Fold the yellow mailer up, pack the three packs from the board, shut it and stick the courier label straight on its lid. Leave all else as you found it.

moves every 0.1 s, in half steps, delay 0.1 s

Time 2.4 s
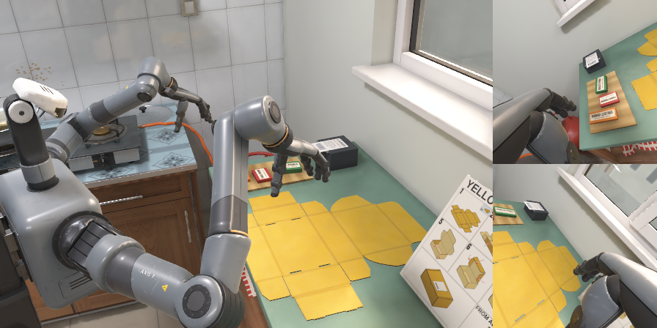C529 R514637471500600500580500560096t517487622i529606624m506607625r482607621e470645389 L443649592500600500420499440096t517513622i529394623m506393625r482393621e346648594

hold
R500496500 L500496500
R500486500e500488500 L500486500e500488500
R500474500e500474500 L500474500e500474500
R500462500e500464500 L500462500e500464500
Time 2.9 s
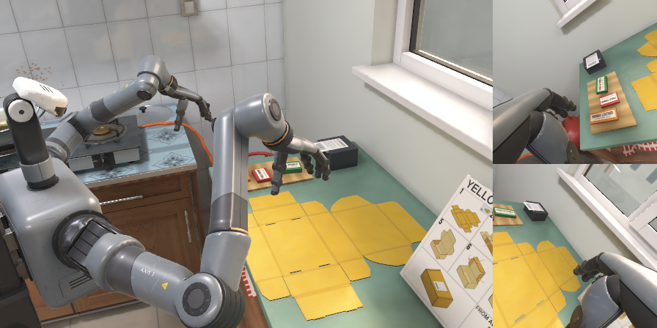C529 R514634471500600500580500560096t517487622i529606624m506607625r482607621e470642390 L443647592500600499420499440096t517513622i529394623m506393625r482393621e346645594

R497456499e501458502 L499454498e504462500
R499458498e501462502 L500458500e502462499
R500460500e501462502 L500462500e502462499
R501462502e500462500 L498462501e497462499
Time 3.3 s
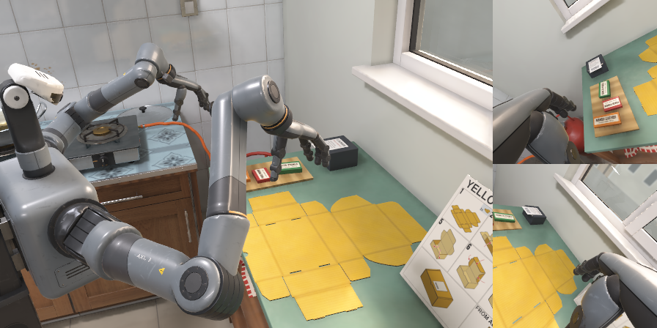C529 R514625471500600500580500560096t517487622i529606624m506607625r482607621e471634390 L443637592500600499420499440096t517513622i529394623m506393625r482393621e347637594

R500458500e500456500 L498458501e500458500
R499456498e499456498 L500456500e500456500
R500454500e500454500 L499454498e500454500
R500456500e500456500 L499456498e500454500
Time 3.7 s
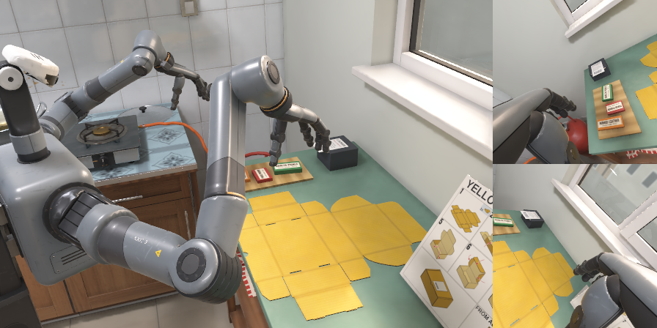C529 R514615471500600500580500560096t517487622i529606624m506607625r482607621e471624390 L443628592500600499420499440096t517513622i529394623m506393625r482393621e347628594

R500454500e500456500 L500456500e500456500
R498460501e500460500 L500460500e500460500
R500462500e500462500 L500462500e500462500
R500464500e500462500 L500464500e500462500
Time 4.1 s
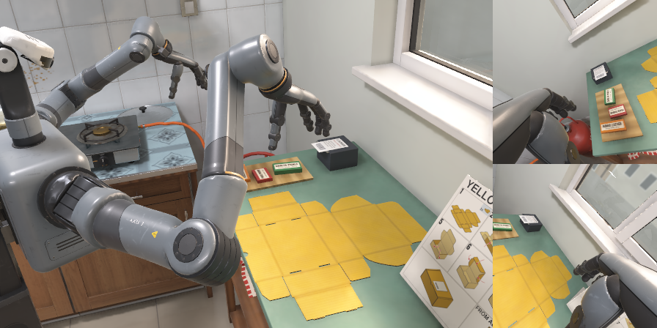C529 R514607471500600500580500560096t517487622i529606624m506607625r482607621e471615390 L443619592500600499420499440096t517513622i529394623m506393625r482393621e347619594

R500458500e500458500 L500458500e500458500
R500458500e500458500 L500458500e500458500
R500464500e499464498 L500464500e497462499
R500476500e498472496 L500478500e494470501
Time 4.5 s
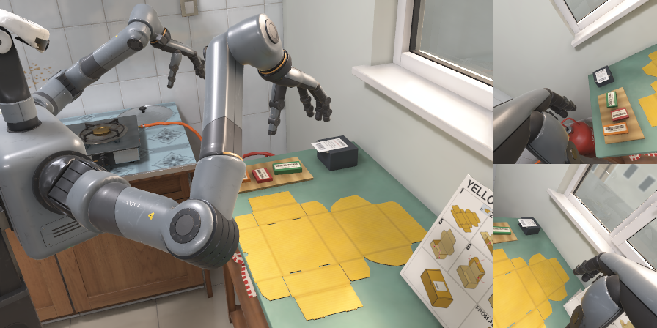C529 R514598471500600500580500560096t517487622i529606624m506607625r482607621e470607390 L443610592500600500420499440096t517513622i529394623m506393625r482393621e347610594

L500490500
hold
hold
L500498500
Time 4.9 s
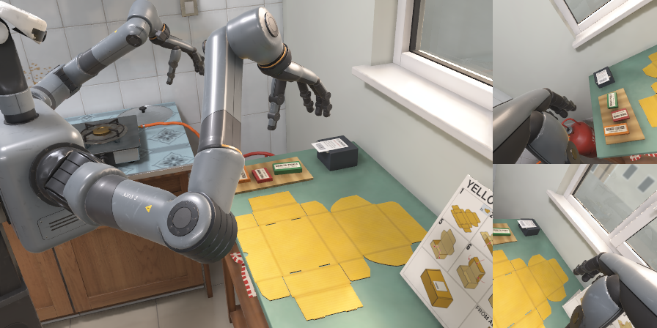C529 R514597471500600500580500560096t517487622i529606624m506607625r482607621e470605389 L443609592500600500420499440096t517513622i529394623m506393625r482393621e346608594

hold
hold
B508500506
B522500518
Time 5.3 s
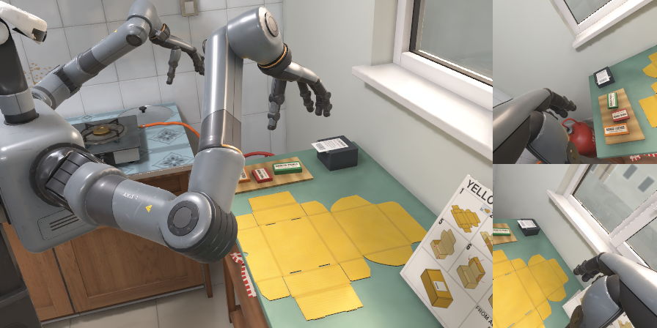C529 R514597472500600500580500560096t517487622i529606624m506607625r482607621e471605390 L442609593500600500420500440096t517513622i529394623m506393625r482393621e347608595

R504502505 B538501532
R511506515 L508508514 B548502541
B551502543
B548502539
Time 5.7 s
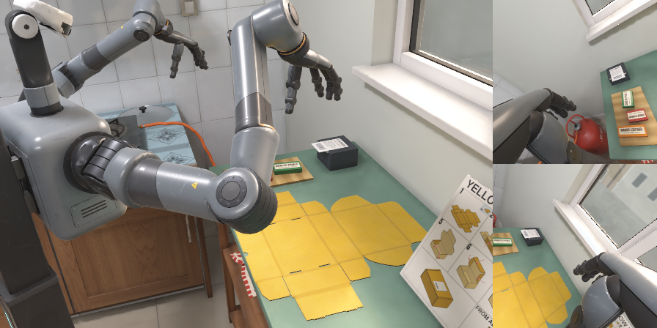C529 R528597502500600499573501569096t517487622i529606623m506607625r482607621e493605415 L443610614499600499427499431096t517513622i529394623m506393625r482393621e346608604

L494496496 B539501530
B524501518
R494494485 L497492488 B508500503
R494496487 B499500489
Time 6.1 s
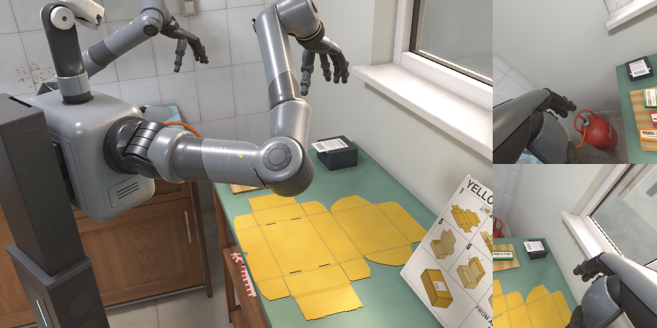C529 R534597520500600499568501573096t517487622i529606623m506607625r482607621e505605431 L442610627500600499432499427096t517513622i529394623m506393625r482393621e347608610

B497500474
R499498494 B498500460
L504502500 B498500449
L507504501 B498500439
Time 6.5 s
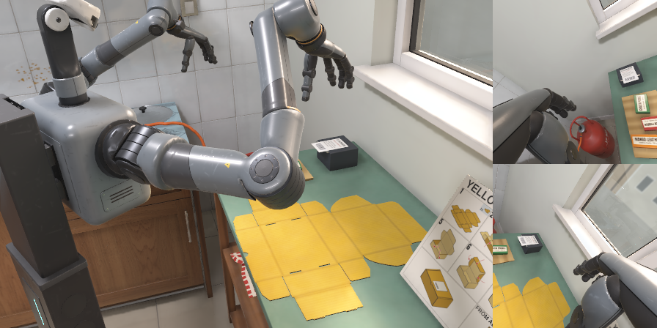C529 R535597502500600499575500566096t517487622i529606623m506607625r482607621e498605417 L455609618500600499425500434096t517513622i529394623m506393625r482393621e360608613

B497500432
R498498494 L500496496 B496501427
B496501424
B497501424
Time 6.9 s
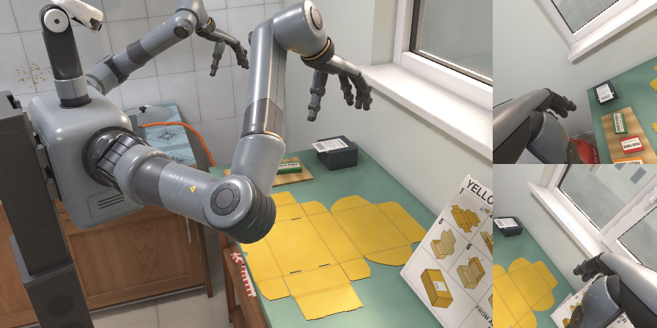C529 R535597468500600500588500548096t517487622i529606623m506607625r482607621e480605394 L481609599500600500412499452096t517513622i529394623m506393625r482393621e386608614

B497501428
B497500434
L498500501 B497500443
B498500453
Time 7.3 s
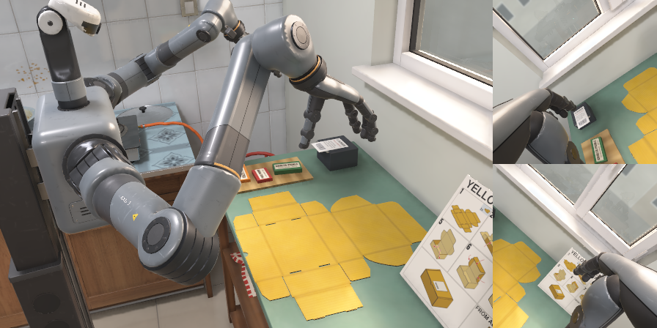C529 R528597438500600500595500530096t517487622i529606623m506607625r482607621e459605376 L501609576499600500405499470096t517513622i529394623m506393625r482393621e411608611

B498500465
R500500504 L498500505 B499500479
hold
R501500506
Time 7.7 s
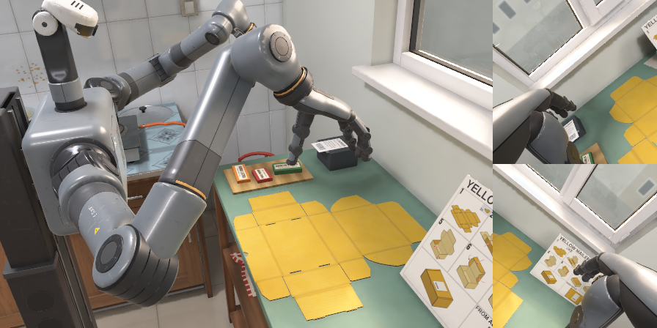C529 R523597427500600500597500523096t517487622i529606623m506607625r482607621e450605371 L507609567499600500403499477096t517513622i529394623m506393625r482393621e420608608

hold
L498500501
R499498498
hold
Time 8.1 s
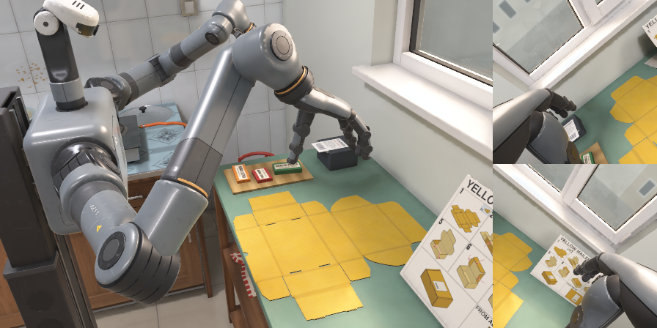C529 R523597428500600500597500523096t517487622i529606623m506607625r482607621e451605371 L506609568500600500403499477096t517513622i529394623m506393625r482393621e419608608

hold
L501500502
hold
hold
hold
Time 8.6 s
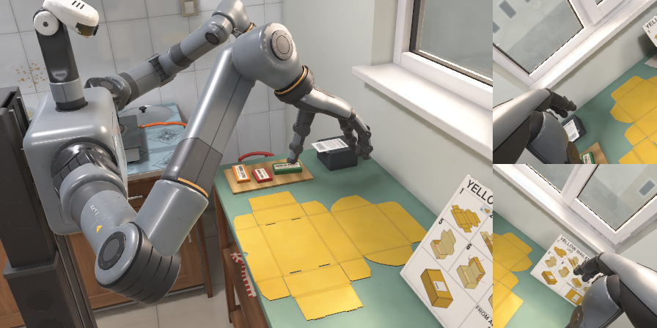C529 R523597428500600500597500523096t517487622i529606623m506607625r482607621e451605371 L506609568500600500403499477096t517513622i529394623m506393625r482393621e419608608

Lm500508500r500502501
Lm500530495r502525501
Li500501500m500553475r505554485
Lm500552454r505560459
Lm500532457r502540447
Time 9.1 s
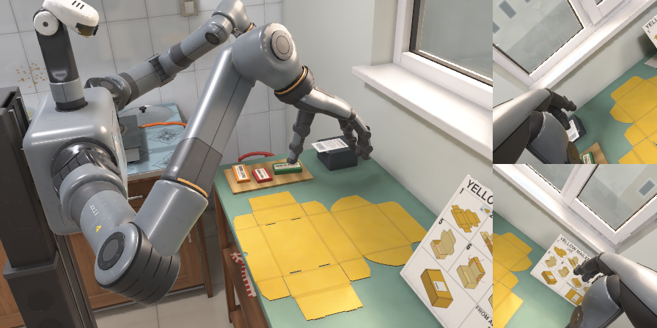C529 R523597428500600500597500523096t517487622i529606623m506607625r482607621e451605371 L507609568499600500403499477076t517513622i529395624m506446601r486446606e419608608

hold
Lm500501492
Lm500500498r500500495
hold
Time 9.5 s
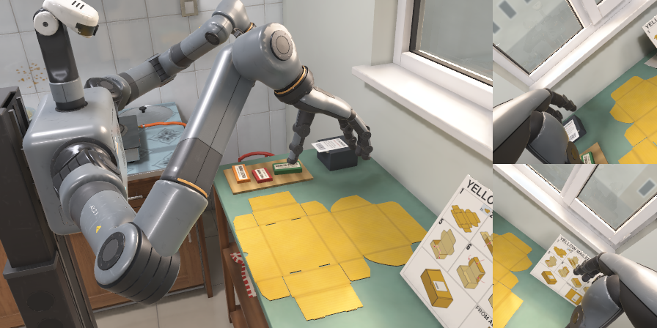C529 R523597428500600500597500523096t517487622i529606623m506607625r482607621e451605371 L507609568500600500403499477071t517513622i529395624m506456575r487460568e419608608

Rm500492500r500498500
Rm500470495r502475501
Ri500499500m500447475r505445485
Rm500448454r505441460
Rm500468457r502461446
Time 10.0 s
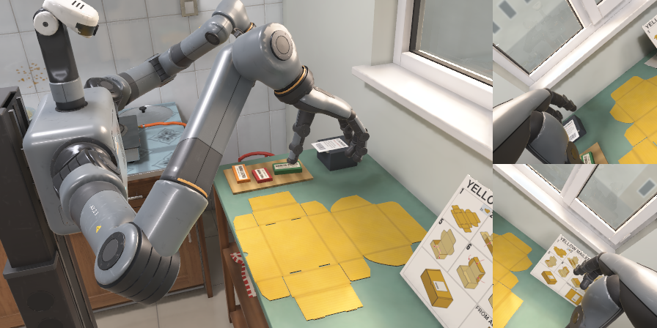C529 R523597428500600500597500523080t517487622i529605624m506564611r486566616e451605371 L507609568500600500403499477071t517513622i529395624m506456575r487460567e419608608

Rr501485464
Rm500499492r500497486
Rm500500498r500500495
R499508507500496500500 L502508499500504500500t500498501i500501501
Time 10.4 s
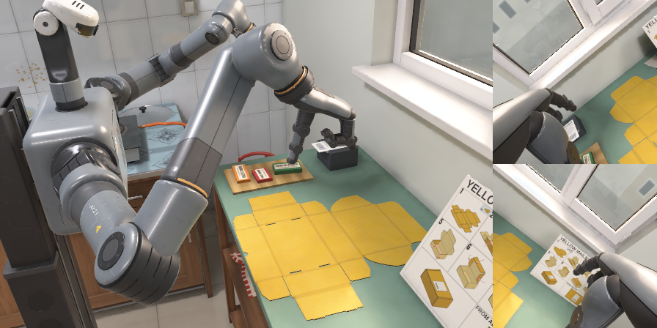C529 R523597428500600500597500523071t517487622i529605624m506544576r487539571e451605371 L507609568500600500403499477071t517513622i529395624m506456575r487460567e419608608

R497536534500480500500 L515542494501516497500
R497566563499466498500 L528576488502530495500t500497501i500503502
R496580576499458498500 L533592486501536493500i500506502m500500499r500500499
R497582578499456498500 L531594486499538494500t500492502i499513502m500500497r500500497
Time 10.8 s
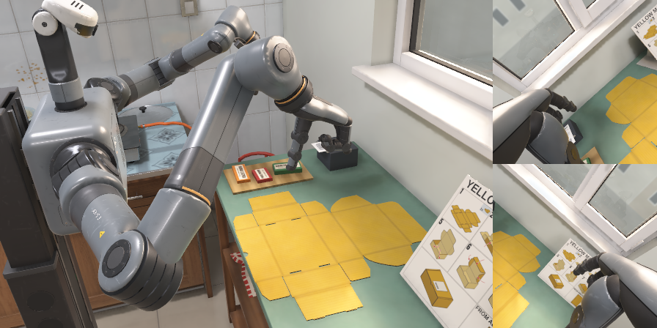C529 R523606437501600499592500539071t517487622i529605624m506544575r487540567e452612372 L510620566502600500400502492068t517511623i529397624m506456575r487460567e417615609

R496582576499456498500 L528592488499538494500t500497501i500502500m500501500r500500499
R493580575499454498500 L528590488500538491500t500493502i500504501m500501500
R493580575502454499500 L526590489500538491500t500484503i499513501m500500498r500500499
R495582574502454499500 L524590490501538493500t500497499i500502499m500499501r500500501
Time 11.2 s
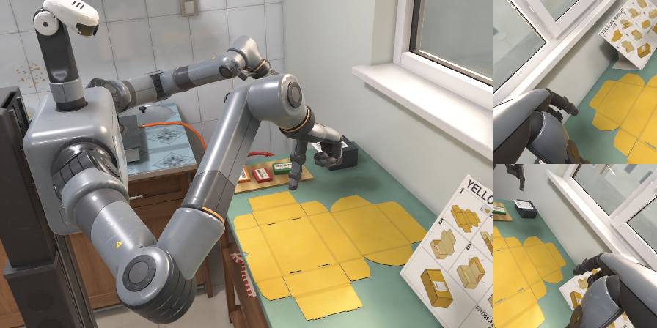C529 R522624453502600498573500568071t517487622i529605624m506544575r487540567e456622376 L517640563507600499402507520058t517504624i528404626m506457574r487460566e414625608

R496584571499456498500 L523590492499536494500i501497498
R496584571499456498500 L524590494499536494500t500506498i501494498m500500502
R495582570501456497500 L522588495501534493500t500500499i500500499
R495582568501458497500 L520586496501534493500t500493501i500508501m500500499r500500499
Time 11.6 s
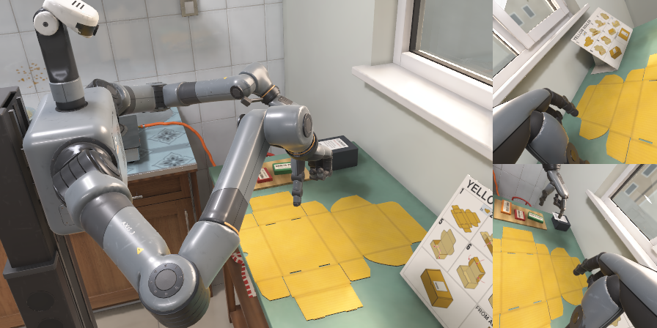C529 R521642469503600499547500588071t517487622i529605624m506544575r487540567e461631383 L522659561511599497412511546054t517502624i528406625m506456575r487460566e414632605

R496582565499462498500 L519584498501532493500t501481501i499518501m500500497r500500497
R496578561500464500500 L517580499500530496500t500498499i500504496m500501500r500500501
R496576556502466499500 L517576499500526496500t499501496i500500494m500500501r500500501
R496574552501468497500 L514572498500524496500t500503493i501495493r500500502
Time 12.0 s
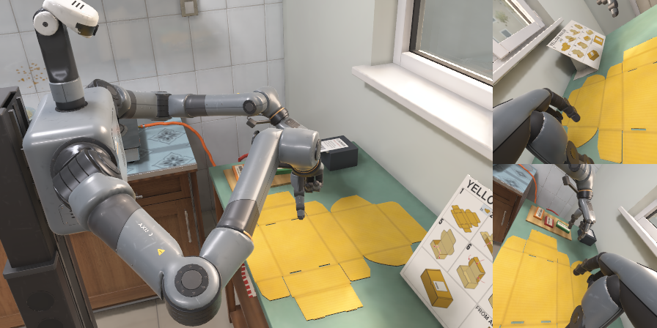C529 R520660483504600500520500598071t517487622i529605624m506544575r487540567e465638392 L526677561514599494425515565038t517491624i527418624m506457574r487460566e417638601

R497572547499472498500 L513566499502522495500t500499493i500500494
R497570543500476500500 L513562499502518495500t500497493i500503493
R497568538500478500500 L513560499501516497500t500496493i500504494
R498566536501480497500 L510558498501514497500t500496493i500504493
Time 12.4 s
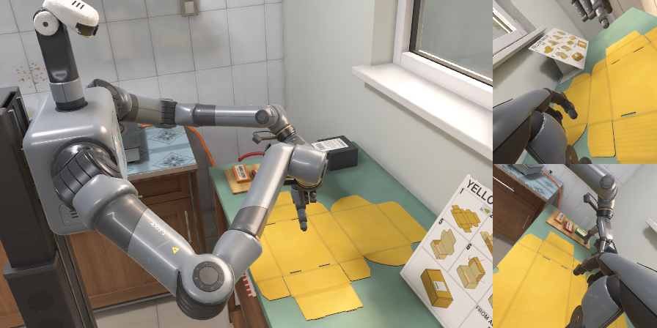C529 R519676493504600500499500600071t517487622i529605624m506544575r487540567e468644400 L529692560516598492437517576038t517491616i527418615m506456575r487460567e421643596

R498564531501484497500 L508552499501510497500t500495493i500504495
R498562525500486500500 L506548498500508500500t500496500i500504499m500500499r500500499
R498558520500488500500 L506542498500506500500t500489498i499510497m500500497r500500497
R498558516500492500500 L506540498t500496498i500503499m500501500r500500501
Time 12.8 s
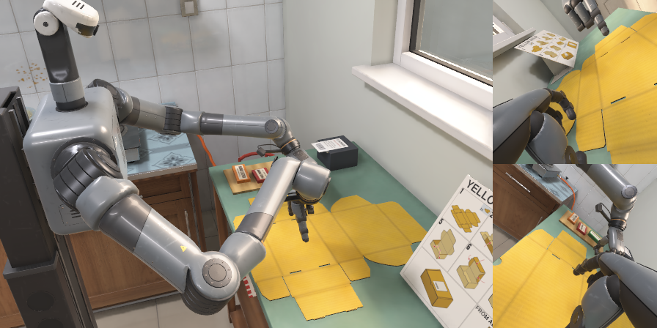C529 R519690499505600501487500599071t517487622i529605624m506544575r487540567e469648407 L531703560517598491443517580029t517485610i527423610m506456574r487460566e425646592

R500558509499496498500 L505536496t500493496i499505497m500500499r500500499
R500556504501498497500 L502532495t500504499i500497501m500500502r500500502
R499552503502498499500 L500526496t500502500
R499548503 L500522496r500500501
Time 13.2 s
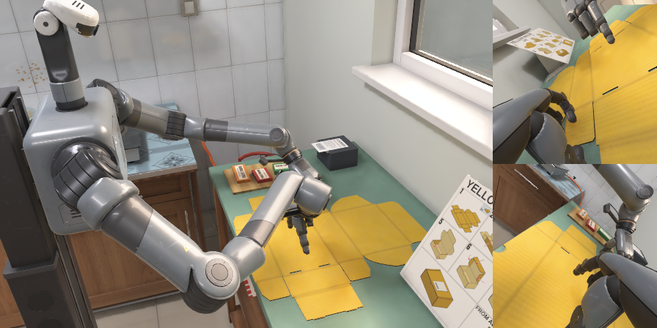C529 R519702501505600501483500599071t517487622i529605624m506544575r487540567e467652410 L532710559517598491444517581022t517480607i526427608m506456574r487460566e427649589

R500544500 Lt500501500
R500540500
R502524499
Lt500501502
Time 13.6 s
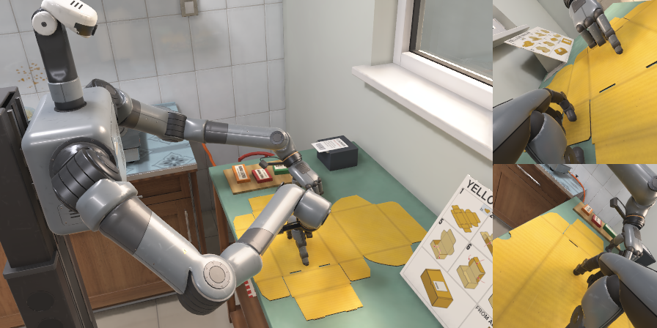C529 R519709502506600502483499598072t517486621i529605623m506544575r487540567e466653411 L532711559517598491443517581024t517482607i526425609m506456575r487460567e427649588

Lt501501502
Rt500502501
R504518498 L501512497
R504524498 L503510492t501502502
R504530498 L506510484e504498498
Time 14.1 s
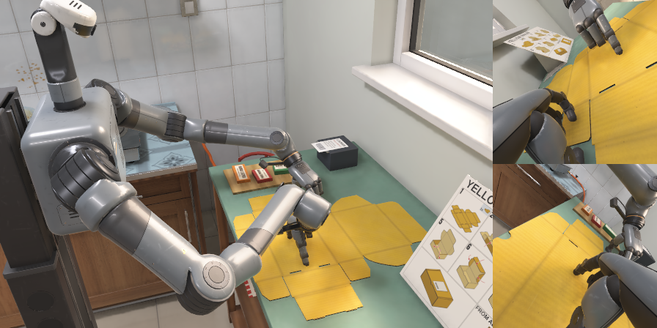C529 R519709502506600502483499598072t517486621i529605623m506544575r487540567e466653411 L532711558517598492444517581025t516482608i526425609m506456575r487460567e427649588

Rt500503501 L508510479t502501501
R503530497 L509510481t502501501
Rt500504501i500498500
Ri500497501
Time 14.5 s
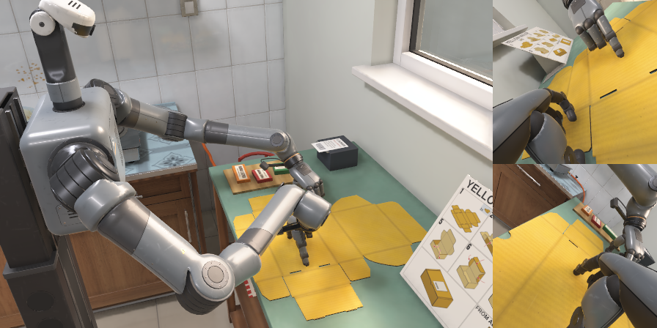C529 R519709502506600503483499598073t517485621i529605623m506544575r487540567e466653411 L533711555517598492443516581027t516484609i526425609m506456575r487460567e428648588

Rt500505502i499496501 Lt502499500
Rt500506502i499494502 Lt503498500
Ri499493502 Lt503498499
Rt500507502i499492502 Lt503497499
Ri499490502 L505510491
Rt500508503i499489503 L506508489
Ri499488503 L507506486
Rt501510503i499487503 L506506484t503496499
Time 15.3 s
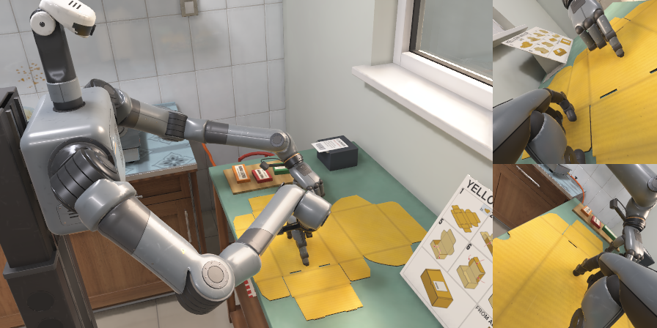C529 R519709502505600503483498598073t517484621i529603624m506544575r487540567e466654411 L533711555517598492443516581027t517484608i526425609m506456575r487460567e428648588

Ri499487503
Rt501511504 Lt503495499
Rt501512504
L505504487t504494498
Rt501513504 L505494491
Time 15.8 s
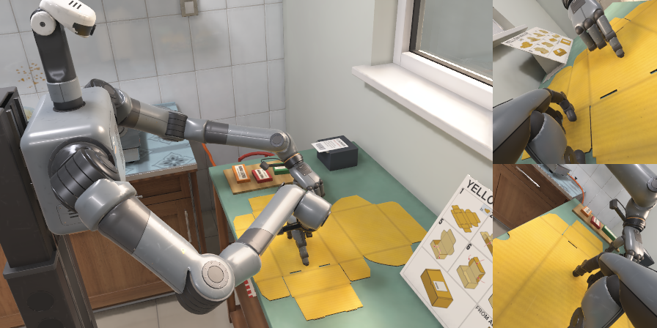C529 R519709502505600503483498598072t517484621i529602625m506544575r487540567e466654411 L533711555517598492444516581027t516485608i526425609m506456575r487460567e428648588

Rt501513504 L505482491t504493498
Rt501514504 L507468486
Rt500514504 L509462476t504493498
Rt500514504 L512458467
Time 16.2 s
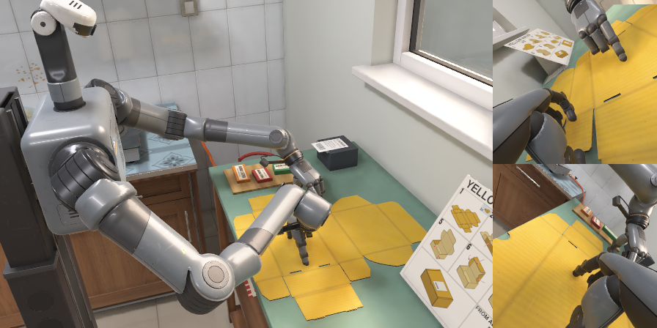C529 R519709502505600503483498598072t517485621i529603624m506544575r487540567e466654411 L533705555517598492444517581027t517484608i526425609m506456575r487460567e428646589

Rt500515504 L513460455t504493498
L515470445t504493498
L518486436
Rt501515504 L521502423
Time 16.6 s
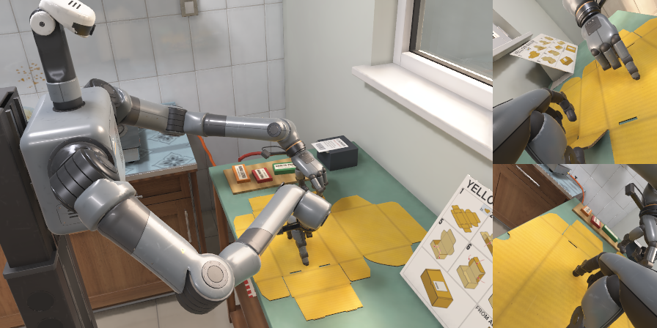C529 R519709502506600503483498599071t517486621i529603624m506544575r487540567e466654411 L535695547517598492444517581023t518480606i526425609m506456575r487460567e430644589

Rt501515504 L524518415498500501500t502498501
L523538418t501502502
R503532497 L522546429t500504503
R503532497 L519548448t499504502
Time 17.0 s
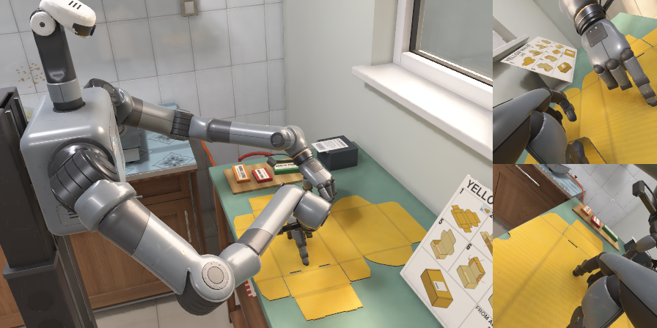C529 R519709502506600503483498599071t517486621i529603624m506544575r487540567e466654411 L539699530517598491444517581020t520477606i527425609m506456575r487460567e436647580

Rt501514504 L513554464t499504502
L510552478
L509540490t499503501
L505500502t498502500e501494506
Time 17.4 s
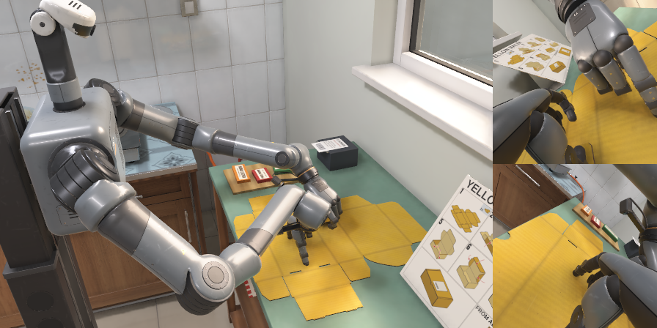C529 R519709502506600503483498598071t517486621i529603624m506544575r487540567e466654411 L540708523517598491444517581024t519481608i526425609m506456575r487460567e438650574

L501468513
L501444532
L496438550
Rt501515504 L490444563
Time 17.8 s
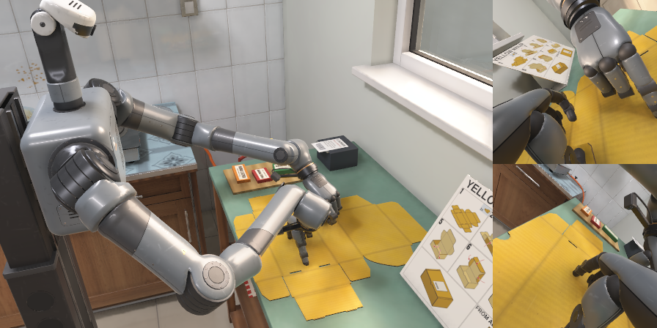C529 R519709502505600503483498598071t517486621i529603624m506544575r487540567e466654411 L539699527518598491444517581026t517483608i526425609m506456575r487460567e436647581

L484458564t500499499
R503532497 L463480555497504503500
R502532495 L442500543496506506500
Rt501516504 L424510531497508508500
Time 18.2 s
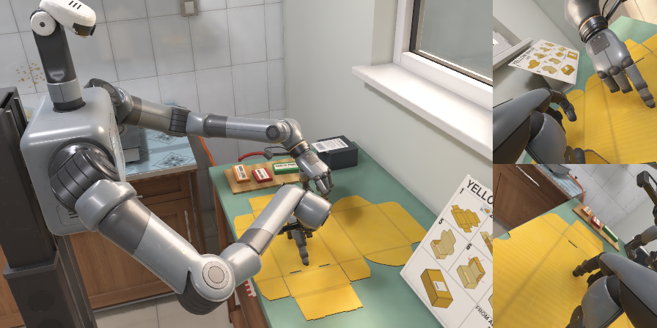C529 R519709502505600503483498598071t517486621i529603624m506544575r487540567e466654411 L532691539517598490445518582025t517482607i527425609m506456575r487460567e427645591

L415512524497510508500
L413514520496510506500
L412520519496508506500e425492539
Rt501517505 L407530517496506506500e422490536
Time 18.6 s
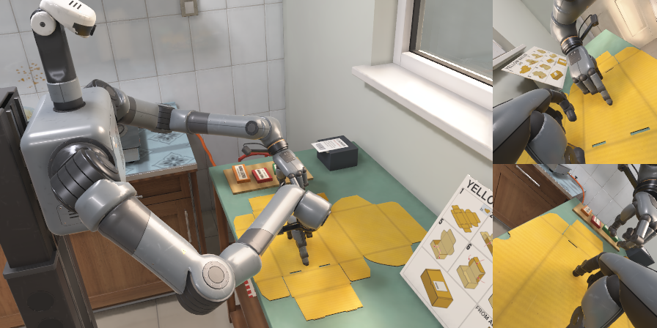C529 R519709502506600503483498598071t517486621i529603624m506544575r487540567e466653411 L513693544513598487449518584025t517482607i527425609m506456575r487460567e411644600

L403536514498504505500
L408542509498504505500
L418544507
L439546505499504503500
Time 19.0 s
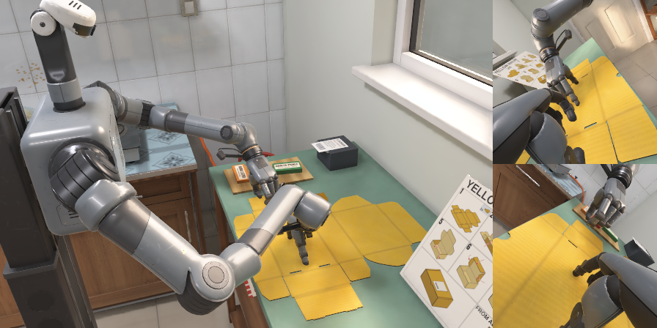C529 R519709502506600503483498598070t517487622i529603624m506544575r487540567e466654411 L492700546510598485451518586025t517482607i527425609m506456575r487460567e394642606

L461546502
R503532497 L486548497
L501546493499500503500
Rt501517504 L509530490
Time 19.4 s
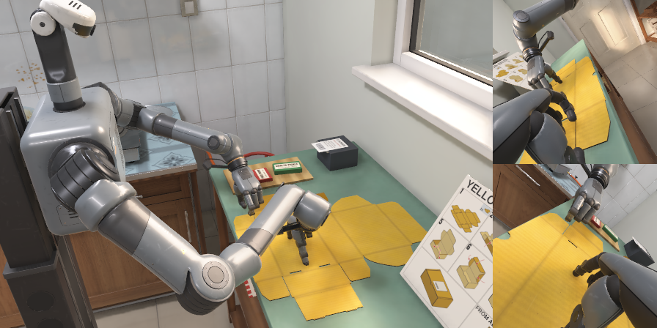C529 R519709502506600503483498598070t517487622i529603624m506544575r487540567e466654411 L484709546509598485453518586025t517482607i527425609m506456575r487460567e391645605

L510512489
L510506487
L509506485
L507506486t500500501
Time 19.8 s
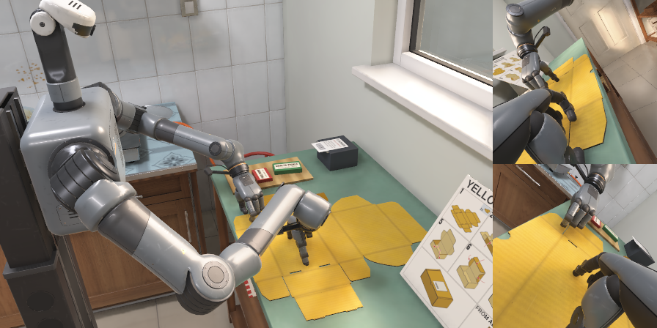C529 R519709502506600503483498598070t517487622i529603624m506544575r487540567e466653411 L484711544509599485452517586026t517483607i526425609m506456575r487460567e392646604

Rt501517504
hold
Lt501498500
L508506492t502497500
L508496492
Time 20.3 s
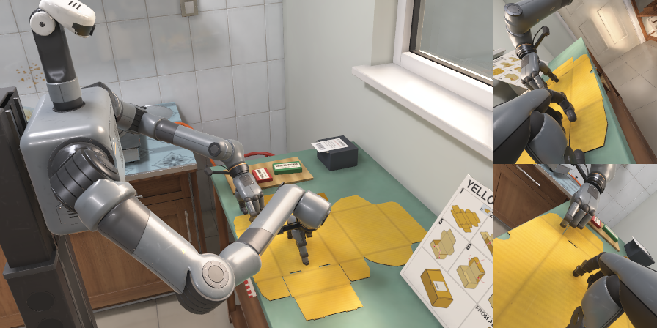C529 R519709502506600503483498598069t517487622i529602625m506544575r487540567e466654411 L484711543508599486453517586027t516484608i527425609m506456575r487460567e392646604

L508484492t502496499
L508470488
L510462483t502495498
L512460473t502494498
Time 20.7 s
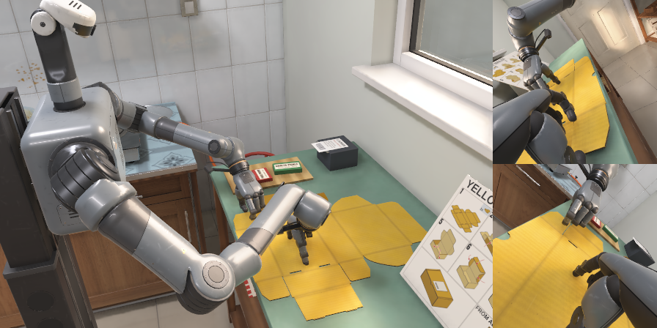C529 R519709502506600503483498598069t517487622i529602625m506544575r487540567e466654411 L485706543508599486453517587028t517485609i526425609m506456575r487460567e392644605

L514460463t502493497
Rt502516504 L517466453
L519476448
L521492434t500495499
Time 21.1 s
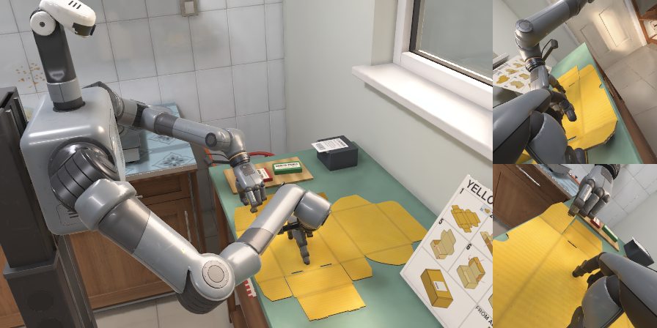C529 R519709502506600503483498598067t515489622i529601625m506544575r487540567e466653411 L486696536509599486453517586025t518482607i527425609m506456575r487460567e396644605

Rt504514503 L524508424
Rt504513503 L525526422t499499501
Rt505513503 L523538429t499503503
Rt505512503 L520540437t499505503
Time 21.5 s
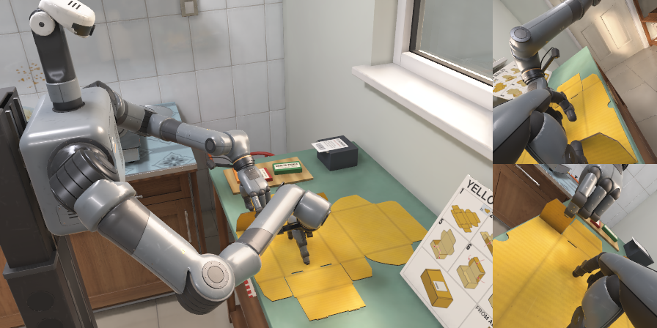C529 R519709502506600503483498598067t515489622i529601625m506544575r487540567e466653411 L490697521508599486453516587020t518477606i527425609m506456575r487460567e404651598

R500534496 L515542450t499504502
Rt505512503 L512550467t499504501
L511548480
Rt505511503 L507534491
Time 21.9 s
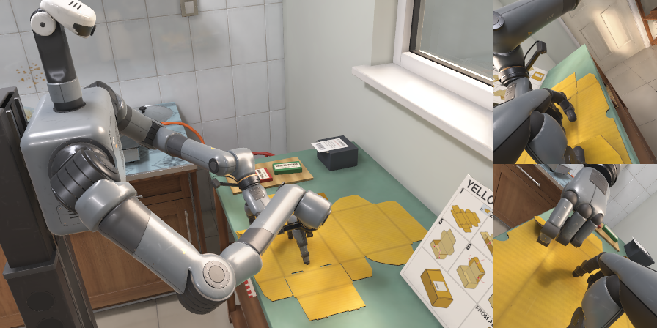C529 R519709502506600503482498598067t516489622i529601625m506544575r487540567e466653412 L492706511508599485453517586025t517482608i527425609m506456575r487460567e408657592

Rt505510503 L506510499t500501500
Rt505509502 L501480508
L500452520
Rt506509503 L495438539
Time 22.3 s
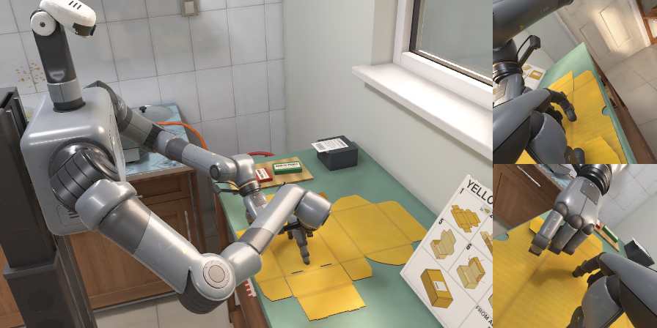C529 R519709502506600503482498598068t516488622i529601625m506544575r487540567e466653412 L492705511508599485452517586026t517483608i527425609m506456575r487460567e407656593

R499534494 L493442553
Rt506509503 L495450559t500499500
L505456557503506501500
L531456552512516502500
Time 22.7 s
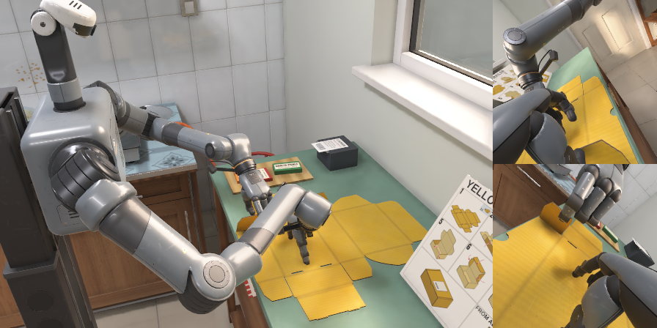C529 R519709502506600503482498598068t517488622i529601625m506544575r487540567e466653412 L490692522509598485453517586026t517483608i527425609m506456575r487460567e403647601

L560460544521524504500
Rt505508502 L578484529524524505500
L576508515521518504500
L549512507512510503500
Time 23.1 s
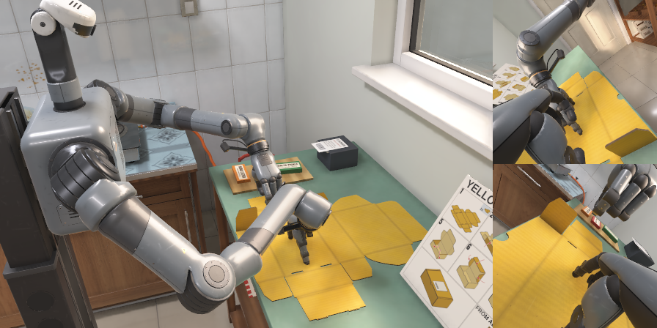C529 R519709502506600503482498598068t517488622i529601625m506544575r487540567e466653412 L502686531506600498467504594025t517482608i527425609m506456575r487460567e419641599

hold
Rt505509503
hold
hold
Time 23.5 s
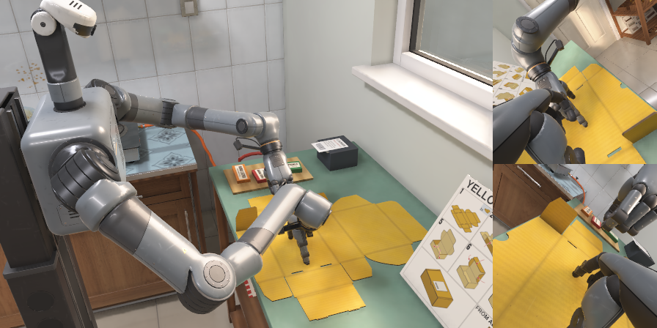C529 R519709502506600503482498598068t517488622i529601625m506544575r487540567e466653412 L505687531505600502470500595025t517482608i527425609m506456575r487460567e422641598

Rt505508502
L507506501
L510508502
L510508502
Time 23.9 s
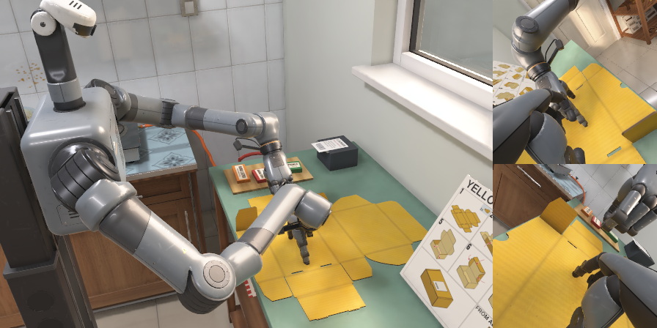C529 R519709502506600503482498598068t517487622i529601625m506544575r487540567e466653412 L506687531505600502470500595025t517482608i527425609m506456575r487460567e422641597

hold
hold
Rt505508502
hold
Rt505507502
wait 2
Rt505507502
Rt505506502
hold
Rt505506501
hold
Rt505505501
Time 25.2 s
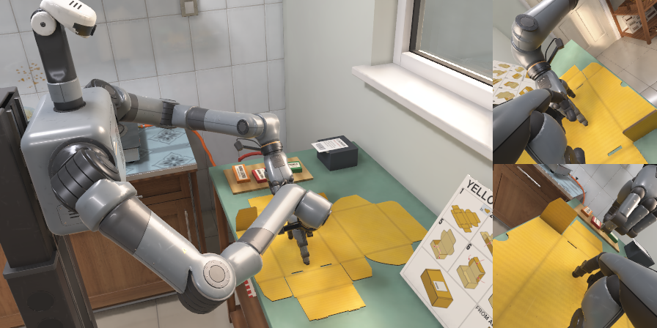C529 R519709502506600503482498598069t517487621i528601625m506544575r487540567e467653412 L506688532505600502470500595025t517482608i527425609m506456575r487460567e422641597

hold
Rt504504501
Rt504505501
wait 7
Lt500500501i500499502
Lt500504507i500492509m500499511r500501505
Lt500515514i501481515m500488532r500497526
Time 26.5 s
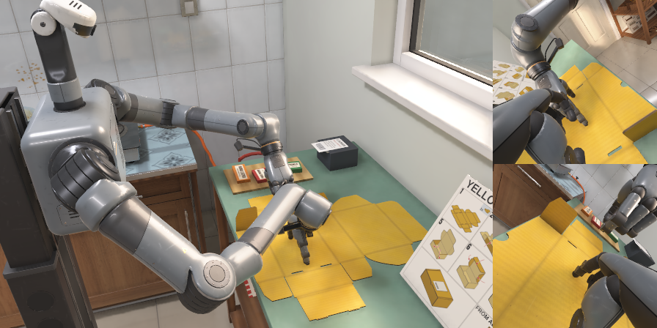C529 R519709502506600503482498598069t517487621i529601625m506544575r487540567e467653412 L506688532505600502470500595027t517483610i527423613m506456577r487460568e422641597

Lt500526513i502475512m500458546r498471550
Lt500524507i502481505m500445538r496443548
Lm500455517r495442528
Li501495499m500476502r496459505
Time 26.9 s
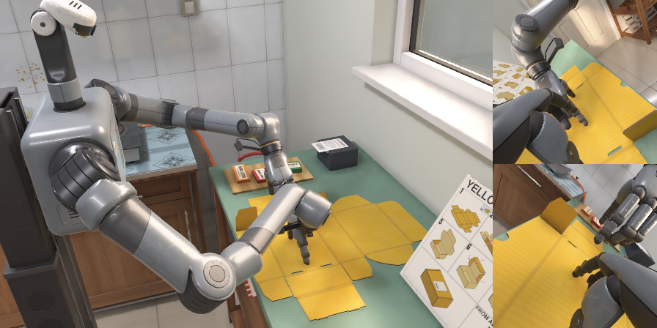C529 R519709502506600503482498598069t517487621i529601625m506544575r487540567e467653412 L506688532505600502470500595091t517509623i529397624m506406626r484412623e422641597

Lt500503499m500487499r498484498
Lr499491498
hold
Lt500501500
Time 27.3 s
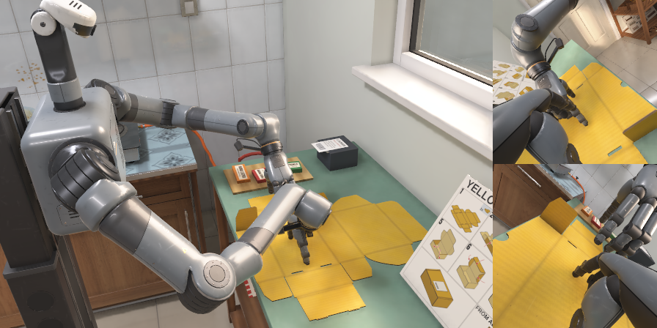C529 R519709502506600503482498598069t517487621i529601625m506544575r487540567e467653412 L506688532505600502470500595096t517512622i529394623m506394625r482394621e422641597

R501524493497504503500t504508502i499486502
R506508489498504505500
R513492484498504505500t503509503i498484504
R516478482500502504500
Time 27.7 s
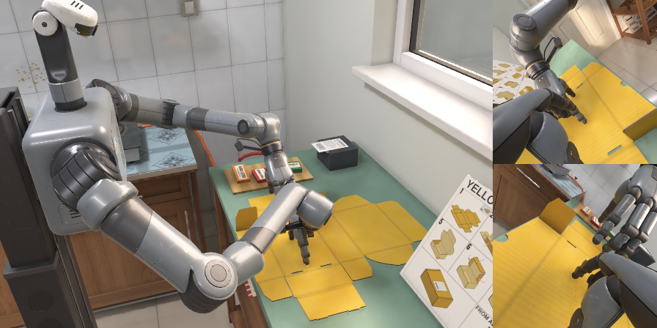C529 R520708501503600502483498599059t520493623i528592627m506544575r487540567e467653411 L506688532505600501470500595096t517513622i529394623m506393625r482393621e422641597

R517470484502502504500t499505502i499490502
R516470487502502504500t497501501i500505499
R518480486502502504500t497502499i501510497
R523490483503504503500t498501499i501511497
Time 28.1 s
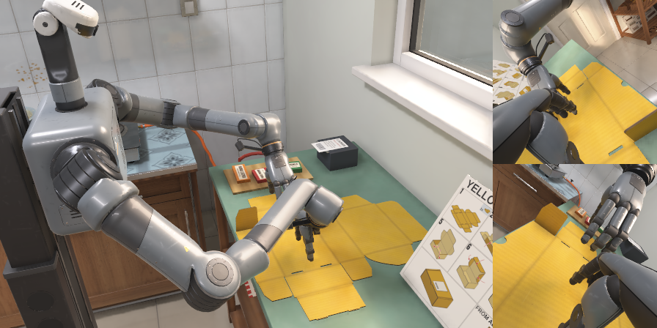C529 R524703497500600503484497599054t518497625i527590627m506544575r487540567e469650410 L506688532505600501470500595096t517513622i529394623m506393625r482393621e422641597

R524498481503504501500t499502499i500506498 L507508491
R525500478504504498500t500502500i500500499 L517520475
R525500478504506498500t500504500i500497500 L528532459500498500500
R525502478504506498500t500503500i500497500 L535542450
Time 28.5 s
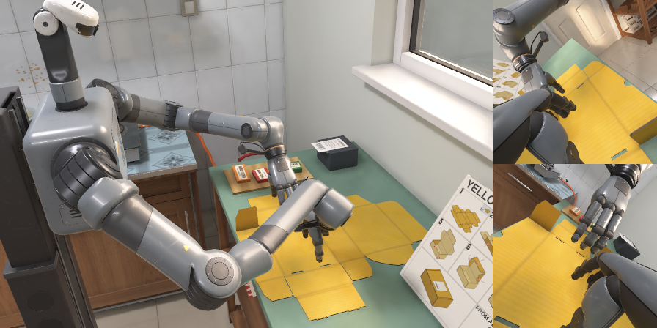C529 R529702493500600506488494599053t517500624i528593625m506544575r487540567e469650409 L510692527504600501469500595096t517513622i529394623m506393625r482393621e426643593

R527502477504506498500t500504499i500496500 L535550450501498497500
R528502475504508498500i500497499 L529554457
R533502470506510498500t500504495i500497498 L521552469
R541504465506512498500i500496495 L510552487
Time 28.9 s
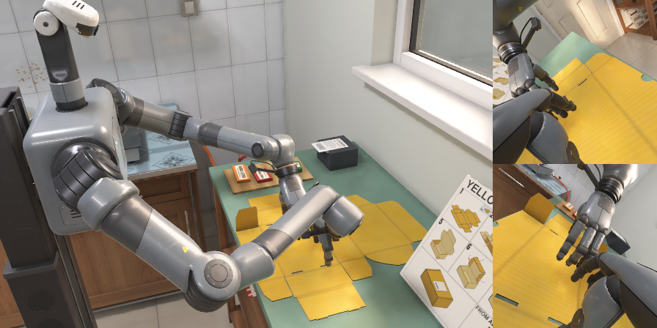C529 R536703488502600509494491599046t517504622i527589624m506544575r487540567e468649408 L516703518505600502468500595096t517513622i529394623m506393625r482393621e432648584

R548504460507514495500t500507500i500493500m500500499r500500499 L501550497
R548506460507514495500t500500499i500499497 L498546501
R546508460507512495500t500504493i500497493 L497540503
R545512463505512496500t500502492i500499493 Lm500499501
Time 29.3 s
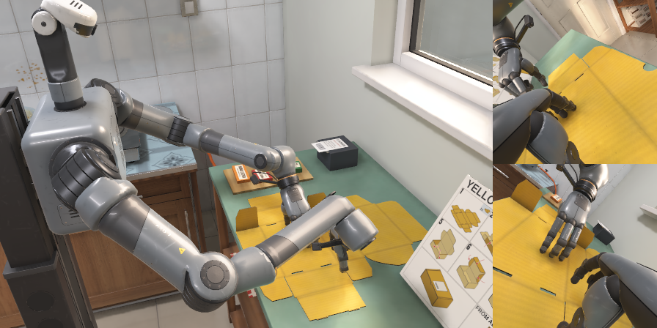C529 R545703479507599514503486599039t517509619i527584620m506544574r487540566e468649408 L517708517508600499468503595096t516513622i529394623m506394623r482393621e431650582

R545516467505512496500t500503493i500497493 Lt501500500m500499502
R541516474503510497500t500504493i500496493 L498536505m500498502
R531516482504508498500t500504495i500495494
R524518490t500504496i500495496m500500501 Lt501498501m500497502
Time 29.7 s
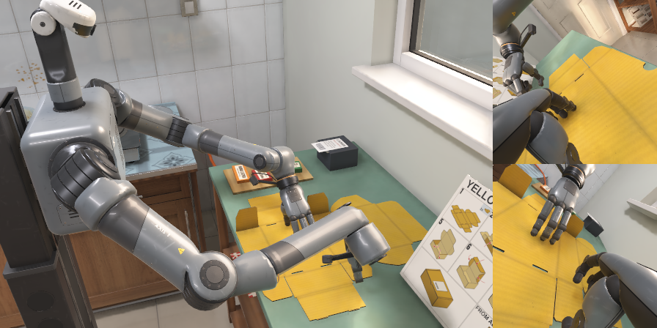C529 R552705473510598516510483598031t518514609i527579610m506544574r487540566e469649409 L517708517508600499469504595096t516514621i529394624m506394624r482393621e431650583

R517528495500502500500t500501500i500499500 L498536505506498508500m500497502
R510538502t500507499i499493498m500500498r500500499
R504538509t500503499i500497499m500500499r500500501 Lm500496502
R503522512t500508498i499492497m500500498r500500498 Lt502498501
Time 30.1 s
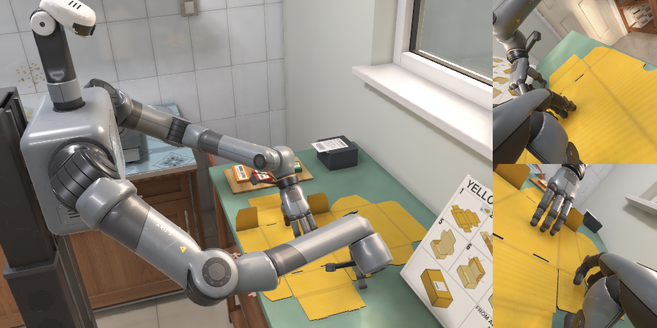C529 R554711473511598516511483598023t518519608i526573608m506544574r487540566e469650412 L517708517508600498468504595096t516514622i529394624m506394624r482393621e431650583

R502510514t500499500i500502501m500500501r500500501 Lm500495502
R502506519500500500500
R502506519t500498500
R502506514t501500500 L499538503
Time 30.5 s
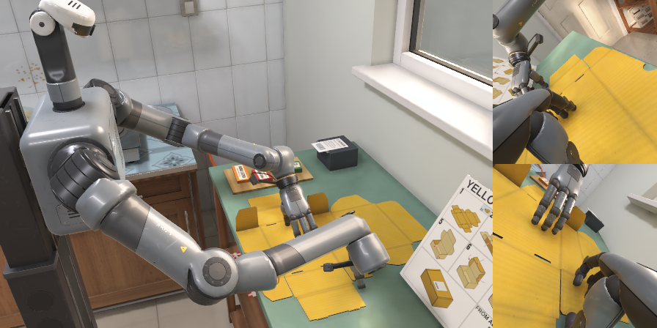C529 R553711475511598516511483598026t516516608i526574609m506544574r487540567e469650412 L517708517508600498468504595096t516513622i529394624m506395625r482393621e431650583

Lt502498501m500494500
R503508512 Lm500493500
Rt502502499 L498538505
R503502512t502503499 Lm500492500
R504490509
R503476512t503504499e503490486
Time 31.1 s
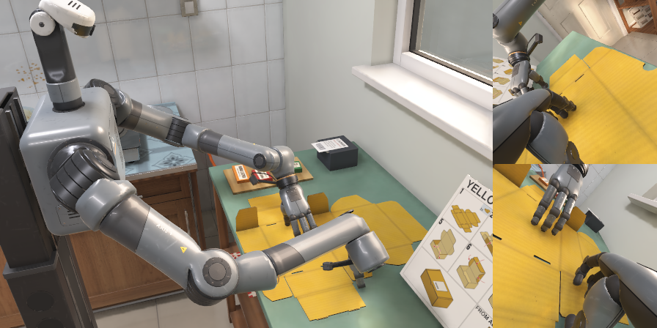C529 R553711476511598515511483598027t516515608i527575609m506544574r487540567e469650412 L517708517508600498469504595096t517513622i529394624m506394625r482393621e431650583

R501464517t503504498 L499538503
R498460525t503505498 Lm500492500
R495460535 Lt503498501
R494466546t503505498
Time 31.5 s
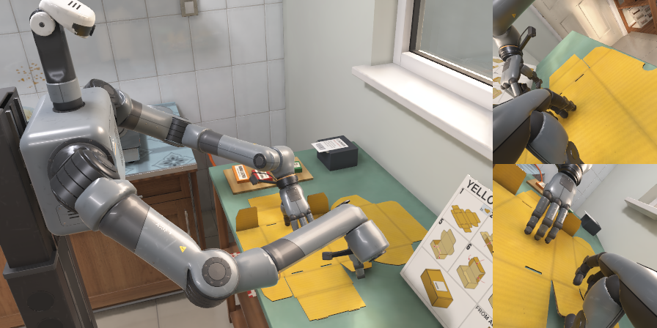C529 R553702478512598516511483598026t516516608i527575609m506544574r487540567e470648409 L517708517508600498469504595096t517513622i529394624m506394625r482393621e431650583

R490478557 Lm500492499
R488492568502498504500t503504499 L498538501
R487508580502494504500
R489526585502490504500t502500502
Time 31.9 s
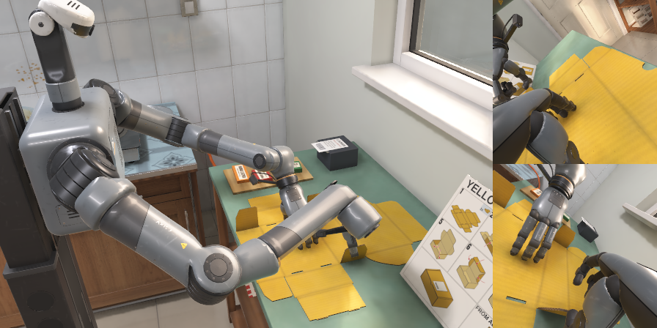C529 R550695490511598516509483598021t519522605i527575609m506544574r487540567e472647413 L517708517508600499468503595096t517512622i529394624m506391624r482393621e431650583

R491542580500488504500t500497503 Lt503499500
R496550567502488504500t498499502i500498499 Lm500495500
R498554551502490504500t498499501i500498500 Lt503499500
R503554531502490504500t498500500i500498500 L498536501t503499501m500496501
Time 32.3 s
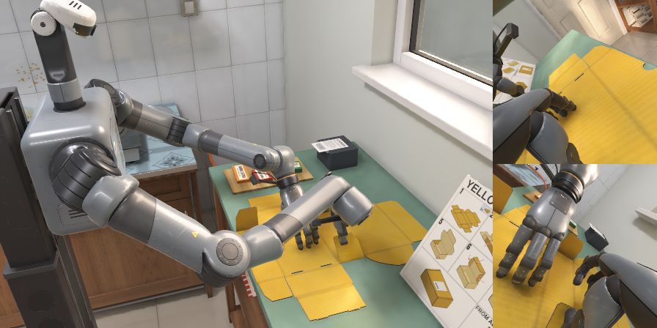C529 R547702505507598517501483599022t519521607i526574609m506544575r487540567e475648427 L517708517508600499468503595096t517513622i529394623m506391624r482393621e431650583

R508552514502490504500t499504499i500497499r500500499 Lm500497501
R511526504499490503500t500509498i500493497m500500497r500500497 L499536503
R512484493499488503500t501513497i499489496 Lm500497501
R518460477497488503500m500500497r500500497
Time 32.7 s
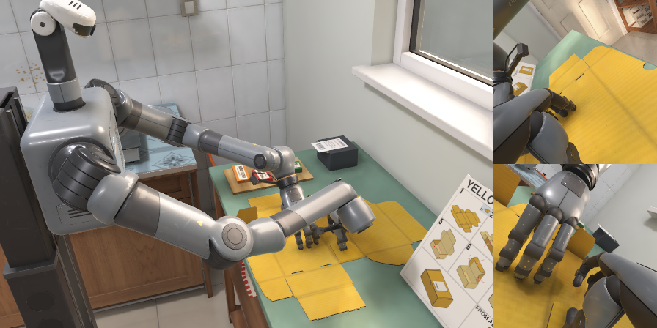C529 R547709508504598517494483598014t518526606i526568607m506544573r487540565e477646434 L517708517508600499468504595096t517513622i529394623m506392624r482393621e431650583

R526452454494490502500t501510497i500491497m500500497r500500497 Lm500497501
R529464442491490504500t500505499i500496499m500500497r500500497
R531482436488488503500t500507499i499494499m500500497r500500497 Lm500498501
R530496443488488503500t500504500i500496501m500500497r500500497 Lt502498500
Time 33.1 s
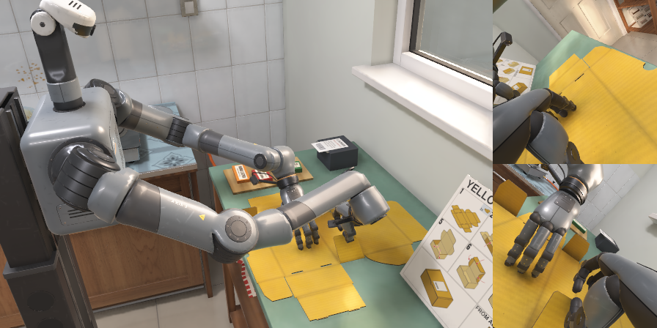C529 R551699498501599513486488598000t519537604i525559604m506544569r487540561e480639432 L517708517508600499469504595096t518514622i529394623m506392624r482393621e431650583

R526506454488490503500t500507498i499493499m500500497
R521510469490492502500t499496503i500502504m500499506r500500506 Lt502497501
R513512485t500499501i500498500m500499505r500500504 Lt502496501
R507512497t500501500i500497499m500500501r500501500 Lt502495502m500499501
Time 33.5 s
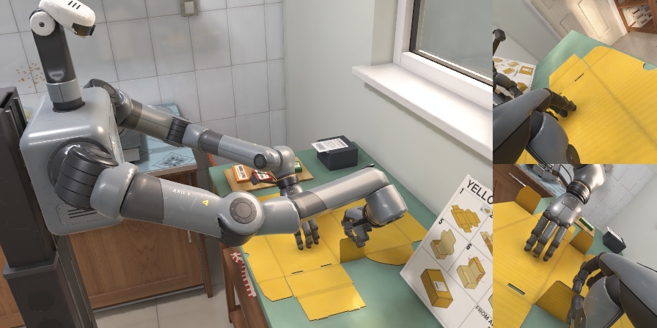C529 R555698489499600506480494598000t518539605i525557607m506543570r487540562e483634437 L517708517508600499468504595096t517514621i529394623m506392624r482393621e431650583

Rt500503500i500496499m500500497r500500497 Lt502494502
R506506499t500507498i499494498r500500497 Lt502493502
Rt501511496i499491496m500500497r500500497 Lt502492502m500499502
R500502500500500500500t501511495i499491495m500500497
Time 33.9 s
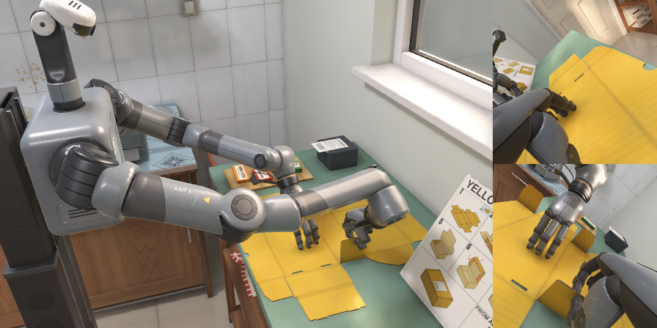C529 R555699489499600505480494598000t518539605i525555606m506543569r487540560e483634437 L517708517508600499468503595096t517514621i529394623m506392624r482393621e431650583

R489494496501500497500t501512494i499489494m500500497r500501498 Lt502491503m500500502
R474488490502500495500t502512494i499488494m500500497r500501498e478532414
R459484485502500490500t502513494i499488493m500501498 Lt501492502m500501502
R445490485503498488500i499487492r500501499 Lt501493501
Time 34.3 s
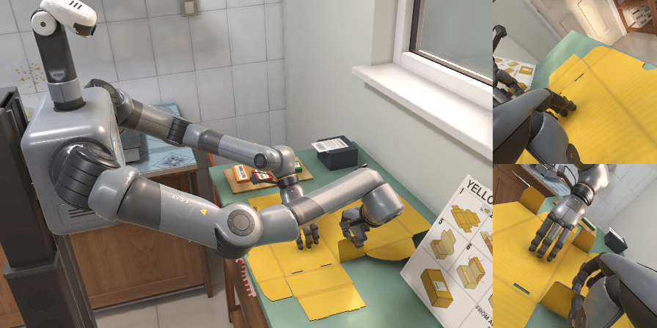C529 R551696488503600506480495598000t517540606i525555608m506544565r487542557e479640421 L517708517508600499469503595096t518513622i529394623m506391624r482393621e431650583

R439500485505498482500t504513493i499486491m500501499r500501499 Lm500501501
R438512483505498481500 Lt500494501m500502501
R441524484505498481500 L498538501t500495501
R447534488505498482500 Lm500503502
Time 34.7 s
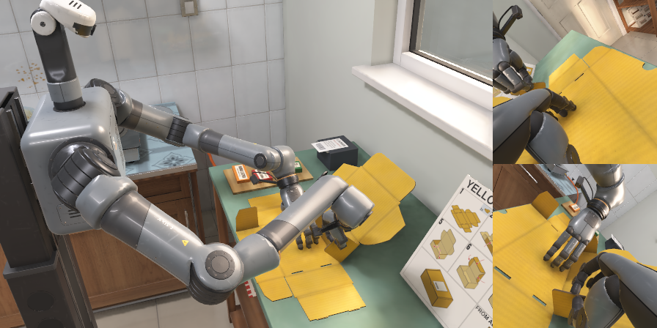C529 R538696484518598508479496598000t516540606i525555610m506545564r486543556e467647402 L517708517507600499469503595096t517513622i529394623m506391624r482393621e431650583

R454542489504498485500 Lm500503502
R479528496t502507497i500492495 Lt500495501
R512500503500498504500t499500500i500499500 Lm500504503
R544478511497498514500t500499500i500501500
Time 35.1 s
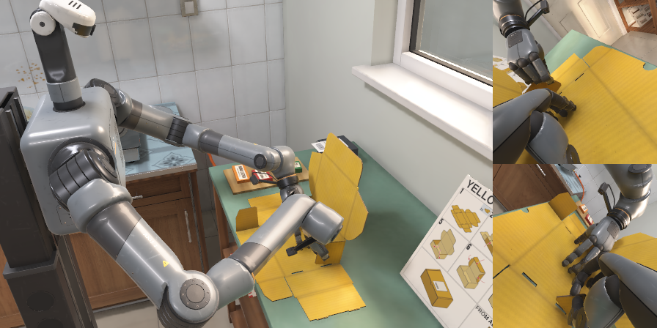C529 R531700482527596511479495598000t516540606i525555610m506545564r486543556e461650397 L517708517508600499468503595096t517513621i529394623m506391624r482393621e431650583

R564472518496498517500t500498500i500502500
R545470513497500514500t501500500i500501500
R497466499502502510500t500499500i500501500 Lm500505502
R457468482503504507500t500495500i500505500m500499502r500499502
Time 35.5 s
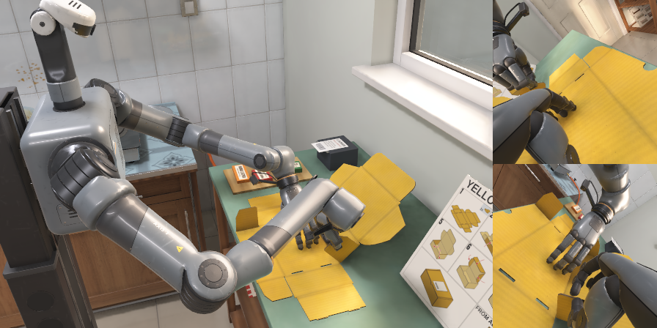C529 R538693485517598509479494598000t517538606i525556610m506545564r486543556e468646403 L517708517508600499468503595096t517513621i529394623m506391624r482393621e431650583

R441478469506506508500t500490501i501509500m500500506r500499505
R442498462507508510500t501495501i501504499m500498507r500499505e453498438 Lm500506502
R450520454506510515500t501492502i501506499m500499507r500499505
R455534447506512515500t500496500i500502499m500500505r500499505
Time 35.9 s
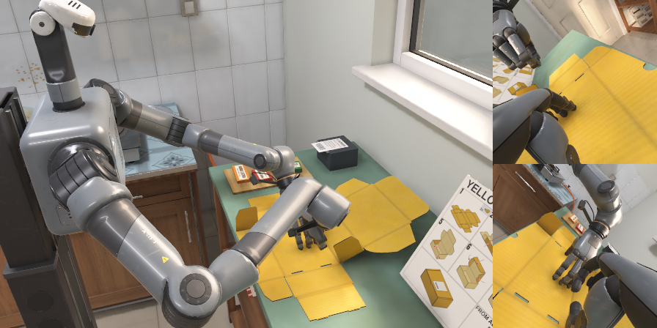C529 R525689478512598513485489598005t517531607i525563609m506543570r487541561e458646390 L517708517508600499468503595096t517513621i529394623m506392624r482393621e431650582

R457542447506512515500t500492501i501507500m500501504r500499505 Lt501495501
R457546447506510513500t500496499i500503500 Lm500506503
R455552447505510511500t500493500i500506500 Lm500507503
R460556452502510510500t500496500
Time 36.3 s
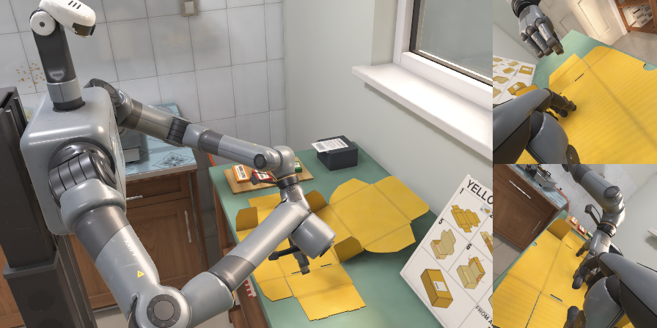C529 R513697467504599517494484598015t517524608i526568609m506544574r487540566e446646381 L517708517508600499468503595096t517513621i529394623m506392624r482393621e431650583

R469558463501508508500t500494500i500506500
R482556479501506506500
R494554496
R503540507 Lm500507503
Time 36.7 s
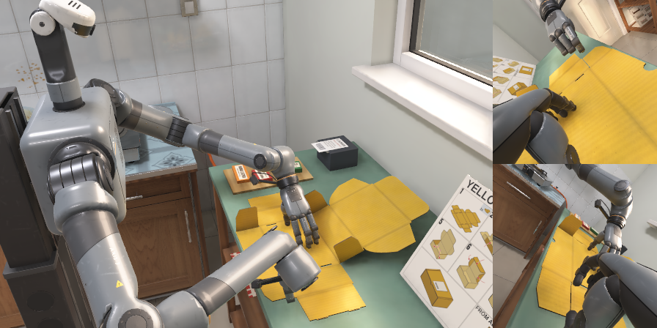C529 R506708460501598518501482598024t517518607i526574609m506544575r487540566e439648379 L517708517508600499468503595096t517513621i529394623m506392624r482393621e431650583

R505522511
R502508514
R501504517
R503504516 Lm500508502
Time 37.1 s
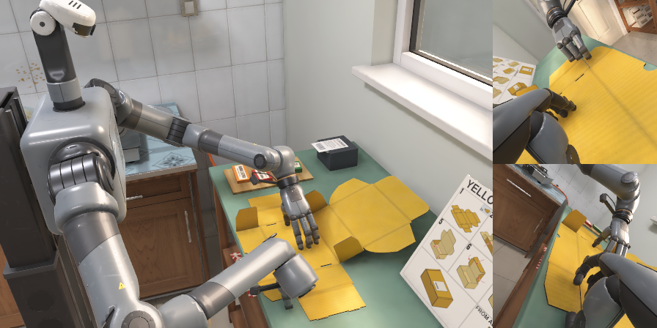C529 R505712463501599517500483599025t517518607i527575609m506544575r487540566e440650380 L517708517508600499468504595096t517513621i529394623m506392625r482393621e431650583

hold
hold
Rt501502500 L496538506
hold
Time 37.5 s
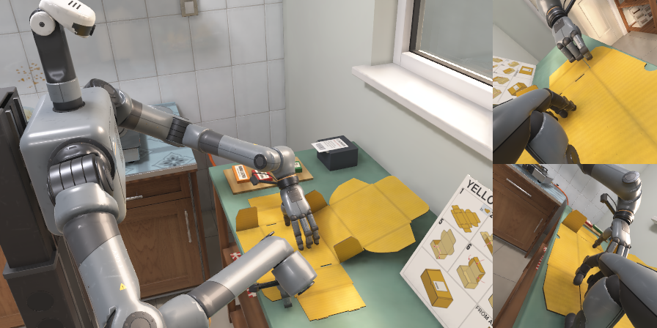C529 R505711463501599517500483599027t517516608i527575609m506544575r487540566e440650380 L517708517508600499468503595096t517513621i529394623m506393624r482393621e431650582

R504506509
Rt501503499 Lm500506503
hold
R503506507t501504499
hold
Rt501505499 Lt502495501
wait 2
Rt501506498
R503506507 L497538503
hold
Rt501506498
hold
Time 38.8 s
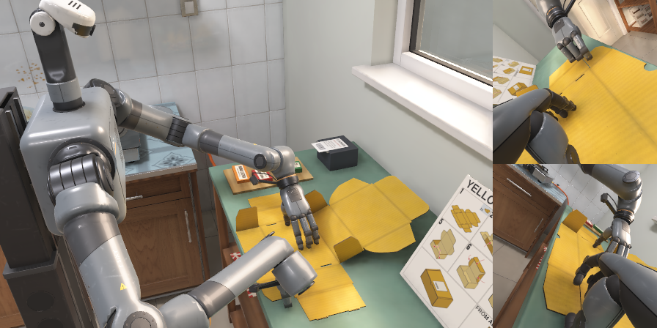C529 R505712463501599517500483599026t517517607i527575609m506544575r487540566e440650380 L517708517508600499468503595096t517513621i529394623m506393625r482393621e431650583

Rt501506498
R504502509
R502492510t501506498
R501480513
R501468517
R500462524t502506498
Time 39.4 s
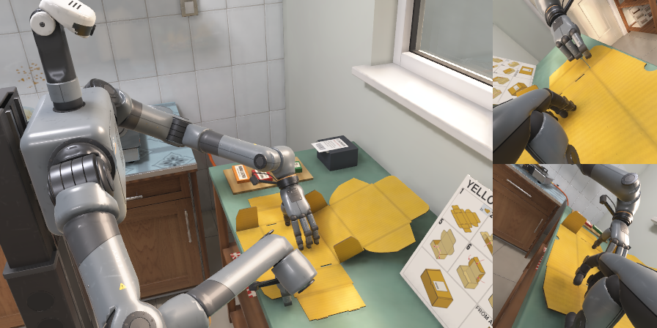C529 R505709463501599517500483599025t517517607i527575609m506544575r487540566e440648379 L517708517508600499468504595096t517513621i529394623m506393625r482393621e431650583

R497458534t502507499
R492460543 Lm500505502
R491470554
R488484562
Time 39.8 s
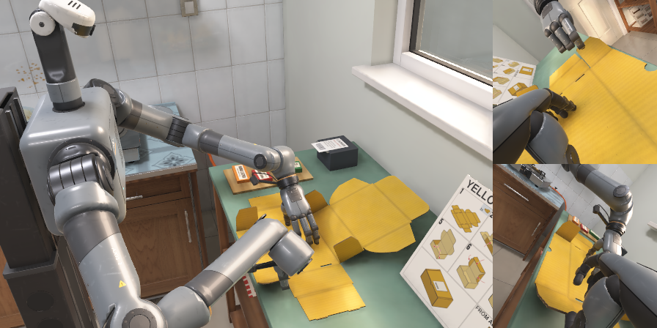C529 R504698469501599517500483599024t517518606i527575609m506544575r487540566e442647379 L517708517508600499468504595096t517513621i529394623m506394625r482393621e431650582

R481500576503496503500 L496538506t503496501
R475516583502494504500t501503501
R474536581501494502500t501498503 Lt503496501m500505502
R478542571502494499500t500496502
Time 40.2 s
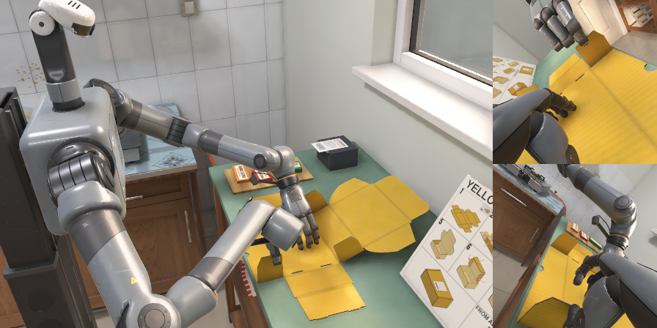C529 R499697484499599516497483599018t518525606i527575609m506544575r487540566e447652386 L517708517508600499468503595096t517512621i529394623m506393625r482393621e431650582

R483548551502494499500t499499501i500497500 L496538506
R488552533502494499500t499498500
R493552518501492502500t499501500i500498500
R495538504501492502500t500506499i500495499m500500498r500500498
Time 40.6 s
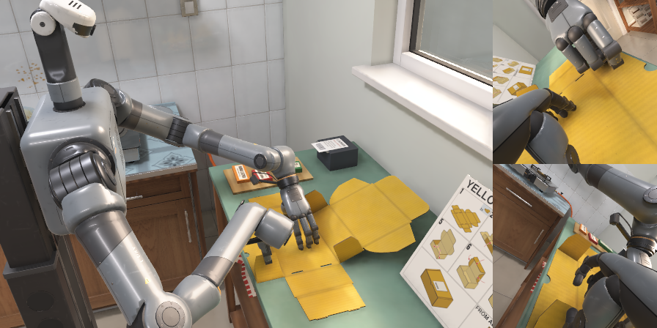C529 R494707494499598517492483598019t517522607i526572609m506544575r487540566e448657392 L517708517508600499468503595096t517512621i529394623m506393624r482393621e431650582

R497500493500494500500t501511498i499491497m500500497r500500497
R498468481498494501500t501511498m500500497 Lt503496501
R508452459496494500500t501512497i499490496m500500497r500500497
R512456442491492500500t501507498i500494498m500500497r500500497
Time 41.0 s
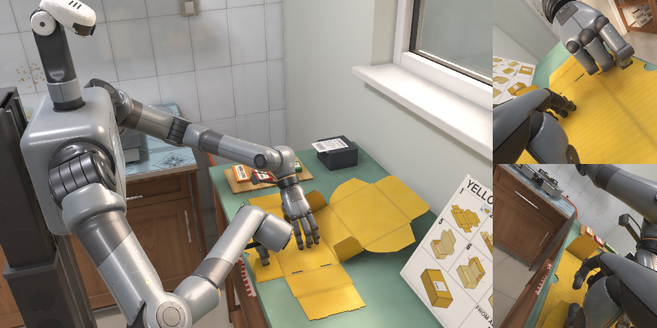C529 R493705492498599516487483598005t518532605i526564606m506544572r487540564e448654388 L517708517508600499468503595096t517512621i529394623m506393624r482393621e432650582

R515472435489492500500t501507498i500494498m500500497
R514488437489492500500t500504499i500497500m500500497r500500497
R512502447489494500500t500505499i499495500m500500497
R509510457489494500500t500505499m500500497r500501497
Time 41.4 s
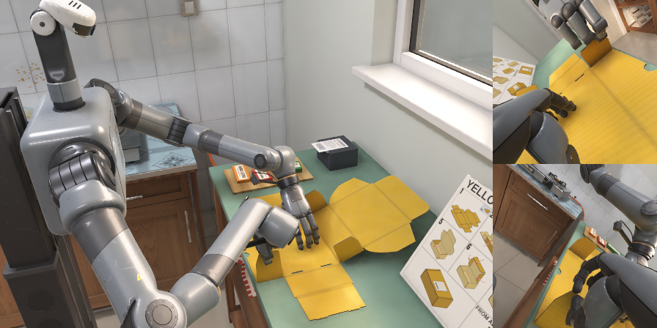C529 R495698478499600509482491598000t518540603i525558604m506544568r487540560e447646382 L517708517508600499468503595096t517512621i529394623m506393624r482393621e432650582

R507510477t501507499i499492498m500500497
Rt501506499r500501498
Rt501504500i500495499m500501498r500501499
Ri500494498r500501499
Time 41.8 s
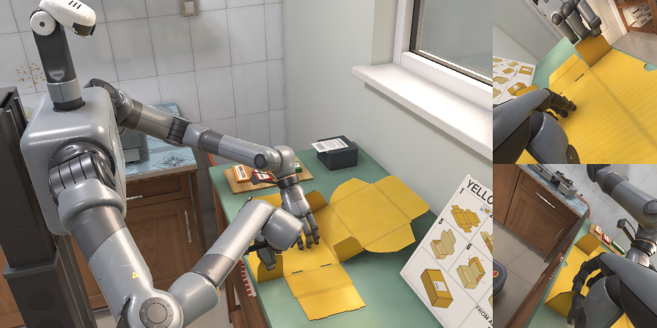C529 R495698473499600506480494598000t518541604i525557606m506544565r487541557e447645381 L517708517508600499468503595096t517512621i529394623m506393624r482393621e432650582

Rt501508497i499491496
R506508499t502510496i499490495
R516502502499498498500t502511495i499489495 Lt503496501
R529494507501498493500
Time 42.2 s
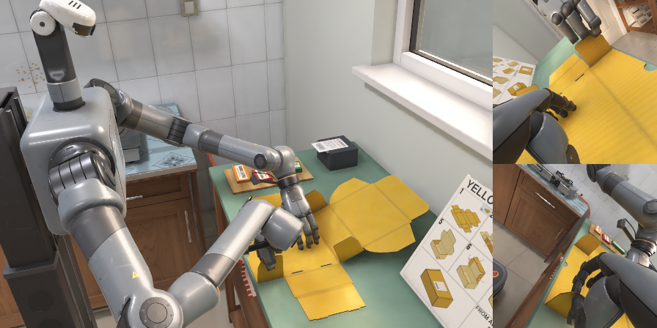C529 R495698473499600506480494598000t518541605i525556606m506545564r486542557e447645381 L517708517508600499468503595096t517512621i529394623m506393624r482393621e432650582

R549488513502500488500t502512494i499489494
R562490517503500486500i499489494
R572496519504500485500 Lm500506502
R575504522504500485500t501514492
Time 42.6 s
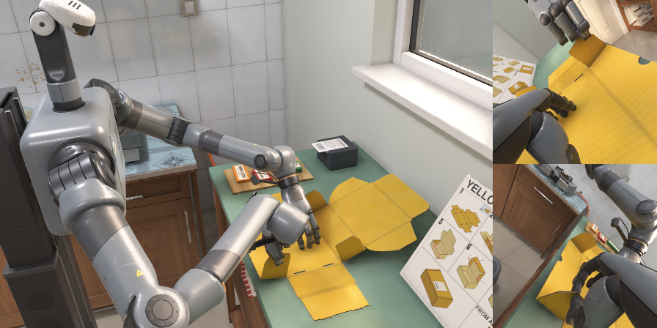C529 R504695475508599507479495598000t519540606i525555606m506545564r486542557e451645384 L518708517508600500467503594096t519511622i529394623m506392625r482393621e432650582

R571516522503500486500
R558526518502500488500 L490538507m500507502
R535524511501500493500t503512494
Lt501498500m500508502
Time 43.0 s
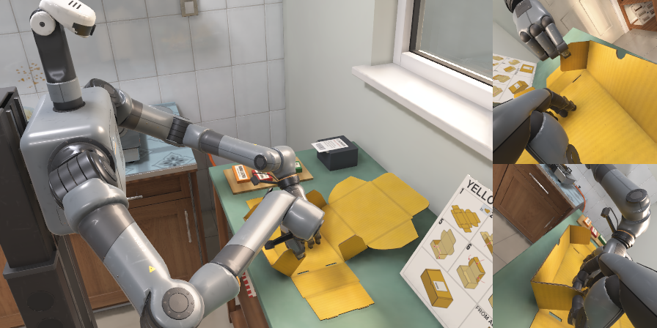C529 R516696479517598509479495598000t517541605i525556607m506545564r486542557e456647389 L518708517508600500467502594096t518510622i529394623m506392625r482393621e432650582

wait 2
R504514500 L491538504m500509502
hold
Lt500498501m500510502
Rt504512495i499488493
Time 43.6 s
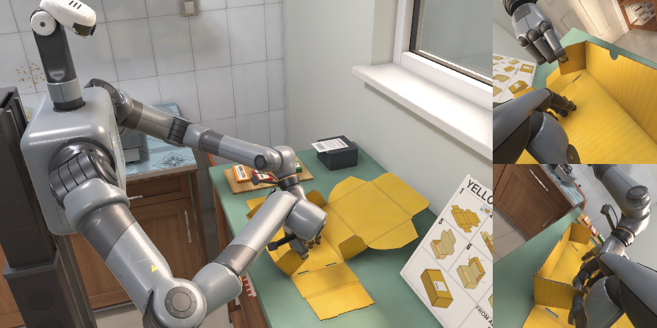C529 R517696479518598509478495597000t517541605i525556607m506545564r486542557e456647389 L518708517508600500467502594096t518511621i529394623m506392624r482393621e432650582

L490538507
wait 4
Lm500510503
Lt500497500
Rt504511495i499487492
R504516500
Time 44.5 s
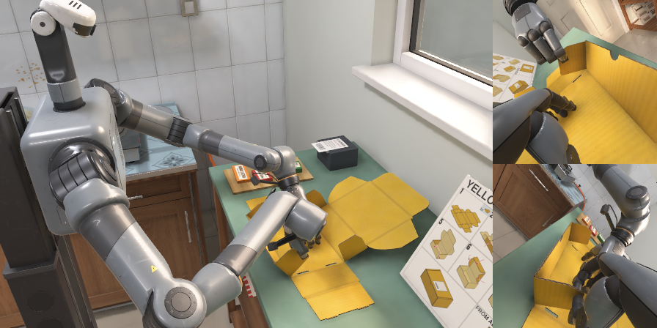C529 R517696479518598509478495597000t517542605i525556608m506545564r486542557e456647389 L518708517508600500466502594096t518511621i529394623m506392624r482393621e432650582

hold
hold
R522528499500494496500 Lm500512503
R538540501502490490500
R541548504503492488500 Lt500498501
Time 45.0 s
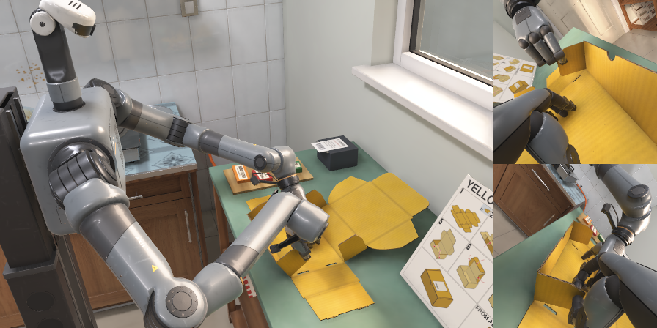C529 R520698479521597511475494597000t517541606i525556607m506545564r486542557e457648391 L518708517508600500466503594096t517510621i529394623m506391625r482393621e432650582

R534548507503496488500
R522540506500498491500 Lm500513502
R512528502499500494500 L491536508t499494502i500502501m500515502r500503500
R506520499t504513492 L491528508m500516502
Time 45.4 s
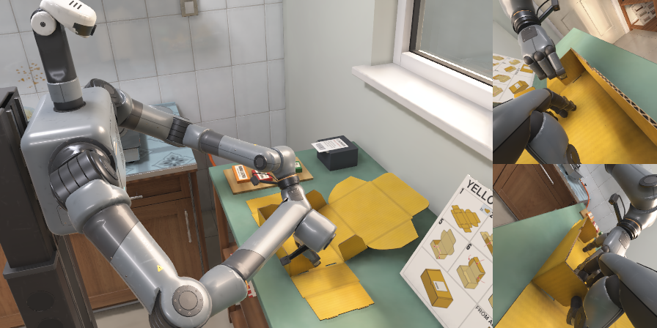C529 R525704480528595513473495596000t518540607i525555607m506545563r486542557e457650393 L518708517508600500466503594096t517511622i529394624m506393625r482393621e432650582

L491514508t499494502i500502501m500510501
L493492509t500497502i500504501m500507500r500504500
L498470510t501496501r500505500
L503452507i500504500m500504499r500505500
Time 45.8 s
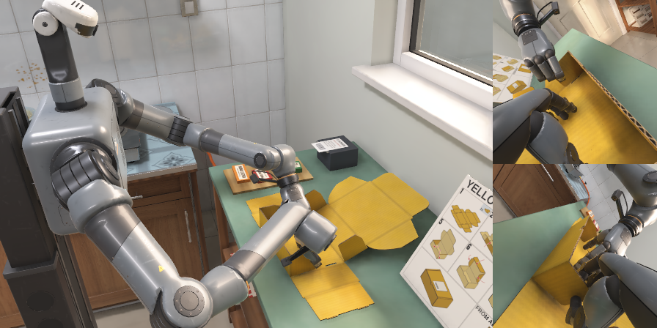C529 R526704481528595513473495596000t519540607i525555607m506545563r486542557e457651393 L517705518505600501467501595090t517507623i528401626m506400625r483399621e431649584

L502446506t500496501i500498500m500500499r500505500
L503450507t500489501i500501500m500502500r500504500
L507454512501498502500t500496500i500499499m500505501r500504500e508474514
L511458519502496504500i499506499m500506501r500505500
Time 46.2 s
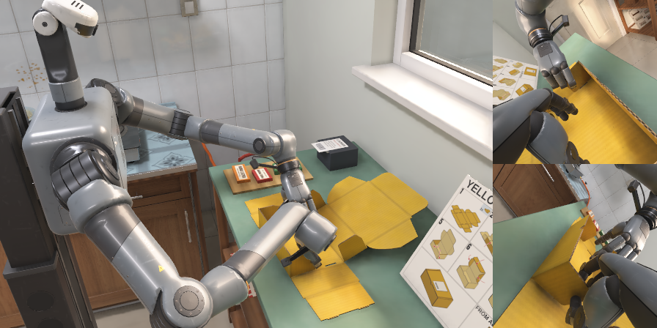C529 R526704480528595513473495596000t519540607i525555607m506545563r486542557e457651393 L517694520505600502467500594078t517498625i528404626m506403624r483404621e433644587

L512460523501496506500t500500499i500502499m500505500r501505500
L514464527501496506500t500498500i499506499m500504500r500505500
L516470528501496506500t500496500i500502500m500505500r500505500
L517480530503498507500t500496500i500503500m500505500r500505500
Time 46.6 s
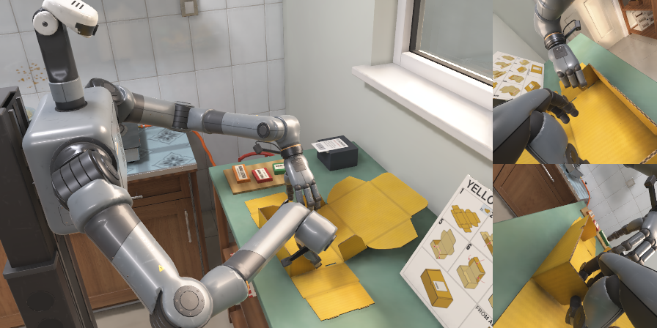C529 R526704480528595513473495596000t519540607i525555607m506545563r486542557e457651393 L520686526501600502464498593072t517497624i528409625m506409625r484410621e435640588

L518488531503500507500i500504500m500505500r500505500
L519494533501500506500t500497500i500505500m500505500r500505500
L520496537499500507500t500497500i500505500m500505500r500505500
L519498540500500509500t500497500m500505500r500505500
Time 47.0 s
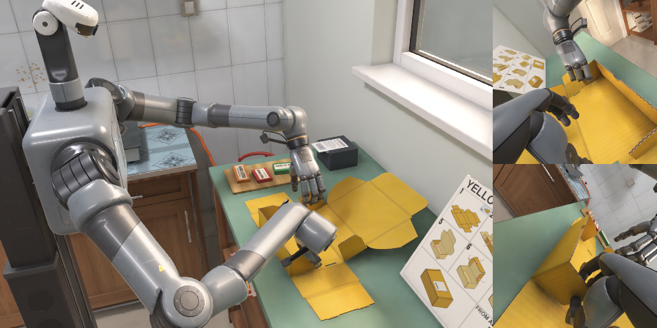C529 R526704480528595513473495596000t519540607i525555607m506545563r486542557e457651393 L524684533495600503465495593063t517494624i527414625m506415625r484416621e438637587

L522498541500500509500t500494500i499506500m500505500r500505500
L523500542500502509500t500491500i500504500m500505500r500505500
L523498542501502508500t500496500i500504500m500505500
L514500527501502506500t500497500i500505500
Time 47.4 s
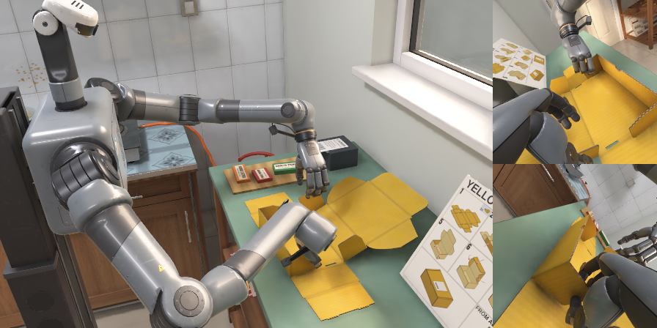C529 R526704480528595513473495596000t519540607i525555607m506545563r486542557e457651393 L528684542489599503466493594050t517486624i527419625m506421625r485422621e442633584

Lt500498500i500502500m500501500
Lt500489499i500506499m500503499
Lt499500500i500501500m500501500
Lt499500500m500499500
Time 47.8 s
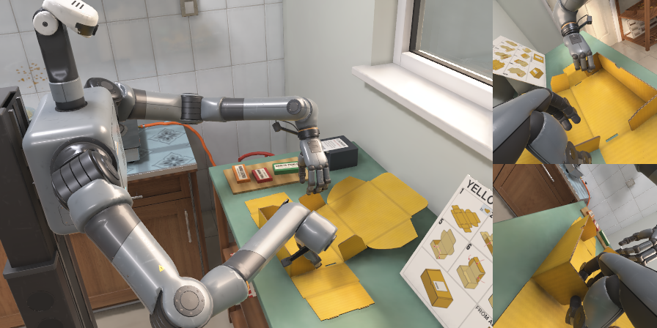C529 R526704480528595513473495596000t519540607i525555607m506545563r486542557e457651393 L529684543487599503467493594040t517480624i526424625m506424624r485423621e443633584

Lt500503500i500499500m500499500
Rt502514491i499489493 L500500500m500499500
L497498499
hold
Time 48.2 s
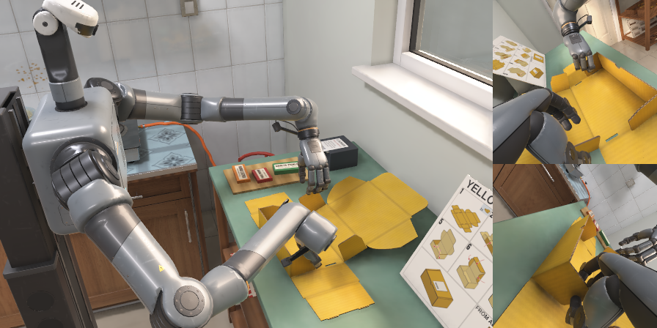C529 R526704480528595513473495596000t519540607i525555607m506545563r486542557e457651393 L528683543487599503466493594044t517483624i526423625m506423625r485423621e443633584

hold
hold
L499514498t500499500i500501500r500503500
L497528497t500492499i500504499m500502499r501506500
L497536497500498500500t500498500i500502500m500502500r500502500
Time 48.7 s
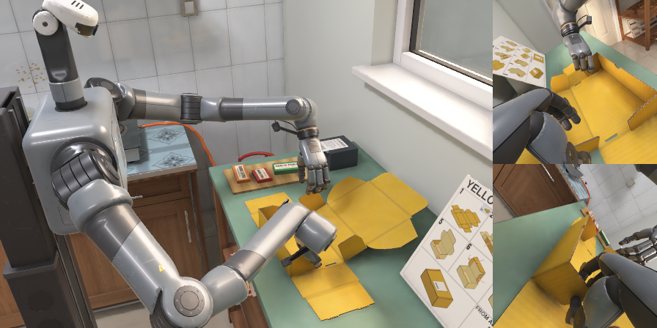C529 R526704480528595513473495596000t519540607i525555607m506545563r486542557e457651393 L528685543487599503466493594043t517483624i526424625m506423625r485424621e442634584

L498534496t500496500i500504500m500505500r500505500
L499530498t500497501i500504501r500505500
L499528498m500505500
L501526497t500496500i500505500m500505500r500505500
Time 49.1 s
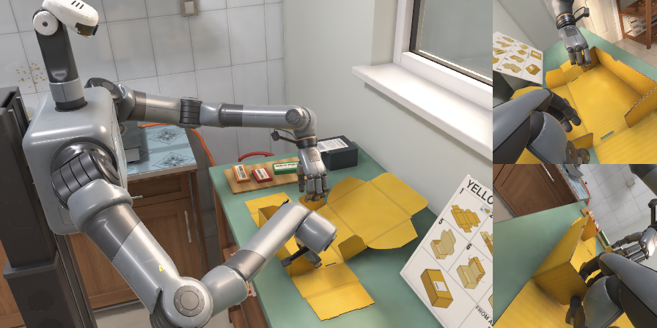C529 R526704480528595513473495596000t519540607i525555607m506545563r486542557e457651393 L527692543488599503466493594033t517478624i526428625m506428624r485430621e442637583

L500522496t500495499i499506499m500505500
L500514496m500505500
L501506497t500494499m500501500r500501500
Lt501486496i499507498m500503499
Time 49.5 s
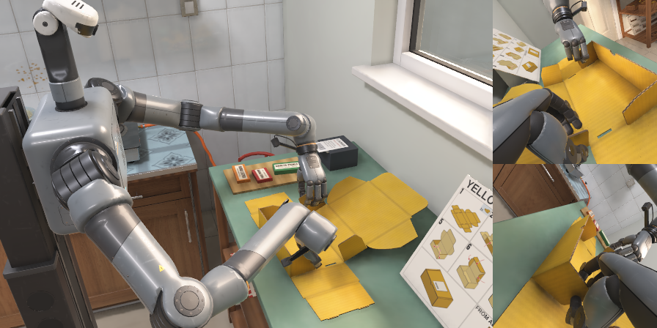C529 R526704480528595513473495596000t519540607i525555607m506545563r486542557e457651393 L527696542488599503466493594022t517473623i525434624m506434624r486434621e442638582

Lt500498500i500503500m500504500r500503500
Lt500500501i500502501r500505500
Lt499503502i500500501m500504500
Lt500500501i500503500m500504500r500505500
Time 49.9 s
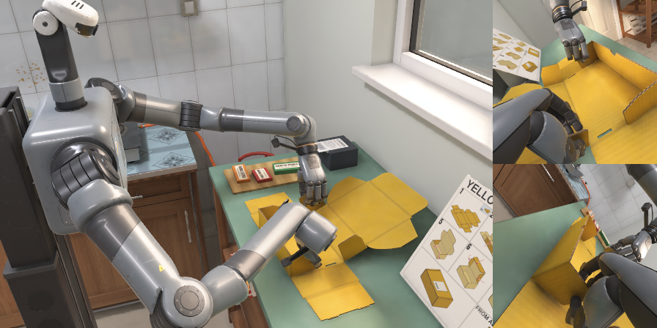C529 R526704480528595513473495596000t519540607i525555607m506545563r486542557e457651393 L527696542488599503466493594014t517468623i525438624m506437624r486438621e442638581

Lt500497500i500504500m500504500r500505500
Ri499490494 Lt500496500i500504500m500504500r500505500
Lt500496500i500504500m500504500r500505500
Lt500497500i500504500m500504500r500505500
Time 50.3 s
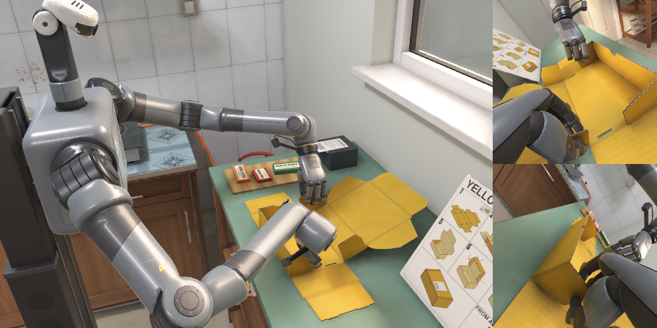C529 R526704480528595513473495596000t519540607i525555607m506545563r486542557e457651393 L527696542488599503466493594007t517465623i525442624m506442624r487443621e442638582

Lt500496500i500504500m500504500r500505500
Lt500501500i500504500m500505500r500500499
Lt500498499m500501500r500502499
Lt501486495i500506497m500502498r500503499
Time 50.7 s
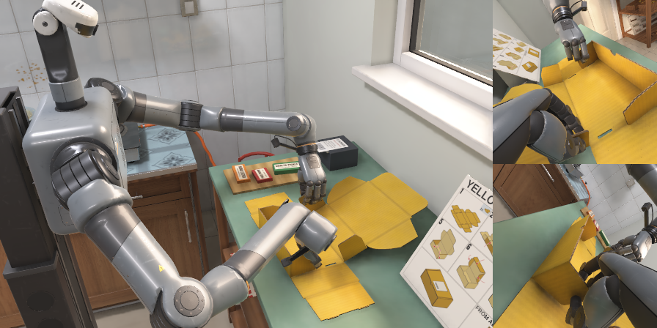C529 R526704480528595513473495596000t519540607i525555607m506545563r486542557e457651393 L527696542488599503466493594002t517465624i524446625m506446625r487445621e442638582

Lt503474489i499511494m500505496r500503499
Lt504469486i499514493m500508496r500505498
L500500500m500508496r500506498
L490502498502500495500t504473487i499515493
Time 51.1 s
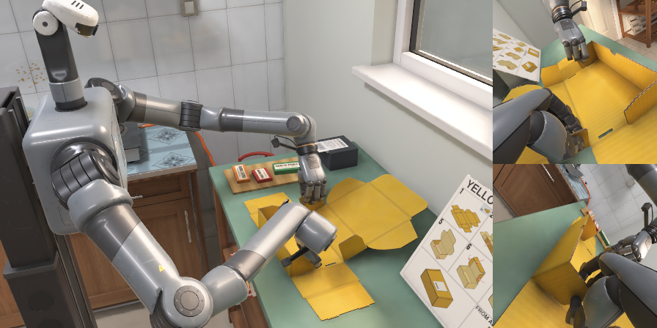C529 R526704480528595513473495596000t519540607i525555607m506545563r486542557e457651393 L527696542488599503466493594000t516461622i524447624m506446624r487446621e442638581

L480506494506498489500
L469512489508498479500r501506497
L463520486510500472500e439520546
L462528484510502467500e436520543
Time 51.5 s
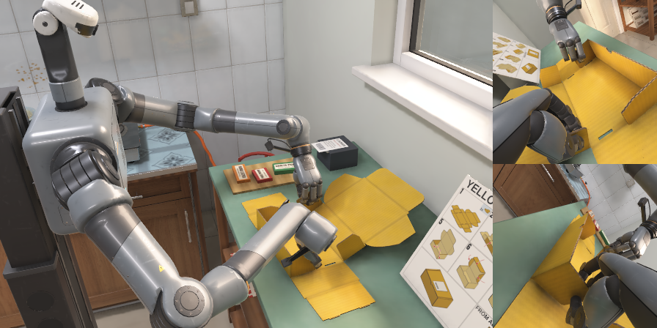C529 R526704480528595513473495596000t519540607i525555607m506545563r486542557e457651393 L524696540500600507464493593000t516460622i524447624m506446624r487447621e433641589

L464536483509502466500
L469542483506502465500t505474487i499516492r500503499
L473546488505502465500
L476546491503502468500t504475488i499518491
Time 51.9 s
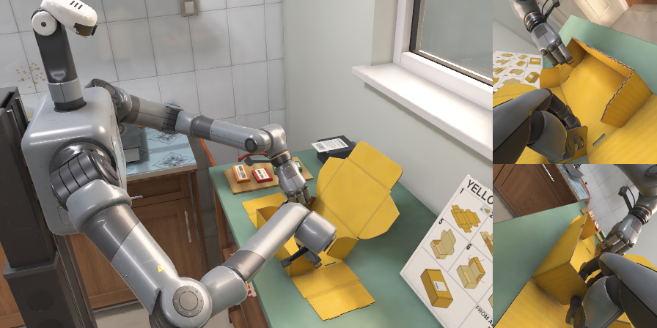C529 R526704480529595513473495596000t519540607i525555607m506545563r486542557e457651393 L518700536528595513464498593000t517459622i524445624m506447623r487448620e419647595

L483546492504504470500t504474487i499517492
L489540494504504474500
L494534496505502481500
L498526496504504479500t503476488i498520491
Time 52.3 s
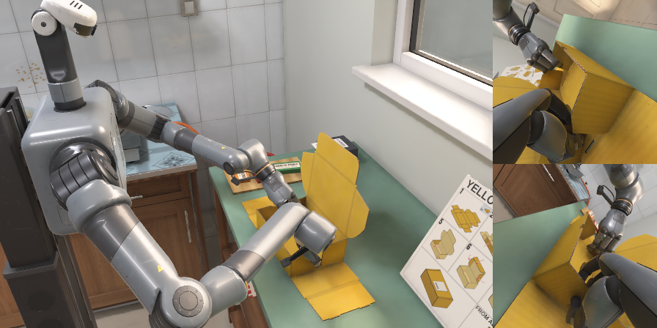C529 R526704480529595513473495596000t519540607i525555607m506545563r486542557e457651393 L515705535549586515466503594000t518458621i524443625m506447623r487449620e409653595

L500522496504506474500
L499518494503506472500
L501516493502506475500
L504518494500508480500
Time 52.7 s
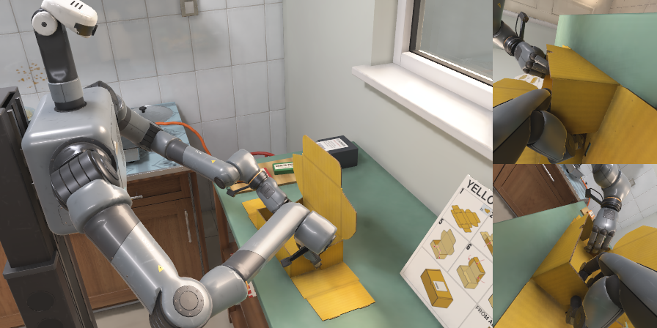C529 R526704480528595513473495596000t519540607i525555607m506545563r486542557e457651393 L515706534565574515470507595000t518458621i524443625m506447623r487450620e401659592

L506522493499508487500
L507528495497508493500
L507532497498508494500
L506532499t503475488i498519491r500501500
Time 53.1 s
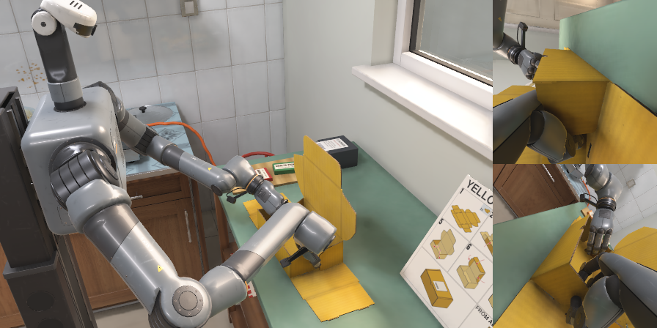C529 R525705480528595513473495596000t519540607i525555607m506545563r486542557e457651393 L516706532573568510475512596000t518458621i524443625m506447623r487450620e401659592

hold
hold
hold
R503504501t501508496i500495498 Lr500502499
R499496498t501500500i500499500
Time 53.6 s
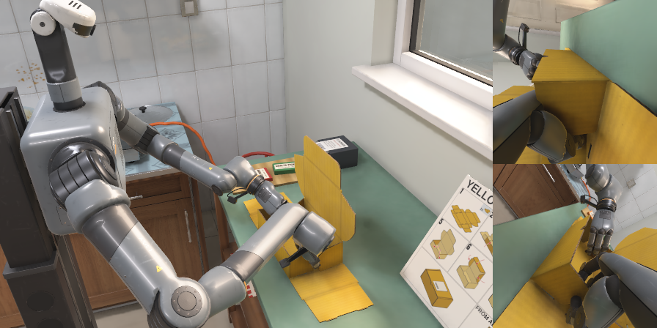C529 R525705480528595513473495596000t519540607i525555607m506545563r486542557e456651393 L516706532573568510476512596000t518458621i524442625m506447623r487450620e401659592

R500486500t500499500i500501500
R503476501i500500499
R496472500i500500499
R489472496
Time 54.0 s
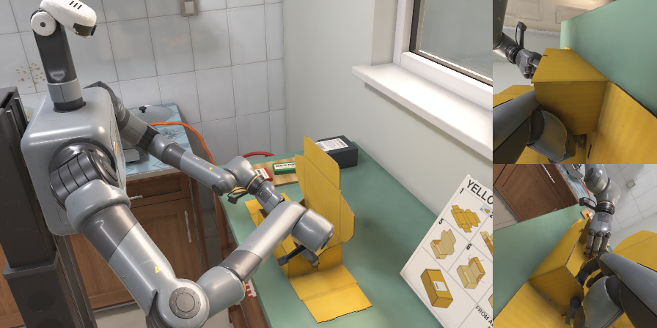C529 R524701480529595513473495596000t519539607i525556607m506545563r486542557e456649391 L517706532573568510476512596000t518458621i524442625m506447624r487450620e402659592

R491474495t500493500i501506500m500500501r500500501
R497476497t499494500i500505501m500499503r500499503
R503478497500500504500t499490500i501509501m500499505r500499505
R506480499499500507500t499496500i500503501m500500506r500499505
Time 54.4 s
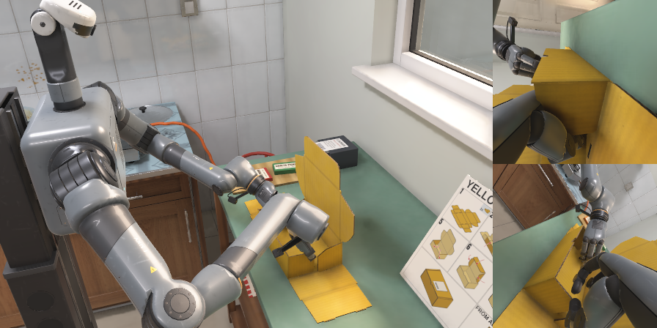C529 R521694479529595513473495596002t518534607i525561608m506544565r487542559e455647388 L517706532573568509476512596000t518458621i524442625m506447624r487450620e402658592

R509480500500500509500t500493500i501507501m500500506r500499505
R513480501500500509500t500496500i501504501m500500506r500499505
R518482501498500512500t500491500i501509500
R520484500498500512500t500491500i501509500
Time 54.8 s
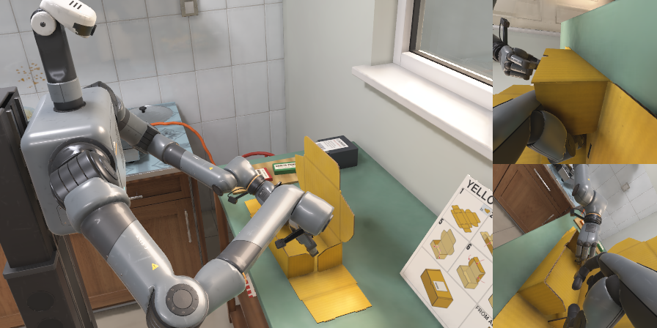C529 R522689478523596512473494596012t518527607i526568609m506544573r487540565e459645390 L517706532573568509476512596000t518458621i524442625m506447624r487450620e402658592

R515492500t500492500i501506500m500500501r500500501
R509500500500500504500
hold
hold
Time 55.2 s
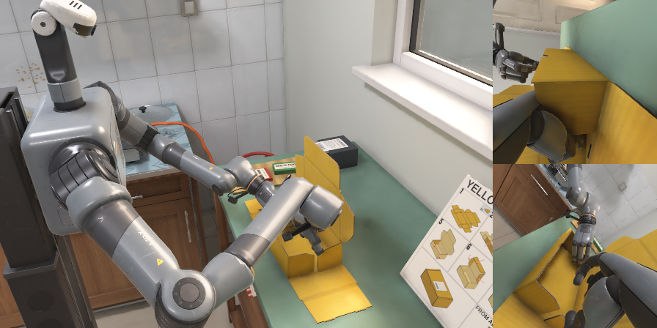C529 R524687478518598512474493596025t518518607i527575609m506544574r487540567e460644391 L517706532573568509476512596000t518458621i524442625m506447624r487450620e402658592

hold
hold
R505504502500500500500
R508506503
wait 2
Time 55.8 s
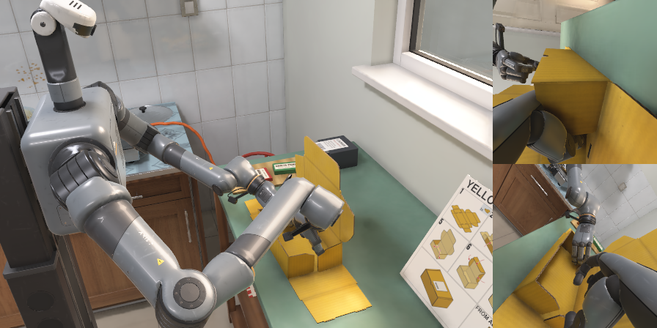C529 R524688478519598512474493596025t518518607i527575609m506544574r487540567e460644391 L517706532573568509476512596000t518458621i524442625m506447624r487450620e402658592

R507504501
hold
R507504497
R522504471501502508500
R541508439504506518500
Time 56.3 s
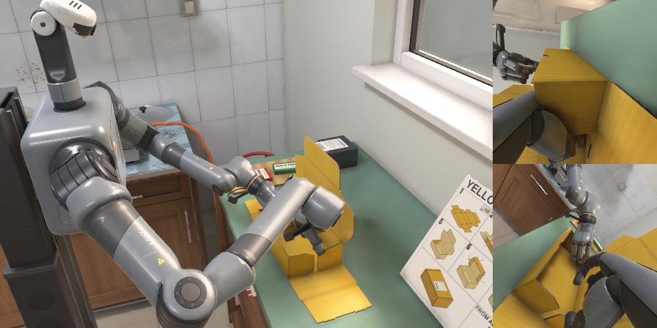C529 R525688478518598512474493596025t518518607i527575609m506544574r487540567e461644391 L517706532573568509476512596000t518458621i524442625m506447624r487450620e402658592

R547512423502508521500 L503532503
R545516424504508518500
R540522430505508515500
R535532435504508514500e504494500
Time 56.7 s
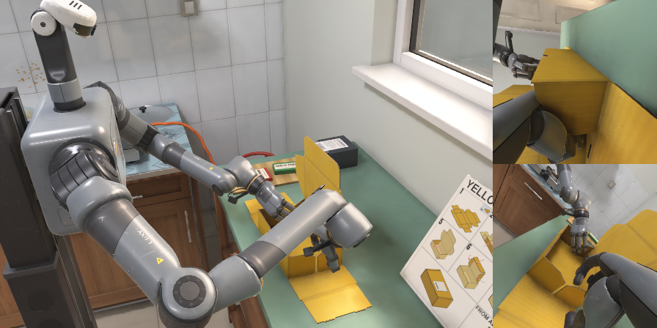C529 R533690462506599515481487597025t518518607i527575609m506544574r487540567e462643391 L517706532573568509476512596000t518458621i524442625m506447624r487450620e402658592

R531548436502510510500
R526562440501510508500
R520572452501508506500
R515572465502506504500
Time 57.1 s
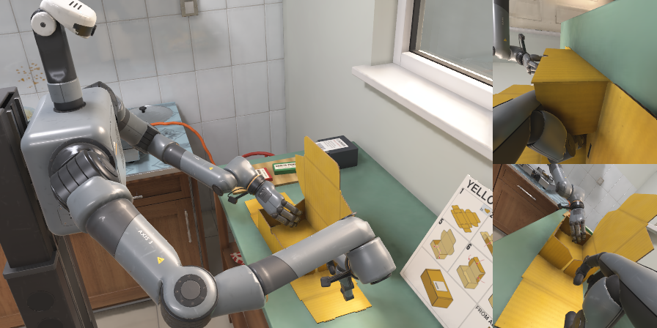C529 R538700448500599517488483598025t518518607i527575609m506544574r487540567e462644393 L517706532573568509476512596000t518458621i524442625m506447624r487450620e402659593

R509564485
R504552500
R502532510498500501500 L503532501
R502514514 L504532500
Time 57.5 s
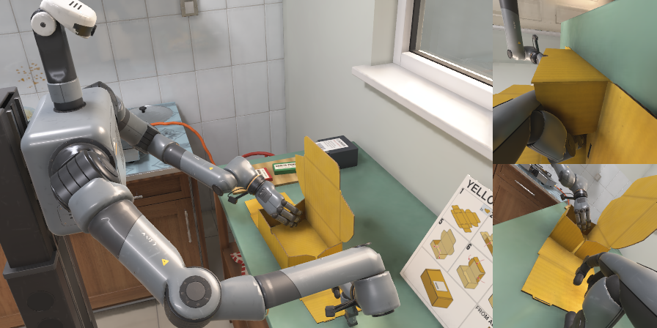C529 R539712445499598518490482598025t518518607i527575609m506544574r487540567e463647396 L517706532573568509476512596000t518458621i524442625m506447624r487450620e402659592

R499510518 L504532498
R497510519t499500501
R498510516
R499510513t500501501
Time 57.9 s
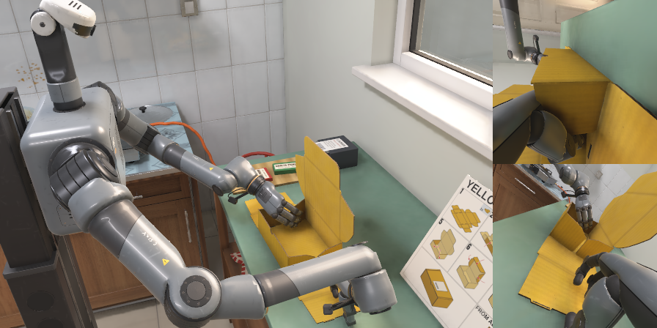C529 R538712447499599517491483598026t517516607i527575609m506544574r487540567e462647396 L517706531573568510476512596000t518458621i524442625m506447624r487450620e402659592

R501510513 L503532501
hold
R501510513t501501500i500498500 L503532501
R500500511505500502500t501504499i500497499
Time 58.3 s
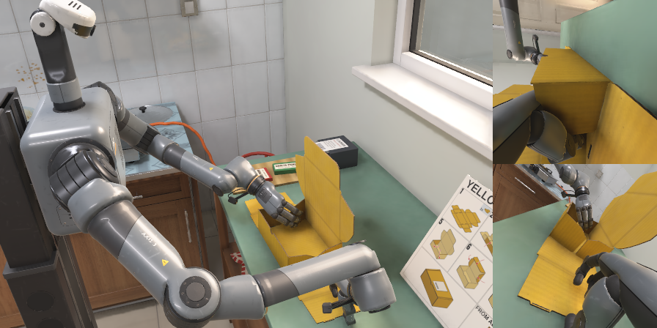C529 R538711448499599516491484598027t517516608i526574609m506544574r487540567e462647396 L517706531573568510476512596000t518458621i524442625m506447624r487450620e402659592

R499488507508500503500t501509498i499493498m500500497r500500497
R499472507514498503500t502514497i500490497
R498458510520496502500t502516496i499490497m500500497r500500497
R495454518523494503500m500500497r500500497 L503532501
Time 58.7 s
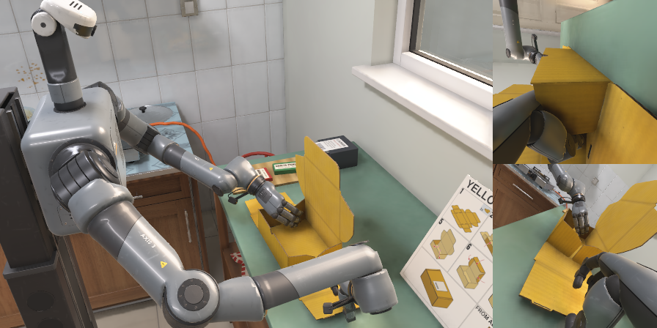C529 R537706448498597525489475596019t516518608i526564606m506544572r487540564e461647395 L517706531573568510476512596000t518458621i524442625m506447624r487450620e402659592

R492456527524492505500t503513497i500498499m500500497r500500497e502496499
R490468542522492506500t502506499i500504501m500500497r500500497e502500504
R487482549518494505500t502500501i501507503m500500497r500500497
R483494556511494504500t502505502i500499502m500500497r500501498
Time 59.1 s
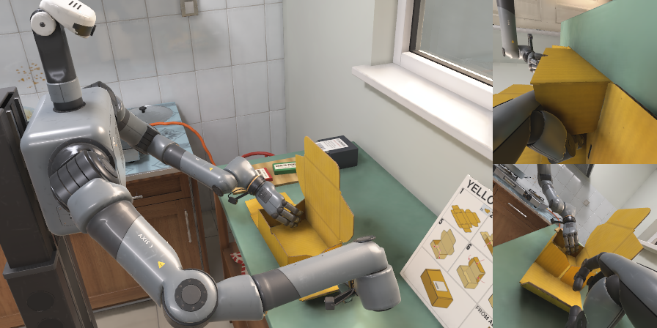C529 R535696454495592539486461591012t516527603i526566606m506544568r487540560e462646395 L517706531573568510476512596000t518458621i524442625m506447624r487450620e402659592

R482504560503494503500i500496500
R481518561491494500500i500494499r500501500
R482526554480494498500t501501504i500495499r500501500
R497514523474494496500t501504500i500496499
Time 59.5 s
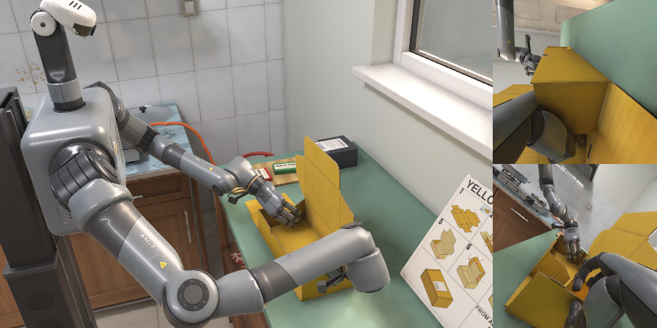C529 R531698465494594533481467592005t518531606i525561606m506544566r487541559e462648396 L517706532573568510476512596000t518458621i524442625m506447624r487450620e402659592

R509510490469494494500t500502501i500499501m500500501
R512508473469496494500i500500501m500500502r500500501
R513508475473498494500t499500501i500500501m500500503r500499502
R511508484483500496500t500502500i500498500m500500503r500499503
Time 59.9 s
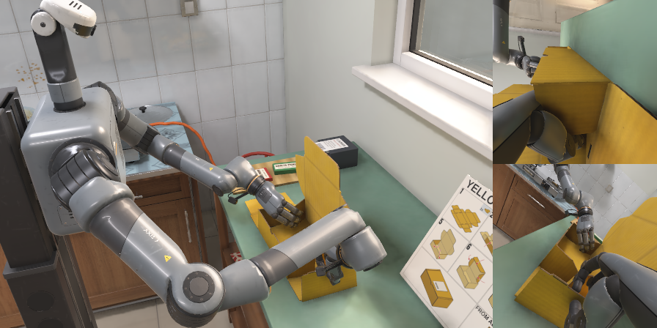C529 R532699460498599511477488597002t518533607i525559607m506544568r487542560e464644395 L517706531573568510476512596000t518458621i524442625m506447624r487450620e402659592

Rt500503499i500497500
R504504500t500504499i499497500r500500501
Rt500505499i499496499m500500499
Rt501505499i500496499r500500499
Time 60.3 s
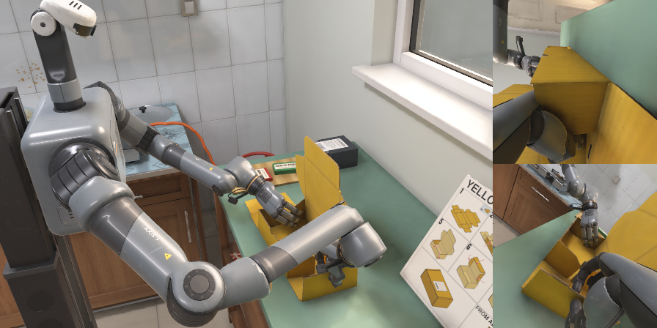C529 R532699459498600509477491597000t518535606i525556607m506544569r487541562e464644395 L517706531573568510476512596000t518458621i524442625m506447624r487450620e402659592

Rt501506499i500496499
Rt501506498i500496499m500500499
R505502502t501507498i500495499r500500499
R508492503t501507497i500494498m500500499
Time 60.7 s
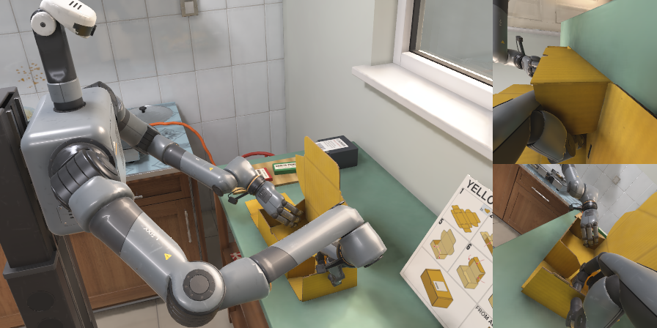C529 R532699459498600509477491597000t518538607i525553607m506544568r487541561e464644395 L517706531573568510476512596000t518458621i524442625m506447624r487450620e402659592

R509478507t501509497i500494497r500501499
R506466515496500500500t501510496i500492496m500500499r500501499
R501462523490500498500t501511495i499492495m500500499
R496460537486498497500t501512494i499491495r500500499e513476499
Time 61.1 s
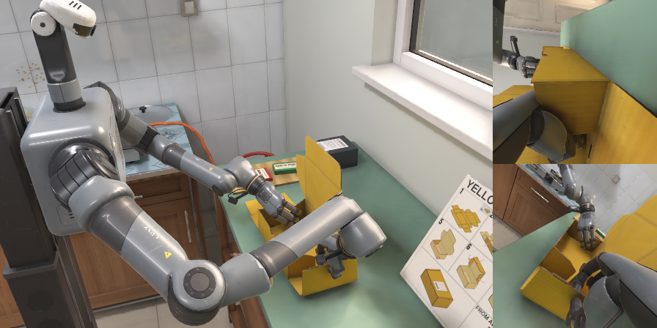C529 R532693461499600505477495597000t518538608i524553608m506544567r487542560e465641394 L517706531573567510476512596000t518458621i524442625m506447624r487450620e402659592

R492458547483498496500i499490494m500500499r500500499 L503534501500502500500
R490460557481500495500t502513493i499489493m500500499
R486466567479500496500
R482480580479500496500t502514492i499488491m500501498r500501499
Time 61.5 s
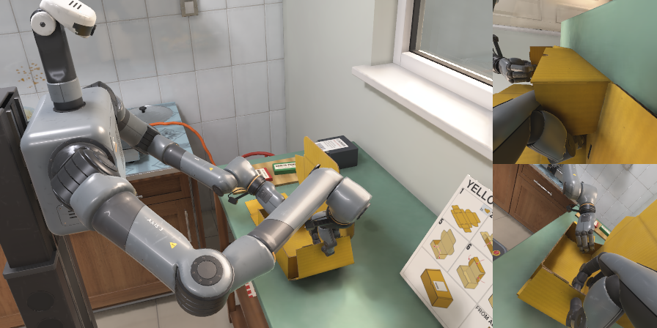C529 R529684472502600491478509597000t518538608i525553609m506544566r487542559e470637397 L517706531573568510476512596000t518458621i524442625m506447624r487450620e402659592

R479492588481498495500t501512494i499489493
R488496558t501505498i500495497m500499500r500500499
R502496514503498503500t500499500i500500499m500499501r500499501
R520498461519500505500t500498500i500501499
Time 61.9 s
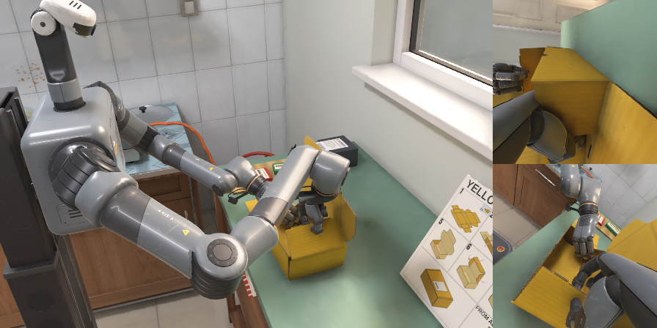C529 R526682483504598483477517596000t517537608i525555610m506544565r487542558e474637403 L517706531573568509476512596000t518458621i524442625m506447624r487450620e402659592

R530502424530500509500t500501500i500499499
R533500409534500509500t500499500i500500499
R531492415534498509500t500498500i500502500
R526472425531498506500t500492500i501508500m500500503r500499502
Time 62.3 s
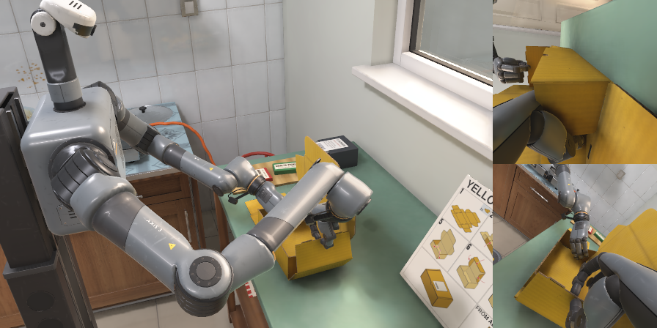C529 R531680466499600507477493597000t517535608i525555609m506544566r487542559e467638393 L517706531573568510476512596000t518458621i524442625m506447624r487450620e402659592

R521454432530500504500t500498500i500503500m500500505r500499504
R523466429532500503500t500494500i501506500m500500506r500499505
R532492423534498503500t500498500i500503500m500500506r500500505
R532516429534498503500t500492501i501508500
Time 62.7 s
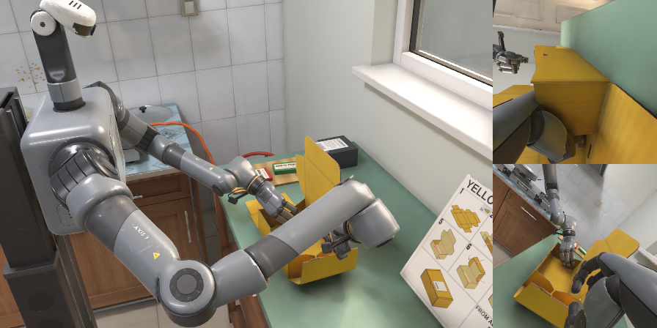C529 R535673451498595531476469592007t517529608i525562609m506544572r487540564e463638389 L517706531573568510476512596000t518458621i524442625m506447624r487450620e402659592

R528526444532498503500t500495500r500500502
R520520470521498504500m500500501e507502512
R511510491m500500501
Rr500500501
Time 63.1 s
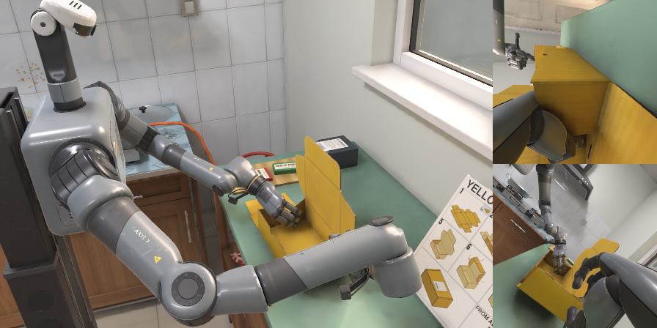C529 R538675444496589546476454586014t517525608i526568609m506544574r487540566e464639391 L517706531573568510476512596000t518458621i524442625m506447624r487450620e402659592

hold
hold
hold
Rt500498503i500504505m500500503
Rt499489511i501514513m500501518r500499511
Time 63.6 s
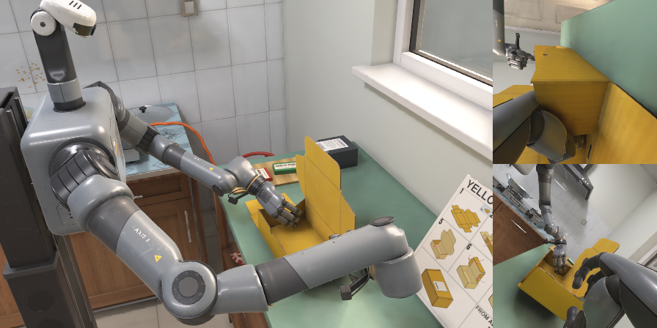C529 R538676444496589546476455586015t517524608i526569610m506544575r487540567e464639391 L517706531573568510476512596000t518458621i524442625m506447624r487450620e402659592

Rt499475515i502528515m500520539r500510538
Rt500467511i503532509m500550545r498538552
Ri502521502m500560530r495564541
Rm500545510r495557517
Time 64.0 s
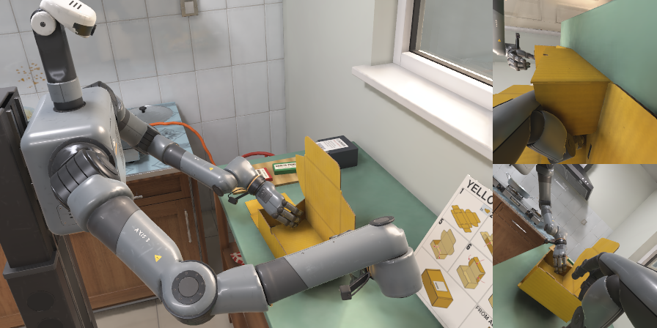C529 R538676444496589546476455586086t517492623i529604624m506585625r485573620e464639391 L517706531573568510476512596000t518458621i524442625m506447624r487450620e402659592

Rt500495498i500502499m500522500r498527502
Rt500497499r499512498
Rm500502500
hold
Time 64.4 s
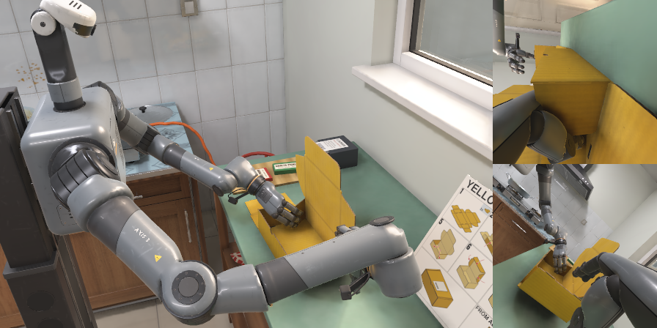C529 R538676444496589546476455586096t517487622i529602625m506607625r482606621e464639391 L517706531573568510476512596000t518458621i524442625m506447624r487450620e402659592

Rt500503501i500502499m500497500r500498500
R504510494r500497500
R505516487501500502500t500505502i500499500r500498500
R505520487503500503500t500505502i500502500r500497500
R506522493t500506501i500501499m500497500r500498500
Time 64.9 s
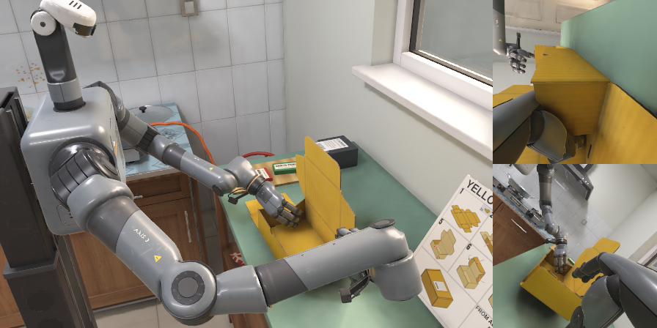C529 R538677442495589546476454586094t517490623i528598626m506604625r482604621e464639391 L517706531573568510476512596000t518458621i524442625m506447624r487450620e402659592

R507526497503500503500i500500499m500495500r500496500
R506526499506500504500t500504500i500497499m500495500r500496500
R507526501506500504500t500503500i500496500m500495500r500496500
R506526504506498504500t500504500i500496500m500495500r500496500
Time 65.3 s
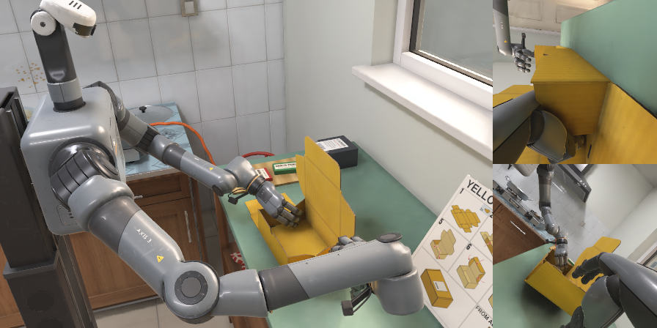C529 R538682441494586550477450584085t517497624i528597625m506599625r483599621e465641394 L517706531573568510476512596000t518458621i524442625m506447624r487450620e402659592

R508526509506496504500t500504500i500496500m500495500r500496500
R512528517508496503500t500504500i500496500m500495500r500496500
R513532520509496505500t500503500i500496500m500495500r500496500
R509536526509496507500t500502500i500499500m500499500r500495500
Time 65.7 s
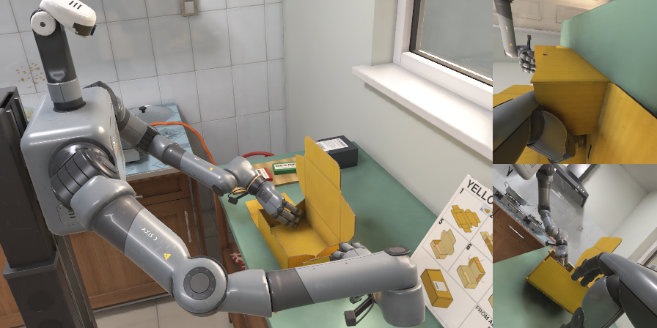C529 R539687444491583554476445580074t517502624i528592625m506593624r483595621e469642401 L517706531573568510476512596000t518458621i524442625m506447624r487450620e402659592

R496536552512496508500t500513500i500493500m500496500
R485534576511498506500t500502500i500499500m500499500
R481528580509500507500t500506500i500496500m500496500
R484518573507500506500t500494500i500502500m500500501
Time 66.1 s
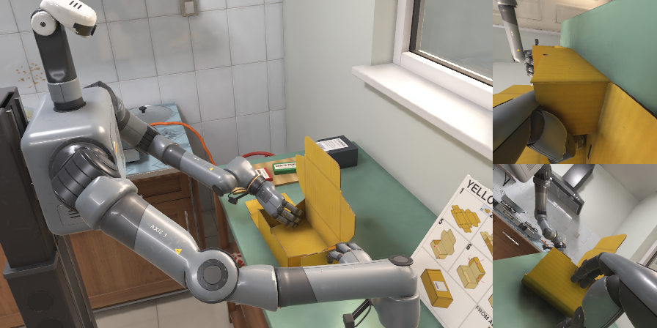C529 R536693456485578561477437575064t517508624i527588625m506590624r484590621e469647407 L517706531573568510476512596000t518458621i524442625m506447624r487450620e402659592

R486510567506500504500i500503500m500501500e486522504
R486504563504500500500t500496500m500501500e484518498
R485496557506500498500i500501500
R487490549505500496500i500498500m500497500r500498500
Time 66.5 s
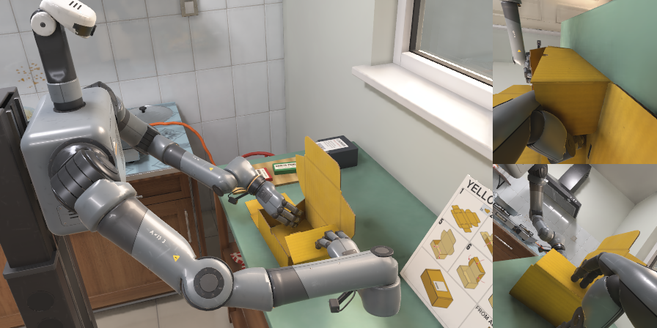C529 R532694470484575564478434572069t517504624i528590625m506590624r484590621e466652408 L517706531573568510476512596000t518458621i524442625m506447624r487450620e402659592

R489490546501500493500t500502500i500499500m500499500
R491492543499500492500t500511500i500494500m500497500r500496500
R491498539488502488500t501522499i499489500m500494500
R495504533478504484500t501524497i499486499m500492499r500496500
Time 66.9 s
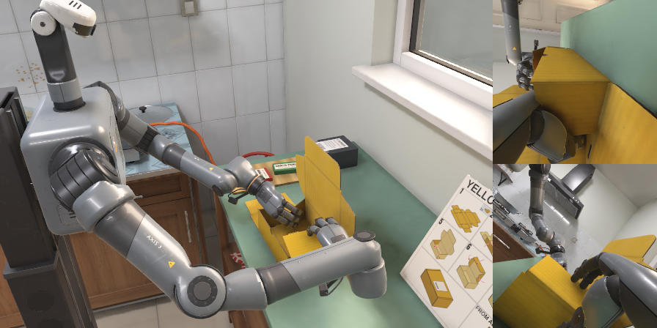C529 R529691480489576564474435572062t517509624i527587625m506588625r484587621e463654406 L517706531573568510476512596000t518458621i524442625m506447624r487450620e402659592

R498508525471504484500t501515499i499492500m500495500r500496500
R500510520469504483500t500511498i500494499m500495499r501492500
R502512519468504481500t500504499i500499500m500498500r501493500e500482476 L502532504
R503514516468506481500t500502499i500502500m500499500e502480475
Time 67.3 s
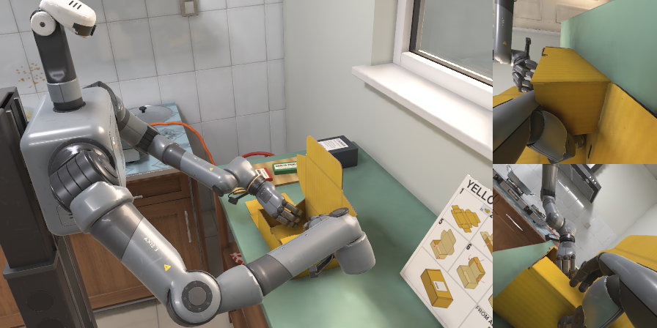C529 R528693483501589546470456585047t517515624i526578624m506580624r484581621e461652400 L517706531573568510476512596000t518458621i524442625m506447624r487450620e402659592

R505514511469508479500 L501530502
R505516507472508475500t499502500 L501528502
R508520503475508472500t499506500i500496500m500497500r500496500 L501524502
R509520500478508470500t499505500i500495500 L501520502
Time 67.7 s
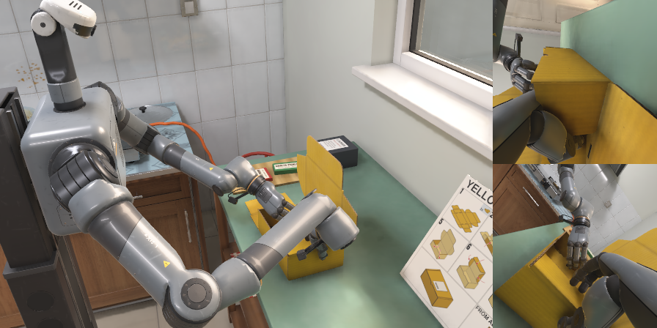C529 R528695484519595525469481593049t517515623i527581625m506580624r485578621e461649396 L517706531573568510476512596000t518458621i524442625m506447624r487450620e402659592

R508518499486510467500i500494500m500497500r500496500 L502516499
R507518497490508463500t500504500i500494500m500497500r500497500 L502512499
R507516497495508463500m500497500r500497500 L502506499
R507516497499506463500t501504499m500497500r500497500 L502502499
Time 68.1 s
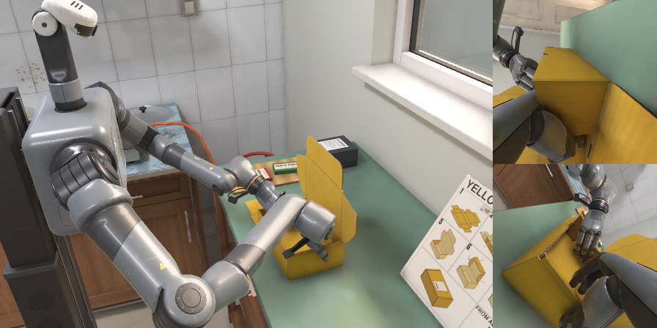C529 R530698483544589514472499596040t517520623i526576625m506576624r485573621e456650392 L517706532573568510476512596000t518458621i524442625m506447624r487450620e401659592

R507516495503504462500t500505499i500497499m500497500r500497500 L501498497
R506514493507504462500i500496499r500497500 L501498497
R507514495509502466500t500504500m500498500
R508514494509498470500t501506500i500496500m500498500
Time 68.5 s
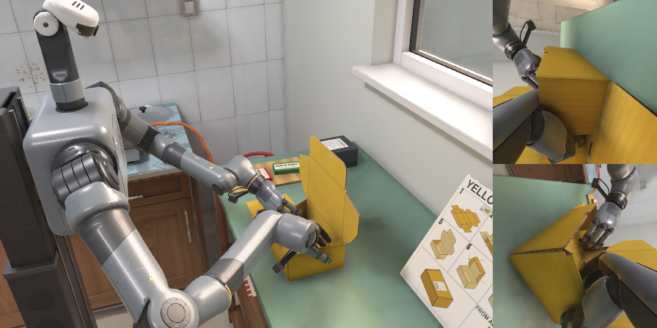C529 R532700482566573515476502597034t517522623i526573624m506573624r485569621e447655389 L517705531573568510476512596000t518457621i524443625m506446624r487449620e402659593

R509516492508494479500t501507499i500495500m500497500r500499500
R510514489508492488500t501507499i500494500m500497500r500498500
R509508492t500508498i500493499m500496499r500497500
Rt500508499i499493499r500497500 L501502502
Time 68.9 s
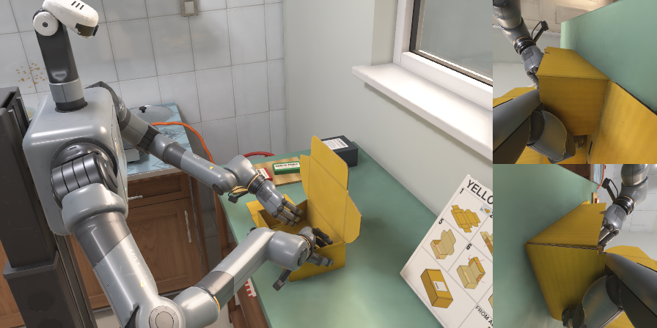C529 R534702481575563522471500596026t517527622i526571624m506569624r486568621e445654386 L517705531573568509477512597000t518457621i524443625m506446624r487448621e402658593

Rt500508499i499491499m500497500
R503504497t501508498i499490498m500497500r500498500 L500502500
Rt501510498i499489498m500497500r500498500
R502504499t502511497i499488497m500496499r500497500
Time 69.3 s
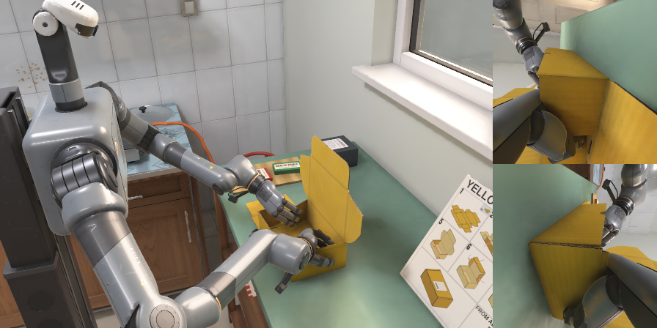C529 R534702481575563522471500596021t516530622i526570625m506566623r486565621e445654386 L517705531573568510477511597000t518457621i524443625m506446624r487448621e402658593

Rt502512497i499487497 Lt502476488i498519492m500509495r500505498
Rt502513496i499486496m500496499r500498500
R502504499t502514496
R502506499t503516495i499486496m500496499
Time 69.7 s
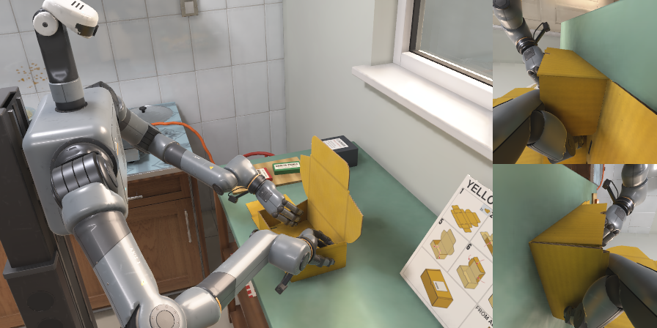C529 R534702481574563522472500596019t516531622i525568624m506564623r486562621e445654386 L517705531573568510477512597000t518457621i524443625m506446624r487448621e402658593

R503510501i499485496
R501518502t504517495m500496499
R501526502
R500534500t505519494i499486496m500495499r500499500
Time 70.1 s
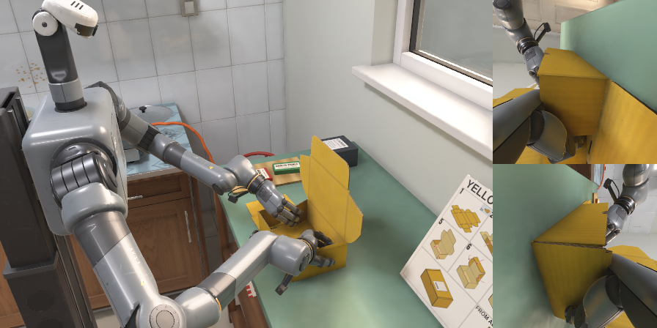C529 R534703481575562522472500596015t514532622i525565624m506562623r486562621e445654387 L517705531573568510476511597000t518457621i524443625m506446624r487449621e402658593

R500540500t505521493i499487496r500498500
R500540500t505523492i499487496m500496499 L503502501
Rt506524492m500496499
Rt507525491i499488496m500496499r500499500 L507502501r500506497
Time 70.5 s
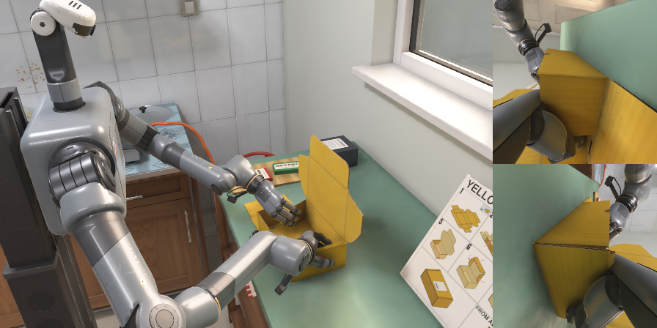C529 R534704481574564520473501596010t513533622i525560623m506560623r486560621e446655388 L516705531573568510476511596000t518458621i524443625m506446624r487449621e402659592

Rm500496499r500499500
Rt507525490m500495498
Rt507526489i499488495
hold
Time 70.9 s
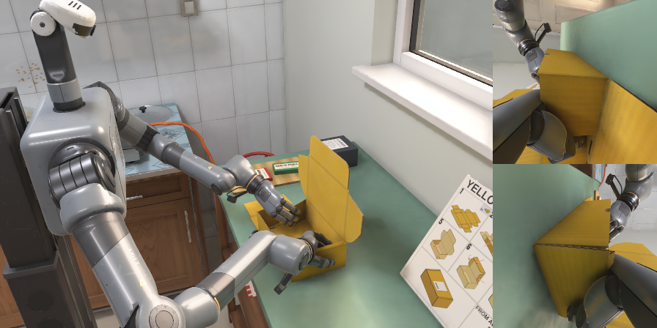C529 R534704481574564519474501597008t512534621i525559623m506559623r486559621e445656388 L516705531573568510476511596000t518457621i524443625m506446624r487449621e402659593

hold
R502536499t508525491i499489496
R501536497t506518494i499492497m500497499
R501540497t502506498i500497499m500499499
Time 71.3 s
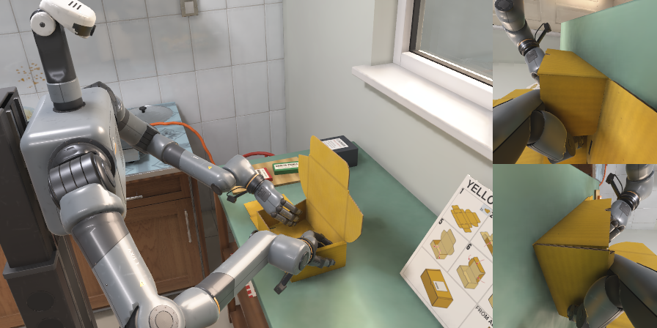C529 R534704480574564519474501597007t512535621i525559623m506559623r486559621e445656388 L516705531573568510476511596000t518457621i524443625m506446624r487449621e402658593

R503542497t500499500i500499500m500499500 L508504499
R502544495i500501500m500501500r500501500
R502544495t501500500i500502500m500502500r500502500
hold
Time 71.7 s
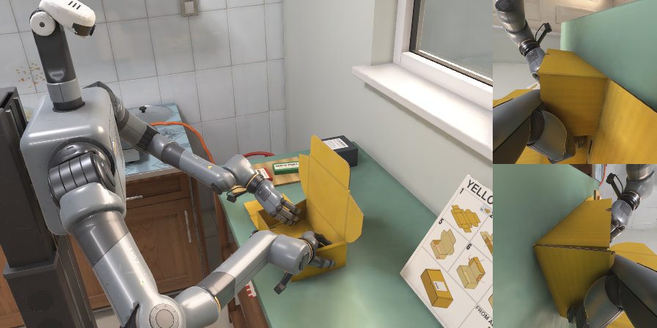C529 R534705481573565519474501597012t511531622i525560623m506559623r486559621e446655388 L516705531573568510476511596000t518457621i524443625m506446624r487449621e402659592

R504538494t506503501i500501501m500502502r500498500
R504520494t507515497i500494499m500498501 Lt502477489i499518493
R502504495t507526491i499487496m500494499
R503494497t506529488i499485494m500493497
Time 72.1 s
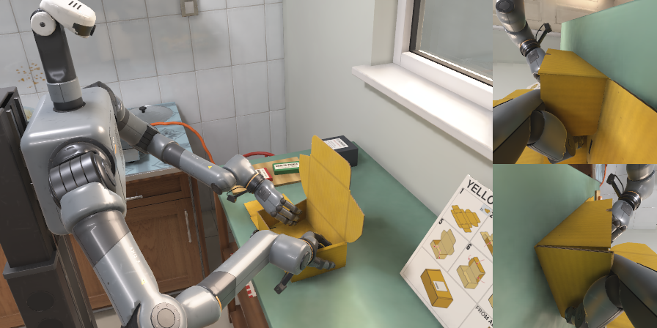C529 R534705480573566518474502597011t515532623i525561624m506561624r486559621e446655388 L516705531573568510476512597000t518458621i524443625m506446624r487448621e402658593

R502486499t505530487i499486494m500493497
R498486501t504528488i499489496m500494498r500497499 L501504502
R497488503t503527488r501493497
Ri499489496
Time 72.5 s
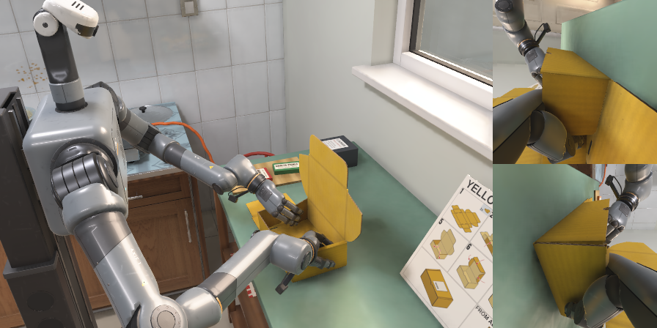C529 R535703479574565519474501596004t517536622i524556623m506557623r486558621e445654386 L517704531573567509477512597000t518458621i524443625m506446624r487449620e402658593

R498498505 L500510504
R500500504t503528487r500495498
R500502504i499490496
R497510503
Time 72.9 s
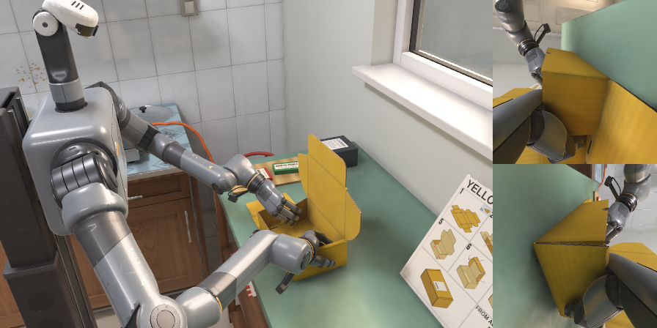C529 R535703480574564520473501596004t517535623i524555623m506557623r487557621e446653386 L517704531574567509477512597000t518458621i524443625m506446624r487449620e401658593

R497520503t502528487
R497526503
R496534502
R496534500t505528487i499489495
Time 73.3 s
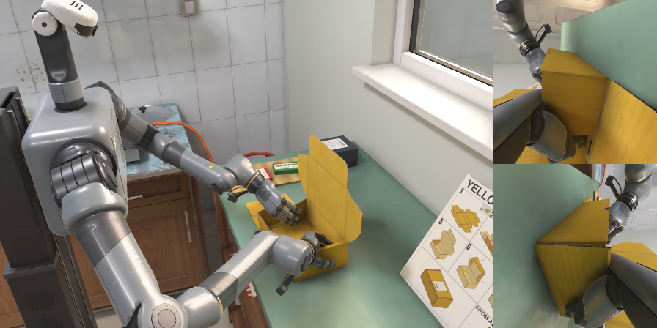C529 R535704480574565520473501596004t516535623i524555623m506557623r487557621e447654387 L516705531573567509477512597000t518458621i524443625m506446624r487449621e402658593

Rt505528487m500495497
Rr500496498
hold
R495530498m500495498 L506502498
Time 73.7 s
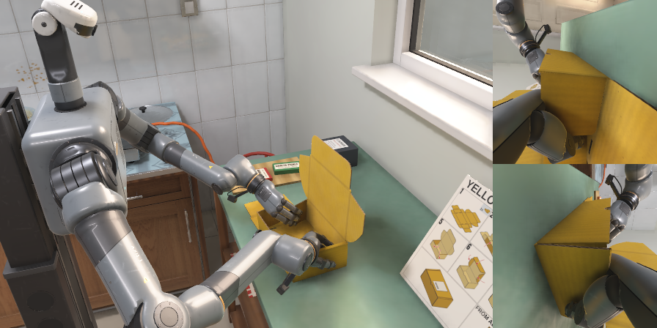C529 R535705480572566520473501596004t516535623i524555623m506557623r487557621e447653387 L516705531572568509477512597000t518458621i524443625m506446624r487449621e402658593

R496536495
R497542493t505527488i499490495
R497544493t504525489i499491496m500496498r500497499 L504504500
R497546493t503518493i499493497m500497498
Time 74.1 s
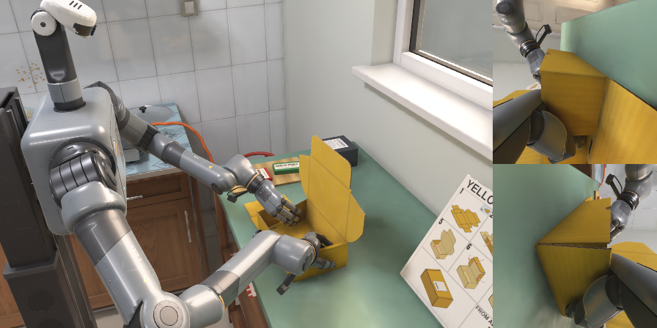C529 R535705480572566520473501596004t515536622i524555623m506557623r486558621e447653388 L516705531573568509477512597000t518458621i524443625m506446624r487449621e402658593

Rt501506498i500498499m500499499r500499500
R497548493t500499500i500501500m500501500r500501500
Rt500499500i500501500
R499548492t501500500
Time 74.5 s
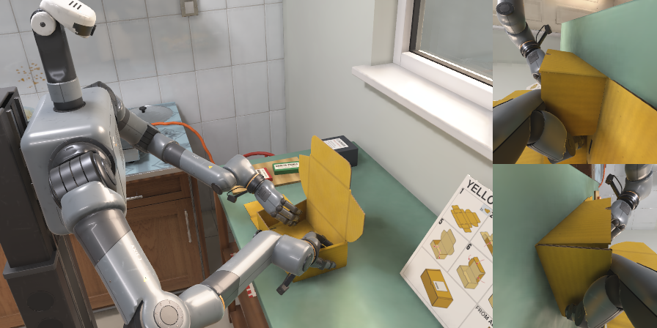C529 R535706480572567520473500596008t514533623i524556623m506558623r486558621e448653388 L516705531573568509477512597000t518458621i524443625m506446624r487449621e402658593

Rt501500500i500501500m500502500r500502500
Rt501498499i500503500m500504500r500504500 Lr501507496
R499542492
R499536492503496492500t501498499m500503500r500503500
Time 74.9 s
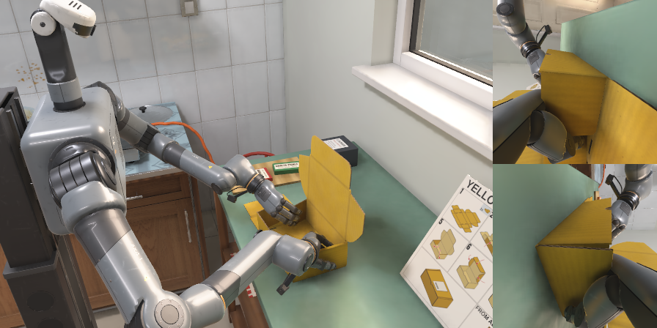C529 R535706480571567520473500596012t515531622i525559623m506561623r486562621e448653388 L516705531573568509477512597000t518458621i524443625m506446624r487449621e402658593

R502518495503498497500t501495501i501506501m500505501r499506500
R503496497501500502500i501507501m500506501r499506500e495500498
R498472501499500507500t501494501i501509501m500507501r499507500
R491454504498500516500t501497501i501506501m500504501r500503500
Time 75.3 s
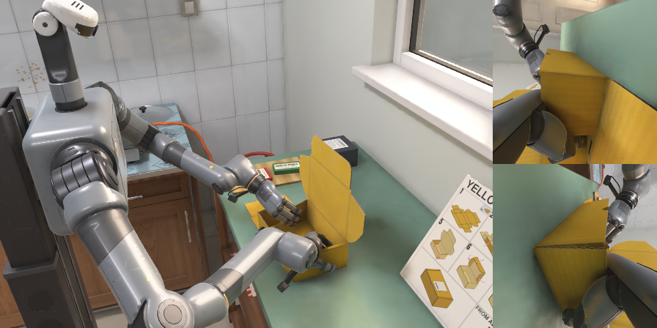C529 R534704480567572518473501596024t516526623i525566624m506567624r486568621e449652387 L517705531572568509477512597000t518458621i524443625m506446624r487449620e402658593

R478450501498500525500t500496501i501506501m500505501r500504500
R470454496494500531500m500503500r500502500
R476454495493500534500t500496500i500504500m500504500r500504500 L501504502
R489452496494500535500t500499500i500501500m500501500r500501500
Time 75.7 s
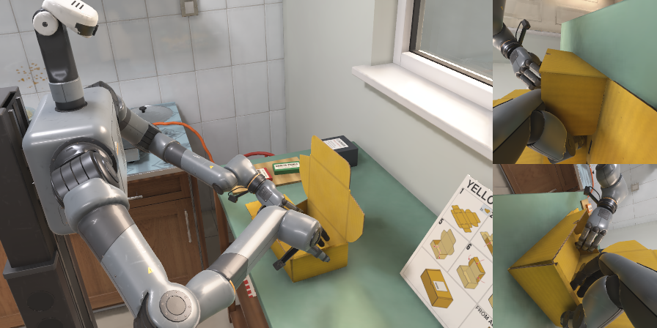C529 R529694479550585515474498597033t516522624i526572625m506572624r485572621e454645385 L517705531573568509477512597000t518458621i524443625m506446624r487449620e402658593

R497452499494500535500t500497500i500503500m500503500r500503500
R500454500493502534500
R500470500494502522500
hold
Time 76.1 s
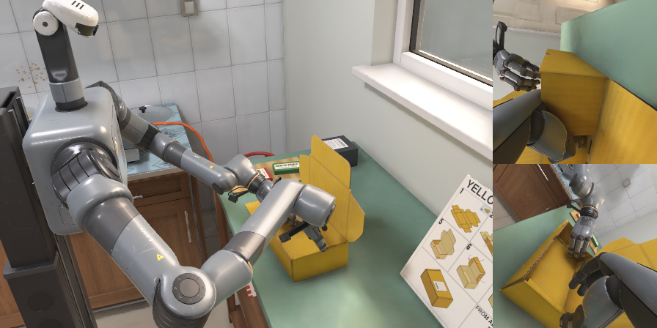C529 R528685479530595511475497597038t516519624i526575625m506575624r485575621e461639388 L517705531573568509477512597000t518458621i524443625m506446624r487449620e402658593

R501502497501500502500 L502504499
hold
hold
hold
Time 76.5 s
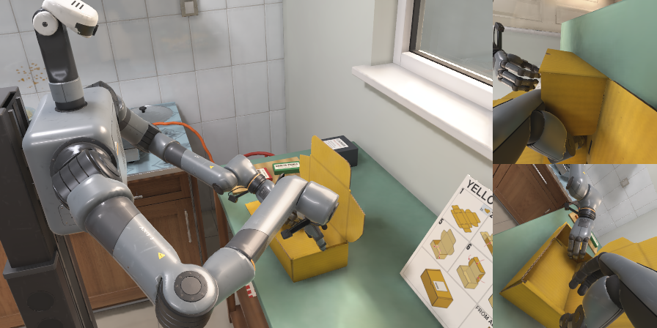C529 R528685479529595511476496597039t516519624i526575625m506575624r485575621e461639388 L517705531572568509477512597000t518458621i524443625m506446624r487449620e402658593

hold
R498500501
R496498500
hold
R500500500
hold
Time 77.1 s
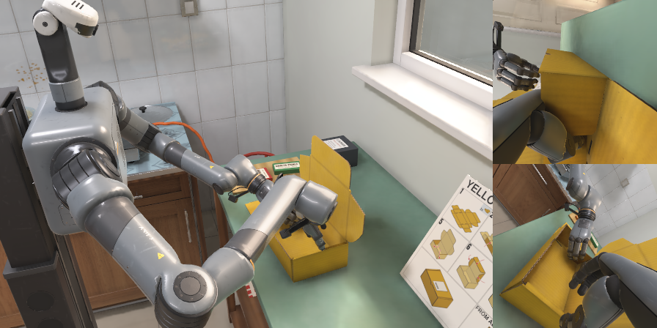C529 R527685479529595511476496597039t516519624i526575625m506575624r485575621e461639387 L517705531573568509477512597000t518458621i524443625m506446624r487449620e402658593

hold
R500502515497498508500t500497500i500503500m500503500r500503500
R499504529491498515500t500498500i500502500m500502500r500502500
R500506535490498517500t500494500i500505500m500505500r500505500 L501504502
R501508532491498515500t501498500i500501500m500501500r500502500
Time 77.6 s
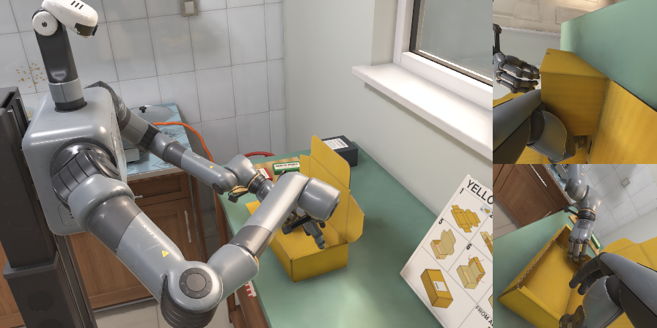C529 R527685483523597508475498597043t516517624i526577625m506577625r485577621e466639393 L517705531573568509477511597000t518458621i524443625m506446624r487449620e402658593

R499512529495498513500t501494500i501506500m500506500r499506500
R498516525496498511500t500498500i500502500m500501500r500502500
R496524521496500511500t500493500i501507500m500507500r499506500
R496532521496500511500t500498500i500501500m500501500r500501500
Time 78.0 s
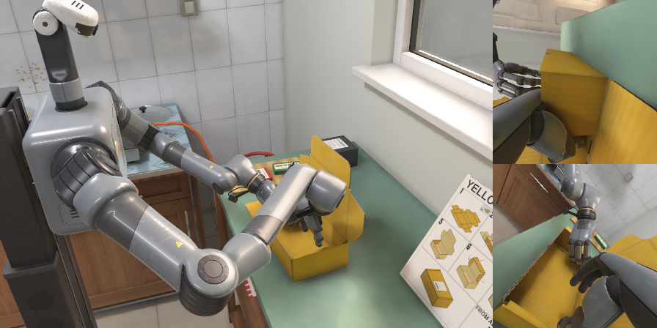C529 R526688488513599504474500596052t517513624i527581625m506581625r484581621e470641400 L517705531573568509477512597000t518458621i524443625m506446624r487449620e402658593

R495540519498500510500t500493500i501506500m500507500r499506500
R495546519499500507500t500498500i500502500m500502500r500502500 L500502500501500497500t501482493i499513495m500506497r500505497
R495550513500500504500t500493500i501507500m500507500r499507500 L499498498505494502500t500494498i500504499m500502499r500502499
R497550508500500504500m500505500 L501492497511486504500t500501500i500499500m500499500r500499500
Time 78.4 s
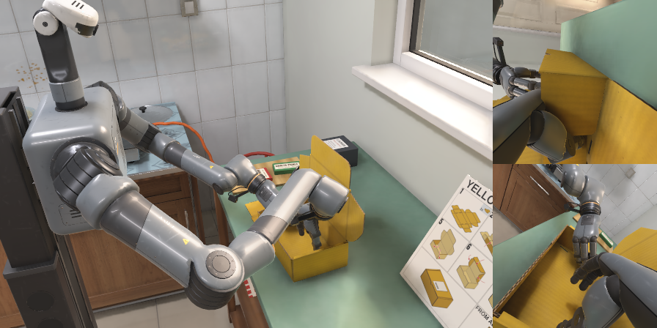C529 R525697492506600502474500596062t517507624i527586625m506586625r484586621e471644406 L517705531572569510476511597000t518458622i524443625m506446624r487449620e402659592

R499548503 L501484497512482508500i500499500m500499500r500499500
R501544502r500502500 L497474499512482512500t500499500i500501500m500501500r500501500
R500538500 L488464503504488518500t500499500i500500499m500500499r500500499
R500534500 L482458504493494523500t500502499i500498499m500498499r500498499
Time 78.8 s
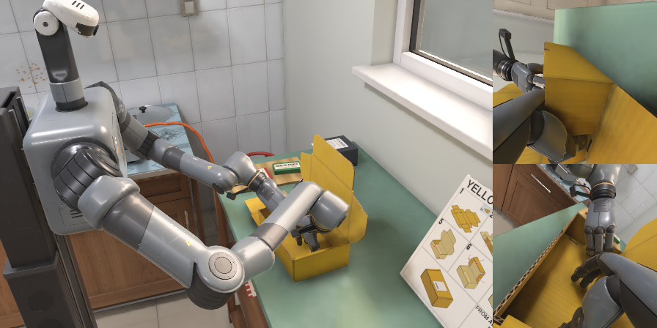C529 R525707493505600502474500596071t517503624i528591625m506591625r483591621e470647409 L516701532564573524464500593001t518461622i524442626m506445625r487447621e403662589

R500528500 L483454505486498528500t499510500i501490500m500488500r499490500
R498534496 L488454503483498531500t499506500i500497500m500494500r499493500
Ri500501500 L497454499485498535500t499509501i501495500m500493500r499490500e537464521
Rt500503500 L502454499485498535500t500505501r499494500
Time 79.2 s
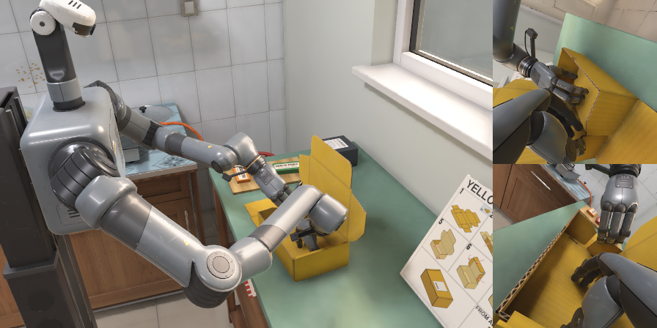C529 R525708494506600502474500597074t517500624i527590624m506591625r483591621e470648409 L511691532547587517462502593014t517467622i525436625m506437624r486440620e409653595

Ri500502500 L504456505482498534500t500506501i500495500m500495500r499493501
L502462519481498532500i500497500m500497501r500497501
Rt499504500i500502501 L493474549480498528500t500504500i500497500m500496500r500496500
R500534496 L483484571478496525500t500503500i500498500m500498500
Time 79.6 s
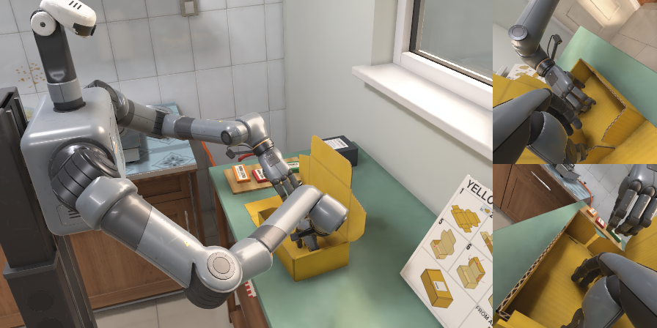C529 R525708494506600502474500596074t517500623i528590624m506591625r483591621e470648409 L509682534525597506461505592024t517473623i525433625m506432625r486433621e413646598

L486494554485496515500r500498500
Rt499504500i500502500 L499500522
Rt499505501
Ri500503500
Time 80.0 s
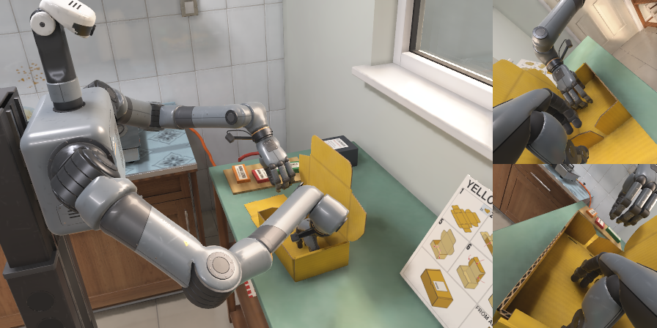C529 R525708494505600503474499597074t517501623i528590625m506591625r483591621e470648409 L506681543517599498459509591028t517476623i526431625m506431624r485430621e410644601

hold
R499536498t499505501i500503500
L507504501
Rt499506501 L512506502
L512508503
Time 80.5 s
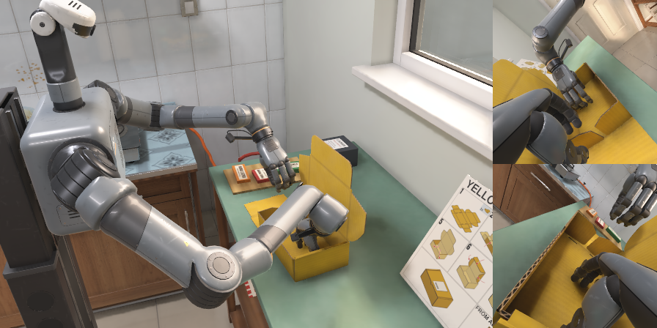C529 R525708494505600502474499597073t517501624i528590625m506591625r483591621e470648409 L506681542517599498458509591028t517476623i526431625m506431624r485430621e410644601

Ri500504499
Rt500504500i500502499m500499500
Rt500507500i500498500m500498500
R500536496t500512501i500495501m500497500
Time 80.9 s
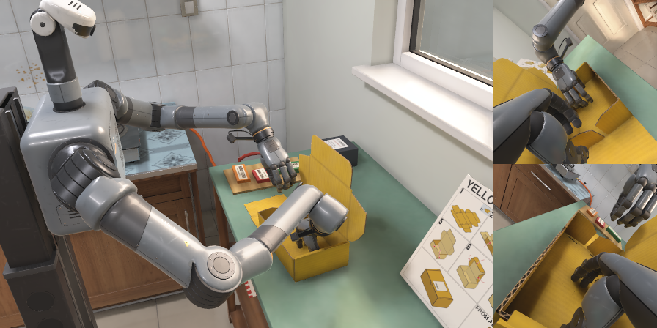C529 R525708494506600502474500597074t517500624i528590624m506591625r483591621e470648410 L507681543517599498458509591028t517476623i526431625m506431624r485430621e411644601

Rt500514501i500495501 Lt500503501i501496501m500502499
Lt499513502i501485502m500513490r501507497
Lt500525501i503473501m500524472r502525479
Lt500529499i503472499m500521460r502528462
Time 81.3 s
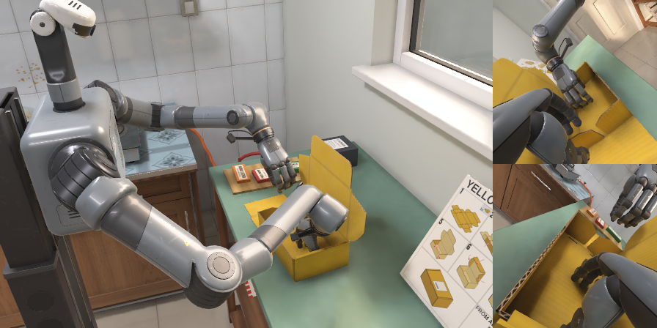C529 R525708494506600502474500597072t517501624i528590625m506589625r483591621e470648410 L507681543517599498458509591036t516483625i526421627m506439618r486435619e411644601

Lt501525497i502479497m500512463r501518456
Lt500515497i501489497m500501480r500507470
Lm500500491r500501486
Lr500501493
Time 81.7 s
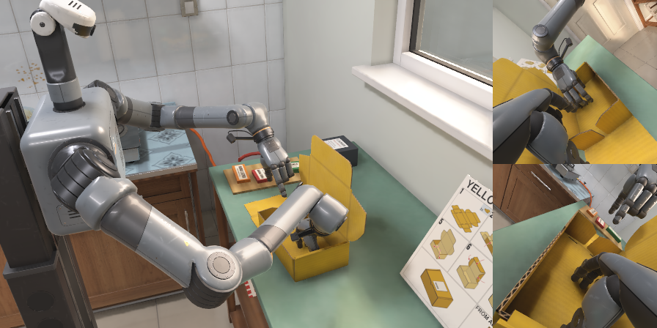C529 R525708494505600502474500597072t517501624i528590625m506588625r483591621e470648410 L507681543517599498458509590069t517511622i529396624m506456577r487460573e411644601

Rt500512501 Lt500499500i500501500r500500495
Rt500509500i500497500m500501500 L506510504497500503500t500497501i500503501
Rt500507500i500498500 L507516510495498504500t501500500i500499500
Rt500506500m500502500 L508520514493496505500t500496501i500499500
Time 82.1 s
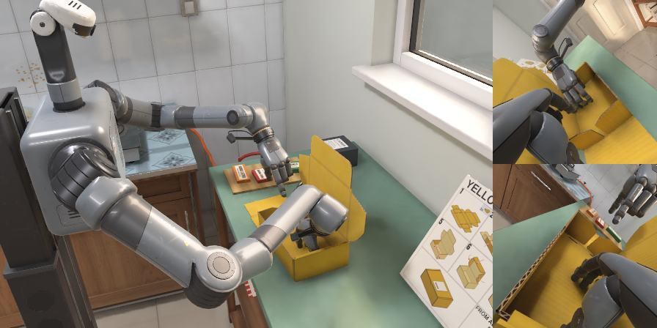C529 R525708494506600502474500597072t517501623i528591624m506589625r483591621e470648410 L507682543516599497458510590066t517511623i528400626m506456575r487460567e410645601

Rt500505501i500499501 L506520515493496505500t500495501
Rt500504501 L505520515495498504500t500494502i500502501
L504522518495498504500t500488502i500510502m500500498r500500498
Rt500504500m500501500 L504522518495498504500t500496500i500503500m500500499r500499500
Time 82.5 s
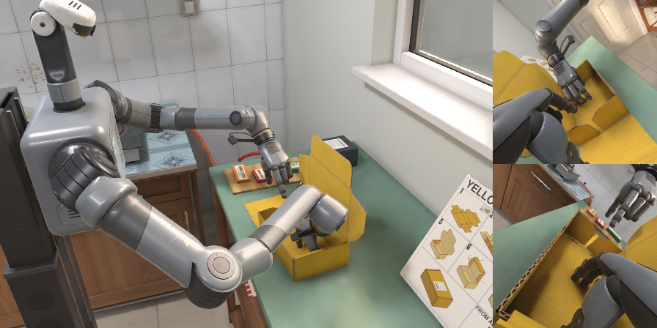C529 R525708494505600502474499596073t517500623i528590625m506590625r483591621e470648410 L506685546513599493456512589061t517505624i528400626m506456575r487460567e409646600

Rt500503500i500501500 L504524518495496504500i500502499
L504524518495496504500t499501499i500500498m500500501r500500501
L502524519i501498499
L500524524496498502500t500489501i500504500m500500498r500500498
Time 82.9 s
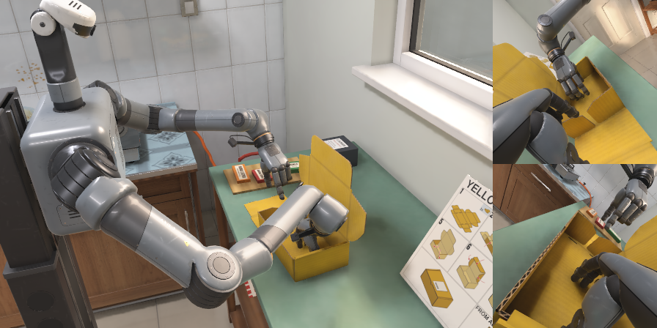C529 R525708494505600502474499596074t517500623i528590625m506591625r483591621e470648410 L506689550511599490453514587052t517501624i528409627m506456575r487459567e407647600

L497524528496496502500t500498500i500494499m500501500r500501500
L496524530497496503500t500498499i500501499m500500501r500500501
L495524533497496503500t500500496i500504495m500500501r500500501
L493526534497496503500t500498496i499507495
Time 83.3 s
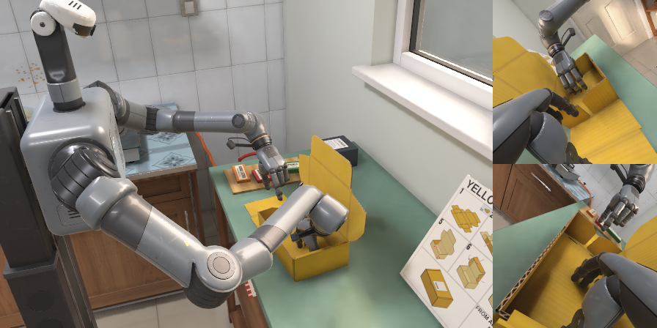C529 R525708494505600502474499596074t517500623i528590625m506591625r483591621e470648410 L504694555510599488451516586048t517497624i528408626m506456575r487460567e403647601

L492526532t500496493i499508489
L492528532498498501500t500496493i500504493
L494528531498496501500t500496493i500504493
L494530527497496503500t500495493i500504493
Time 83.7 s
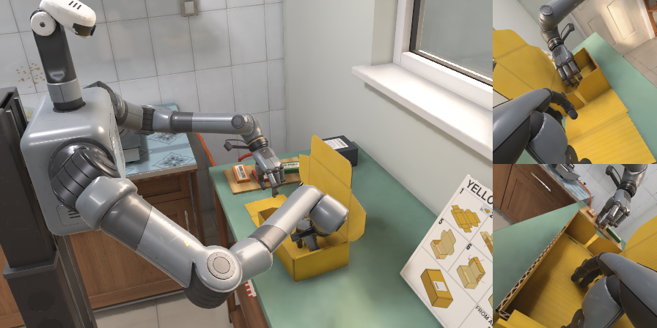C529 R525708494505600502474499596074t517500623i528590625m506591625r483591621e470648410 L501699562510599486449517584038t517491616i527418616m506456575r487460567e399648602

L497532523t500495494i500504494
L499534518t500495495i500504496
L500536511t500495497i500504499
L503540501t500498500i500503499
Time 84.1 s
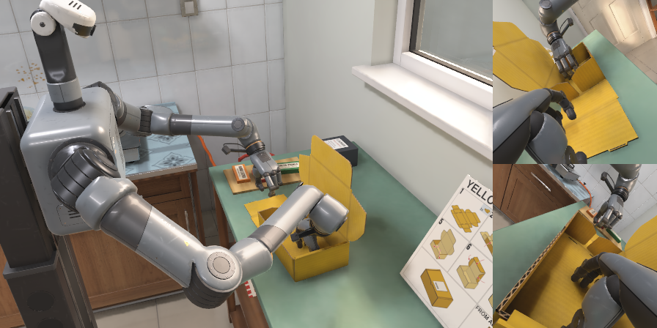C529 R525708494505600502474499596074t517500623i528590625m506591625r483591621e470648410 L499705566509599486448517584030t517485609i527423609m506456575r487460567e398649601

L507544495t501492498i500508497m500500498r500500498
R498534496 L509534492500498500500t500498499i500502499m500500501r500501500
R497534499 L510516489t500500499i500499501m500500501r500500501
L509508485m500500501r500500501
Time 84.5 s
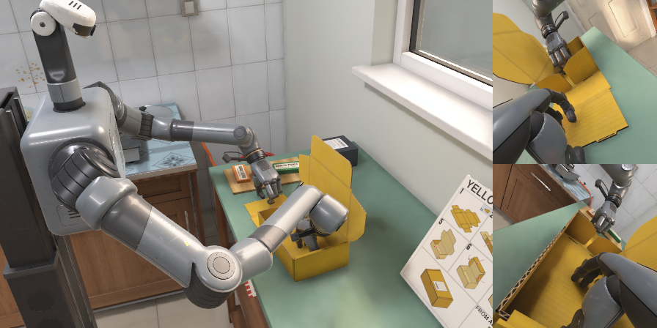C529 R525708494505600502474499596074t517500623i527590625m506591625r483591621e470648410 L500711565510598486447517583022t518481607i526428608m506456574r487460566e399652599

L512508482
L511510484
hold
R499534498 L508510488
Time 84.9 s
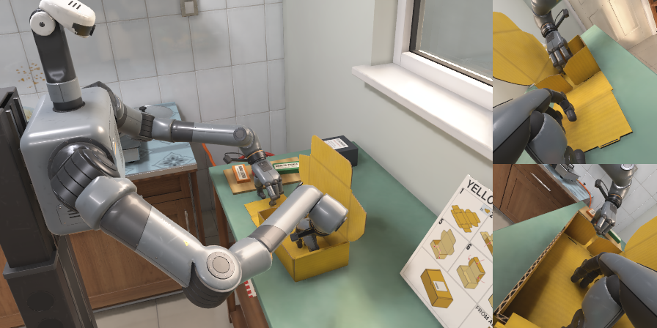C529 R524708494505600503474499596075t517498623i527588625m506591625r483591621e470648410 L500711564510599487447516583028t517485608i527425609m506456575r487460567e400652599

Lt501497501
Lt501499501i500502500
L507502491496502500500t501496500i500503499
L505490496493502499500t501491498i499508497m500500497r500500497
L505474496487502495500t501486496i499510496
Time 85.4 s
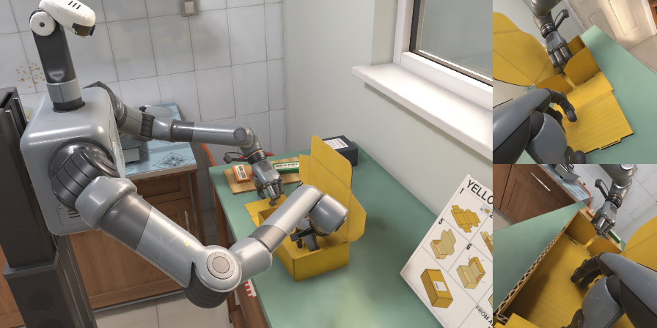C529 R525708494505600503474499596075t517498623i527588625m506591625r483591621e470648410 L500710564510599486448517584028t517486609i526428609m506456575r487460567e400652599

L507460491483504490500t502484495i499510496m500500497r500500497
L509454481479506487500t502486496i500505498m500500497r500500497
L513454470477506488500t502487497i500502500m500500497r500500497
L518468457479506492500t501493500i500497502m500500497r500500497
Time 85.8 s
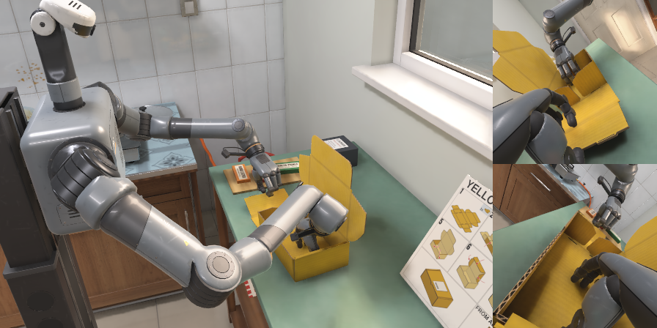C529 R525708494505600503474499596075t517498623i527588625m506591625r483591621e470648410 L500701563516595474452531582016t517480606i525438604m506456571r487460562e397652599

L521484447484506494500t501499502i501494503m500500497r500500497
L522498440489506496500t500495502i500502501m500500497r500499498
L524508439496508500500
L524522439507508506500t500497504i499506499r500498499
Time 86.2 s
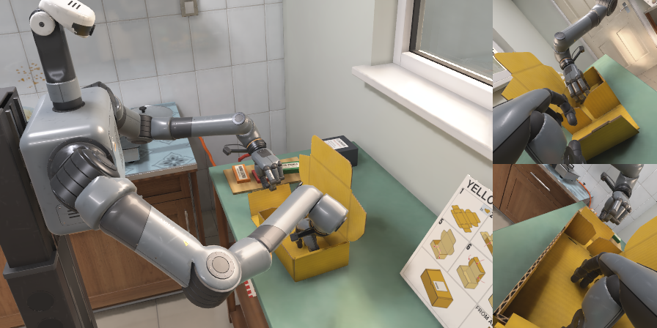C529 R525708494506600503474499597074t517499623i527588625m506591625r483591621e470648410 L503694553520591465458540581007t518470602i526436607m506456567r487459559e401654597

L523528447517506510500t500499504i499506499e539492494
R499534498 L514512477523504512500t501496500
L498508512528504514500t500498500i500501501r500500501
L493508529528504514500i500500501m500500502r500501502
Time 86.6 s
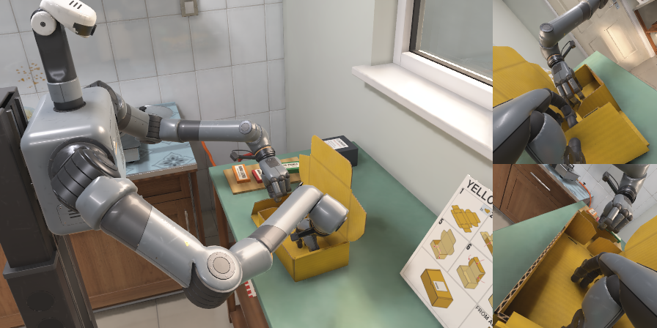C529 R525708494505600502474499597074t517499623i527589625m506591625r483591621e470648410 L506698545511597477459526587003t518468606i525442606m506456566r487458558e408651597

L494508531525502513500t500499500i500501501m500500503r500501503
L499506522517500508500t500498500m500500503r500501503
Lt500497500i500503500
Lt500496500i500503500
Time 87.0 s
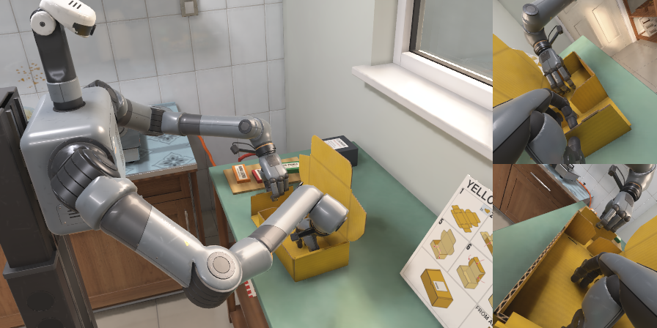C529 R525708494505600503474499596074t517499623i527589625m506591625r483591621e470648410 L503699551504600492459509591001t518467606i525443607m506456569r487459562e409647599

Lt500495499i499504499r500500499
L506506499t501495499i500504499m500500499
Lt501494498i500504498
Lt501493498i500504499
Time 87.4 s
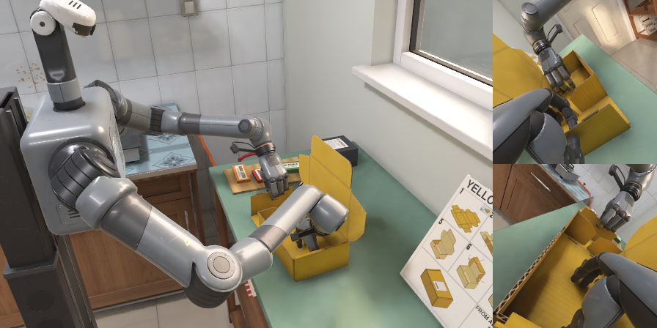C529 R525708494505600503474499596074t517498623i527589625m506591625r483591621e470648410 L503699551504600492459509591000t518464606i524448606m506456569r487459561e409647599

R498534496 L506504499t501493498i500504499r500500499
L508494499t501493497i500505498m500500499
L513480499501502502500t501491497i500507497
L514468492503502503500t501491496m500500499r500499499
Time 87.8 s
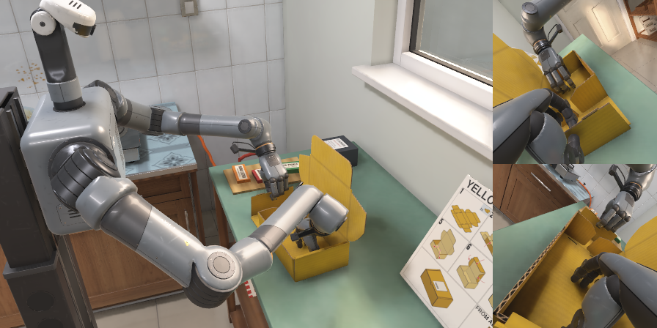C529 R525708494505600503474499596074t517499623i527589625m506591625r483591621e470648410 L503697551504600492459509591000t518463607i524448607m506456568r487459560e410647599

L516462482508500503500t501490496i500508496m500500499
L521458469513500505500t501488494i499509494r500499499
L525456458517500508500i499510494m500500499r500500499
L530460448519500509500t501487493m500500499
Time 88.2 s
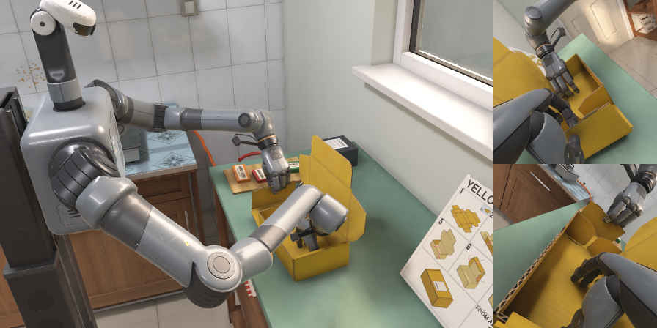C529 R525708494505600503474499597074t517499623i527589625m506591625r483591621e470648410 L505689546501600499459501591000t518464608i524448608m506456567r487458559e417643599

L532466438519500509500t501486493i499511493r500500499
L536478428519500509500
L539490420517500508500t501487494m500499499
L531496445t501495498i500505497m500500499
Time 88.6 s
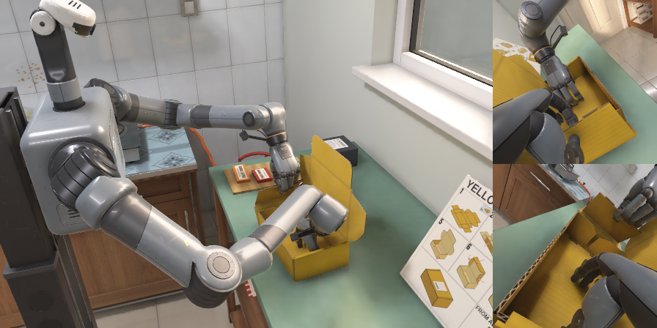C529 R525708494506600503474499597074t517499623i527589625m506591625r483591621e470648410 L510682533494599514459485590000t518464607i524447609m506456566r487458558e432640591

L514496487498502501500t500501500i500501499m500500501
L494498537484502494500t500501500i500500499m500501501
L481500576473502488500i500501499
R497534499 L473500593468500486500i500500499
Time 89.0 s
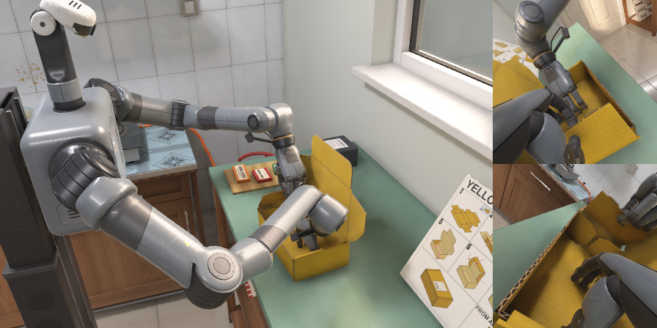C529 R525708494505600502474499597074t517500623i527590625m506591625r483591621e470648410 L511681533496599509459490591000t518465608i525446609m506456566r487458558e426642595

L471494589468500486500t500501500i500499500
L474474575470500487500t500507500i501491500m500500502r500501502
L478456564474500485500t500501500i501497500m500500504r500501504
L478464569473502483500t500505500i501493500m500500506r500501505
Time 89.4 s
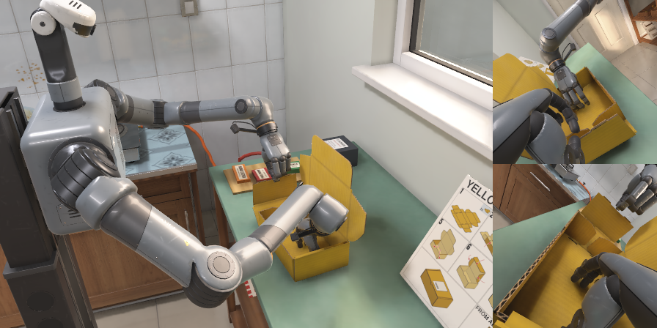C529 R525708494505600503474499597074t517499623i527589625m506591625r483591621e470648410 L504676549508599487459515590003t518468608i525442609m506456567r487459559e408642603

L478490579472502482500t499502500i500497500m500500505r500501505
L483514575470502482500t500508500i501491500m500500504r500501504
L488526562471502484500t500506500r500500503
R498534496 L496522537481502491500t500504500m500500502r500500502
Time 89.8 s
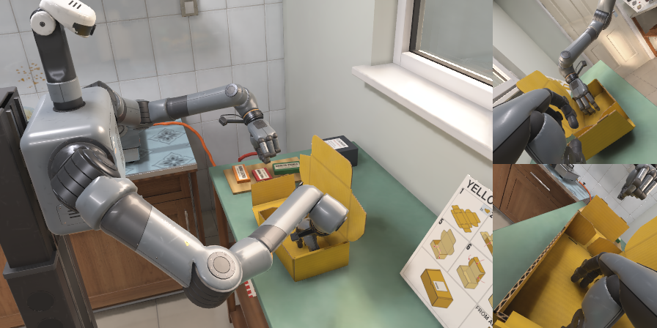C529 R525708494505600503474499597074t517499623i527589625m506591625r483591621e470648410 L499673564522592467465539585011t517473608i526436609m506457573r487460565e395646603

Li500498500
hold
hold
L505504502
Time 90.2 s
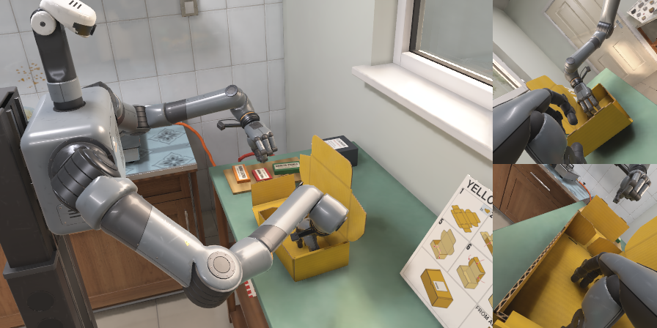C529 R525708494505600502474499597074t517499623i527589625m506591625r483591621e470648410 L498675566524589461466545583015t517476608i526432609m506457575r487460567e395647603

L505504502500500500500t500502502i500497504m500500502
Lt499509510i501487512m500497517r500501510
Lt499522515i502473515m500477540r500494532
Lt500530512i503469510m500455544r498463552
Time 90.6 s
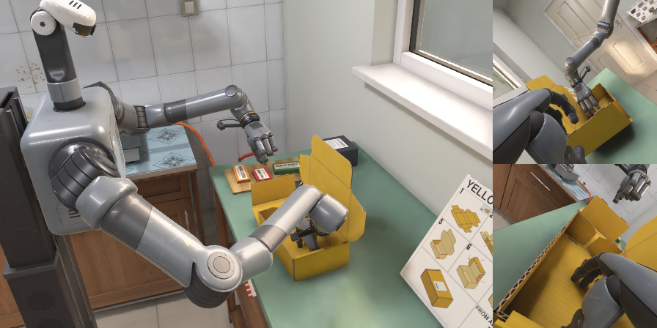C529 R525708494505600502474499597074t517499623i527589625m506591625r483591621e470648410 L498675567525589461467545583033t516485617i527418621m506453594r487461579e395647603

Lt501527505i502476502m500446532r495437543
Lm500457511r496447523
Lt500507499m500477501r497467503
Lt500503499m500490499r499486498
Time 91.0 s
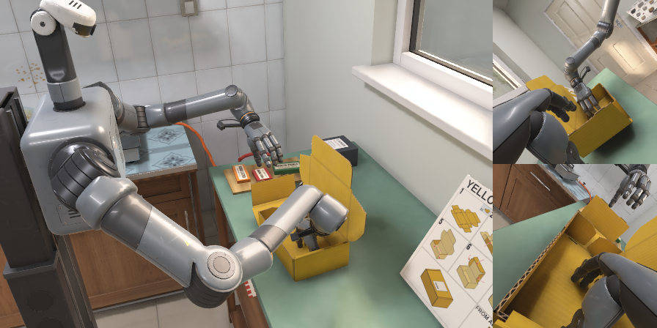C529 R525708494505600502474499597074t517499623i527589625m506591625r483591621e470648410 L498675566525589461467545583096t517511622i529394624m506397625r483401623e395647603

Lt500499500i500501500m500499499r499495498
L502510506t500497501i500502501m500502500
L498518510498500501500t500496501m500501500r500500499
L498522510496500502500t500495501m500501500r500503500
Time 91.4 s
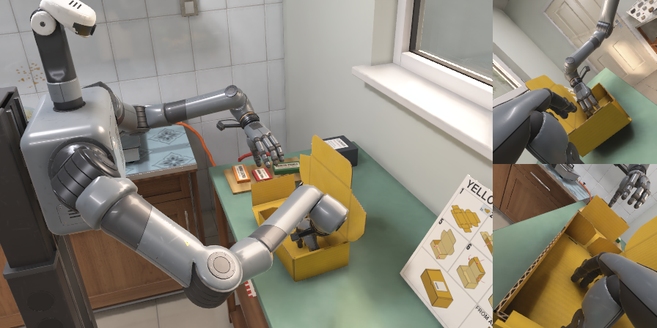C529 R525708494505600502474499597074t517499623i527589625m506591625r483591621e470648410 L498676567525589461466546582096t517510623i529397624m506396624r482396621e394648602

L500524509496500500500i500502500m500502500r500502500e496502500
L502526506496502500500t500497500i499506500m500505500r501505500
L503526503496502500500t500497501i500503501m500501501r500505500
L506526499494500501500t500487502i500506502m500503501r501506500
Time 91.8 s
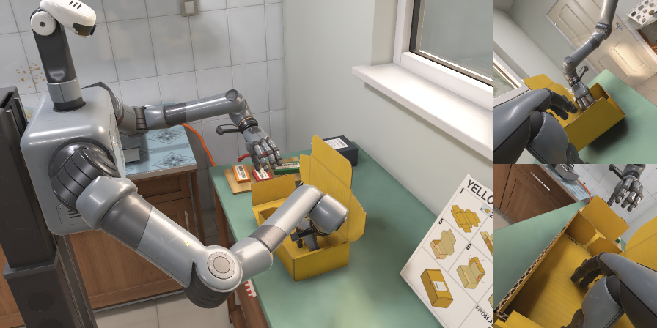C529 R525708494505600502474499597074t517499623i527589625m506591625r483591621e470648410 L497681568525587458468548581089t517505624i528401625m506399625r483401621e394649602

L508528499492500501500t499496500i500504500m500504500r500503500
L514528496491502500500i500503499m500505499r500505500
L519526494490504498500t500502499i500501499m500504500r500505500
L522530490490506498500t500498499i500502499m500505500r500505500
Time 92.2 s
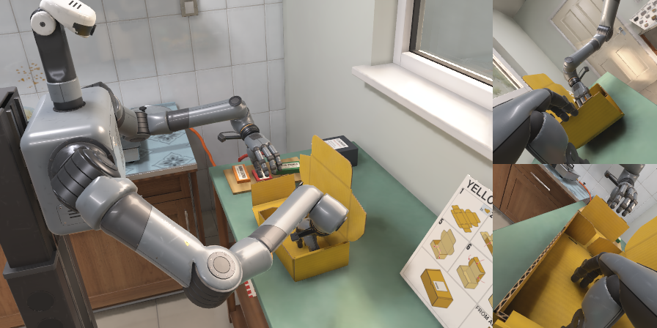C529 R525708494505600502474499597074t517499623i527589625m506591625r483591621e470648410 L498686567525584452469554578080t517500624i528405625m506404624r483407621e396652599

L522534486488506498500i500504500m500505500r500503500
L529536461488504498500t500497500i500504500m500505500r500502500
L537534434488502498500t500494500i500503500m500502500r500501500
L536528423489500500500t500489500i500506500m500503500
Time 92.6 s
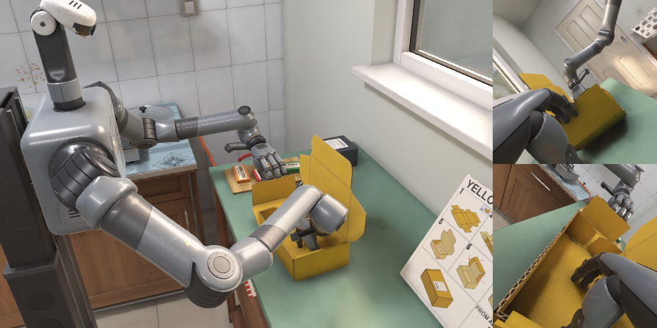C529 R525708494505600502474499597074t517499623i527589625m506591625r483591621e470648410 L503692558525579444473561574070t517496624i528409625m506409625r484410621e403658593

L531520426491500500500t500501500i500501500m500501500
L528514433493498499500t500504500e515516478
L528508440495500498500t500505500i500499500m500501500r500501500e516512482
L524498446498500496500t500502500m500501500e513508485
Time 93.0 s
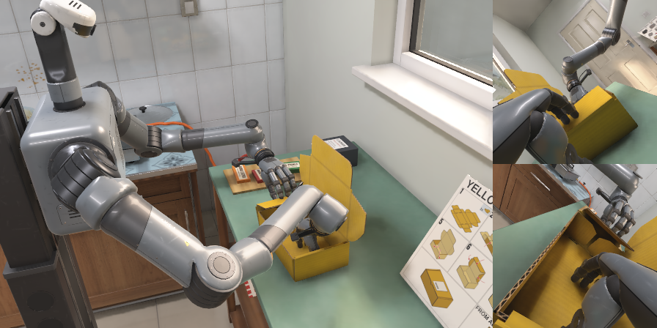C529 R525708494505600503474499597074t517499623i527589625m506591625r483591621e470648410 L509694544526575439473566570069t517495624i527411625m506410625r484410621e407661587

L522490451499500494500t500499500i500501500m500502500r500502500
L520488456501500493500t500497500i500502500m500501500
L519492459506500493500t500491500i500504500m500502500r500504500
L518498462516498497500t500490500i500505500m500502500r500503500
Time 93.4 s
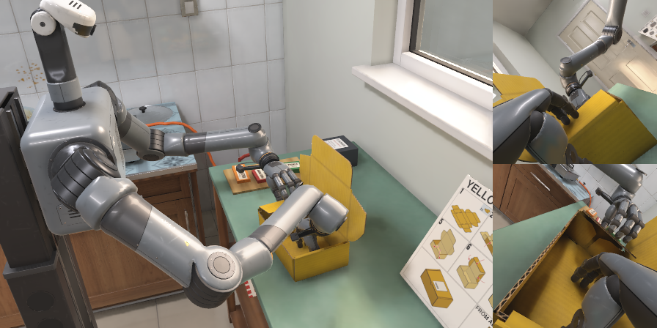C529 R525708494505600502474499597074t517499623i527589625m506591625r483591621e470648410 L512691533530575440477566571064t517492624i527413625m506411625r484412621e409663585

L518504466527496501500t500490500i500506500m500504500r500504500
L515508478533496505500t500491499i499507500m500505500r500502500
L511510486535496506500t500502500i500499500m500501500
L512512488537494506500t500499500i500501500m500501500r500504500
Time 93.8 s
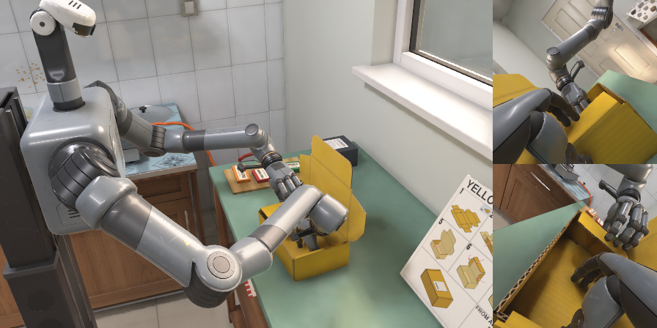C529 R525708494505600503474499597074t517499623i527589625m506591625r483591621e470648410 L514692529529587460473548584055t517489624i527418625m506416625r484416621e411659588

L511514491537494504500t500494500i500503500m500501500r501506500
L509516496538494501500
L510518498539492498500
L511520500537492495500
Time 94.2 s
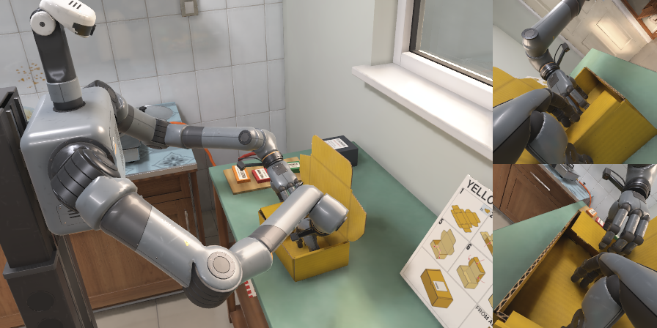C529 R525708494505600503474499597074t517499623i527589625m506591625r483591621e470648410 L515694529529595487468522592053t518488624i527420625m506416625r485421621e414655591

L510520502535492489500t499493500i500503500m500502500r500502500
L508520503532492484500i500503500r500503500
L506520504531492480500i500504500m500503500
L507520506528492475500t500493499i500505500m500503500r500503500
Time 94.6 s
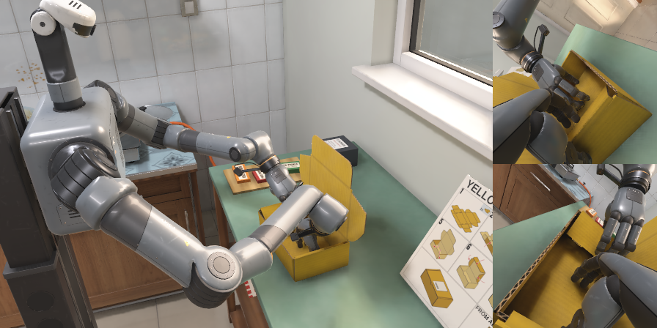C529 R525708494505600502474499597074t517499623i527589625m506591625r483591621e470648410 L516697530540591512464504593048t517484624i526422625m506418625r485424621e414656590

L508520508524494470500t500492499i500506500m500504500r500503500
L506520508521496469500t500491498i500507499m500504499r500503500
L506518508519498468500t500490499i500507499m500504499r500503500
L506518508516498467500t501490499i500507499m500504500r500503500
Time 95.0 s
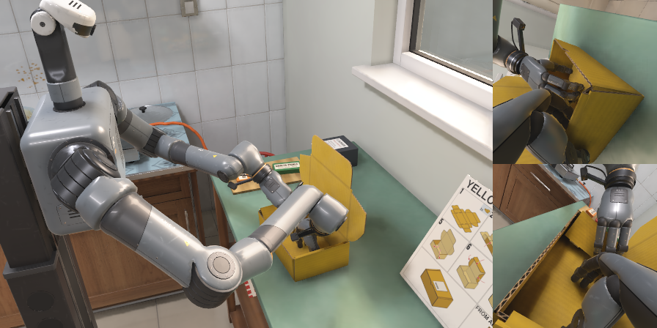C529 R525708494505600502474499597074t517499623i527589625m506591625r483591621e470648410 L517699531558577527461498592037t517478623i526427624m506423624r485427621e406662587

L507520510512500468500t501490499i500506499m500504500r500503500
L507520512507504477500t501489498i500507499m500505500r500503500
L509518516501508487500t501488497i500507499m500505499r500504500
L509516516499508494500t501488497i500508499m500504499
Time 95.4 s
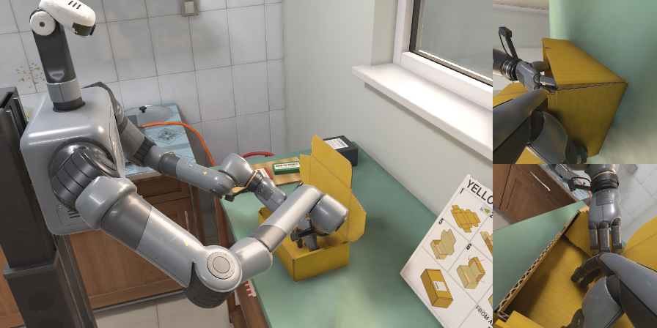C529 R525708494506600503474499597074t517499623i527589625m506591625r483591621e470648410 L517701533572564528463500593026t516473622i526431624m506429624r485431621e399666585

Lt501488497i499509498m500503499r500503500
Lt501489498i499510498m500503500r500502500
Lt502488498i499511498r500502500
Lt502486497i499512498m500503500
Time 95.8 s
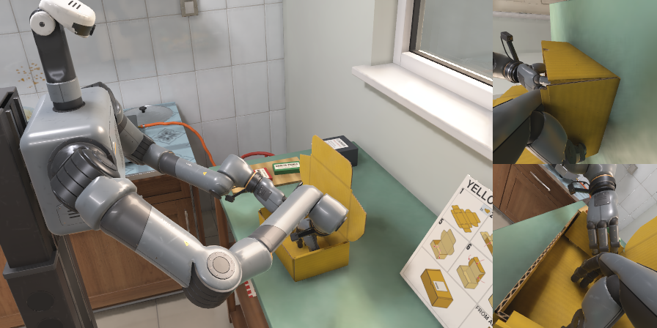C529 R525708494506600503474499597074t517499623i527589625m506591625r483591621e470648410 L517701533573562527465501594022t516470622i525432624m506432623r486434621e398665586

Lt502485496i499513497m500503500r500502500
Lt503483495i499515496m500504499r500503500
L511512506t503482495i499515496
L511514506t503481494i499516495m500503499
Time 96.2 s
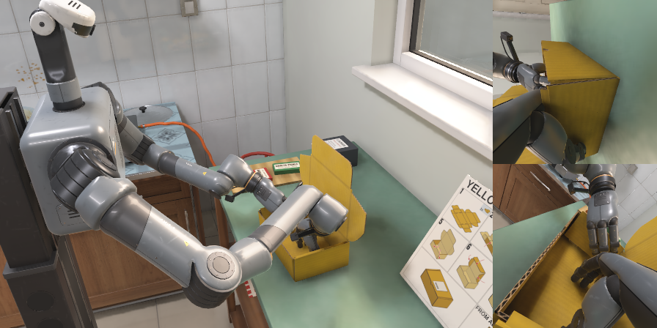C529 R525708494506600503474499597074t517499623i527589625m506591625r483591621e470648410 L517701534573562527465501594019t516470622i525433624m506436623r486437621e398665586

L509518507t503480493i499516495r500501500
L511524506t504479493i499516495m500502500
L511532506t505478493i499517495
L511540504
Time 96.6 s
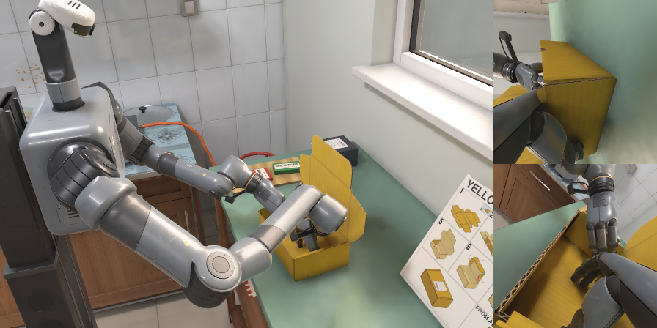C529 R525708494506600503474499597074t517499623i527589625m506591625r483591621e470648410 L517702534574562527465501593015t514469622i525437624m506438622r486438621e398666585

L509546507t506476491m500501499
L509548507t506474490m500501499
Lt507473490
Li499511496m500501500
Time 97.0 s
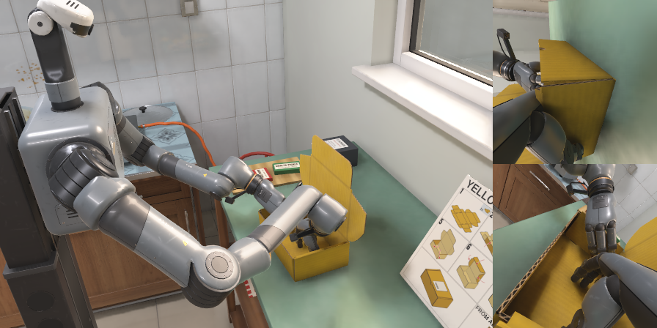C529 R525708494506600503474499597074t517499623i527589625m506591625r483591621e470648410 L517703534572564528463500593012t512468622i525441623m506439621r486438621e399666585

Lt508473490
hold
hold
hold
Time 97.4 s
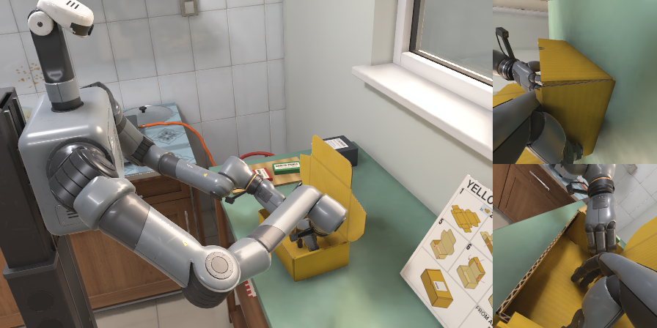C529 R525708494506600503475499597074t517499623i527589625m506591625r483591621e470648410 L517703534571564529463500593010t511468622i524443623m506440622r486438621e399666585

L509540507
L510538509t506479493i500507497
L510540509t502493498i500502499
L510544509t500501500i500499500
L510546509m500499500r500499500
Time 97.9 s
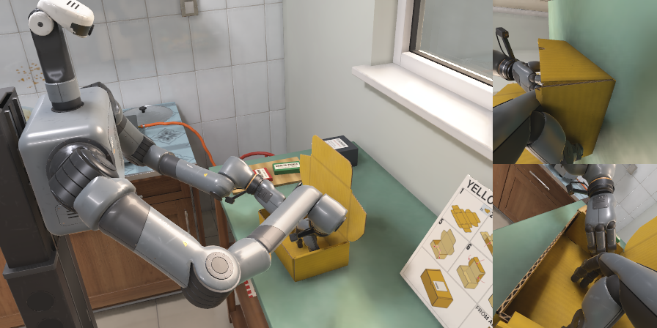C529 R525708494506600503475499597074t517499623i527589625m506591625r483591621e470648410 L517703533571565528463500593013t511471622i524443622m506440622r486438621e399666585

Lm500501500
R497534499 L508542514m500501500
L509536516t507499501i500497502m500497503r500503500
L509520516i500499502m500499503r500505500
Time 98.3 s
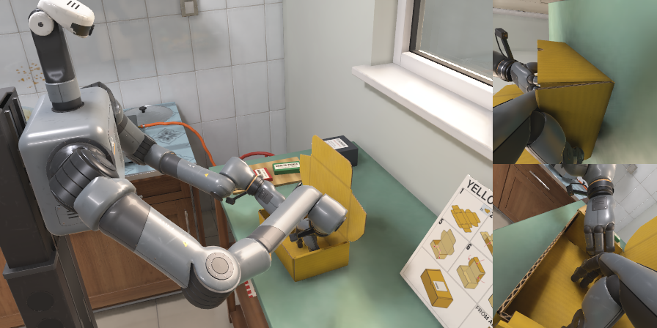C529 R525708494506600503475499597074t517500623i527590625m506591625r483591621e470648410 L517704533570566527464500593018t511474623i525441623m506440622r486438621e400665585

L509504516503500492500m500501503
R497534499 L508494514i500504500m500504500r500505500
L507490512i500500499m500505500r500505500
L507492510m500506500r500505500
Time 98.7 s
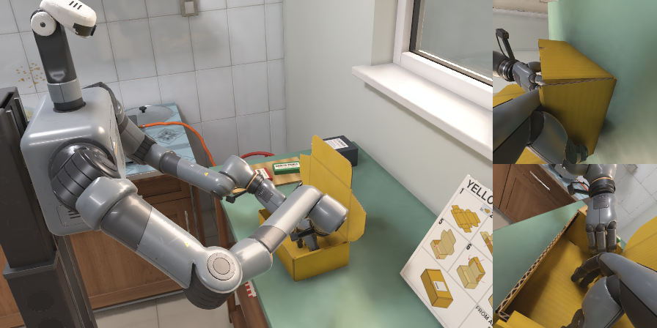C529 R525708494506600502474499597074t517499623i527589625m506591625r483591621e470648410 L517702534572564528464500593016t517473623i525440625m506442625r487444621e399665586

L505494507t500499500i500501500m500501500
Lt501487497i499508498m500503498r500502499
L506504504t502476493i499514496m500506496r500504498
Lt504469488i499518493m500509495r500506498
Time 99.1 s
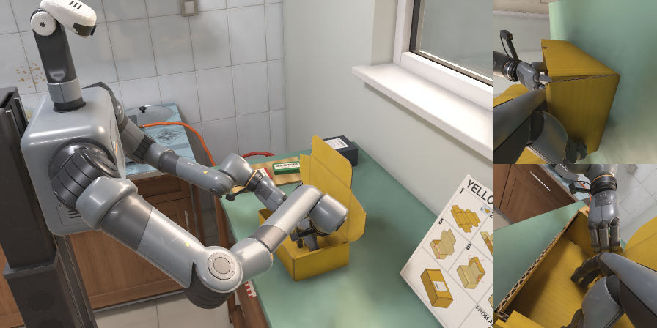C529 R525708494505600503474499597074t517499623i527589625m506591625r483591621e470648410 L517701535573563528464500593006t517467622i524445623m506444624r487445621e399665586

L505508502t503474489i499513494r500506498
L504516500t504474488i499514494m500509496
R498534496 L504528500r501507497
L504538500t504474489m500508497
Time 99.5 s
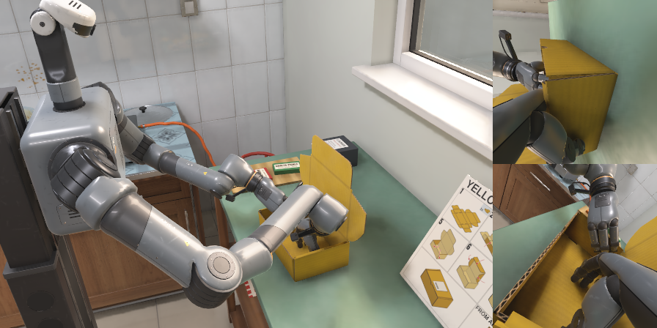C529 R525708494506600503474499597074t517499623i527589625m506591625r483591621e470648410 L517701535574562528465500593003t516466622i524447623m506446623r487446621e398665586

L505544502t505473489m500507497
L505544502i499513494r500505498
hold
L506542504
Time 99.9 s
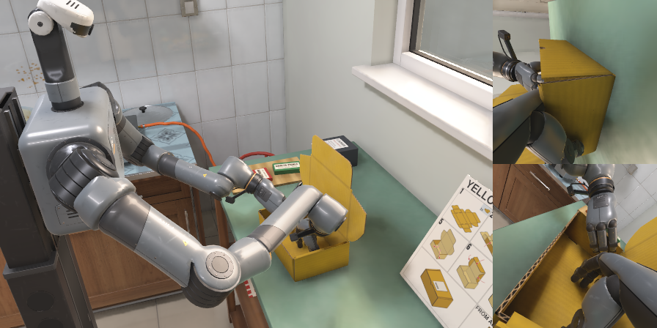C529 R525708494506600503474499597074t517499623i527589625m506591625r483591621e470648410 L517702534574562528464501593003t513467622i524447623m506446623r487446621e398666585

R498534496
hold
R497534499
hold
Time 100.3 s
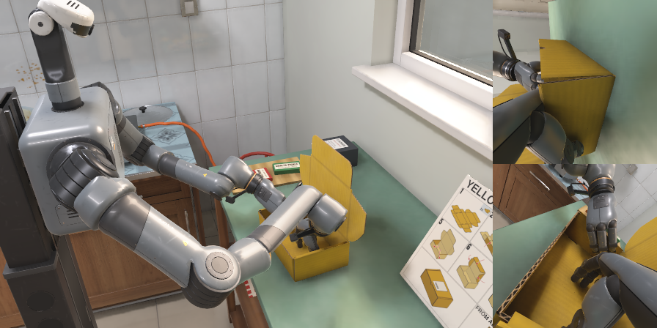C529 R525708494506600503474499597074t517499623i527589625m506591625r483591621e470648410 L517702534573562528464501593004t513467622i524447623m506447623r487446621e398666585

L505542507
R499534498
L505544507t506477492i499510496m500505498r500503499
Lt505482494i499508497m500504498
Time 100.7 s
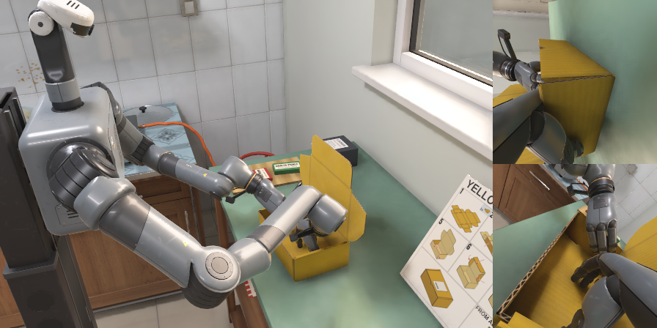C529 R525708494506600503475499597074t517499623i527589625m506591625r483591621e470648410 L517702534573562528464501593004t513467622i524447623m506447623r487446621e398666585

L505546507t502492498i500503499m500502499r500501500
Lt501500500i500500499m500500499r500500499
R499534498 L506544508t501500500i500499500m500499500r500499500
Lt502498499
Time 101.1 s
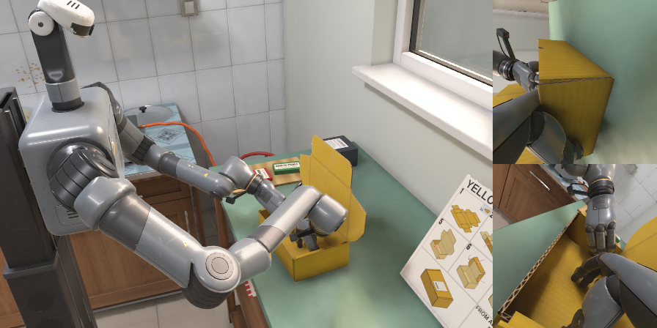C529 R525708494506600503475499597074t517500623i527590625m506591625r483591621e470648410 L517704534571565527464501593008t511471623i524447622m506446623r487446621e399665586

Lt502498499i500499500m500499500r500499500
Lt501500499i500497500m500496500r500497500
R497534499 L505536511t501500499
Lt501500500i500497501r500497500
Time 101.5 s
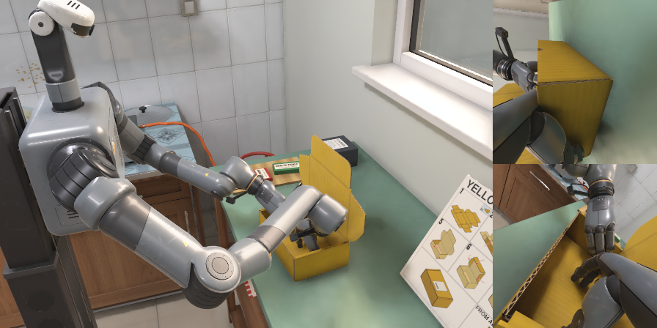C529 R525708494506600503474499597074t517500623i527590625m506591625r483591621e470648410 L517704534570566527464500593012t512472622i524445623m506443623r487444621e400665586

L506532513504500494500t503501501i501494501m500493501r499492500
L507526512t505502501i501492501m500493501r499491500
L508506509501498497500t505504501i501491501m500492501r499491500
L508484508497498503500t502501501m500496501r500496500
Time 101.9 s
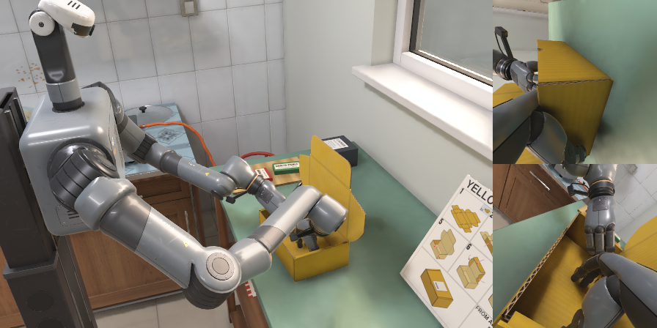C529 R525708494506600503474499597074t517499623i527589625m506591625r483591621e470648410 L517704534568568527463499593022t516474623i525437624m506436624r486435621e400664587

L508466503495498509500t500503501i501494501m500494501r500495500
L498460496492498517500t500500501i500497500m500497500r500498500
L489466494487498525500t500503500i500495500m500495500r500495500
L484474494485500531500t500499500i500499500m500499500r500499500
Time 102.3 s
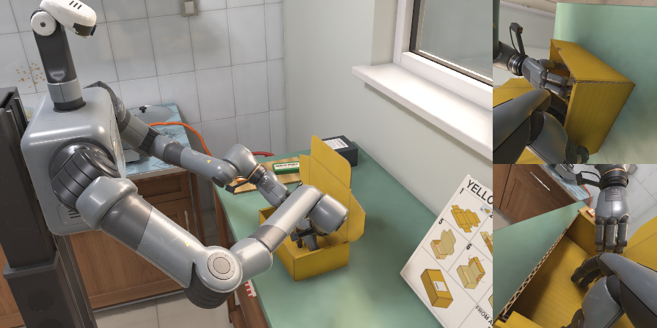C529 R525708494505600503474499597074t517499623i527589625m506591625r483591621e470648410 L515696533559577524462501592029t517476624i526431624m506431624r485431621e405658592

R498534496 L487472495484500533500t500504499i500496500m500496500r500496500
L494466496484498533500t500501500i500499500m500499500r500499500
L502456499484498533500t500505500i500496500m500496500r500496500
L505454502484498533500t500503500
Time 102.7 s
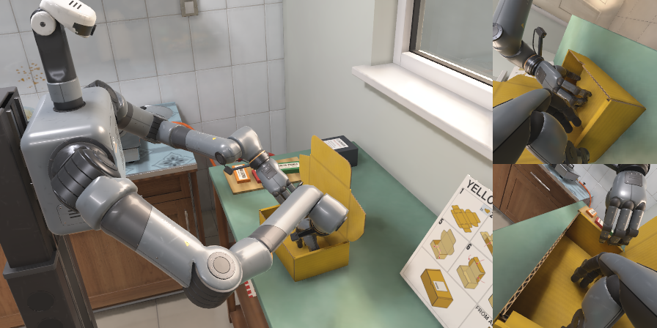C529 R525708494505600503474499597074t517499623i527589625m506591625r483591621e470648410 L512689532539591514461502592035t517479624i526428624m506428625r485427621e412650596

L505468502488500523500i500497500
L505488502
L505502502499500503500
hold
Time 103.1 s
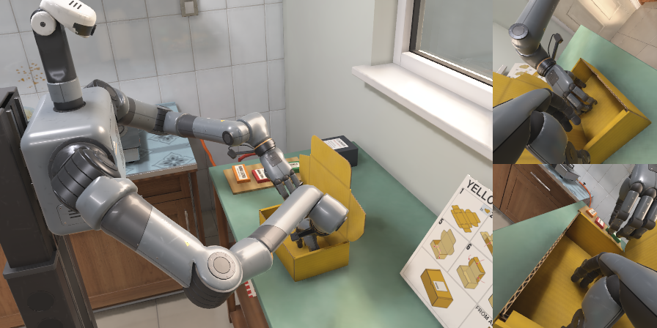C529 R525708494505600502474499597074t517499623i527589625m506591625r483591621e470648410 L511684532530595509461503592040t517481623i526425625m506425625r485425621e415646597

hold
hold
R498498496 L493498523493482509500t500502500i500498500m500498500r500498500
R498462494 L476490545487464521500t500503500m500497500r500497500
R500420496 L466486558484456524500t500503500i500497500m500497500r500497500
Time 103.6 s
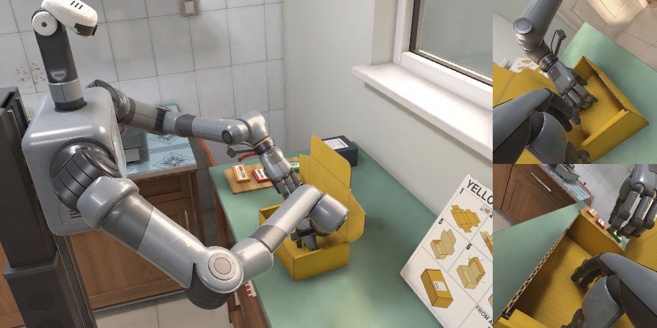C529 R525706493504600502474500596072t517502623i528591625m506591625r483591621e470647408 L509684537521597508449504586042t516482623i526424625m506424625r485424621e412646599

R498400490t500504500i500498500m500497500r500498500 L458486560485456520500
R498400481500504500500t500505500i500495500m500495500r500495500e509460470 L455490563489456516500t500503500i500497500m500497500r500497500
R503406472499512503500t500507500i499493500m500493500r501493500 L457494567492456512500m500498500e434496518
R509412466499524507500t500511500i499489500m500489500r501489500 L459500572496454506500t500504500i500496500m500496500r500496500
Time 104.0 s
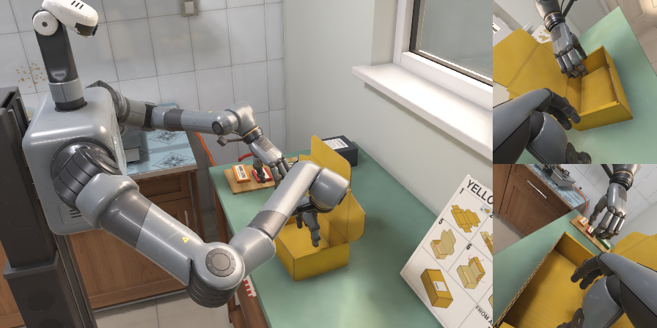C529 R525684490505600501478500597063t517507623i527586625m506586625r484587621e472639401 L499681550507600504423503564048t516485623i526421625m506421625r484421621e399644604

R511420465498532512500t500507500i499488500m500493500r501488500 L459504577499454503500t500502500i500498500m500498500r500498500
R512428468497536514500t500510500i499490500m500491500r501489500 L461504585501454502500t500504500i500496500m500496500r500497500
R516438471498536516500t500503500m500495500r500495500 L464504592500454500500t500502500i500498500m500498500
R520448476501536517500t500503500m500495500r500497500 L468506597500456500500t500504500i500496500m500496500r500496500
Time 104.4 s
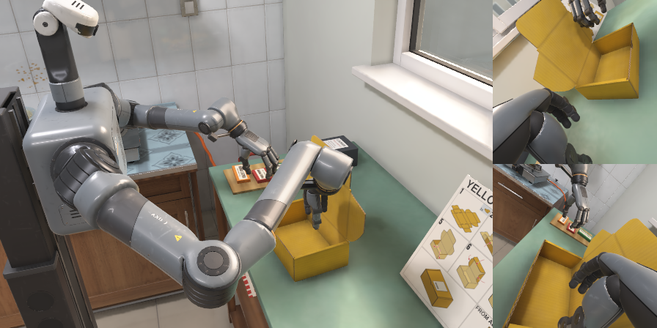C529 R527668483495600500503500600041t517517624i526574625m506576625r485574621e471633396 L491681568505600505406503534056t516489624i527417625m506417625r484417621e383642606

R524454479504536520500t500503500 L470510596503456501500t500502500i500498500m500498500r500498500
R524456479505538522500t500502500i500498500m500499500 L473510594503458501500t501504500i500496500m500496500r500496500
R525456478506540524500t500510499i500494499m500497499 L473512593502460499500t501502500i500498500m500498500r500498500
R524458481509540525500t500501500i500499500m500499500 L471518589500466500500t500504500i500496500m500496500r500496500
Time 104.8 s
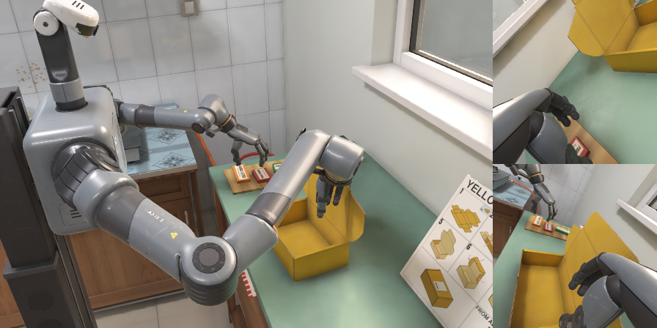C529 R532658479480598507532499595035t517521623i526571625m506573624r485573621e471629393 L485683589503600507400503503062t517492624i527414625m506413625r484414621e371640605

R523462483509538526500i500502500 L471526584500472500500t500502500i500498500m500498500r500498500
R523466483511536526500 L473542579500476500500t500505500i500496500m500496500r500496500
R523470483513536525500 L476554569503478501500
R520474487516536526500e492492486 L485538541t500503500
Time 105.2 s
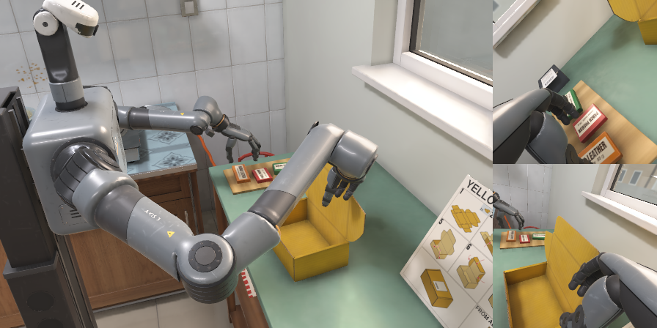C529 R536650476466591523557500582036t517520623i526573625m506573625r485573621e471627392 L479691606502600507401503483070t517496624i528410625m506410625r484410621e364642602

R519478488517534525500
R515482489520528522500 L500500500500500500500
R512486493521524519500 L499500498
R507492497522520516500
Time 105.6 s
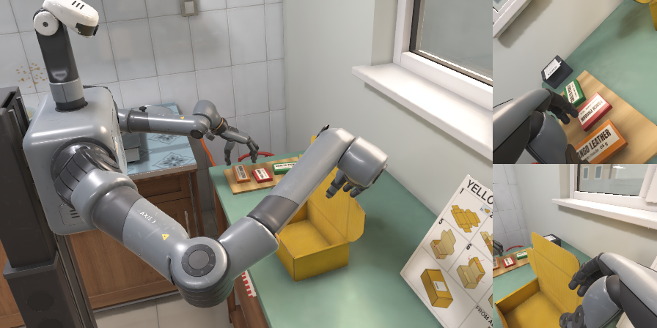C529 R540645474459580544574501568036t517520623i526573625m506573625r485573621e468628389 L478693608501600507402503482072t517498624i528409625m506409625r483409621e364642602

R504494500525516513500
R504496498526516510500
R504498498527516512500
R502500499527514512500
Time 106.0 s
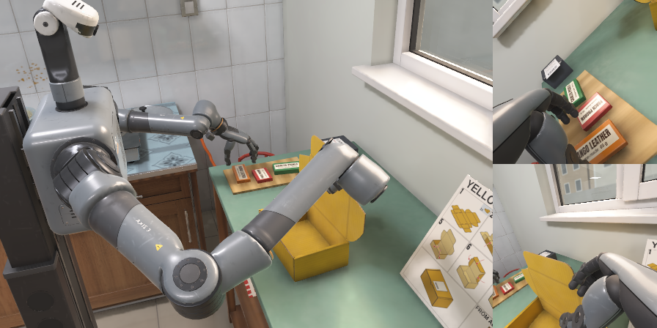C529 R541644475459566563582496558036t517520623i526573625m506573625r485573621e464633387 L478693608501600507402503482072t517498624i528409625m506409625r483409621e364642602

R501500502529514511500
R499500503530514509500
R499500503532514508500
R497502503534514507500
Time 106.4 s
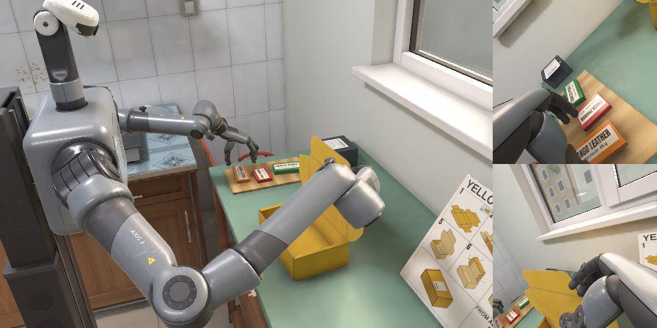C529 R541643476462547580588490547036t517520623i526573625m506573625r485573621e459640386 L478693608501600507402503482072t517498624i528409625m506409625r483409621e364642602

R497502503535514505500
R496502506537512504500e468544507
R494504507534512503500
R497504503520508502500
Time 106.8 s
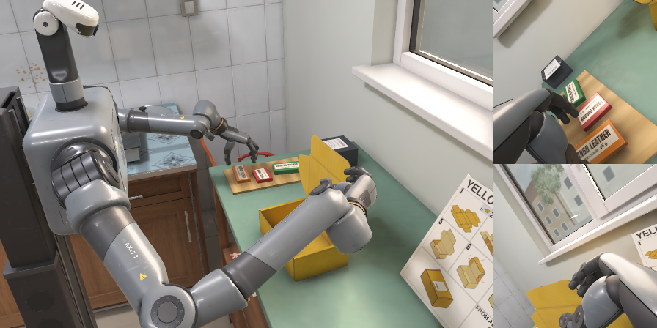C529 R540643477470524592592482535036t517520623i526573625m506573625r485573621e452649388 L478693608501600507402503482072t517498624i528409625m506409625r483409621e364642602

hold
R500500500502500499500
hold
R500500500
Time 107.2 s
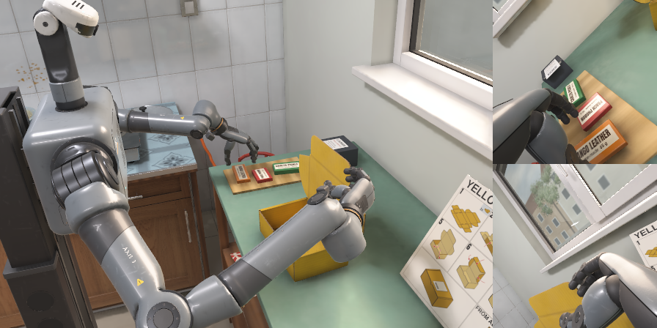C529 R540643478471520594592481533036t517520623i526573625m506573625r485573621e451651388 L478693608501600507402503482072t517498624i528409625m506409625r483409621e364642602

hold
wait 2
R498500501 L496496500
L495496498
hold
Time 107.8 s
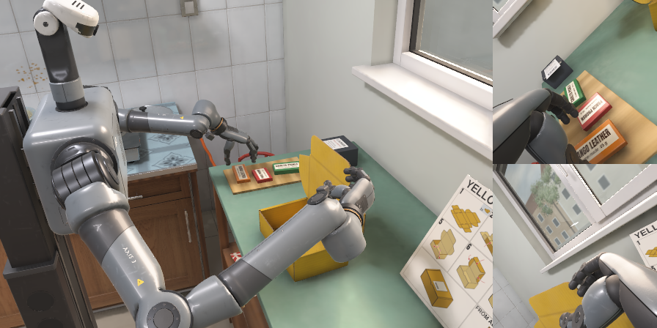C529 R540643478471520593592481533036t517520623i526573625m506573625r485573621e451651388 L478693608501600507402503482072t517498624i528409625m506409625r483409621e363642602

R500498500
hold
hold
L500522500t500498500i500501500r500501500
L500544500t500494500i500504500m500502500r500503500
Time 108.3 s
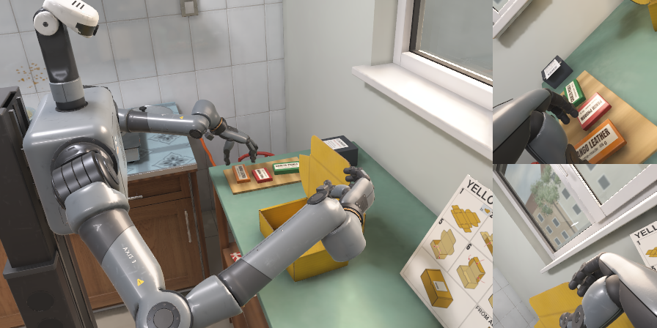C529 R540643478471520593592481533036t517520623i526573625m506573625r485573621e451651388 L478694607501600507402503482072t517497624i528409625m506409625r483409621e363643602

L500550500t500499500i500501500m500501500
L500544500t500495500i500503500m500502500r500505500
L500538500t500498500i500503500m500502500r500502500
L500530500t500495500i499505500m500505500r500505500
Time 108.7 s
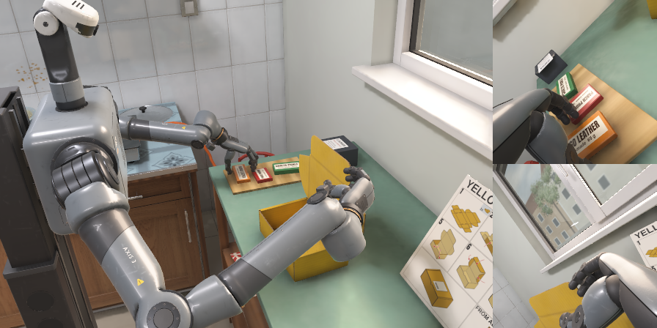C529 R540642478471520593592481533036t517520623i526573625m506573625r485573621e451651388 L478702608503600507402504482064t517493624i527413624m506411625r484414621e364647599

L496532500t500496500i499506500m500505500r500505500
Lt500496500i499507501m500505500r500505500
Lt500496500m500505500r500505500
Lt500496500m500505500r500505500
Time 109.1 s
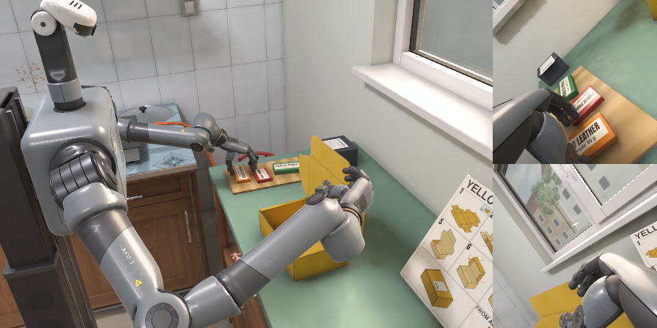C529 R540642477471520594592480533036t517520623i526573625m506573625r485573621e451651388 L479703608506600508402507482056t517489624i527415624m506417625r484419621e363648598

Lt500496500m500505500r500505500
Lt500496500m500505500r500505500
Lt500496500m500505500r500505500
Lt500496500m500505500r500505500
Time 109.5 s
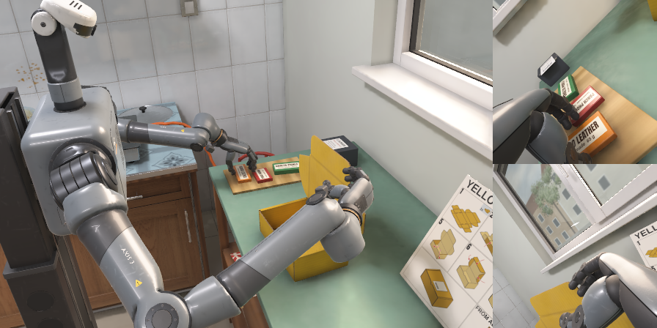C529 R539642477471520594592480533036t517520623i526573625m506573625r485573621e451651388 L479703608506600508402507482049t517484624i527415625m506423625r485425621e363648598

Lt500496500m500505500r500505500
Lt500496500i500501500m500505500r500505500
Lt500496500m500505500r500505500
Lt500496500m500505500r500505500
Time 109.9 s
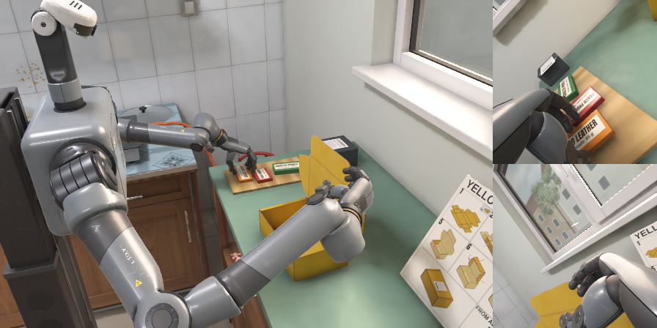C529 R539642477471520594592480533036t517520623i526573625m506573625r485573621e451651388 L478703608506600508402507482042t517481624i527415624m506429625r486432621e363648598

Lt500501500m500505500r500505500
Lm500505500r500505500
Lm500505500r500505500
Lm500505500r500505500
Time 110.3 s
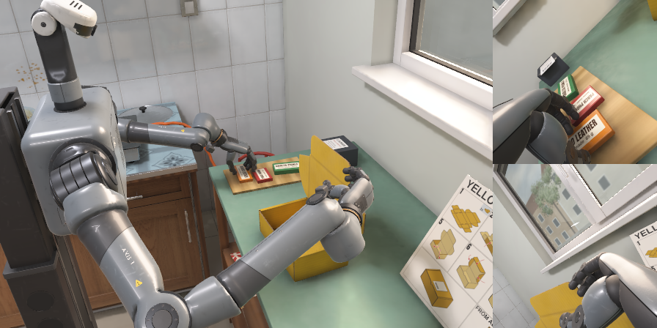C529 R540642477471520594592480533036t517520623i526573625m506573625r485573621e451651388 L479703608506600508402507482041t517481624i527415624m506433625r486438621e363648598

Lm500505500r500505500
Lm500505500r500505500
Lm500505500r500505500
Lm500505500r500505500
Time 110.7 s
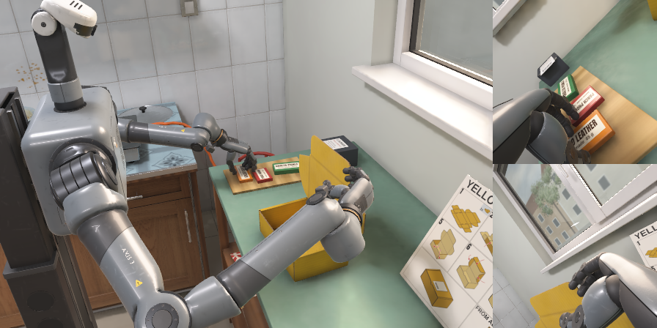C529 R540642477471520594592480533036t517520623i526573625m506573625r485573621e451651388 L479703608506600508402507482039t517482624i527415624m506437625r487444621e363648598

Lm500505500r500505500
Lm500505500
Lm500505500
Lm500505500
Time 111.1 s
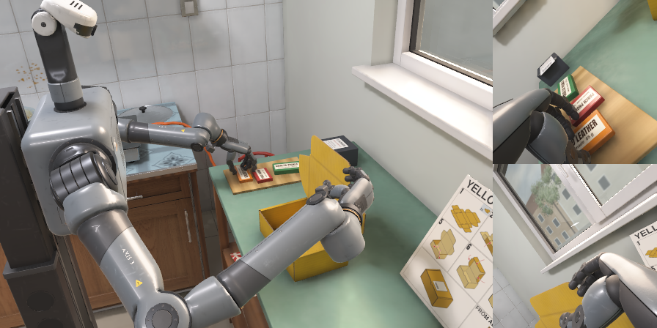C529 R540642477471520594592480533036t517520623i526573625m506573625r485573621e451651388 L479703608506600508402507482037t517482624i527415624m506441624r487448621e363648598

Lm500505500
hold
Lm500504501
Lt500495499i500502500m500499500r499488500
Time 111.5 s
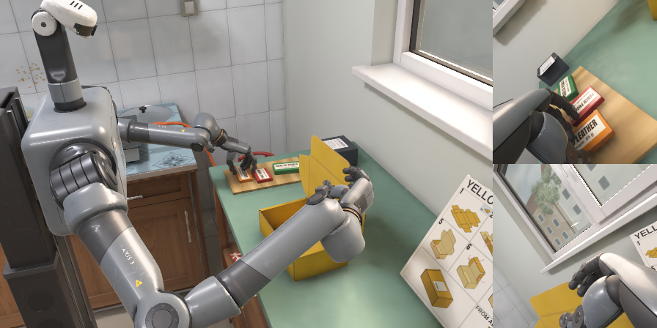C529 R540642477471520594592480533036t517520623i526573625m506573625r485573621e451651388 L479703608505600508402507482035t517482624i527415624m506446624r487449621e363648598

Lt500491499i500505501m500500499
L491526500t500490499
L491508500i499506501m500501500
L494486501t500495499m500501500
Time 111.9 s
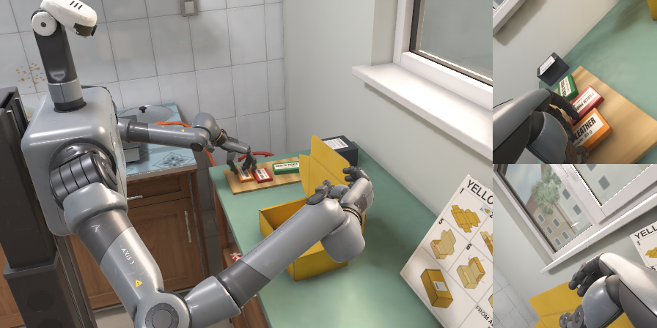C529 R540642478471520594592480533036t517520623i526573625m506573625r485573621e451651388 L478702607505600507402506482027t517473623i527414625m506446623r486437621e363647599

L499456494t500496499i499509500m500502500
L505428482t501495499i500506499m500503500r500502500
L511418465501510502500t501495499i500505499m500503500
L514430457501518502500t500501502i500504500m500501501r500505500
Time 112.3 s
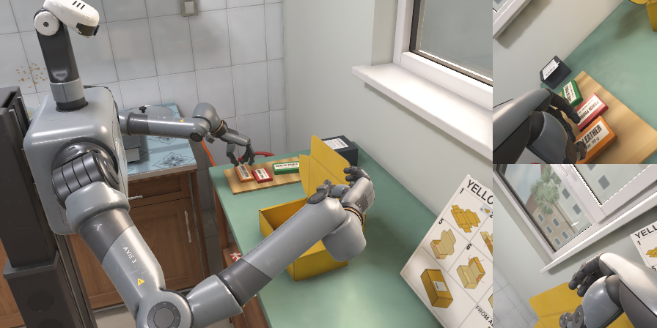C529 R540642478471520593592481533036t517520623i526573625m506573625r485573621e451651388 L479690604502600507401503484015t518468622i526424624m506449624r486438621e364642602

L510462474t499501502i500504501r500505500
Lt499501502i500504501m500500501r500505500
L500500500t500496500i500505500r500505500
Lt500495500i499506500r500505500
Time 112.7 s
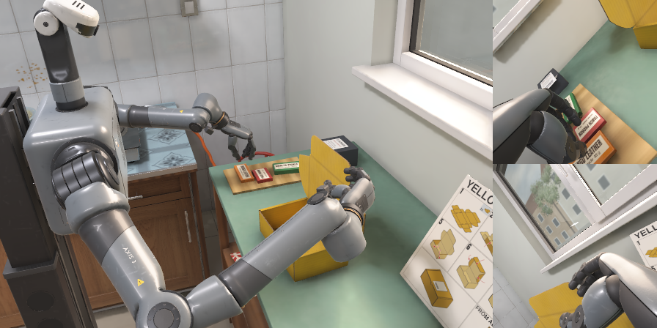C529 R540643478471520593592481533036t517520623i526573625m506573625r485573621e451651388 L480685600501600507401502490013t517468624i526429625m506449625r487444621e366640604

Lt500494500i499506500r500505500
Lt500495500i499506500
Lt500495500i499506500
R503500503499500503500 L499502503t500502500i499507500m500493500r499493500
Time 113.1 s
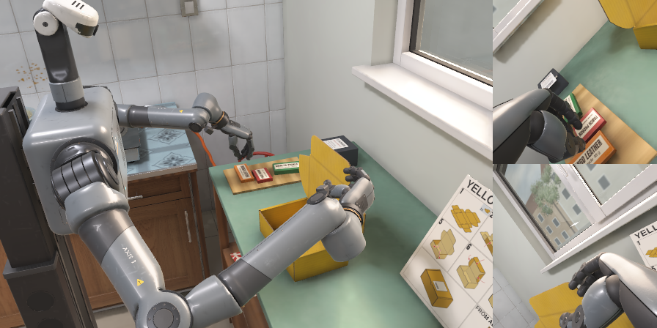C529 R540642478471520593592481533036t517520623i526573625m506573625r485573621e451651388 L480685600502600507401502490003t517462624i525436625m506449625r487449621e366640604

R511498506499500507500 L499504507500498500500t500503500r499493500
R520498506496500511500 L498504510t500505500i500502500m500492500r499492500
R524500509495500513500 L500506509500498500500t500504500i500499500m500495500r500495500
R524498509495500513500 L500506511500496500500t500503500
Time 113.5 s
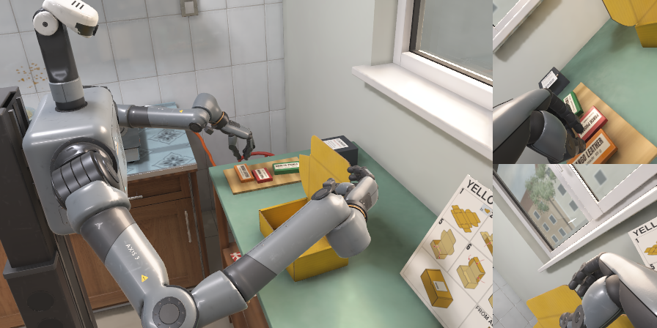C529 R544642479469520593593488533036t517520623i526573625m506573625r485573621e455648389 L480686602502600507401502489009t517466624i525440625m506441625r486440621e365640604

R521500508495500513500 L498506512500496500500t500505500i500496500m500495500r500496500
R521498508494500511500 L497506512500496500500t500503500m500497500
R521498508494500511500 L498506510t500506500i501494500m500494500r499494500
R523498507495500513500 L498506510500498500500t500502500i500497500m500498500r500498500
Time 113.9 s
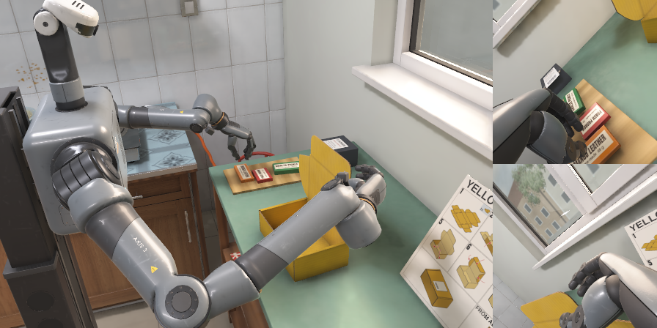C529 R548642481467521592594498534036t517520623i526573625m506573625r485573621e460645391 L479687604501600507401502486018t517470624i525436625m506436625r486436621e365640603

R524498509497500512500 L498506510500496500500t500506500i501494500m500494500r499494500
R518500507496500511500 L498506512t500502500i500498500m500498500r500498500
R511500504 L498506512500498500500t500507500i501493500m500493500r499493500
L498506510500498500500t500502500i500498500m500498500r500498500
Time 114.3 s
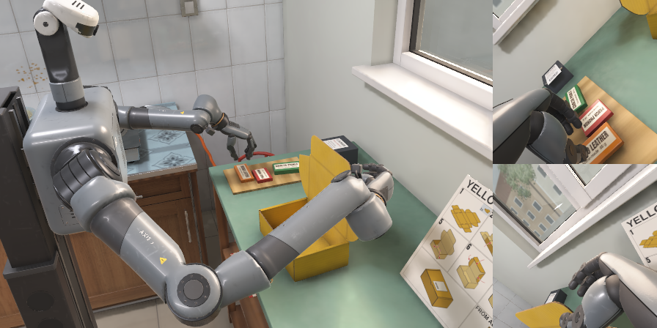C529 R552642482466521592594506534036t517520623i526573625m506573625r485573621e464642393 L479688607501600507401502484027t517475624i526431625m506431625r485431621e365641603

L498506510500496500500t500507500i501493500m500493500r499493500
L500506509t500502500i500499500m500499500r500499500
L500506509500496500500t500507500i501494500m500494500r499494500
L498506512t500502500i500499500m500499500r500499500
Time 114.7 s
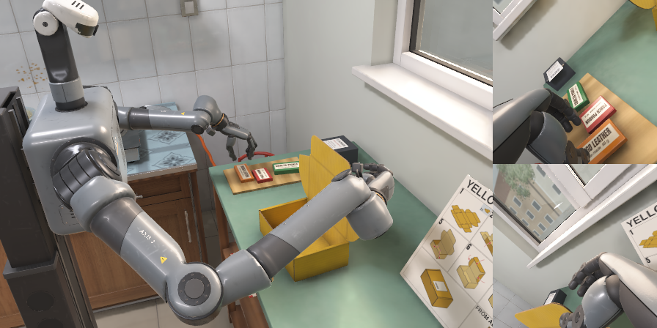C529 R552642482466521592594506534036t517520623i526573625m506573625r485573621e464642393 L479690609501600507402502481037t517480624i526426625m506426625r485426621e365641603

L498506512500498500500t500507500i501493500m500493500r499493500
L498506512500498500500t500502500i500498500m500498500r500498500
L498506510500496500500t500507500i501493500m500493500r499493500
L498504510t500502500i500499500m500499500r500499500
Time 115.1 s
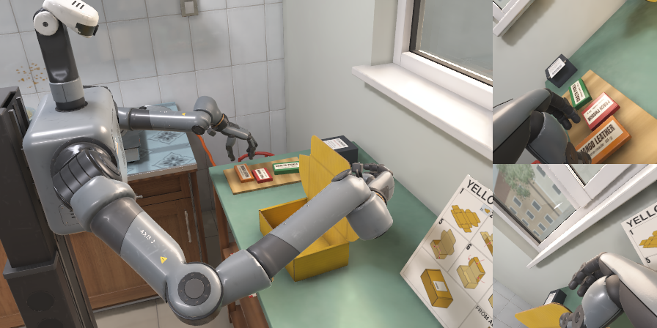C529 R552642482466521592594506534036t517520623i526573625m506573625r485573621e464642393 L479691611501600507402502479048t517485624i526421625m506421625r485421621e364642603

L498504510500496500500t500507500i501494500m500493500r499494500
L498506512t500503500i500498500m500498500r500498500
L498506512500498500500t500508500i501493500m500493500r499493500
L500504509502498499500t500508500i501493500m500493500r499492500
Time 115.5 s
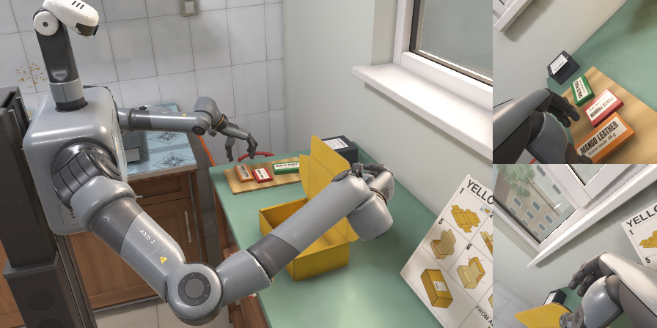C529 R552642482466521592594506534036t517520623i526573625m506573625r485573621e464642393 L478692613501600507403502477059t516491624i527416625m506416625r484416621e364642602

hold
Lr500497500
hold
hold
L499524503i500498500r500501500
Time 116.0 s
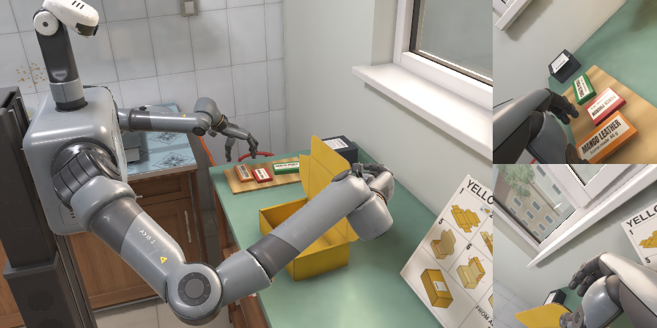C529 R552642482466521592594506534036t517520623i526573625m506573625r485573621e464642393 L478692614501600508403503477071t516498624i527410625m506410625r483409621e364642602

L500546504t501496500i500500499m500501500r500503500
L500550504500498500500t500499500m500502500r500501500
L499544503t500496500i500503500m500505500r500504500
L498538501t500496500i499505500m500505500r500504500
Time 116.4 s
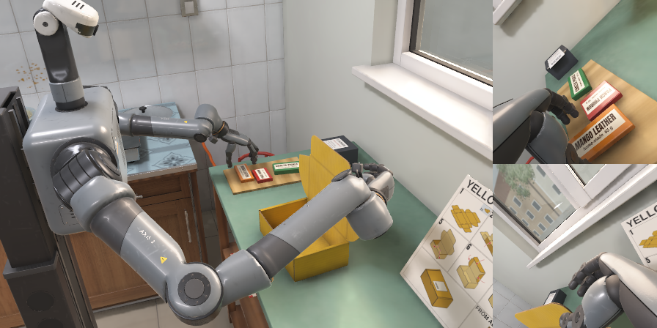C529 R552642483466521592594506534036t517520623i526573625m506573625r485573621e464642393 L478701615501600508403503476069t517496624i528410624m506411625r484411621e365647600

L500532500
L500516500t500499500i500501500m500501500
Lt500494500i500502500m500502500
L498510501t501491500i500504500m500503499r500505500
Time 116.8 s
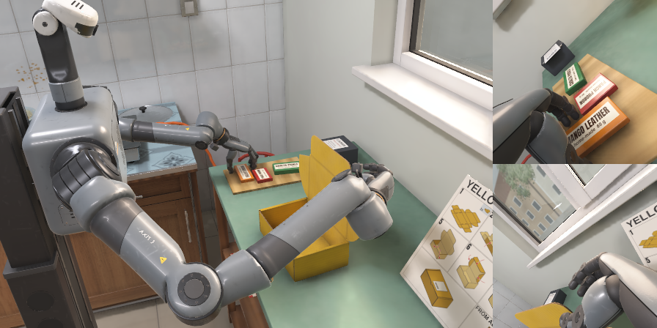C529 R552642482466521592594506534036t517520623i526573625m506573625r485573621e464642393 L478705615501600508403503476063t516493624i527414625m506415625r484415621e365648599

R501500502 Lt501489500i500506500m500504499
Lt501488500i500505500m500504500r500506500
Lt501488500i500504500m500503500r500504500
L501508502499500498500t501488499i500504500m500503500r500504500
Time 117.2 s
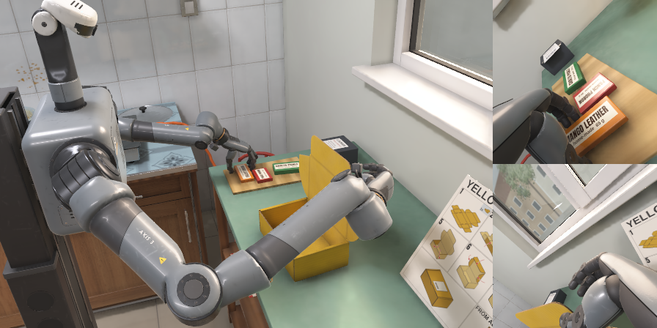C529 R552641482466521592594506534036t517520623i526573625m506573625r485573621e464642393 L478705615500600508403502476054t516490624i527420625m506419624r484420621e365648599

Lt502488499i500504500m500503500r500504500
Lt502489499i500505500m500504500r500504500
L501508502t502489499i500505499m500505500r500505500
Li500505499
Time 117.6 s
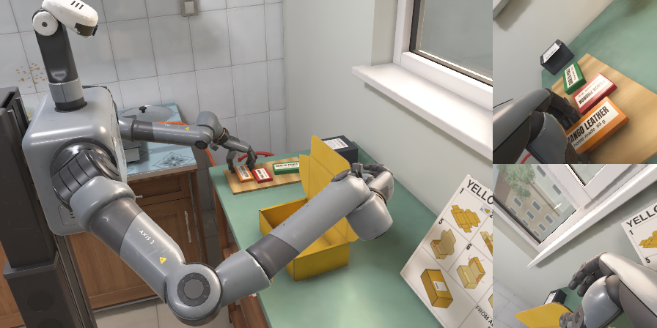C529 R552642482466521592594506534036t517520623i526573625m506573625r485573621e464642393 L478705615500600507403502476045t516485623i526423625m506423624r485425621e365648599

Lt501489499i500505499m500504500r500502499
Lt501488499r500502499
hold
Lr500501500
L500498500i500505500
L500478500m500503499
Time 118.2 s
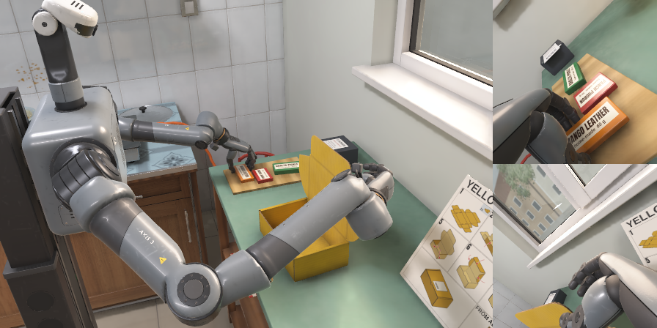C529 R552642482466521592594506534036t517520623i526573625m506573625r485573621e464642393 L478705615500600507403502476044t516484623i526424624m506425625r485426621e365648599

L501450497
L502428490
L506420473500506500500
L514420457500516500500
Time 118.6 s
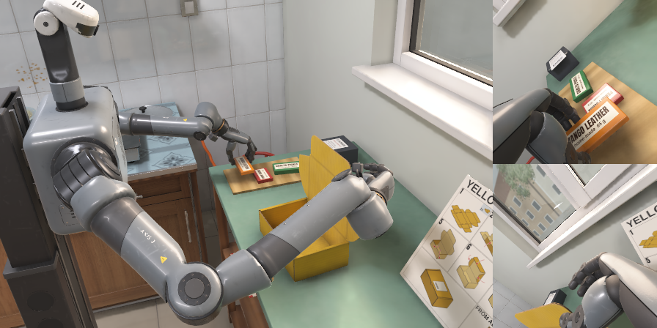C529 R552642482466521592594506534036t517520623i526573625m506573625r485573621e464642393 L479692612501600507403503477044t516484624i526424625m506424625r485426621e365643602

L518436442500526500500
L521460432500532500500
L522480425500534500500
L522490421498534501500
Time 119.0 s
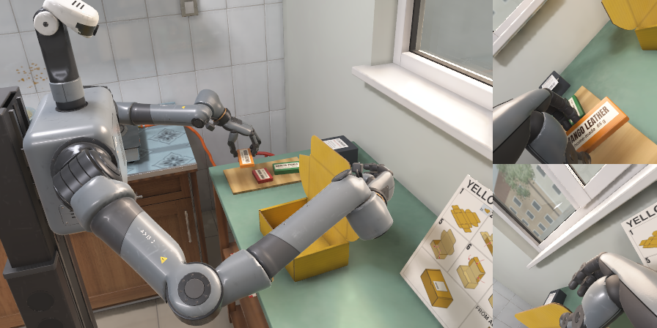C529 R552642482466521592594506534036t517520623i526573625m506573625r485573621e464642393 L483682598503600508400503499044t516484624i526424625m506424625r485426621e368639605

L522492416498536501500
L523494412500538500500
L524496409500538500500
L525496406498536501500t500488498m500504499
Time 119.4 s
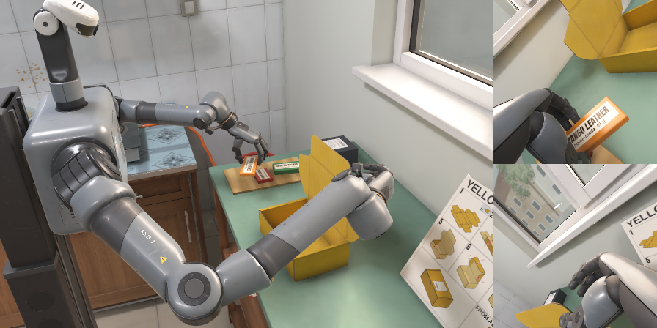C529 R552642482466521592594506534036t517520623i526573625m506573625r485573621e464642393 L488681579504600507404502527044t516484624i526424625m506424625r485426621e377639607

L527496407497536499500
L529496407497536499500
L531498410500534500500
L533498411500532500500
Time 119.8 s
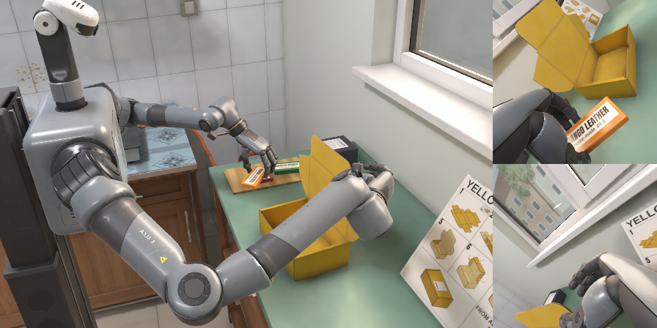C529 R552642482466521592594506534036t517520623i526573625m506573625r485573621e464642393 L494681559505600505414502551043t516484623i526424625m506424625r485426621e390642606

L534498413499532498500
L535498415499532498500
L537498414498530501500
L537498414498530501500
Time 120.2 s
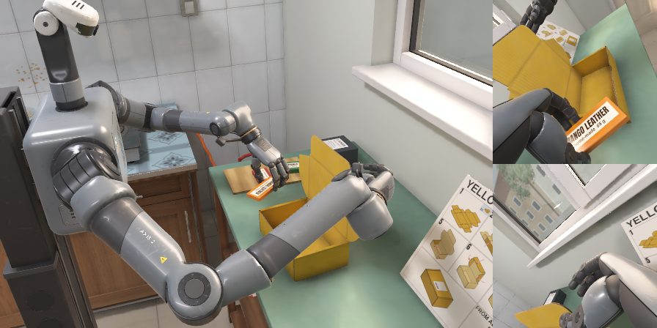C529 R552642482466521592594506534036t517520623i526573625m506573625r485573621e464642393 L502681541506600503428502570043t516484623i526424625m506424625r485426621e407646601

L538498416500530500500
L539498415499528498500
L543498418499526498500
L544498420500524500500
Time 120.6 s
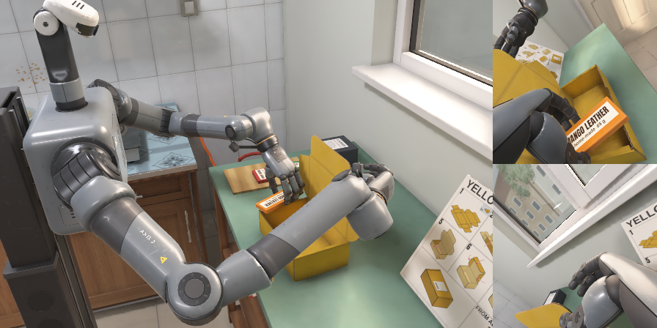C529 R552642482466521592594506534036t517520623i526573625m506573625r485573621e464642393 L511680522507600502445502583043t516484623i526424625m506424625r485426621e423647592

L547500423500522500500
L551504426499518498500
L552512429499514498500
L553524431500512500500
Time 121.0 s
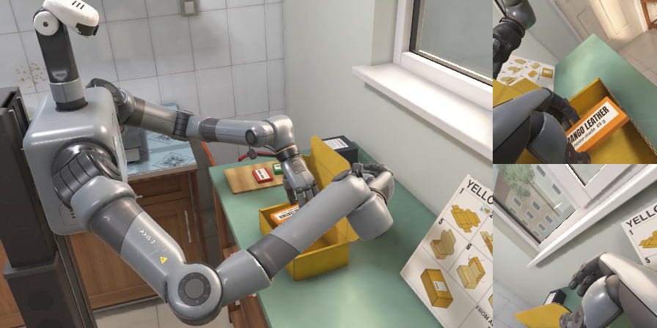C529 R552642482466521592594506534036t517520623i526573625m506573625r485573621e464642393 L522682506507600501457502590043t516484623i526424625m506424625r485426621e438646579

L541524449500508500500
L520512476499504498500
hold
hold
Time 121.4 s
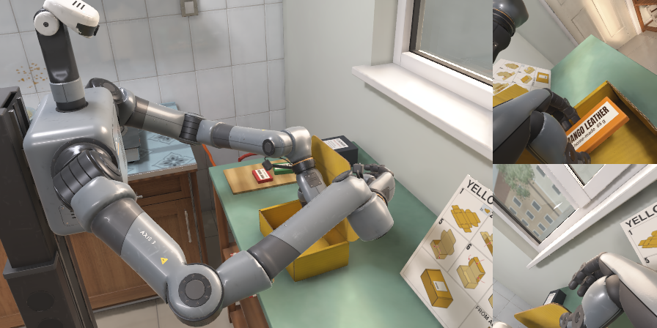C529 R552642482466521592594506534036t517520623i526573625m506573625r485573621e464642393 L527685499507600501462502592043t516484623i526424625m506424625r485426621e444645572

hold
hold
L502534499
L499568498
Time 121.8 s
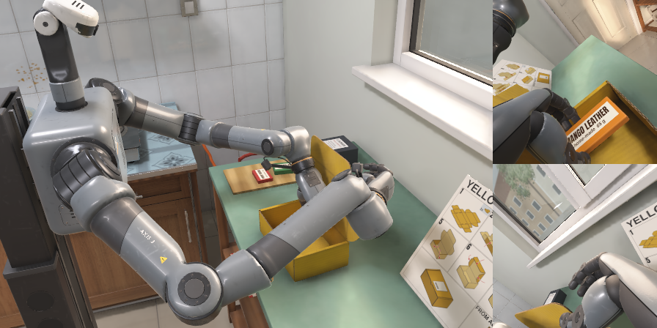C529 R552642482466521592594506534036t517520623i526573625m506573625r485573621e464642393 L527687499508600501461502592043t516484623i526424625m506424625r485426621e443646572

L497578499
L500564500
L499552498
L499540498
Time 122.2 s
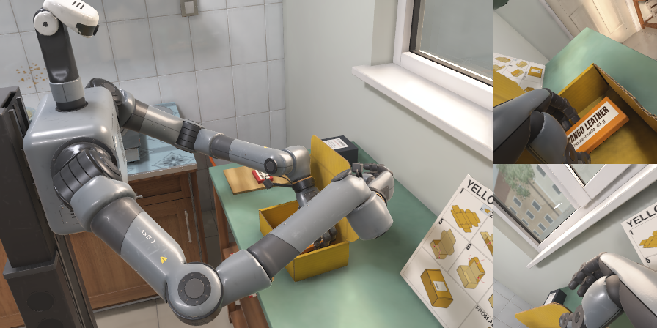C529 R552642482466521592594506534036t517520623i526573625m506573625r485573621e464642393 L527702499507600500461503592043t516484623i526424625m506424625r485426621e441650569

L500528500t499489499i500506499r500501500
L500520500t499492499i500504499m500503499
L498510501t500497500i500501500m500501500
Lt501500500i500499500m500499500r500499500
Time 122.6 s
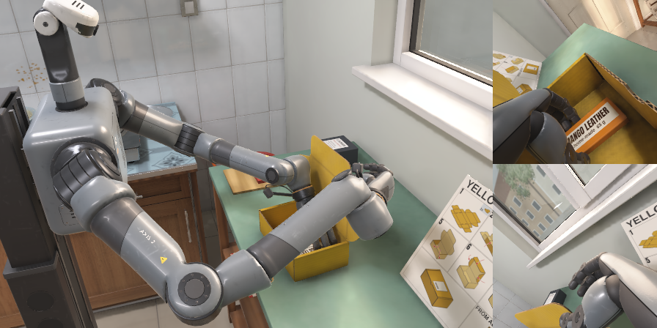C529 R552642482466521592594506534036t517520623i526573625m506573625r485573621e464642393 L527707499507600500461503592044t515484623i526424625m506424625r485425621e441652567

Lt501501500i500498500m500499500
Lt501501500i500498500m500498500r500498500
Lt500502500i500497500m500497500r500497500
Lt500505500i501494500m500494500r499493500
L500500500t500506500i501493500m500493500r499491500
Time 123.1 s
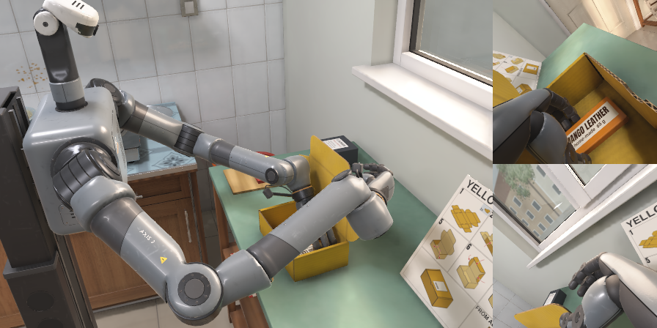C529 R552642482466521592594506534036t517520623i526573625m506573625r485573621e464642393 L527707499508600500461503592049t516487624i526421625m506421625r485423621e441652567

Lt501505500
Lt501502500i500498500
L500496500
L500476500
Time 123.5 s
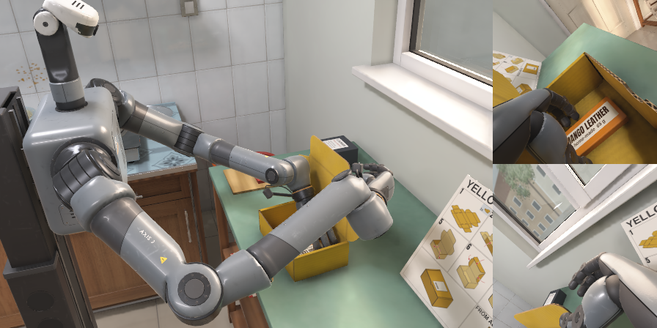C529 R552642482466521592594506534036t517520623i526573625m506573625r485573621e464642393 L527707499507600500461503592060t517492624i527415625m506415625r484415621e441652567

L500450500
L500426500
L497412503500498500500t500501500i500499500m500499500
L483414521498488501500
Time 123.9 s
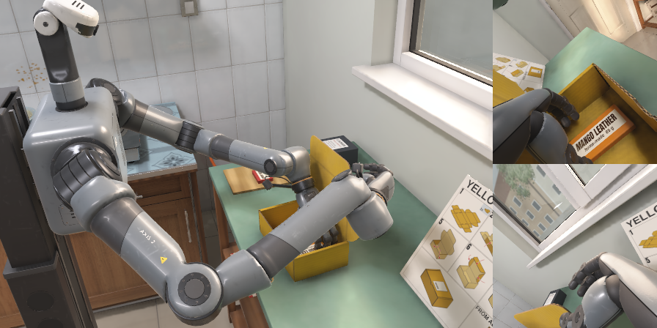C529 R552642482466521592594506534036t517520623i526573625m506573625r485573621e464642393 L527695499508600500461503592060t517492624i527415625m506415625r484414621e442648571

L466430541498478501500m500499500r500499500
L452454560500468500500t500501500m500499500
L446474571501462502500t500502500i500499500m500498500r500498500
L445490579501458502500
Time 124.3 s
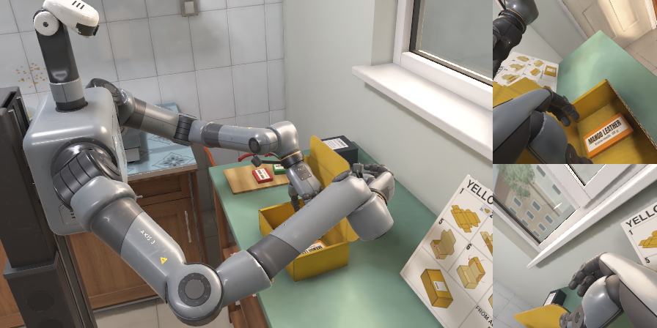C529 R552642482466521592594506534036t517520623i526573625m506573625r485573621e464642393 L519682509508600502445503583062t517493624i527414625m506414625r484414621e432649583

L446498582500454500500i500498500
L446500587500450500500r500499500
L448500590500448500500t500501500i500498500m500499500r500499500
L453500592501446502500r500499500
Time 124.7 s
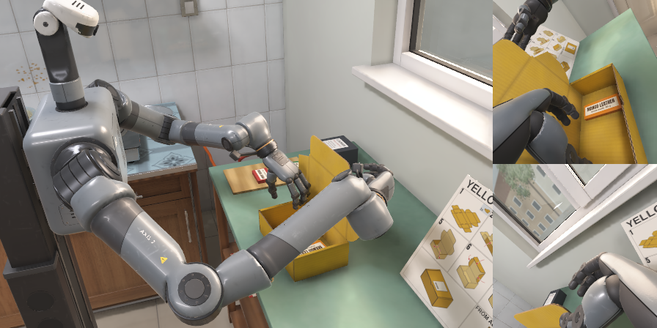C529 R552642482466521592594506534036t517520623i526573625m506573625r485573621e464642393 L508680527507600504419503559065t517494624i527412625m506412625r484412621e413652594

L457500591501446502500t500502500m500498500r500498500
L463500586500446500500i500499500
L469502579500446500500i500499500m500498500
L479502572501446502500i500499500
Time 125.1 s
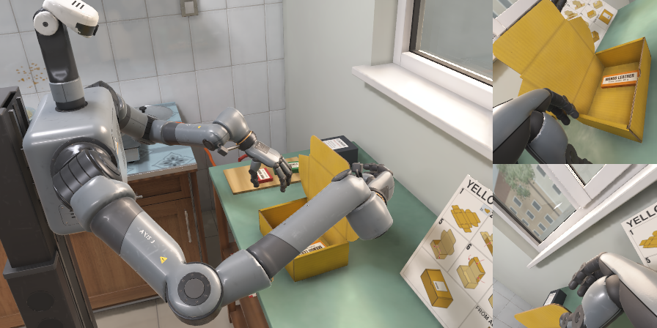C529 R552642482466521592594506534036t517520623i526573625m506573625r485573621e464642393 L499680546505600505403504522068t516496624i527411625m506411625r484411621e398654597

L490502568501446502500t500502500i500498500r500499500e482506499
L503504566501444502500m500499500
L512504569501440502500m500499500r500498500
L522504571500436500500m500499500
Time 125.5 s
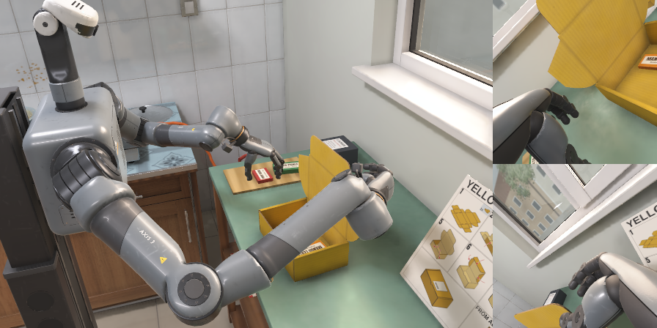C529 R552642482466521592594506534036t517520623i526573625m506573625r485573621e464642393 L497681561501600507402503481071t516497624i528409625m506409625r484410621e397656596

L529504572502434499500t500502500i500499500m500498500r500498500
L536504574503432501500
L541504574501430502500i500498500
L541506574500430500500m500499500r500499500e565498474
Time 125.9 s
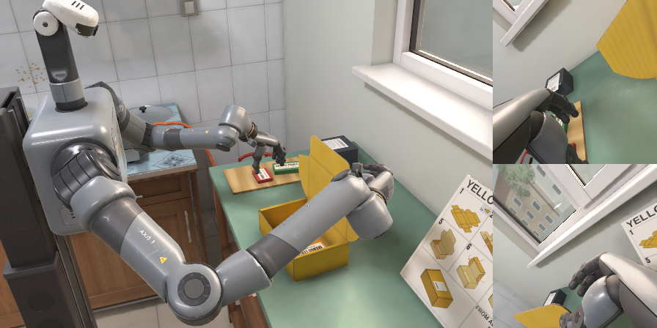C529 R552642482466521592594506534036t517520623i526573625m506573625r485573621e464642393 L503681576498600507423502436074t516499624i528408625m506408625r483408621e407659590

L542506576502432499500t501501500i500498500m500499500r500498500
L540506576502436499500
L537510575500440500500t500502500m500498500
L535516574501444502500i500499500
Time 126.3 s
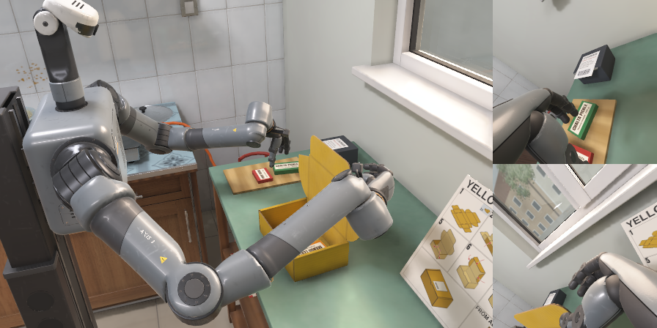C529 R552642482466521592594506534036t517520623i526573625m506573625r485573621e464642393 L512683593495600505463502407077t517500624i528406625m506407625r483406621e420657585

L533524575501448502500t500502500r500499500
L530540574502452499500i500499500m500499500
L527552571502458499500
L517536545500474500500
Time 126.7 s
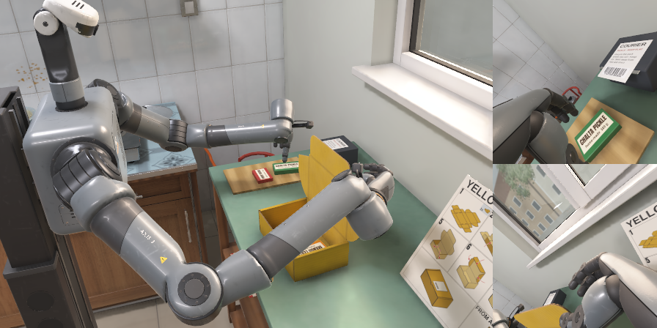C529 R552642482466521592594506534036t517520623i526573625m506573625r485573621e464642393 L518689609493600503500503400080t517502624i528406625m506405625r483405621e433652579

L506514515
hold
hold
hold
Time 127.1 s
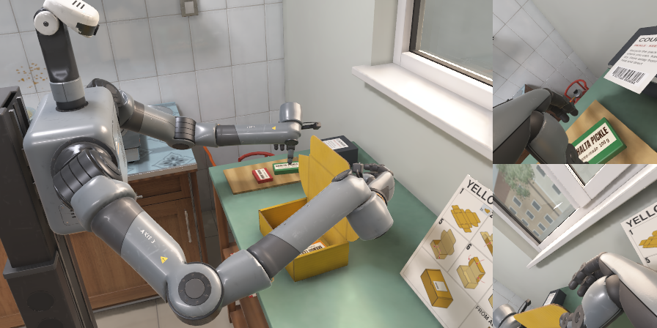C529 R552642482466521592594506534036t517520623i526573625m506573625r485573621e464642393 L520692612493600502508502400080t517502624i528405625m506405625r483405621e435650578

hold
hold
L502502499
hold
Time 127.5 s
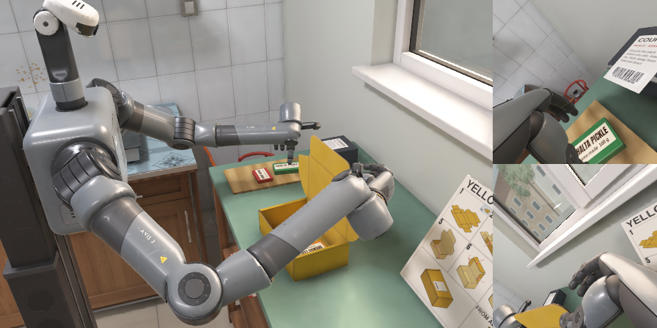C529 R552642482466521592594506534036t517520623i526573625m506573625r485573621e464642393 L520693613493600502508502400080t517502624i528405625m506405625r483405621e435650578

hold
hold
L500522500t500498500r500501500
L500544500t500494501i500502500m500502500r500503500
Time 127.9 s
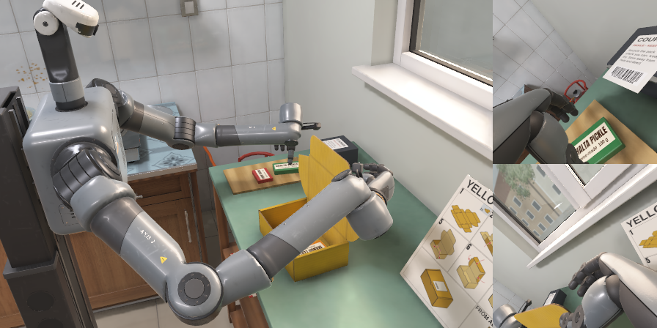C529 R552642482466521592594506534036t517520623i526573625m506573625r485573621e464642393 L520694612493600502508502400080t517502624i528405625m506405625r483405621e435651578

L500550500t500499500i500500499m500500499
L500544500t500496500i500502500m500502500r500505500
L500538500t500500499m500502500r500501500
L498532501t500497499i499506500m500506500r500504500
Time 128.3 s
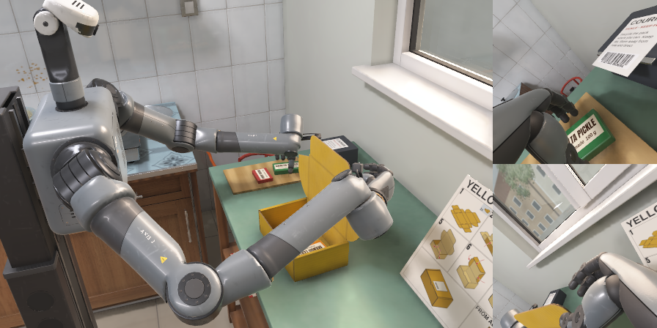C529 R552642482466521592594506534036t517520623i526573625m506573625r485573621e464642393 L520704612492600502508502400074t517497624i528407625m506407624r484410621e435652575

L498516501t500496500i500505500m500505500r500504500
Lt500494500i500504500m500505500
Lt500493500i500505500m500505500r500504500
L498506501t500494500m500505500r500504500
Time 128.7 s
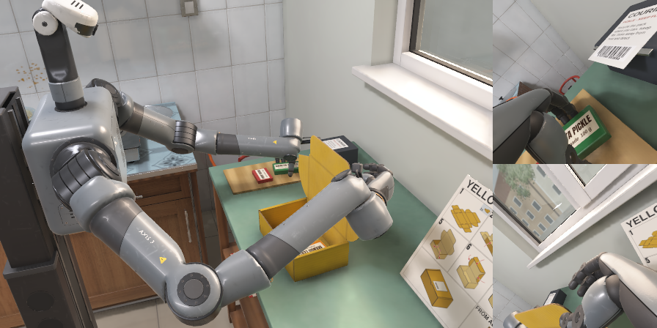C529 R552642482466521592594506534036t517520623i526573625m506573625r485573621e464642393 L520706612493600501508502400067t517496623i527413625m506413624r484414621e435653575

Lt500493500i500505500m500505500r500505500
L499506503i500505500m500505500r500505500
Lt500493501i500505500m500505500r500505500
Lt501493501i500505500m500505500r500505500
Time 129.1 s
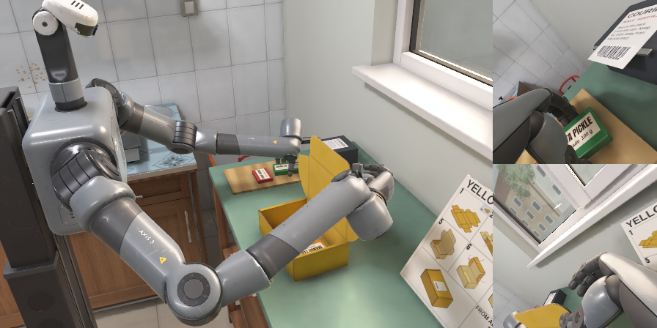C529 R552642482466521592594506534036t517520623i526573625m506573625r485573621e464642393 L520706612493600501508502400059t516494623i527419625m506419624r484419621e435652575

Li500505500m500505500r500505500
Lt501499500i500505500m500505500r500505500
Lt501496500i500501500m500499500r500501500
Lt501492500i500502500m500499500r500501500
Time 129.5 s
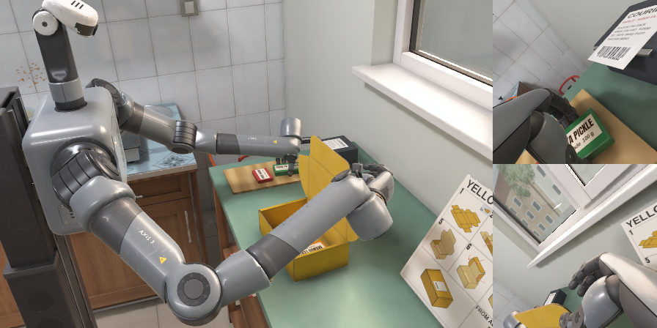C529 R552642482466521592594506534036t517520623i526573625m506573625r485573621e464642393 L520706612493600501508502400056t516495623i526423625m506423625r485424621e435652575

Lt501487500i500503500m500500499r500501499
L498504501t501486499i500504499m500502499
L498486501i500505499m500503499e494498511
L498464501t501486500i500506499m500504500r500501500e495494518
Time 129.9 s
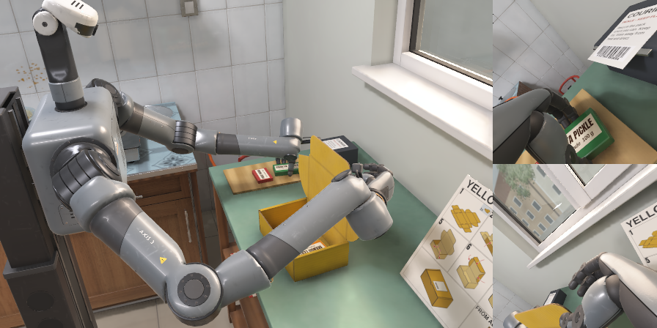C529 R552642482466521592594506534036t517520623i526573625m506573625r485573621e464642393 L520705612493600501508502400054t517492623i526422625m506422624r485423621e435652576

L498438494502500499500t500488500
L493422483502504499500
L485418465500522500500
L481426447500540500500
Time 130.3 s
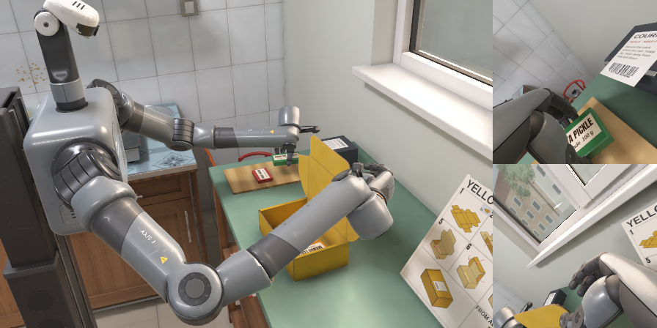C529 R552642482466521592594506534036t517520623i526573625m506573625r485573621e464642393 L519690608494600503501503400053t516492624i526422625m506422625r485422621e431653580

L475448439501552502500
L472472431499560503500
L468488427499562503500e435516531
L464492422498564501500
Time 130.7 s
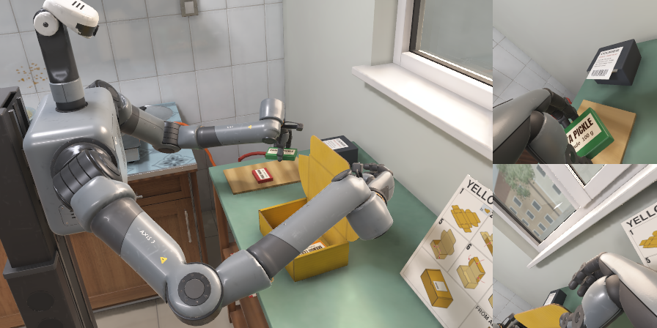C529 R552642482466521592594506534036t517520623i526573625m506573625r485573621e464642393 L513682594495600506460503408053t516492624i526422625m506422625r485422621e419657586

L460494417498566501500
L459496415498566501500
L461498415500568500500
L461498415500568500500e446492526
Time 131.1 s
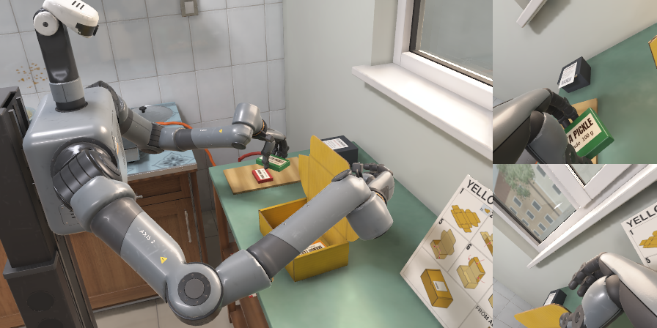C529 R552642482466521592594506534036t517520623i526573625m506573625r485573621e464642393 L504681577498600507421503438053t516492624i526422625m506422625r485422621e405659591

L464498417499568503500
L469500420499566503500
L478500424498564501500
L487500429498562501500
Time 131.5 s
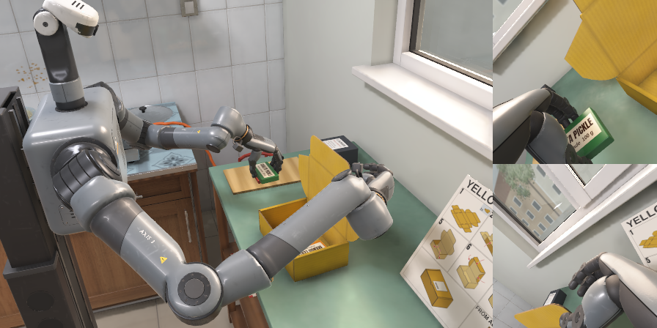C529 R552642482466521592594506534036t517520623i526573625m506573625r485573621e464642393 L498681559501600508402503483053t516492624i526422625m506422625r485422621e397656596

L496500436498560501500
L506498439498560501500
L513498444498564501500
L515498445498568501500
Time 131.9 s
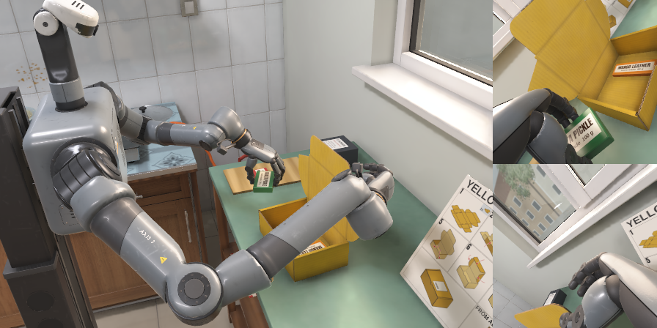C529 R552642482466521592594506534036t517520623i526573625m506573625r485573621e464642393 L498681546504600506404502528053t516492624i526422625m506422625r485422621e399652598

L518500446498570501500
L523498447499570498500
L527498447499566498500
L533498444498560501500
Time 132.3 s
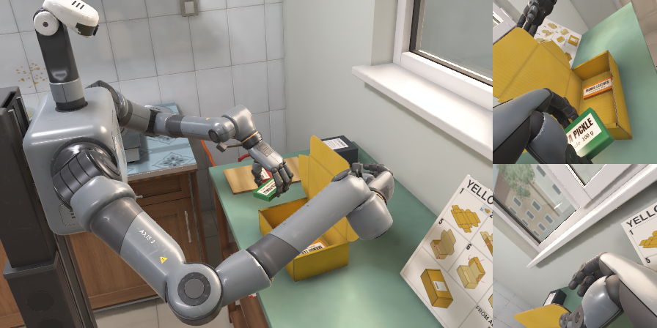C529 R552642482466521592594506534036t517520623i526573625m506573625r485573621e464642393 L502681534507600504430502572053t516492624i526422625m506422625r485422621e410647599

L540500441498550501500
L545506439498540501500
L551518436500530500500
L551526436500522500500
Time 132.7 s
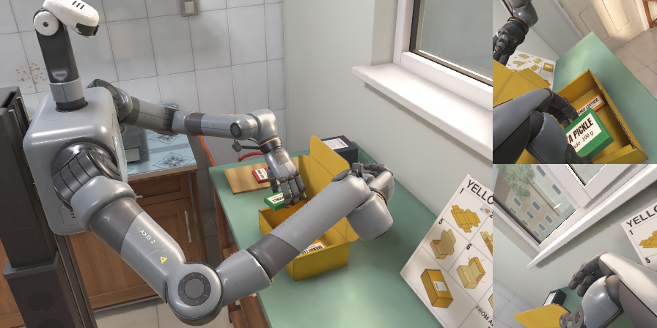C529 R552642482466521592594506534036t517520623i526573625m506573625r485573621e464642393 L512683521507600501456502590053t516492624i526422625m506422625r485422621e426646591

L532520458
L511506486499502498500
hold
hold
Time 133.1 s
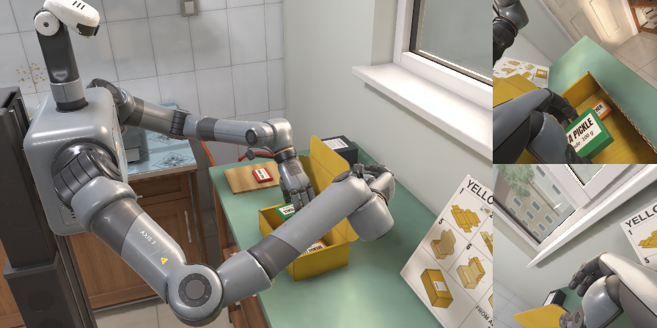C529 R552642482466521592594506534036t517520623i526573625m506573625r485573621e464642393 L516685516507600500461503592053t516492624i526422625m506422625r485422621e431646587

hold
hold
L501534497
L501568497
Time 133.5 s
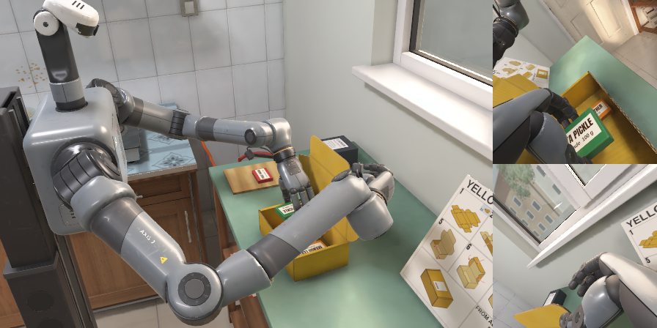C529 R552642482466521592594506534036t517520623i526573625m506573625r485573621e464642393 L516688516508600500461503592053t516492624i526422625m506422625r485422621e431647586

L500576496
L501564497
L499552498
L498540501t499488499m500504499
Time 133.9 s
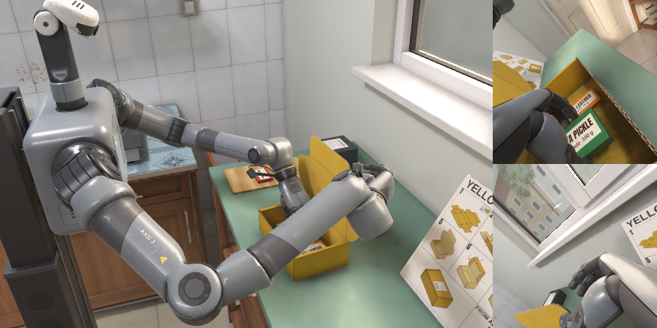C529 R552642482466521592594506534036t517520623i526573625m506573625r485573621e464642393 L517702515507600500461503592053t516492624i526422625m506422625r485422621e429652583

L500528500
L500518500t500491500i500505500m500503500r500501500
L500510500t501497500i500501500m500501500
Lt501500500i500499500m500499500r500499500
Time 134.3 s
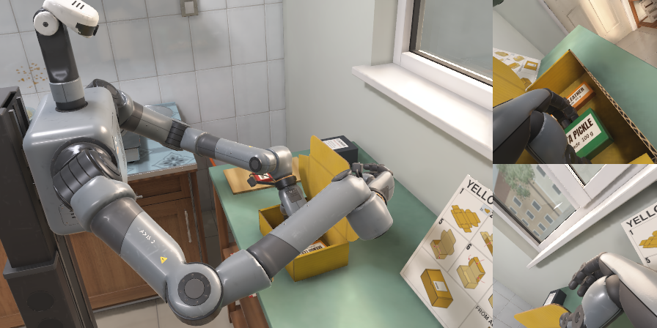C529 R552642482466521592594506534036t517520623i526573625m506573625r485573621e464642393 L517707515507600500460503592054t515493623i526422625m506422625r485422621e429653582

Lt501501500i500498500m500499500
Lt501502500i500498500m500498500r500498500
Lt500502500i500497500m500497500r500497500
Lt501505500i501493500m500493500r499493500
Lt501510500i501489500m500488500r499488500
Lt501510500
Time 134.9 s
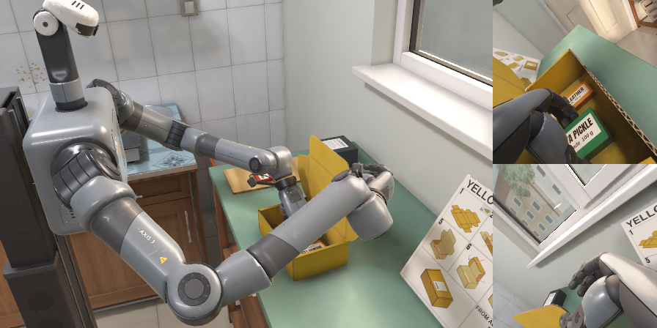C529 R552642482466521592594506534036t517520623i526573625m506573625r485573621e464642393 L517707515507600500461503592064t516496623i527416625m506416625r484416621e429653582

Lt501508500
L500496500500502500500
L500474500t500496500
L500450500500500500500
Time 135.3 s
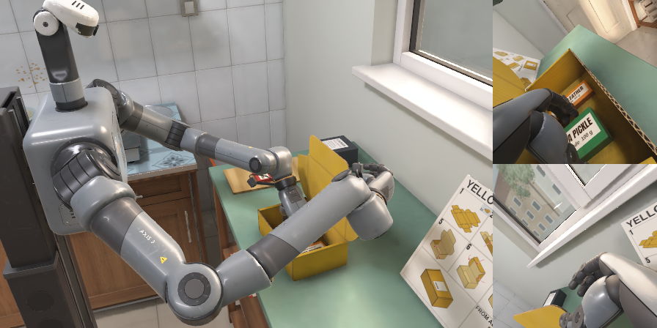C529 R552642482466521592594506534036t517520623i526573625m506573625r485573621e464642393 L516706515507600500461503592081t517505623i528409625m506408625r483408621e429652582

L500426500t500495500
L496412502t500499500i500501500m500501500
L484416518500496500500t500495501i500503500m500502500
L468430538500490500500t500499500i500499500m500499500
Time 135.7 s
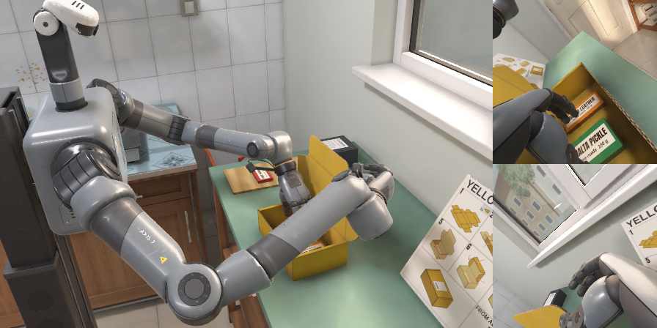C529 R552642482466521592594506534036t517520623i526573625m506573625r485573621e464642393 L516690516508600500461503592075t517500624i528409625m506408625r483408621e429648587

L455454557500484500500m500499500
L451474567498478501500
L452488575499470503500
L458494579501464502500r500499500
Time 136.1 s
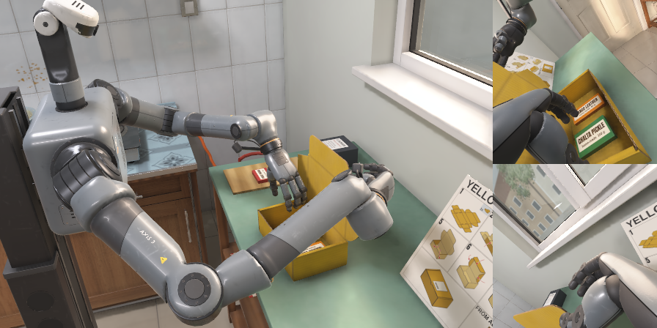C529 R552642482466521592594506534036t517520623i526573625m506573625r485573621e464642393 L507681528508600501448503585075t517499624i528408625m506408625r483408621e416646598

L464498583500460500500
L468500586500456500500
L470500587500454500500
L475500587501452502500i500499500m500499500
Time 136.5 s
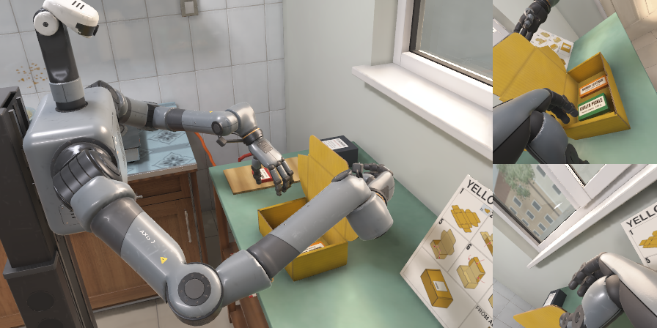C529 R552642482466521592594506534036t517520623i526573625m506573625r485573621e464642393 L499681547507600503424503565075t517499624i528408625m506408625r483407621e398643605

L484502588501448502500
L493504588500446500500
L498508590500444500500
L501508593502442499500t500501500r500499500
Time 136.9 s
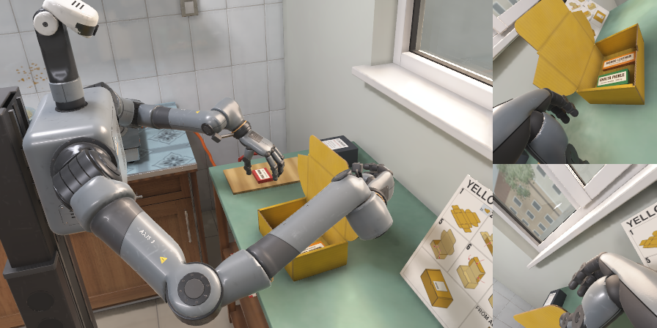C529 R552642482466521592594506534036t517520623i526573625m506573625r485573621e464642393 L496681566505600505405503531076t517499624i528407625m506407625r483407621e387643606

L505510592502446499500
L505512587501450502500
L502520584501458502500
L500528581502468499500i500499500m500499500
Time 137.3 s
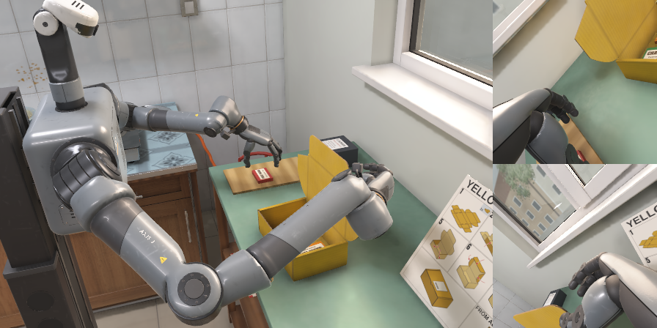C529 R552642482466521592594506534036t517520623i526573625m506573625r485573621e464642393 L496683585502600506400502492076t517500624i528407625m506407625r483407621e384645605

L499540577502476499500
L497548569500482500500
L498534545500488500500
L500514515
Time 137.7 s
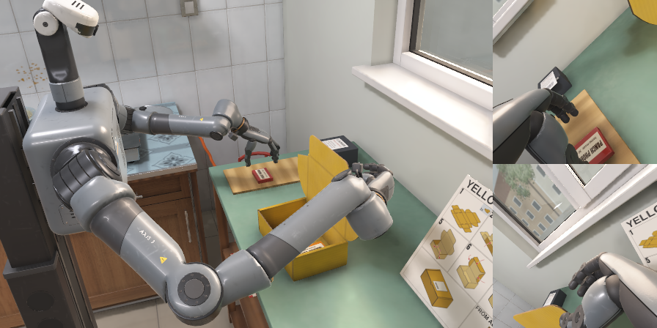C529 R552642482466521592594506534036t517520623i526573625m506573625r485573621e464642393 L496692601501600507403502476077t517500624i528406625m506406625r483407621e382647603

hold
hold
hold
hold
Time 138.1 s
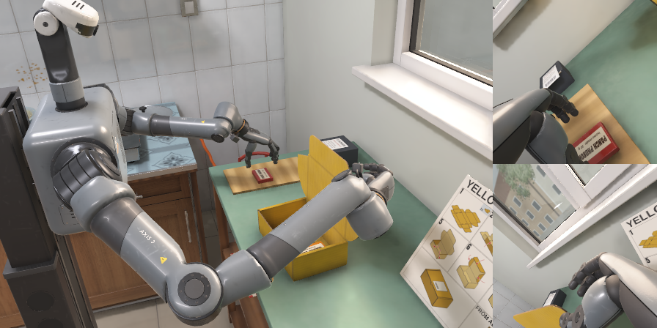C529 R552642482466521592594506534036t517520623i526573625m506573625r485573621e464642393 L496693602501600507403503475077t517500624i528406625m506406625r483407621e382647603

hold
L499498498
hold
L498498501
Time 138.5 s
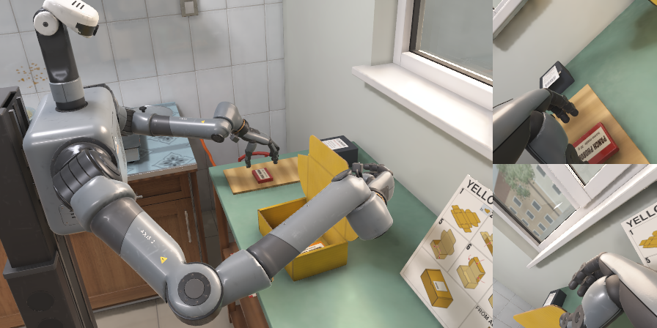C529 R552642482466521592594506534036t517520623i526573625m506573625r485573621e464642393 L496693601501600507403503475077t517500624i528406625m506406625r483407621e382647603

hold
hold
L502522499t500498500i500501500r500501500
L504544500500498500500t500494501i500503501m500502500r500502500
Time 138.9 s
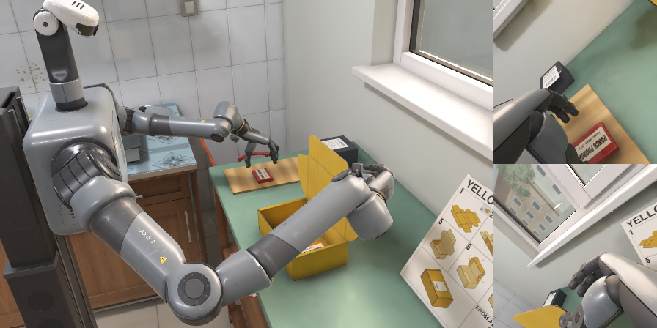C529 R552642482466521592594506534036t517520623i526573625m506573625r485573621e464642393 L496694602501600507403503475077t517500624i528407625m506406625r483407621e382648603

L503552501t500499500i500499500m500500499
L503544501502498499500t500497500i500501500m500501500r500505500
L500540500t500501499i500499499m500502500r500501500
L499532498t500497500i500503500m500505501r500504500
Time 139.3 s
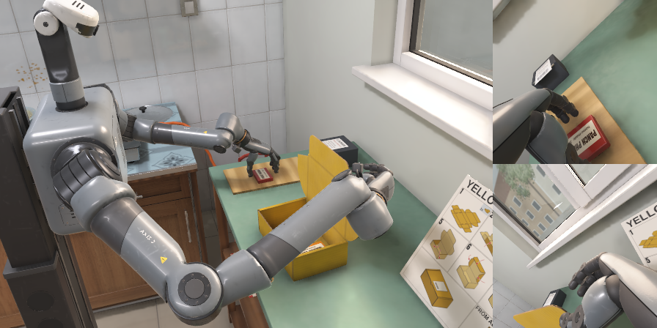C529 R552642482466521592594506534036t517520623i526573625m506573625r485573621e464642393 L497704602501600508404503473072t517496624i528408625m506407625r484411621e383652600

L499518498t500496500i500504500m500505500r500504500
Lt500494500i500505500m500505500
Lm500505500r500505500
Li500504500m500505500r500505500
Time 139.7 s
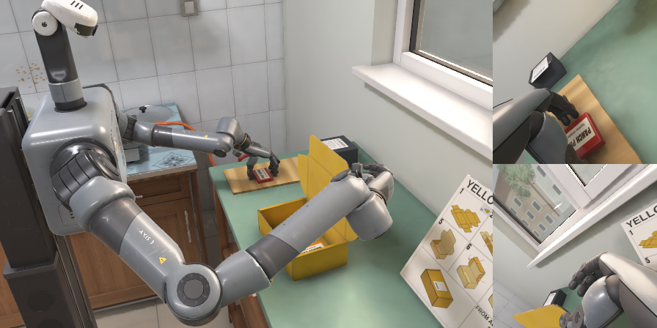C529 R552641482466521592594506534036t517520623i526573625m506573625r485573621e464642393 L496705601501600508404503473066t516496623i527412625m506414625r484415621e383653599

Lt501494500i500505500m500505500r500505500
Lm500505500r500505500
Lt501493501i500505500m500505500r500505500
Li500505500m500505500r500505500
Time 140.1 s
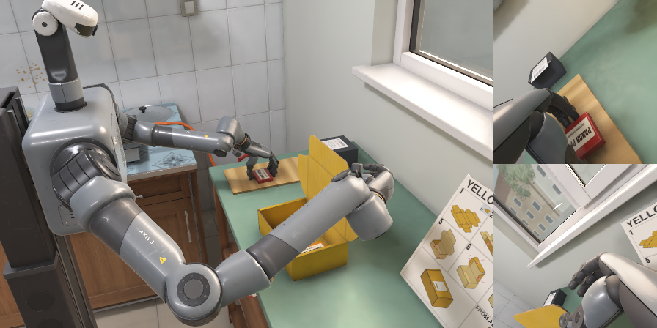C529 R552642482466521592594506534036t517520623i526573625m506573625r485573621e464642393 L496705601500600508404502473060t516495623i527417625m506420625r485421621e383653599

Li500505500m500505500r500505500
Lt501494500i500505500m500505500r500505500
Li500505500m500506500r500505500
Li500505500m500506500r500506500
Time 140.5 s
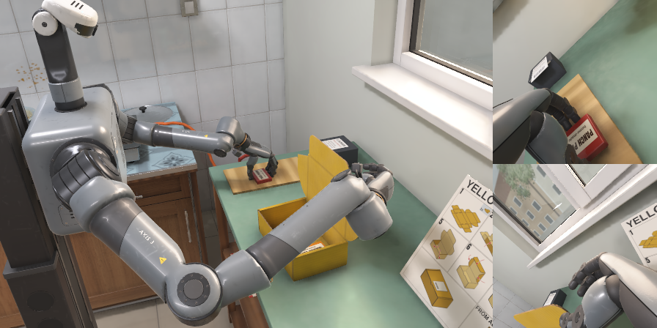C529 R552642482466521592594506534036t517520623i526573625m506573625r485573621e464642393 L496705601500600508404502473054t516495623i526423625m506426625r485427621e383653599

Lt501498500i499505500m500501500r501506500
Lt501498500i499506500r500501500
hold
Lt501495500i500502499m500502499r500502499
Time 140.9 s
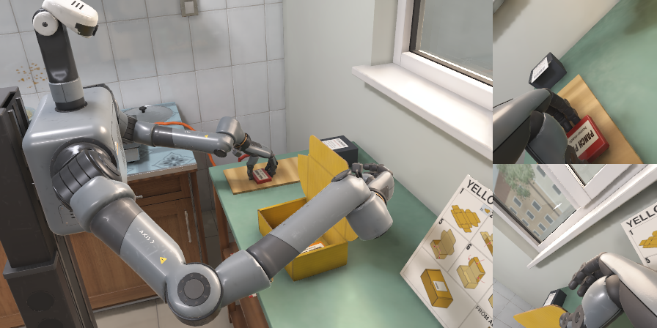C529 R552642482466521592594506534036t517520623i526573625m506573625r485573621e464642393 L497705602501600508404503473054t516497623i526427625m506427625r485429622e383653599

Lt501490500i500503499m500503499r500502499
Lt501487500i500505499m500504499
Lt501486500i500506499
L499504503t501485500i499507499m500504499
L499486503
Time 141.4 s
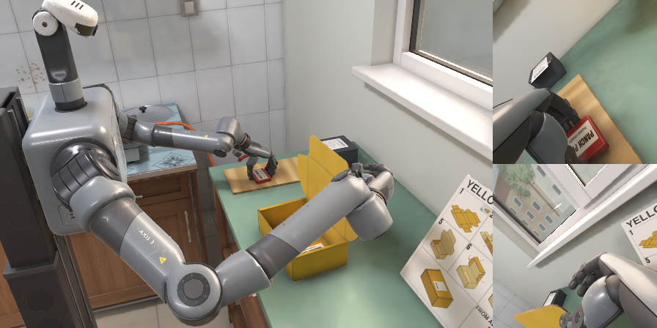C529 R552642482466521592594506534036t517520623i526573625m506573625r485573621e464642393 L497705601501600508404503473051t516495623i526428625m506428624r485430621e383653599

L500464500
L501438493e499474518
L498424481500502500500
L500418461500512500500
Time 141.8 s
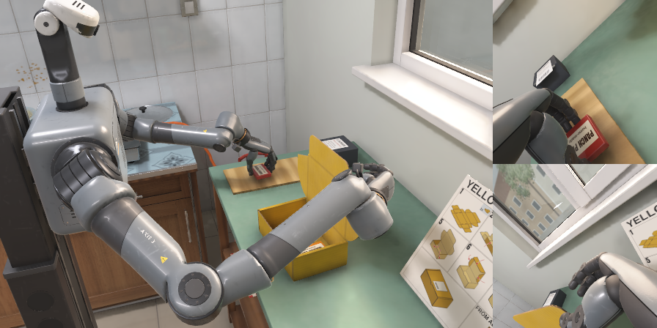C529 R552642482466521592594506534036t517520623i526573625m506573625r485573621e464642393 L497696601501600508404503473050t516494623i526428625m506428624r485430621e383648602

L501424443500526500500
L500446430500536500500
L498472420498542501500
L496486410498546501500
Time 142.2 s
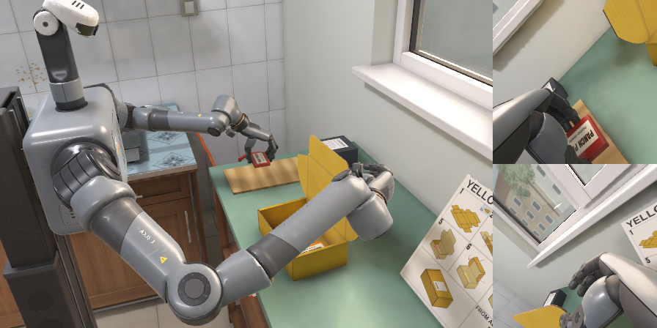C529 R552642482466521592594506534036t517520623i526573625m506573625r485573621e464642393 L497683588503600507400503494050t516494623i526428625m506428624r485430621e384643605

L495490404500550500500
L496492401500554500500
L498496400499556503500
L504496400498556501500
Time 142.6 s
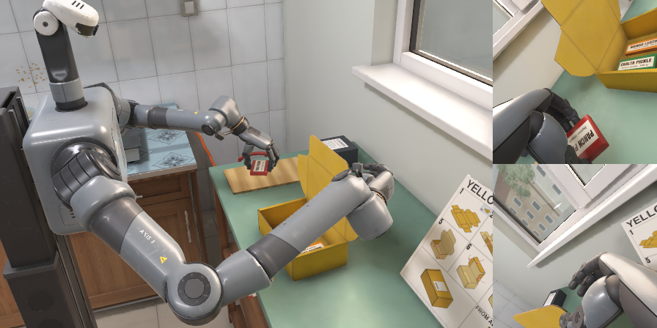C529 R552642482466521592594506534036t517520623i526573625m506573625r485573621e464642393 L496681567505600506405503532050t516494623i526428625m506428624r485430621e389642606

L512498401498554501500
L519498404500554500500
L525498408500556500500
L533498409498556501500
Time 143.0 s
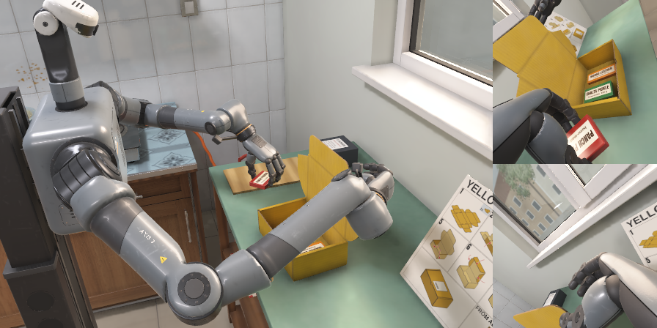C529 R552642482466521592594506534036t517520623i526573625m506573625r485573621e464642393 L499680546507600504426502567050t516494623i526428625m506428624r485430621e403643604

L538500412498552501500
L544500415500542500500
L549506422500530500500
L554518424499520498500
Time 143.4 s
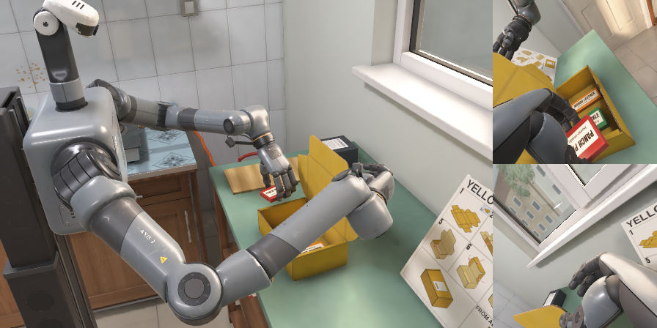C529 R552642482466521592594506534036t517520623i526573625m506573625r485573621e464642393 L507681527507600501454502589050t516494623i526428625m506428624r485430621e423644595

L551528432499512498500
L533520460
hold
L499500503499500498500
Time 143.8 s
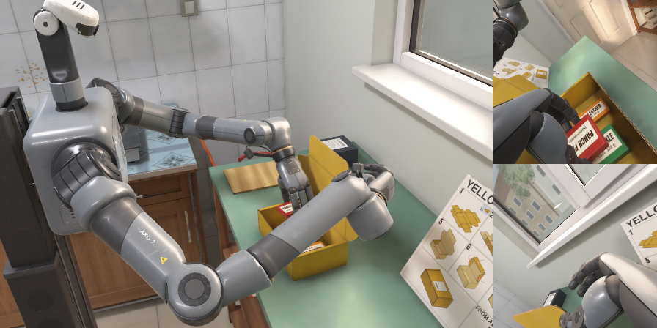C529 R552642482466521592594506534036t517520623i526573625m506573625r485573621e464642393 L516685515507600501461502592050t516494623i526428625m506428624r485430621e431645587

hold
hold
L503536497
L503568492
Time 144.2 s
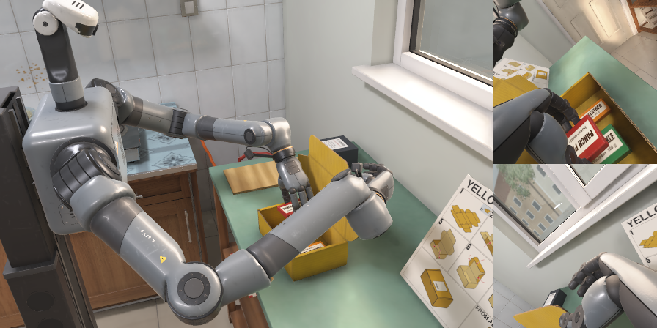C529 R552642482466521592594506534036t517520623i526573625m506573625r485573621e464642393 L516685516508600500461503592050t516494623i526428625m506428624r485430621e431646587

L499574494
L500558496
L499542498
L499530498t500490500i500505499r500501500
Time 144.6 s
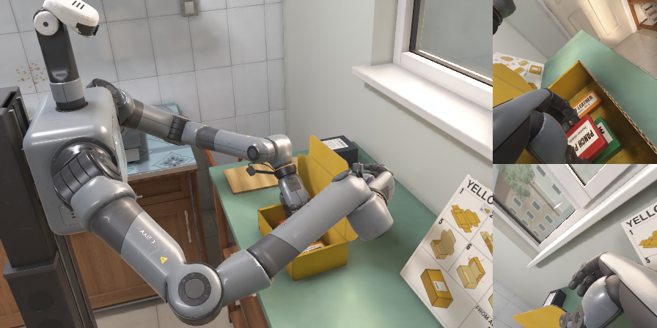C529 R552642482466521592594506534036t517520623i526573625m506573625r485573621e464642393 L516700515507600500461503592050t516494623i526428625m506428624r485430621e430651583

L500516500500500500500t500497500i500502500m500501500
Lt500501500i500499500m500499500r500499500
Lt500501500i500498500m500498500r500498500
Lt500501500i500498500m500498500r500497500
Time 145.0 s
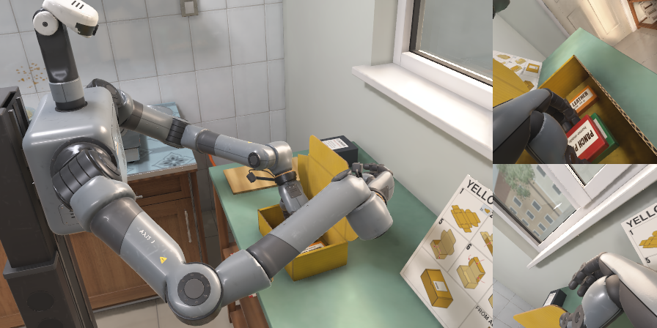C529 R552642482466521592594506534036t517520623i526573625m506573625r485573621e464642393 L516703514508600500461503592053t516496623i526426625m506428625r485429621e430651583

Lt500502500i500498500m500497500r500497500
Lt500505500i501493500m500493500r499493500
Lt501508500i502483500m500483500r499486500
Lt501511500i502480500m500481500r499483501
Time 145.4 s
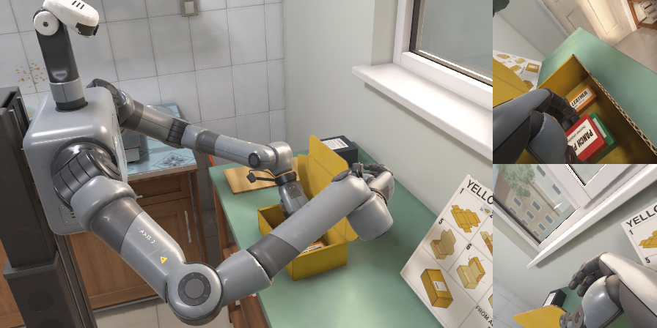C529 R552642482466521592594506534036t517520623i526573625m506573625r485573621e464642393 L516703515507600500461503592062t516500623i526421625m506422625r485423621e430651583

Li501484500m500483500r498483500
Lt500503500r499488499
Lt500498501
L498500501t500496501
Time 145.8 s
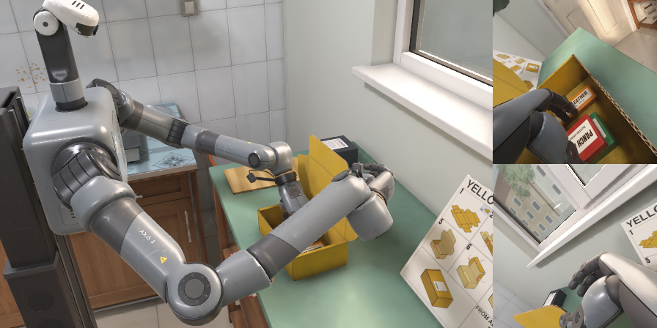C529 R552642482466521592594506534036t517520623i526573625m506573625r485573621e464642393 L516703515507600500461503592090t517509623i528402625m506403625r483404621e430651583

L497506499501500497500t500496501r500499500
L497516499502500495500t500497500
L495528498504500489500
L492536497506500489500i500501500
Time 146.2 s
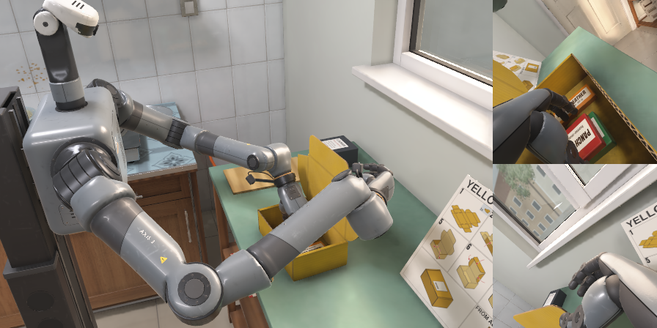C529 R552642482466521592594506534036t517520623i526573625m506573625r485573621e464642393 L516704514511599501461504592086t517504624i528402625m506402625r483402621e428653583

L491538500506500493500
hold
R507506497 L497534497509502505500
Li500503500
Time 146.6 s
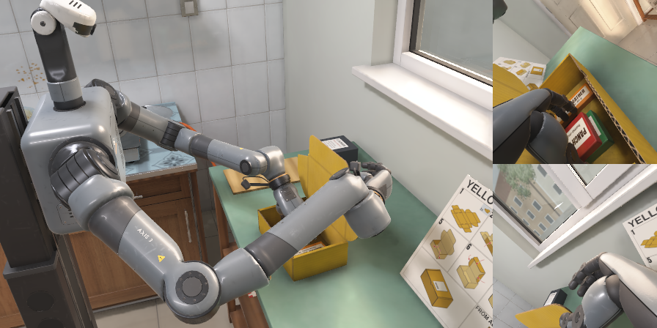C529 R551641483466521591594506534036t517520623i526573625m506573625r485573621e464642393 L516705514518598499461508592086t517504624i528400624m506402625r483402621e425654584

R504502498t500503500i500497500m500498500r500498500 Li500503500
R496506515502500499500t500506499 L495534498i500504501
R486512532501500497500t500502500i500498500m500498500r500498500
R482512538502500495500t500503500i500498500r500497500
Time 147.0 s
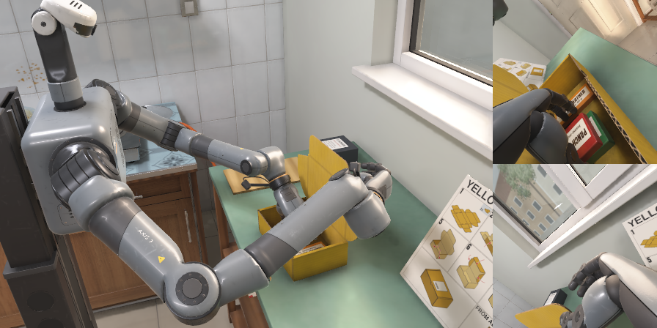C529 R550642485466521592594505534031t517524623i526571625m506571625r485572621e463643393 L516705514518598499461509592086t517504624i528402624m506402625r483402621e425654584

R485510535503500492500t501511498i499493499m500496499r501494500
R489510531506500489500t500503500i500495500m500495500 L496534500
R493510525507500486500t499502500i500495500r500495500e495516509
R499506513505500487500t499499501i500497500m500496500r500496500 Li500504501
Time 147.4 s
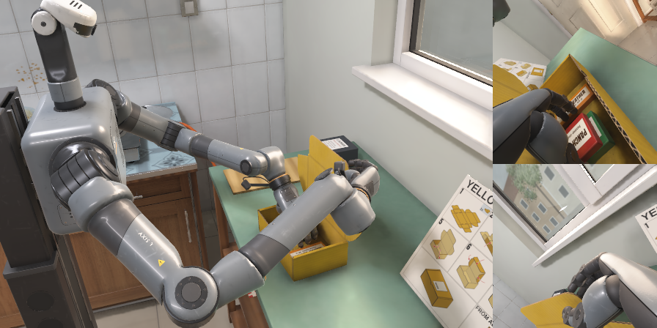C529 R546644492467521592594497534020t518530623i525566624m506567624r486566621e462647395 L516705514518598498461509592086t517504624i528402625m506402625r483402621e425654584

R504504505504500489500t499501501i500496500m500495500r500494500
R506502499503500492500t500502500i500496500m500495500
R504504498502500495500t500504500i500496500m500496500r501494500
R503504497504500494500t500504500i500496500m500495500r501494500
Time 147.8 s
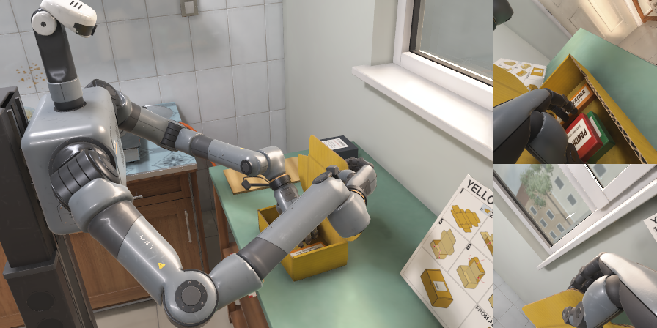C529 R545644494469521593593488534015t517530623i525561625m506562624r486560621e461649396 L516705514518598498462509592086t517504624i528402625m506402625r483402621e425654584

R503504497504500489500t500504500i500495500m500495500r501494500
R502504495507500477500t500504500i500495500m500495500r501494500
R498504496514500463500t500504500i500495500m500495500
R498506494522500449500t500504500i500495500m500495500
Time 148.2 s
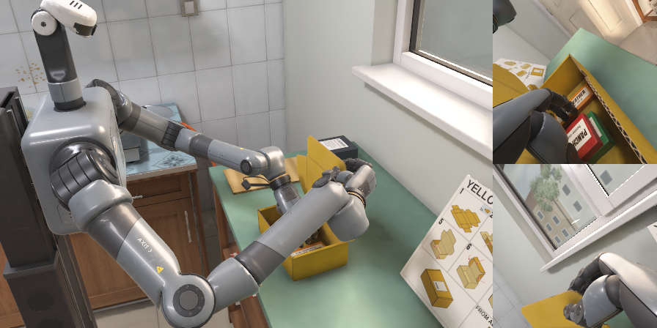C529 R545644493472521594591474533005t517535623i524556625m506556625r487553621e458655400 L516705514518598498462509592086t517504624i528402625m506402625r483402621e425654584

R495508493524500439500t500501500i500499500m500498500 Li500504501
R491512493525502432500t501512496i499492497m500498499r500498500
R488516492525502432500t502524490i499485493m500496497 Li500505501
R487520490525500432500t502530486i498479490m500493496
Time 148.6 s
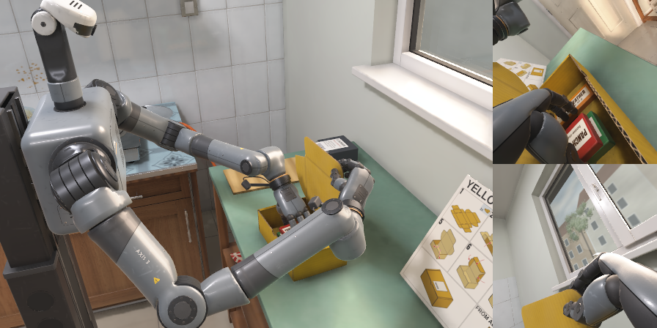C529 R542645492481515597569432524002t519537623i524558626m506552624r487551621e453667416 L516705514518598498461509592086t517504624i528402625m506402625r483402621e425654584

R485526491522498431500t501527487i498477489e513506560
R488532492522500431500t500526488i498473488m500496498r500498500e526492550
R492536492525500432500i498472487
R499542494522500431500t499523489m500496498
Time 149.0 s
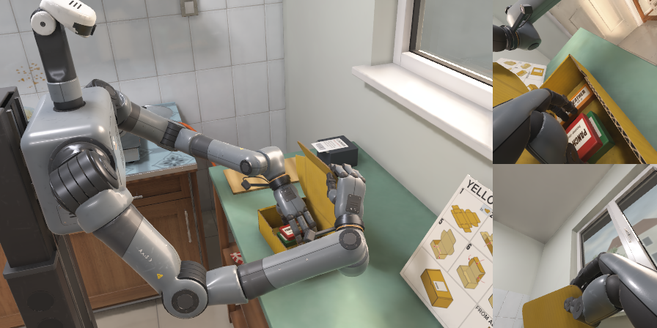C529 R538648491486506599527404509000t520542622i525560626m506549622r487549621e457666428 L516705514518598499461508592086t517504624i528402625m506402625r483402621e425654584

R503544497521500434500
R503538497518498442500
R502530495513498455500t499517492i498480492 Li499506502
R504514494503498486500t500506498i500494498m500498499
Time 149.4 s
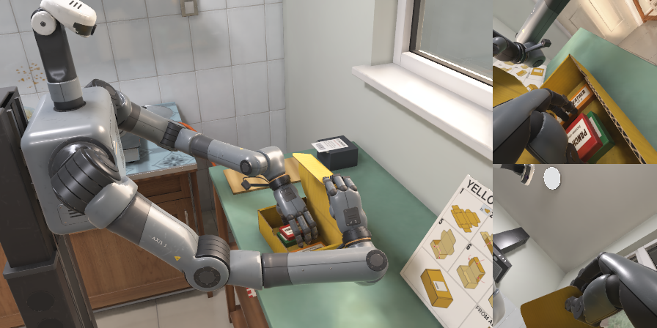C529 R536654491487495599482402493000t519541622i524558625m506551623r487548621e470654434 L516705514518598499461509592086t517504624i528402625m506402625r483402621e425654584

R504500494491498515500t501500500i500502500m500500499r500501500 L494530501
R505490491486498532500t501499500i500503500m500501500r500502500 L494510501
R505484487486498537500t500501500i500501500m500499500r500501500 L496484500
R508482473487500534500t500499500m500499500r500501500e462532462 L494454501i499507501
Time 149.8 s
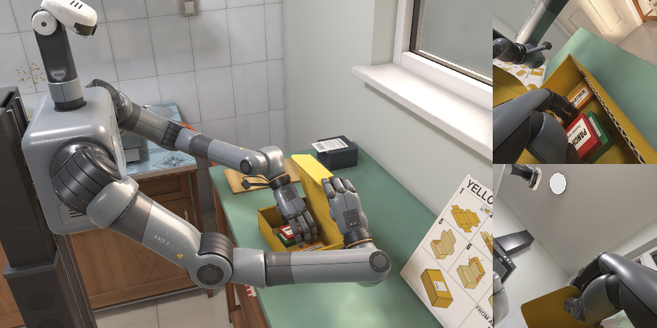C529 R536653490486498599493400497001t520540622i525562626m506553624r487549621e463662432 L515704514517599500461506592085t517504624i528403626m506402625r483402621e426654584

R508480459490500526500t500497500i500501500m500501499r500503500 L490426507t500497500i500500499m500503500r500503500
R509480446492500521500t499489500i501506499m500509500r499512500 L478418525507506495500t500495500i500501499m500505500r501506500
R512484442493500514500t498494500i500500498m500506500r499510500 L468420542508512488500t500493500i500501499m500507500r501508500
R511492456495500504500t498491500i500503498m500509501r499513500 L458426560509520481500t500489500i499507499m500511500r501511500
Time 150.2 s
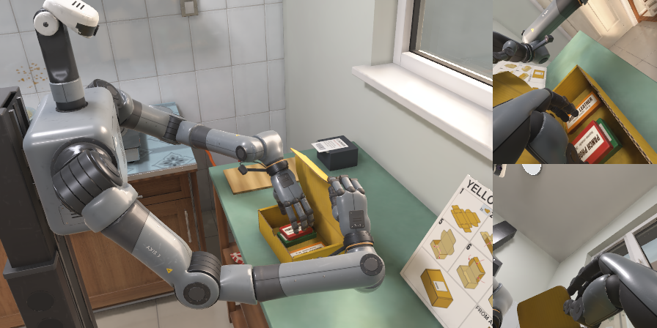C529 R538650480487503599511401504010t519534623i525565626m506557623r487556621e459664423 L512689518519598504464503593077t517500624i528408625m506406625r483406621e423648592

R508496468495498493500t498496501i500500499r499507500 L455432567512526477500t500489500i499509499m500512500r501512500
R506498473492498482500t499493501i500505500m500509501r499509500 L463436564511530476500t500489500i499510500m500511500r500505500
R507498471485498471500t499497501i500503501m500505501r500504500 L472440556507532475500t500497500i500505500m500505500r500505500
R507500471481496462500t500495500i500504500m500506500r500505500 L483444551501534473500t500497500i500505500m500503500r500504500
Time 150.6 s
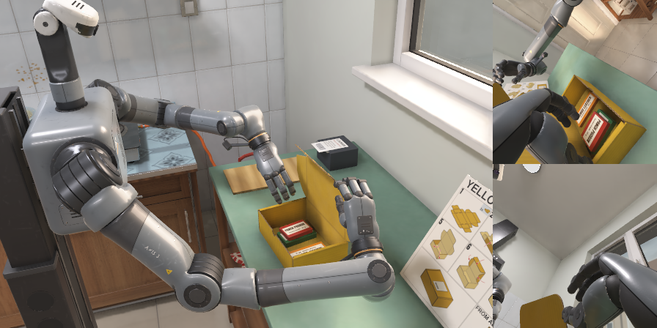C529 R540649473486509599503401509023t517527623i525567624m506566624r486567621e464659421 L504674531537593506483500599053t517488624i527418625m506419625r484417621e412638604

R506500473478496455500t500498500i500502500m500502500r500502500 L489446550499534472500t500497500m500502500
R505498481477496451500t500497500i500503500m500503500r500503500 L494452551497534473500t500494500i500504500m500503500
R504498483475496452500t500498500m500502500 L499458548496534476500t500499500i500501500m500501500
R503498486475494452500t500497500i500502500m500503500r500502500 L503464547495532478500t500498500i500502500m500502500
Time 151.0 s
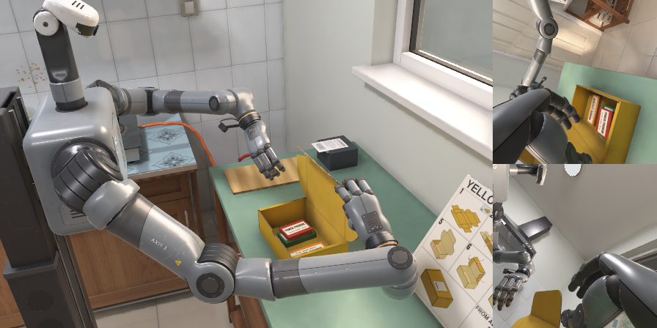C529 R542649468490529595470408525029t517524624i526570625m506570624r485570621e471650418 L503663541555583493509502600046t517484624i526422625m506422625r485421621e402632609

R503500486475494452500i500502500r500502500e516468482 L505468541495530478500t500501500i500501500m500501500r500501500
R502500488477494451500t500498500m500502500e511470471 L508472538496528480500i500501500
R500500489476494449500t500498500i500502500m500502500r500502500e506472463 L511476535496526482500t500499500
R500500489474494450500e501476462 L514480533495524485500t500499500
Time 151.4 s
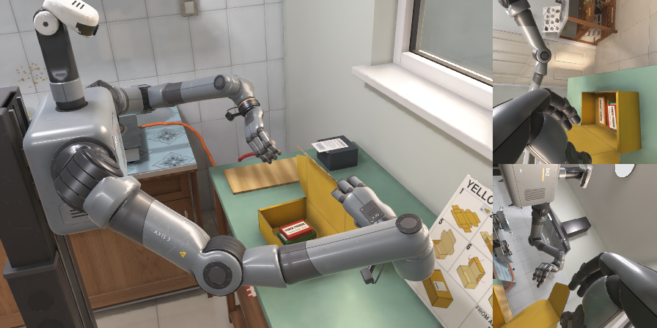C529 R542650464500548588439430537034t517521624i526572625m506573624r485573621e474644412 L504656549564573477531503595045t517485624i526423625m506423625r485422621e401632609

R500500489475492452500t500498500i500502500m500502500r500502500e497478464 L516482532497522488500r500501500
R500502489477492451500e495478459 L521488528501520493500
R500504489477492451500t500497500i500502500m500502500r500502500e492478456 L526494526505516496500t500501500i500499500m500499500r500500501
R500506489476490454500t500498500 L537502519509514505500r500499500
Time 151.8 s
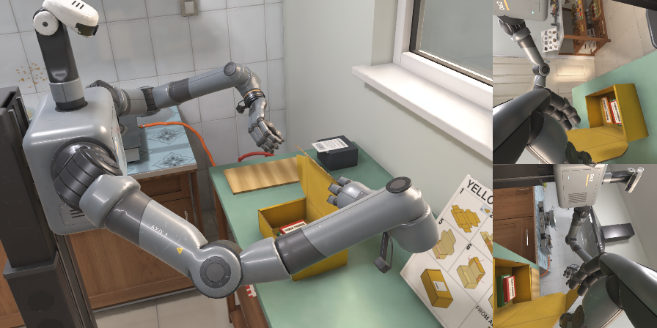C529 R543651462516561578417466543038t517520623i526574625m506575624r485575621e473639403 L508652556565567466546501589045t517484624i526423625m506423625r485423621e407633607

R499504492477488458500t500497500i500502500m500502500r500502500 L547510512511512515500
R502506495482490469500i500502500 L557520506514510522500
R507510495485490480500t500498500i500502500m500502500r500502500 L557526501516508526500
R518512507483488492500e524470516 L539516498510504518500
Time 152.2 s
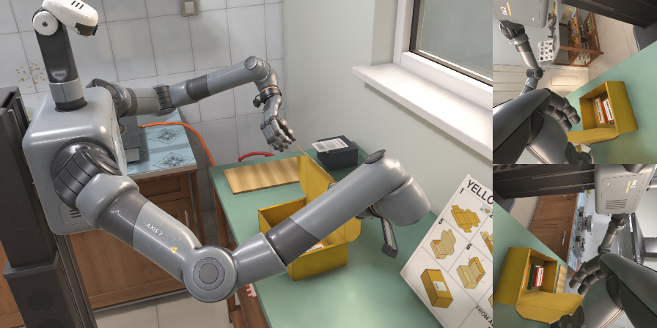C529 R544652460527566570408496539043t517517623i526577625m506577624r485577621e472637401 L518656558554577466554500584046t517485624i526422625m506422625r485422621e425630601

R532514519480488500500t500499500i500501500r500502500e542450536
R544516531475490507500t500499500i500501500m500501500e556440569
R550518539472490512500
R535512531480494509500
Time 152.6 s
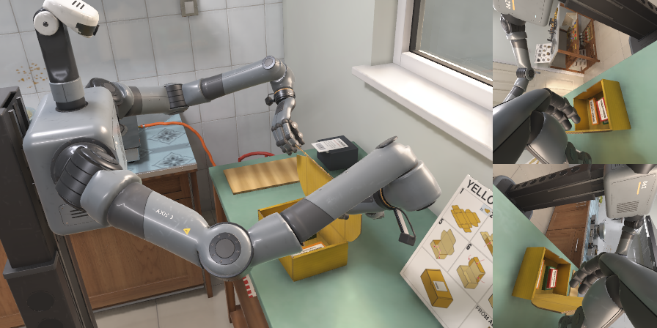C529 R551656463520577561405501531046t517516623i526578625m506578624r485578621e483625415 L521657558549581467555500584046t517485624i526422625m506422625r485422621e428630599

R515506513
hold
hold
L498498496
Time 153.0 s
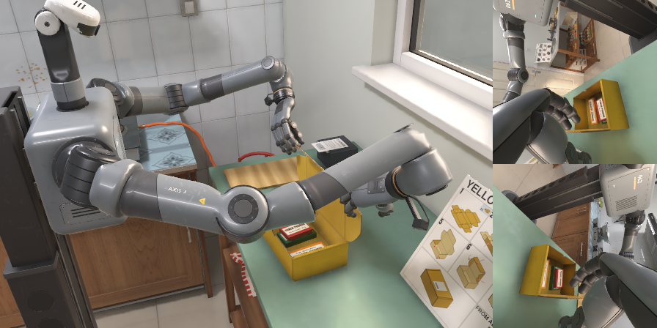C529 R554657466517581556404500529046t517515623i526578625m506578624r485579621e485622420 L521657558549581468555500584046t517485624i526422625m506422625r485422621e428630599

hold
R502500504 L502502504
R501500502 L501502502
hold
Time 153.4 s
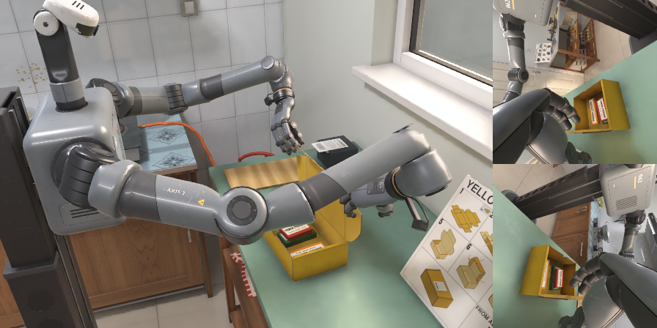C529 R554657466517581556404500529046t517515623i526578625m506578624r485579621e485622420 L521657558549581467555500584046t517485624i526422625m506422625r485422621e428630599

hold
hold
hold
R485518526498498501500t500505500i500496500m500496500r500495500 L505520472503502501500t500495500i500504500m500505500r500504500
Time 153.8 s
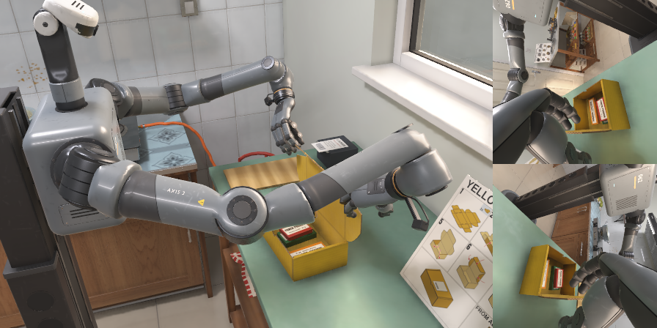C529 R554657466517581556404500529046t517515623i526578625m506578624r485579621e485622420 L521657558549581467555500584046t517485624i526422625m506422625r485422621e428630599

R473536549496496502500t500504500i500498500m500499500r501494500 L509536446503504503500i500502500m500502500r501506500
R477540547t501510499i500495500m500498500 L512538447t500498500i500502500m500502500r500502500
R488530532t500503500m500496500r500497500 L512530467t500495500i499506500m500506500r500505500
R492516517t500507500i499491500m500490500r501494500 L504518483t500490500i499511500m500511500r500505500
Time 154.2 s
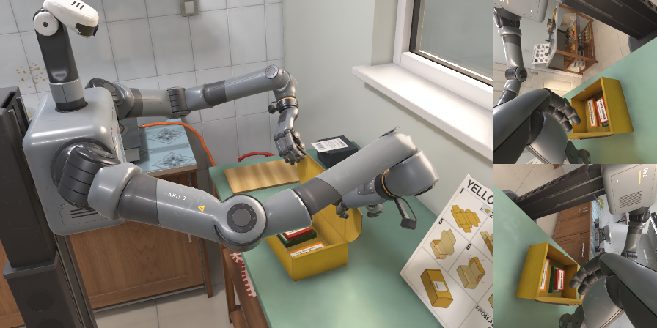C529 R550664474516582555404500528037t517522623i526574625m506576624r485573621e484628421 L523664549548582468556500583040t517481624i526425625m506425625r485426621e431633595

R495506504502500499500i499488500m500488500r501492500 L498506494499500498500t500496499i500502499m500501499
R497500499504500498500t500510500i499489500m500488500 L497500499497500497500t501489498i500505499m500503499r501507500
R497500499506500498500t500503500i500499500m500499500r500494499 L498500501496500495500t501487497i500506499m500503499r501508500
R497500497507502497500t501510498i500497499m500499499r500494499 L497500499495498493500t501483496i499510498m500507499
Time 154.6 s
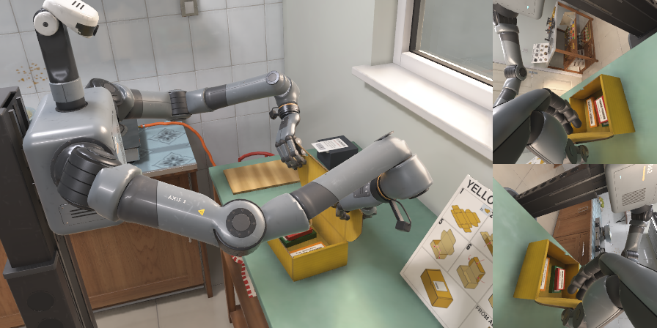C529 R549666476516581557404500528017t517529624i525562625m506563625r486566622e483630420 L523665548549581467556500583024t517471623i525432624m506431624r486432621e430634595

R492500497512506497500t501515495i500494497m500499498r500496499 L492500497494494492500t501485496i499509498r500504499
R488500497515510495500 L488500492493490488500m500503499r500505498e462512519
R481500497517514495500t501513496i500494498m500497499r500497499 L485500491491486484500t501490497i500504499m500504499
R478500499519518494500 L483500486492480482500t501491497i500503499r500504499
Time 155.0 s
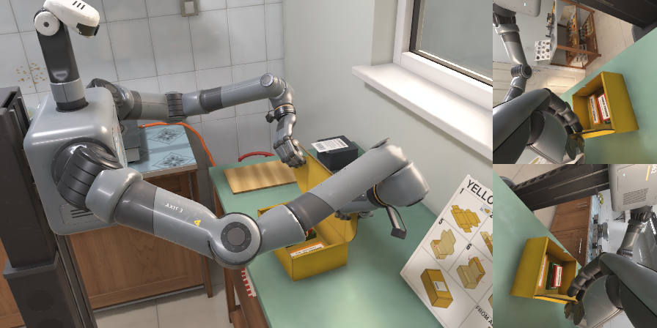C529 R548666475522575562406500533006t517537621i524557622m506562623r486565621e478636412 L522665547556575466552500585004t518460621i525442622m506437623r486433622e423637599

R475502502520524491500t501510497i500497500m500497500 L481502482491474480500t501491497i500503500m500504500
R472500506521530489500t501510497i500497500m500497500e437550436 L481502478492470477500t501491497
R468500507523532488500m500497500 L482504473492468477500t501490497r500503499
R468502512523534488500t501511496i500496499m500497499 L483504470492466477500t501489496i500503499m500503499
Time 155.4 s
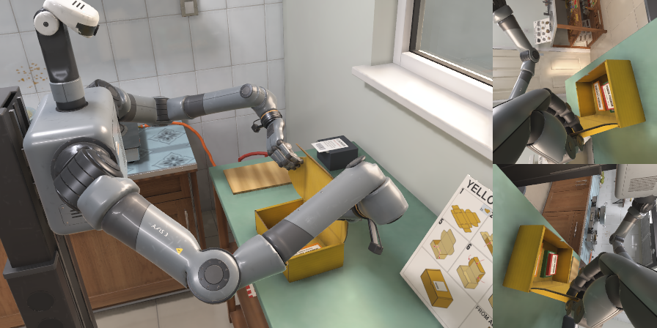C529 R543666476540563566414501550001t518539621i524555622m506560623r486563621e465647399 L519666544573564475534498594002t518460621i524444622m506440623r486436621e409642603

R471502515520536487500t501512496i500495498m500497499 L485504471492464477500t501489496i500504499r500502500
R475502517519536488500m500497499r500499500 L490504472494466476500t501489496r500501500
R478504519516536487500 L492506471494466476500i500505499r500501500
R480504520515536485500i499494498m500498500r500499500 L495506469497466477500m500502499r500502500
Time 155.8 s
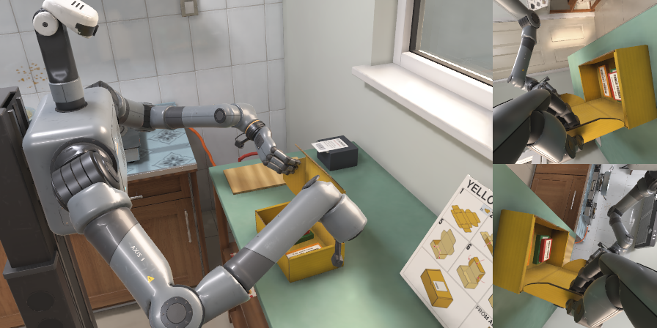C529 R538666478562550561430500571000t518541621i524555623m506557622r486560620e449656392 L517666539586550493508499600000t517459621i524444623m506442623r486438620e398649601

R485504520513536485500r500499500 L497504469499466478500m500503500
R487504521511536484500i499493498r500499500 L503504472502464480500t502489496i500506498
R489504520508536483500t501512496r500499500 L506506473505464481500i499507497r500502500
R488504518508536483500i499492498m500498500r500499500 L505506476505464481500t502488496
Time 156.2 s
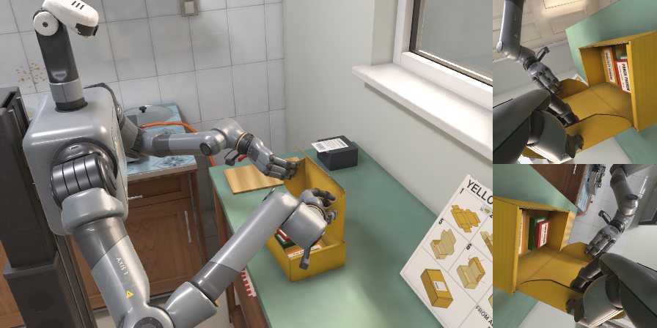C529 R536666481581537545451501587000t518541621i524555623m506557623r486559620e437663391 L517666534592537516482500598000t517459621i524444623m506443623r486440620e391670581

R488504518508536483500i499492497 L505506476505464482500i499508497m500502499
R489506520508536483500t501513495m500497499r500499500e426566580 L506506473505464482500r500502500
R490506522507534482500t501514495i499491497e419566601 L505506472505464482500e476532355
R489506520509530485500r500499500 L500506474504470485500t502487495e479516387
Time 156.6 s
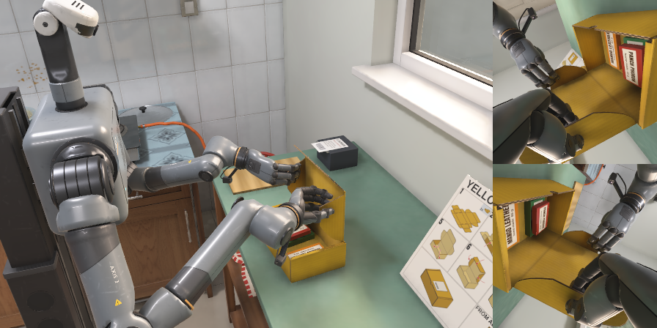C529 R534667484594525524475499597000t517540622i524555623m506556623r486558620e422675405 L518666531588524541457501590000t518459622i524444623m506444623r486442620e385681551

R487508516508522488500m500498499r500499500 L493508475502478488500r500502500e478506414
R481514511509514492500 L484514479498486490500e468498436
R470522502511508495500t502515494r500499500 L473522479495494489500e458494453
R465528495510502498500 L469530479494500492500r500502499e451494467
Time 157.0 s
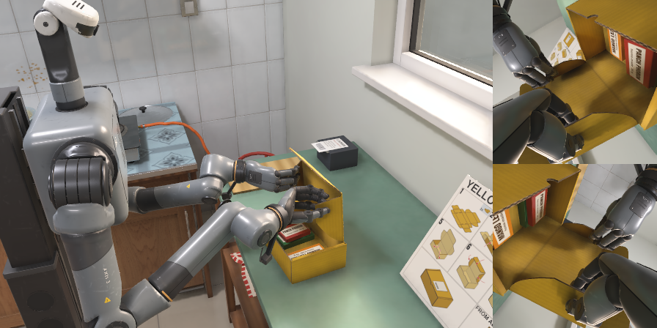C529 R530668486598516512489493599000t517540622i524555624m506556623r486557620e409679416 L515668528582517554444506583000t517459622i524444623m506444623r487444621e378681537

R468534492508498499500 L470536480493502494500e453492472
R474536491505494502500 L474538485492504497500m500502500r500501500
R481536491504492505500 L477538488494508501500t503486495
R485536491501490508500t503514495i499489495m500498500r500499500 L480536494495510504500i499509497
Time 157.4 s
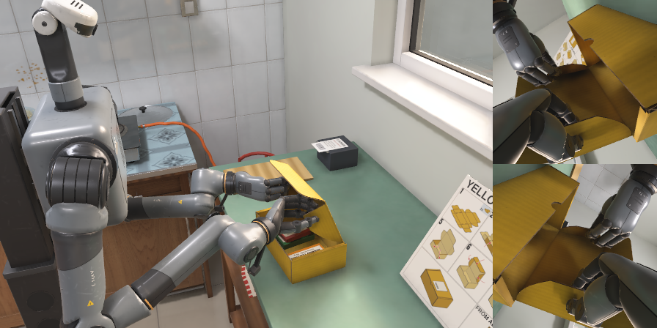C529 R523673483598515514488487598000t517541622i524556624m506555623r487557620e404676407 L508673525584515552446513583000t516459622i524444623m506444623r487445620e370679533

R486536493500488509500 L483538496495512509500
R487538495498486510500 L485538500496514511500r500501500
R491536495494484511500 L488538503497514512500
R497526497495488509500 L494526502
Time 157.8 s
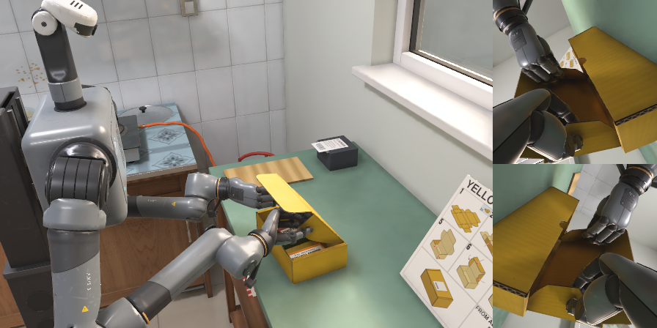C529 R520680481596520522481486597000t517541622i524556624m506555623r487556620e409670394 L504679525588520543454514587000t516458622i524443624m506444623r487446620e367679546

hold
hold
Ri499488495m500501500r500499500 Lt504487495i499511496r500502499
Lt503490497i499508497r500501500
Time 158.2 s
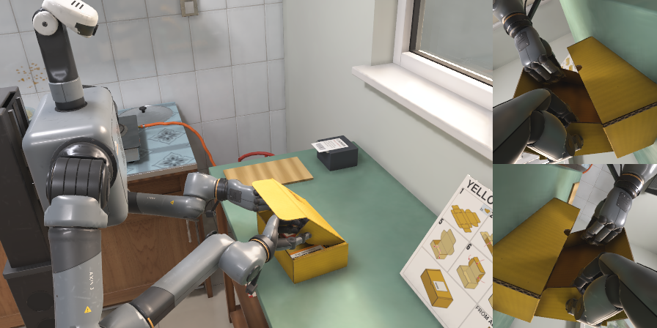C529 R520681480594522525478486596000t517541622i524556624m506555623r487556620e410668391 L504681525588522542455513588000t516458622i524443624m506444623r487446620e367679547

L501504502t501497499i500503499m500501500
Rt502513495m500497499r500499500 L498502505502502504500t499500500i500499500m500499500r500499500
L494502507510502509500t500501500i500498500r500498500
L489502505518500512500t500499500i500499500r500499500
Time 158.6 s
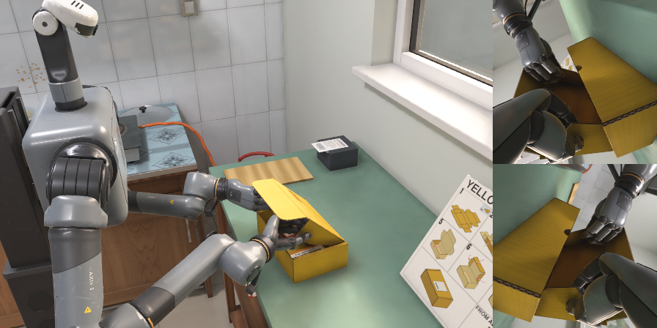C529 R520681480594522525478486596000t517541622i524556624m506555623r487555620e410668391 L503681525588523541456511589001t516460622i524442624m506444624r487446621e367678553

L478502499516504511500t501499499r500499500
L468502492507508510500t500500499i500498500m500497500r500498500
L460502489500510511500t500508499i501493500m500493500r499492500
L458502490496512511500t500511501m500492501r499491500
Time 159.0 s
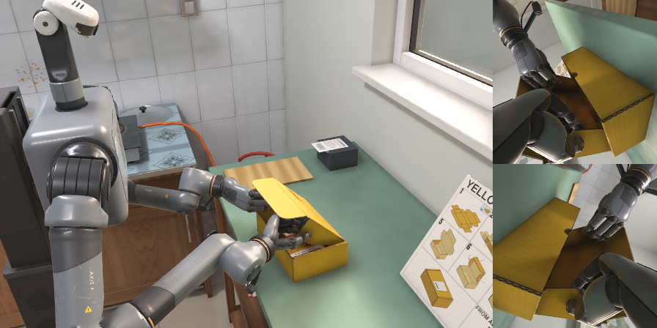C529 R520681480594522525477486596000t517541622i524556624m506555624r487554620e411668391 L498682525588527540459500591004t516462622i525441624m506442623r487444621e366675563

L461502491495512513500t501512501r499492500
L465502494496510515500t501510501m500497501
L472502506495508518500t501503501
L478500520492508521500t500499500m500499500r500499500
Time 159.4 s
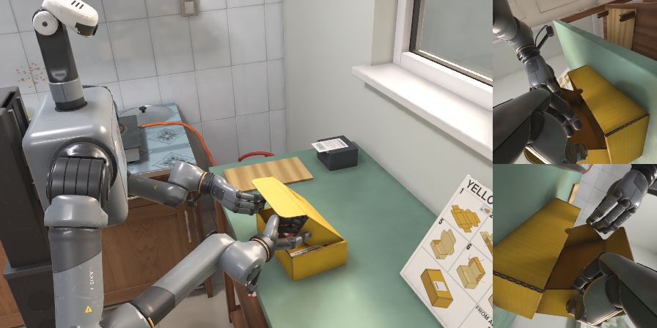C529 R520681481594522525477487596000t517541622i524555624m506555624r487555620e411668391 L489682522588536531467500594024t517475623i525435624m506435624r486435621e365669575

L482496543491508526500t500497500
L484494564491508530500
Rt504514495i499488495m500498499r500498499 L488492567490506533500
L494488557489502531500t500503500i500497500m500497500r500497500e531408582
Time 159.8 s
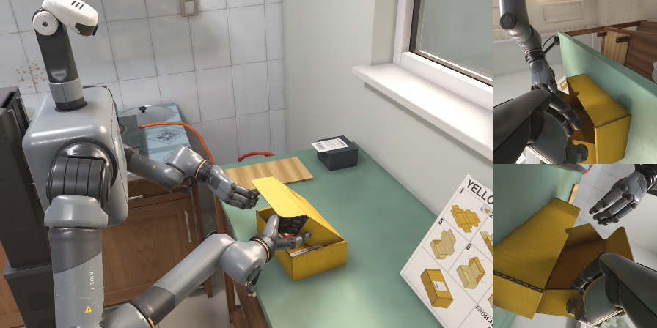C529 R520682481594522525477487596000t517541622i524555624m506555624r487555621e411668391 L485682532580555523473500596022t517473623i525435624m506434624r486434621e370653597

L503484536489498529500t500503500e537430556
L511480519490494526500i500496500m500496500r500496500e542450536
Rt504514494r500499500 L511476510491492524500t500504500i500496500m500496500r500496500
L508474499491492519500e553434536
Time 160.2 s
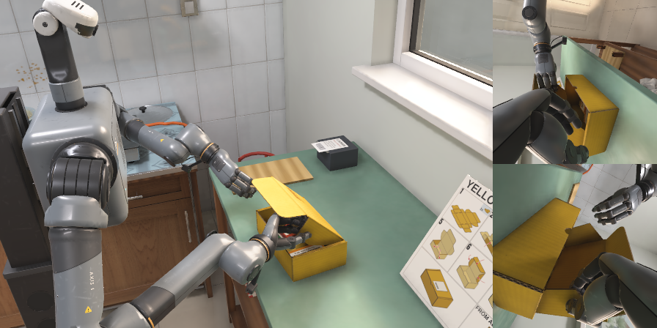C529 R520682481594522525477487596000t517541622i524555624m506555624r487555620e411668391 L485679539567572520471501596028t517476623i526431624m506431624r485431621e378640606

L508474499491492515500i500497500m500497500r500497500e570374550
L509478500494492511500t500504500i500496500m500496500r500496500e573352542
L506482508495492509500e557362521
Re503498501 L503482512493490509500e540382507
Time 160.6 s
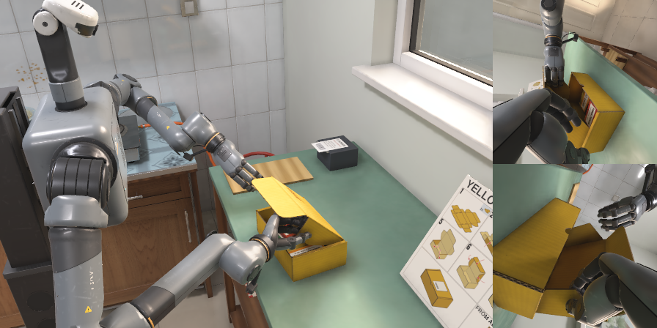C529 R520682481594522525477487596000t517541622i524555624m506555624r487555621e410668391 L486674538558579519465503594037t517480623i526427624m506426624r485426621e392613614

L504480509493492509500e531408497
L505480507495492509500t500503500i500498500m500498500r500498500e523424497
L503478503493490509500t500503500i500497500m500497500r500497500e522428490
L505474502493488509500e519430489
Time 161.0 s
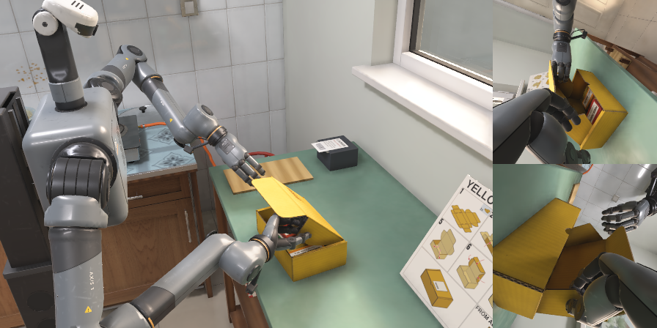C529 R520682481594522525477487596000t517541622i524555624m506555624r487555621e411668391 L486670540551583520458504591042t517482623i526424624m506424624r485424621e397596613

L505474502493488509500e518436486
Ri499487494m500499500 L505472502491486510500t500503500i500497500m500497500r500497500e511438486
L505468502490484513500t500504500i500496500m500497500r500497500e511434480
L505464502489480514500t500502500i500498500m500498500r500498500e511430476
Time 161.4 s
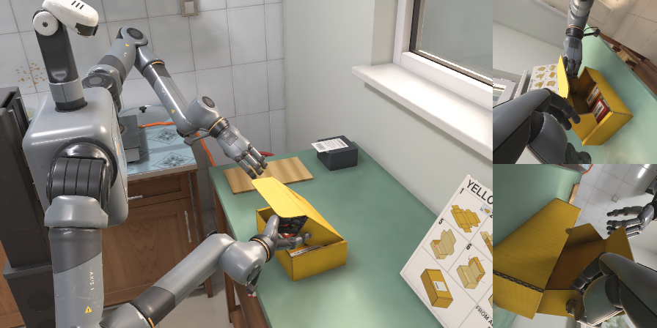C529 R520682481594522525477487596000t517541622i524555624m506556624r487555621e411668391 L487665540543588519449506586047t517485623i526421624m506421624r485421621e400582610

L509464490489476514500t500505500i500495500m500496500r500495500e520432472
L514464477487474516500t500502500i500498500m500498500r500498500e532438469
L521464458487470515500t500507500i501494500m500494500r499494500e547450467
L526464440487468515500t500502500i500499500m500498500r500499500e559466466
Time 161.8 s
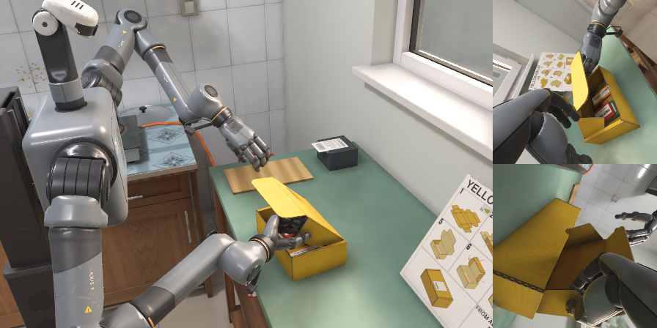C529 R520682481594522525477487596000t517540622i524555624m506556624r487555621e411668391 L489657537529594517433507574055t517489623i527417624m506418624r484417621e406569603

L528472429484466513500t500506500i501494500m500494500r499494500e569476463
L529482426483466512500t500501500i500499500m500499500r500499500e573478457
L533492425483466512500t500506500i501494500m500494500r499494500
L536500423481466512500t500501500i500499500m500499500r500499500
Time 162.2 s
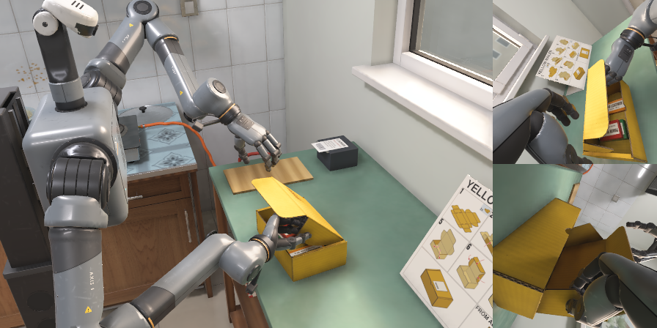C529 R520682481594522525477487596000t517540622i524555624m506556624r487555621e411668391 L494652522516598512416507554064t517493623i527413624m506413624r484413621e422564594

Rt504515494r500500501 L539506420481464511500t500506500i501494500m500494500r499494500
L538508422482464510500t500501500i500499500m500499500r500499500e573502438
L526510434482466510500t500507500i501494500m500494500r499494500e557504445
Rr500497499 L513510449482470510500t500502500i500499500m500499500r500499500e540508463
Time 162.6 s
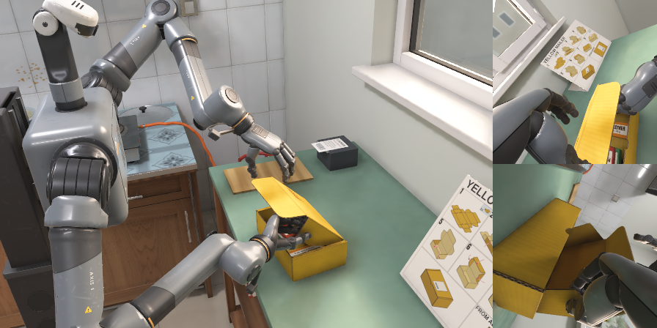C529 R520682481594522525477487596000t517541622i524555624m506556624r487555622e410669391 L502654505505600502404504529073t517498623i528409624m506409624r483408621e438564581

L503514466484476509500t500506500i501494500m500494500r499494500
Rt503512496i499490496m500499500r500497499 L500518480488482507500t500502500i500499500m500498500r500498500
R504504494t501505499i500496499r500499500 L505526487488484507500t500506500i501494500m500493500r499493500
R508502483498500501500t500499500i500501500m500501500r500501500 L513532485488486507500t500501500i500497500m500498500r500498500
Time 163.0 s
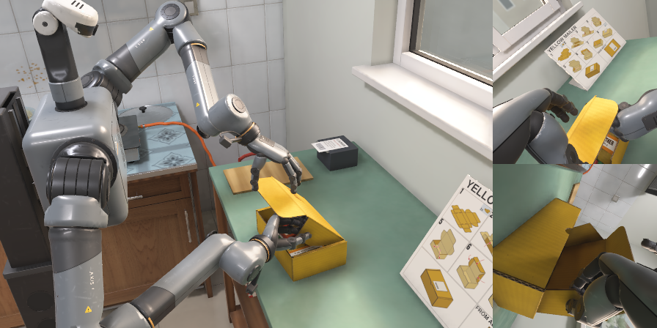C529 R520682481594522525477487596000t517540622i524555624m506556624r487555622e411668390 L502657498498600492401499512083t516503623i528404625m506404625r483404621e443568578

R506502478488496498500i500501500m500501500r500502500 L520538485491488508500t501506500i500497501m500493500r499494500
R501502478481492497500t501502500i500500499m500499500r500498499 L521540489491490508500t501502500i500499500m500498500r500498500
R491502480482490499500t501502499i500501500m500500499r500498499 L517532493493492505500t501507499i501494499m500493500r499494500
R479502481486488502500t501500499i500502500m500501499r500500499 L509522496496496502500i501494498m500495500r500495500e510514493
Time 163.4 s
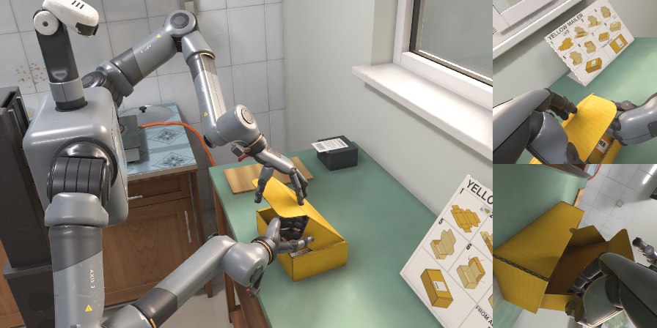C529 R520682476593524527473496596001t517538623i524556624m506557625r486558622e414661383 L506665495493598484400493503093t517508623i529399625m506398625r483398621e448574576

R470502482492486506500t501492500i501509501m500509500r499507499 L504510498t500504499i501494498m500495500
R466500482495488509500t500489500i501511500m500510500r499507499 Li500499500r500498500
R467500479495488513500t500491501i501508500m500506500r499508499 L500500500
R469502479496488515500i500502500m500501500r500503500
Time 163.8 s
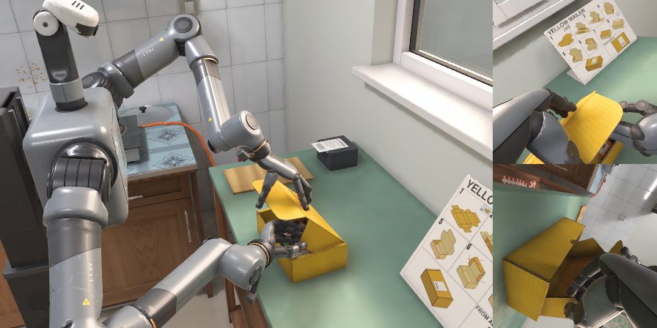C529 R514683472589530533465500594018t517531623i525565624m506566624r486564621e419647371 L507667494493598483400493502096t517513622i529394624m506393625r482393621e449575575

R477502482495488518500i500500501m500500501
R483500486493490518500e549406472
R493500488492492517500e553412486
R501498487493494514500
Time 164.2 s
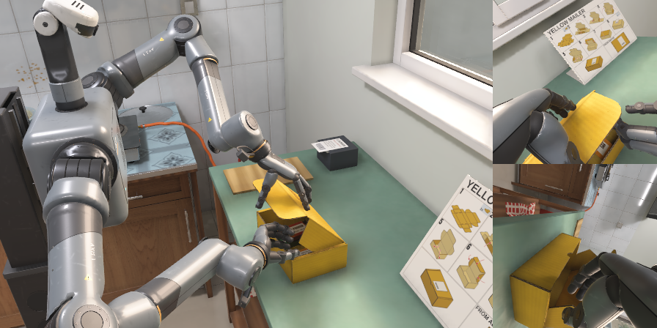C529 R509683468582543538458500591021t517528623i525566625m506566625r486566621e429626365 L507667494493598483400493502096t517513622i529393623m506393625r482393621e449575575

R507500491494496511500e563406503
R510500487495498509500e558410512
R511496480495500509500e541422515
R512494477496498511500e526442510 L500500500
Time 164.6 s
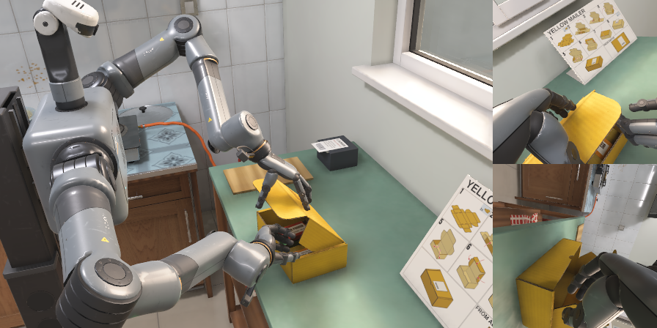C529 R511683465578550537457500590021t517528623i525566625m506566625r486566621e440607366 L507667494493598483400493502096t517513622i529393623m506393625r482393621e449575575

R511496480496496511500 Li500501501
R517496473494496516500
R525496463491498519500 Li500502501
R532498464491500519500
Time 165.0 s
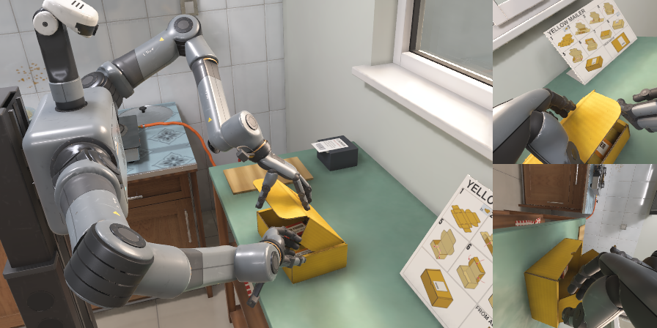C529 R514682459572559536455500589021t517528623i525566625m506566625r486566621e444598368 L507667494493598483400494502096t517513622i529394623m506393625r482393621e449575575

R546500471491504519500
R563500485492510517500t500499501
R581500502494516516500 Li500502501
R587502514496518515500
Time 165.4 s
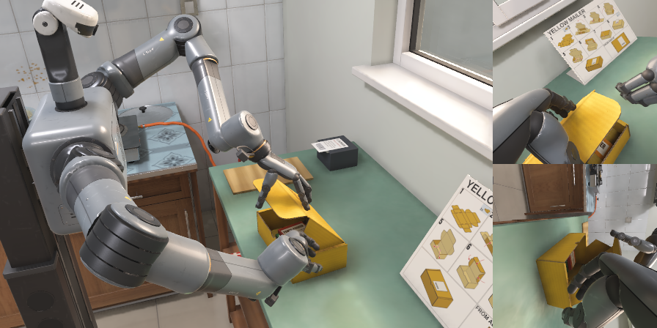C529 R525682454566570529459500591022t517527624i525566625m506566625r486566621e453597373 L507667494493598483400494502096t517513622i529393623m506393625r482393621e449575575

R582502523495514513500
R574504529493508514500i500501500r500501500
R570508531492502517500
R569512533493500518500
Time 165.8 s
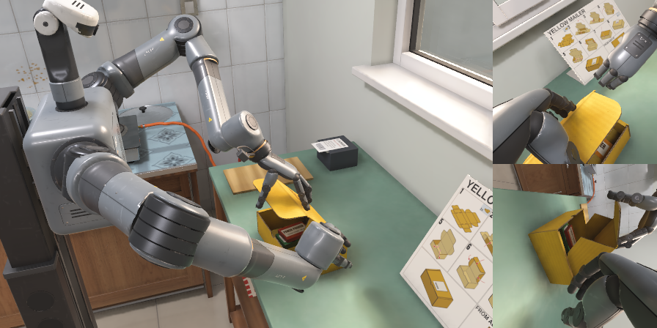C529 R543683459560578521467500594022t517527624i525566625m506566625r486566621e467597384 L507667494493598483400494502096t517513622i529394623m506393625r482393621e449575575

R571518537493500518500
R570522540493500518500m500501500
R569526542493500518500
R558522538496500515500
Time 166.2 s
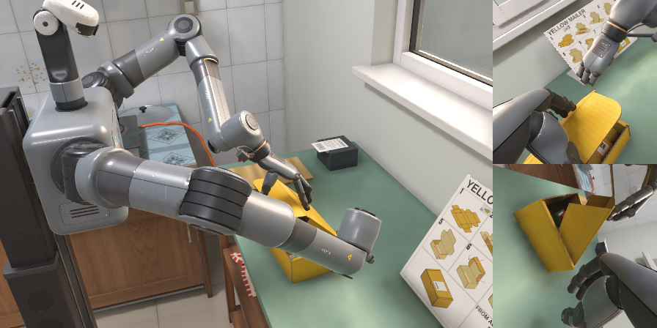C529 R557688466548586517466501594023t517527624i525567625m506567625r486567621e482600404 L507667494493598483400494502096t517513622i529394623m506393625r482393621e449575575

R534512522
R511502504499502503500
Re502492504 Lt499499500e500502500
hold
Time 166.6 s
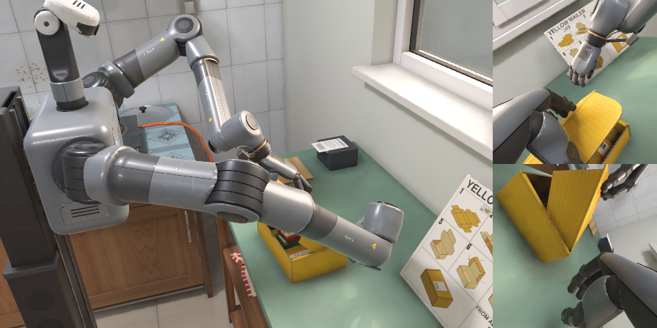C529 R563690470542589515467500594023t517527624i525567625m506567625r486567621e485603411 L507667494493598483400494502096t517514622i529394624m506393625r482393621e449575575

R499500503 Lt499499500
hold
hold
R499500498
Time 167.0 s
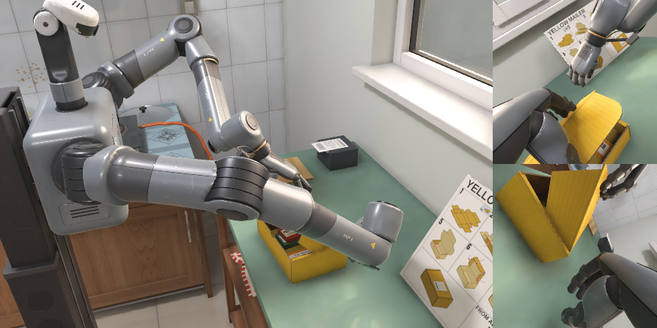C529 R563690471543589515467500594023t517527624i525567625m506567625r486567621e485602411 L507667494493598483400494502096t517512622i529394624m506393625r482393621e449575575

R498500496 Lt500501500
R498500496
hold
hold
R497510532497502512500 Lt501498501i500501500
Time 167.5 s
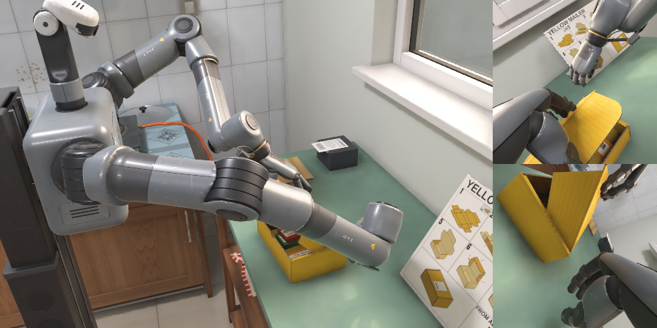C529 R563690470543589515467500594023t517527624i525567625m506567625r486567621e484602411 L507667494493598483400494502096t516514621i529394624m506393625r482393621e449575575

R491520565493504523500e521524563 Li500501500
R480524585490502528500e520538572 Li500499500
R471526583490502528500e514540568
R463524575491502526500e507530560
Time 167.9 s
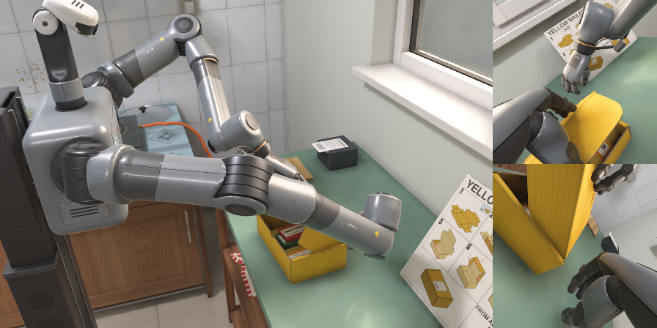C529 R560695483527596509469500595023t517527624i525567625m506567625r486567621e488609425 L507667494493598483400494502096t518514622i529395624m506393625r482393621e449575575

R463520564493500523500e503524557 Lt499498501
R465516544495500518500e503516536
R468510523496500511500 L500504500499500498500
R475506507499500507500 L499518503500500489500
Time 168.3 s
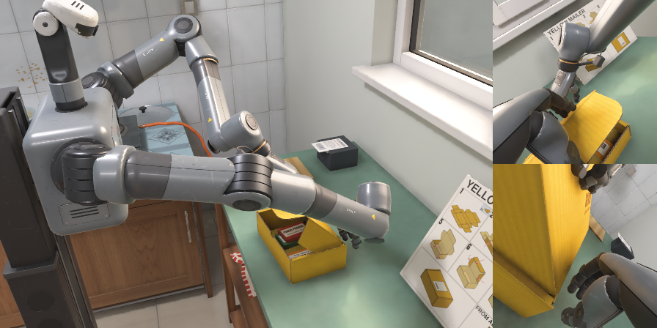C529 R551699495513599504469500595023t517527624i525567625m506567625r486567621e488612432 L507667494493598483400494502096t518514622i529394623m506393625r482393621e449575575

R480504500500500504500 L494534502499502478500
R488504498499500503500 L494540502504502470500
L499538503510504467500t498497501e517548499
L506532499513508466500e519540488
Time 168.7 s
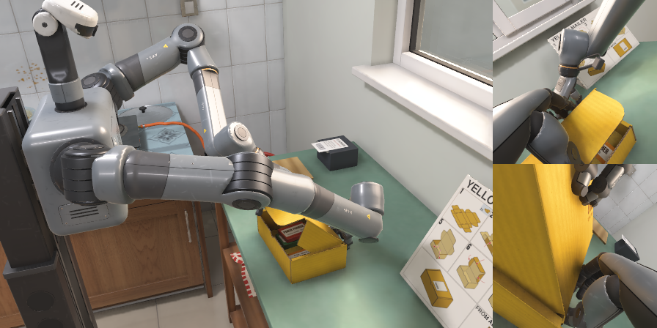C529 R548700495510599503469500595023t517527624i525567625m506567625r486567621e488611431 L507673494511598485401512503096t518514622i529393623m506393625r482393621e451585578

L512530497518512466500e520536480
L519530498522510475500t497496501
L526530500526508484500i500502501
L533530501531504497500t498495501
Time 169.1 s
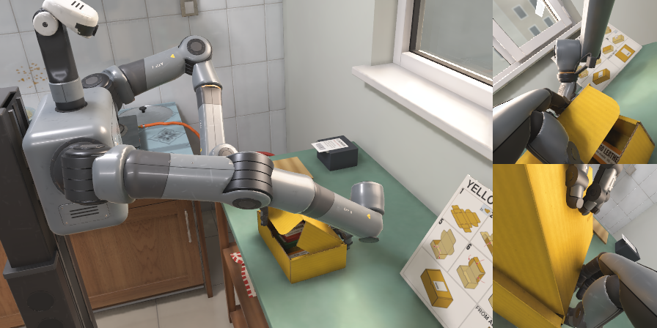C529 R548699495510599503469500595023t517527624i525566625m506567625r486567621e488611431 L510678494531595497406531512096t517515621i529392623m506393625r482393621e455591572

L536526502534500507500i500503502
L530522500533498516500t499494502i500505502
L523518499533496521500e516476432
L514516496534494518500i499506502e515480428
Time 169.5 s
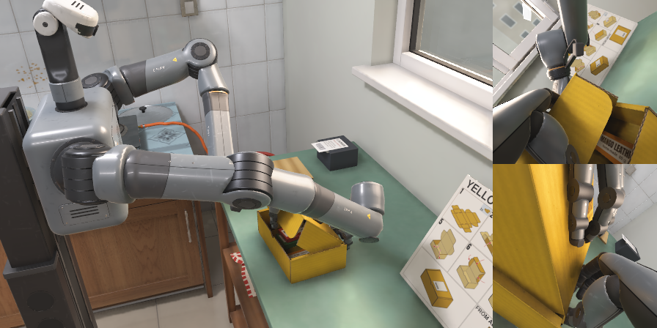C529 R548700495510599503469500595023t517527624i525566625m506567625r486567621e488611431 L516682496526595519404523518096t516514621i529391622m506393625r482393621e459588560

L507516495533494516500i499507503e512490432
Ri500501500 L502516495527496517500i499509503e508496444
L498516496521496517500t500495501i499511504
L493520499512496519500i499512505
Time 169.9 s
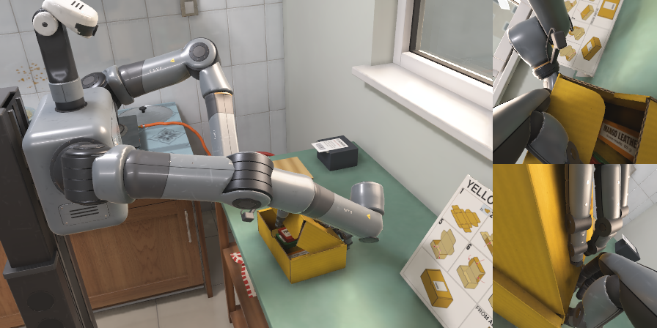C529 R548699495510599503469500595023t517527624i525566625m506567625r486567621e488611431 L518684496516591539402511517096t516513622i530388621m506393625r482393621e461586548

L488522498502496521500t500495501i499514505
L485522500493494523500i498516506
Ri500501499 L482522504487494525500t499495502i498515505
L478528505484496529500i498516505
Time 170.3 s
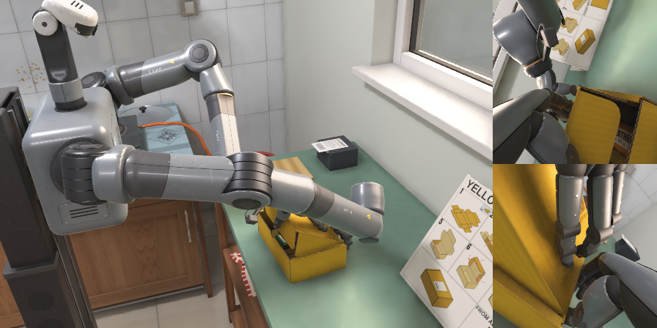C529 R548700495510599503469500595023t517527624i525567625m506567625r486567621e488611431 L516685495506592538401501512096t518512622i530389621m506393625r482393621e461586550

R501500502 L481530506483496531500t498493502i498518506
L487532506485498531500i498522508
R504498500i500501501 L490528507488500527500t497495501i498520507m500504500r500502500
R514474503 L489512505493502523500t498493502i499515506m500504501r501506500e497496512
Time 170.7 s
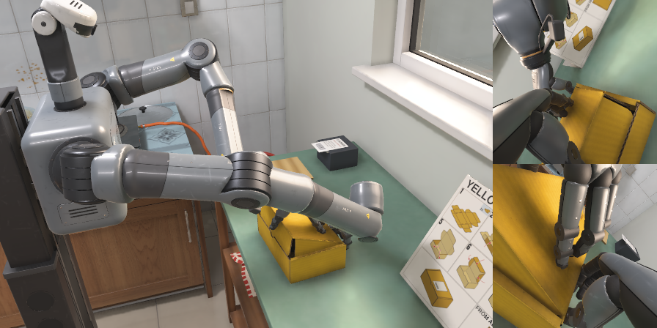C529 R547699495510599503469500595023t517527624i525567624m506567625r486567621e488611431 L515685495496597526401493509096t519513622i530385619m506391624r482393621e460587556

R520446502e499476494 L489490505t498487503i499515506m500506501
R509420492499502498500i500499500e500450474 L492468506t499484504i499513505m500504501e496486502
R492414482497504499500 L494458502t499481504i499514504m500507500e490470507
R490440487497502499500 L497470499t499483503i499512503m500507500r500505500e494478501
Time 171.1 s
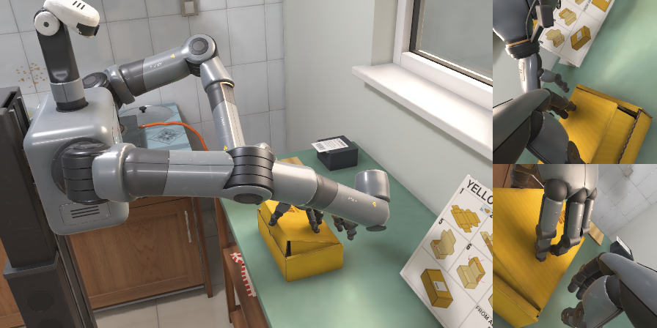C529 R550687494511599503470501595024t517527624i525568625m506567625r486567621e488601427 L513681495489596524401486509091t518505624i529398625m506397625r483399621e459583557

R493480494 L499488498t499486502i499509501m500506500
L503500501t500488501i500507500m500505500r500506500
Lt500489500i500506500
R503502501 Lt500489500i500507500m500503500
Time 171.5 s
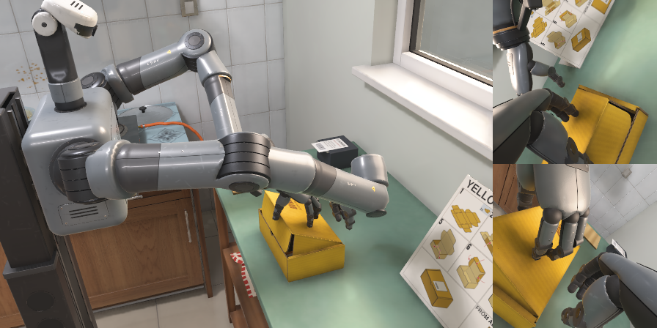C529 R548682493511599501471502596023t517527624i525567625m506567625r486567621e488598426 L513678495487596524402484510072t517494626i528407626m506405625r483405621e458582557

Lt500489499m500503500r500502500
R505518502502502499500 L497506503500506496500t500492500i500506501m500501500r500501500
R516552506502506499500 L494512507500516485500t500501500i500501500m500498500r500498500
R519570509502508499500 L493516509501520478500t499511499i501495500m500494500r499494500
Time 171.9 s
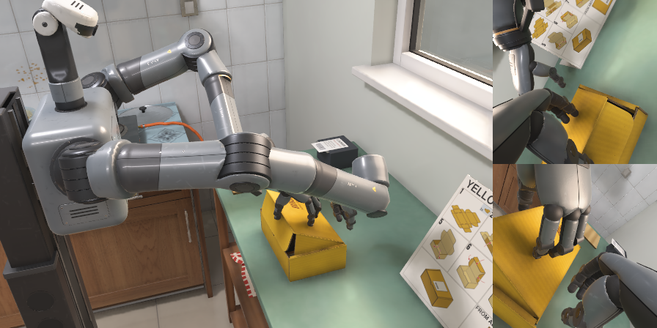C529 R549684493511599502472501596023t517527624i525567625m506567625r486567621e488602427 L513678495491597524402488513068t518492626i528408626m506407625r483407621e458582559

R515564509502508499500 L493516509501522478500t499515498i501492499m500493500r499494500
R507548506 L493514509501520478500t499514497i501493498
R496532502502502499500 L491514508501518478500t500509498i500496499
R485520500 L492512508499516478500t500505498i500498499e497514519
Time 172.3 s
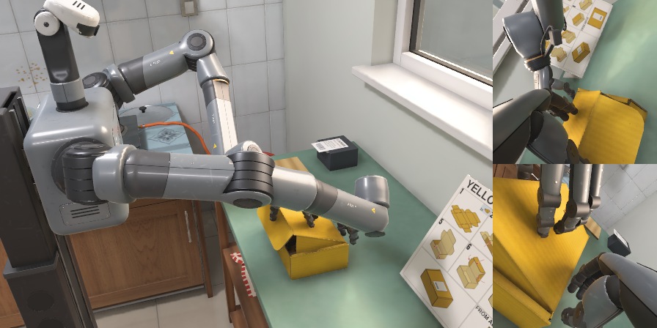C529 R552697495511599503476500597023t517527624i525567625m506567625r486567621e488611430 L512681497511596525404504527090t517507623i528401625m506400625r483401621e457584564

R478514499501500502500 L494512507500516480500i500499500
R478510499499500503500 L499512507502514484500t500499500i500501500
L501508506502512490500t500496501
L501506508503512492500t499495502
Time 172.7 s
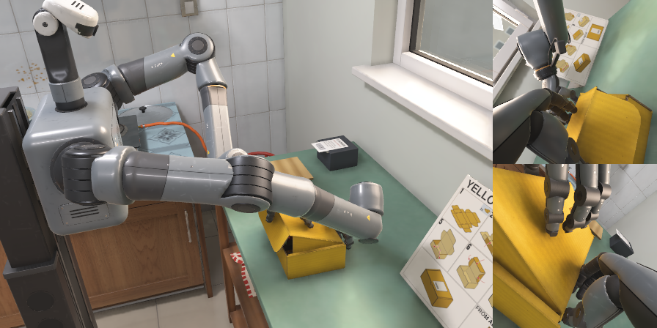C529 R548699494510599503477499597023t517527624i525566624m506567625r486567621e488610428 L512683498526594524408516537096t517514621i528400625m506400625r483400621e457587567

L501506506504514494500t499494502
L502504506503510497500t498493501
Lt498491501
L504504505499502498500t497493501
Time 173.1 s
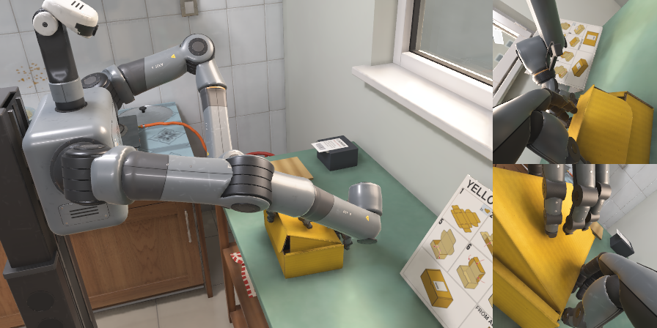C529 R548699494510599503477499597023t517527624i525567625m506567625r486567621e488610428 L512683499530592524412517544096t518512621i528400625m506400625r483400621e456587568

Lt497496500
Lt496499500
L508498503499500503500
L511492504498500510500
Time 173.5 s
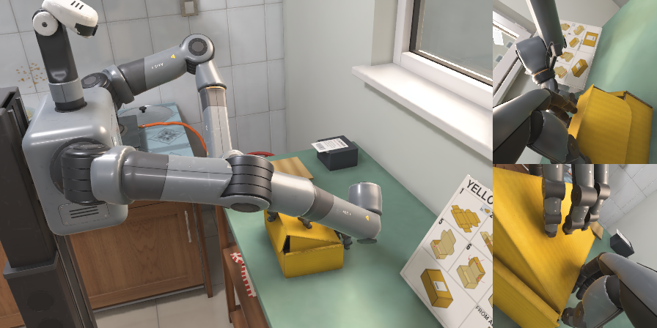C529 R548699494510599503477500597023t517527624i525567625m506567625r486567621e488610428 L512683499530592523412517544096t517513620i528400625m506400625r483400621e456587569

L513486505497502514500t497497500
L516484506497502514500
L515482504496500515500
Ri500500501 L515484504496500517500t497497501e492468492
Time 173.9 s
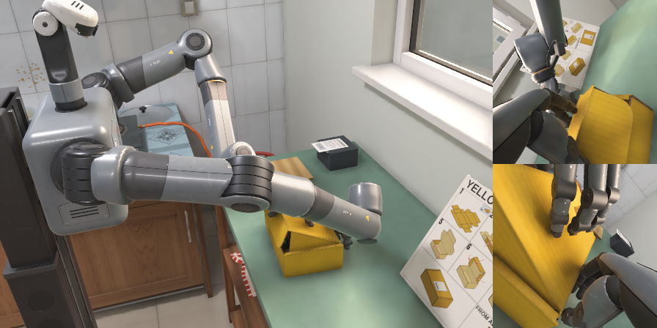C529 R548699494510599503477500597023t517527624i525567625m506567625r486567621e488610428 L513680499520595522411509544096t516515618i528400625m506400625r483400621e455582569

L512488503497500512500t498495502
L508494503t498498502
Lt498495502
Ri500499499 L503500503500502500500t498497501
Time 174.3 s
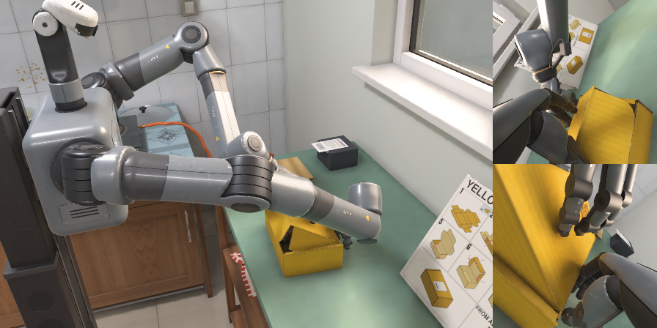C529 R548699495510599503477499597024t517527624i525567626m506567625r486567621e488610428 L514678500513597520410503543096t515515619i528400625m506400625r483400621e454578568

Lt499495501
hold
R497500503500504500500 Lt499496502
R498494510500516500500 Lt498498502
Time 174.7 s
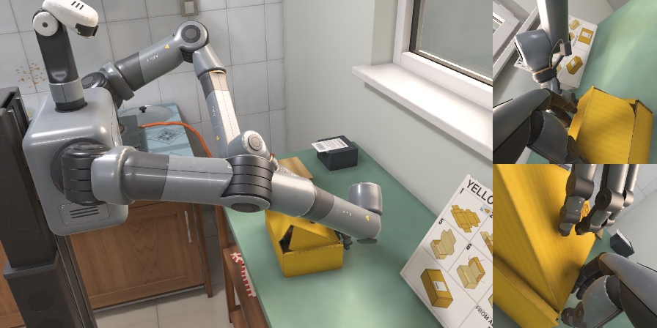C529 R548699494510599503477500597023t517527624i525566625m506567625r486567621e488610428 L514678500513597520410502544096t516515618i528400625m506400625r483400621e454578567

R498490525499520498500i500501500 Lt499496502
R494492546 L503502501t499495501
R489502550i500501500 Lt500495501
R487512536
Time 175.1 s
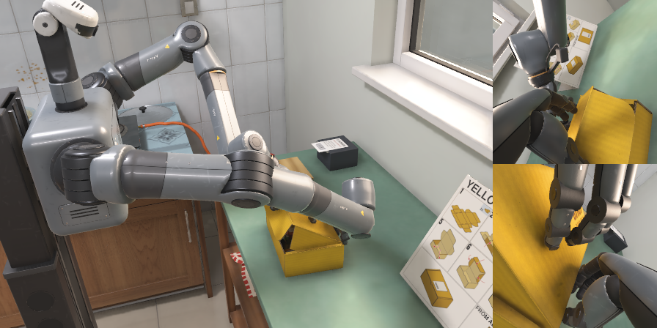C529 R547698501511599502487500599023t517527624i525566624m506567625r486567621e489608430 L515678500513597520410503544096t514515618i528400625m506400625r483400621e454578567

R490514517 Lt500498502
L504504498501502497500t500496502
Ri500502501 L508506499506504493500t500497502
R494506501 L511508500509506490500t501495502
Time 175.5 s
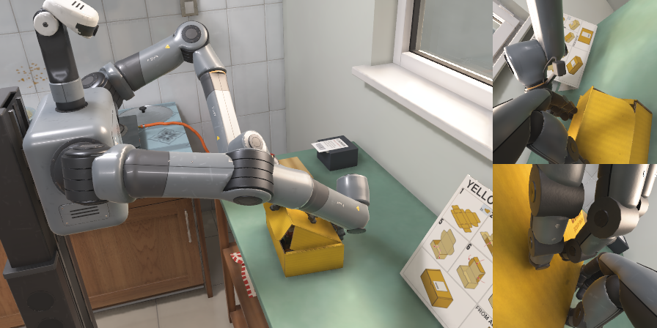C529 R546699504511599502488499599023t517527624i525566624m506567625r486567621e489609431 L515678500514597521411503545096t515516618i528400625m506400625r483400621e454579567

R494506501498498501500 L513508499510508487500
Ri500502500 L514510496511508486500
L514510498510508487500
L511508500
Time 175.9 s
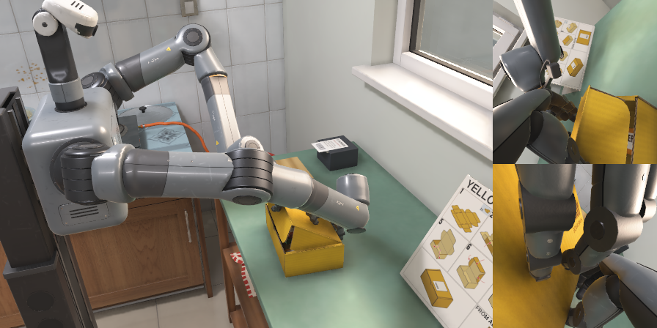C529 R546699505511599502488500599023t517527624i525566625m506567625r486567621e489609432 L517679499523593528413507550096t516520616i528400625m506400625r483400621e456580565

Lt498491504
hold
hold
Ri500502500 L508508503500500496500t498490504
L508512503502500490500t497490504
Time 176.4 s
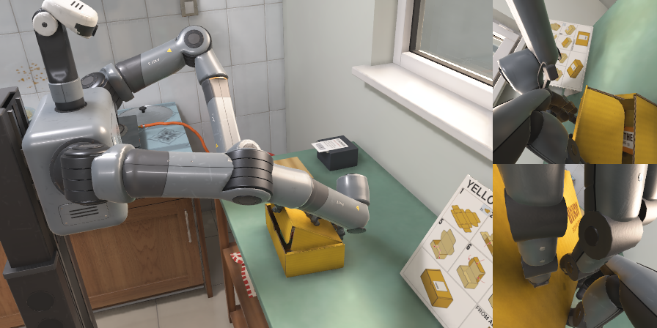C529 R546699505510599502488500599023t517527624i525567625m506567625r486567621e489609432 L517679499525592529414508551096t517521616i528400625m506400625r483400621e456581564

L506518504503502486500
L504520505503502481500e508524499
L502526504503500477500
L499526503502500475500t497489504
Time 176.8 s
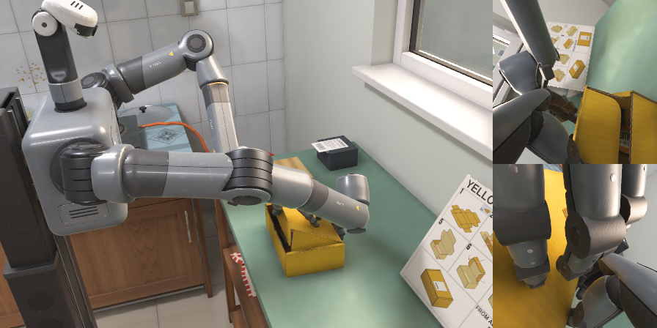C529 R546699504510599501488500599023t517527624i525567625m506567625r486567621e489609432 L516682499535589531415515551096t516521616i528400625m506400625r483400621e458585563

L502520504502502484500
Ri500501500
Lt497491504
Lt497492504
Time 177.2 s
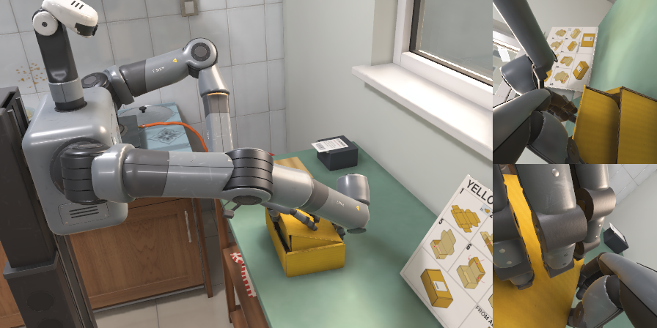C529 R546699504510599501489500599023t517527624i525567625m506567625r486567621e489609432 L515684498542585532417522551096t515520616i528400625m506400625r483400621e459589563

Lt497491504
L505502502494496511500t498490503
R494506501 L500500500491490526500
R501504497 L496500495491486530500t500491505i500502500r500501500
R511498491 L494504492496482530500t502483509i499508502m500503500r501506500e502478475
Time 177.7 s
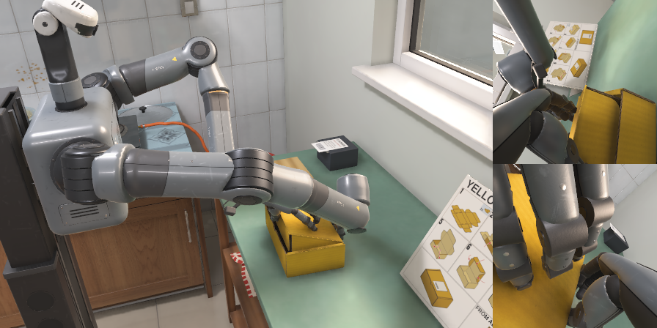C529 R546699505510599501488500599023t517527624i525567624m506567625r486567621e489609432 L514684498530590531412514546096t514519616i529397624m506400625r483400621e458586563

R526486474 L495510489502482534500t502481508i499512503
R538472457i500499500 L497514488505484537500t502487505i499511503
R534462448 L499516494504490540500i499509502
R521458447 L504514498502500540500t500495501r500501500
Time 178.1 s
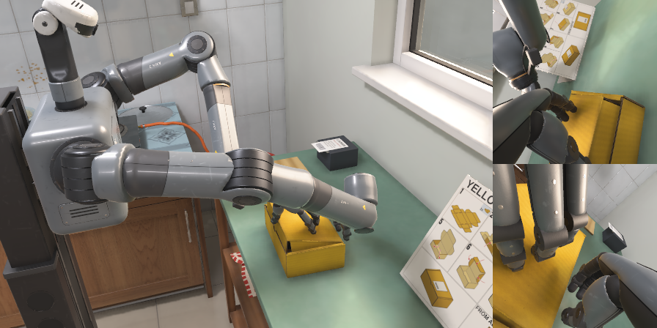C529 R552695498510599501487500599024t517527624i525568625m506567625r486567621e489607429 L513685496504594533406492534085t517503625i528400625m506403625r483406621e459583556

R508458457 L509506505501514537500t500499500i500504501r499494500
R502458469 L511502510497528528500t499507498i500497499m500497500
R499464477497500499500 L507510517489540516500i500495499
R497472484496500500500 L504514520483544501500
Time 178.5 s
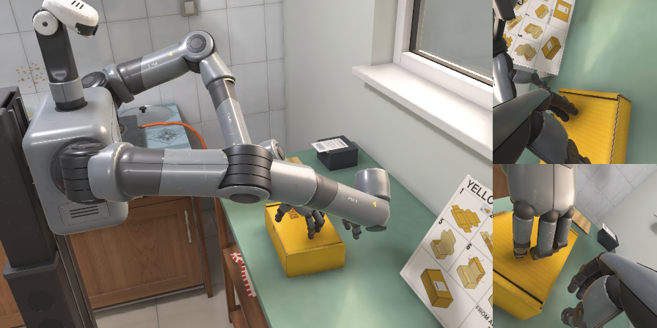C529 R553686489511599501487500599023t517527624i525567625m506567625r486567621e488601423 L515686498488594533416473546084t517503625i528403625m506402625r483401621e459583558

R499486492 L502518519478534490500i500495499
R501494497 L497522514475520483500t500501500
R500500500 L494522511473510479500
L491522508473506479500i500497499
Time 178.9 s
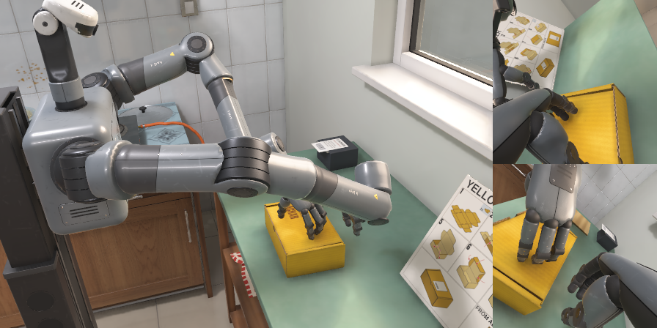C529 R553683488511599499487502599023t517527624i525567625m506567625r486567621e487598422 L516688500503599517426491566091t516507624i529400625m506400625r483400621e454592575

L492520506476502480500
L493518505479500481500
L495518504488500488500i500501501
L496520506t503497501i500503501
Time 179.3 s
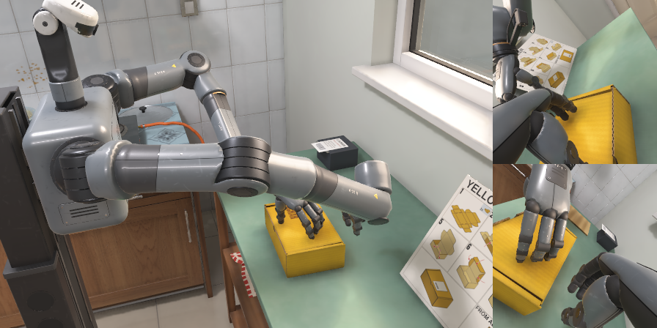C529 R552682488511599500487502599023t517527624i525567625m506567625r486567621e487598422 L516689500517598501427512567094t514509623i529397624m506400625r483400621e448605586

L500512504498500501500t504497501
L502500506502500504500t505496501
L503478501505500507500e510446483
L501456497508500509500e511418471
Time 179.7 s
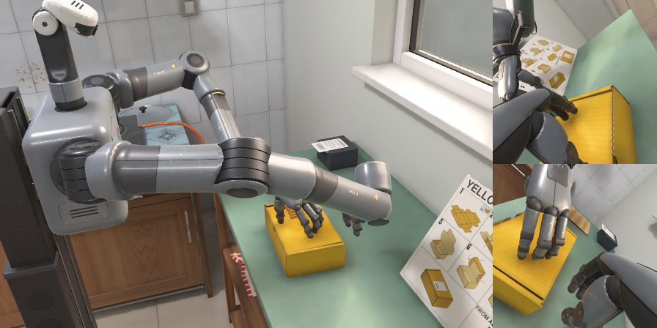C529 R553683488511599499487502599023t517527624i525567625m506567625r486567621e487599422 L516689501514599504427508568090t517506624i528401625m506400625r483400621e450599584

L500462496t500501500
Lt499502500
hold
L502500504500500500500t499500500
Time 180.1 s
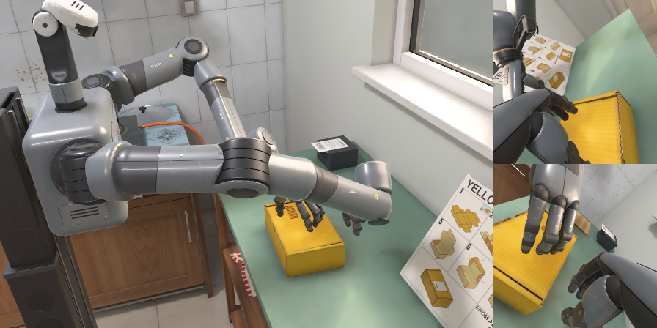C529 R553683488511599500487502599023t517527624i525567625m506567625r486567621e487598422 L515683500511599507427503568090t518507624i528401625m506400625r483400621e450592581

hold
hold
hold
hold
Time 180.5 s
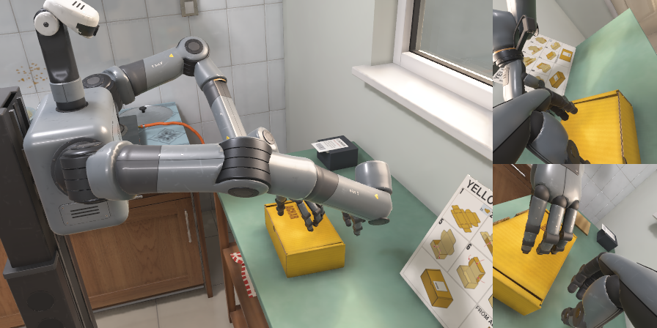C529 R553683488511599499487502599023t517527624i525567625m506567625r486567621e487599422 L516683501511599507427503568090t517506624i528401625m506400625r483400621e450591581

hold
L497498499
hold
hold
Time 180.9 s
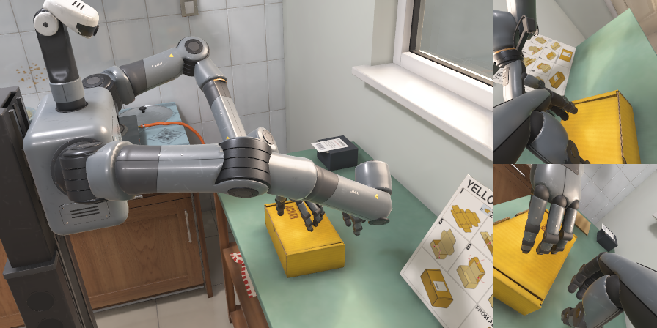C529 R553683488511599499487502599023t517527624i525567625m506567625r486567621e487599422 L515683501511599507427503568090t517506624i528401625m506400625r483400621e450591581

hold
hold
L501480522t500499500r500503500
L501460543t500495501i500502501m500501500r500505500
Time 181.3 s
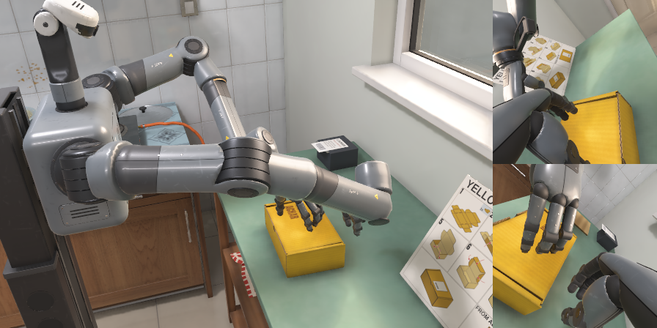C529 R553683488511599499487502599023t517527624i525567625m506567625r486567621e487599422 L515681502511599507427503568089t517506624i528401625m506400625r483401621e450590582

L506462563499496498500t500499500i500501500m500502500r500502500
Rt500502499i500498500m500498499r500498500 L509478577498492494500t500494500i499507500m500507500r500505500
R495498498 L518490591496488491500t500491499i499509499m500512500r500505500
R486498493499502503500t500503500i500498500m500496500r500497500 L528492599494484485500i499509499m500512500r501507500
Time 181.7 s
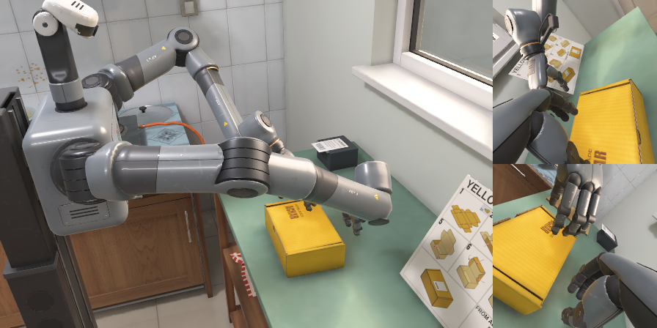C529 R552683488511599499487502599021t517528623i525566625m506566624r486566621e487598422 L518675518514599506423507564076t517499624i528407625m506407625r483407621e441587591

R475494487497504503500t500503500m500499500 L532492604492480482500t499491500i499509500m500510500e443540560
R467490479497506503500t500508498i500497499m500499499r500497500 L532494604491478480500t499496500i499505500m500505500r501507500e443544553
R456488473496506506500t499500500i500499500m500499500 L532496604493476479500t500496500i500505500m500505500r501510500
R447486469494506507500t500504499i500497500m500498500r500497500 L533498606492476477500t500495500i499506500m500505500r501507500
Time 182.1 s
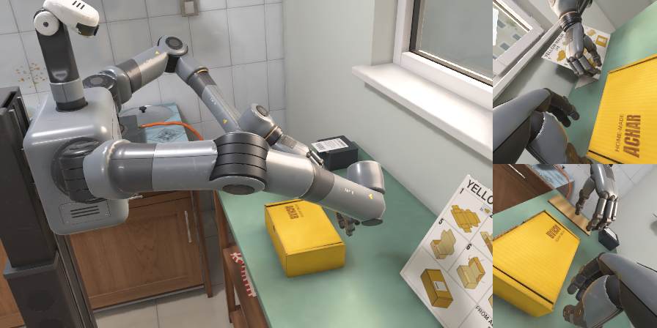C529 R545681484508600497491504600013t517534623i525563624m506564624r486563621e485592415 L526674540528596504416522550059t517491624i527416625m506416625r484415621e428597603

R439484465494508507500t500498501i500500501m500499501 L533498606490476478500t500490500m500505500r500505500
R436482463493510509500t500502500i500496500m500496500r500497500e472470447 L529500607490476478500t500490500i500505500m500505500r500505500
R444486467495508509500i500498500m500499500e475482452 L525500607493478479500t500492500i500505500m500505500r500505500
R459490476496504506500t501509498i500494498m500497499e480490465 L522504606494478481500t500497500i500505500m500506500r500505500
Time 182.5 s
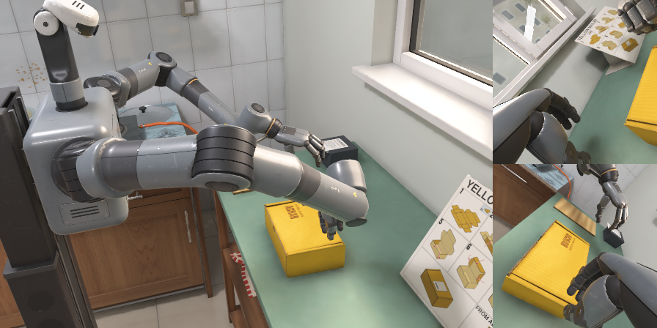C529 R532678476502600492497508600010t517534623i525561625m506561625r486560621e479585405 L533673563542591504414539533042t517481624i526422625m506423625r485422621e417610609

R480494489497502503500t500499500i500499500m500499500e490498482 L520506605492480482500i500502500m500501500r500504500
Rt501505498i500496499m500498499e498502496 L518508608492480482500t500494499i500504499m500502499r500504500
R500500500t499497501i500501501m500499500 L517510610494480481500t500499500i500503500m500502500r500502500
Rt500503500i500499500 L517510608494482481500t500496499i500503500m500503500r500501500
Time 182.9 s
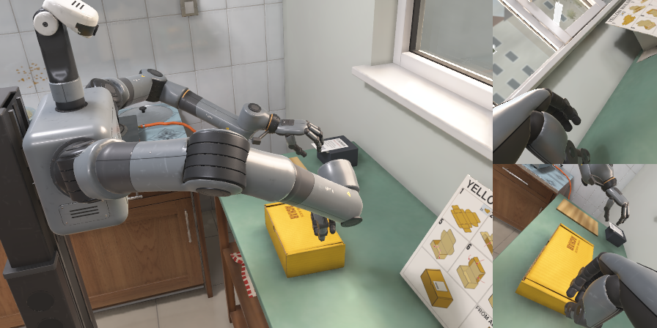C529 R530677475500600491498509600004t517538622i524557624m506559624r486559621e478585403 L537674587553584506416552518035t517477623i526427624m506426624r485427621e408625610

Rt501509497i500496498m500498499 L513512605492482482500t500502500i500501500m500501500
Rt500498501i500501500m500500501 L512514604492480482500t500501500r500501500
Ri500502501 L513516599494478481500m500501500
L510518589494478481500m500500501
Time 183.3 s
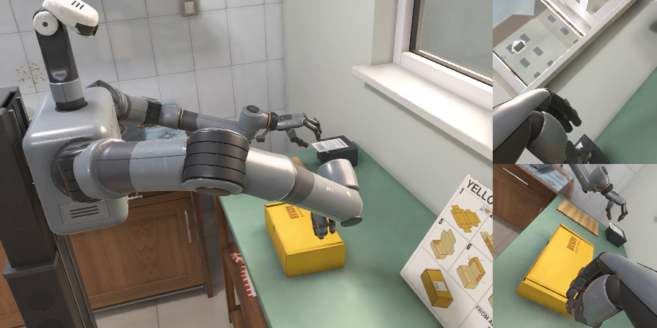C529 R530677475500600491498509600004t517538623i524558624m506559625r486559621e478585403 L540677610563577510422563503034t517478623i526428624m506427624r485427621e404646601

L507520567492480482500m500501500
L504522540495482483500i500499500r500501500
L503526516495484485500t500499500i500501500
L502534504496486486500m500501500r500501500
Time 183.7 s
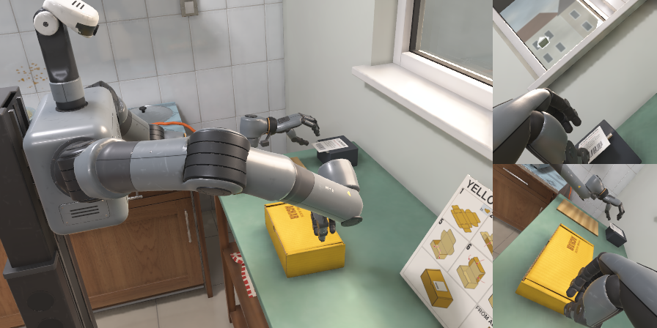C529 R530677475500600491498509600007t517535623i525559625m506559625r486559621e478585403 L541683620570570515431571490034t517478624i526428624m506428625r485428621e408663585

L504542498497488488500t500496500m500501500
L503548497496488491500t500499500
L500532496t500496499i500502500m500501500
Lt500501500i500501500
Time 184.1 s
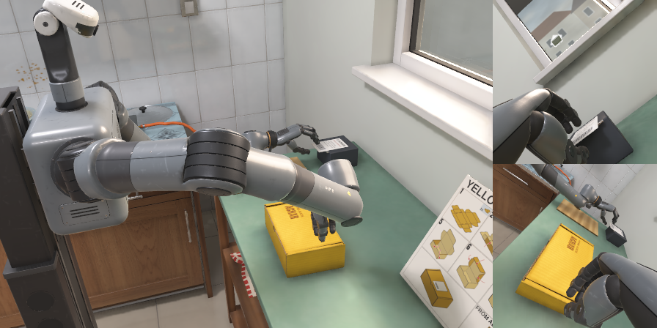C529 R530677475500600491498509600007t517535623i525559625m506559625r486559621e478585403 L541692620573566519436575483030t517476623i526429624m506429625r485429621e414671568

L499498503
hold
L503498501t500499500i500501500m500502500r500502500
L514498503t500497500m500501500
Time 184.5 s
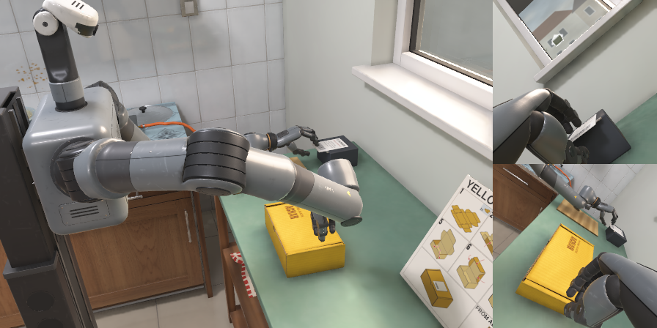C529 R530677475500600491498509600007t517535623i525559625m506559625r486559621e478585403 L541692620573566519436575483030t517476623i526430624m506430625r485429621e414671568

L527500506t500499500m500502500r500502500
L527500508t500499500m500501500r500503500
L520500506t500495499i500502500m500502500r500505500
L513496505t500496500i500504500m500504500
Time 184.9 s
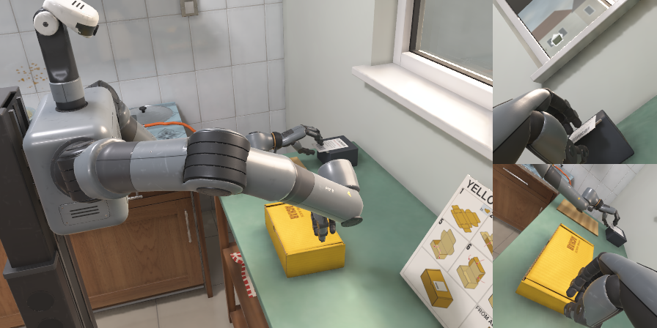C529 R530677475500600491498509600007t517535623i525559625m506559625r486559621e478585403 L546692622573566519436575483026t517474623i526431624m506432624r486433621e421668568

L508494503m500505500r500505500
L505492502t500498500i500504500m500505500r500504500
L504492500t500497500i500504500m500505500r500505500
L504492500i500504500m500505500r500504500
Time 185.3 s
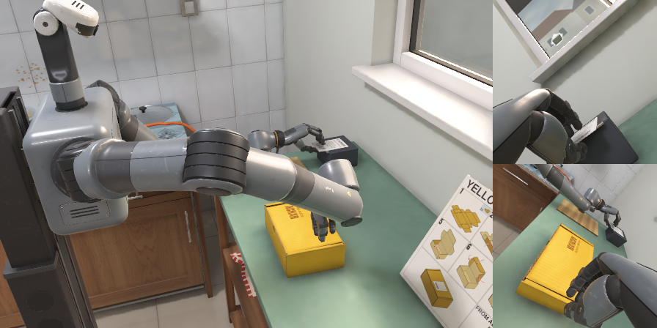C529 R530677475500600491498509600007t517535623i525559625m506559625r486559621e478585403 L548690622573566519436575483017t517470623i525436624m506438625r486438621e422666569

L503494501t500497500i500504500m500504500
Lt500497500i500504500
Lt500497500r500501500
Li500501500m500501500r500505500
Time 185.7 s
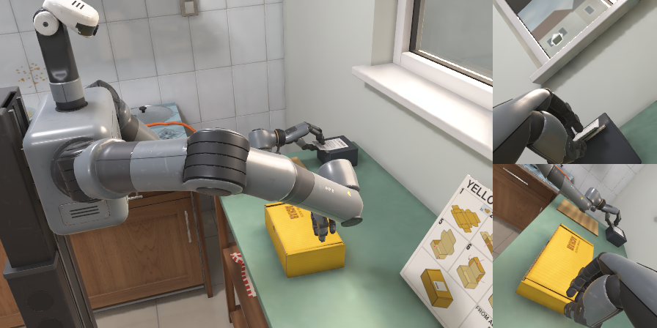C529 R530677475500600491498509600007t517535623i525559625m506559625r486559621e478585403 L548690622573566519436575483009t517466623i525441624m506442625r486441621e422666569

Lt500500501i500501500m500502500r500502500
Lt500497500i500504500m500505500r500505500
Lt500496500m500505500r500505500
Lt500495500i500505500m500505500
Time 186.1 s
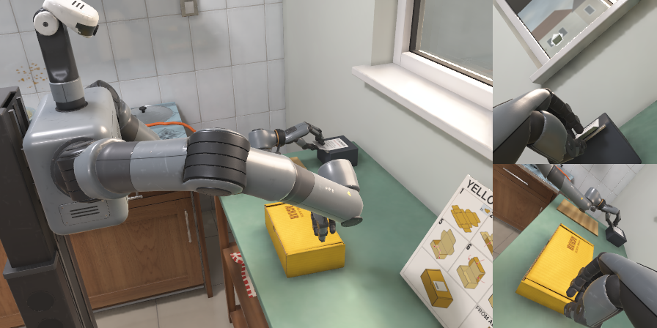C529 R530677475500600491498509600007t517535623i525559625m506559625r486559621e478585403 L548690622573566519436575483003t517464624i524444625m506446625r487446621e422666569

Lt500496500i500505500
Lt500495500m500501500
Lt500497499i500501500m500502499
Lt501493497i500502498m500503498r500502499
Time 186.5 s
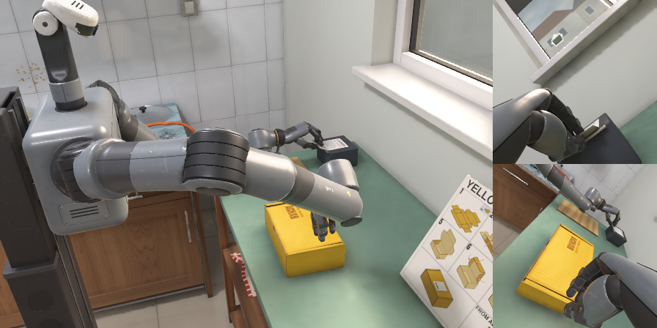C529 R530677475500600491498509600007t517535623i525559625m506559625r486559621e478585403 L548689622573566519436575483000t517462624i524447625m506446626r487448621e422666569

Lt501492497i500503498m500504498
L500498500t501491497i500504498m500505498
L502482499
L504464500
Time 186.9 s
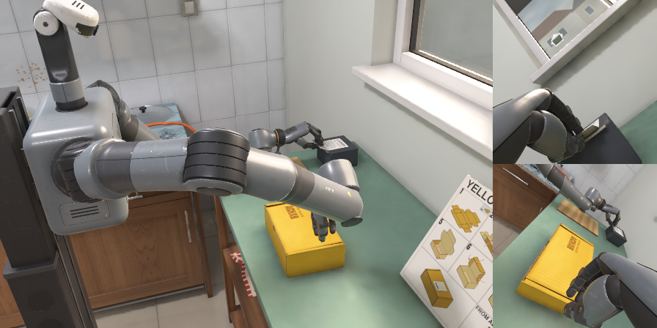C529 R530677475500600491498509600007t517535623i525559625m506559625r486559621e478585403 L548688622573566519436575483000t517461623i524447624m506448625r487449621e422666570

L512448503
L519440505
L527430508
L528430505
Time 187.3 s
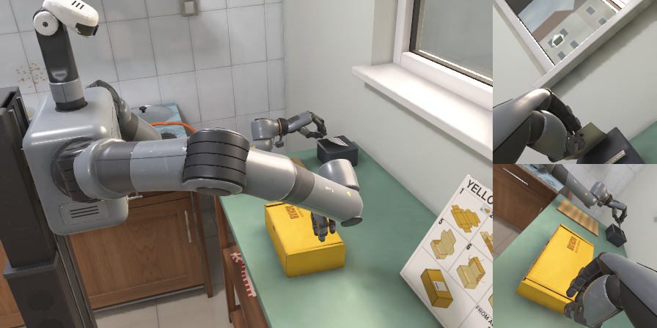C529 R530677475500600491498509600007t517535623i525559625m506559625r486559621e478585403 L552676623573566519436575483000t517460623i524447624m506448625r487450620e422662577

L520436480
L504452450
L491468423502500499500e465502524
L484480409e463508516
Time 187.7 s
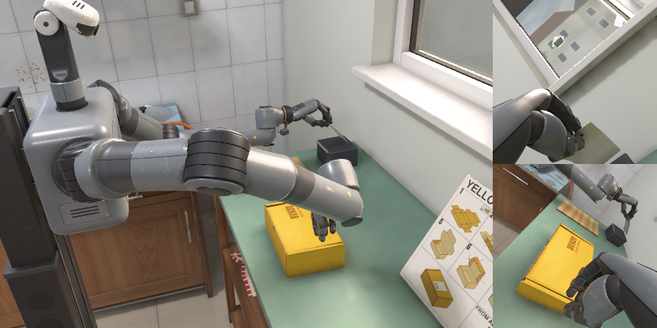C529 R530677475500600491498509600007t517535623i525559625m506559625r486559621e478585403 L554665614573566520436575483000t517460623i524447624m506448625r487450620e418658585

L483492407e469512505
L483498411
L483500416
L481500417
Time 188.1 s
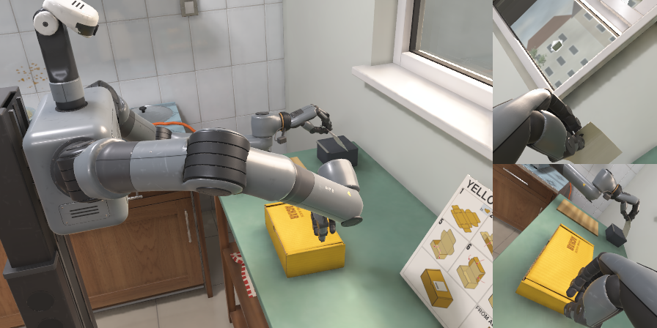C529 R530677475500600491498509600007t517535623i525559625m506559625r486559621e478585403 L551664595573566520437576483000t517460623i524447624m506448625r487450620e412662584

L480500415
L479500416e487516486
L478502414500502500500
L478500414
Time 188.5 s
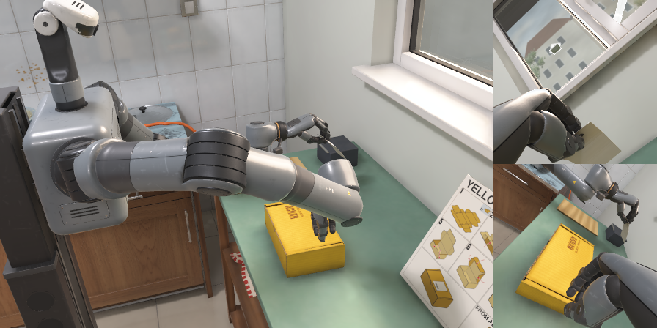C529 R530677475500600491498509600007t517535623i525559625m506559625r486559621e478585403 L546664576573566519437576484000t517460623i524447624m506448625r487450620e409666581

L476500415500502500500
L475502413
L472502412500502500500e492518473
L471502412e492516473
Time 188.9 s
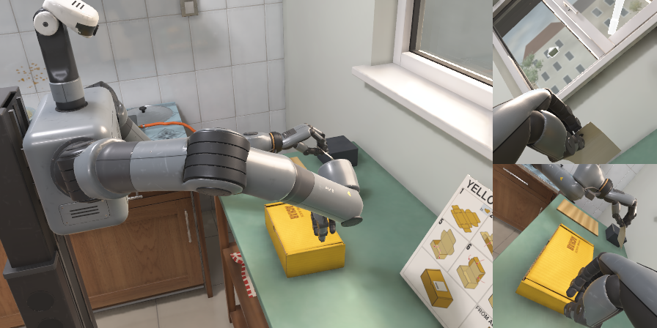C529 R530677475500600491498509600007t517535623i525559625m506559625r486559621e478585403 L541664558573566519436576484000t517460623i524447624m506448625r487450620e408670574

L468502411500502500500e493518468
L467504410500504500500e492518466
L467504410e493516464
L465504410e494516461
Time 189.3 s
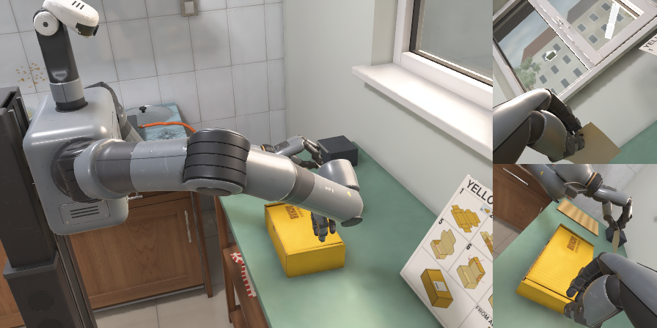C529 R530677475500600491498509600007t517535623i525559625m506559625r486559621e478585403 L534665538574565518436576485000t517460623i524447624m506448625r487450620e406674567

L463506409500502500500e494516461
L462506408500504500500e491514460
L459506406e492512457
L457506407498504501500e497510462
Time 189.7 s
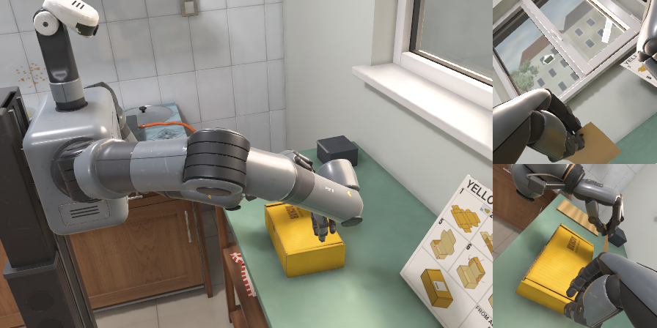C529 R530677475500600491498509600007t517535623i525559625m506559625r486559621e478585403 L525666518574565517436576486000t517460623i524447624m506448625r487450620e404677558

L457508405e509504481
L458506414500504500500e520496491
L474504446e516496497
L492502482e506498499
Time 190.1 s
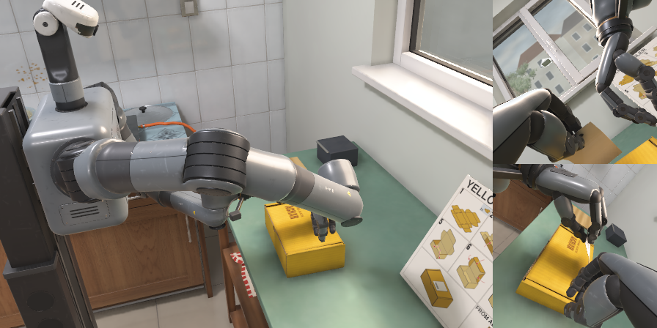C529 R530677474500600491498509600007t517535623i525559625m506559625r486559621e478585403 L517667501574565515436576488000t517460623i524447624m506448625r487450620e407677555

Le503500501
hold
L499504503
L498520501
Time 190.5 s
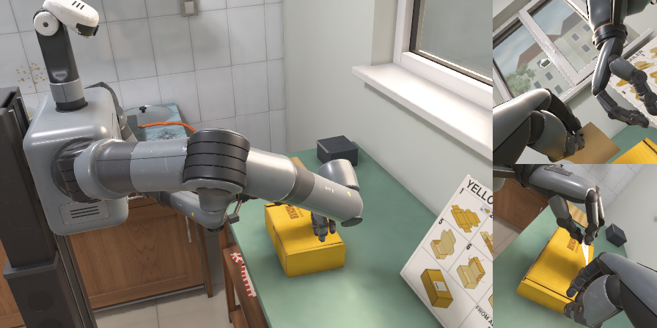C529 R530677475500600491498509600007t517535623i525559625m506559625r486559621e478585403 L517668501574566514436576488000t517460623i524447624m506448625r487450620e407677555

L496538502
L494550501
L488554498
L484550498
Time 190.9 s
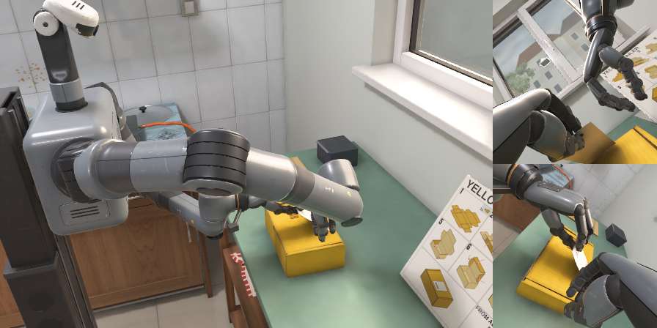C529 R530677475500600491498509600007t517535623i525559625m506559625r486559621e478585403 L516677501574566514436576487000t517460623i524447624m506448625r487450620e404678556

L481544497
L484534498
L488528497
L493522499
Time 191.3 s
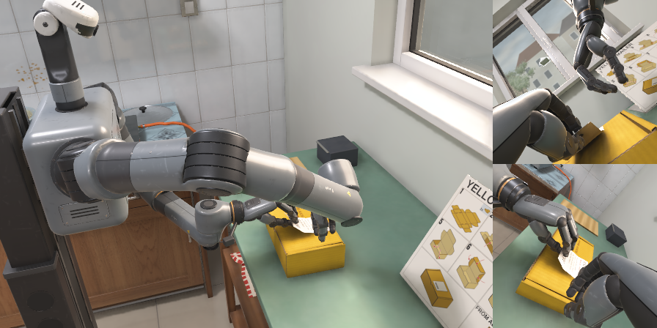C529 R530677475500600491498509600007t517535623i525559625m506559625r486559621e478585403 L513685501574565515436576488000t517460623i524447624m506448625r487450620e401678557

L497514499
L498506501
L498502501
hold
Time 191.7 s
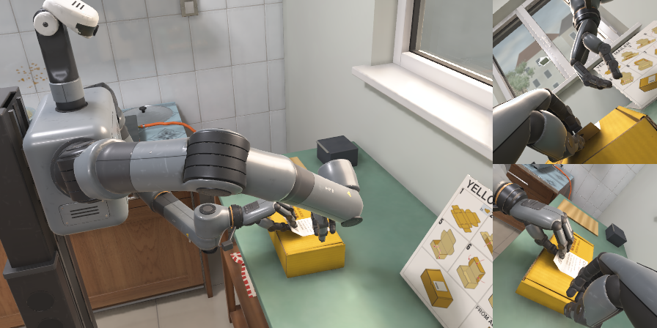C529 R530677475500600491498509600007t517535623i525559625m506559625r486559621e478585403 L512687501574565514436576488000t517460623i524447624m506448625r487450621e401678557

hold
hold
hold
hold
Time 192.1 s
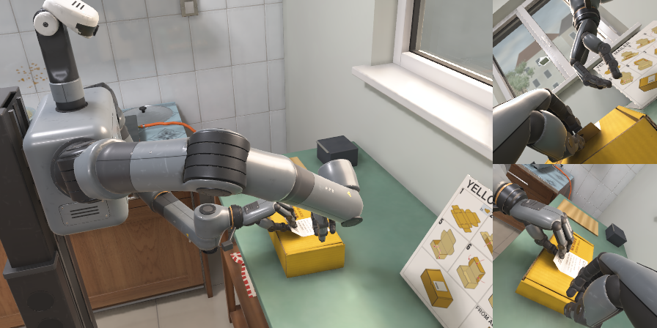C529 R530677475500600491498509600007t517535623i525559625m506559625r486559621e478585403 L512687501574566515436576488000t517461623i524447624m506448625r487449621e401678557

L501500502
hold
hold
R494508535
R487514571 L499500503500502500500
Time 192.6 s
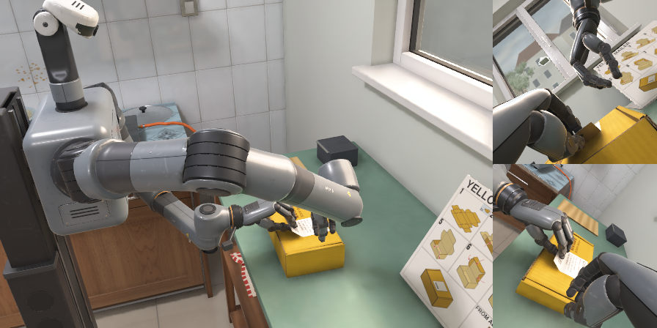C529 R530677475500600491498509600007t517535623i525559625m506559625r486559621e479585404 L512687501574566515436576488000t517461623i524447624m506448625r487449621e401678557

R486518587 L499500503500504500500
R488518582 L500500504500504500500
R487520571
R488520558
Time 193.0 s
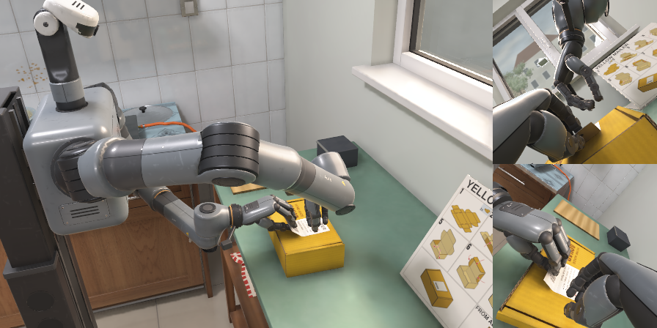C529 R527681493500600491498509600007t517535623i525559625m506559625r486559621e484587415 L512687501574565513435576489000t517460623i524447624m506448625r487449621e400678559

R492522541 Lt500494498m500504498r500501499
R496522526
R498526512
R497530503
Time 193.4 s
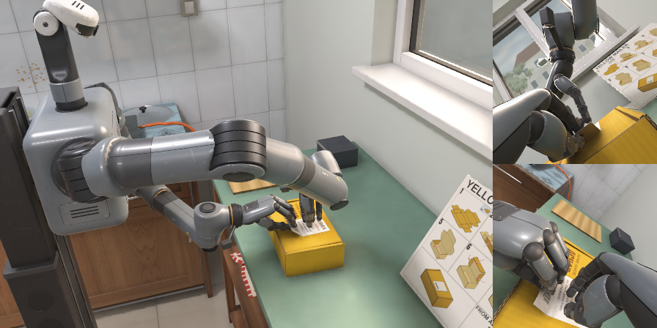C529 R525686501500600491498509600007t517535623i525559625m506559625r486559621e486591421 L512687501574565513435576489000t517461623i524447624m506448625r487450620e400678559

R500532500
R500530500 Lt500495499i500503500m500503499
R500530496 L500498500t500498500i500501500m500501500
Ri500504501 Lt500500499i500499500m500499500r500499500
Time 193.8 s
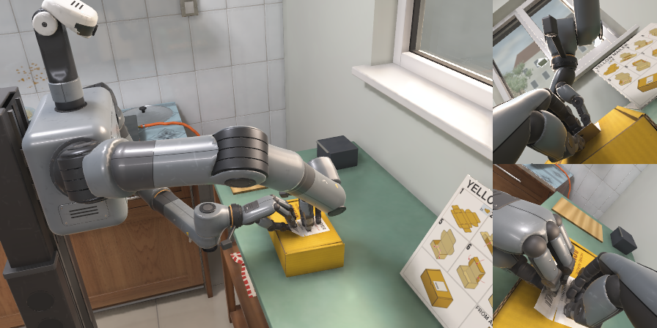C529 R525689502501600492498508600004t517535624i524555623m506556623r486559621e487593421 L512687501575565513436576489000t517462624i524447625m506448625r487450620e401678559

Ri500505502m500505502 Lt500501500i500498500m500498500
Ri501506502 Lt500501500i500497500m500497500r500497500
Ri501507502m500506502 Lt500501500
Ri501508503m500506503
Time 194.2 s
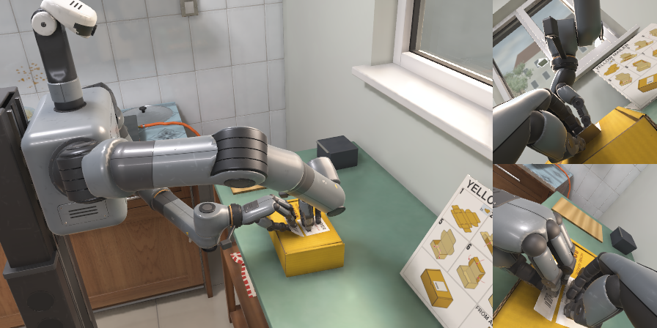C529 R525689502501600492498508600004t517535623i524555623m506556623r486559621e487593421 L512687501575565513436576489002t517464624i524445624m506446625r487448620e401678559

Rm500507503 Lt500500499
Ri501509503
Rm500507503
Ri501510504m500508504 Lt499500499i500498500m500498500r500498500
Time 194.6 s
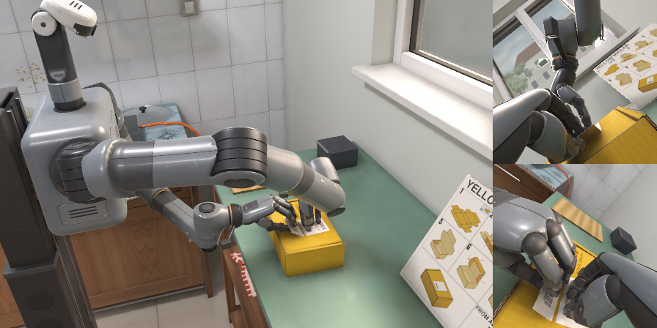C529 R525689502501600492498508600005t517535623i524556623m506557623r486559621e487593421 L512687501575565513436576489004t517465624i524444624m506445625r487447620e401678559

Ri501511504 L504498500t499502499i500497500m500497500r500497500
Rt500499500m500508504 L504496500t499501499i500498500m500498500r500498500
Ri501512503m500508504 L504494500t499504499i500496500m500494500r499493501
Ri501513503m500508504 L502494499t500504499i500496500
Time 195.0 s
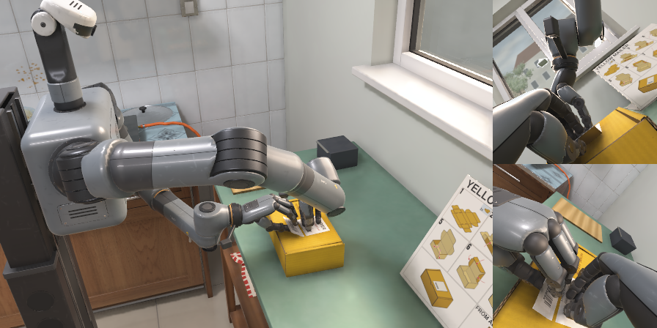C529 R525689502501600493498507600006t517534623i524556624m506558624r486559621e487593421 L512686501575565513436576489010t517468623i525442624m506442625r487443620e401678559

Ri501514503m500509504 L497494499
L493494499r500498500e496498506
Ri501515503 L486492497t500499500r500499500e494498507
L481490495
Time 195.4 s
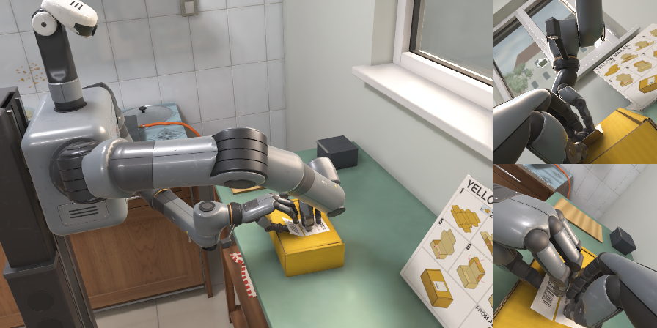C529 R525689502501600493498507600006t517534623i524556624m506558624r486559621e486593421 L512686501575565513436576489018t518473623i525438624m506438625r486438621e401678560

Ri501516503m500510504 L475488493
Ri501516504m500510505 L472486490t498497499
Ri501516504m500511505 L469484489498502501500
Ri501515504 L472486490t500497499
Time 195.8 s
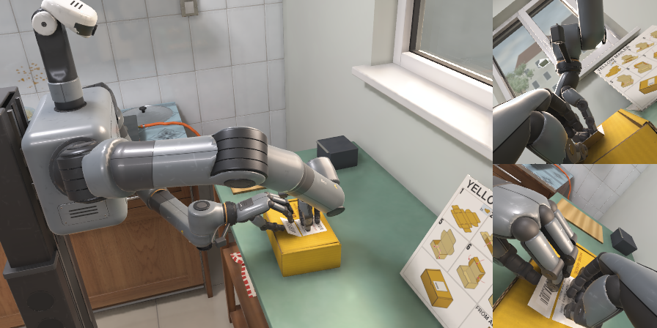C529 R525689502501600493498507600008t517534623i525559624m506559624r486559621e487593421 L506683500575565513436576489016t516471623i525438624m506438625r486438621e398678560

Ri501515503 L490498498t501498500
Ri501514503
Rm500508504
Rm500508504
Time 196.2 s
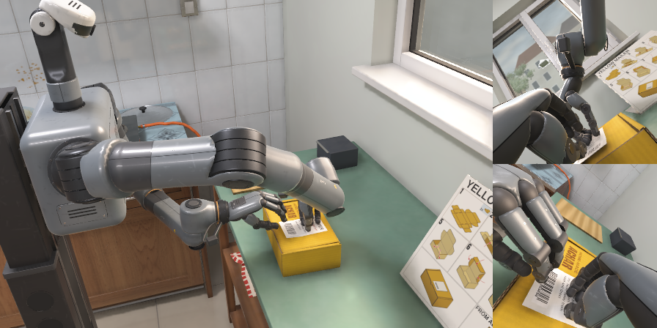C529 R525689501501600493498507600009t517534623i525560625m506560625r486559621e486593421 L504682499575565512436576489014t517469623i525438624m506438625r486438621e396678560

hold
Ri501513503m500507504
L508506503
L511506504
L512508503
hold
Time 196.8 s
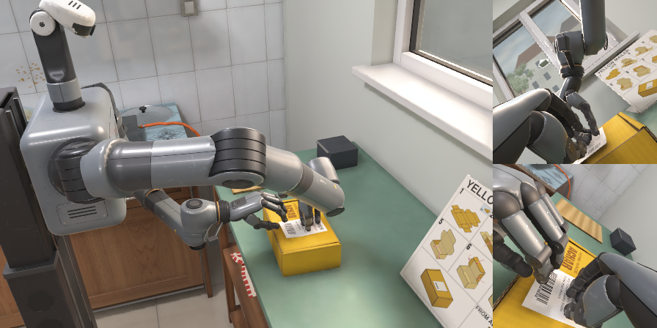C529 R525689501501600493498507600008t517534623i525559625m506559625r486559621e486593421 L505683500575565512436576489014t517469623i525438624m506438625r486438621e397678560

Ri501514502
Rm500507503
hold
R504528494 L497498508t500502500i500497500m500498499r500498500
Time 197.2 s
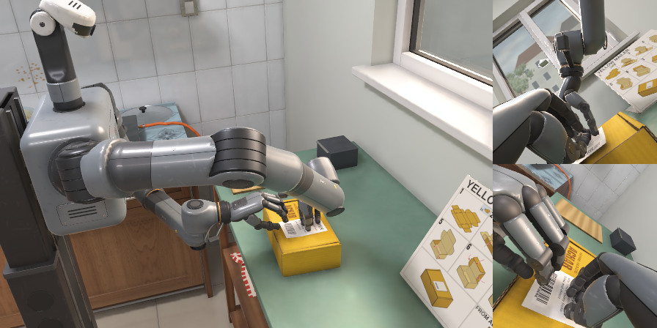C529 R525689502501600493498507600008t517534623i525559624m506559624r486559621e487593421 L505683500575565512436576489014t517469623i525438624m506438625r486438621e397678560

R504516494 L475488522
R504504494 L457478536t500504501i500496501m500496500r500496500
R503496497 L455476546501500502500i500497500
R502490499i501506501m500504502 L460476552500502504500t500504500i500496500m500496500r500496500
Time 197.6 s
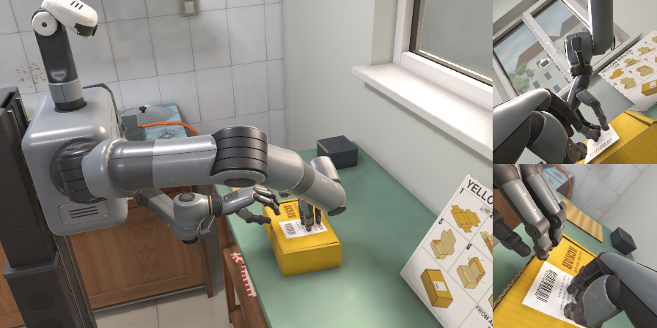C529 R525688501501600492498508600016t517534623i526570627m506563627r486559621e486592420 L497679506574566512435575489022t517472624i525434625m506434625r486434621e388677566

R500486500i500498500m500502501 L465478559500504509500m500497500e459476555
R500486500i499490498m500496498 L470478561500506515500t500503500i500497500m500497500r500497500e463470560
R500490500i499489498m500494497 L476476565498508520500t500503500i500497500m500497500r500497500e467464560
R497494499i499491498 L483478566497510523500t500504500i500497500m500496500r500496500
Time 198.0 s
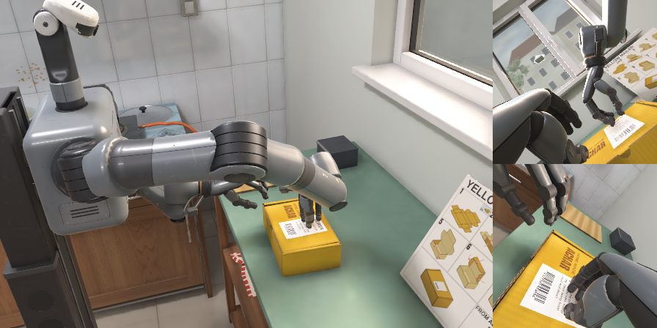C529 R525685501501600491498509600012t517534623i525563626m506562626r486559621e486590420 L490674519567573508427568492029t517476624i526431625m506431625r485431621e380671579

R487498499 L490482563499512522500
R475500498500502500500 L495486559500512524500t500503500i500497500m500497500r500497500
R463500494m500499500 L499488557500510524500
R453502492 L500490546498508520500
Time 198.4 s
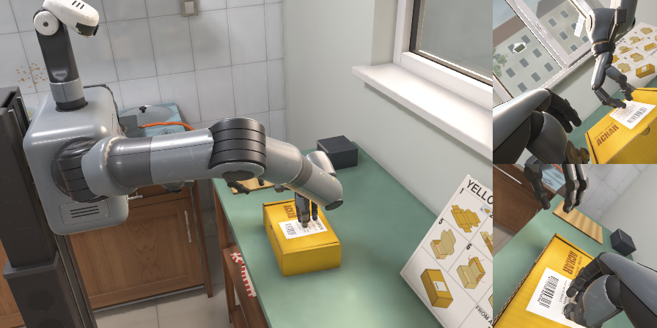C529 R520685500501600491499509600009t517534623i525559625m506560625r486559621e485587418 L488671532554584502416554499036t517479623i526427625m506427625r485427621e377661592

R440502493500502500500t500501500 L501494523
R442510492
R467520495
R490530498
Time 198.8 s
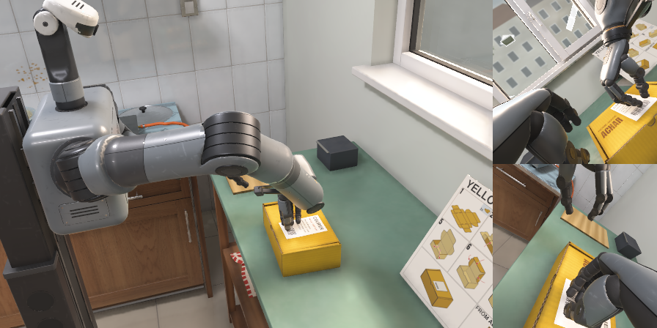C529 R510687499501600491500509600007t517535623i525559625m506559625r486559621e483585416 L488670535550587500413550500036t517479623i526427625m506427625r485427621e378657595

R500532500
R501524502
R501522497i500502501
R502512495i500504501m500504501
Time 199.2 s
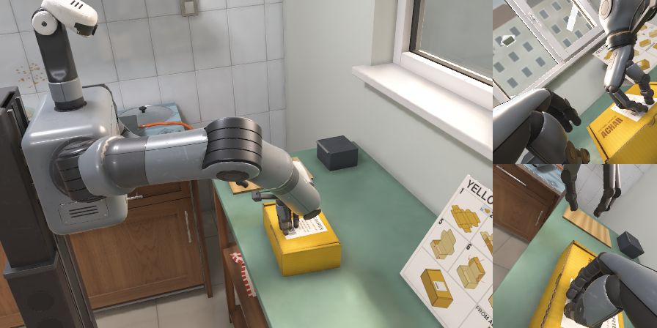C529 R510690500501600492500508600004t517535623i524555623m506556623r486559621e484587416 L488670535550586500414550500036t517479623i526427625m506427625r485427621e378657595

R501492493i500505502m500505502
R502472495i500505502m500505502
R500454500i500502501m500502501
R497448499500502500500t500497500i500502500m500502500r500503500
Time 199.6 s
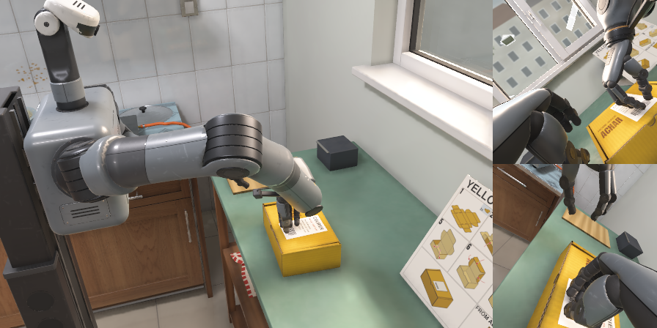C529 R510685499500600491499509600009t517535623i525561625m506561625r486559621e483583415 L489671535550587500413550500036t517479623i526427625m506427625r485427621e378658595

R499454492
R499462483503506501500t500496500i500503499m500503499r500504500
R502468471506510499500t500496500i500503500m500503500r500504500
R501470458508514499500t500496500i500503500m500503500
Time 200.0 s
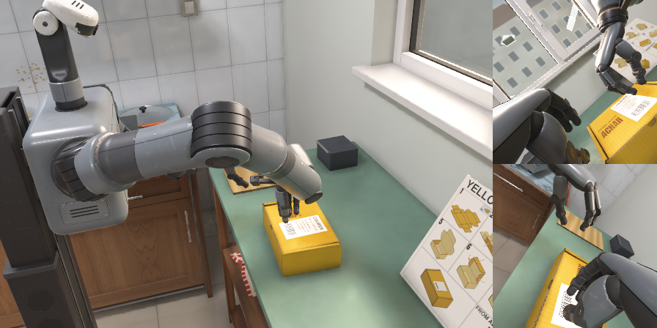C529 R510676496500600494504506600016t517531623i525563625m506563624r486563621e479577410 L488670535550587500413550500036t517479623i526427625m506427625r485427621e378658595

R498470444510520498500t500495500i500504500m500504500r500505500
R495472434512524497500i500504500
R497478423514528498500t500495500i501505500m500505500r500505500e437518401
R497482412516532497500t500497500m500503500e422538390
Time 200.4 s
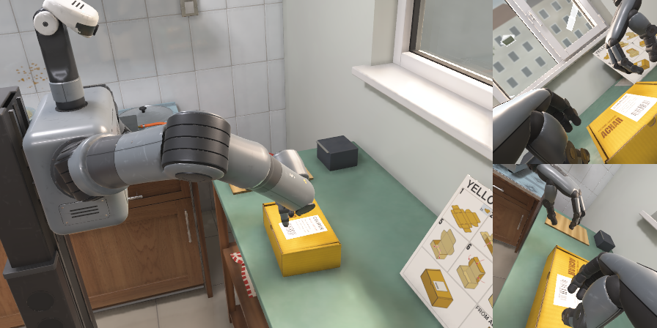C529 R509670482502600503521497598025t517526623i525568625m506568625r486568621e468577392 L488670535550587500413550500036t517479624i526427625m506427625r485427621e378657595

R499488398518536496500t500494500i501505500m500506500r500505500e404542394
R498492411516532497500
R498498451508518499500
Rt500499500 L499500503
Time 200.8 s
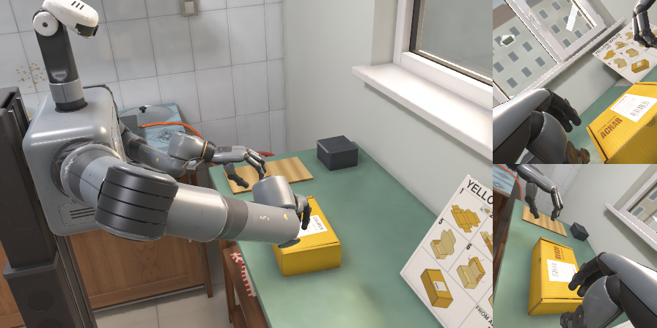C529 R509668465506599513541486590036t517521623i526572625m506573625r485573621e451584375 L488670534550586500414550500036t517479624i526427625m506427625r485427621e378658595

hold
R503502503500500500500
hold
hold
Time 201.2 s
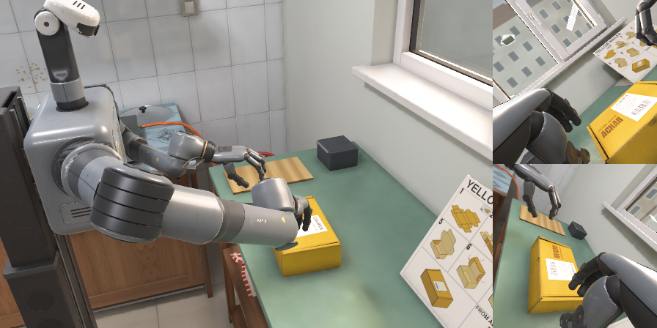C529 R509669466506599513542486590036t517520623i526573625m506573625r485573621e451584375 L488670535550587500413550500036t517479624i526427625m506427625r485427621e378658595

hold
hold
L498500501
R501500502 L495498498
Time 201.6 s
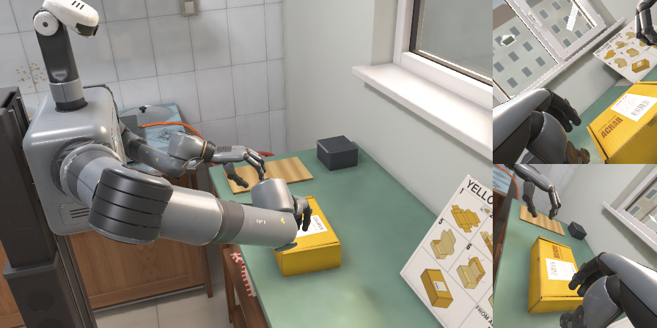C529 R509669466506599513542486590036t517520623i526573625m506573625r485573621e451584375 L488670535550587500413550500036t517479623i526427625m506427625r485427621e377658595

L495496498
hold
L498500501
hold
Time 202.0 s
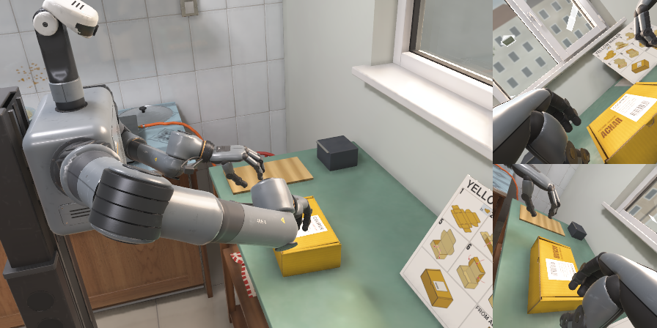C529 R509668466506599513542486590036t517520623i526573625m506573625r485573621e452584376 L487670535550587500413550500036t517479624i526427625m506427625r485427621e377657595

hold
hold
hold
hold
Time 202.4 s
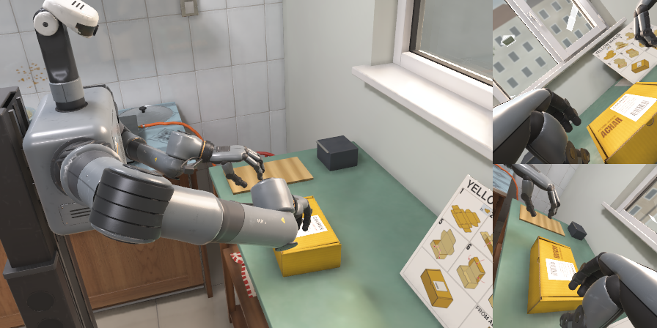C529 R509668466506599513541486590036t517520623i526573625m506573625r485573621e452584376 L487670535550587500413550500036t517479623i526427625m506427625r485427621e377657595

hold
hold
hold
hold
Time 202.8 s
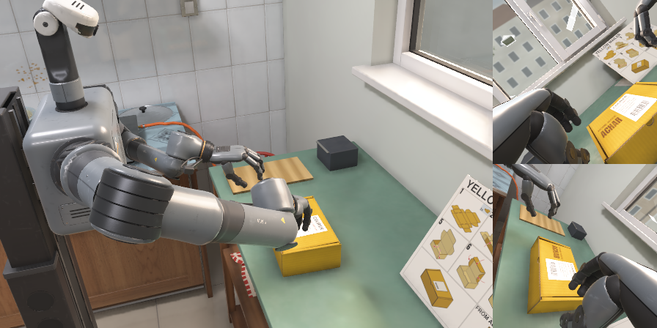C529 R509668466506599513541486590036t517520623i526573625m506573625r485573621e452584376 L487670535550587500413550500036t517479624i526427625m506427625r485427621e377657595

done
